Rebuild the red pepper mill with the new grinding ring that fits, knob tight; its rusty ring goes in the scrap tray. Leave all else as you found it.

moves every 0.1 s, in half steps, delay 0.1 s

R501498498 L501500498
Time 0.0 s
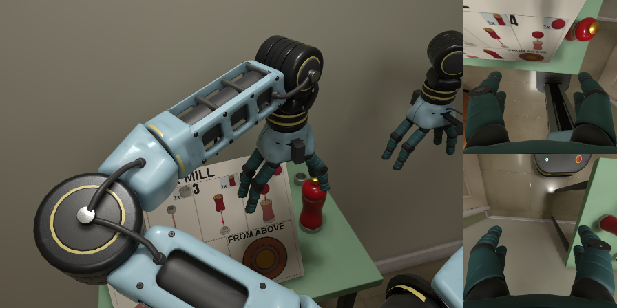C540 R590633406500600500405500469112t519434631i519566631m481566631r481434631e663589384 L513613363500600500595500531112t519566631i519434631m481434631r481566631e461571308

R501496498 L501496498
R501484498e497486501 L501484498e501486503
R501470498e499470502 L501468498e499470502
R501452498e499452502 L501452498e499452502
R501438498e497440501 L501438498e502440501
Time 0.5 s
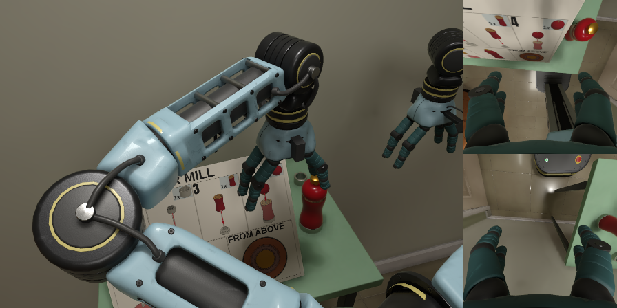C540 R590631407500600500405500469112t519434631i519566631m481566631r481434631e663588384 L513611363500600500595500531112t519566631i519434631m481434631r481566631e461570308

R501430498e497440501 L501432498e502440501
R501434498e497442501 L501434498e502442501
R501438498e497444501 L501438498e501444503
R501440498e497444501 L501440498e501444503
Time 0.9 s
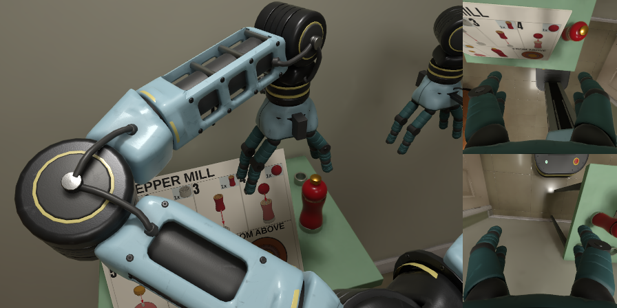C540 R590621407500600500405500469112t519434631i519566631m481566631r481434631e663578384 L513601363500600500595500531112t519566631i519434631m481434631r481566631e461560308

R501442498e497444501 L501442498e501444503
R501444498e497446501 L502444496e500444500
R501446498e499446502 L502446496e500446500
R501448498e499448502 L502448496e500448500
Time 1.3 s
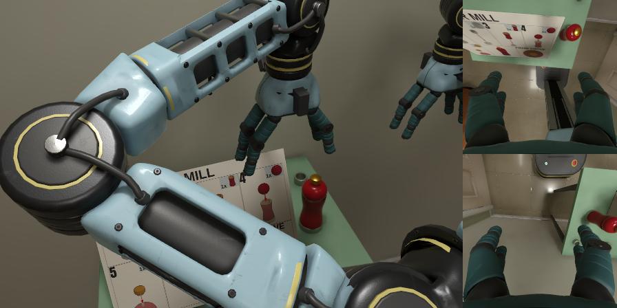C540 R590612407500600500405500469112t519434631i519566631m481566631r481434631e663569384 L513592363500600500595500531112t519566631i519434631m481434631r481566631e462551308

R501448498e499448502 L499448497e499450502
R501448498e499446502 L499448497e499448502
R501454498e500448500 L501454498e499448502
R499468497e500460500 L501468498e499458502
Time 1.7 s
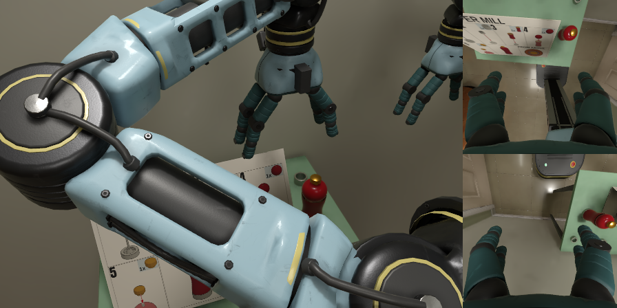C540 R590604407500600500405500469112t519434631i519566631m481566631r481434631e663561384 L513583363500600500595500531112t519566631i519434631m481434631r481566631e461543308

R502482496
hold
hold
hold
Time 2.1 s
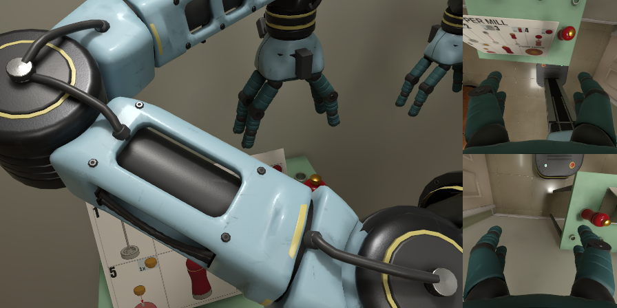C540 R590600406500600500405500469112t519434631i519566631m481566631r481434631e663556384 L513580363500600500595500531112t519566631i519434631m481434631r481566631e461538308

R499498497
R497502501501504503500
R488512506504512506500
R474528517507524514500
R458546529511540523500e498536504 L501498498
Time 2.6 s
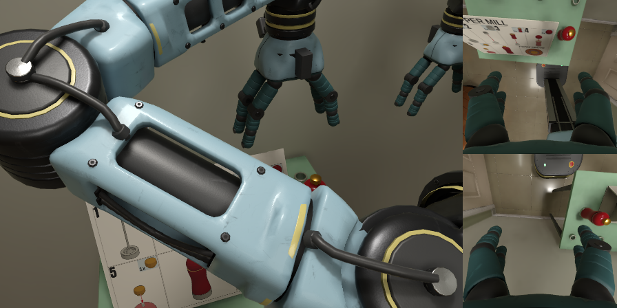C540 R590600407499600500404499471112t519434631i519566631m481566631r481434631e663556384 L513579363500600500595500531112t519566631i519434631m481434631r481566631e461538308

R443564542514556535500e498552504 Le501502503
R428578550515570547500e500564500
R417588554512582559500e503578495
R408592554508590572500e505586489
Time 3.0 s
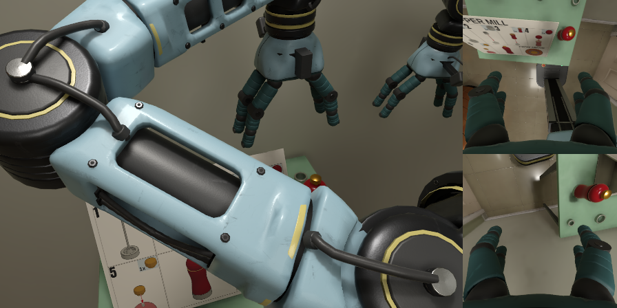C540 R581609413485598509401485496112t519434631i519566631m481566631r481434631e663563385 L513579363500600500595500531112t519566631i519434631m481434631r481566631e461538308

R406592549500596584500e509596480
R407586538492596596500e515604469
R414574523483592607500
R427558505472584615500
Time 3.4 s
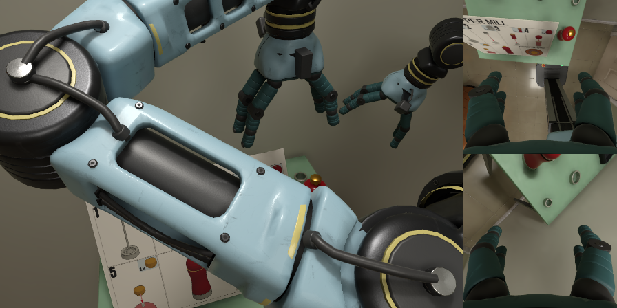C540 R566624422455586526425448542112t519434631i519566631m481566631r481434631e663577383 L513579363500600500595500531112t519566631i519434631m481434631r481566631e461538308

R447542490463572620500
R474526479456560616500e537602418
R505516471455546609500e541588409
R529512463454534598500e543574403
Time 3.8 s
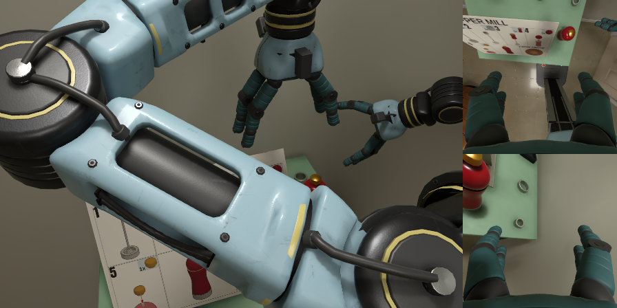C540 R555631423425553540491432573112t519434631i519566631m481566631r481434631e667594373 L513579363500600500595500531112t519566631i519434631m481434631r481566631e461538308

R545514452455522587500e544562402
R553518443456512574500
R558524434456502561500e540536406
R557528427459494549500e537524413
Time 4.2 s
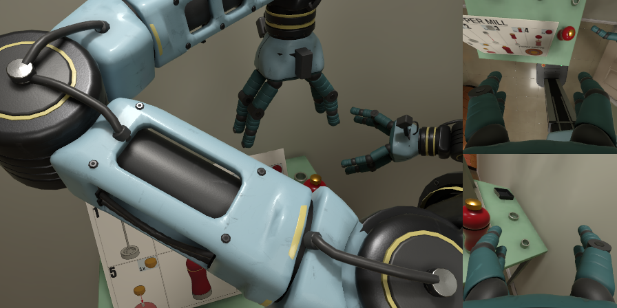C540 R560633417413523543532459586112t519434631i519566631m481566631r481434631e674604358 L513579363500600500595500531112t519566631i519434631m481434631r481566631e461538308

R554530424460490538500e532514422
R547530425465486528500e527508433
R540526435471486519500e521504446
R530522446478488514500e516500461
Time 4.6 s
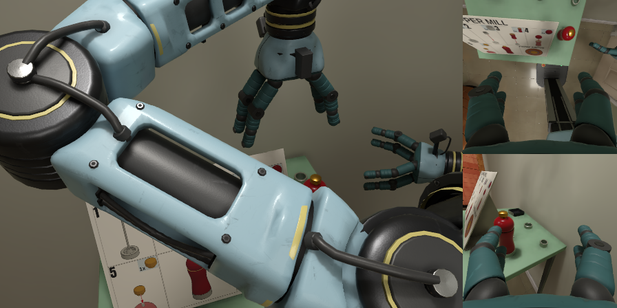C540 R568637406407511536535488593112t519434631i519566631m481566631r481434631e680607345 L513579363500600500595500531112t519566631i519434631m481434631r481566631e461538308

R522516464485492508500e510500474
hold
R504504491
hold
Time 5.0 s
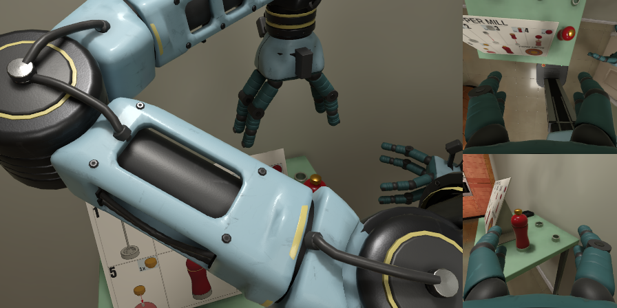C540 R572640399405509530530499595112t519434631i519566631m481566631r481434631e682607340 L513579363500600500595500531112t519566631i519434631m481434631r481566631e461538308

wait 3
R501498498
R502496496
hold
hold
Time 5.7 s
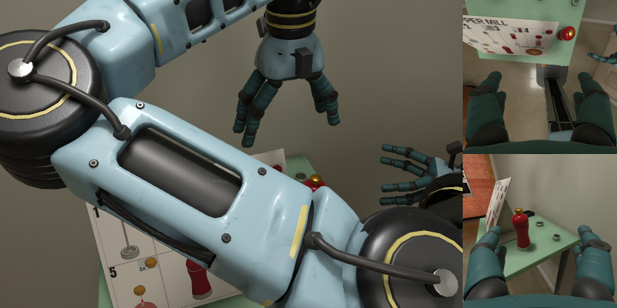C540 R573641398405508530530500595112t519434631i519566631m481566631r481434631e682607340 L513579363500600500595500531112t519566631i519434631m481434631r481566631e461538308

hold
hold
B500496505
B499490513
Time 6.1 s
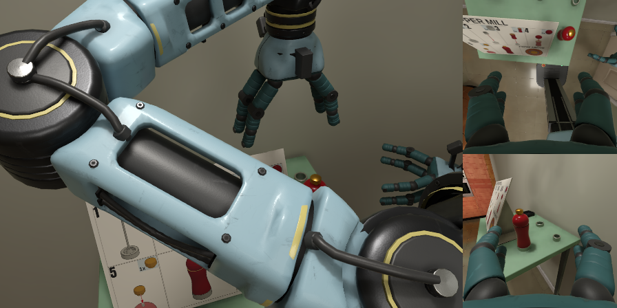C540 R573640398405508530530500595112t519434631i519566631m481566631r481434631e682607340 L513579363500600500595500531112t519566631i519434631m481434631r481566631e461538308

B499481525
B499472535
B500464546
B500457555
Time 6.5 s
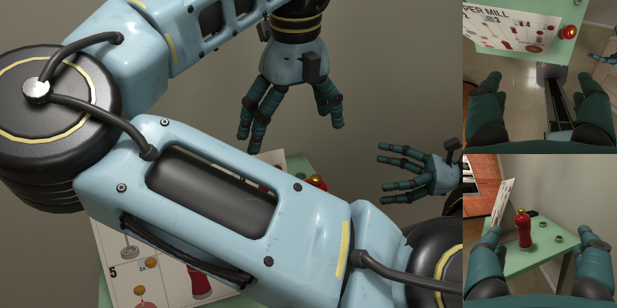C540 R572640399403509523523500597112t519434631i519566631m481566631r481434631e686607347 L515579359500600500592500539112t519566631i519434631m481434631r481566631e467538303

B500451563
B500446569
B500441575
B500438580
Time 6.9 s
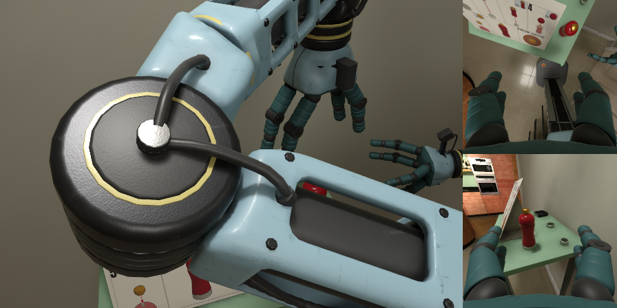C540 R571640403400509504504500600112t519434631i519566631m481566631r481434631e692607371 L523579353500600500584500555112t519566631i519434631m481434631r481566631e484538289

B501435583
B501434584
R500500500 B501434584
B501436583
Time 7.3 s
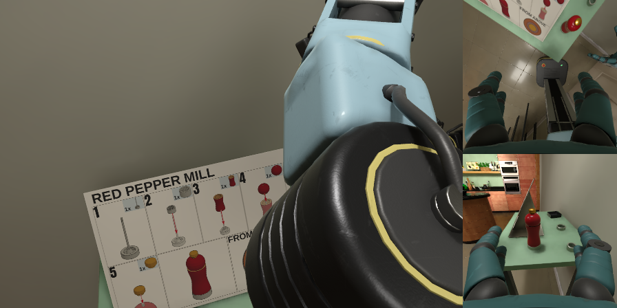C540 R569640406402508481481500598112t519434631i519566631m481566631r481434631e694607404 L534579347500600500568500573112t519566631i519434631m481434631r481566631e511538276

B501438580
B501442575
B500446569
B500452562
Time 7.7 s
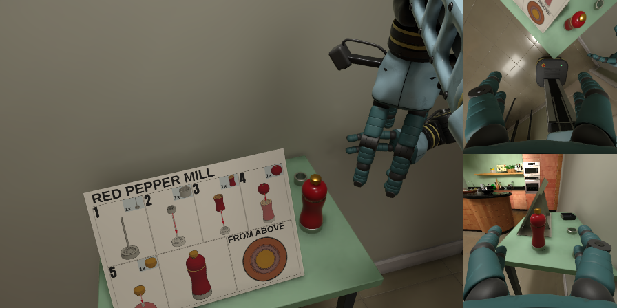C540 R566640410409508459459500591112t519434631i519566631m481566631r481434631e688607435 L545579344500600500550500586112t519566631i519434631m481434631r481566631e539538269

B500458555
B500465545
B499473535
B499481524
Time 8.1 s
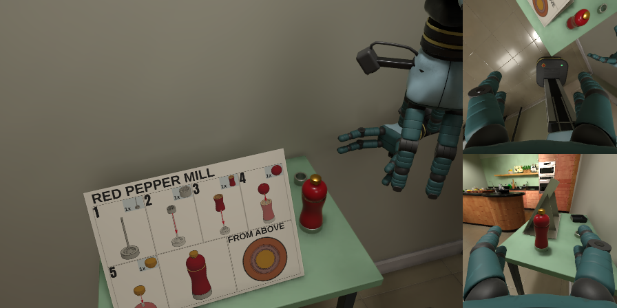C540 R564640411416508446446500584112t519434631i519566631m481566631r481434631e680607456 L553579343500600500537500593112t519566631i519434631m481434631r481566631e560538268

B499490513
hold
hold
hold
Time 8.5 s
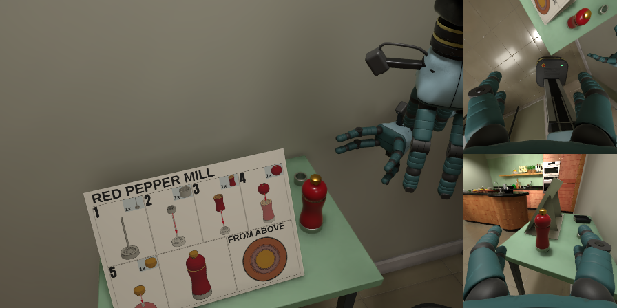C540 R564640411418508444443500582112t519434631i519566631m481566631r481434631e677607462 L555579343500600500534500594112t519566631i519434631m481434631r481566631e566538268

hold
hold
R496518491494502493500t500506500i500494500m500494500r500506500 L499516521500528500500t500494500i500506500m500506500r500494500
R486540476489506488500t500512500i500488500m500488500r500512500 L491536541500558500500t500488500i500512500m500512500r500488500
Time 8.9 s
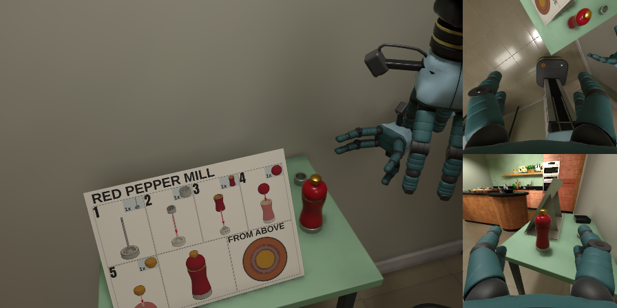C540 R564640411418508444444500583112t519434631i519566631m481566631r481434631e677607462 L555579343500600500534500594112t519566631i519434631m481434631r481566631e566538268

R473564461486516485500t500512500i500488500 L484560565500588500500t500488500i500512500m500512500r500488500
R460578452489526488500t500510500i500489500m500489500r500510500 L479576581500606500500t500489500i500511500m500511500r500489500
R455576445497536497500t500508501i500487502m500487502r500513502 L476588592502618500500t500489500i500511500m500511500r500489500e457530583
R455568445507542505500t500503500i500497500m500497500r500503500 L473594596502628502500t500489500i500511500m500511500r500489500e461534589
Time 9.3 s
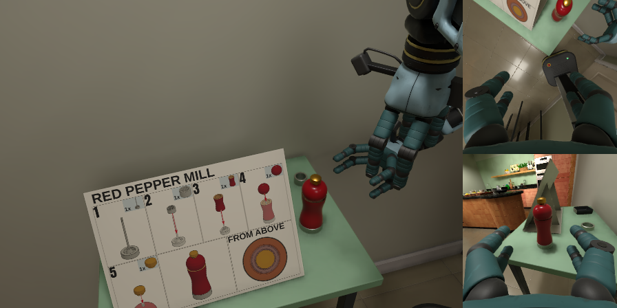C540 R559650406414510451451509587088t519448631i519553631m481553631r481447631e675614455 L552589353501600499573500569088t519552631i519447631m481447631r481553631e561540276

R463552453514540507500t500510501i500485501m500485501r500515501 L467598598502632502500t500489500i500511500m500511500r500489500
R472538465516534507500t500522499i500468497m500468497r500532497 L463600599502636502500t500489500i500511500m500511500r500489500
R483522479512524506500t500505500i500494500m500493500r500507500 L458600604502636502500t500489500i500511500m500511500r500489500
Rt500491498i500512498m500512498r500489498 L452600607502636502500t500494500i500511500m500511500r500489500
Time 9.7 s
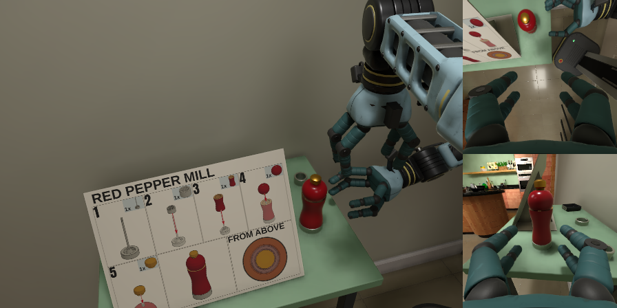C540 R552658399405509470470502595053t519463632i519532632m481532632r481467632e675626432 L546604369501600499600499503062t519538631i519460631m481460631r481540631e555546291

Rt500484499i500521499m500521499r500479499 L452594605502630502500t500495500i500505500m500505500r500495500
L455586598502624502500t500497500i500505500m500505500r500495500
L464570586502614502500t500491499i500512498m500512498r500488498
Rt500499500 L473554570504600501500t500498499i500502499m500502499r500498499
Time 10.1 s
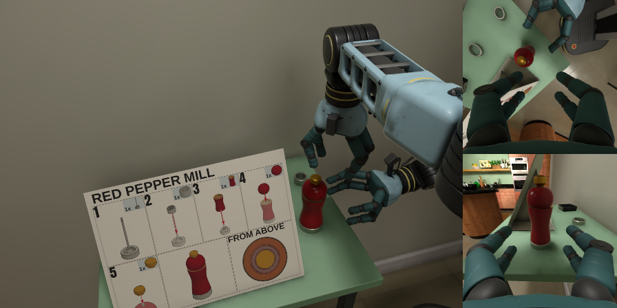C540 R551659398404509474474500596083t519450631i519549631m481549631r481451631e675628424 L538619385501600499578499437048t519532631i519467632m481467632r481533631e553556309

L483532545502570502500i500501500m500501500r500499500
L491516525t500503500i500497500m500497500
Lr500502500
Li500499500m500499500r500501500
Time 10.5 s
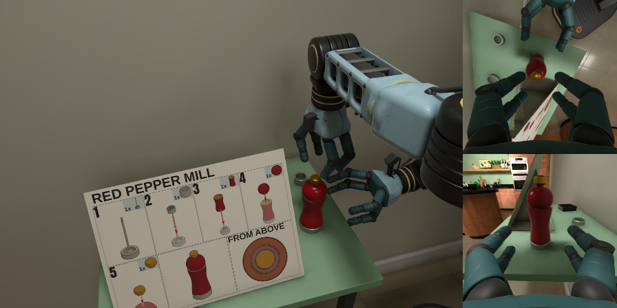C540 R551659398404509474474500596084t519449631i519550631m481550631r481450631e675628424 L535625393501600499549499413043t519530631i519470631m481470631r481530631e554560319

hold
hold
hold
L503498497
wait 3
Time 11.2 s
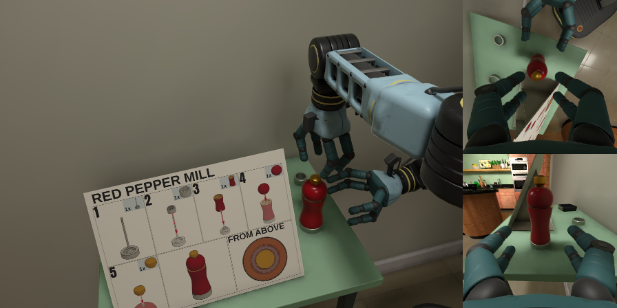C540 R551659398404509474474500596084t519449631i519550631m481550631r481450631e675628424 L535625393500600500549500413044t519530631i519470631m481470631r481530631e554561319

R480498494t500506500i500494500m500494500r500506500 L502498498
R459498489t500512500i500488500m500488500r500512500
R436496482t500512500i500488500m500488500r500512500 L502498498
R428496479t500501500i500499500m500498500r500501500
R432496479t500510500i500485499m500485499r500515499
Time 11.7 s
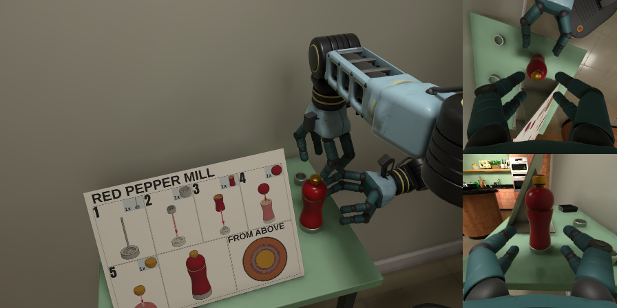C540 R546659397404508474474500596066t519459631i519542631m481542631r481458631e670629424 L535624393500600500549500413044t519530631i519470631m481470631r481530631e554560319

R443496484t500504500i500496500m500496500r500504500
R464496488t500513499i500482498m500482498r500518498
Rt500499500i500502500m500502500r500499500
Rt500498500i500503500
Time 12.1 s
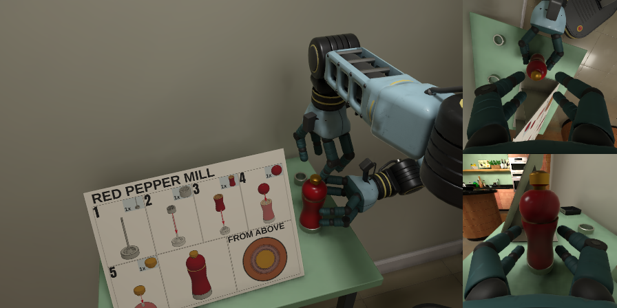C540 R536659394404508474474500596051t519466631i519533631m481533631r481467631e661630422 L535624393500600500549500413044t519530631i519470631m481470631r481530631e554560319

Ri500507500m500507500r500493500
Ri500504500m500504500r500496500
Ri500501500
Rt500505500i500495500m500495500r500505500
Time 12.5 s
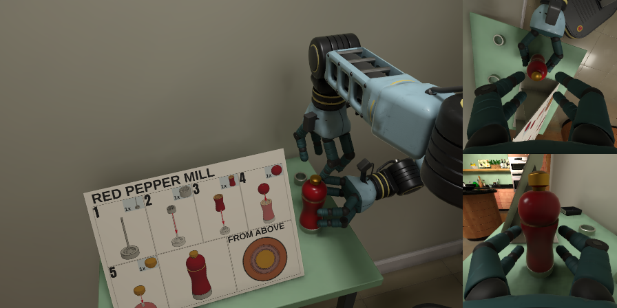C540 R535659394404509474474500596056t519464631i519536631m481536631r481464631e660630422 L535624393500600500549500413044t519530631i519470631m481470631r481530631e554560319

hold
Rt500505500i500495500
Rt500505500i500495500m500495500r500505500
Rt500505500i500495500m500495500r500505500
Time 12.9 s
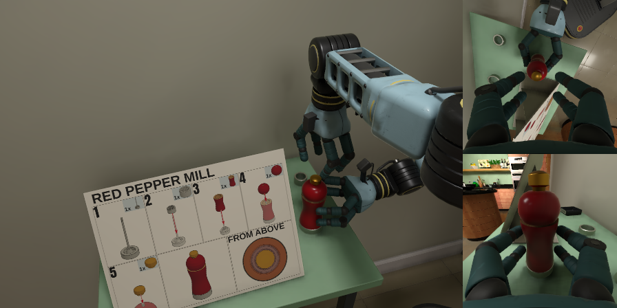C540 R535659394404509474474500596047t519469631i519532631m481531631r481469631e660630422 L535624393500600500549500413044t519530631i519470631m481470631r481530631e554560319

Rt500499500i500495500m500495500r500505500
Rt500499500i500501500m500500501r500505500
Rt500508498i500489498m500490498r500510498
R504496501t500517496i500479494m500479494r500521494
R509490502t500522494i500469489m500469489r500530489
R519486504t500520494m500470489
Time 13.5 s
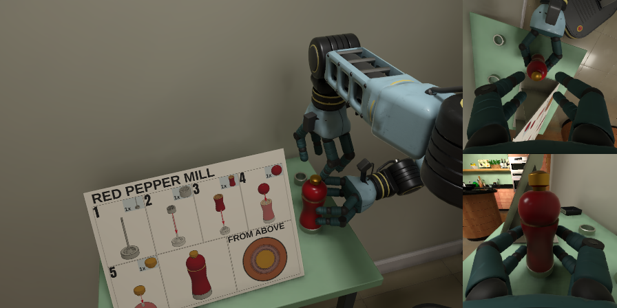C540 R535659394404509474474500596042t519471631i519529631m481528631r481472631e660630422 L535624393500600500549500413044t519530631i519470631m481470631r481530631e554560319

R532486507
R536492506i500470489
R532502505
R519506502
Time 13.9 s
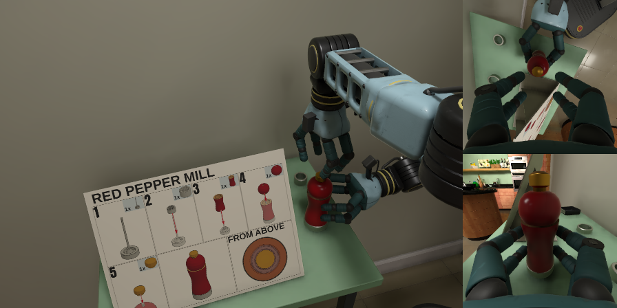C540 R539658395404509474474500596041t518472630i519529631m481527631r481473631e664630423 L535625393500600500549500413044t519530631i519470631m481470631r481530631e554560319

hold
hold
hold
hold
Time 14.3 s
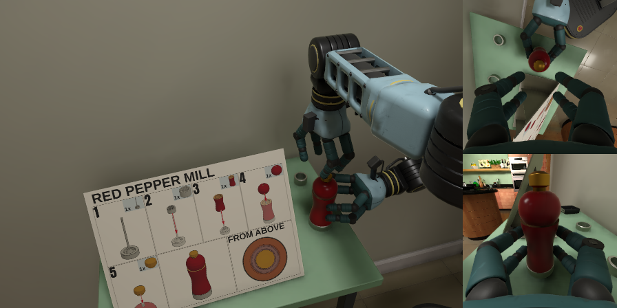C540 R541659396404509474474500596041t518472630i519529631m481528631r481473631e666630423 L535624393500600500549500413044t519530631i519470631m481470631r481530631e554560319

L506526501t500495500i500505500m500505500r500495500
L507552505502500500500
L507568505
L504566501i500504499m500504499r500496499
L504546499t500487496i500520494m500520494r500480494
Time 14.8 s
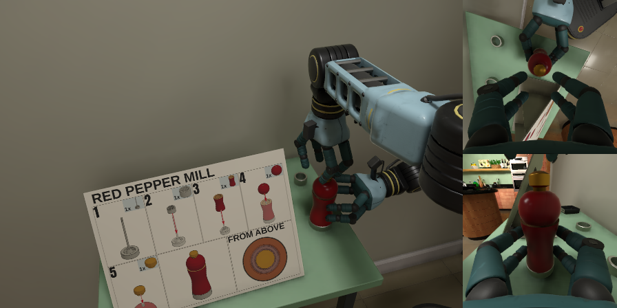C540 R541659396404509474474500596041t518472630i519529631m481528631r481473631e666630423 L536631393501600500549500413036t519526631i519474631m481474631r481526631e554563320

Lt500495499i500508498m500508498r500491498
Lt500485495i500522492m500522492r500478492
Lt500505502i500492503m500491503r500509503
Lt500507502i500490503
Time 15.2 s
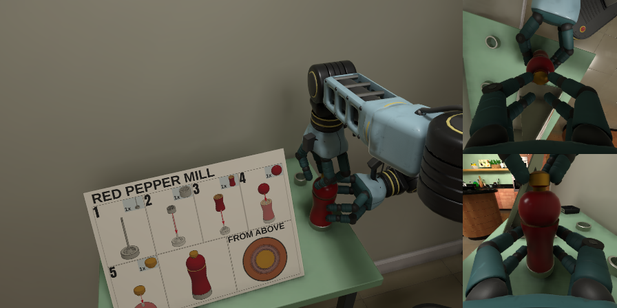C540 R541659396404509474474500596041t518472630i519529631m481527631r481473631e666630423 L536636394500600500549500413019t519519629i519484628m481487628r481513628e555566320

Lt500508503i500489504
Rt500527490i500459480m500459480r500540480 L502500498t500497500i500505499m500504500r500495500
Rt500530488i500455476m500456476r500543476 L501498496t500482494i500528489m500526489r500473489
Rm500455475r500544475 Lt500494499i500506499m500504500r500496500
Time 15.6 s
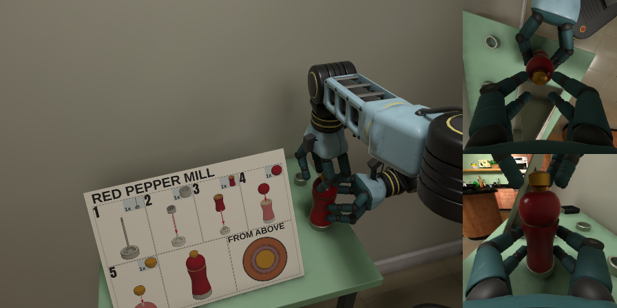C540 R541659396404509474474500596040t518472630i519529631m481527631r481474631e666630423 L536637393500600500549500413033t519524631i519476632m481479631r481521631e555566320

L501498496500498500500t500500501i500497501m500500502r500501502
Rt501530488 L501498496500496500500t500492497i500515494m500506498r500494498
Ri500455475 L503500497500494500500t500480491i500533482m500525485r500474485
L503502495500484500500t500473485i500542472m500536474r500464473
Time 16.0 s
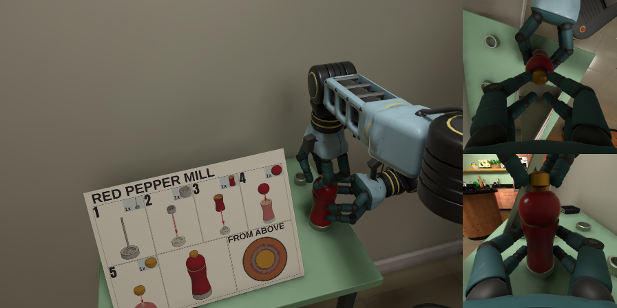C540 R541659396404509474474500596040t518472630i519528631m481527631r481474631e666630423 L536637393500600500550500413020t519518630i519482630m481488629r481511630e555566320

L505500495500472500500m500529478r500471477e500492498
L506500490500450500500t500474486i500541472m500530478r500470477
L510498488500424500500
L513498487500404500500
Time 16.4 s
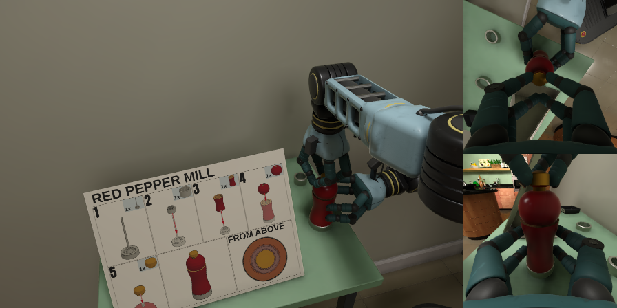C540 R541659396404509474473500596040t519472630i519528631m481527631r481474631e666629423 L537637393500600501560500420015t519515629i519484630m481495626r481504627e554566319

L516498488498394500500
L516500490498408500500
L511500493500440500500
L507500494500470500500
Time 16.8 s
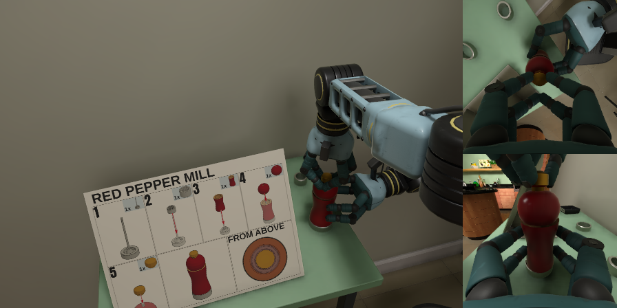C540 R541659396404509474473500596040t519472630i519528631m481527631r481474631e666629423 L538637391500600500592500462015t519515629i519484630m481495627r481505627e554565318

hold
hold
hold
L505500497500486500500t500476489i500538475m500527481r500473480
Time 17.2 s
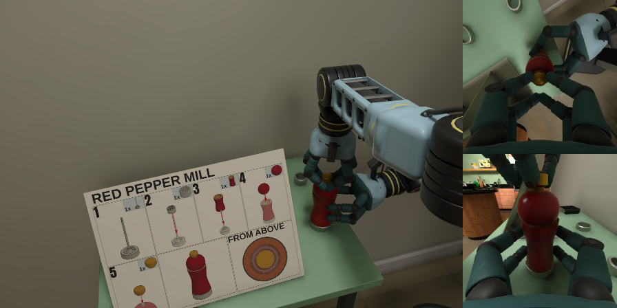C540 R541659396404509474473500596040t519472630i519528631m481527631r481474631e666629423 L539637391500600501597501475015t519515629i519484630m481495627r481505627e554565317

L508500498500466500500t500480491i500534480m500523485r500477485
L514498499500428500500t500482493i500531483m500520488r500480488
L518500500500396500500t500484494i500529486m500517490r500482490
L521500503500372500500t500485494i500527487m500515491r500484491
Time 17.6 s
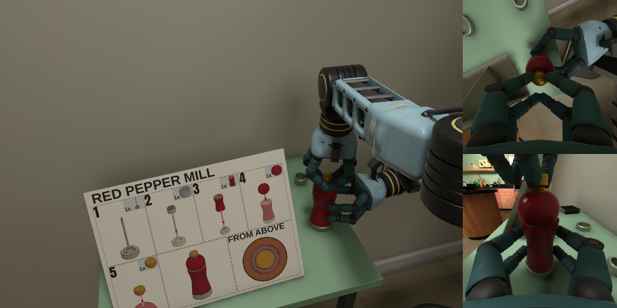C540 R541659396404509474473500596040t519472630i519528631m481527631r481474631e666629423 L540637391499600501600501490015t519516629i519484630m481495627r481505627e554565317

L522500505500360500500t500486495i500525488m500514492r500485492
L521500510500356498500i500524488m500513493r500486492
R502498500 L519500512500354498500t499487495i500524489r500487493
L514500517500354500500i500523490m500512494
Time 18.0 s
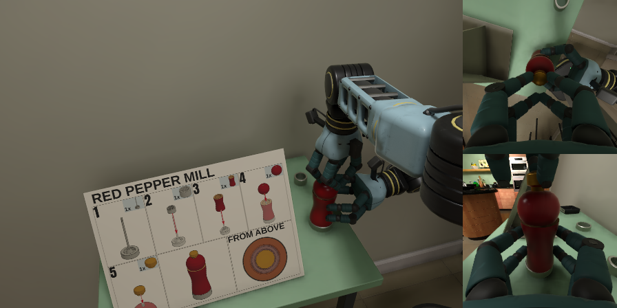C540 R541659396404509474474500596040t519472630i519528631m481527631r481474631e666629423 L542637392499600500581501559016t519516630i519484630m481495627r481505627e554564318

L510500518500354500500e506494525
L506500519500356500500e506496527
L502500520500356500500
L499500521500356500500t501488496i500522490m500512494r500488494
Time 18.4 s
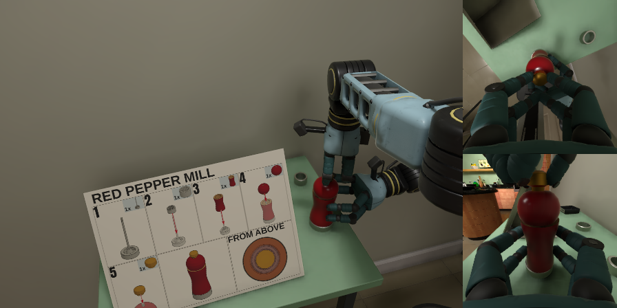C540 R542659396404509474474500596040t519472630i519528631m481527631r481474631e666630423 L544637394500600500514500599016t518516630i519484630m481494627r481505627e555564321

L494500520500354500500
L489500517500354500500m500511494
L487500513500354500500
L484500510500354500500
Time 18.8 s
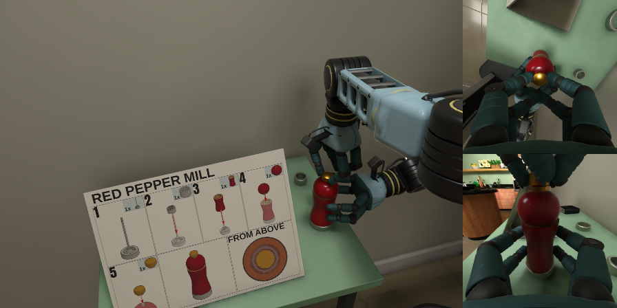C540 R542659396404509474474500596040t519472630i519528631m481527631r481474631e666630423 L543637398500600499439501579016t519516630i519484630m481494627r481505628e556564324

L481500506500356500500
L480500502500356502500
L479500499500356502500
L480500494500354502500
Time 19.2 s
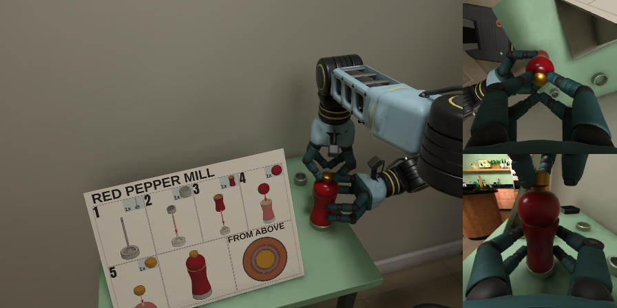C540 R542659396404509474474500596040t519472630i519528631m481527631r481474631e666630423 L541637399501600499401501511016t519516630i519484630m481494627r481505628e557565327

L481498490500354500500
L482498486500354500500
L485500481500354500500
L489500478500354502500
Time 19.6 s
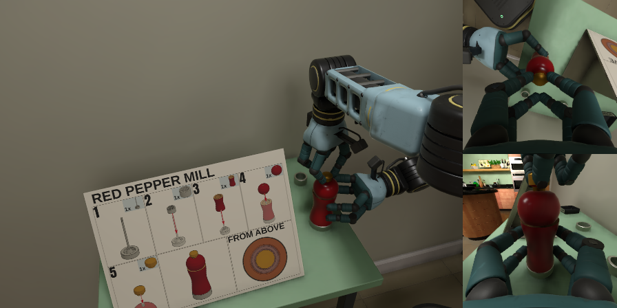C540 R541659396404509474474500596040t519472630i519528631m481527631r481474631e666630423 L538637398501600500423500436016t519516630i519484630m481494627r481505628e557564326

L493500479500362502500
L496500484500400502500
L500500490500444500500
L501500494500478500500
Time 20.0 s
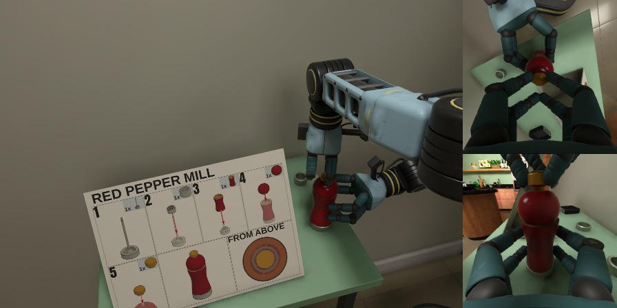C540 R541659396404509474474500596040t519472630i519528631m481527631r481474631e666630423 L536637395500600500487500401016t519516630i519484630m481494627r481505628e556563323

hold
L502500498
hold
L502500498500502500500t500494498i500511496m500506497r500494497
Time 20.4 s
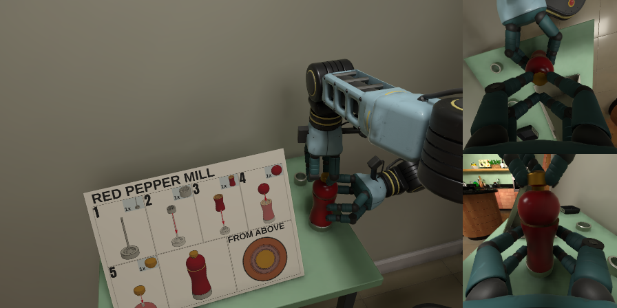C540 R541659396404509474474500596040t519472630i519528631m481527631r481474631e666630423 L536636395500600500497500400016t519516630i519484630m481494627r481505628e555563323

L502498498500504500500t500499500i500499500m500501500r500501500
L502498500500514500500t500502500i500498500m500498500r500502500
L502498502500528500500t500505500i500497500m500496500r500504500
L504498507500558500500t500507500i500495500m500489501r500511501
L505498513500592500500t500507501i500494500m500487502r500513502
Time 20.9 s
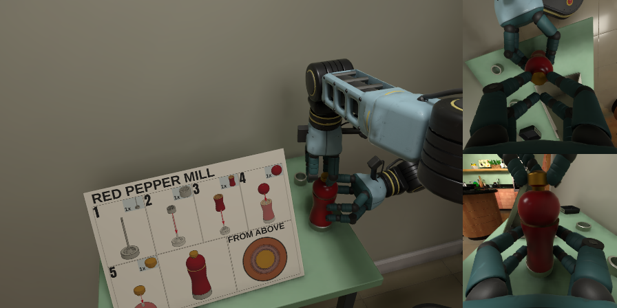C540 R541659396404509474474500596040t519472630i519528631m481527631r481474631e666630423 L536636395501600500490500400022t519518630i519480631m481492628r481508628e555563323

L510498516502622500500t500503501i500496500m500488503r500512503
L512500518502638500500i500499500m500492502r500508502
L518500514500646500500m500495501r500505501
L519498512500648502500m500497501
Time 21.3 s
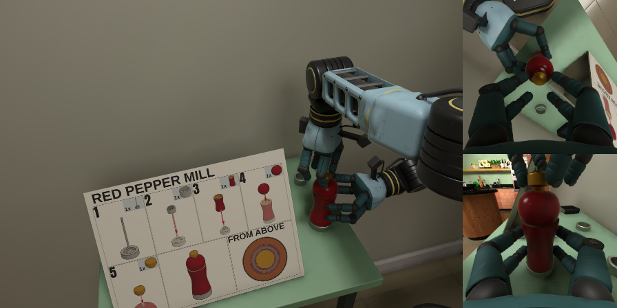C540 R541659396404509474474500596040t519472630i519528631m481527631r481474631e666630423 L537636397501600500438501422032t519524631i519476631m481480630r481520630e556564325

L522498507500648502500
L523498503500648500500
L524498499500648500500e500498498
L523498495500648500500e498492492
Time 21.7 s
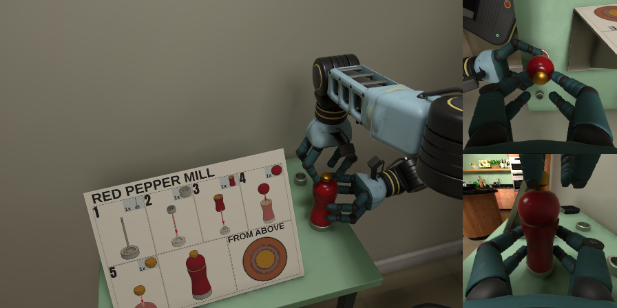C540 R541659396404509474474500596040t519472630i519528631m481527631r481474631e666630423 L540636399500600500400500492031t519524631i519476631m481477631r481523631e557565326

L521500491502648500500
L519500485500648500500
L516498482500648500500
L514498480500648500500
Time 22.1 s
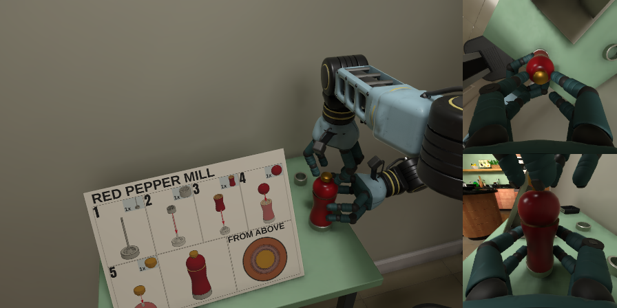C540 R542659396404509474474500596040t519472630i519528631m481527631r481474631e666629423 L543636398500600500426500567031t519524631i519476631m481477631r481523631e556564325

L509498477500646500500
L507498476500646500500
L501500475500648500500
L497498476500648500500
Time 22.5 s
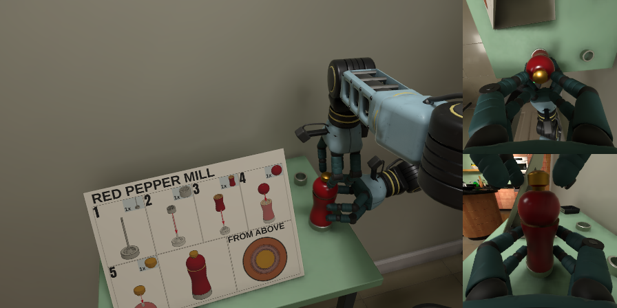C540 R541659396404509474474500596040t519472630i519528631m481527631r481474631e666629423 L544636395499600500497500600031t519524631i519476631m481477631r481523631e555564321

L491500479500648500500
L487498480500648500500
L484500483500648500500
L481498488500648500500
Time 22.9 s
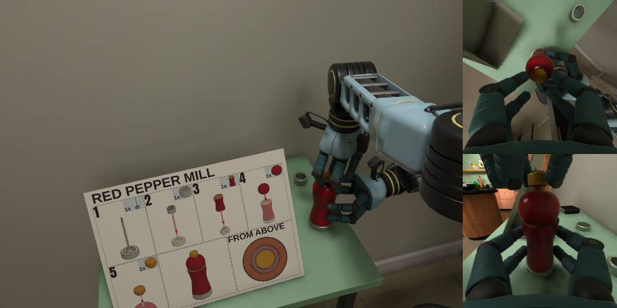C540 R541659396404509474474500596040t519472630i519528631m481527631r481474631e666629423 L543636392499600500571500570031t519524631i519476631m481477631r481523631e554564318

L480500492500648500500
L479500497500648500500
L480500501500648500500
L481498506500648500500
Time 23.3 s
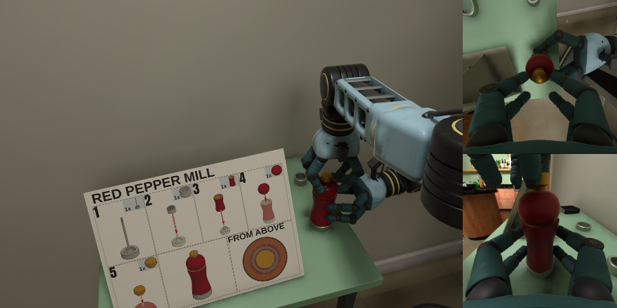C540 R541659396404509474474500596040t519472630i519528631m481527631r481474631e666629423 L540636390500600500600500496031t519524631i519476631m481477631r481523631e554565317

L482498512500648500500
L485498516500648500500
L489498515500624502500
L494498510500580502500
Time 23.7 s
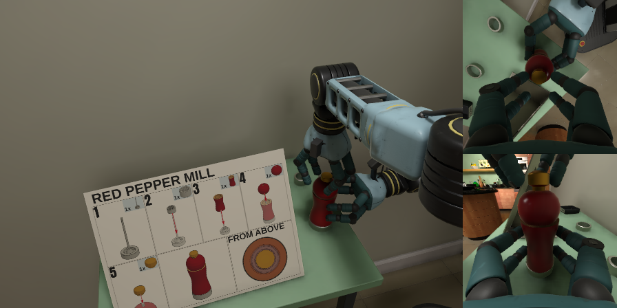C540 R541659396404509474474500596040t519472630i519528631m481527631r481474631e666630423 L537636392501600500566500425031t519524631i519476631m481477631r481523631e554566319

hold
L500500500500512500500
L502500498
hold
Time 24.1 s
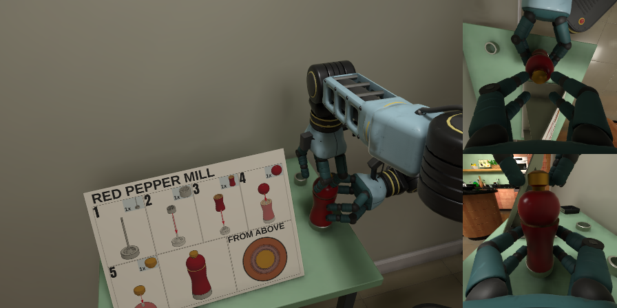C540 R541659396404509474474500596040t519472630i519528631m481527631r481474631e666630423 L536636393500600500536500407031t519524631i519476631m481477631r481523631e555566320

hold
Lt500495500i500505500m500505500r500496500
L502498500500498500500i500509500
L503498497500496500500i500504500m500505500
L503498497500490500500t500495500i500504500m500505500r500496500
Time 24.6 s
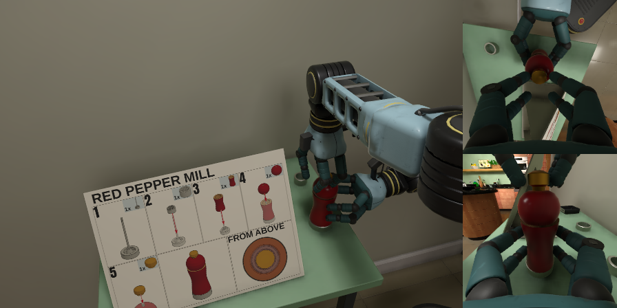C540 R541659396404509474474500596040t519472630i519528631m481527631r481474631e666629423 L536636393500600500536500407025t519520631i519480631m481479631r481521631e555566320

L505500495500476500500t500495500i500499500m500505500r500496500
L505500493500458500500
L510500488500426500500t500499500i500502500m500501500r500500501e497490488
L513500485500394502500t500495498i500512497m500508497r500493498e495492487
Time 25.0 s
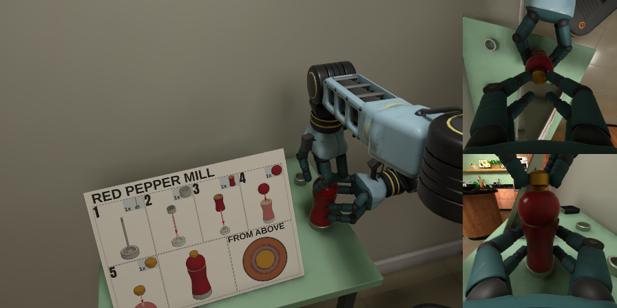C540 R541659396404509474474500596040t519472630i519528631m481527631r481474631e666629423 L536636393500600500546500411021t519517631i519480631m481485631r481517631e555566320

L517500486500372502500t500490496i500520493m500516493r500485494e496488482
L522500487500360500500t500486494i500525489m500520490r500479490
L523498491500358500500r500484492
L525500494500356500500t500484493i500525489m500511494r500488494
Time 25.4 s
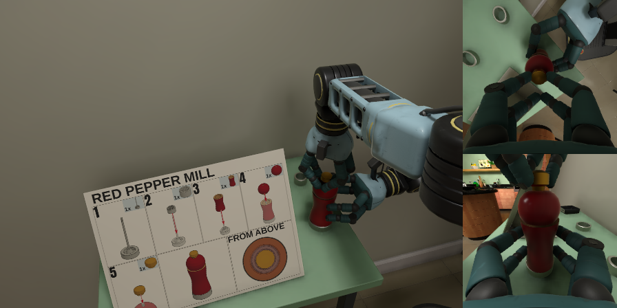C540 R541659396404509474474500596040t519472630i519528631m481527631r481474631e666629423 L538637391499600500589501455018t519516631i519482631m481495627r481507627e554565317

L525498501500356500500t500485494
L524498505500356500500m500511495
L522498507500356500500
L521498512500356500500
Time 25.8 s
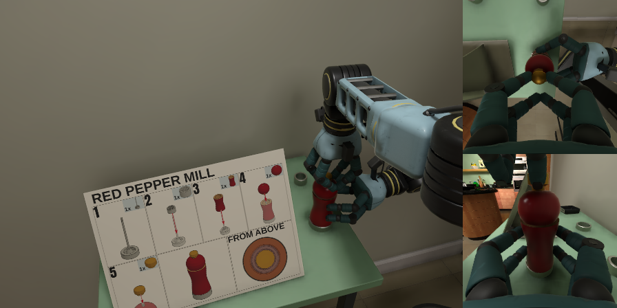C540 R541659396404509474474500596040t519472630i519528631m481527631r481474631e666629423 L541637391499600500595501532017t519515630i519482631m481496627r481507627e554564317

L518498514500356500500
L514498517500356500500
L510498518500356500500
L507500521500356500500
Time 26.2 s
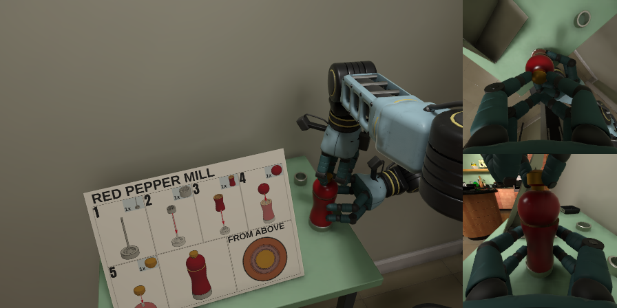C540 R541659396404509474474500596040t519472630i519528631m481527631r481474631e666629423 L544636393500600500544501590017t519515630i519482631m481496627r481507627e554564319

L501500520500356500500
L497500521500356500500e509496529
L492498518500356500500e508498525
L489498517500356502500e508494525
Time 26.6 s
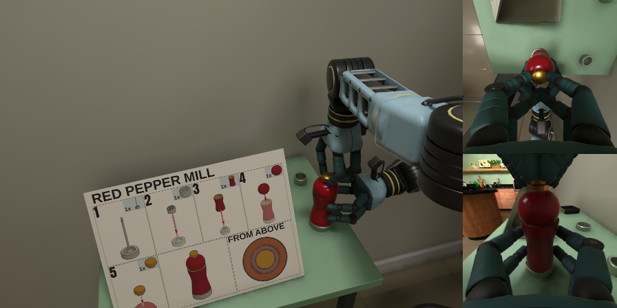C540 R542659396404509474474500596040t519472630i519528631m481527631r481474631e666629423 L544637397500600499467501594017t519515631i519482631m481496627r481507627e555565323

L485498514500356502500e507502521
L482498510500356500500
L481498506500356500500
L480498501500356500500
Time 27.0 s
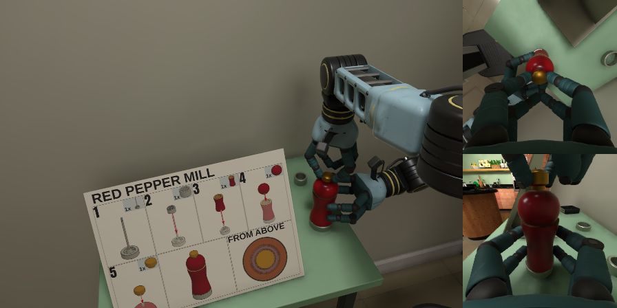C540 R542659396404509474474500596040t519472630i519528631m481527631r481474631e666630423 L542636399500600499410500543017t519515631i519482631m481496627r481507627e557564326

L481498496500356500500
L480498492500356502500
L483498487500356500500
L484498485500356500500
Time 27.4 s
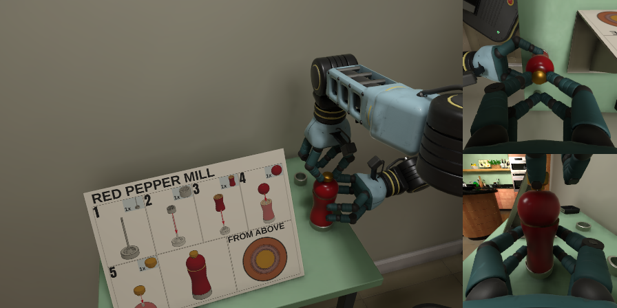C540 R542659396404509474474500596040t519472630i519528631m481527631r481474631e666630423 L538636399501600500406501465017t519515631i519482631m481496627r481507627e557565327

L487498480500356500500
L489498480500360500500
L494494481500384500500
L497490486500414500500
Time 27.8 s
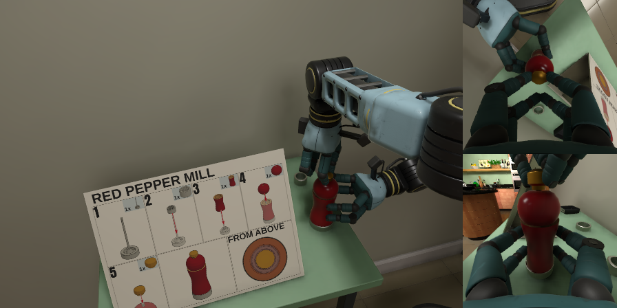C540 R542659396404509474474500596040t519472630i519528631m481527631r481474631e666630423 L536636397501600500459501409017t519515631i519482631m481496627r481507627e556564325

L500490490500450500500
hold
L503492497
L504492499500498500500
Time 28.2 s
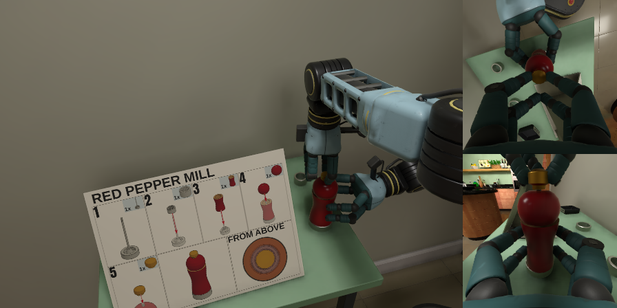C540 R541659396404509474474500596040t519472630i519528631m481527631r481474631e666630423 L535636395500600501496501400017t519515631i519482631m481496627r481507627e555563323

hold
hold
hold
L502498500500502500500t500492497i500513495m500506497r500494497
L502502500500508500500t500499500i500499500m500499500r500499500
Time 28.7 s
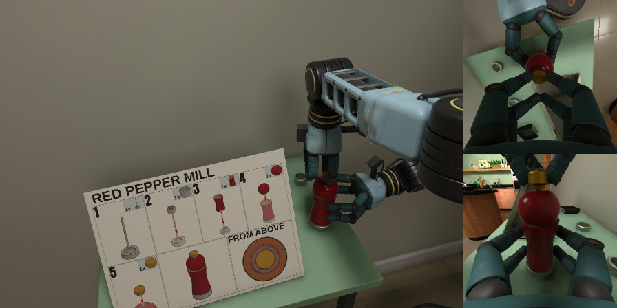C540 R541658396404509474474500596040t519472630i519528631m481527631r481474631e666630423 L535636395500600500496500400017t519516631i519482631m481496627r481507627e555563323

L502502502500520500500t500502500i500498500m500498500r500502500
L505500503500540500500t500504500i500496500m500496500r500504500
L507500511500576500500t500508499i500494499m500488501r500510501
L509500514500608500500t500507500m500486503r500511503
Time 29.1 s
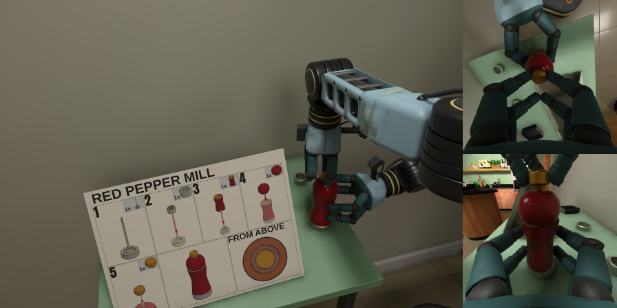C540 R542659396404509474474500596040t519472630i519528631m481527631r481474631e666630423 L535636396500600500487500401022t519518631i519480631m481493627r481509628e556563323

L512500518500632500500t500504500i500498500m500487503r500511503
L516498515500642500500m500491502r500508502
L520498514500646500500r500505501
L523498509500648500500m500497501
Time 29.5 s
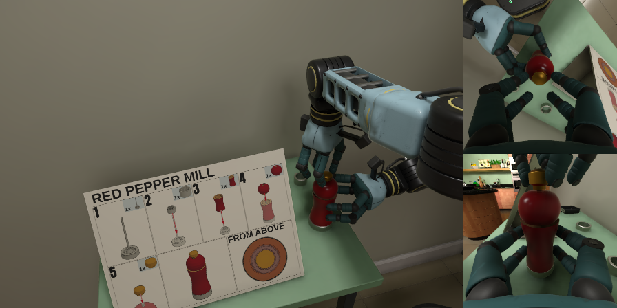C540 R541659396404509474474500596040t519472630i519528631m481527631r481474631e666630423 L537636398500600500430500428032t519524631i519476631m481480630r481520630e556564326

L524500505500648500500
L525500501500648500500
L525500494500648500500m500499500r500501500
L524498490500648500500
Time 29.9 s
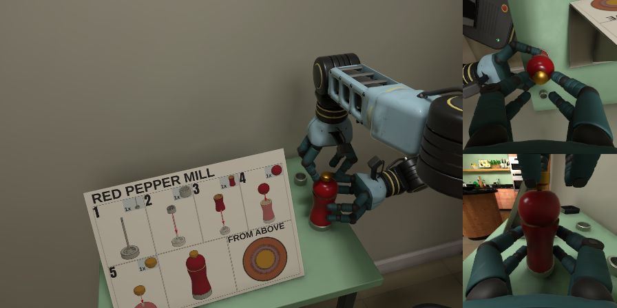C540 R542659396404509474474500596040t519472630i519528631m481527631r481474631e666630423 L540636400500600500400500502032t519524631i519476631m481477631r481523631e557565327

L522498487500648500500
L519498483500648500500e495490485
L516498480500648500500e494490481
L511498477500648500500
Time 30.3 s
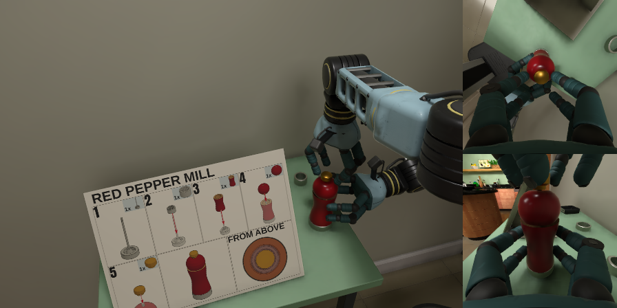C540 R542659396404509474474500596040t519472630i519528631m481527631r481474631e666630423 L543636398500600499433501574032t519524631i519476631m481476631r481523631e556565325

L506498474500648500500
L503498475500648500500
L497498476500646500500
L493498477500648500500
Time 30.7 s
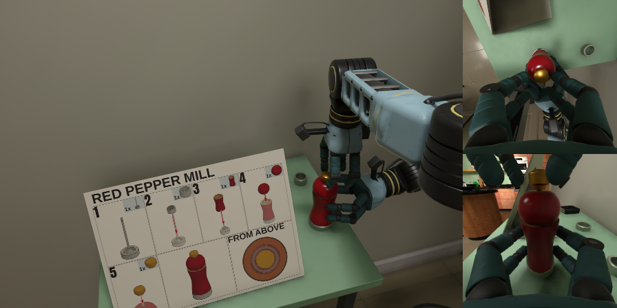C540 R542659396404509474474500596040t519472630i519528631m481527631r481474631e666629423 L545636395499600499508501600032t519524631i519476631m481476631r481523631e555564321

L489500480500648500500
L486500483500648500500
L482500486500648500500
L479498490500648500500
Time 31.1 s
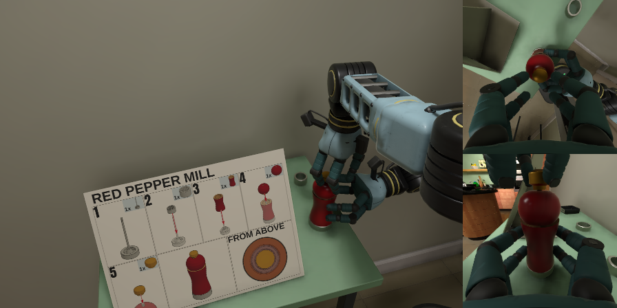C540 R541659396404509474474500596040t519472630i519528631m481527631r481474631e666629423 L543636391499600500578501563032t519524631i519476631m481476631r481523631e554564317

L478498495500648500500
L479498499500648500500
Rt500529489m500455474 L480500504500648500500
L481500508500648500500
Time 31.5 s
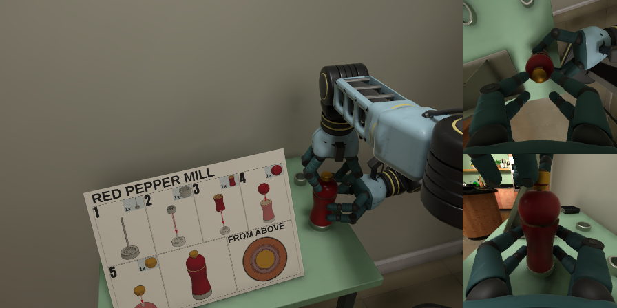C540 R541659396404509474474500596040t519472630i519528631m481527631r481474631e666629423 L539636390500600501599500486032t519524631i519476631m481476631r481523631e554565317

L485500514500648500500
L487498515500640500500
L490498512500602500500
L495498507500558502500
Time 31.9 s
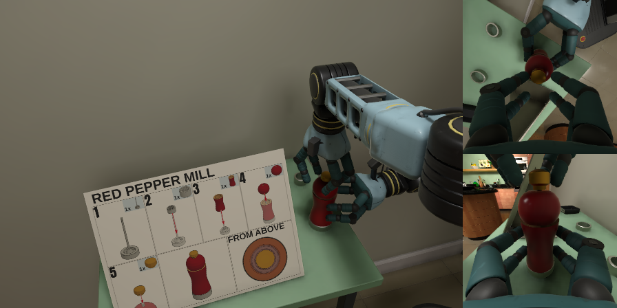C540 R541659396404509474474500596040t519472630i519528631m481527631r481474631e666629423 L536636392500600500558500419032t519524631i519476631m481476631r481523631e554566319

hold
hold
L502498498500502500500
hold
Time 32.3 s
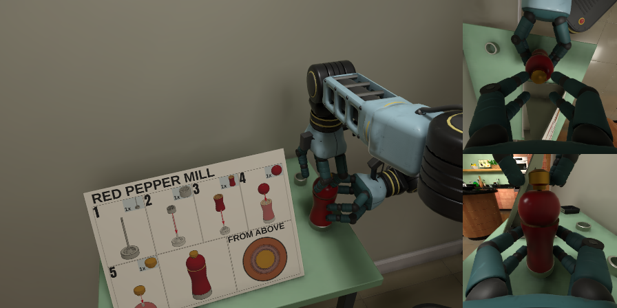C540 R541659396404509474474500596040t519472630i519528631m481527631r481474631e666629423 L536636393500600500536500407032t519524631i519476631m481476631r481523631e555566320

hold
hold
L504500499500498500500t500490500i500505500m500504500r500496500
hold
L503498497500494500500t500496500i500505500m500504500r500496500
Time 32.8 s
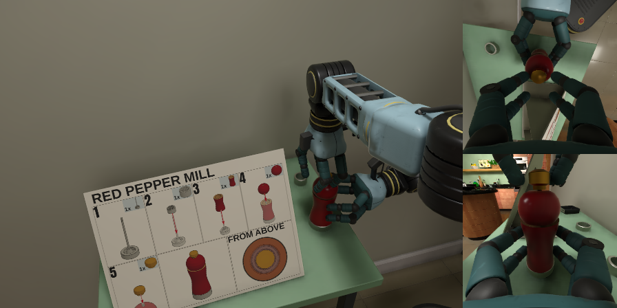C540 R541659396404509474474500596040t518472630i519528631m481527631r481474631e666629423 L536636393500600500536500407030t519522631i519477631m481477631r481523631e555566320

L502498498500490500500t500497500i500505500m500504500r500496500
L503498495500476500500t499500500i500501499m500504500r500496500
L505500493500458500500m500504500r500496500
L510500488500426500500t500499500i500503499m500501500r500500501
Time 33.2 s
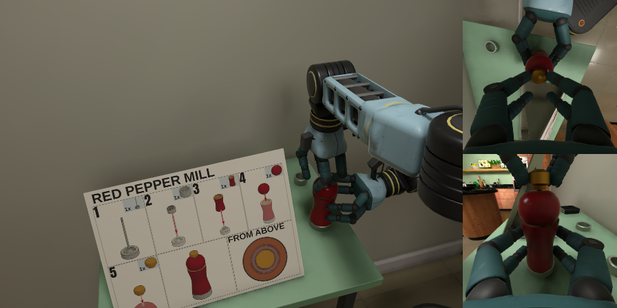C540 R541659396404509474474500596040t518472630i519528631m481527631r481474631e666629423 L536636393500600500541500409020t519517631i519480632m481481631r481518631e555566320

L513500485500396500500t500493498i500512497m500507498r500493498
L517500486500374500500t500488495i500520493m500515493r500485493e496488484
L520500487500364500500t500485493i500525490m500520491r500479490e497488486
L523498491500360500500r500484492e497492488
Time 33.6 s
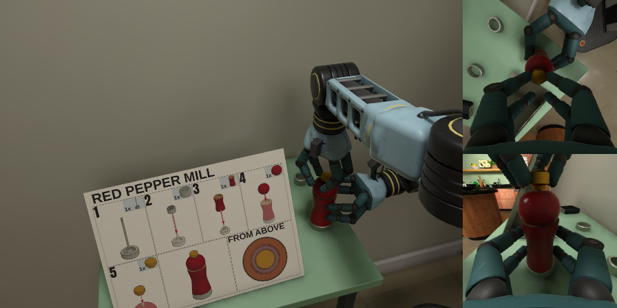C540 R541659396404509474474500596040t518472630i519528631m481527631r481474631e666629423 L537636391500600500579500438018t518516631i519481631m481488629r481512629e554566318

L525498494500360500500t500485494i500524490e498496492
L524498499500358500500r500491496
L523498503500358500500
L522498507500358500500
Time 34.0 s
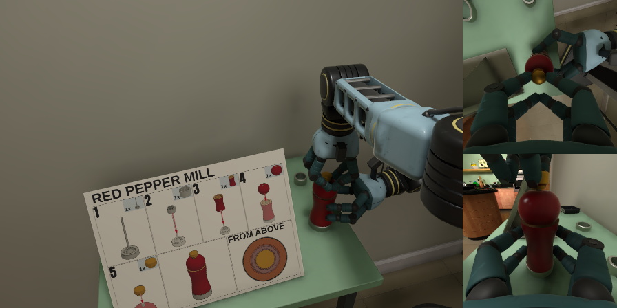C540 R541659396404509474474500596040t518472630i519528631m481527631r481474631e666630423 L541636390500600501599500510017t518515630i519482631m481494626r481506626e554564316

L521498512500360500500
L518498514500360500500
L514498517500358500500
L510498518500358500500
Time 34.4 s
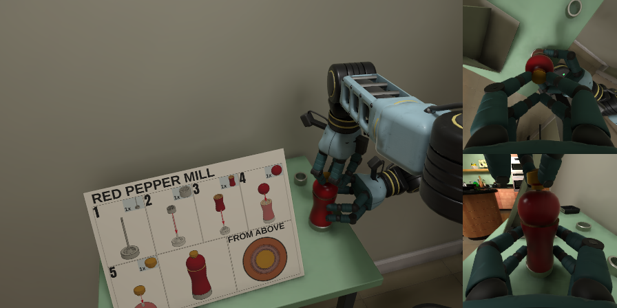C540 R541659396404509474474500596040t518472630i519528631m481527631r481474631e666630423 L544636392499600500564500577017t518515630i519482631m481494626r481506627e554564318

L506498519500362500500
L504494516500386500500
L503490512500416500500
L503490505500452500500
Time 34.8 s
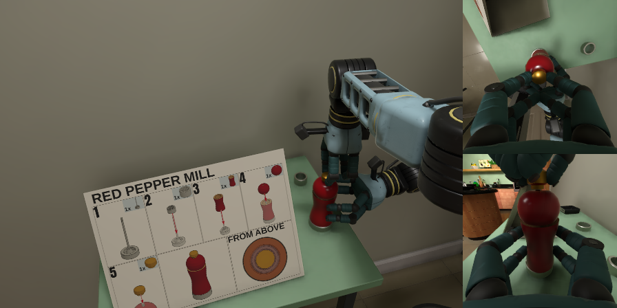C540 R541659396404509474474500596040t518472630i519528631m481527631r481474631e666630423 L544636395500600500494500600017t518515630i519482631m481494626r481506627e555564321

L502490502500476500500
L502492500
hold
Li499524490
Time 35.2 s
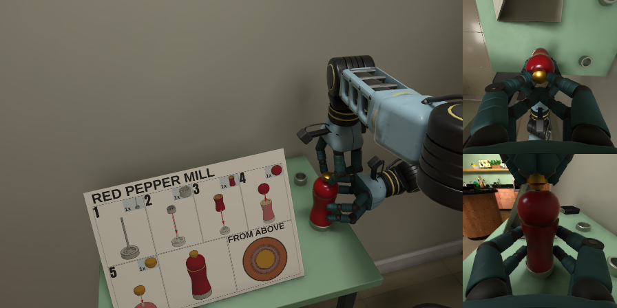C540 R541658396404508474473500596040t518472630i519528631m481527631r481474631e666630423 L545636396500600499473501596017t518516631i519482631m481494626r481506627e555564322

Li499524490
L502496500500492502500i499524489
L500502502500476502500i499524489
L499504506500450502500i498524489
L496502509500416500500i498524489
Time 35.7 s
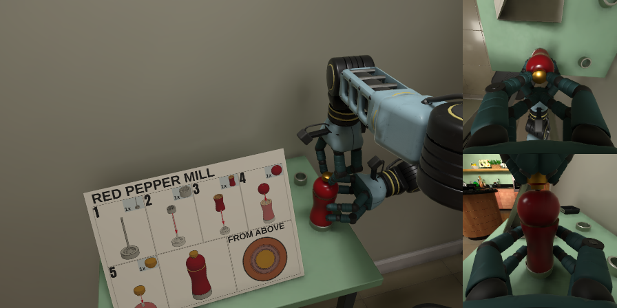C540 R541659396404509474474500596040t518472630i519528631m481527631r481474631e666630423 L544636397500600500469500595017t518516631i519482632m481494626r481506627e555565322

L492500512500390500500i498524489
L489500513500376500500i498523489e507498521
L486500511500370500500i498523489
L483500508500370500500t501484494i498523490
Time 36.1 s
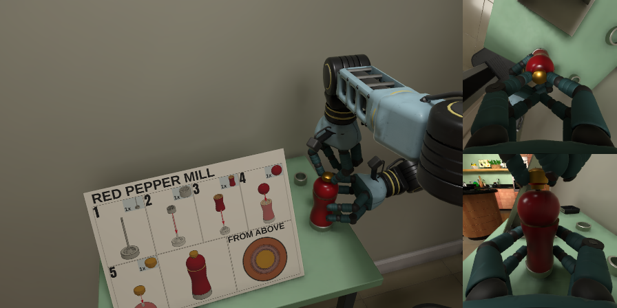C540 R542659396404509474474500596040t518472630i519528631m481527631r481474631e666630423 L543636398501600500426501567017t518516631i519483631m481494626r481506627e556565325

L482498504500368500500i498523490
L480498501500368500500i498523490
L481500496498368500500i498523490
L482500492498368500500i498523490
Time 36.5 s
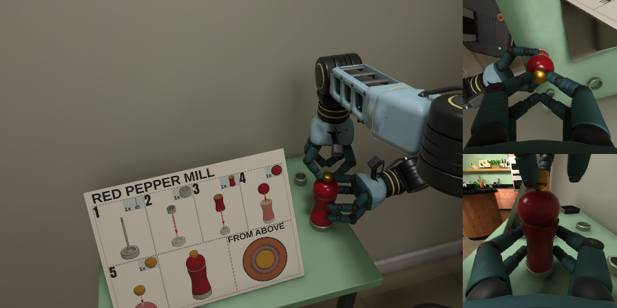C540 R542659396404509474474500596040t518472630i519528631m481527631r481474631e666630423 L540636400501600500400501501017t519516631i519483631m481494626r481506627e557565327

L483498489500368500500i498523489
L484498485500368502500i498523489
L488498482500368502500i498523490
L492498481500368500500i498523490
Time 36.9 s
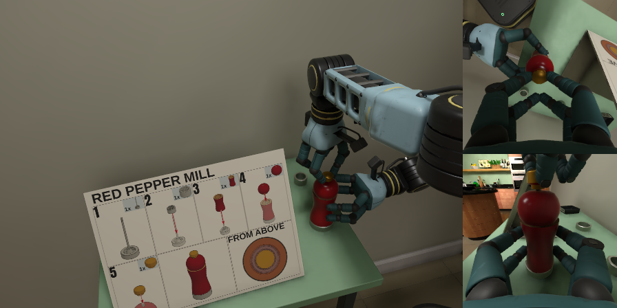C540 R542659396404509474474500596040t518472630i519528631m481527631r481474631e666630423 L537636398501600500424501435017t519516631i519483631m481494626r481506627e557564326

L494496481500382500500i498523489
L496492484500406500500i498523489
L499490488500436500500i498523489
Li498524489
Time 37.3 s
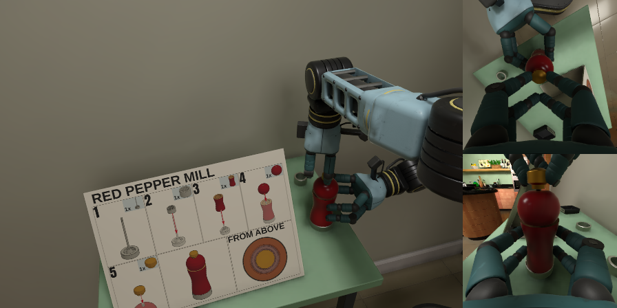C540 R541659396404509474474500596040t518472630i519528631m481527631r481474631e666630423 L535636396500600500481500402017t519515631i519482631m481494626r481506627e556563324

Li498524490m500509496
L504492499500496500500t499485494i498523490
Li498523490
L502494500t500486494i498522490m500508496r500492496
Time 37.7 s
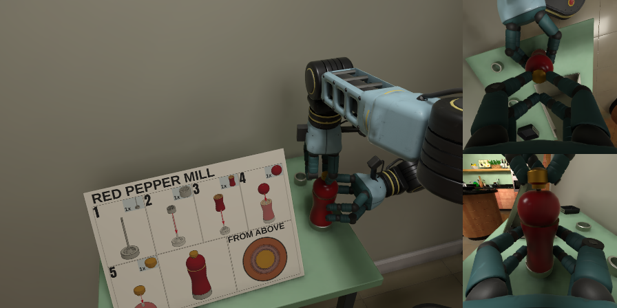C540 R541658396404509474474500596040t518472630i519528631m481527631r481474631e666630423 L535636395500600500496500400017t519515631i519482632m481494627r481506627e555563323

Lt500490496i499517494m500506498r500495498
L502498498500502500500t500496499i499506498m500502499r500498499
L502500500500506500500t500501500i500499500m500499500r500501500
L502502502500520500500t500503500i500497500m500497500r500503500
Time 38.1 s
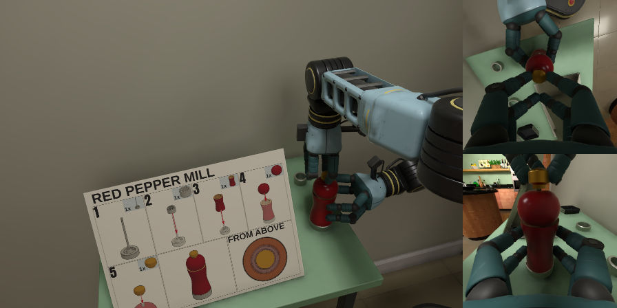C540 R541659396404509474474500596040t518472630i519528631m481527631r481474631e666630423 L535636395500600500496500400018t519516631i519481632m481494627r481506627e555563323

L503502505500540500500t500505500i500495500m500495500r500505500
L507500511500576500500t500508499i500493499m500489502r500511502
L509500514500610500500t500506500i500497499m500488503r500513503
L514500515500632500500t500503500m500489503r500511503
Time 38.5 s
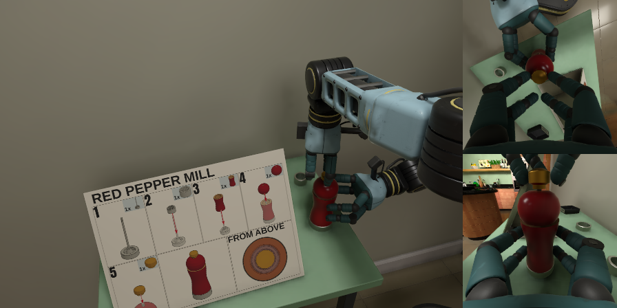C540 R542659396404509474474500596040t518472630i519528631m481527631r481474631e666630423 L535636396500600500477500403028t519521631i519477632m481489628r481511627e556564324

L518500516500642500500m500492502r500508502
L520498514500646500500
L523498509500648500500m500497501r500503501
L524498505500648500500
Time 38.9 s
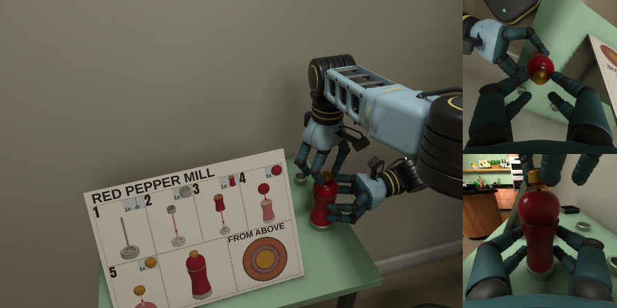C540 R541659396404509474474500596040t518472630i519528631m481527631r481474631e666630423 L538636399500600500417500444032t519524631i519476631m481478630r481522630e557565326

L525500501500648500500
L525498494500648500500
L524498490500648500500
L521498485500648500500e495494485
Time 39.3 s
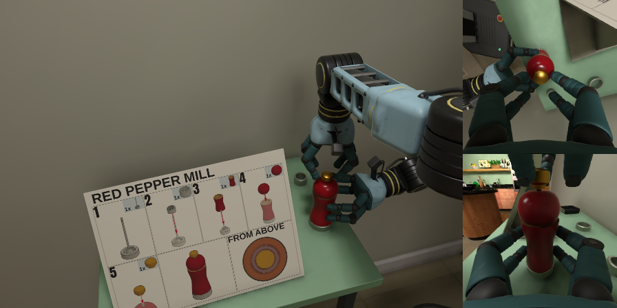C540 R541659396404509474474500596040t518472630i519528631m481527631r481474631e666630423 L541636400500600500402500522032t519524631i519476631m481476631r481524631e557565326

L519498483500648500500e495492485
L514500480500648500500
L511500477500648500500
L507500476500646500500
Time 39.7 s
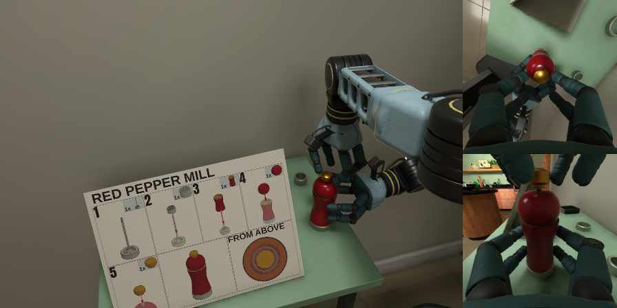C540 R542659396404509474474500596040t518472630i519528631m481527631r481474631e666630423 L544636397500600499449500586032t519524631i519476631m481476631r481524631e556564324

L503498475500646500500
L497498476500646500500
L493498477500648500500
L489498478500648500500
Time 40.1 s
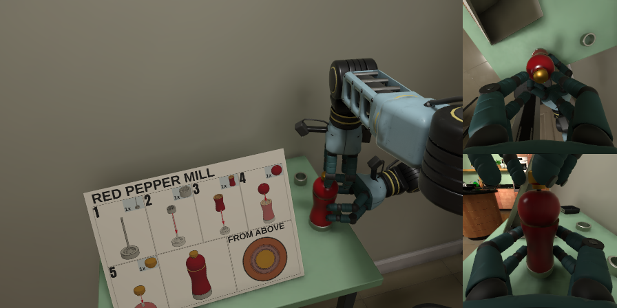C540 R541659396404509474474500596040t518472630i519528631m481527631r481474631e666630423 L544636394499600500528500596032t519524631i519476631m481476631r481524631e554564320

L486498483500648500500
L482498486500648500500
L479500490500648500500
L478500495500648500500
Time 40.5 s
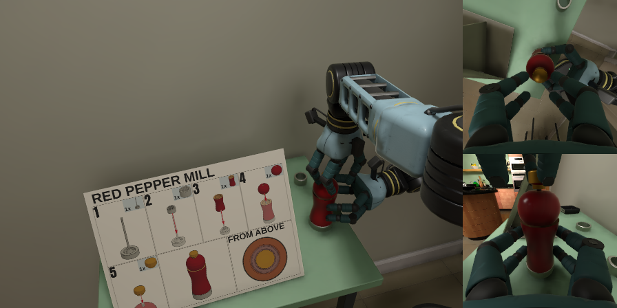C540 R541659396404509474474500596040t518472630i519528631m481527631r481474631e666630423 L542636391499600500589500546032t519524631i519476631m481476631r481524631e554564317

L479500499500648500500
L480498504500648500500
L481498508500648500500
L485498514500648500500
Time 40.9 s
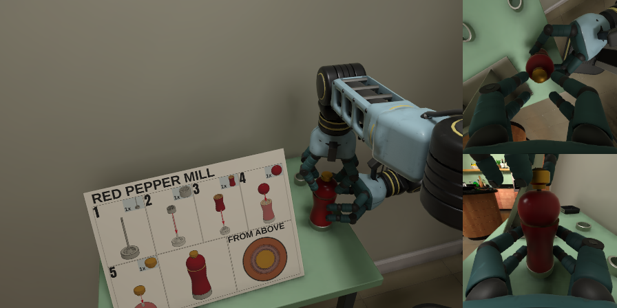C540 R541659396404509474474500596040t518472630i519528631m481527631r481474631e666630423 L538636390500600500594500467032t519524631i519476631m481476631r481524631e554565317

L487498515500640500500
L490498512500602500500
L495498507500560502500
hold
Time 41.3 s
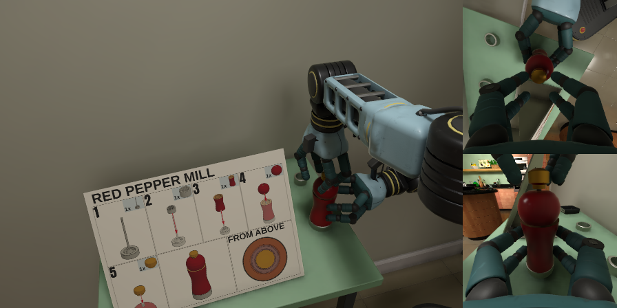C540 R541659396404509474474500596040t518472630i519528631m481527631r481474631e666630423 L536636393501600500545500411032t519524631i519476631m481476631r481524631e555566320

hold
L502500498500500500500
hold
hold
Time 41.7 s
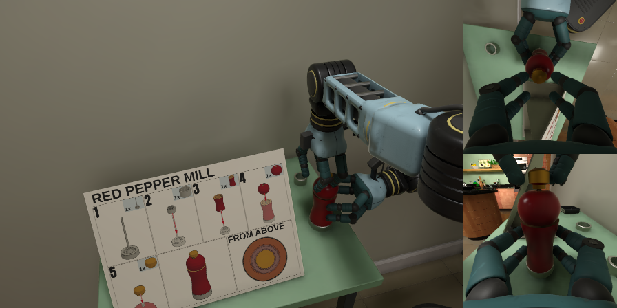C540 R542659396404509474474500596040t518472630i519528631m481527631r481474631e666630423 L536636393500600500535500406032t519524631i519476631m481476631r481524631e555566320

hold
Lt500495500i500510500m500505500r500495500
L504498499500498500500
L503498497500496500500t500495500i500505500m500505500r500495500
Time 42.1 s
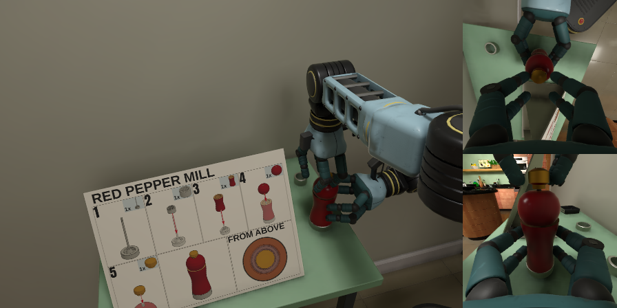C540 R541659396404509474474500596040t518472630i519528631m481527631r481474631e666630423 L536636393500600500536500407026t519522631i519479631m481478631r481522631e555566320

L503498497500490500500t500495500i500499500m500505500r500495500
L503500495500478500500t500495500m500505500r500495500
L505500493500460500500t500495498i500510497m500507498r500493498
L508500490500428500500t500491496i500519493m500514494r500486494
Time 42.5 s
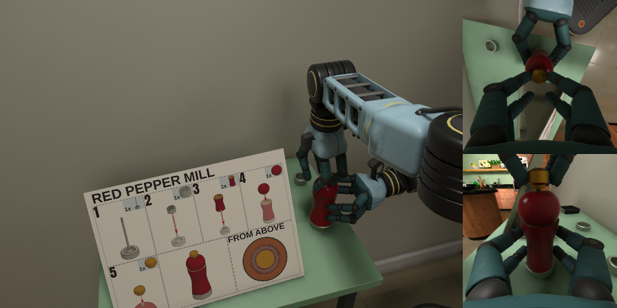C540 R541659396404509474474500596040t518472630i519528631m481527631r481474631e666630423 L536636393500600500543500410021t519517631i519480631m481484631r481516631e555566320

L513500487500398500500t500487494i500526489m500519490r500481490e496490484
L517498486500378502500m500516492r500484492
L519498485500368502500t500485494i500524490m500511495r500489495
L522498489500366500500
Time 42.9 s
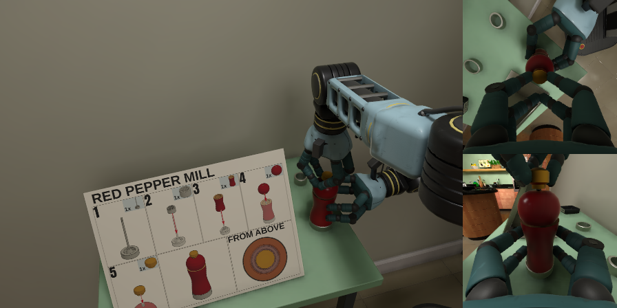C540 R541659396404509474474500596040t518472630i519528631m481527631r481474631e666630423 L537636391500600500583500444017t519516630i519483631m481494626r481506626e554565318

L523498493500364500500
L524498499500364500500
L523498503500364500500
L522498507500366500500
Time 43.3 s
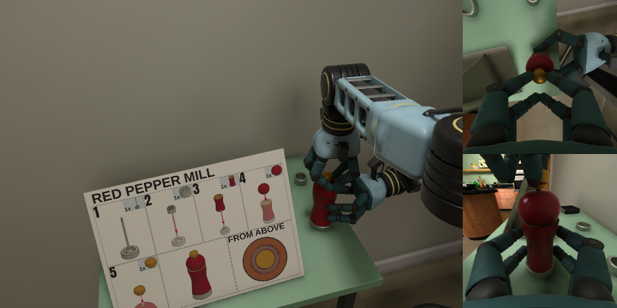C540 R541659396404509474474500596040t518472630i519528631m481527631r481474631e666630423 L541636390499600500599501516017t519516630i519483631m481494627r481506627e554564317

L521498510500366500500
L517498513500364500500
L516498515500364500500
L512498518500364500500
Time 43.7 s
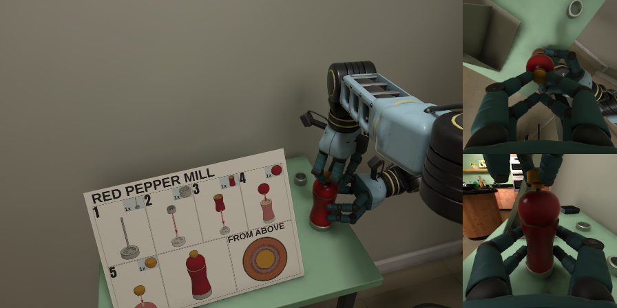C540 R541659396404509474474500596040t518472630i519528631m481527631r481474631e666630423 L544636392500600500562501578017t519516630i519483631m481494627r481506627e554564318

L508498519500370500500
L505494515500390500500
L503490512500418502500
L501490506500452502500
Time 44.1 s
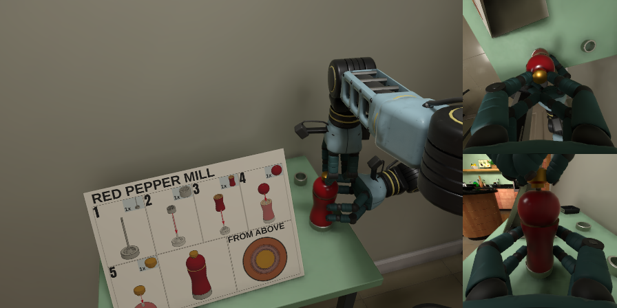C540 R541659396404509474474500596040t518472630i519528631m481527631r481474631e666630423 L545636395500600499499501600017t519516630i519483631m481494627r481506627e555565321

hold
L502496500500492500500
hold
hold
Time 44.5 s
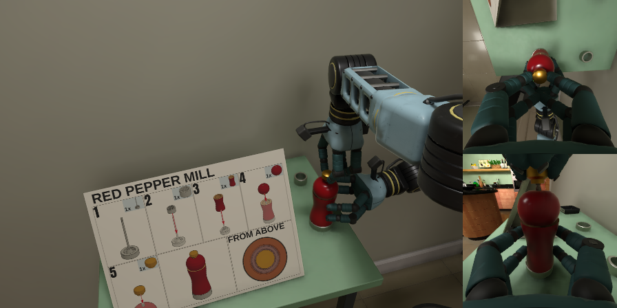C540 R541659396404509474474500596040t518472630i519528631m481527631r481474631e666630423 L545635396500600499484501599017t519516630i519483631m481494627r481506627e555564322

hold
R502500500t500515496i500474491m500475491r500525491 L502490498500506500500i500525489
Rt500499500i500499500m500499500r500499500 L503480493500512500500
Rt500498500i500502500m500502500r500498500 L505472478500512500500e493478477
Rt500496500i500504500m500504500r500496500 L509470457500510500500
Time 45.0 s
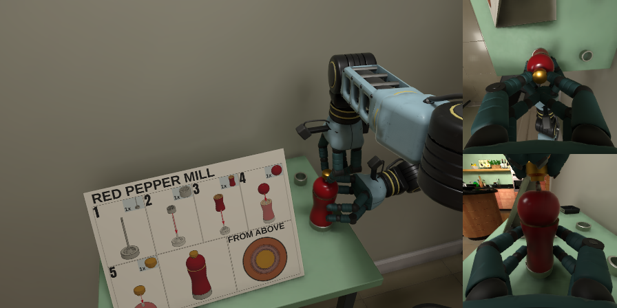C540 R541659396404509474474500596041t518471630i519529631m481528631r481473631e666630423 L545634396500600499486501599017t519516630i519483631m481494627r481506627e555564321

Rt500493500i500508500m500509500r500492500 L515478421500512500500
R506500499t500492500i500508500m500509500r500491500 L520496389500518500500t500486495
R530498506t500496500i500505500m500506500r500493500 L522534380500526500500
R558498513502500498500r500497500 L520574391500534498500
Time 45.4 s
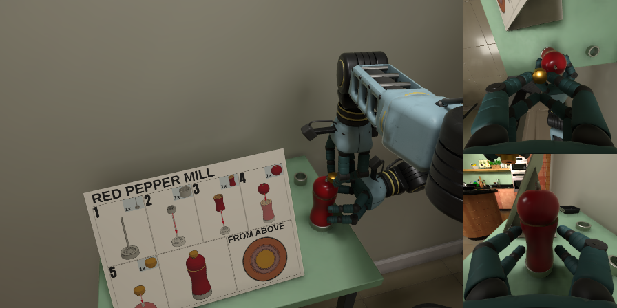C540 R542659396404509474474500596055t518464631i519535631m481535631r481466631e666629423 L546630386499600500493500600017t519516630i519483631m481494627r481506627e553560311

R587494523504500489500 L515610421500538498500
R601490529507500478500 L511630450500540498500
R594482526510500463500 L506636472500538500500
R578478519512500454500e537448621 L504630483500536500500
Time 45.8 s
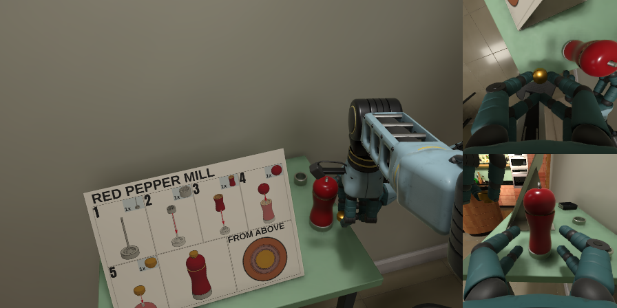C540 R553658399404514474474500596058t518463630i519537631m481537631r481463631e677627428 L549645371500600500512500599017t519517631i519484631m481494627r481506627e552566299

R556478512512500454500e504450618 L503612487500530500500
R539482508512500460500e483458598 L502590489500524500500
R524488505506500474500e481472562 L500566492
Re487484532 L501548496
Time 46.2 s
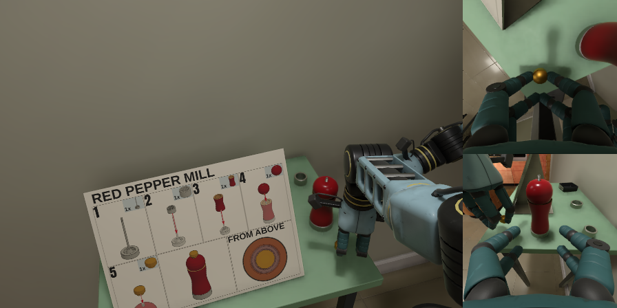C540 R563656402411538476474500596058t518463630i519537631m481537631r481463631e681619445 L549664369501600499530500595017t519517631i519484631m481494627r481506627e553575301

L502528498
hold
hold
hold
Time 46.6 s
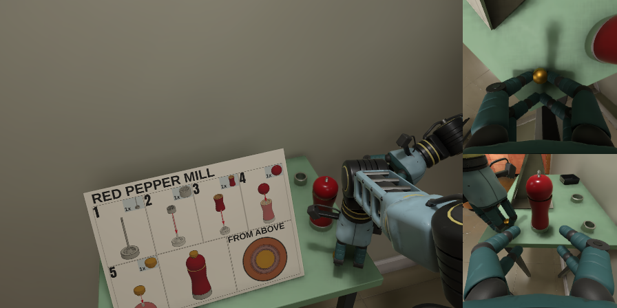C540 R565655402413543476474500596058t518463630i519537631m481537631r481463631e680617449 L549670369500600500533500594017t519517631i519484631m481494627r481506627e554578302

hold
Lt500493498i500513496m500505498r500495498
Lt500501500i500501500m500501500r500501500
Lt500502500i500498500m500498500r500502500
Lt500504500i500496500m500496500r500504500
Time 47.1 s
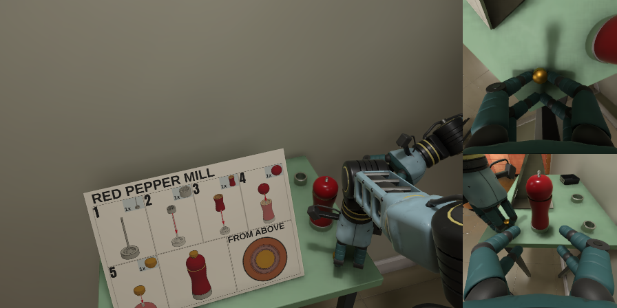C540 R565655402413543476473500596058t518463630i519537631m481537631r481463631e680617449 L549670369500600500533500595019t519518631i519483632m481494628r481507627e554578302

Lt500510499i500490499m500486501r500513501
L502494500t500521500i500480499m500474503r500525503
L504472499t500516500i500483499m500475503r500524503
L508444500t500509500r500518502
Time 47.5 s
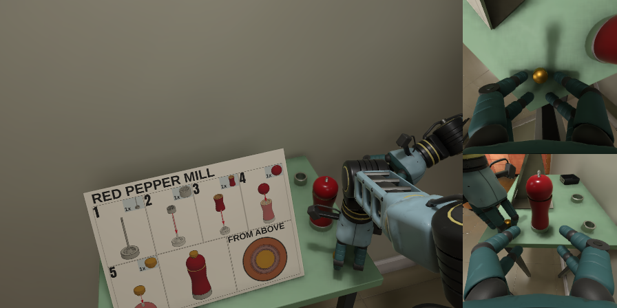C540 R565655402413543476473500596058t518463630i519537631m481537631r481463631e680617449 L549670369500600500533500595046t519532631i519470631m481478630r481522629e554578302

L524412505i500496500m500490501r500510501e491450486
L541388509
L556372514r500503500
L564366518r500502500
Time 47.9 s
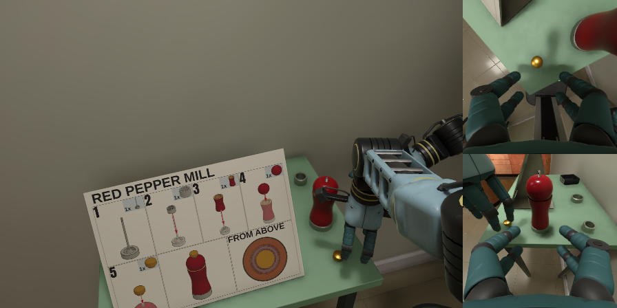C540 R565655402413543476473500596058t518463630i519537631m481537631r481463631e680617449 L553656370500600500533500595058t519537631i519463631m481464631r481535631e553572300

L551366534m500499500
L527372549
L484400573
L442434589
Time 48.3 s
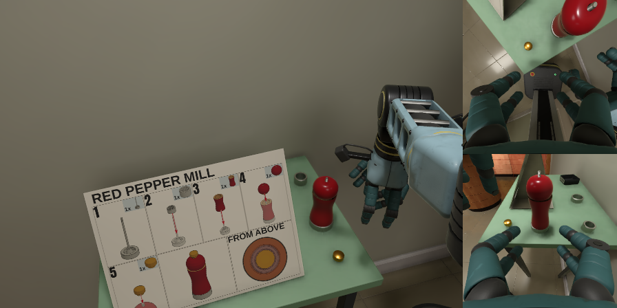C540 R565655402413543476473500596058t518463630i519537631m481537631r481463631e680617449 L559636375500600500533500595057t519537631i519463631m481464631r481537631e552562301

L416470593
L408494584
L419506568
L435508549
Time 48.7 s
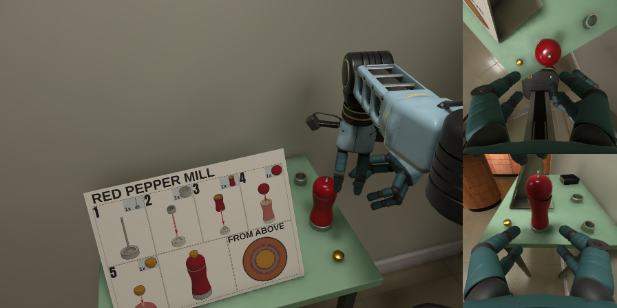C540 R565655402413543476474500596058t518463630i519537631m481537631r481463631e680617449 L547630389501600499533501595057t519537631i519463631m481464631r481537631e553561313

L460506530
hold
L493502504
hold
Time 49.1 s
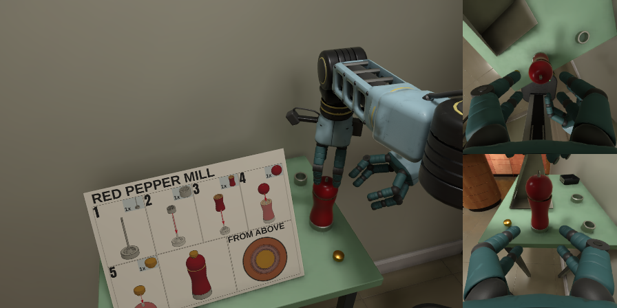C540 R565655402413543476473500596058t518463630i519537631m481537631r481463631e680617449 L540631395501600499533500595057t519537631i519463631m481464631r481537631e555563321

hold
hold
L498524500t500498500i500503500m500503500r500497500
L497548503502500502500t500493500i500511499m500511499r500489499
L497574503t500497500i500504500m500504500r500496500
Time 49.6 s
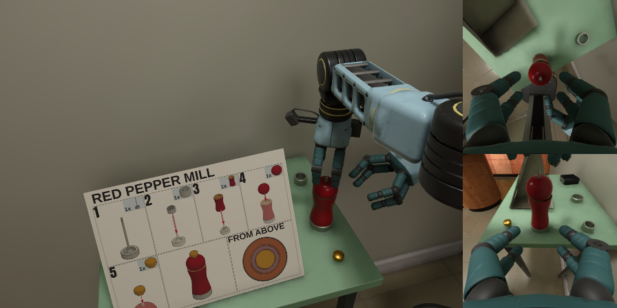C540 R565655402413543476473500596058t518463630i519537631m481537631r481463631e680617449 L540633395500600500533500595056t519536631i519464631m481464631r481536631e555563321

L498584500t500491499i500513498m500513498r500487498
L502580498t500501500i500498500m500498500r500502500
L502568498t500501500
L502544498i500494501m500494501r500506501
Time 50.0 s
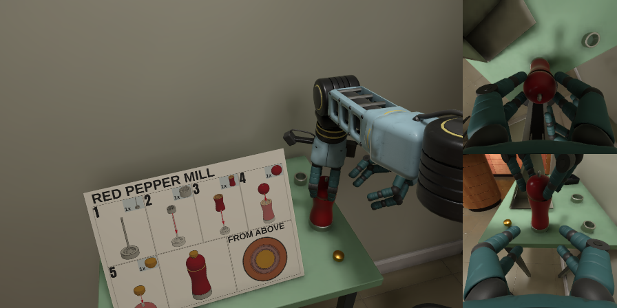C540 R565655402413543476473500596058t518463630i519537631m481537631r481463631e680617449 L539646395500600500533500595042t519530631i519472630m481471630r481529630e556569323

hold
Lm500498500r500502500
hold
hold
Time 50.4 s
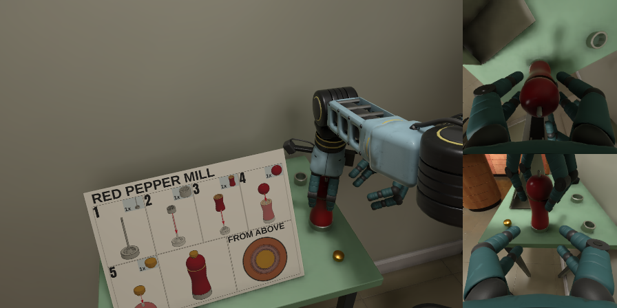C540 R565655402413543476473500596058t518463630i519537631m481537631r481463631e680617449 L539650395500600500533500595049t519533631i519467631m481467631r481533631e557572324

Lt500495500i500505500m500505500r500495500
hold
Li500505499
Lt500496500i500506499m500505500r500495500
Lt500496500i500505500m500505500r500496500
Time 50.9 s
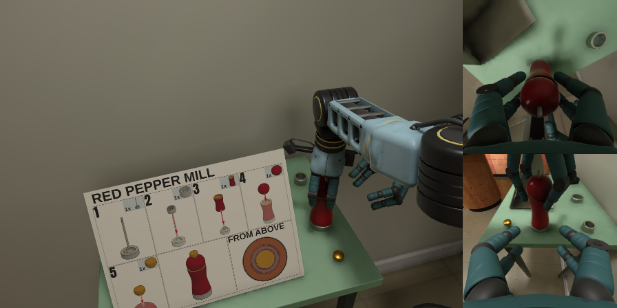C540 R565655402413543476473500596058t518463630i519537631m481537631r481463631e680617449 L539650395500600500533500595040t519528631i519472631m481471631r481529631e556572324

Lt500496500i500504500m500505500r500496500
Lt500496500i500499500m500499500r500501500
L502496498t500498500i500505499m500505499r500495499
L502486498t500492498i500514496m500514496r500485496
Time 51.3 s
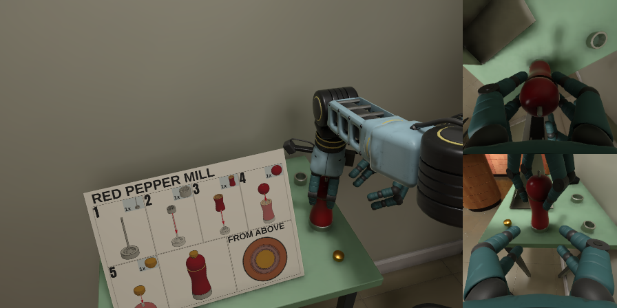C540 R565655402413543476473500596058t518463630i519537631m481537631r481463631e680617449 L539650395500600500533500595035t519525631i519473631m481473631r481528631e556572324

L502470498t500488496i500522493m500522493r500478494
L502448498t500491497i500516495m500517495r500483495
L502430500
L502414500t499491497i500516495m500518495r500482495
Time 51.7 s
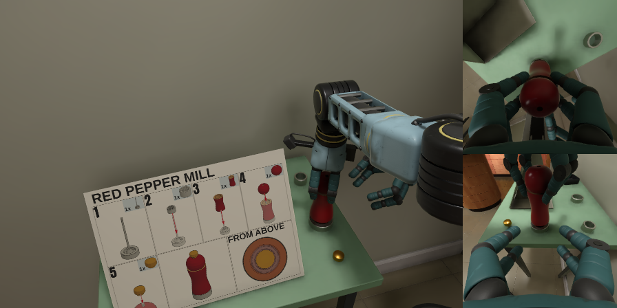C540 R565655402413543476473500596058t518463630i519537631m481537631r481463631e680617449 L539645395500600501533500595031t519523630i519476630m481475631r481526631e556570323

L502404500t499489497i500519494m500520494r500479494e494448493
L502396498t499488496i500521492m500522492r500477492
L502394498t500487496m500523492
L502400498
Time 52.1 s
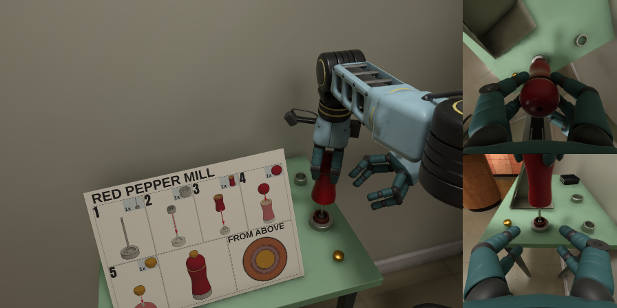C540 R565655402413543476473500596058t518463630i519537631m481537631r481463631e680617449 L539630396499600501532499595030t519523630i519477630m481475631r481526631e555563321

L501410494i500521493
L493426479
L486446458
L477468435
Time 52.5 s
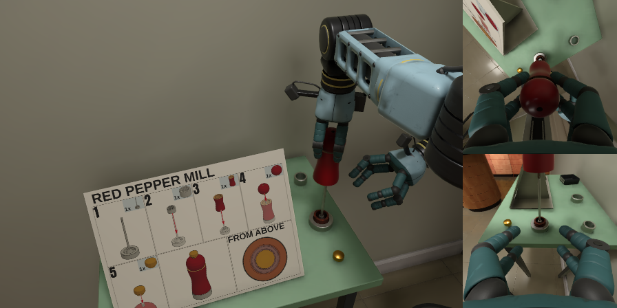C540 R565655402413543476473500596058t518463630i519537631m481537631r481463631e680617449 L539616394499600501533500595030t519523630i519477630m481475631r481526631e555556319

R502498498502500498500 L468488415
L463500398
L458508388
R502500498500500500500 L462508396
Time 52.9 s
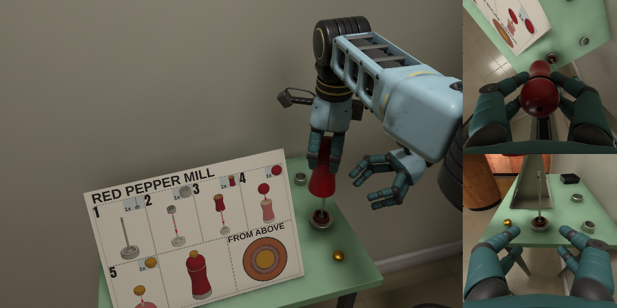C540 R565655402414544476473500596058t518463630i519537631m481537631r481463631e679617449 L534614381500600501533499595030t519523630i519477630m481475631r481526631e553554308

L470506412
L481504443
hold
hold
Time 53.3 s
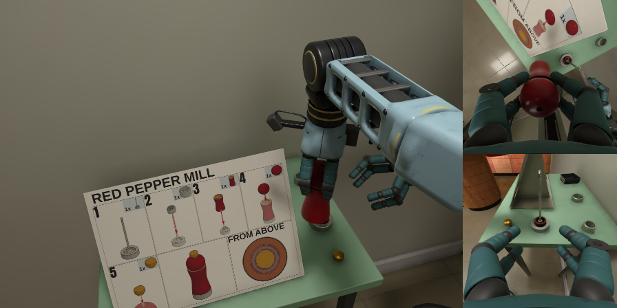C540 R565655402414544476473500596058t518463630i519537631m481537631r481463631e679617449 L529615368500600501533499595030t519523630i519477630m481475631r481526631e553555295

hold
hold
hold
R478506493t500505500i500495500m500495500r500505500
R454516486
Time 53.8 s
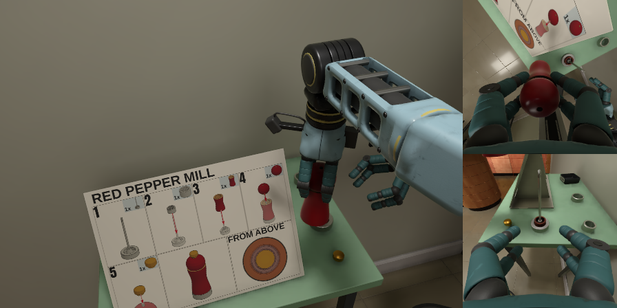C540 R565655402414544476473500596058t518463630i519537631m481537631r481463631e679617449 L528616367500600501533500595030t519523630i519477630m481475631r481526631e553555295

R426526480t500505500i500495500m500495500r500505500
R412528475t500501500i500498500m500498500r500502500
R410526473t500509499i500486498m500486498r500514498
R414522474t500501500i500499500m500498500r500502500
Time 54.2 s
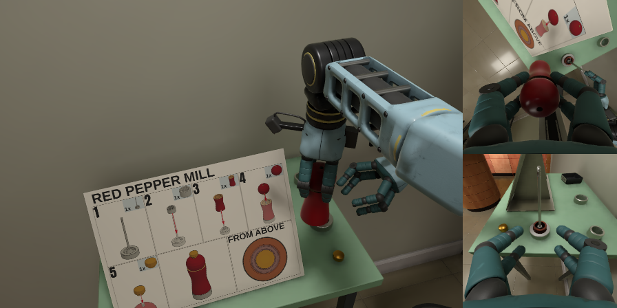C540 R555659399413544476474500596048t518468631i519533631m481533631r481467631e671621446 L528616367500600500533500595030t519523630i519477630m481475631r481526631e553555295

R425516478t500511498i500483496m500483496r500517496
R438512481t500497501i500504501m500504501r500496501
R460506488
R480502492
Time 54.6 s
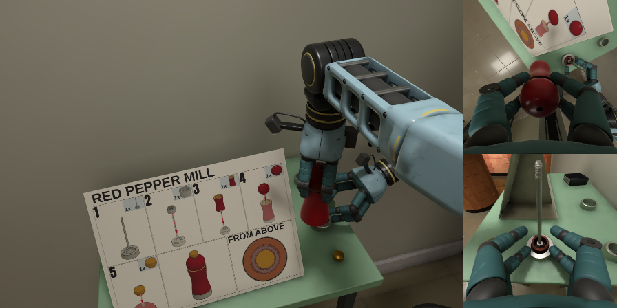C540 R542662396413544476473500596031t518475630i519522629m481522629r481478629e658625440 L528616367500600501533500595030t519523630i519477630m481475631r481526631e553555295

R493500497500500502500
Rm500502500
hold
hold
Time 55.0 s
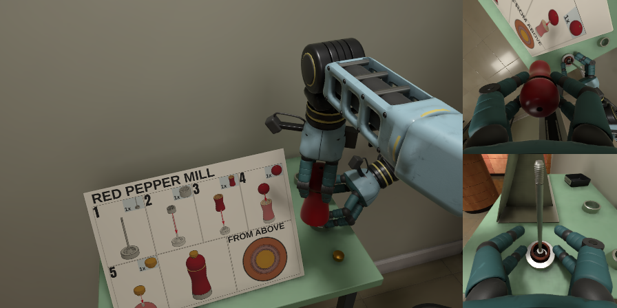C540 R539663395413544476473500596044t518470631i519530631m481530631r481470631e656625439 L528616367500600501533500595030t519523630i519477630m481475631r481526631e553555294

Rt500512500i500488500m500488500r500512500
R500498500500498500500
Rt500509500i500492500m500491500r500508500
R500498502500500500500t500502499i500495498m500495498r500505498
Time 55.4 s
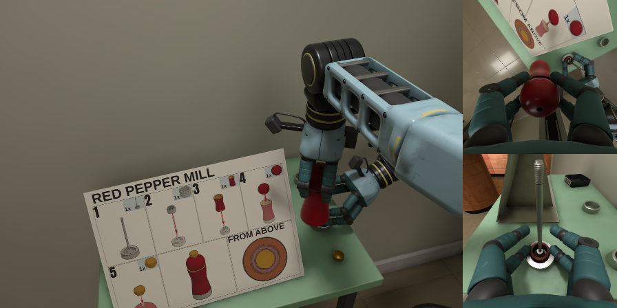C540 R539663395413543476473500596026t518479631i519521631m481523632r481477632e656625439 L528616367500600501533500595030t519523630i519477630m481475631r481526631e553555294

Rt500503498i500492497m500489496r500511496
Rt500507497i500487495m500484494r500517494
hold
R502496500i500493497
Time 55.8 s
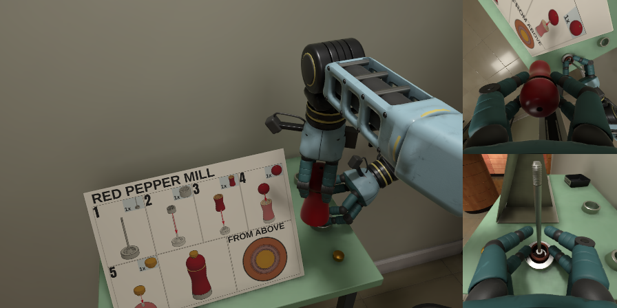C540 R539662395413544476473500596011t518484629i519512628m481522631r481478631e655625439 L528616367500600501533500595030t519523630i519477630m481475631r481526631e553555295

R502484500m500485495
R502466500
R502442500e492488526
R502420500t500504499i500496499m500486495r500515495
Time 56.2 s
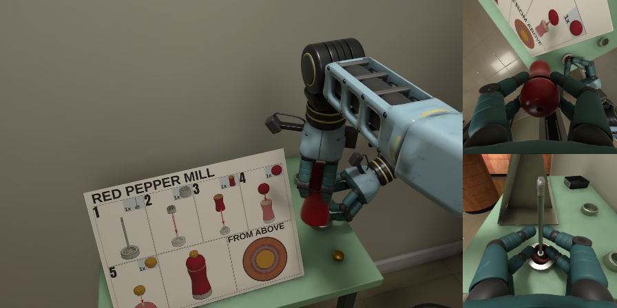C540 R539660395413544476473500596004t518487628i519508626m481513628r481487628e656625440 L528616367500600501533500595030t519523630i519477630m481475631r481526631e553555295

R502396498t500505499i500495499m500491497
R502376500m500493498
R502368498t500493504i500513506m500513506r500486506e471476537
R502368500t500492504i500516506r500486506
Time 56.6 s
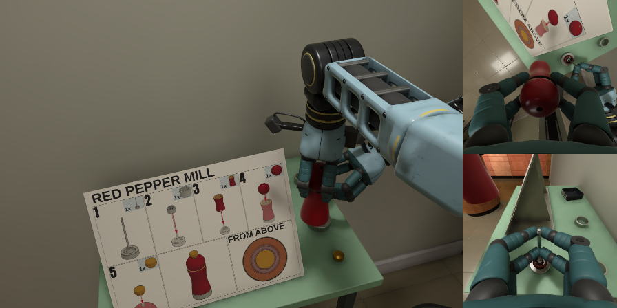C540 R539644395413544476474500596000t518491627i519506626m481506626r481495626e654622445 L528616367500600501533500595030t519523630i519477630m481475631r481526631e553555295

R500380500i500514505m500512504r500488504
R492394508500502500500i500505501m500505501r500495501
R466422532500512500500m500501500r500499500
R435452558500524500500e442490490
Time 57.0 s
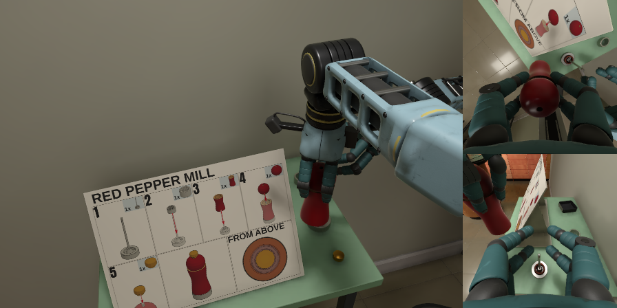C540 R538625396413544477474500597019t518483631i519519631m481518631r481482631e649619450 L528616367500600501533500595030t519523630i519477630m481475631r481526631e553555294

R406492575500536498500i500499500e436498471
R389528578500542498500e432504452
R383560572500546498500e429510432
R383580563502546498500e428508418
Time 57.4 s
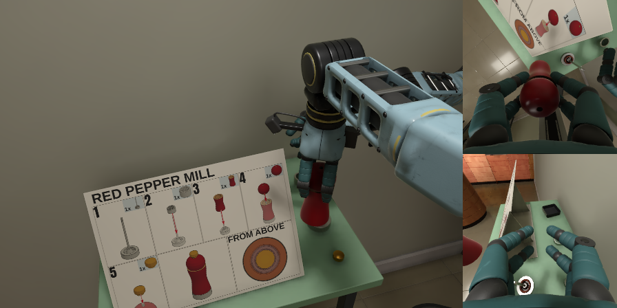C540 R523623408411545493492500600018t518483631i519518631m481518631r481482631e640618447 L528616367500600500533500595030t519523630i519477630m481475631r481526631e553555294

R393588551502542498500e425502414
R401584545502538500500e426492416
R420572535502532500500
R440558526502526500500
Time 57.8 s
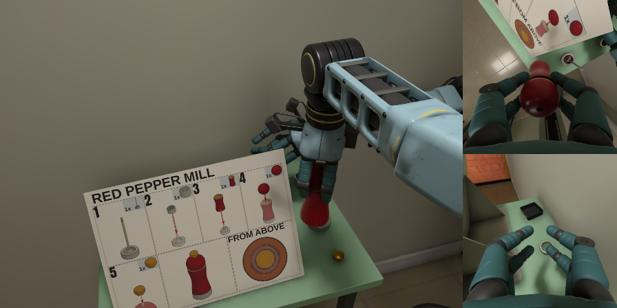C540 R505637417412546513515500599018t518483631i519518631m481518631r481482631e628618434 L528616367500600501533500595030t519523630i519477630m481475631r481526631e553555294

R464536514
R485518507500508500500
hold
hold
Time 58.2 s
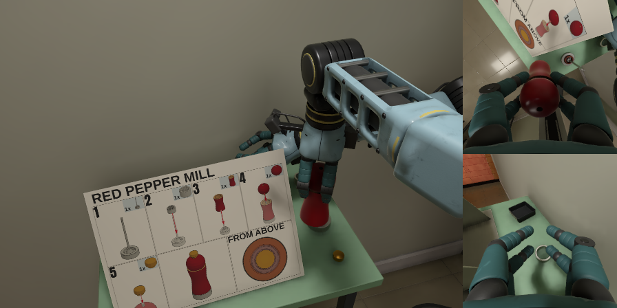C540 R499643420414546521524500597018t518483631i519518631m481518631r481482631e621616427 L528616367500600501533500595030t519523630i519477630m481475631r481526631e553555294

R502500500
hold
hold
R530502504500496500500t500489500i500511500m500511500r500489500
R561506509500490500500
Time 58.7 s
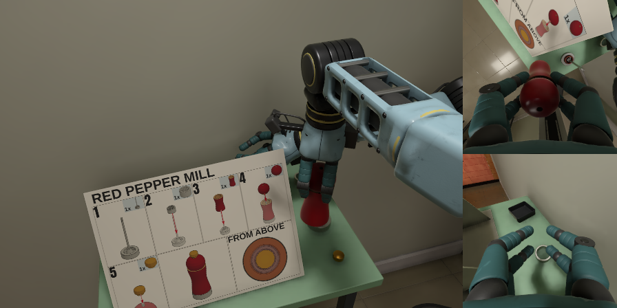C540 R499643420414546521524500597018t518483631i519518631m481518631r481482631e621616426 L528616367500600501533500595030t519523630i519477630m481475631r481526631e553555294

R600510514500484502500m500509500e593534565
R625512519500478502500r500496500
R644516519500476502500
R651518515500472502500t500499500
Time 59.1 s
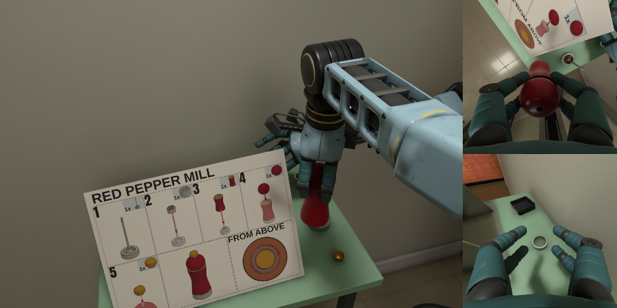C540 R511644421412546515517500599039t518472631i519528631m481528631r481472631e633621434 L528616367500600501533499595030t519523630i519477630m481475631r481526631e553555294

R652522501500470502500e640490583
R647524479500470502500e629478571
R632530448498470500500
R611532422498470500500
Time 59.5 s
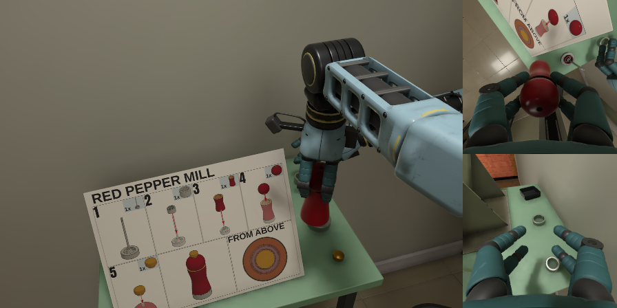C540 R534647422411545502502499600040t518472631i519528631m481528631r481472631e655621448 L528616367500600501533500595030t519523630i519477630m481475631r481526631e553555294

R587534403498472500500
R567532397500474502500 Lt499488497i501521493m501523492r501476492
R550526405500480502500
R536520424500484502500
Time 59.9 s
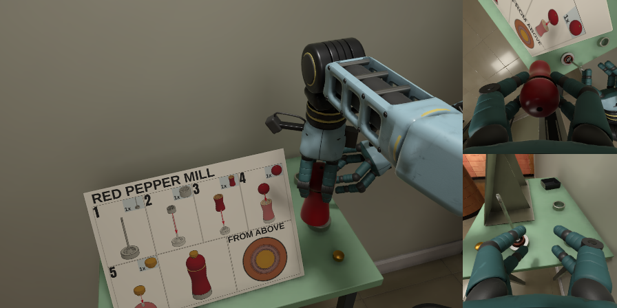C540 R550653408411544488487500599041t518472631i519529631m481528631r481472631e667620448 L528616367500600501533500595030t519523630i519477630m481475631r481526631e553555295

R524512452
hold
hold
hold
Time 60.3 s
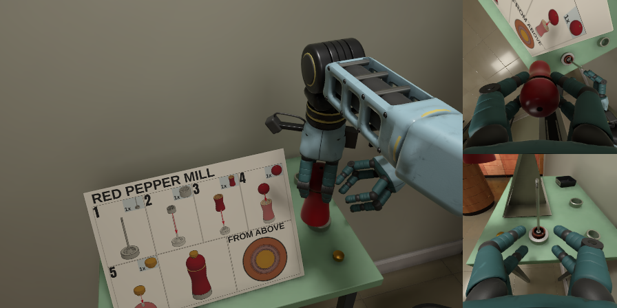C540 R554655399412544482480500598041t518472631i519529631m481528631r481472631e670622444 L528616367500600501533500595030t519523630i519477630m481475631r481526631e553555295

hold
R476512493
R452526488e447512485
R428536481500498500500e425518476
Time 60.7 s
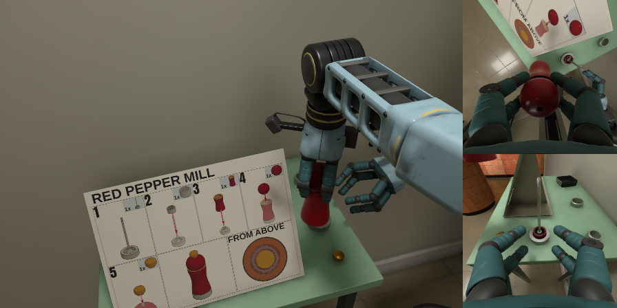C540 R553656398412544482480500598041t518472631i519529631m481528631r481472631e669622444 L528616367500600501533500595030t519523630i519477630m481475631r481526631e553555295

R422538481500498498500e420514473
R431532483e430512473
R446526488e445506475
R470516493e466504485
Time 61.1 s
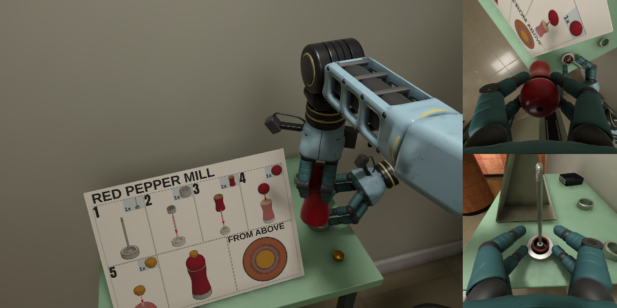C540 R541662395412544481479500598041t518472631i519529631m481528631r481472631e658625440 L528616367500600500533500595030t519523630i519477630m481475631r481526631e553555295

Re482502494
hold
R500498500
hold
hold
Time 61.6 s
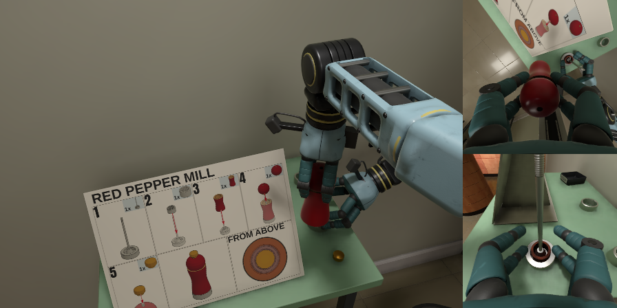C540 R538664395412544481479500598041t518472631i519529631m481528631r481472631e654626438 L528616367500600501533500595030t519523630i519477630m481475631r481526631e553555294

R500500502t500511500i500489500m500490500r500510500
Rt500504499i500494499m500494499r500506499
Rt500504500i500496500m500496500r500504500
Rt500505500i500495500
Rt500505499i500494498m500493498r500507498
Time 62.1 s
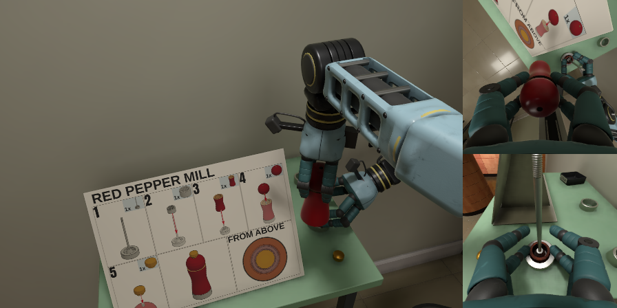C540 R537664395412544481479500598029t518477631i519522631m481524631r481476631e654626438 L528616367500600501533500595030t519523630i519477630m481475631r481526631e553555294

Rt500509497i500488496m500487496r500514496
Rt500509496i500485494m500482494r500519494
R502498502i500489496
R502488502
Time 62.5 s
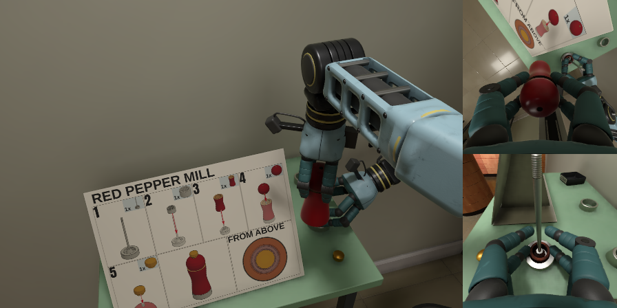C540 R537664395412544481479500598010t518486629i519513628m481522631r481478631e654626438 L528616367500600501533500595030t519523630i519477630m481475631r481526631e553555294

R502474502t500501500i500498500
R502458500
R502452500
R502462500
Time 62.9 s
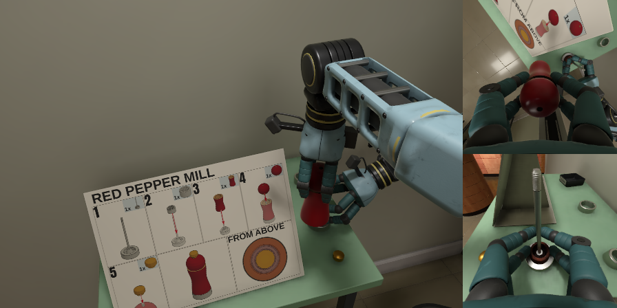C540 R537661395412544481479500598001t518489628i519507626m481522631r481478631e654625439 L528616367500600501533500595030t519523630i519477630m481475631r481526631e553555294

hold
hold
hold
hold
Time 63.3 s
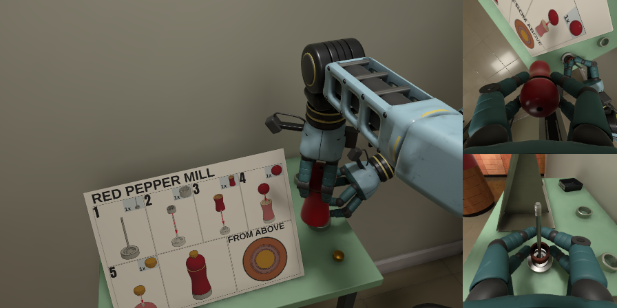C540 R537656395412544481479500598001t518489628i519507626m481522631r481478631e653624441 L528616367500600501533500595030t519523630i519477630m481475631r481526631e553555294

R502472500
R502442500e488486521
R502406500e481480533
R502386500e475476536
R502378498e471478533
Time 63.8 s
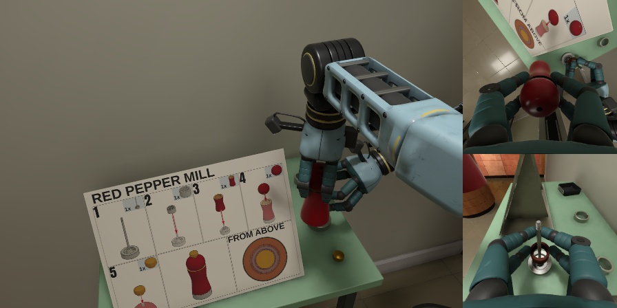C540 R537649395412544481479500598001t518489628i519507626m481522631r481478631e652623443 L528616367500600501533500595030t519523630i519477630m481475631r481526631e553555294

R502380500e467478528
R498388500e466480522
R492400510500504502500e463480517
R467426536500512502500
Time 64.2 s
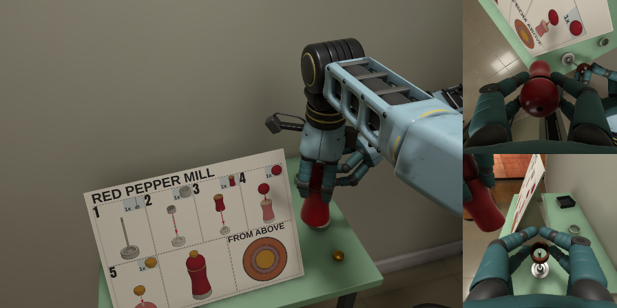C540 R537631395412544481479500598001t518489628i519507626m481522631r481478631e648619448 L528616367500600501533500595030t519523630i519477630m481475631r481526631e553555294

R440460563500522502500
R415504579500530500500
R405542579500536500500e452508460
R404578567500538500500e454516441
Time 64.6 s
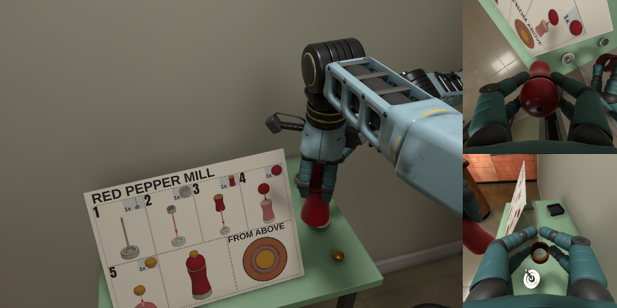C540 R529622403411544489488500599001t518489628i519507626m481522631r481478631e641617448 L528616367500600501533500595030t519523630i519477630m481475631r481526631e553555294

R410598555500538502500e453518429
R419606543500536502500e453516420
R430602534500532502500e451508421
R442584525500526502500
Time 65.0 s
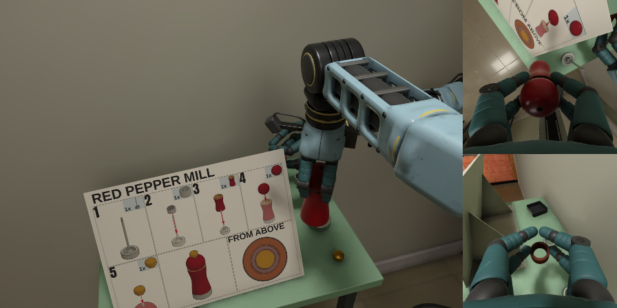C540 R514635414410544508509500600001t518489628i519507626m481522631r481478631e634620439 L528616367500600500533500595030t519523630i519477630m481475631r481526631e553555294

R457566520500520500500
R476542510
hold
hold
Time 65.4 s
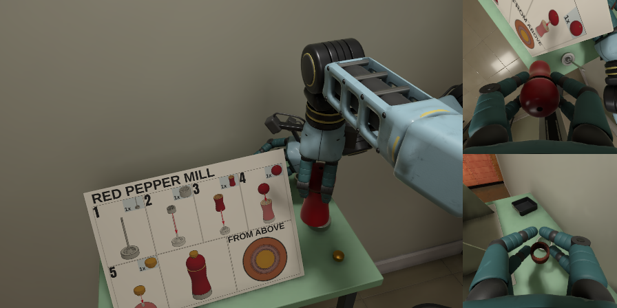C540 R505647418412544519521500598001t518489628i519507626m481522631r481478631e628620429 L528616367500600501533500595030t519523630i519477630m481475631r481526631e553555294

hold
hold
R502500502
L504498501 B500500501
R505498505500502502500 L505498503500502500500 B501500502
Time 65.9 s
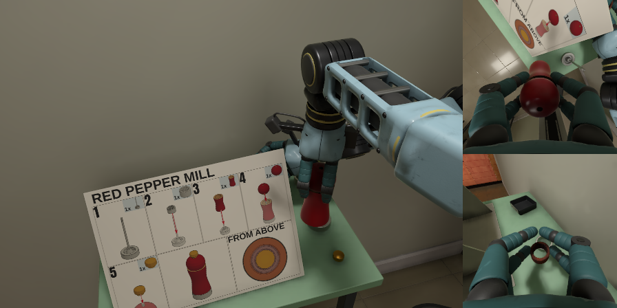C540 R505649418412544519522500598001t518489628i519507626m481522631r481478631e627620428 L528616367500600501533500595030t519523630i519477630m481475631r481526631e553555294

R510498508 L508498506 B501500504
R513498511500504500500 L508498508500504500500 B502499506
R516498515 L509498512 B503499508
R518498519500504500500 L512496516500504500500 B503499510
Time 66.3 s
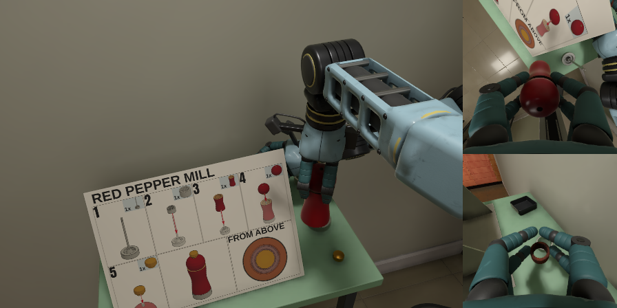C540 R505648418412543519522500598001t518489628i519507626m481522631r481478631e627620428 L528616367500600501533499595030t519523630i519477630m481475631r481526631e553555294

R521498522500506500500 L512498518500506500500 B503499511
R523498524 L514498520500506500500 B504499512
R527498525500508500500 L516498521500506502500 B505499514
R528500529500508500500 L515498524500506500500 B505498515
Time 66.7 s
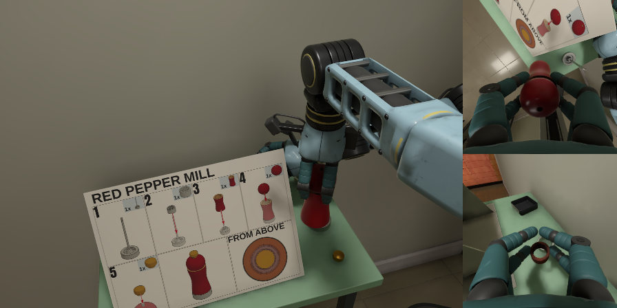C540 R504648417412544519521500598001t518489628i519507626m481522631r481478631e626621430 L528616366500600500532500595030t519523630i519477630m481475631r481526631e553555294

R530498531500508500500e521506519 L515498526500508500500 B505498516
R532498533502508500500 L519496527500508500500 B505498517
R534498535500508502500 L521496529500510500500 B505499518
R533498536500510500500 L520498528500510500500 B505498518
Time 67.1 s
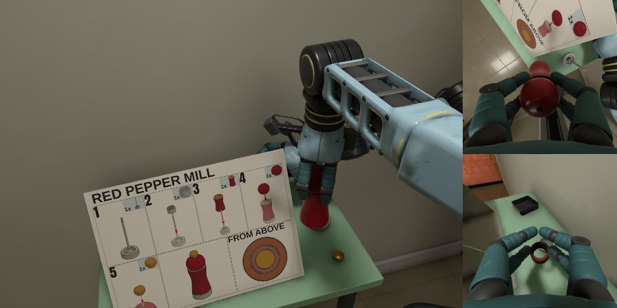C540 R504648417412544518521500598001t518489628i519507626m481522631r481478631e625623432 L528616366500600500532500595030t519523630i519477630m481475631r481526631e554555294

R535498536500510500500 L520498528500510500500 B506498518
R534498536500510500500 L519498530500508500500 B506498518
R536500537500508500500 L519498532500508500500 B506498519
R535498535500508500500e528504520 L519498531500508500500 B506498519
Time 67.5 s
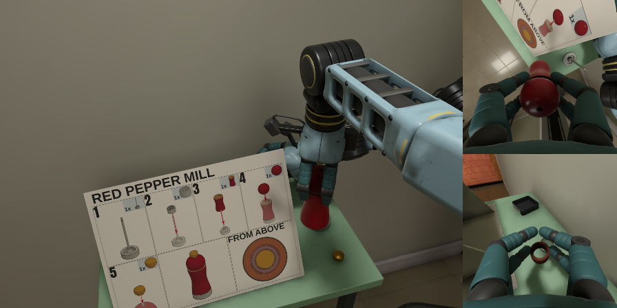C540 R504648416412544518521500598001t518489628i519507626m481522631r481478631e623624435 L528616366500600500532500595030t519523630i519477630m481475631r481526631e554555294

R535496536502508502500e525502520 L520498529500508502500 B506498518
R532498534502510500500e525502519 L520498527502508502500 B505499517
R532498535500510500500 L517498527502508500500e499494522 B505499516
R531498531500508500500 L517498525502508500500 B505498516
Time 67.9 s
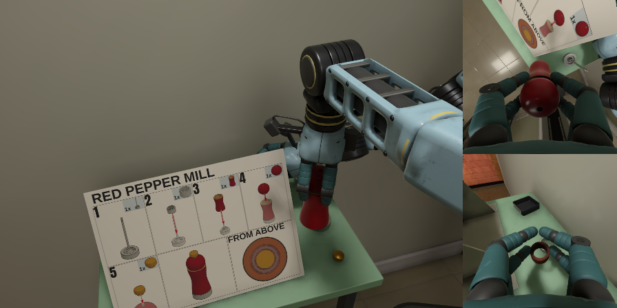C540 R503648416412543518520500598001t518489628i519507626m481522631r481478631e622624438 L528616365500600500531500595030t519523630i519477630m481475631r481526631e555555294

R529498529500508500500 L516498524500508500500 B505498515
R524500530 L514498522500508500500 B504499513
R524498526500506500500 L514498520 B504499511
R522498520500506500500 L512498516500506500500 B503499510
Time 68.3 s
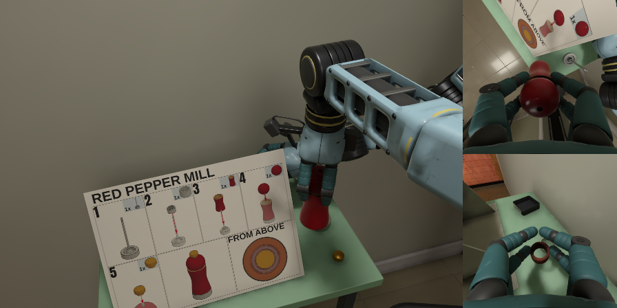C540 R503648416412544518520500598001t518489628i519507626m481522631r481478631e621625440 L528616366500600500531500595030t519523630i519477630m481475631r481526631e556554294

R520498516 L512498514 B503499509
R516498514500504502500 L510498512500504500500 B502499508
R512498512 L508498508 B502499506
R508498508 L506498506500502500500 B501500504
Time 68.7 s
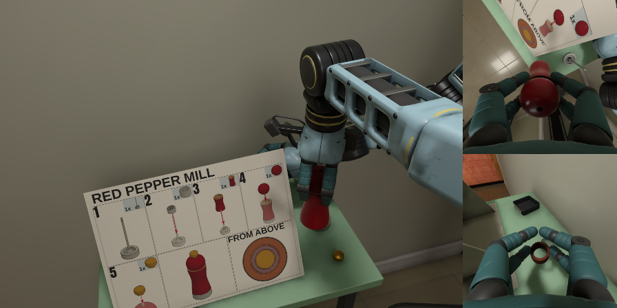C540 R504649416412544518520500598001t518489628i519507626m481522631r481478631e620625441 L528616365500600500531500595030t519523630i519477630m481475631r481526631e556554294

R506498504500502500500
R506498502 L504498500
R506498502 L504498500 B500499501
R508498504500502500500 L506498504500502500500 B501499503
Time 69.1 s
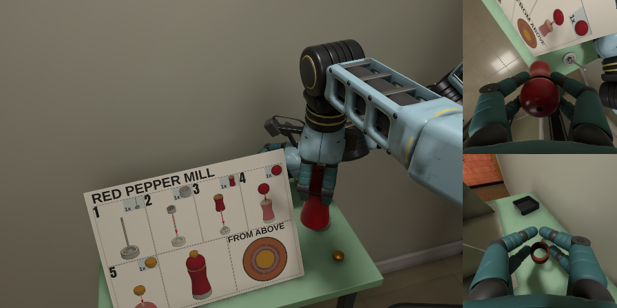C540 R504648416412543518520500598001t518489628i519507626m481522631r481478631e621625441 L528616366500600500531500595030t519523630i519477630m481475631r481526631e556554294

R510498508 L508498506 B502499505
R511500513500504500500 L508498510500504500500 B502500507
R513498515502504500500 L507498510 B502499508
R517498515502506500500e509498511 L511498513500504500500 B503499509
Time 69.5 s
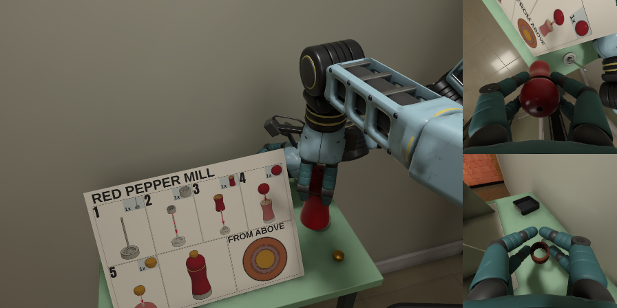C540 R503649416412544518520500598001t518489628i519507626m481522631r481478631e620625442 L528616365500600500531500595030t519523630i519477630m481475631r481526631e556554294

R521496519 L513498515500506500500 B504499511
R522498524500506500500 L513498519500506500500 B504499512
R524500526500506500500 L513498519500506500500 B504499513
R526498526500508500500 L516498521500506502500 B504499514
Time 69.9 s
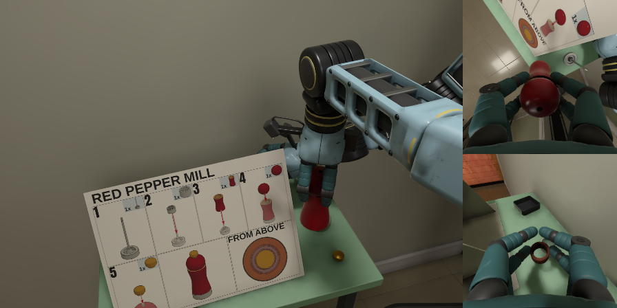C540 R503649415412544518520500598001t518489628i519507626m481522631r481478631e618625444 L528616365500600500531500595030t519523630i519477630m481475631r481526631e557554294

R529498529500508500500 L518498524500508502500 B505498516
R531498529500508500500 L518498524502508500500 B505498516
R530498534500508500500 L517498526502508500500 B505498517
R532498534500508500500 L516498528500508500500 B505499517
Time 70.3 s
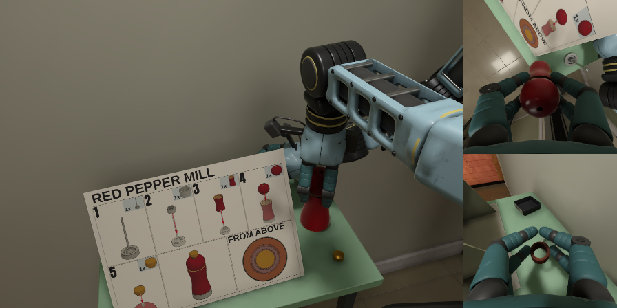C540 R503649415412544517519500598001t518489628i519507626m481522631r481478631e617624445 L528616365500600500531500595030t519523630i519477630m481475631r481526631e557554294

R533498535500510500500 L518498527500508500500 B506498518
R535498536500510500500e527492520 L520498529500510500500 B506498518
R534500536502510500500e527492521 L519498530500510500500 B506498519
R534498537502510500500e527490521 L519498532500510500500 B506498519
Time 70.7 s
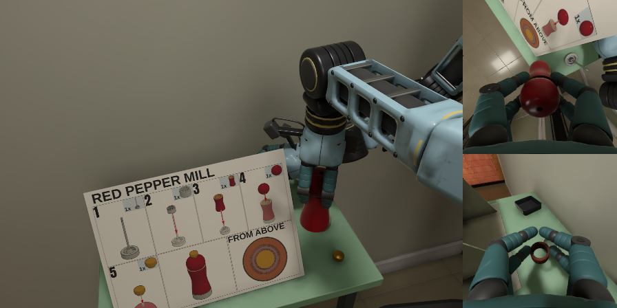C540 R503649414412544517519500598001t518489628i519507626m481522631r481478631e615623448 L527616364500600500530500595030t519523630i519477630m481475631r481526631e558554294

R533498537502510500500e529492520 L519498528502508500500 B506498519
R533496536500510502500 L519498528502508500500 B506498519
R535498537500510500500 L520498529502508500500 B505498518
R533496535500508500500 L520498527500510500500 B505498518
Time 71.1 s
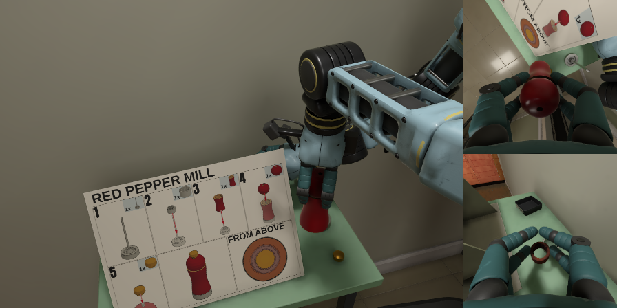C540 R502648414411543517519500598001t518489628i519507626m481522631r481478631e612622450 L527616364500600500530500595030t519523630i519477630m481475631r481526631e559555294

R533498533500508500500 L520498528500508500500 B505499517
R531498533500508500500 L518498526500508500500 B506499517
R529500531502508501500 L516498523500508500500 B505498515
R527498529502508501500e522488517 L514498523500508500500 B505498515
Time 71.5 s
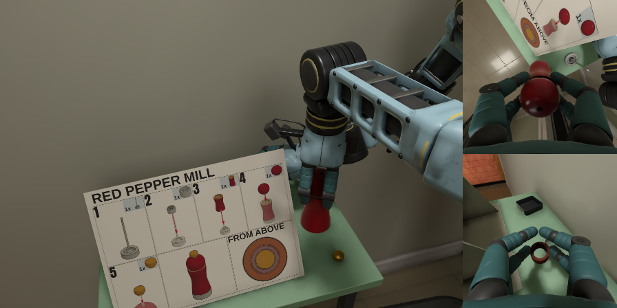C540 R502648413412544516518500598001t518489628i519507626m481522631r481478631e611620452 L528616364500600500530500596030t519523630i519477630m481475631r481526631e560555294

R527498529500508500500e520488517 L514498523500506500500 B504499514
R526498525500508500500e519488514 L514496521500506500500 B504499513
R522498522e517490512 L513498517502506501500 B503499511
R521498520502506501500e516492510 L514498515 B503499510
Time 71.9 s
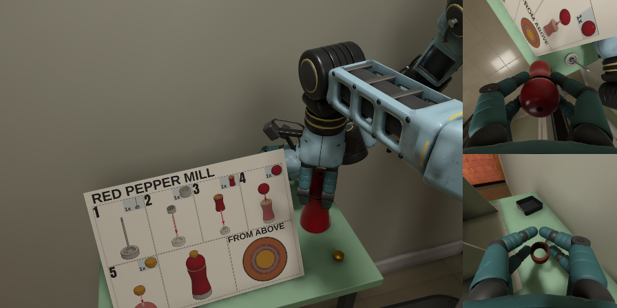C540 R502649413412544517519500598001t518489628i519507626m481522631r481478631e609618454 L527616363500600500529500596030t519523630i519477630m481475631r481526631e560555294

R519498517 L512498515500504500500 B503499508
R516498514500504500500 L511498512500504500500t500488496i499520493m499523492r499476491 B503499507
R512498513 L507498509 B502499506
R509498510 B501500504
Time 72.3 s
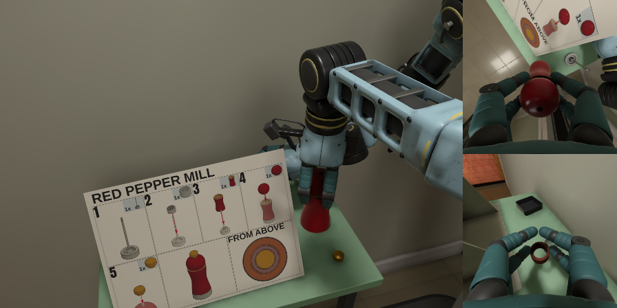C540 R503649414412544517518500598001t518489628i519507626m481522631r481478631e608617456 L528616364500600500530500595030t519523630i519477630m481475631r481526631e561555295

R507496505499502502500 L506498502 B500500502
hold
R504498500
hold
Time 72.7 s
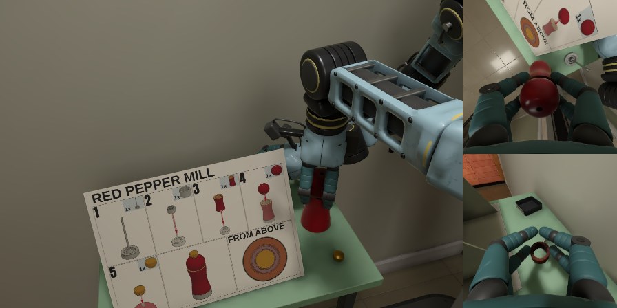C540 R503648414411543517519500598001t518489628i519507626m481522631r481478631e608616456 L528616364500600500530500596030t519523630i519477630m481475631r481526631e561555294

L503498499500502500500
L503498499
hold
hold
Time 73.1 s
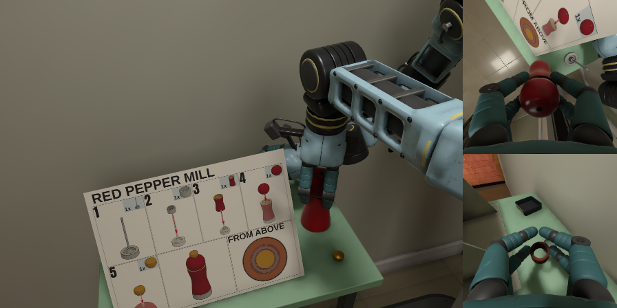C540 R503649414411543517519500598001t518489628i519507626m481522631r481478631e608616456 L528616364500600500530500595030t519523630i519477630m481475631r481526631e561555295

R466494506500502496500e486520475
R426492515498504489500e464534452
R390488527496506483500e430536448
R371486531493508480500e398522460
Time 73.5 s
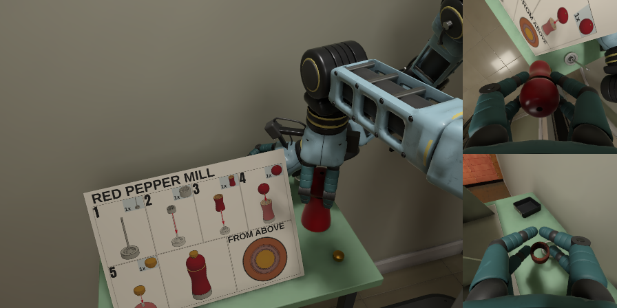C540 R496648416413546518520500598001t518489628i519507626m481522631r481478631e606619453 L528615364500600500530500595030t519523630i519477630m481475631r481526631e561555295

R361484535491508479500e376504473
R354484535489506479500e362490474
R350486529489500479500e357476472
R348490518489492477500
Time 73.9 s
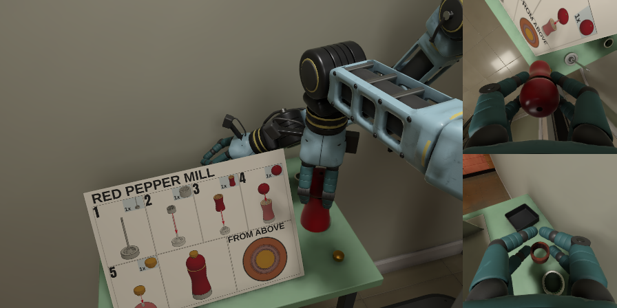C540 R474647421420557519525502597001t518489628i519507626m481522631r481478631e589621447 L528616364500600500530500595030t519523630i519477630m481475631r481526631e561555295

R360494499492482476500
R377498482496476475500
R408498476498478482500
R439498479
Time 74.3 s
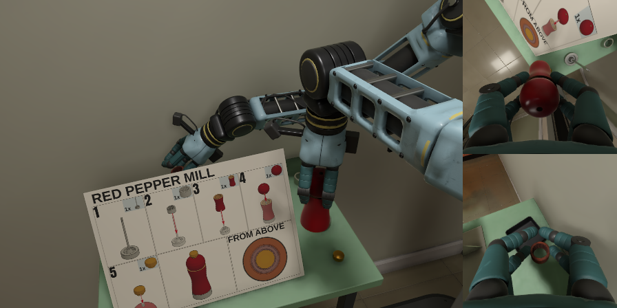C540 R452648421427568510517503599001t518489628i519507626m481522631r481478631e567615441 L528616364500600500530500595030t519523630i519477630m481475631r481526631e561555295

R469496486
R488496493
hold
hold
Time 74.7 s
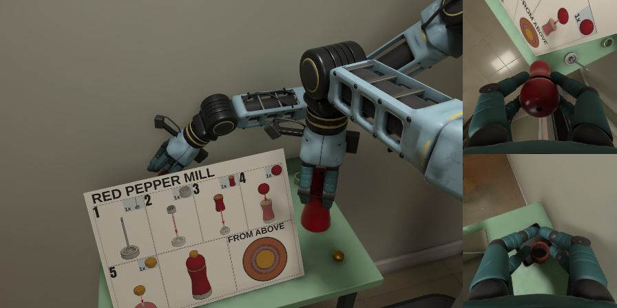C540 R446648419429570507513503599001t518489628i519507626m481522631r481478631e559611436 L528616364500600500530500595030t519523630i519477630m481475631r481526631e561555295

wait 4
R505496498
hold
hold
R503496499
hold
hold
R487512489501494498500
R472530479504490495500
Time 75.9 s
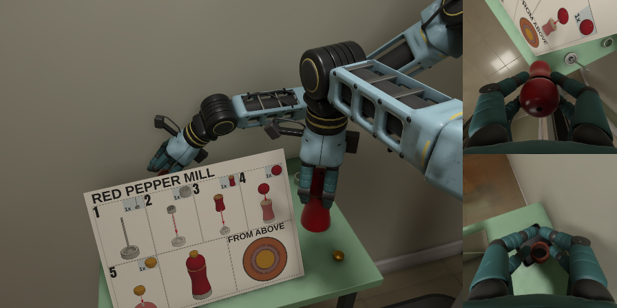C540 R446648419429570507512503599001t518489628i519507626m481522631r481478631e559611436 L528616364500600500530500595030t519523630i519477630m481475631r481526631e561555295

R457546471505486493500
R456556471505484491500
R467556475
R482552485501492496500
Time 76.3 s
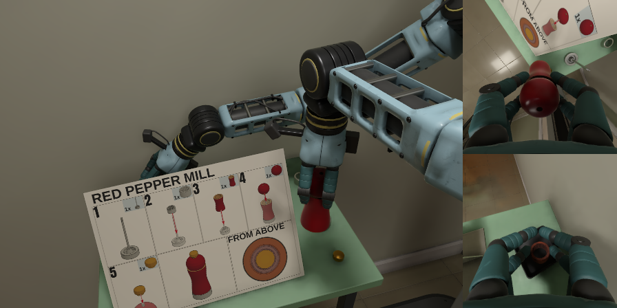C540 R439655415431572503505500600001t518489628i519507626m481522631r481478631e553608430 L528616364500600500530500595030t519523630i519477630m481475631r481526631e561555295

R496542492
R503532497
R505520498
hold
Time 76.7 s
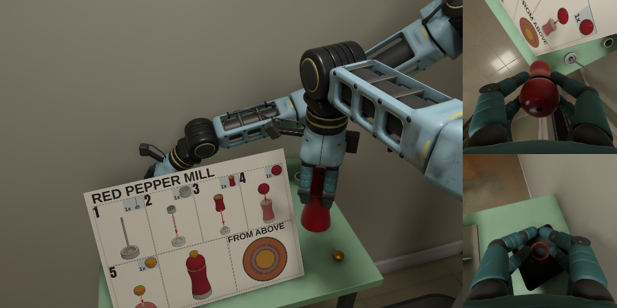C540 R437663413432573502503500600001t518489628i519507626m481522631r481478631e549605425 L528616364500600500530500595030t519523630i519477630m481475631r481526631e561555295

hold
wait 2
Rt500498500i500502500m500486495r500515495
Rt500492502i500510503m500494498r500506498
Rt500485503i500519504m500503500r500497500
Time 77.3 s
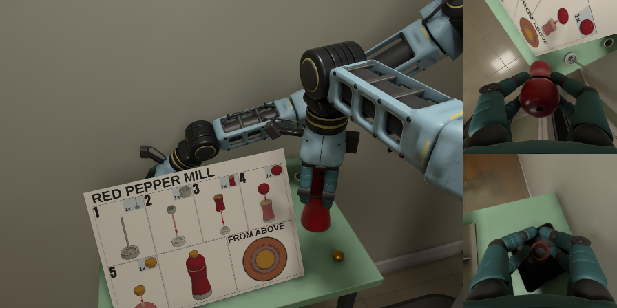C540 R437664413432573502503500600003t518488628i519507626m481522631r481478631e549605424 L528616364500600500530500595030t519523630i519477630m481475631r481526631e561555295

Rt500484503i500520504m500507500r500493500
Rm500507500r500493500
R503492499
R504470500m500502500r500498500
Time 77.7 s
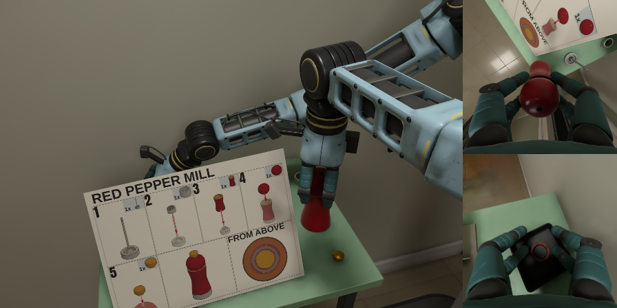C540 R437664413432573502503500600038t518472631i519526631m481528631r481472631e549605424 L528616364500600500530500595030t519523630i519477630m481475631r481526631e561555295

R508442501
R533420510500504504500e534522558
R564414518503506510500
R605432529503510516500
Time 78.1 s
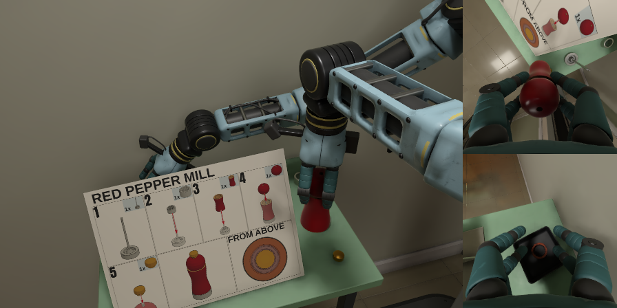C540 R439655414431572503504500600040t518471631i519528631m481529631r481471631e551607427 L528616364500600500530500595030t519523630i519477630m481475631r481526631e561555295

R635454533503512520500
R653470532504514525500
R660478524504516525500e647538576
R664480512504516525500e649528558
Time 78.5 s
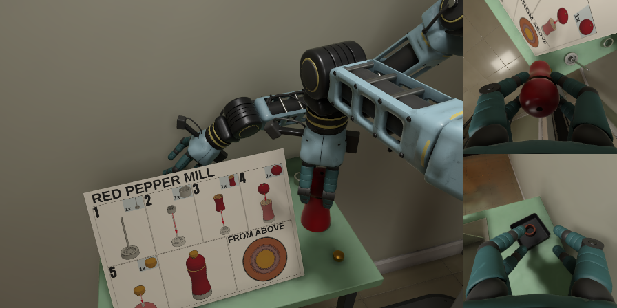C540 R459647419424564508510499599041t518471631i519528631m481529631r481471631e569615443 L528616364500600500530500595030t519523630i519477630m481475631r481526631e561555295

R663482503504516525500e647520542
R655484496504516525500e643514524
R643486494504514523500
R619488491504512518500e618512487
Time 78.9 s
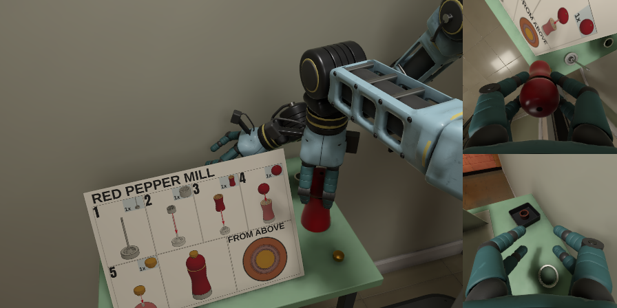C540 R484644420417553516518500598041t518471631i519528631m481529631r481471631e592619451 L528616364500600500530500595030t519523630i519477630m481475631r481526631e561555295

R592490494503510514500e600514471
R559494496503508510500e569512470
hold
hold
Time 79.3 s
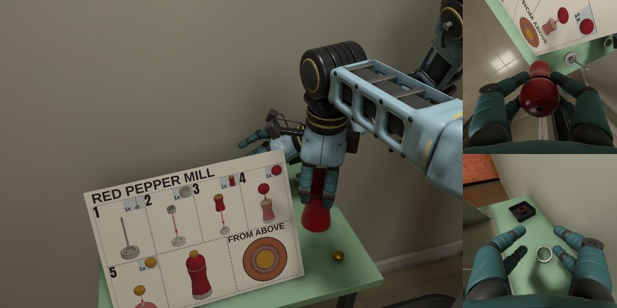C540 R498643420414547521523500597041t518471631i519528631m481529631r481471631e610621449 L528616364500600500530500595030t519523630i519477630m481475631r481526631e561555295

hold
hold
R503498497
R501498496 L503498497
R500498494500498500500 L502498494 B499500498
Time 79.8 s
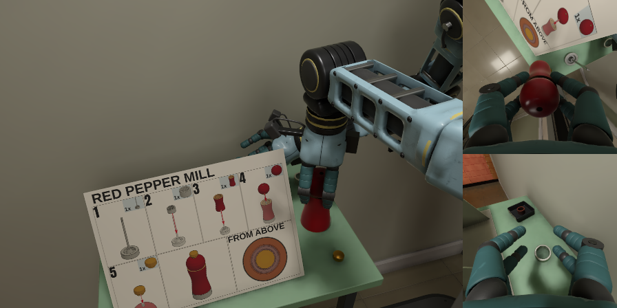C540 R499643420414546522524500597041t518471631i519528631m481529631r481471631e611621448 L528616364500600500530500595030t519523630i519477630m481475631r481526631e561555295

R495498490 L499498491500498500500 B499500496
R492498486 L498498489500496500500 B498501494
R489498483500496500500 L497498486 B498501492
R485498477 L494498481500496500500 B497501490
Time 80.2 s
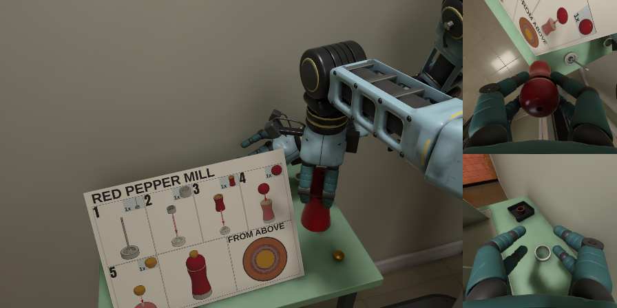C540 R499643420414546522524500597041t518471631i519528631m481529631r481471631e612621448 L528616364500600500530500595030t519523630i519477630m481475631r481526631e561555295

R482500472500494500500 L493498478500494500500 B496501489
R477500469500492500500 L491498476500494500500 B495502487
R476498466500492500500 L490498473500492500500 B495502485
R473496462499490502500 L489498469500492500500 B494502483
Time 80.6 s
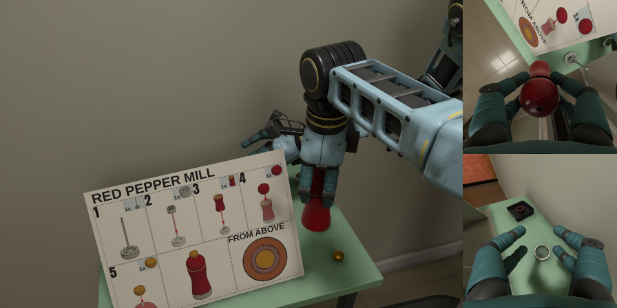C540 R499643420414546522525499597041t518471631i519528631m481529631r481471631e613623446 L528616364500600500531500595030t519523630i519477630m481475631r481526631e560555295

R470498457499490502500 L486498466500490500500 B494502482
R466498454500490500500e458508487 L486498464500490500500 B494502480
R464498450500490500500 L484498462499490502500 B493502479
R460498450500488500500 L482498460499488502500 B492502478
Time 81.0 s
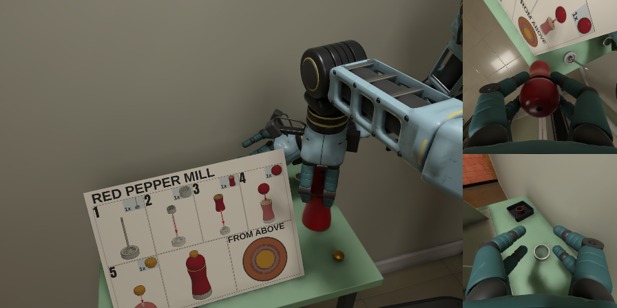C540 R500643421414546522525500597041t518471631i519528631m481529631r481471631e614625444 L528616365501600500531499595030t519523630i519477630m481475631r481526631e560555295

R460498446500488500500 L482498456500488502500 B492503477
R460496443500486500500 L482496455500488500500 B493503476
R458496441500486500500 L480498453500488500500 B492503475
R455498440500486500500 L479498453500488500500 B492503475
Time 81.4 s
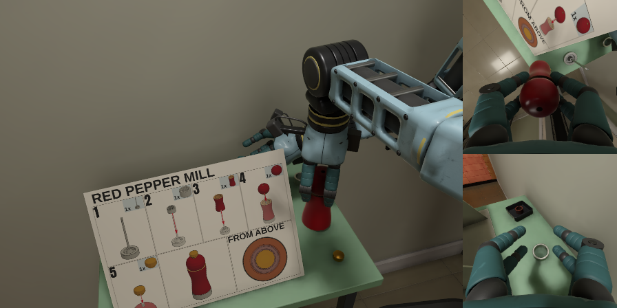C540 R500643421414546523525499597041t518471631i519528631m481529631r481471631e615626442 L528615365500600500531500595030t519523630i519477630m481475631r481526631e559555294

R454498441498486500500e447502480 L480498454500486500500 B491503474
R455496440498486502500e447500479 L482496452500486500500 B492503474
R454496441500486502500e448498480 L479498452500486500500 B492503474
R455498440500486500500e449498475 L478498453500488500500 B492503475
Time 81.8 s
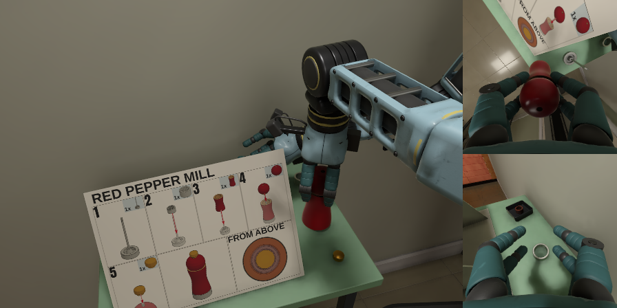C540 R500643421414546522525500597041t518471631i519528631m481529631r481471631e617626439 L529615365500600500531500595030t519523630i519477630m481475631r481526631e558555294

R454498439500486500500e450498475 L477500453500488500500 B491503475
R455498442500486500500e452496476 L480498454500488500500 B492503476
R458496443500486500500e454494477 L483498455500488500500 B492502476
R459498446500488500500e455492478 L482498455500488500500 B492502477
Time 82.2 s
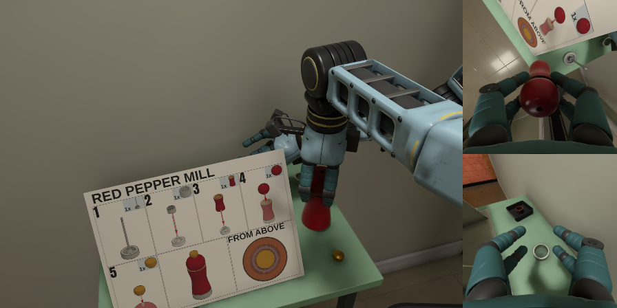C540 R500643421414546522525500597041t518471631i519528631m481529631r481471631e618626436 L528615365500600501531499595030t519523630i519477630m481475631r481526631e557555294

R460498448500488500500 L482498457498488500500 B492502477
R463498451500488500500 L483498460498488500500 B493503479
R464498452500488500500 L484498462500490500500 B494503480
R466498454500490500500 L484498464500490500500 B494502482
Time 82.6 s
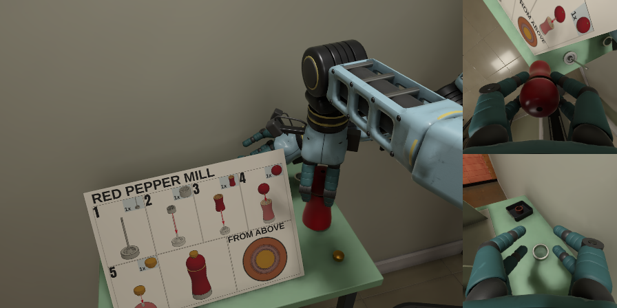C540 R500643421414546522525499597041t518471631i519528631m481529631r481471631e619625434 L529615365500600500531500595030t519523630i519477630m481475631r481526631e557555294

R469498459500492500500 L485498468500492502500 B495502483
R473498461498492500500 L487498472500492502500 B495502485
R476498467498492502500 L491498476500492500500 B496502486
R478498469500492500500 L491498477 B496501488
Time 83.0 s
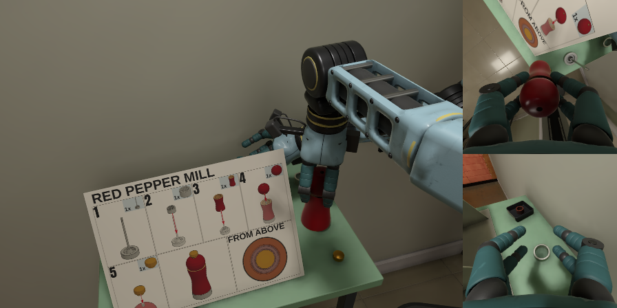C540 R499643420414546522525500597041t518471631i519528631m481529631r481471631e620624430 L528616365500600501531500595030t519523630i519477630m481475631r481526631e556555293

R482498475 L493498480500494500500 B496501490
R484498481500496500500 L493498485t500489497m500523491 B497501492
R491498485 L497498486 B498500494
R493498489 L497498490500498500500 B499500496
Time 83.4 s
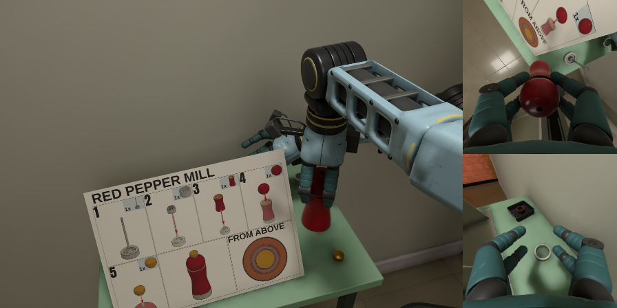C540 R499643420414546522525499597041t518471631i519528631m481529631r481471631e620623428 L528616364500600501531499595030t519523630i519477630m481475631r481526631e556555293

R497500494500498500500
L502498498
R502498498
hold
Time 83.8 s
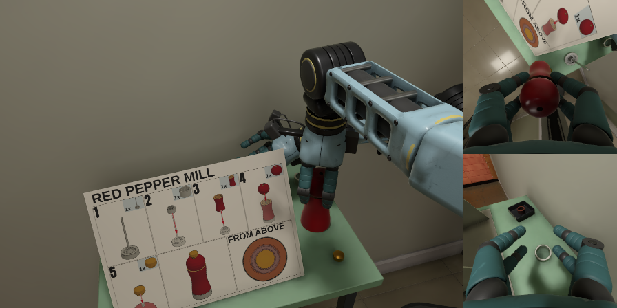C540 R499643420414546522524500597041t518471631i519528631m481529631r481471631e620623428 L528616364500600501531499595030t519523630i519477630m481475631r481526631e556555292

hold
hold
R527504505t500498500i500503500m500502500r500498500
R553512513500498502500
R588520522500496502500
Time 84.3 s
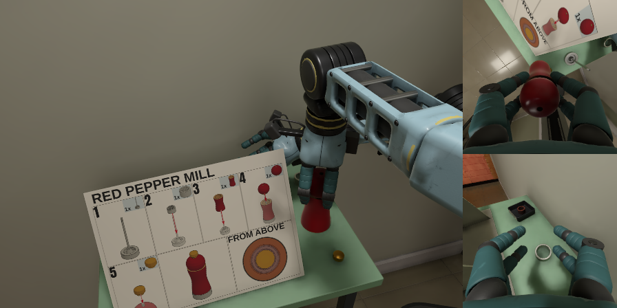C540 R500643420414546522524500597042t518471631i519529631m481530631r481470631e621623428 L528616364500600501531499595030t519523630i519477630m481475631r481526631e556555292

R611524527e607522544
R629528530500496502500e623516550
R636532531500496502500e633506549
R631532529500494504500e631496546
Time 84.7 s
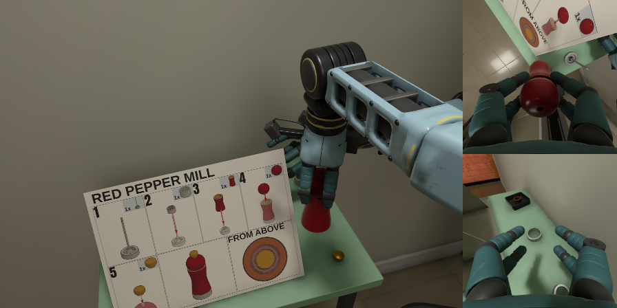C540 R517647424413545520522500598045t518470631i519531631m481531631r481469631e636627434 L528616364500600501531499595030t519523630i519477630m481475631r481526631e556555292

R621530526e620488537
R601524522500496502500
R578518519
R549510511
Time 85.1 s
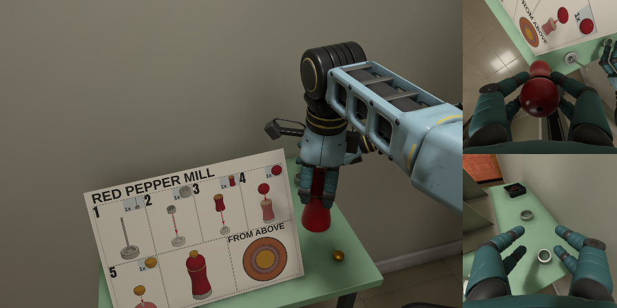C540 R536652428412544517519500598045t518469631i519531631m481531631r481469631e656625441 L528616364500600501531499595030t519523630i519477630m481475631r481526631e556555292

hold
hold
hold
hold
hold
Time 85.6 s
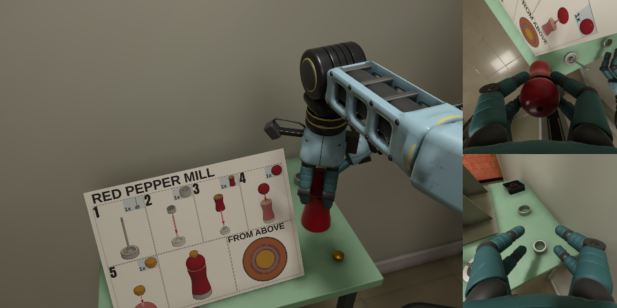C540 R540653429412544517519500598045t518469631i519531631m481531631r481469631e662624442 L528616364500600501531499595030t519523630i519477630m481475631r481526631e556555292

R502500500
R502502502
hold
hold
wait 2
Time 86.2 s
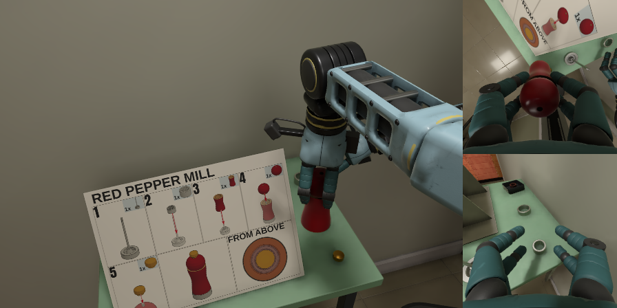C540 R540653429412544517519500598045t518469631i519531631m481531631r481469631e662624442 L528616364500600501531499595030t519523630i519477630m481475631r481526631e556555292

R486512501500498502500t500502500i500497500m500497500r500504500
R470526503t500506499i500491499m500491499r500509499
R460544504t500502500i500497500m500497500r500504500
R460552504t500499500i500501500m500501500r500498500
R468552503
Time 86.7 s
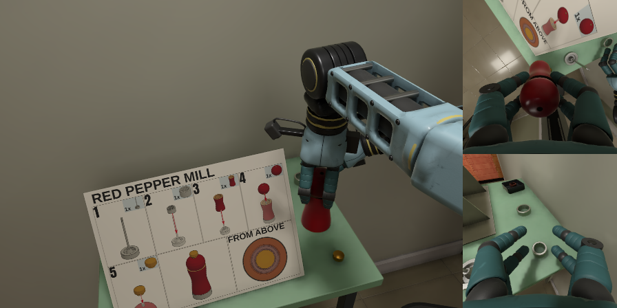C540 R537657430412544516518500598036t518473631i519526630m481526630r481475631e659625441 L528616364500600501531499595030t519523630i519477630m481475631r481526631e556555292

R480548502e474508482
R490532501
hold
hold
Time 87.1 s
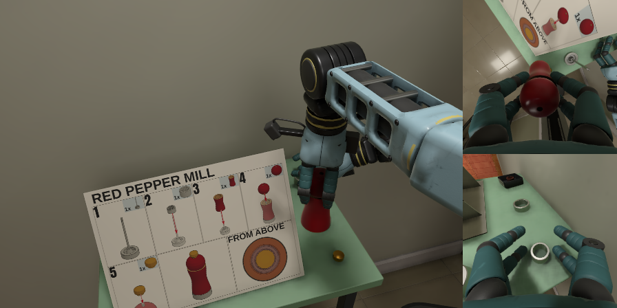C540 R532665430411544516518500598042t518471631i519529631m481529631r481470631e655627437 L528616364500600501531499595030t519523630i519477630m481475631r481526631e556555292

hold
hold
R500498500t500511500i500489500m500489500r500512500
hold
Rt500505500i500495500m500495500r500505500
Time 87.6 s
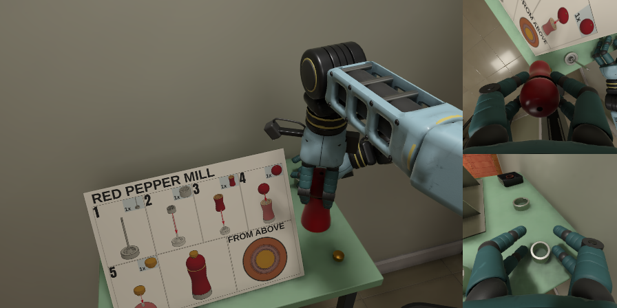C540 R532666430411544516518500598034t518475631i519525631m481526631r481474631e655627437 L528616364500600501531499595030t519523630i519477630m481475631r481526631e556555292

Rt500502499i500496499m500495499r500505499
Rt500504498i500492497m500489496r500510496
Rt500508497i500487495m500484495r500516494
hold
R502496500i500493498r500515495
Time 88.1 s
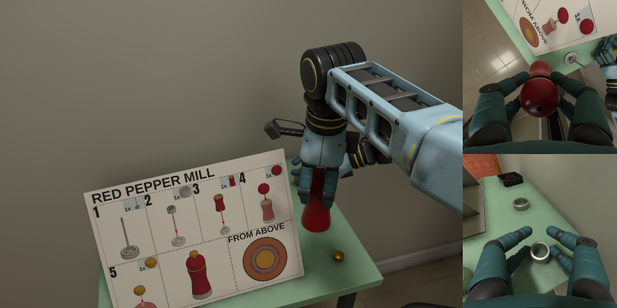C540 R532666430411544516518500598016t518483629i519515629m481522631r481478631e654627437 L528616364500600501531499595030t519523630i519477630m481475631r481526631e556555292

R502484500
R502466500i500499500
R502442500
R502420496502498500500
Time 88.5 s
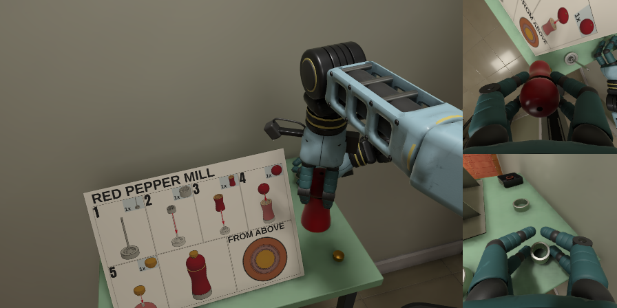C540 R532664431412544516518500598006t518487628i519508626m481522631r481478630e655627438 L528616364500600501531499595030t519523630i519477630m481475631r481526631e556555292

R504396482502490500500e493480553
R507378465500482500500e488472565
R511368445500472500500e481464574
R513366428500464500500e473460573
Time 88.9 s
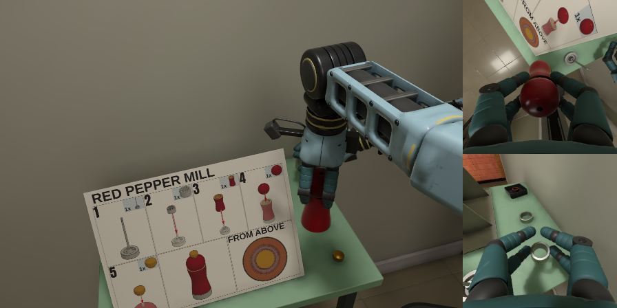C540 R532649429411544513514500599006t518487628i519508626m481522631r481478630e654624445 L528616364500600501531499595030t519523630i519477630m481475631r481526631e556555292

R517382408500458500500e466464562 Lt499489497i501520493m501523492r501476491
R520402396500454500500
R521436385500456500500
R521464383500460500500 Li501520493m501523492r501476491
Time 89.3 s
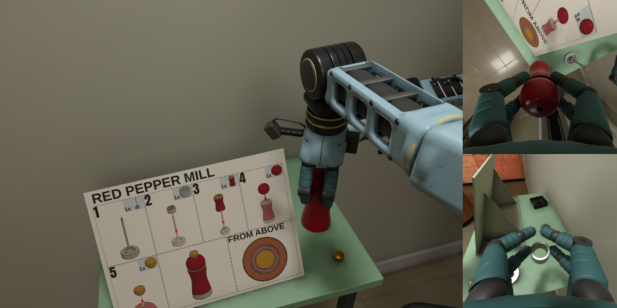C540 R534630415410544495494500600005t518487628i519508626m481522631r481478630e650618455 L528616364500600501531499595030t519523630i519477630m481475631r481526631e556555292

R518486396500466500500 Li501520493m501523492r501476491
R514498414500474502500 Li501520493m501523492r501476491
R511502445e485502495
Re490500501
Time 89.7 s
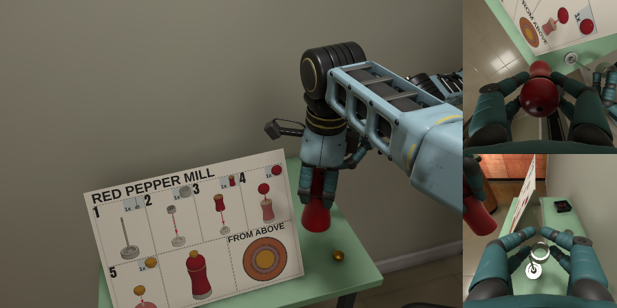C540 R537626398413544478475499597005t518487628i519508626m481522631r481478630e646619454 L528616364500600501531499595030t519523630i519477630m481475631r481526631e556555292

R505500489500496500500
hold
hold
hold
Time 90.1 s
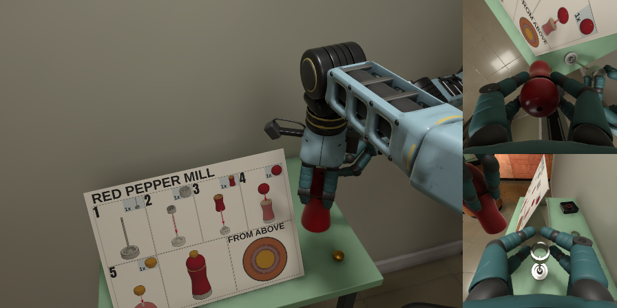C540 R538626395414544475472499596005t518487628i519508626m481522631r481478630e644619454 L528616364500600501531499595030t519523630i519477630m481475631r481526631e556555292

hold
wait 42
R500524498
R500552498
R500586498
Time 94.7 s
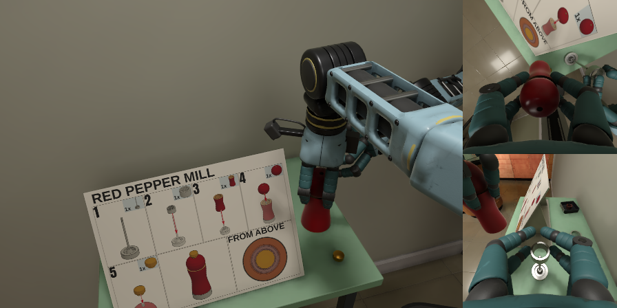C540 R537628395414544475471499596005t518487628i519508626m481522631r481478630e644619454 L528616364500600501531499595030t519523630i519477630m481475631r481526631e556555292

R502608500
R502618500
R504618500
R504604500
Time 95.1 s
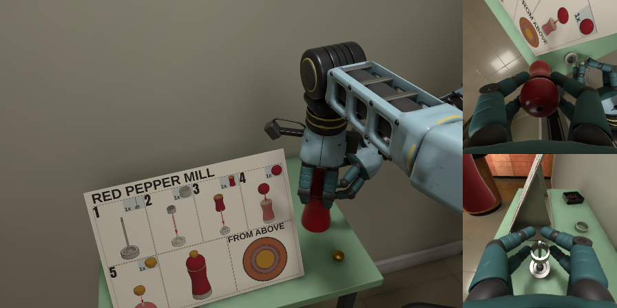C540 R537645395414544475471499596005t518487628i519508626m481522631r481478630e649621450 L528616364500600501531499595030t519523630i519477630m481475631r481526631e556555292

R504586500e508512475
R504564498
R504548500
R504536500
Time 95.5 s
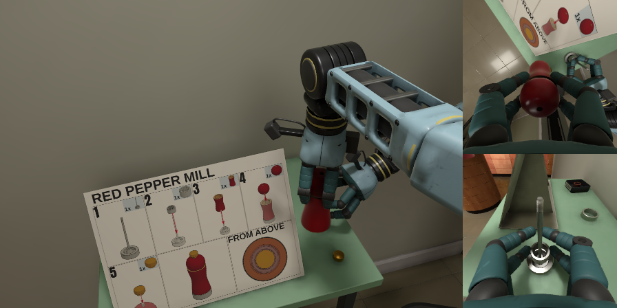C540 R537659395414544475471499596005t518487628i519508626m481522631r481478630e651624445 L528616364500600501531499595030t519523630i519477630m481475631r481526631e556555292

R502530500
R502522500
hold
hold
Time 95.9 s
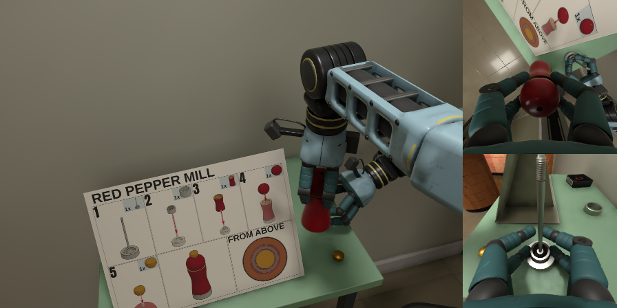C540 R537664395414544475471499596005t518487628i519508626m481522631r481478630e652625443 L528616364500600501531499595030t519523630i519477630m481475631r481526631e556555292

hold
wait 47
R502500500500498500500t500494502i500507503m500492498r500507498
Rt500478504i500524505m500510501r500490501
R502500500500500500500t500466503i500538505m500525501r500474501
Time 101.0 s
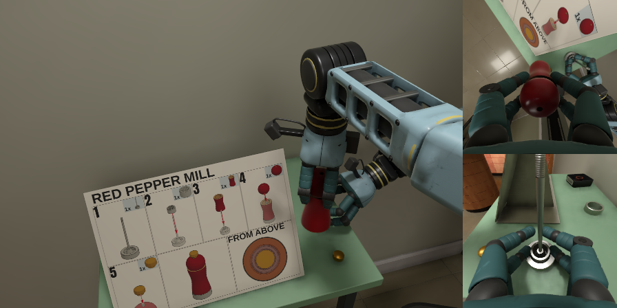C540 R537664395414544474471499596011t518484629i519511628m481523631r481478630e652625443 L528616364500600501531499595030t519523630i519477630m481475631r481526631e556555292

Rt500469501i500536502m500528500r500471500
R506498499r500475499 L504498504
R527494505i500512499m500511499r500488499 L510498523
R550490513498500502500r500496500 L519500552
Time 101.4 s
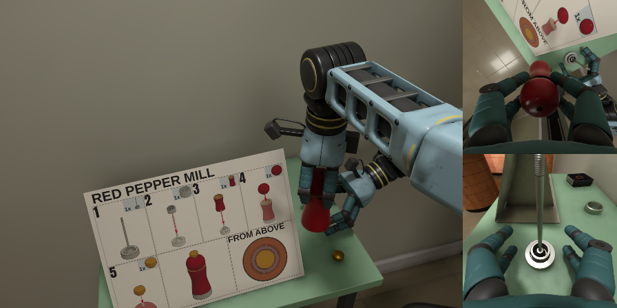C540 R537664395414544474471499596081t518451631i519547631m481549631r481451631e652625443 L528616364500600501531499595030t519523630i519477630m481475631r481526631e556555292

R572486521496500517500m500501500 L530500585
R585482524491502531500 L539500611
R578482521486502544500 L544500620
R566486518487504548500 L544500618500500502500
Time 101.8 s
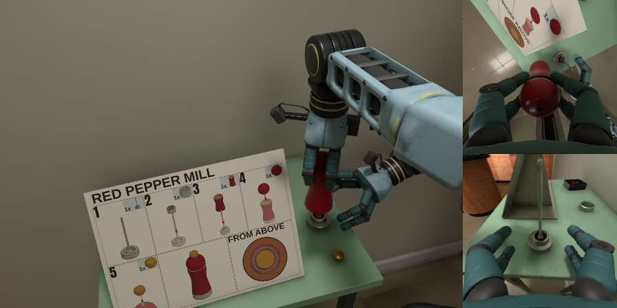C540 R548661398410535473471500596084t518449631i519550631m481551631r481449631e663624443 L532616377501600500531500595030t519523630i519477630m481475631r481526631e555555302

R549492511488502543500 L538502599
R535496509491504535500 L528502578
R522498504494502523500 L519500548
hold
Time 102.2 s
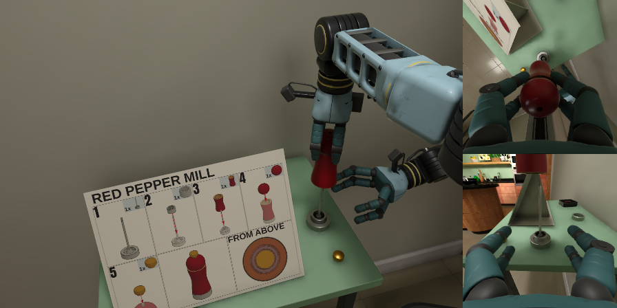C540 R555659400405512473472500596084t518449631i519550631m481551631r481449631e677623428 L538616393500600500531500595030t519523630i519477630m481475631r481526631e558556318

L505498508
R502498498
hold
hold
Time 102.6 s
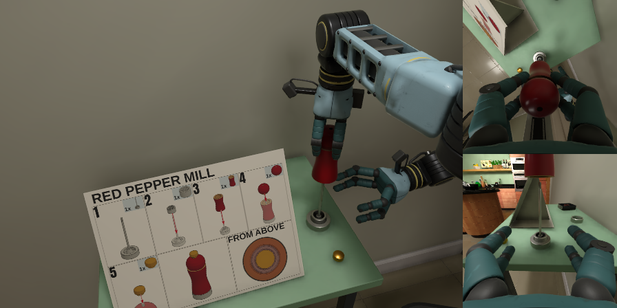C540 R556659400404509473473500596084t518449631i519550631m481551631r481449631e679623424 L538616395500600500531500595030t519523630i519477630m481475631r481526631e558556321

hold
L500528496
L498558496
L498590496
L500602498
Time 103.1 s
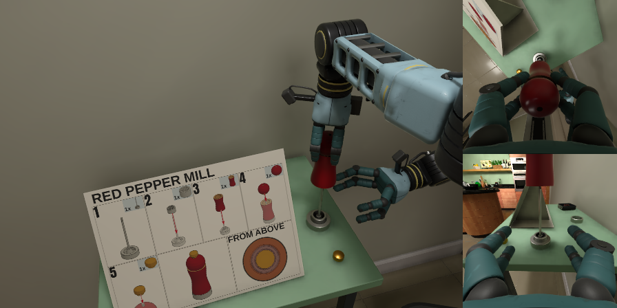C540 R556659400404509473473500596084t518449631i519550631m481551631r481449631e679623424 L538622395500600500531500595030t519523630i519477630m481475631r481526631e558558321

L502594498
L502578498
L502562498
L502556498
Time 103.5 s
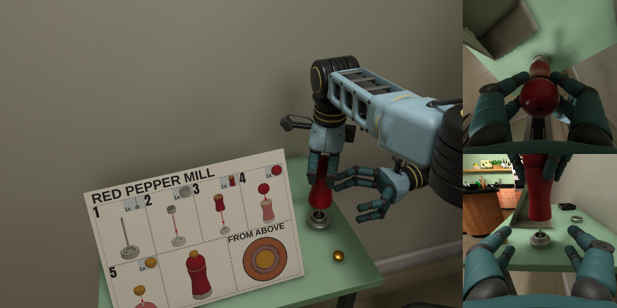C540 R556659400404509473473500596084t518449631i519550631m481551631r481449631e679623424 L538636395500600500531500595030t519523630i519477630m481475631r481526631e559566323

L502552498
L502550498
L502548498
L502542498
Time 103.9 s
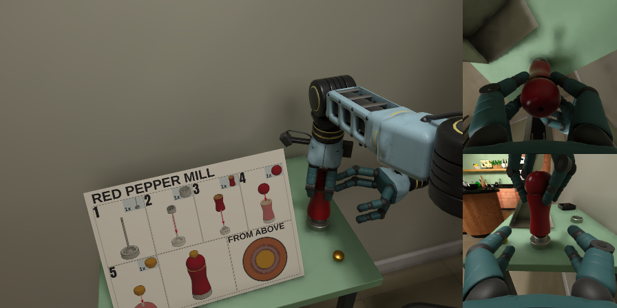C540 R556659400404509473473500596084t518449631i519550631m481551631r481449631e679623424 L537645395500600500531500595030t519523630i519477630m481475631r481526631e560570324

L502530498
hold
L502504498
hold
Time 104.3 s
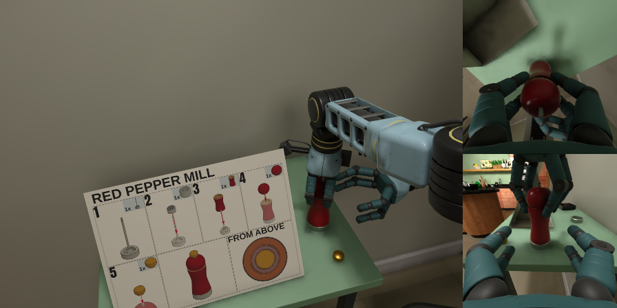C540 R556659400404509473473500596084t518449631i519550631m481551631r481449631e679623424 L538650395500600500531500595030t519523630i519477630m481475631r481526631e561573325

hold
L502500498t500494499i500510498m500512497r500487497
Lt500501500i500501500m500501500r500501500
Lt500502500i500498500m500498500r500502500
Lt500504500i500496500m500496500r500504500
Lt500507500i500493500m500494500r500506500
Lt500508500i500492500m500493500r500506500
Lt500505500i500494500m500496500r500503500
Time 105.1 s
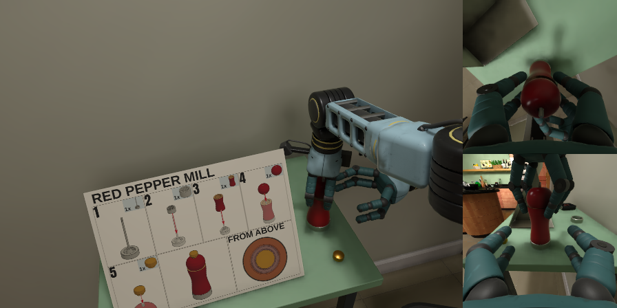C540 R556659400404509473473500596084t518449631i519550631m481551631r481449631e679623424 L538650395500600500531500595041t519529631i519472631m481470631r481531631e561573325

L502494498i500497500r500500501
L502472498r500499500
L502442498
L502414498500496500500
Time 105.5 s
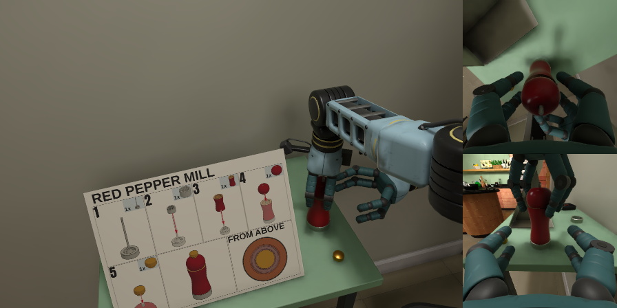C540 R556659400404509473473500596084t518449631i519550631m481551631r481449631e679623424 L538648395500600500531500595049t519532631i519468631m481468631r481533631e560573325

L503400494500490500500
L513408465498476500500
L525424429498460500500
L539430400500444498500
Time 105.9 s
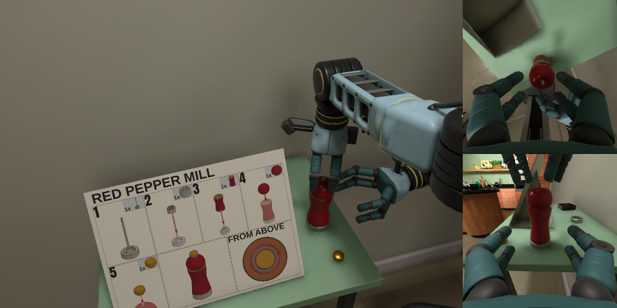C540 R556659400404509473473500596084t518449631i519550631m481551631r481449631e679623424 L538634393499600500524500597049t519532631i519468631m481468631r481532631e558566321

L549436389500434498500e484452379
L549488401500428498500e492474400
L541556424498428498500
L528618453498430496500
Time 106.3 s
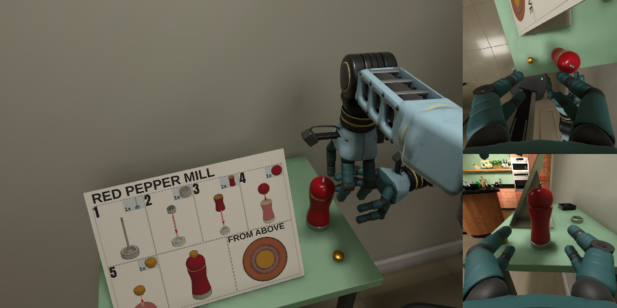C540 R556659400404509473473500596084t518449631i519550631m481551631r481449631e679624424 L545627377499600501489499599049t519532631i519468631m481468631r481532631e555558303

L518648478498434496500
L507654493500436498500
L504644500500438500500
L502602502500454502500
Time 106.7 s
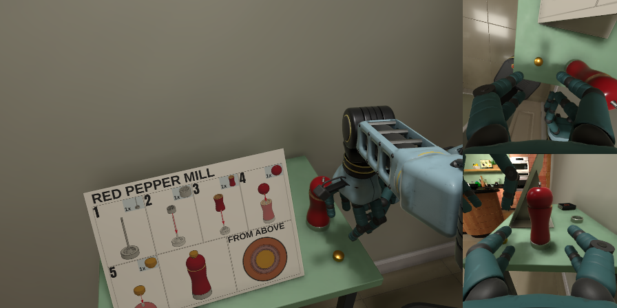C540 R556659400404509473473500596084t518449631i519550631m481551631r481449631e679624424 L547649373501600499453501588049t519532631i519468631m481468631r481532631e555567301

L502556500
hold
hold
hold
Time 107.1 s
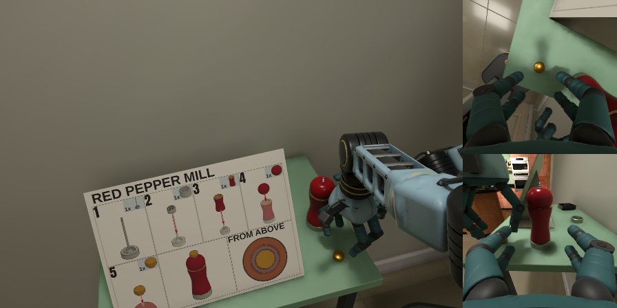C540 R556659400404509473473500596084t518449631i519550631m481551631r481449631e679624424 L548659373500600499440501580049t519532631i519468631m481468631r481532631e556574304

hold
L502518498502500500500t500495500i500505500m500505500r500495500
L502536498
L504548498
L504546498t500499500i500501500m500501500r500499500
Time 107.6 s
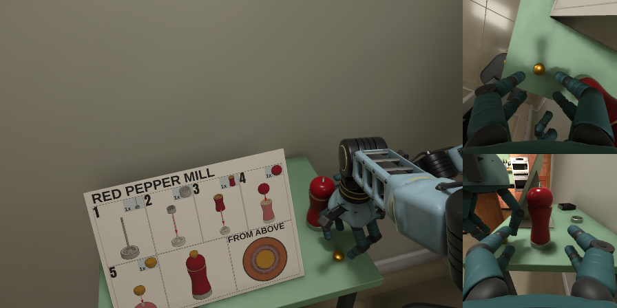C540 R556659400404509473473500596084t518449631i519550631m481551631r481449631e679624424 L548663373500600500440500580041t519528631i519471631m481471631r481529631e556575304

L502540500t500496500i500507499m500507499r500494499
L502536500t500498500i500503500m500503500r500497500
L502524500t500495499i500509498m500509498r500491498
L502514498t499500500i500500501m500500501r500500501
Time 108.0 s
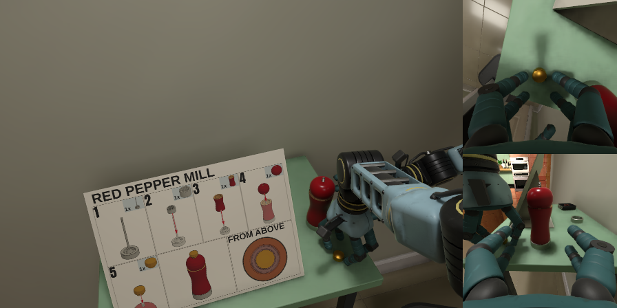C540 R556659400404509473473500596084t518449631i519550631m481551631r481449631e679624424 L548669373500600500440500580034t519526631i519475631m481475631r481525631e557579305

hold
Lt500501501i500497501m500497501r500503501
hold
L502498500
Lt500489500i500510500m500505500r500490500
L502498500500498500500t500491500i500508500m500508500r500492500
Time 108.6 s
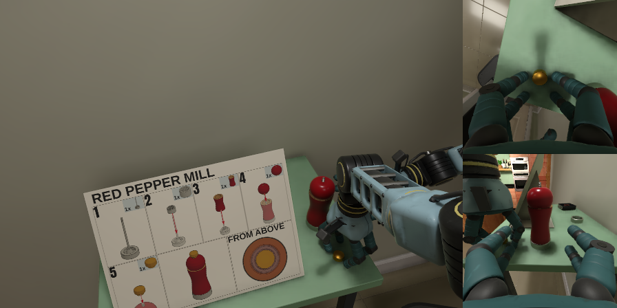C540 R556659400404509473473500596084t518449631i519550631m481551631r481449631e679624424 L548671373500600500440500580034t519525631i519475631m481475631r481525631e558580306

Lt500496498i500507498m500508498r500493498
Lt500499500i500504500m500504500r500496500
Lt500498499i500503499m500502499r500498499
L502498500500502502500t500491498i500510497m500509497r500490497
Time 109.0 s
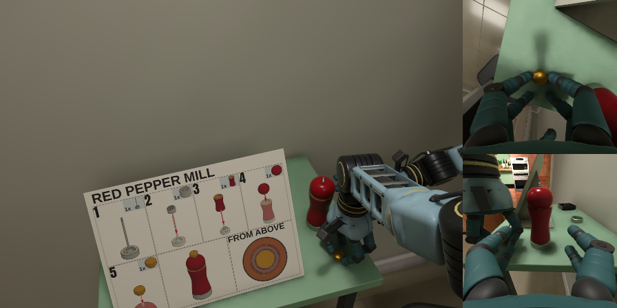C540 R556659400404509473473500596084t518449631i519550631m481551631r481449631e679624424 L548671373500600500439500579021t519519630i519482631m481482630r481517630e558580306

Lt500485495i500518493m500518493r500483493
Lt500484494i500523490m500520491r500480491
L500500498500500500500m500514494
Li500524489m500510495r500490495
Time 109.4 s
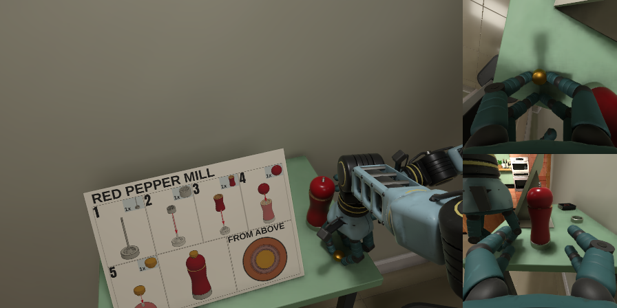C540 R556659400404509473473500596084t518449631i519550631m481551631r481449631e679624424 L548671373500600500440500580017t519516630i519482631m481494627r481505627e558580306

L500494498
L502484500
L506472501
L512462503
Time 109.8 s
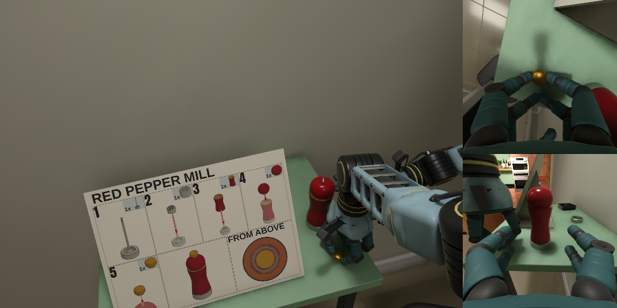C540 R556659400404509473473500596084t518449631i519550631m481551631r481449631e679624424 L548670373500600500440500580017t519515630i519482631m481494627r481505626e557580305

L522446498500490500500
L533422487500472500500
L539402470500448500500
L540392456500426500500
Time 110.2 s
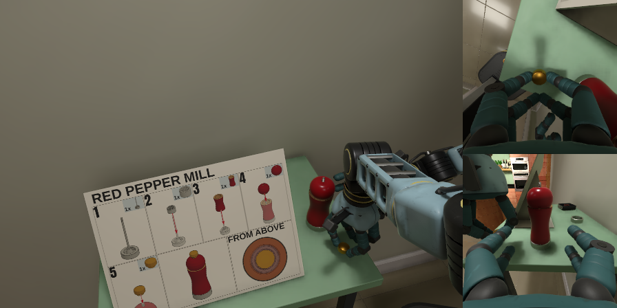C540 R556659400404509473473500596084t518449631i519550631m481551631r481449631e679624424 L550662373500600500436500577017t519515630i519482631m481494627r481505626e556576303

L537390448500406500500e498442436
L535392448500392498500
L526394459500380498500
L516398478500374498500
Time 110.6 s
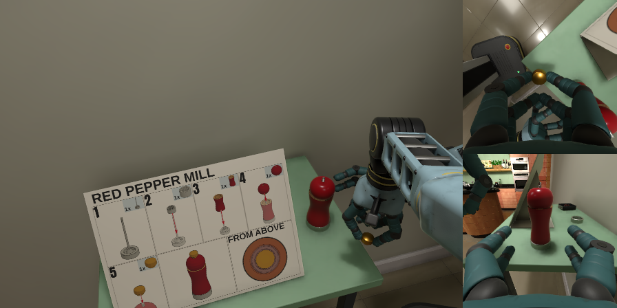C540 R556659400404509473473500596084t518449631i519550631m481551631r481449631e679624424 L556645366499600501409499541017t519515630i519482631m481494627r481505626e556567292

L497406506498370498500
L474418541498368498500
L451440573498366498500e491480575
L429466601500368498500e492490605
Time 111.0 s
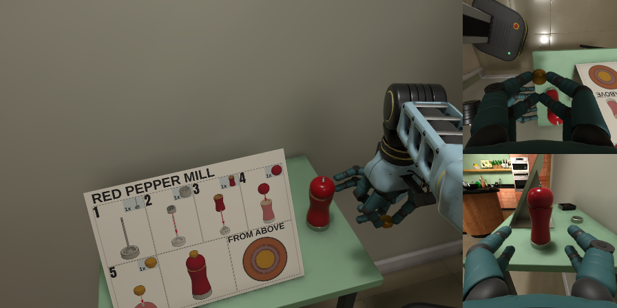C540 R556659400404509473473500596084t518449631i519550631m481551631r481449631e678623424 L556630365499600500404499472017t519515630i519482631m481494627r481505626e556561290

Re500502496 L417490619500374500500
L410510625500380500500
L415518615500388502500
L425520596500398502500
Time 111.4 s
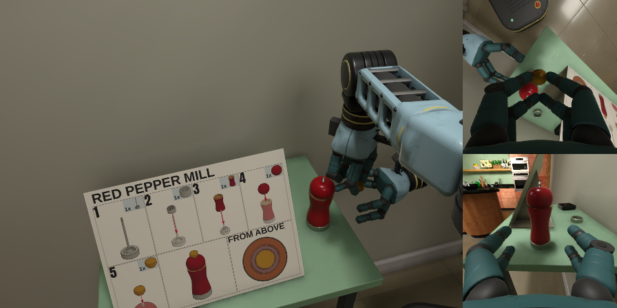C540 R556659400404509473473500596084t518449631i519550631m481551631r481449631e678623423 L544626382501600499445499416017t519515630i519482631m481494627r481505626e555561308

L446516567502420504500
L469510537502450504500
hold
hold
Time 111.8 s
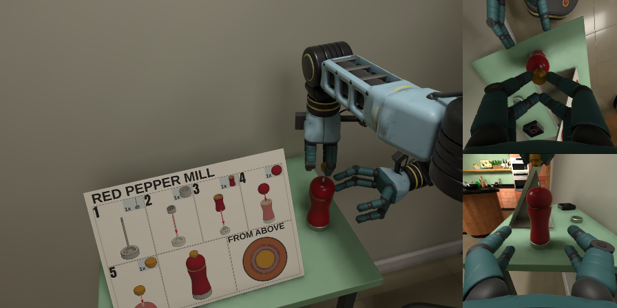C540 R556659400404509473473500596084t518449631i519550631m481551631r481449631e679623423 L534629395501600499491499400017t519515630i519482631m481494627r481505626e559564324

hold
hold
R479498494t500506500i500494500m500494500r500505500 L502508498
R456498486t500512500i500488500m500488500r500512500 L502516498
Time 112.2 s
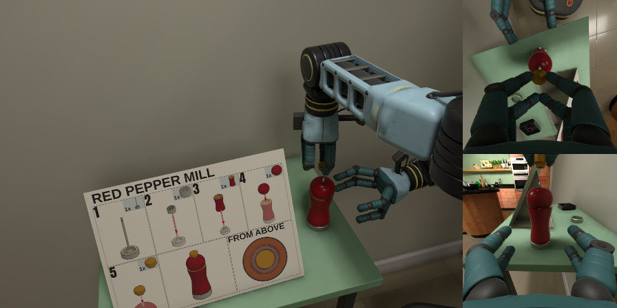C540 R556659400404509473473500596084t518449631i519550631m481551631r481449631e679623423 L533629396500600499494499400017t519515630i519482631m481494627r481505626e559564324

R432498480t500512500 L504522498502500502500
R421500477t500505500i500490500m500490500r500511500 L504522498
R425498477500502500500t500505500i500496500m500495500r500504500 L504516498
R440498482t500501500i500499500m500499500r500501500
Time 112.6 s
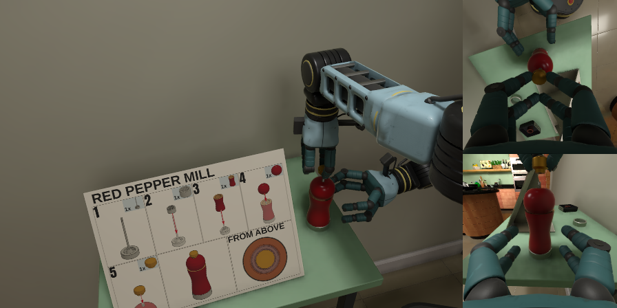C540 R547659398404509473473500596062t518461631i519539631m481540631r481460631e671627423 L534632396500600500494500400017t519515630i519482631m481494627r481505626e559566324

R462496486t500506500i500494500m500494500r500505500
R481498494t500501500i500499500m500499500r500501500
Rt500505499i500493499m500493499r500507499 L502498498
Rt500499500i500501500m500501500r500500499
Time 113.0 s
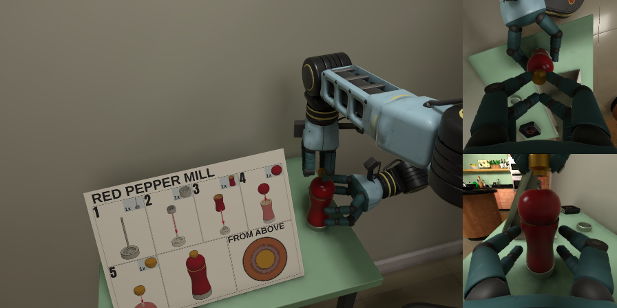C540 R539659395404509474474500597054t518464631i519535631m481536631r481463631e664629421 L534634396499600500494500400017t519515630i519482631m481494627r481505626e559566324

hold
Rr500498500
hold
L502500498
L502502496498500498500
L504504496
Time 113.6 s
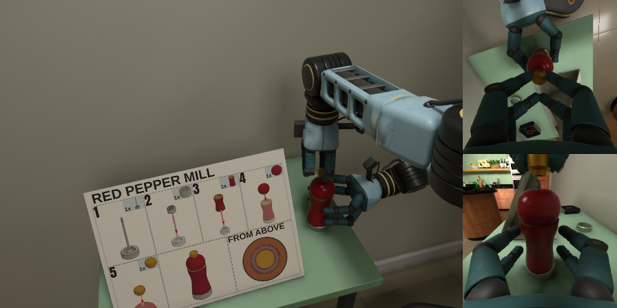C540 R539659395404509474474500597056t518464631i519536631m481536631r481464631e663629422 L534634395499600500494500400017t519515630i519482631m481494627r481505626e559566324

L504508498
L504512498500500500500
L502512500
L502508498
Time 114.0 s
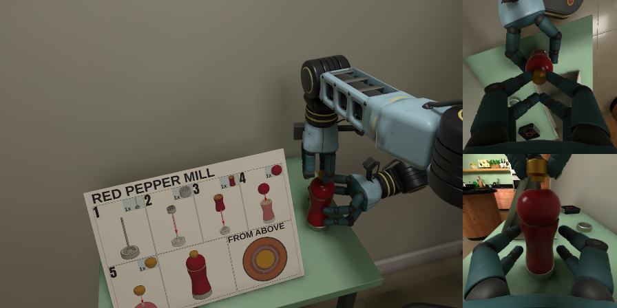C540 R539659396404509474474500597056t518464631i519536631m481536631r481464631e663629422 L534635395500600499494499400017t519515630i519482631m481494627r481505626e559567324

hold
hold
hold
Rt500505500i500495500m500495500r500505500 L502500502500514500500
L502500504500532500500
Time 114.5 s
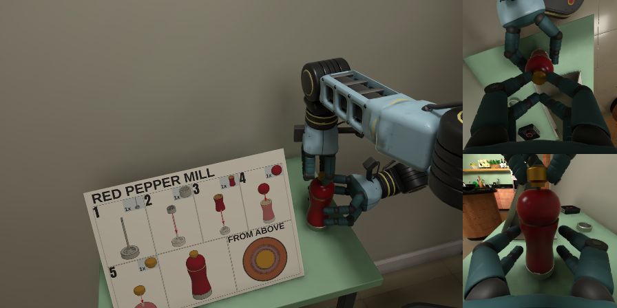C540 R539659396404509474474500597056t518464631i519536631m481536631r481464631e663629422 L534636395500600500494500400017t519516630i519483631m481494627r481505626e559568324

Rt500505500i500495500m500495500 L505500510500570500500
Rt500505500i500495500m500495500r500505500 L508500515500604500500
Rt500505500i500495500m500495500r500505500 L512500517500630500500
Rt501500500i500495500m500495500 L516500517500642500500
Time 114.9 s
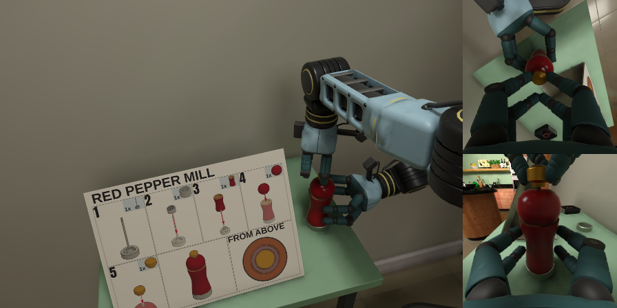C540 R539659395404509474474500597046t518469631i519531631m481531631r481468631e663629422 L534636397500600500465500406017t519516630i519483631m481494627r481505626e560568326

Rt500499500i500499500m500499500r500505500 L519500514502646500500
Rt500503500i500495499m500495499 L521500510502646500500
Rt500511498i500487497m500487497r500513498 L525500506502646500500
Rt500516496i500478493m500478493r500521494 L526500501500646500500
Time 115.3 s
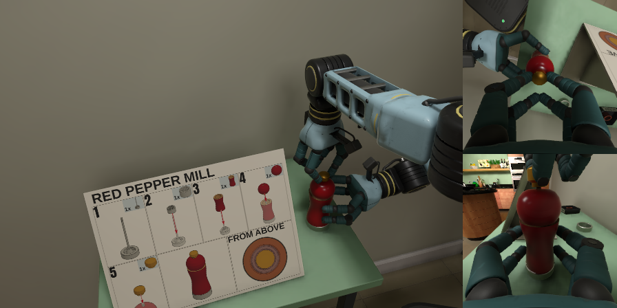C540 R539659396404509474474500597044t519469631i519530632m481529632r481471631e663629422 L536636399500600500409500459017t519516630i519483631m481494627r481505626e561568328

Rt500517495i500475492m500476492r500523492 L526500497500646500500
L525500492500646500500
Rr500522493 L523500488500646500500
Rt500515496 L521500484502646500500
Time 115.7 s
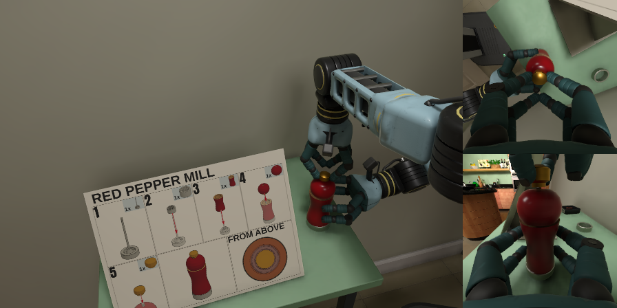C540 R539659395404509474474500596040t518472631i519528631m481528631r481473631e663629422 L540636399500600500407500537017t519516630i519483631m481494627r481505626e560568327

L516500480502646500500
L514500477500646500500
L510500475500646500500
L503500474500646500500
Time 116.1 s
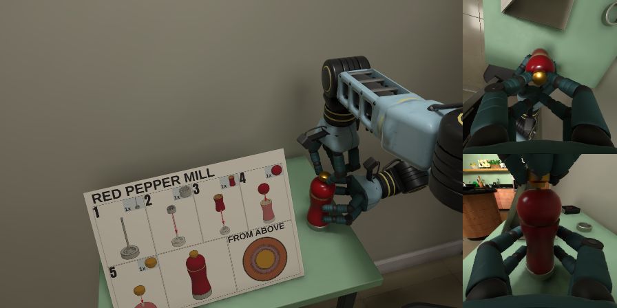C540 R539659395404509474474500596040t518472631i519528631m481528631r481473631e663629422 L543636397500600500463500593017t519516630i519483631m481494627r481505626e559568323

L499500474500646500500
L494500475500648500500
L490500477500648500500
L486500479500646498500
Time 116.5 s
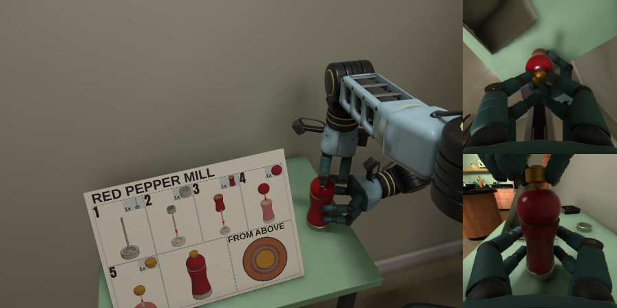C540 R539659395404509474474500596040t518472631i519528631m481528631r481473631e663629422 L543636393500600500542500591017t519516630i519483631m481494627r481505626e558567319

L482500484500646498500
L481500488500646500500
L479500492500646500500
L478500496500646500500
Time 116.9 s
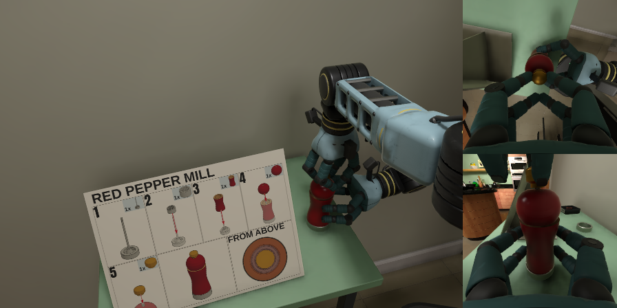C540 R539659395404509474474500597040t518472631i519528631m481528631r481473631e663629422 L540636391501600500595499533017t519516630i519483631m481494627r481505626e557567317

L478500502500646500500
L480500506500648500500
L483500512500648500500
L485500513500640502500
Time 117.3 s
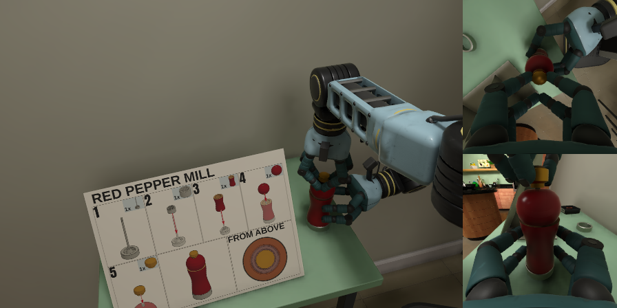C540 R539659395404509474474500597040t518472631i519528631m481528631r481473631e663629422 L537636391501600500589499454017t519516630i519483631m481494627r481505626e558568319

L489500509500602502500
L494500505
L498500500500524500500
hold
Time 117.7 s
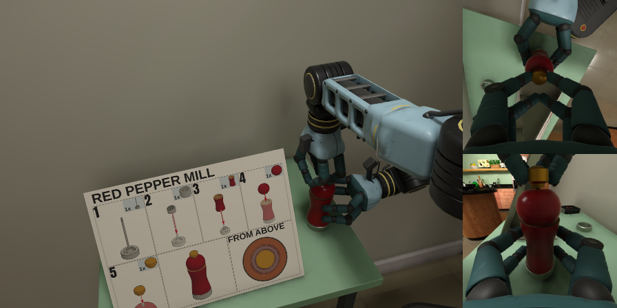C540 R539659396404509474474500597040t518472631i519528631m481528631r481473631e663629422 L534637393500600500545500411017t519516630i519483631m481494627r481505626e559568321

L502500498500502500500
hold
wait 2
L502500498500498500500t500493498i500513496m500505498r500495498
L502498498500492500500t500501500i500501500m500501500r500501500
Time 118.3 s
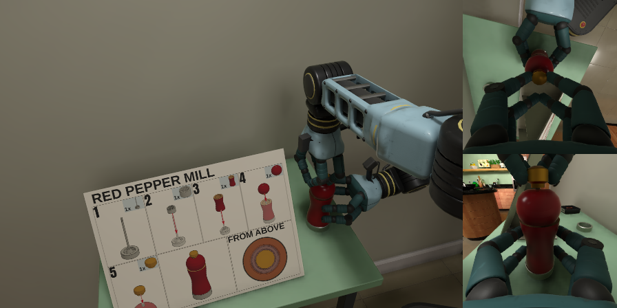C540 R539659395404509474474500597040t518472631i519528631m481528631r481473631e663629422 L534637393500600500543500410017t519516630i519483631m481494627r481505626e559568322

L504498496500478500500t500502500i500498500m500498500r500502500
L505498491500460500500t500504500i500496500m500496500r500504500
L509500487500426500500t500506500i500494500m500490502r500510502
L515498485500392500500t500506500i500493500m500488503r500512503
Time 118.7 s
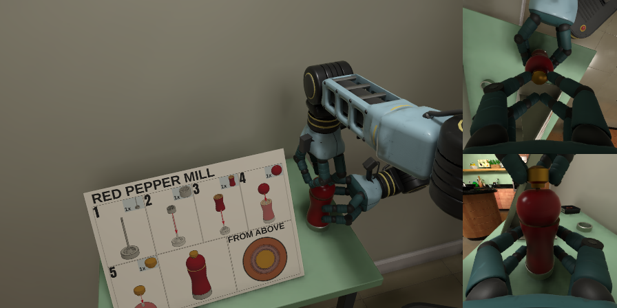C540 R539659395404509474474500597040t518472631i519528631m481528631r481473631e663629422 L535636393500600500551500414022t519518631i519480631m481492627r481508627e558568321

L521498486500368500500t500504500i500496500m500489503r500512503
L523498488500356500500i500499500m500492502r500509502
L525500492500354500500i500501500m500495502e497492486
L526500497500352500500m500496501r500504501
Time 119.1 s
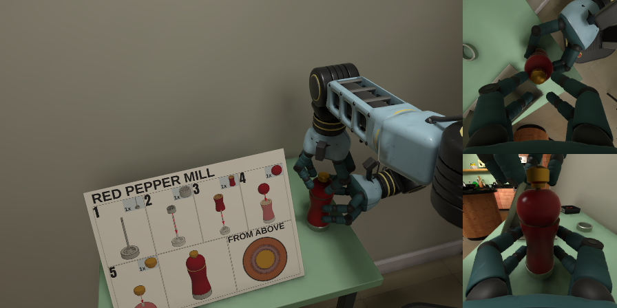C540 R539659395404509474474500597040t518472631i519528631m481528631r481473631e663629422 L537636391500600500592500462033t519524631i519475631m481480630r481520630e557568318

L526498501500352500500i500501500
L525498508500352500500
L523498512500352500500
L519500514500352500500
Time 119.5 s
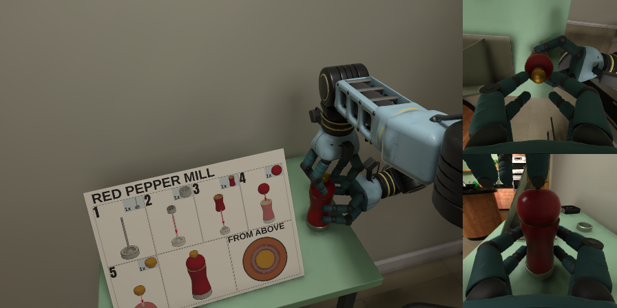C540 R539659395404509474474500597040t518472631i519528631m481528631r481473631e663628421 L541636391500600500591500541032t519524631i519476631m481477631r481523631e557566317

L516500519500352500500
L512500521500352500500
L508498523500352500500
L502498522500352500500
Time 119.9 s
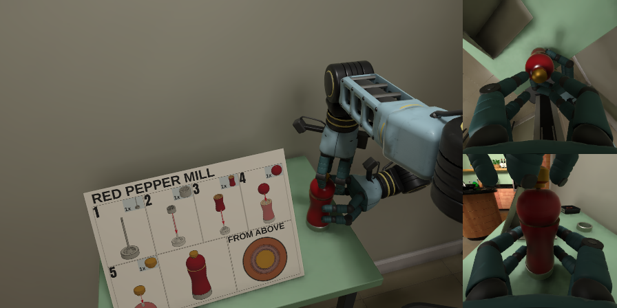C540 R539659395404509474474500597040t518472631i519528631m481528631r481473631e663628421 L543637394500600500533500594032t519524631i519476631m481476631r481523631e558567320

L498498522500352500500
L492498521500352500500
L490498517500352500500
L483498514500352500500
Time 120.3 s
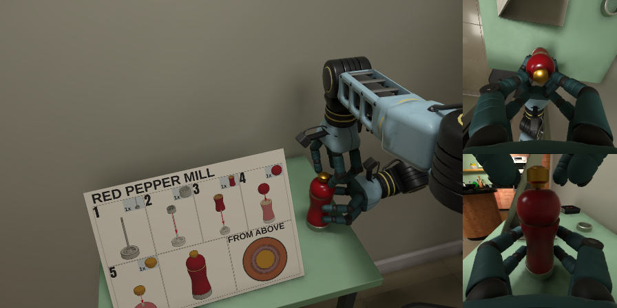C540 R539659395404509474474500597040t518472631i519528631m481528631r481473631e663628421 L543636397500600500454500589032t519524631i519476631m481476631r481523631e559568324

L481500510500352502500
L479500508500352502500
L480500502500352500500
L480498498500352500500
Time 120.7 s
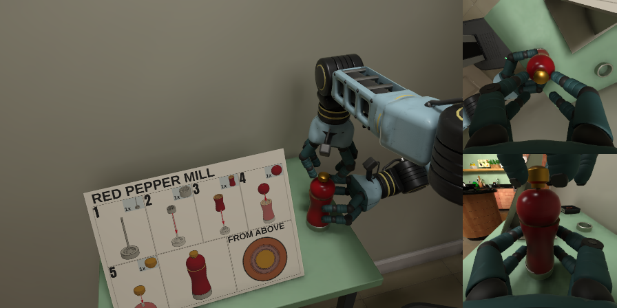C540 R539659395404509474474500597040t518472631i519528631m481528631r481473631e663628421 L540636400500600500404500527032t519524631i519476631m481476631r481523631e560568327

L479498492500352500500
L481498488500352500500
L484500483500352500500
L486500479500352500500
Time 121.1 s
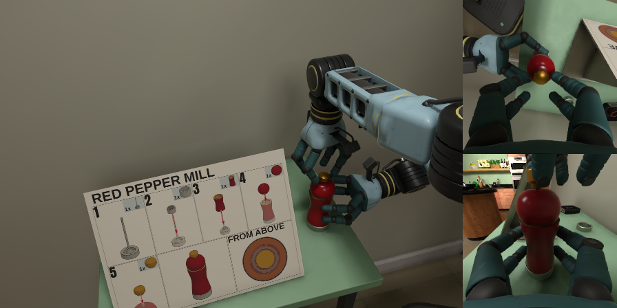C540 R539659396404509474474500597040t518472631i519528631m481528631r481473631e663628421 L536636399500600500415500448032t519524631i519476631m481476631r481523631e561568328

L490500477500352500500
L494498476500360500500e492490481
L498498482500398500500
L501498490500442500500
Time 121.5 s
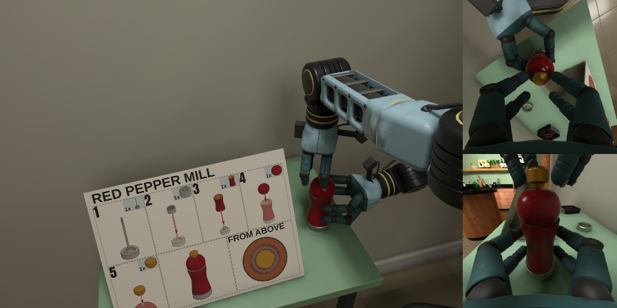C540 R539659396404509474474500597040t518472631i519528631m481528631r481473631e663629421 L534637396500600500479500402032t519524631i519476631m481476631r481523631e560568325

L502498496
hold
hold
hold
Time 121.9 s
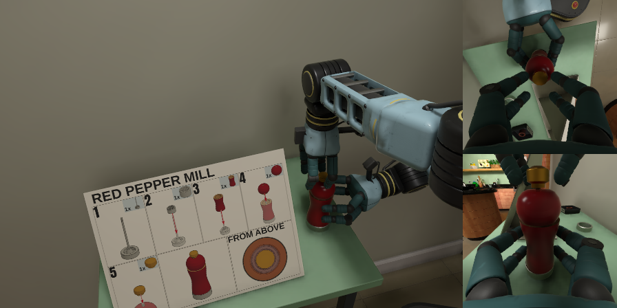C540 R539659395404509474474500597040t518472631i519528631m481528631r481473631e663629421 L534637395500600500504500400032t519524631i519476631m481476631r481523631e559567324

Lt500490500i500505500m500505500r500496500
L502498498500502500500
L502498500500506500500t500496500i500505500r500496500
L502498500500510500500i500505500m500505500r500496500
L502500504500524500500i500505500m500505500r500496500
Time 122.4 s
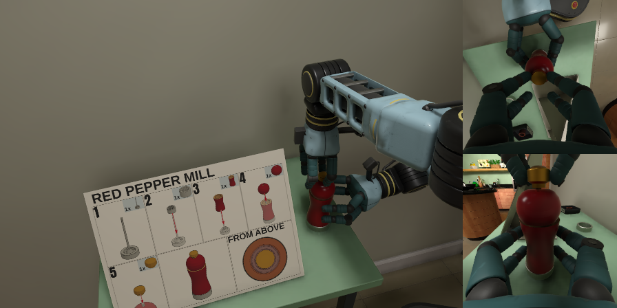C540 R539659395404509474474500597040t518472631i519528631m481528631r481473631e663629421 L534636395500600500503500400021t519517631i519480631m481480631r481520631e559567324

L505500506500542500500i500501500r500496500
Rm500477493r500523492 L505500512500576500500t500497499i500505498m500503499r500497499
L508500515500608500500t500491497i500513495m500510496r500490496
L512500517500632500500t500486495i500521491m500518492r500483492
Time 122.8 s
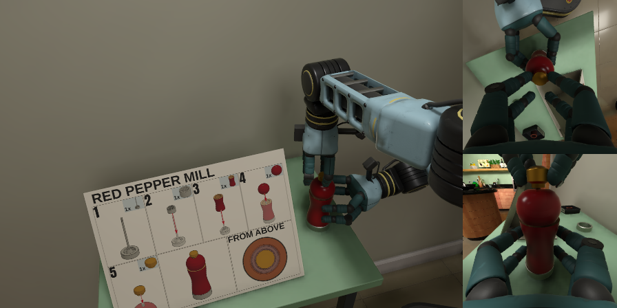C540 R539659395404509474474500597040t518472631i519528631m481528631r481473631e663629421 L534637396500600500483500401021t519519631i519482631m481485631r481516631e560567325

L516500517500642502500t500485494i500522490m500518491r500482491
L519498514502646502500t499485494i500522490m500513493r500487494
L521498512502648500500m500510495
L523498506500648500500
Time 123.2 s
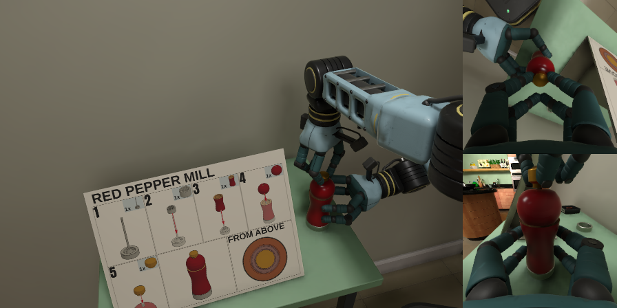C540 R539659396404509474474500597040t518472631i519528631m481528631r481473631e663629421 L536637399500600500421500439016t519516630i519484630m481495627r481506626e561568328

L524498502500648500500
L526498497500648500500
L525500494500646500500
L523500488500646500500
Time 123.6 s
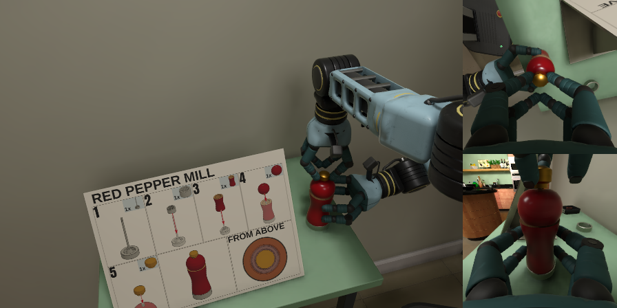C540 R539659396404509474474500597040t518472631i519528631m481528631r481473631e663629421 L539637400500600500401500516016t518516630i519484630m481495627r481506627e561568327

L521500484500646500500
L518500480500648500500
L514500479500648498500
L510500477500648498500
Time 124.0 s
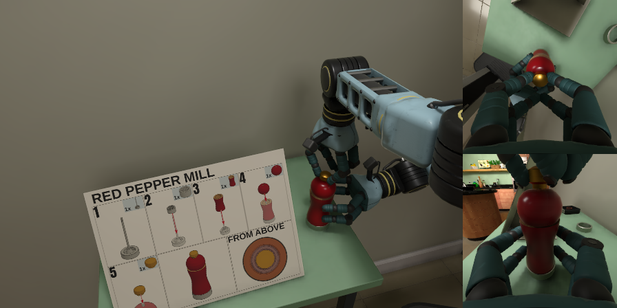C540 R539659396404508474474500596040t518472631i519528631m481528631r481473631e664629421 L542637398499600500444500583016t518517630i519484630m481495627r481506627e559567324

L506500475500648498500
L499500474500648500500
L495500474500648500500
L492500477500646500500
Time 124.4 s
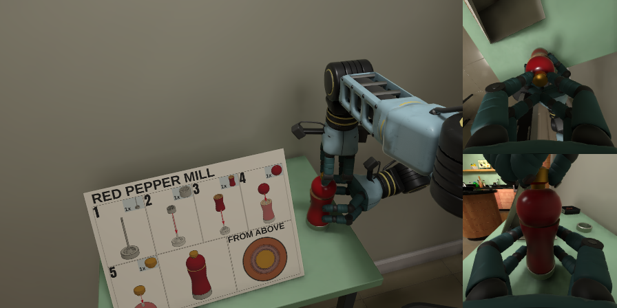C540 R539659395404508474474500596040t518472631i519528631m481528631r481473631e664629421 L543637394500600500522500598016t518516630i519484630m481495627r481506627e558567320

L488500479500646500500
L484500483500646500500
L481500488500648500500
L479500492500648500500
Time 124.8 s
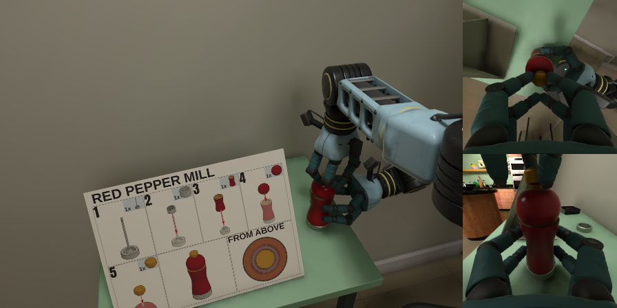C540 R539659395404508474474500596040t518471631i519528631m481528631r481473631e664629421 L541637391500600500586500552016t518516630i519484630m481495627r481506627e557567318

L478500496500648500500
L478500500498648500500
L478500504498648500500
L481500510500648500500
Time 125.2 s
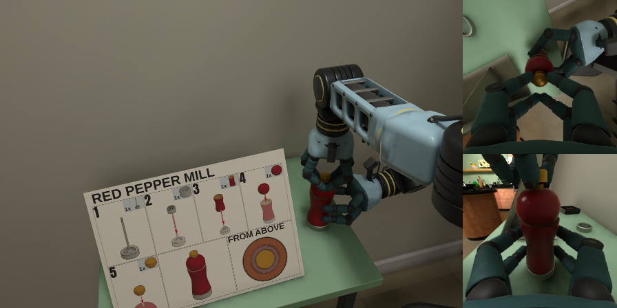C540 R539659395404509474474500596040t518471631i519528631m481528631r481473631e663629421 L538637391500600500596500473016t518516630i519484630m481495627r481506627e558567318

L485500511500640500500
L491500509500602500500
L494500505500558500500t500486495i499522491
Li499522491
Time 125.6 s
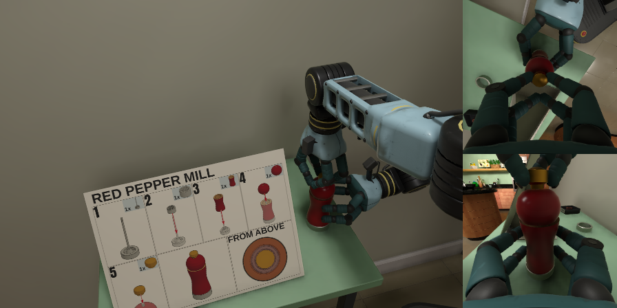C540 R539659395404509474474500597040t518472631i519528631m481528631r481473631e663629421 L535637393500600500551500414016t518516630i519484630m481495627r481506627e558568321

Li499522490
Li499523490
Li499523490
L502498496t500493498i499512496m500505498r500495498
L502498496500496500500t500499500i500499500m500499500r500499500
L501496494500486500500t500502500i500498500m500498500r500502500
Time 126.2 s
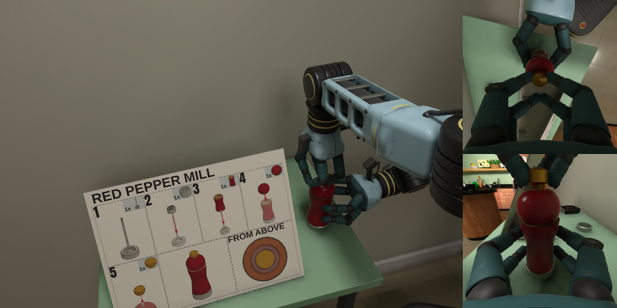C540 R539659395404509474474500597040t518472631i519528631m481528631r481473631e663629422 L535637393500600500542500409016t519516630i519483631m481495627r481506627e559568322

L503498494500472500500t500504500i500496500m500496500r500504500
L507498491500444502500t500507500i500495499m500490501r500510501
L511498487500408500500t500507501i500495500m500488503r500512503
L517498486500378500500t500503500i500497500m500488503r500511503
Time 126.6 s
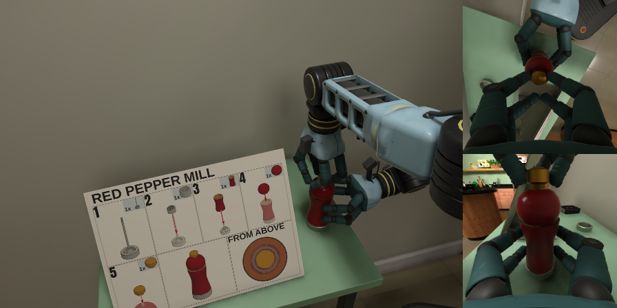C540 R539659396404509474474500597040t518472631i519528631m481528631r481473631e663629422 L535637393500600500554500416025t519520630i519479631m481490627r481510627e558568321

L521498486500360500500t500501500i500499500m500491502r500508502
L523500490500354500500r500506502
L525500494500352500500m500496501
L526498499500352500500
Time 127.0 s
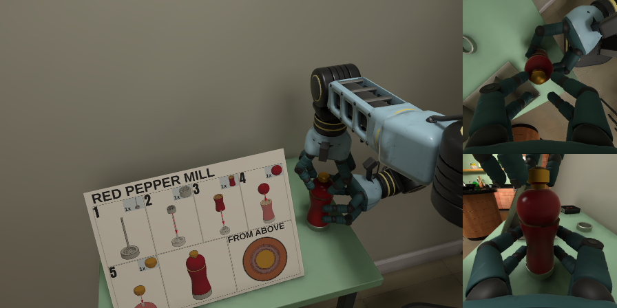C540 R539659395404509474474500597040t518472631i519528631m481528631r481473631e663629422 L537637391500600500596500471031t519523631i519476631m481479630r481521630e557567318

L524498504500352500500
L523498508500352500500e501494510
L521500512500352500500
L518500516500352500500
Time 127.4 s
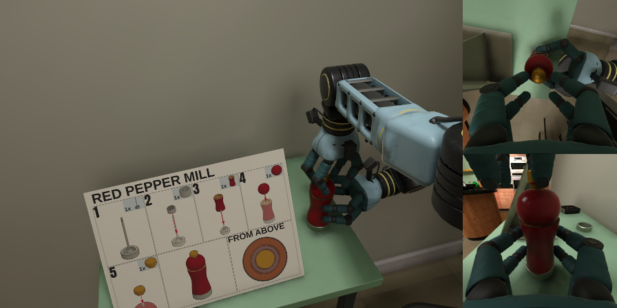C540 R539659395404509474474500596040t518472631i519528631m481528631r481473631e663629422 L541637391500600500587500550031t519523631i519476631m481477631r481523631e557567317

L514500519500352500500
L510498521500352500500
L506498522500352500500
L500498522500352500500
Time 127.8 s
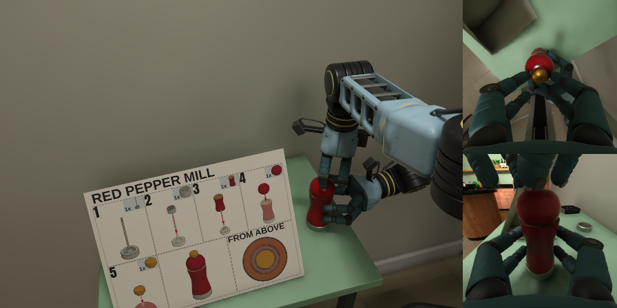C540 R539659395404509474474500597040t518472631i519528631m481528631r481473631e663629422 L543637394500600500523500597031t519523631i519476631m481476631r481523631e558567320

L496500520500352500500
L490500519500352500500
L487498515500352500500
L483498514500352502500
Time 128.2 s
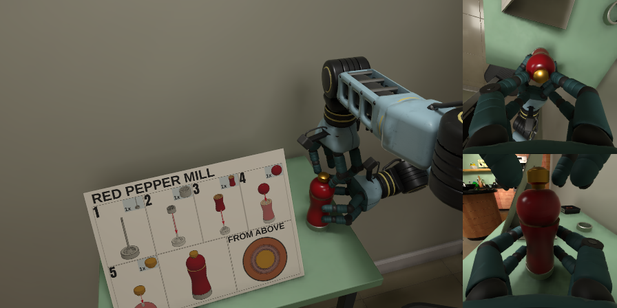C540 R539659395404509474474500597040t518472631i519528631m481528631r481473631e663629421 L543637398500600500445500584031t519523631i519476631m481476631r481523631e559567324

L481498510500352502500
L478498504500352502500
L478498500500352500500
L479498494500352500500
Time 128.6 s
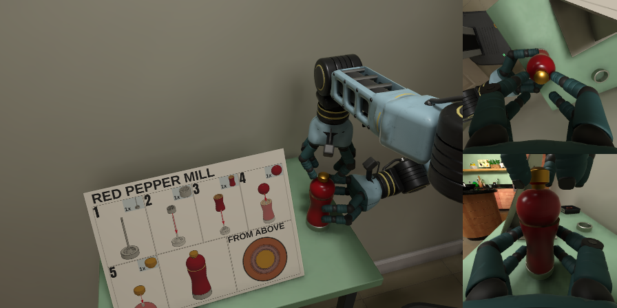C540 R539659396404509474474500597040t518472631i519528631m481528631r481473631e663629421 L540637400500600500401500517031t519523631i519476631m481476631r481523631e561568327

L481500490500352500500
L483500486500352502500
L484500481500352502500
L488498479500352502500
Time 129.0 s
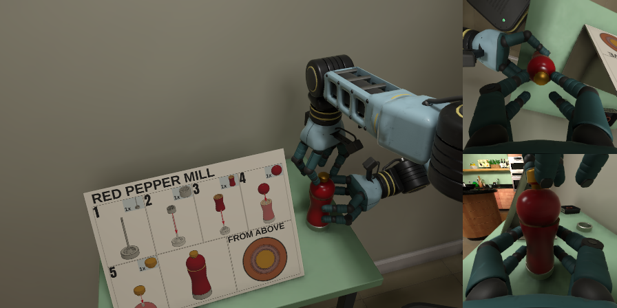C540 R539659396404509474474500597040t518472631i519528631m481528631r481473631e663629421 L536637399500600500420500440031t519523631i519476631m481476631r481523631e561568328

L492498477500352500500
L496498480500378500500
L499498486500420500500
hold
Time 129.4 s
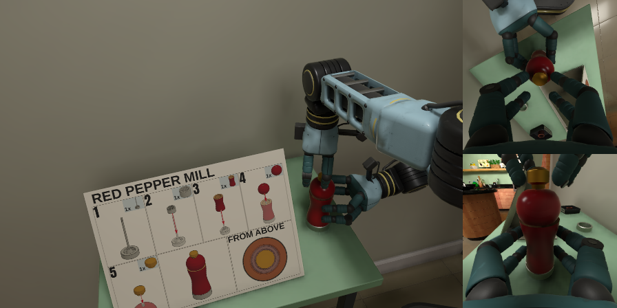C540 R539659395404509474474500597040t518472631i519528631m481528631r481473631e663629422 L534637396500600500487500401031t519523631i519476631m481476631r481523631e560568325

hold
hold
hold
Lt500496500i500505500m500505500r500495500
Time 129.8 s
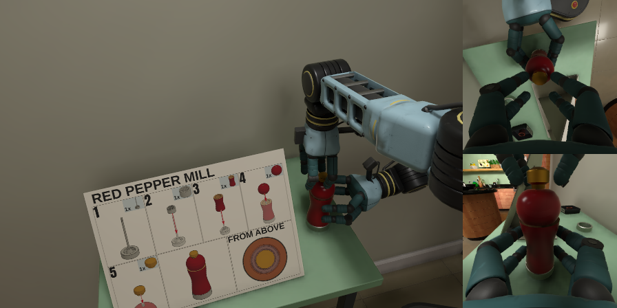C540 R539659395404509474474500597040t518472631i519528631m481528631r481473631e663629422 L534637395500600499504499400031t519523631i519476631m481476631r481523631e559568324

L502500498500502500500
L502500498500506500500t500496500r500495500
L502500500500510500500t500496500i500505500m500505500r500495500
L502500502500524500500t500496500i500505500m500505500r500495500
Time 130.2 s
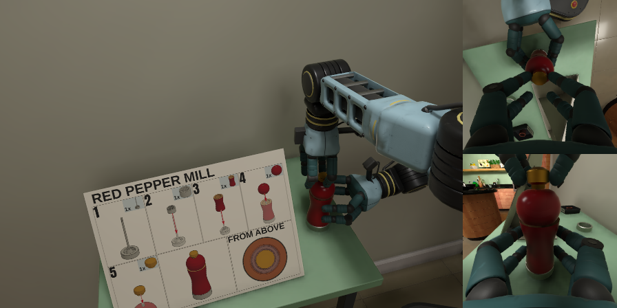C540 R539659395404509474474500597040t518472631i519528631m481528631r481473631e663629421 L534637395500600499502499400023t519519631i519480631m481481631r481519631e559568324

L503500506500542500500t500496500i500499500
L505500510502576500500t500496498i500509497m500507497r500492497
L508500515502608500500t500485493i500526487m500523488r500476488
L512500517502632500500t500475487i500540475m500535477r500465476
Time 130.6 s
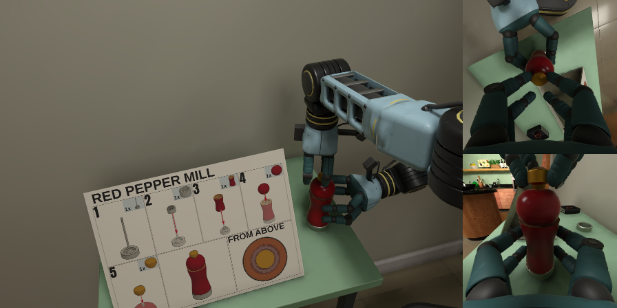C540 R539659395404509474474500597040t518472631i519528631m481528631r481473631e663629421 L534637396500600500476500403019t519517630i519482631m481487630r481512630e560568325

L516498517500642500500t500473485i500541472m500533476r500467475
L519498514500646500500t500473485i500541472r500471478
L523498512500648500500i500540473m500529479
L525498508500648500500
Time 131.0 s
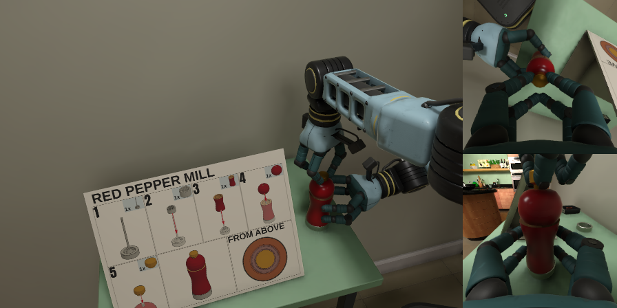C540 R539659396404509474474500597040t518472631i519528631m481528631r481473631e663629422 L536637399500600500415500447014t519515629i519485630m481495626r481504626e561568327

L526498503500648500500
L526498497500648500500
L524498494500646500500
L523498488502646500500
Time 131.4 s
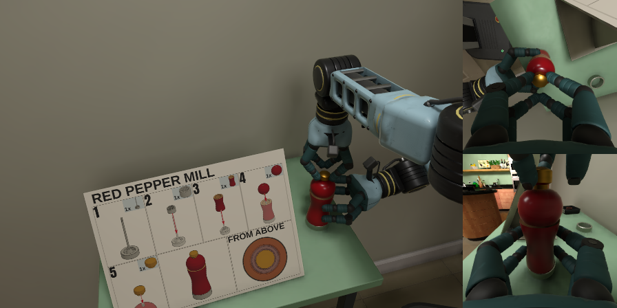C540 R539659396404508474474500597040t518472631i519528631m481528631r481473631e663629421 L540637400500600500403500526014t519515629i519485630m481495626r481504627e561568327

L521498484502648500500
L518500480500648500500
Ri500477493r500523491 L514500477500648500500
L510500475500648500500
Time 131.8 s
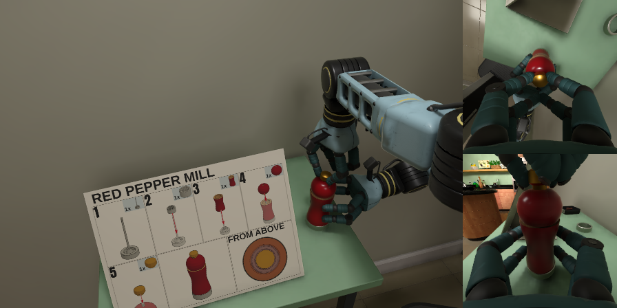C540 R539659396404508474474500596040t518472631i519528631m481528631r481473631e664629421 L543637397500600500453499588014t519515629i519485630m481495626r481505627e559568324

L505500473500648500500
L499500474500648500500
L495500474500646500500
L492500477498646500500
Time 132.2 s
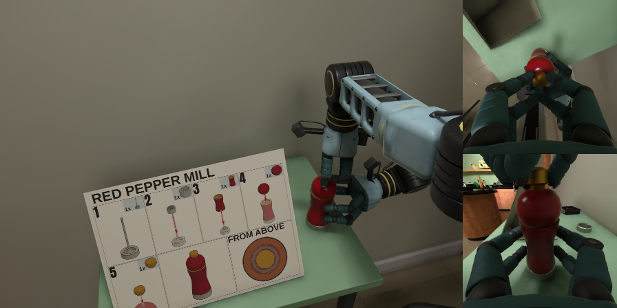C540 R539659395404508474474500596040t518471631i519528631m481528631r481473630e664629421 L543637394500600501532499595014t519515629i519485630m481495626r481505627e558567320

L488500479498646500500
L484500483498648500500
L481500486500648498500
L479500490500648498500
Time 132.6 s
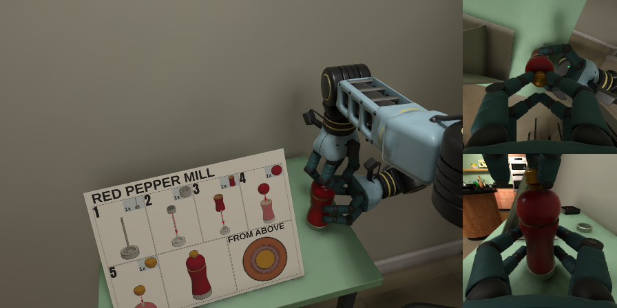C540 R539659395404508474474499596040t518471631i519528631m481528631r481473630e664629421 L541637391500600500590500543014t519515629i519485630m481495626r481505627e557567318

L479500494500648500500
L478500500500648500500t499474486i501539473m500528479r500472479
L480498504500648500500
L481498510500648500500
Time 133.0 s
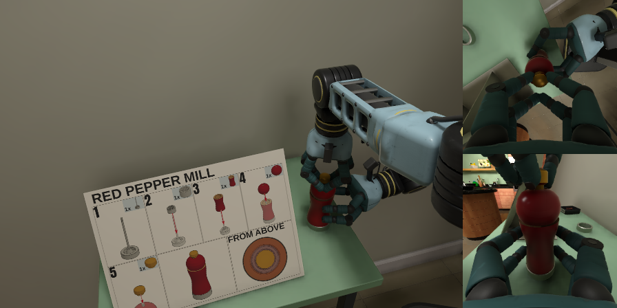C540 R539659395404509474474500596040t518471631i519528631m481528631r481473630e663629421 L537637391500600500593500463014t519515629i519485630m481495626r481505627e558568318

L485498511500640500500
R502500500 L489498507500602500500
L494498503
L498498498500522502500
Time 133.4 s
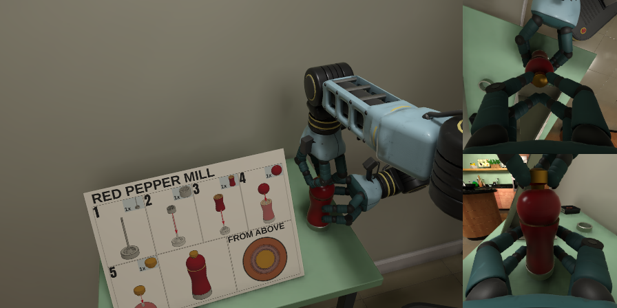C540 R539659395404509474474500597040t518471631i519528631m481528631r481473630e663629421 L535637393501600500547500412014t519515629i519485630m481495626r481505627e559568321

hold
hold
hold
L500498496500498500500t500486494i501522489m500515491r500485491
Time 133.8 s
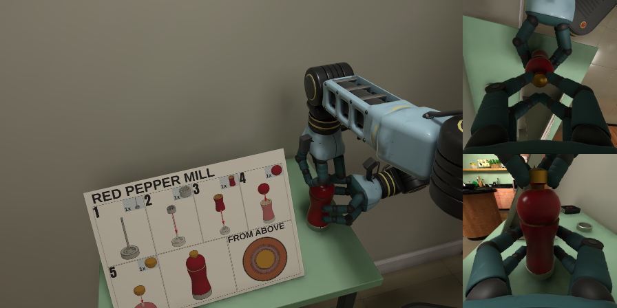C540 R539659395404509474474500597040t518471631i519528631m481528631r481473630e663629421 L535637393500600500542500409014t519515629i519485630m481495626r481505627e559568322

L500496496500492500500t501500500i500501500m500499500r500499500
L501496494500478500500t500502500i500498500m500498500r500502500
L503496492500458500500t500504500i500497500m500496500r500504500
L509498487500426500500t499506500i500495499m500491501r500511501
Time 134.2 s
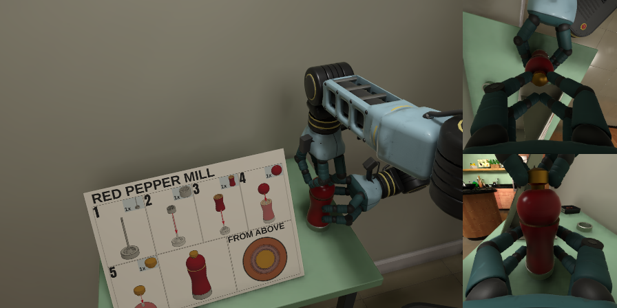C540 R539659395404509474474500597040t518471631i519528631m481528631r481473630e663629421 L535637393500600500548500412020t519518630i519482631m481492627r481507627e558568321

L513498485500394500500t499508501i500494500m500488503r500513503
L519500486500372500500t500504501i500495500m500488503r500513503
L521500488500362500500i500498501m500491503
L523500492500358500500m500494502r500506502
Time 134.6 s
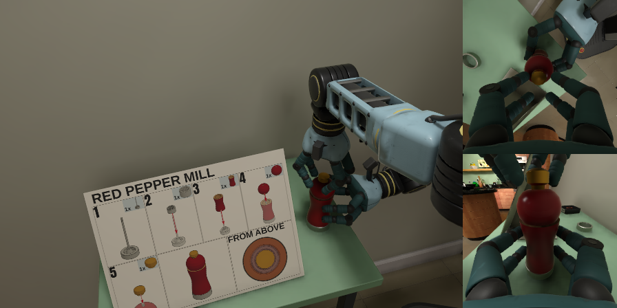C540 R539659395404509474474500597040t518472630i519528631m481528631r481473630e663629421 L537637391500600500587500451032t518524631i519476631m481481630r481519630e558568319

L524498496500356498500e498492496
L524498500500356498500
L522498504500356500500
L523500510500356500500m500499500
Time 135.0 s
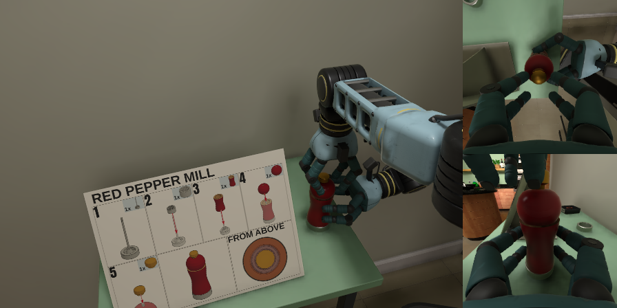C540 R539659395404509474474500597040t518472630i519528631m481528631r481473630e663629421 L540637391500600500596500527031t519524631i519476631m481477631r481523631e557567317

L521500514500356500500
L518498516500356500500
L512498519500356500500
L508498519500358500500
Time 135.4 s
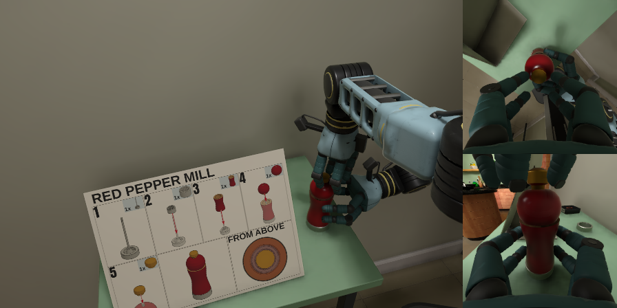C540 R539659395404509474474500597040t518472630i519528631m481528631r481473630e663629421 L543637393500600500548500588031t519524631i519476631m481476631r481523631e558567319

L504500522500358500500
L500500520500358500500
L496500520500356500500
L492498519500356500500
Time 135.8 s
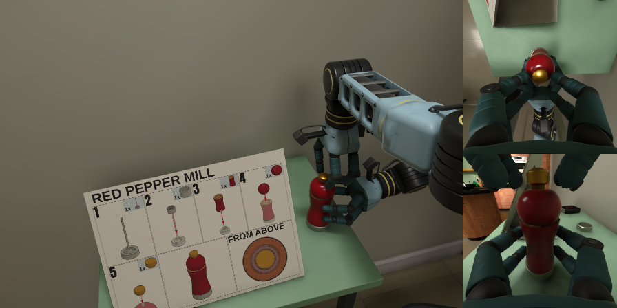C540 R539659395404509474474500597040t518472630i519528631m481528631r481473630e663629421 L543637396500600500472500596031t519524631i519476631m481476631r481523631e559567322

L487498515500356502500
L485498511500356502500
L481498508500358502500
L480498504500358500500
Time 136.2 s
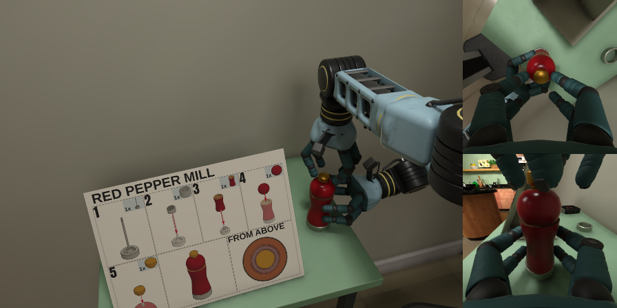C540 R539659395404509474474500597040t518472630i519528631m481528631r481473630e663629421 L541637399500600500412500547031t519524631i519476631m481476631r481523631e560568326

L480498502500364500500
L486498499500400500500
hold
hold
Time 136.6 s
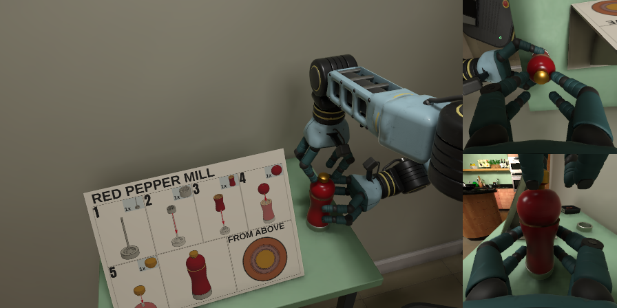C540 R539659395404509474474500597040t518472630i519528631m481528631r481473630e663629421 L538637400500600500402500481031t519524631i519476631m481476631r481523631e561568328

L502500498500494500500
hold
hold
hold
L500498496t500491501i500506500m500505500r500495500
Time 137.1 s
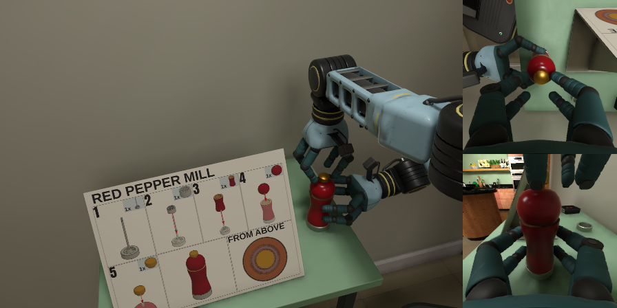C540 R539659395404509474474500597040t518472630i519528631m481528631r481473630e663629421 L538637400500600500403500476031t519524631i519476631m481476631r481523631e561568328

L497498494500502500500
L497498494500506500500t500495500m500505500r500494500
L502498496500510500500t500501499i500506500m500505500r500494500
L506500497500524500500i500501500m500505500
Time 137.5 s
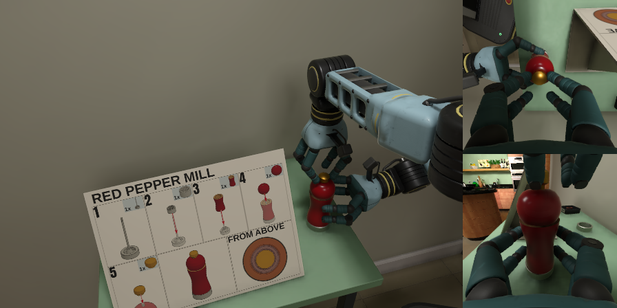C540 R539659395404509474474500597040t518472630i519528631m481528631r481473630e663629421 L537637399500600500403500477021t519518632i519481631m481481631r481518631e561568328

L508500499502540502500t500491497i500510496m500509497r500491496
L512502499502564500500t500479492i500527487m500524488r500476487
L514500497500580500500t500470485i500540474m500536476r500464475
L512500497500566500500t500470483i500542470m500532476r500468476
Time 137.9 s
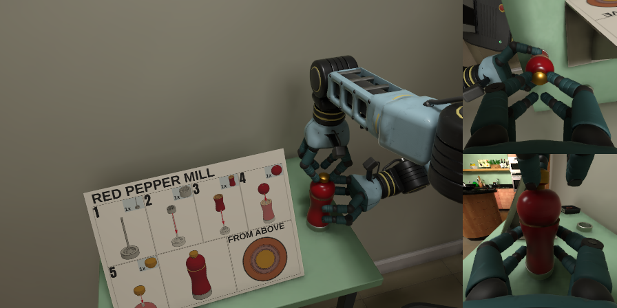C540 R539659395404509474474500597040t518472630i519528631m481528631r481473630e663629421 L538637399500600500400500501017t519516630i519483631m481494627r481505626e561568327

Lt500472485i500541473m500526482r500474482
L506500497500516500500t500474487i500538476m500524484r500477484
Lt500475487i500537477m500523485r500478485
Lt499476488i500536478m500522486r500478486
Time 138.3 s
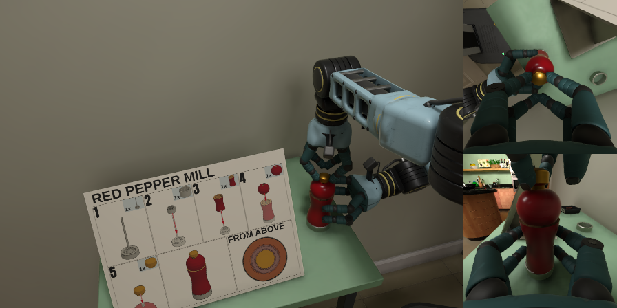C540 R539659395404509474474500597040t518471630i519528631m481528631r481473630e663629421 L539637399500600500403500524016t519515630i519483631m481494626r481504626e560568327

Lr500479486
L506498495500524500500t499476489i500535479m500521487r500480487
L511498493500568500500t500477489i500535480
L517500488502608500500m500520487
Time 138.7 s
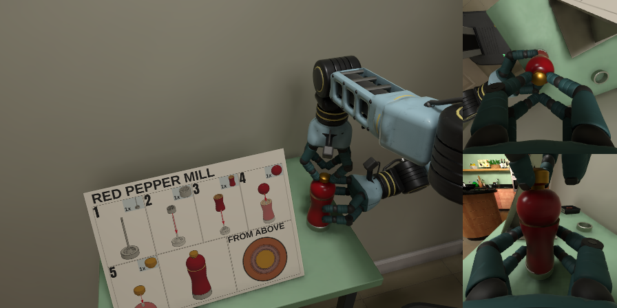C540 R539659395404509474474500597040t518471630i519528631m481528631r481473630e664629421 L540637399500600500405500530016t518515630i519483631m481494627r481504626e560568327

L519500484502634500500i500534480r500481488
L517500484500620500500
L511500487500580500500i500534481m500519488
L507500493500540500500
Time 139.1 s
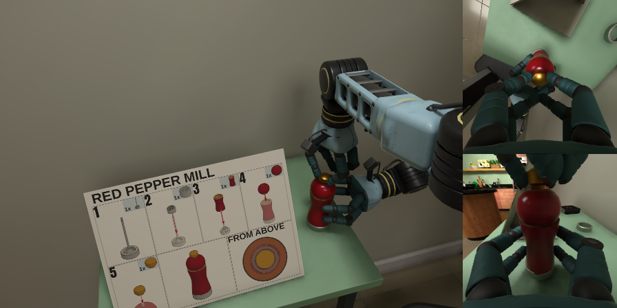C540 R539659395404509474474500597040t518471630i519528631m481528631r481473630e664629421 L542637397500600500442500582015t519515630i519483631m481494627r481504626e559568324

Lt500478490r500481489
Li500532482r500482489
hold
L504500498500508500500t499478490m500518489
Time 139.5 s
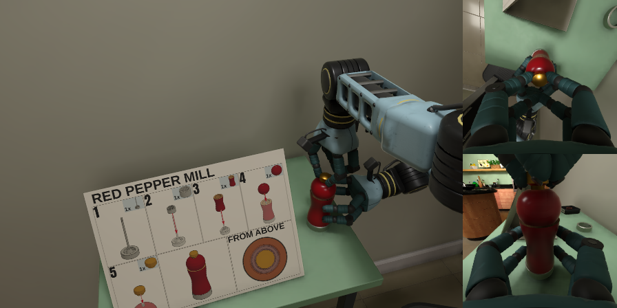C540 R539659395404508474474500597040t518471630i519528631m481528631r481473630e664629421 L542637397500600500452500587015t519515630i519484631m481494627r481504626e559568323

L505500491500544500500
L506500483500588500500
L506500477500624500500
L504500476500634500500
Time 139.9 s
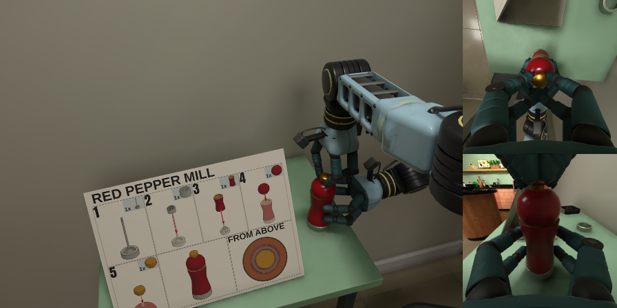C540 R539659395404508474474500597040t518471631i519528631m481528631r481473630e664629421 L543637396500600500476500597015t519515630i519484631m481494627r481504626e559568322

L502500482500602500500i500531483r500483489
L503500488500560500500
hold
hold
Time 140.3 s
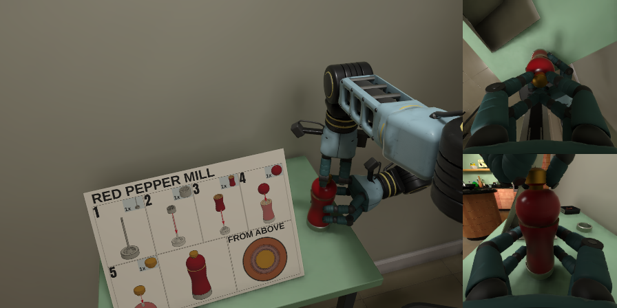C540 R540659395404508474474500597040t518471630i519527631m481528631r481473630e664629421 L543637393500600501529500596013t519514630i519485630m481494627r481504626e558567320

Lt499481492i501527486m500516491r500484491
Lt499482492i501525487m500515492r500486492
Lt500491496i500514494m500508496r500493496
L504500498500496498500t501500500i500501500m500500499r500500499
L504498500500486498500t500502500i500498500m500498500r500502500
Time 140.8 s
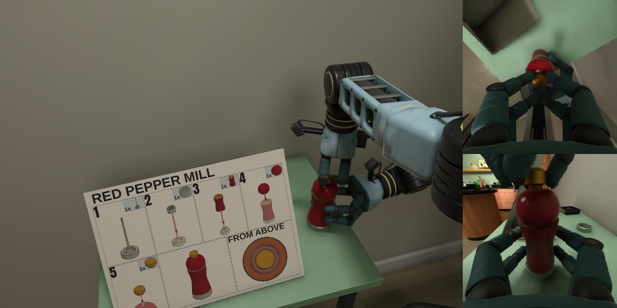C540 R540659395404508474474499596040t518471630i519527631m481528631r481473630e664629421 L543637393500600501531500595014t519515630i519485630m481494627r481505626e558567319

L504498502500470500500t500503500i500496500m500496500r500504500
L505498506498442500500t499506500i500493500m500491502r500510502
L503500512498410500500t499507500i500492500m500489503r500513503
L500498516500382500500t499507500i500495500m500489503r500513503
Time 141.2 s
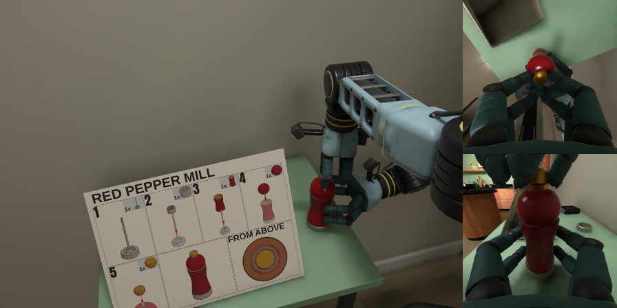C540 R539659395404509474474500597040t518471630i519528631m481527631r481473630e663629421 L543637394500600500512500599025t519521631i519479631m481488628r481511627e558567320

L498498520500368500500t499504500i500498500m500491502r500509503
L492498519500362500500t499500500r500506502
L490500517500362500500t500498500m500496501
L485500513500360502500
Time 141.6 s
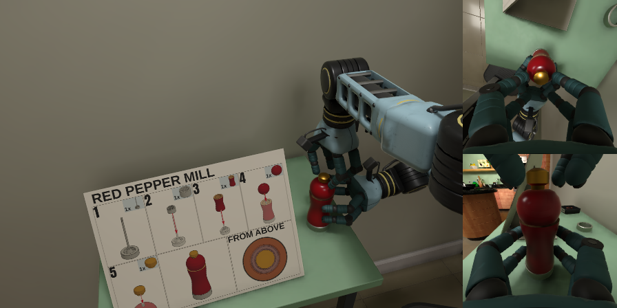C540 R539659395404509474474500597040t518471630i519528631m481528631r481473630e663629421 L542637397500600500444500583033t518525631i519476631m481478630r481522631e559568323

L483500512500360502500
L483498508500360502500r500501500
L480498504500360500500
L480498498500362500500
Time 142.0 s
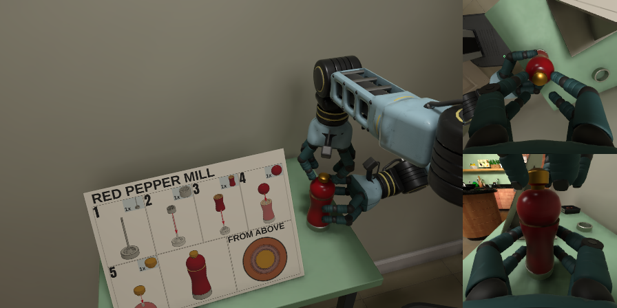C540 R539659395404509474474500597040t518471630i519528631m481528631r481473630e663629421 L539637399500600500402500521032t519524631i519476631m481477631r481523631e560568326

L479500494500360500500
L483500492500384500500
L491500493500424500500
hold
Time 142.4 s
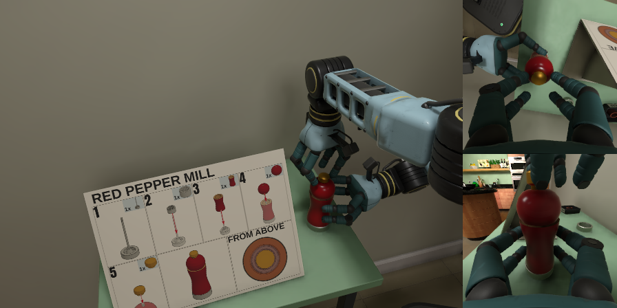C540 R539659395404509474474500597040t518471630i519528631m481528631r481473630e663629421 L536637399500600500413500451032t519524631i519476631m481477631r481524631e561569327

hold
L502498498
hold
Lt500495500i500505500m500505500r500496500
Lt500491500i500510500
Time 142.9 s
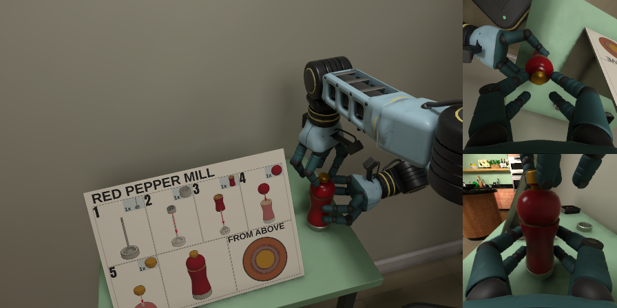C540 R539659395404509474474500597040t518471630i519528631m481528631r481473630e663629421 L536637398500600500418500443031t519524631i519476631m481477631r481524631e561569327

L504498498500502500500t500496500i500504500r500496500
L504498500500506500500t500496500m500505500r500496500
L504500500500510500500t500501500i500499500m500504500r500496500
L506500499500524500500m500504500r500496500
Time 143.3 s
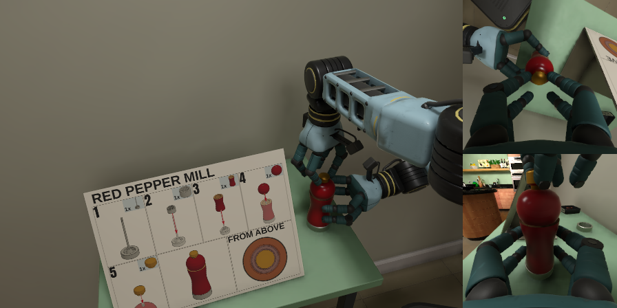C540 R539659395404509474474500597040t518471630i519528631m481528631r481473630e663629421 L536637398500600500417500445021t519518631i519480631m481482631r481519631e561569327

L508502501500540500500t500496499i500508498m500507498r500494498
L512500501500564502500t500483493i500526489m500523489r500477489
L514500503500580500500t500473486i500539476m500535476r500465477
L512498501502566500500t500471483i500542471m500534474r500465475
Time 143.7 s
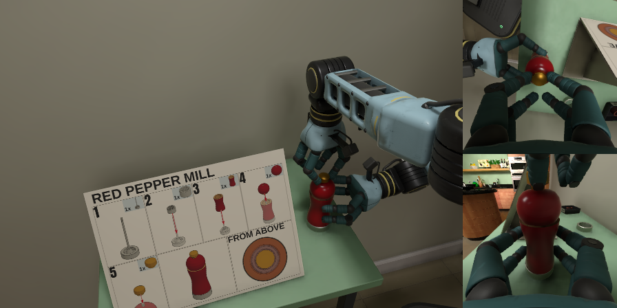C540 R539659395404509474474500597040t518471630i519528631m481528631r481473630e663629421 L537637399500600500406500466017t519516630i519483631m481495627r481507627e561569327

L508498501502540500500t499472485i500541473m500528479r500472480
Lt499475487i500538476m500524483r500475483
Lt499472485i500541472m500528479r500472480
hold
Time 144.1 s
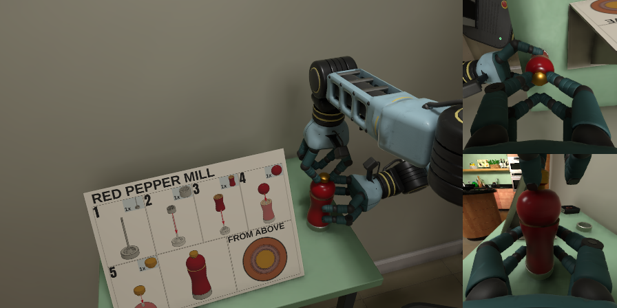C540 R539659395404509474474500597040t518471630i519528631m481528631r481473630e664629421 L538637399500600500401500488016t519515630i519483630m481496626r481506626e561569327

hold
L508498497500534500500t499473485m500527480
L514498497500562500500
L514498497500562500500i500540473
L510498499500540500500
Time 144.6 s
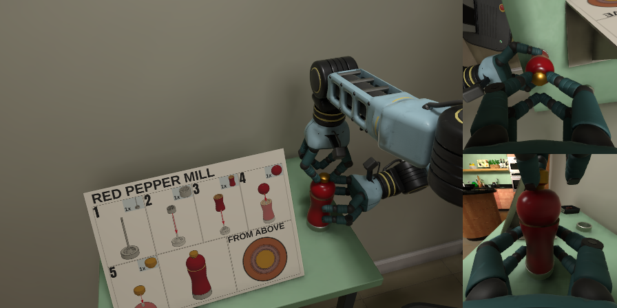C540 R539659396404509474474500597040t518472630i519528631m481528631r481473630e664629421 L538637399500600500400500501015t519515629i519483630m481496626r481505626e560569327

Lt499474486i500538474r500473481
Lt499475487i500538475m500526481
Lr500474482
L502500500500502502500i501537476m500525482
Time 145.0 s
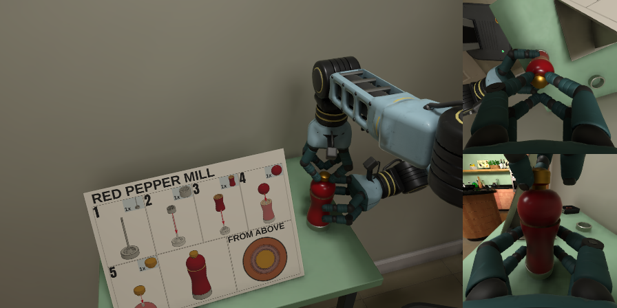C540 R539659396404508474474501597040t518472630i519529631m481528631r481473630e664629421 L539637399500600500402500518013t519514629i519485630m481496626r481506626e560569326

Rt500511498i500474493m500476492 Lt500482491i500527482m500525483r500474483
L502498504t500490496i500517490m500520489r500480489
Lt500495499i500511495m500513494r500486494
L506498503500518500500t500500501i500504499m500506498r500494498
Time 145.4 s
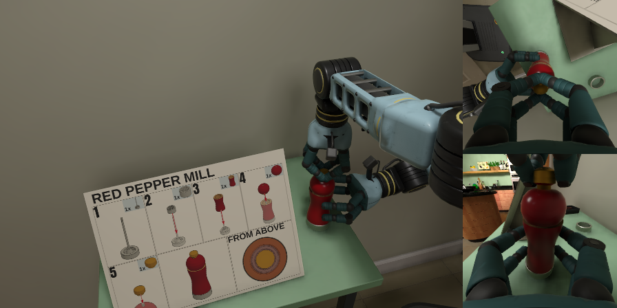C540 R539659396404508474474502597040t519475630i519531631m481529631r481474630e664629421 L539637398500600500402500519000t519504626i519497626m481495627r481505627e560569326

L512498501500550500500t500502502i500500501m500502500r500497500
L512500501500562500500t500504502i500497502m500500501r500499500
L510500501502548500500t499504502i500496502m500498501r500501501
Lt499502502i500496502m500500501
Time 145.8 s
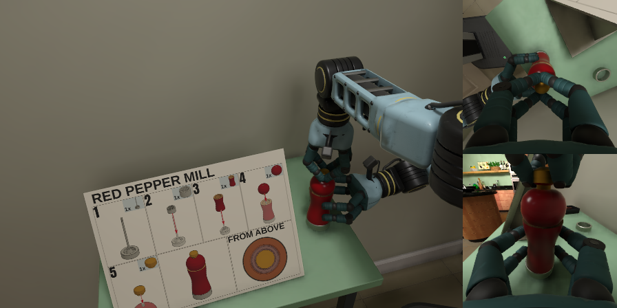C540 R539659396404508474474502597040t519475630i519531631m481529631r481474630e664629421 L540637398499600499407500537000t520506628i519496627m481494629r481507629e560568326

Lt499502502i500496502m500499501r500502501
Lt499502502r500502501
L504500504500502498500t499505501i500496501m500497500r500504501
Lt499506502m500496501
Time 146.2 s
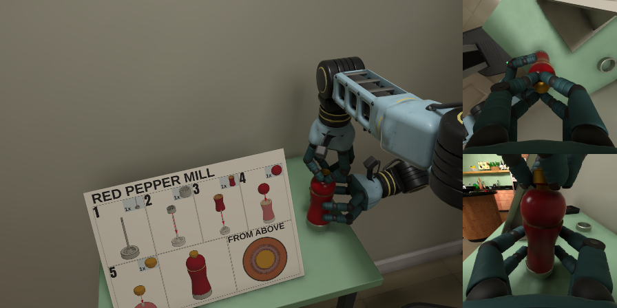C540 R539659396404508474474502597040t519475630i519531631m481529631r481474630e664629421 L540637398499600500411499546000t520507629i519491629m481492630r481508629e560568325

Lt499509502i500495501m500494501r500505501
Lt498508502i500496501m500495501r500504501
Rr500521493 Lt498513502i500493501m500492501r500507501
Lt498519501i500488501m500488501r500512501
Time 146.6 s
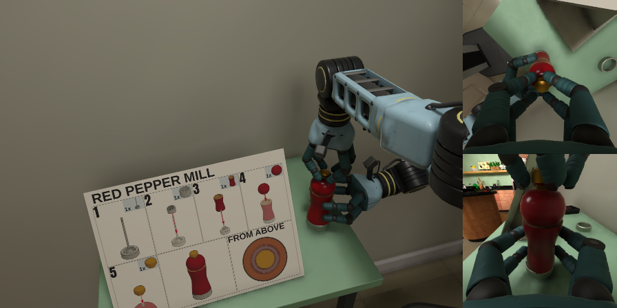C540 R539659396404508474474502597040t519474630i519531631m481529631r481474630e664629421 L540637398500600499412500547009t520513630i519487630m481487631r481513630e560568326

Ri500471491m500474491 Lt498518500m500489500
Ri500474492 L502498500t500509499
Lt501498500
Lt501494500
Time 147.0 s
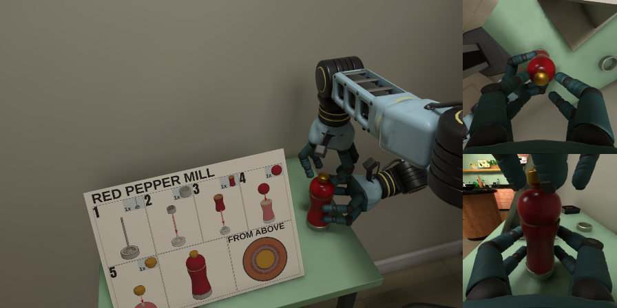C540 R539659395404509474474500597040t518472631i519529631m481528631r481473630e663629421 L541637399500600500412500547038t518531631i519477631m481476631r481523632e560568326

hold
hold
hold
Lt500489500i500506500m500511500r500494500
L500498498
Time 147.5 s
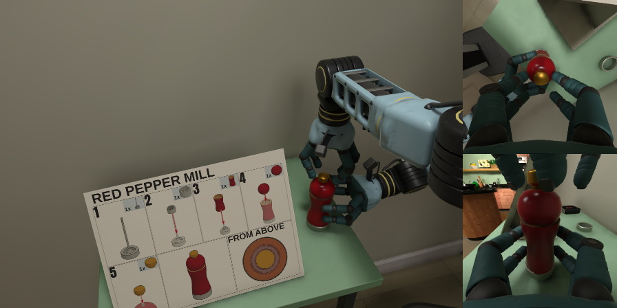C540 R539659395404509474474500597040t518472631i519529631m481528631r481473630e663629421 L541637399500600500412500547034t519526631i519475631m481475631r481525632e560568326

L498498498500502502500t500495500m500505500r500494500
L500500500i500506500m500504500r500494500
L502500498500504500500t500496499i500505499m500504499r500495499
L504500498500510500500t500484494i500521491m500521491r500479491
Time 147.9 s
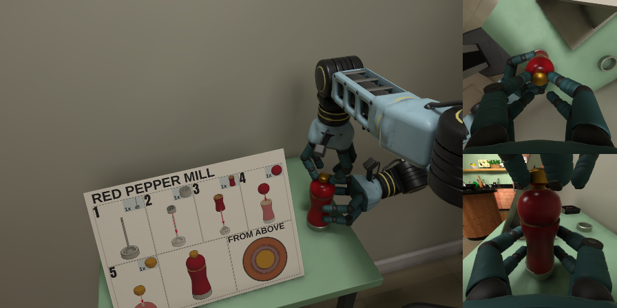C540 R539659395404509474474500597040t518472631i519529631m481528631r481473630e663629421 L540637399500600500412500548021t519519631i519481631m481483631r481518632e560568326

L504500496500522500500t500474487i500535479m500535479r500466479
L508500495500536500500t500471484i500540473m500535475r500465475
L509500493502554500500t500476487i500535478m500523484r500477484
L511498491502566500500t500479490i500531483m500519488r500481488
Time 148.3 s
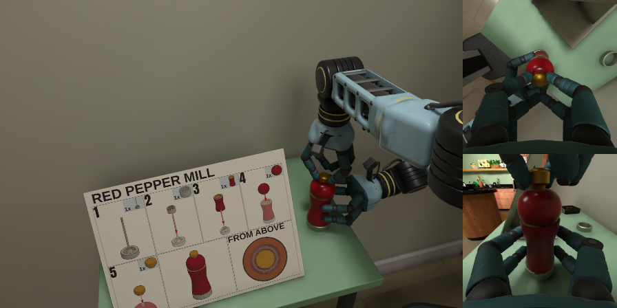C540 R539659395404509474474500597040t518472631i519529631m481528631r481473630e664629421 L540637398500600500417500556015t519515630i519483630m481496626r481506627e560568326

L509498493500554500500
L508498495500534500500t499478490i500532482m500520487r500480488
Lt499479490
L504500500t499481491i500529484m500519488r500481488
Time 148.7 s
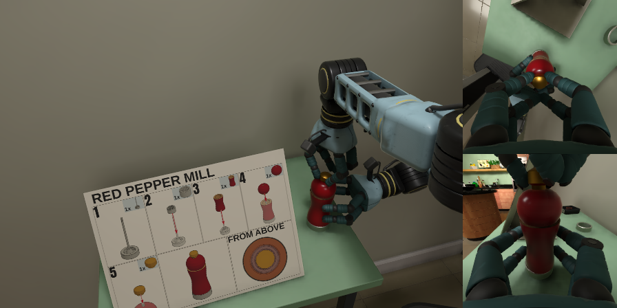C540 R539659396404508474474500597040t518472631i519528631m481528631r481473630e664629421 L541637397500600500437500578012t519513630i519485630m481496626r481506627e559568324

Lt499483492i500527486m500517490r500483490
Lt500484494i500525488m500515492r500485492
Lt500492497i500513495m500508496r500492496
L506498499t501500500i500501500m500500499r500499500
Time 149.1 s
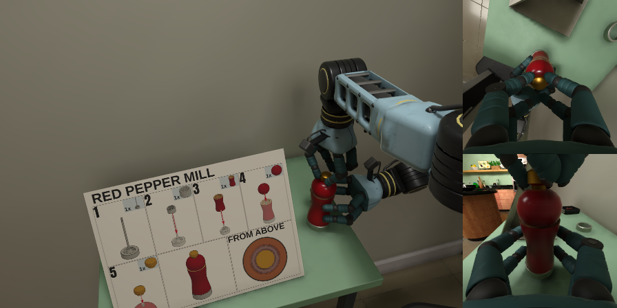C540 R539659396404508474474500597040t518472631i519528631m481528631r481473630e664629421 L541637397500600500439500579012t519513630i519485630m481496627r481506627e559568324

Lt500502500i500498500m500498500r500502500
L504498500t500503500i500496500m500496500r500504500
Lt499507500i500493500m500490502r500510501
Lt499508500i500492500m500487503r500512502
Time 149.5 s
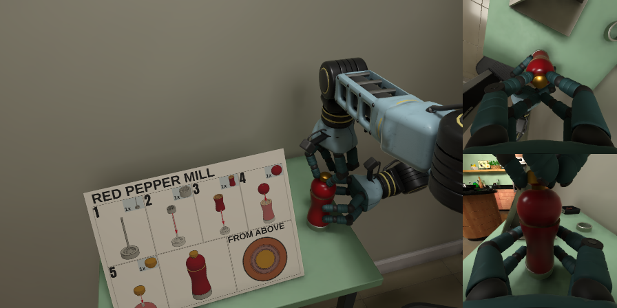C540 R539659396404508474474500597040t518472631i519528631m481528631r481473630e664629421 L542637397500600500439500579018t519517630i519482631m481493627r481509628e559568324

Lt499508500i500494500m500487503r500511503
Lt500503500i500498500m500490502r500508502
Lt500495501i500506501m500501502r500499502
L502498500t500489500i500510500m500503501
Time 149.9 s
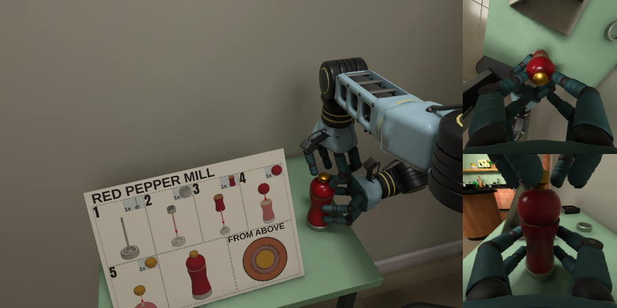C540 R539659395404509474474500597040t518472631i519528631m481528631r481473630e663629421 L542637397500600500439500579034t519525630i519475631m481480630r481520630e559568324

Rt500515496i500476492m500476492r500522493 L504498502i500506500
Lt500495500i500506500m500504500r500495500
L504498500500502500500t500495498i500509497m500509497r500492497
L504500500500504500500t500484493i500527487m500525488r500475488
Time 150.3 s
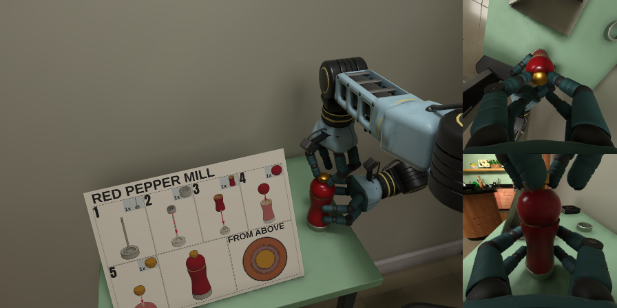C540 R539659395404509474474500597040t518472631i519528631m481528631r481473630e663629421 L542637398500600500439500579020t519517631i519481631m481483631r481517631e560568324

L502500498500508500500t500474485i500539474m500536476r500464476
L504500498500514500500t500475486i500538475m500529480r500471480
L504498496500522500500t500475488i500537477m500524484r500476484
L506498495500530500500t500476489i500537478
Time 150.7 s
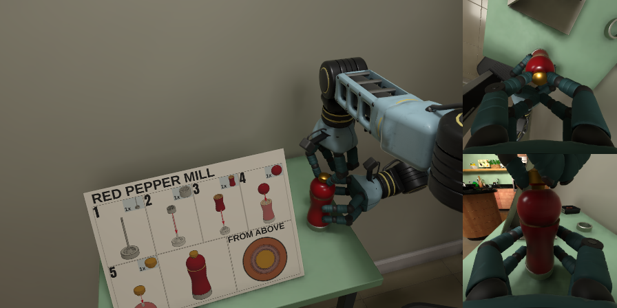C540 R539659395404509474474500597040t518472631i519528631m481528631r481473630e663629421 L542637398500600500442500581016t519515630i519483631m481495626r481505626e560568324

L505498493500532500500t499476488i500538477m500524484r500476484
L504498496500524502500t499476488
Li500537478m500523485r500477485
hold
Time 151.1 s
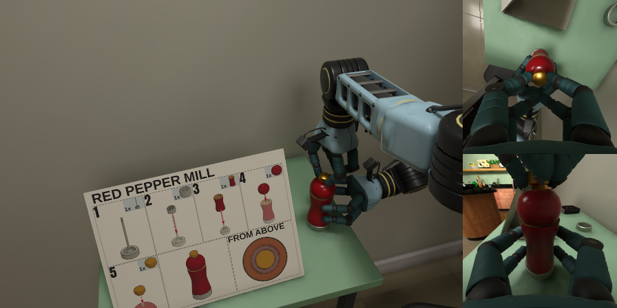C540 R539659396404509474474500597040t518472631i519528631m481528631r481473630e664629421 L542637397500600500455500589016t519516630i519483631m481495626r481505626e559568324

hold
Lt500477489i500535479m500522486r500478486
hold
Rt500507498i500488497m500488497r500512497 Lt500488496i500519492m500512494r500488494
R500500498500498500500t500501500i500500499m500499500r500499500 Lt499500500i500501500m500500499r500499500
Rt500498500i500502500m500502500r500498500 Lt500502500i500498500m500498500r500502500
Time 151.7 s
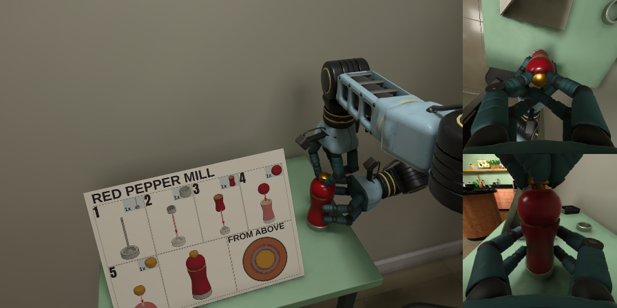C540 R539659396404509474474500597041t518471631i519529631m481528631r481472630e664629421 L542637397500600500457500590016t519516630i519483631m481495627r481506627e559568324

Rt500496500i500504500m500504500r500496500 Lt500504500i500496500m500496500r500504500
Rt500490500i500510500m500510500r500490500 Lt500510500i500490500m500487502r500514502
Rt500476500i500523500m500525500r500476501 Lt499525500i500476499m500472504r500528504
Rt500477500i500523500m500524500r500476501 L502492498i500476499m500469503r500531503
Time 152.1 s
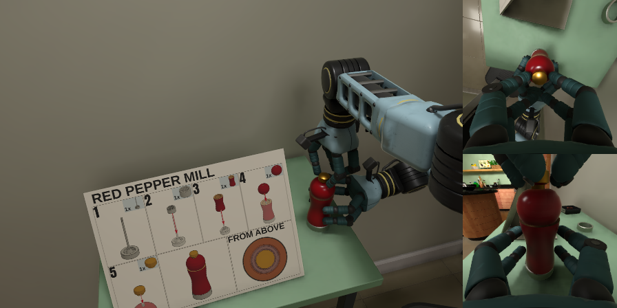C540 R539659395404509473473500596054t518464631i519535631m481534631r481466630e663629422 L542637397500600500457500590030t519523631i519477631m481487628r481513628e559568324

L502480498t500516500i500483500m500475502r500524502
R514498503 L502464498i500493500r500514500
R533498507m500503500 L502448498m500493500r500507500
R558496515 L502434498
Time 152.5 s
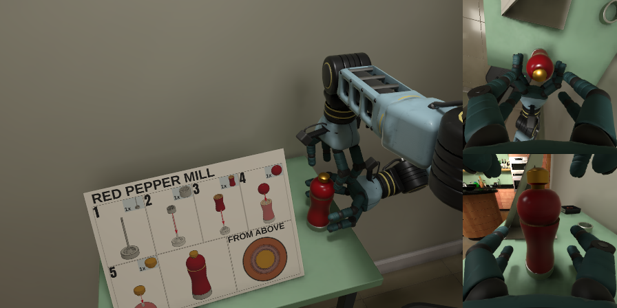C540 R540659396404509473473500596094t518444631i519555631m481555631r481445631e663629422 L542634397499600500457500590070t519543631i519457631m481460631r481540631e559567323

R578492521 L502422498m500498500
R591488523 L502422498
R593484523 L502430498r500501500
R582482520 L502448498
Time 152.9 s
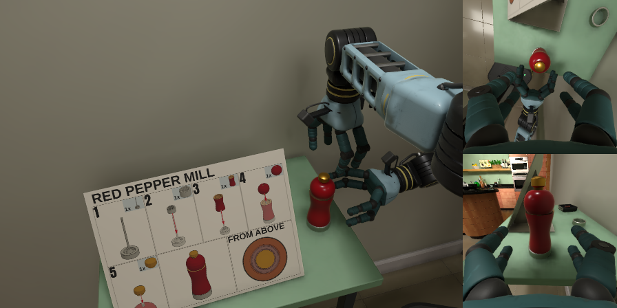C540 R552658399404509473473500596095t518444631i519555631m481556631r481445631e673626424 L542622397499600500457500590070t519543631i519457631m481458631r481542631e558562322

R570482517 L502468498
R549486511
R529492505
hold
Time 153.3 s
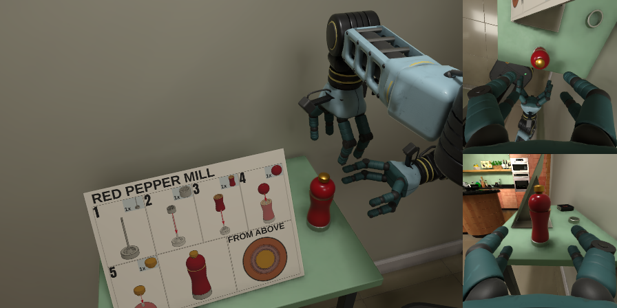C540 R562656402404509473473500596095t518444631i519555631m481556631r481445631e684620426 L543617397500600500457500590070t519543631i519457631m481458631r481543631e558559322

R504498500
hold
hold
hold
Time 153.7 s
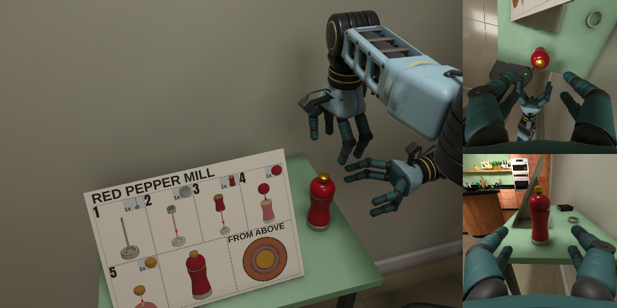C540 R563655402404509473473500596095t518444631i519555631m481556631r481445631e685619426 L542617397500600500457500590070t519543631i519457631m481457631r481543631e559559322

hold
hold
hold
hold
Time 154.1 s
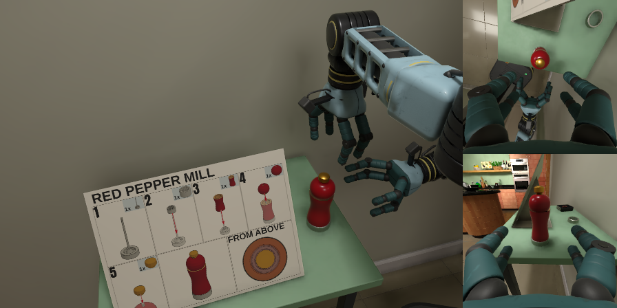C540 R563655402404509473473500596095t518444631i519555631m481556631r481445631e685619426 L543617397500600500457500590070t519543631i519457631m481457631r481543631e559559322

done
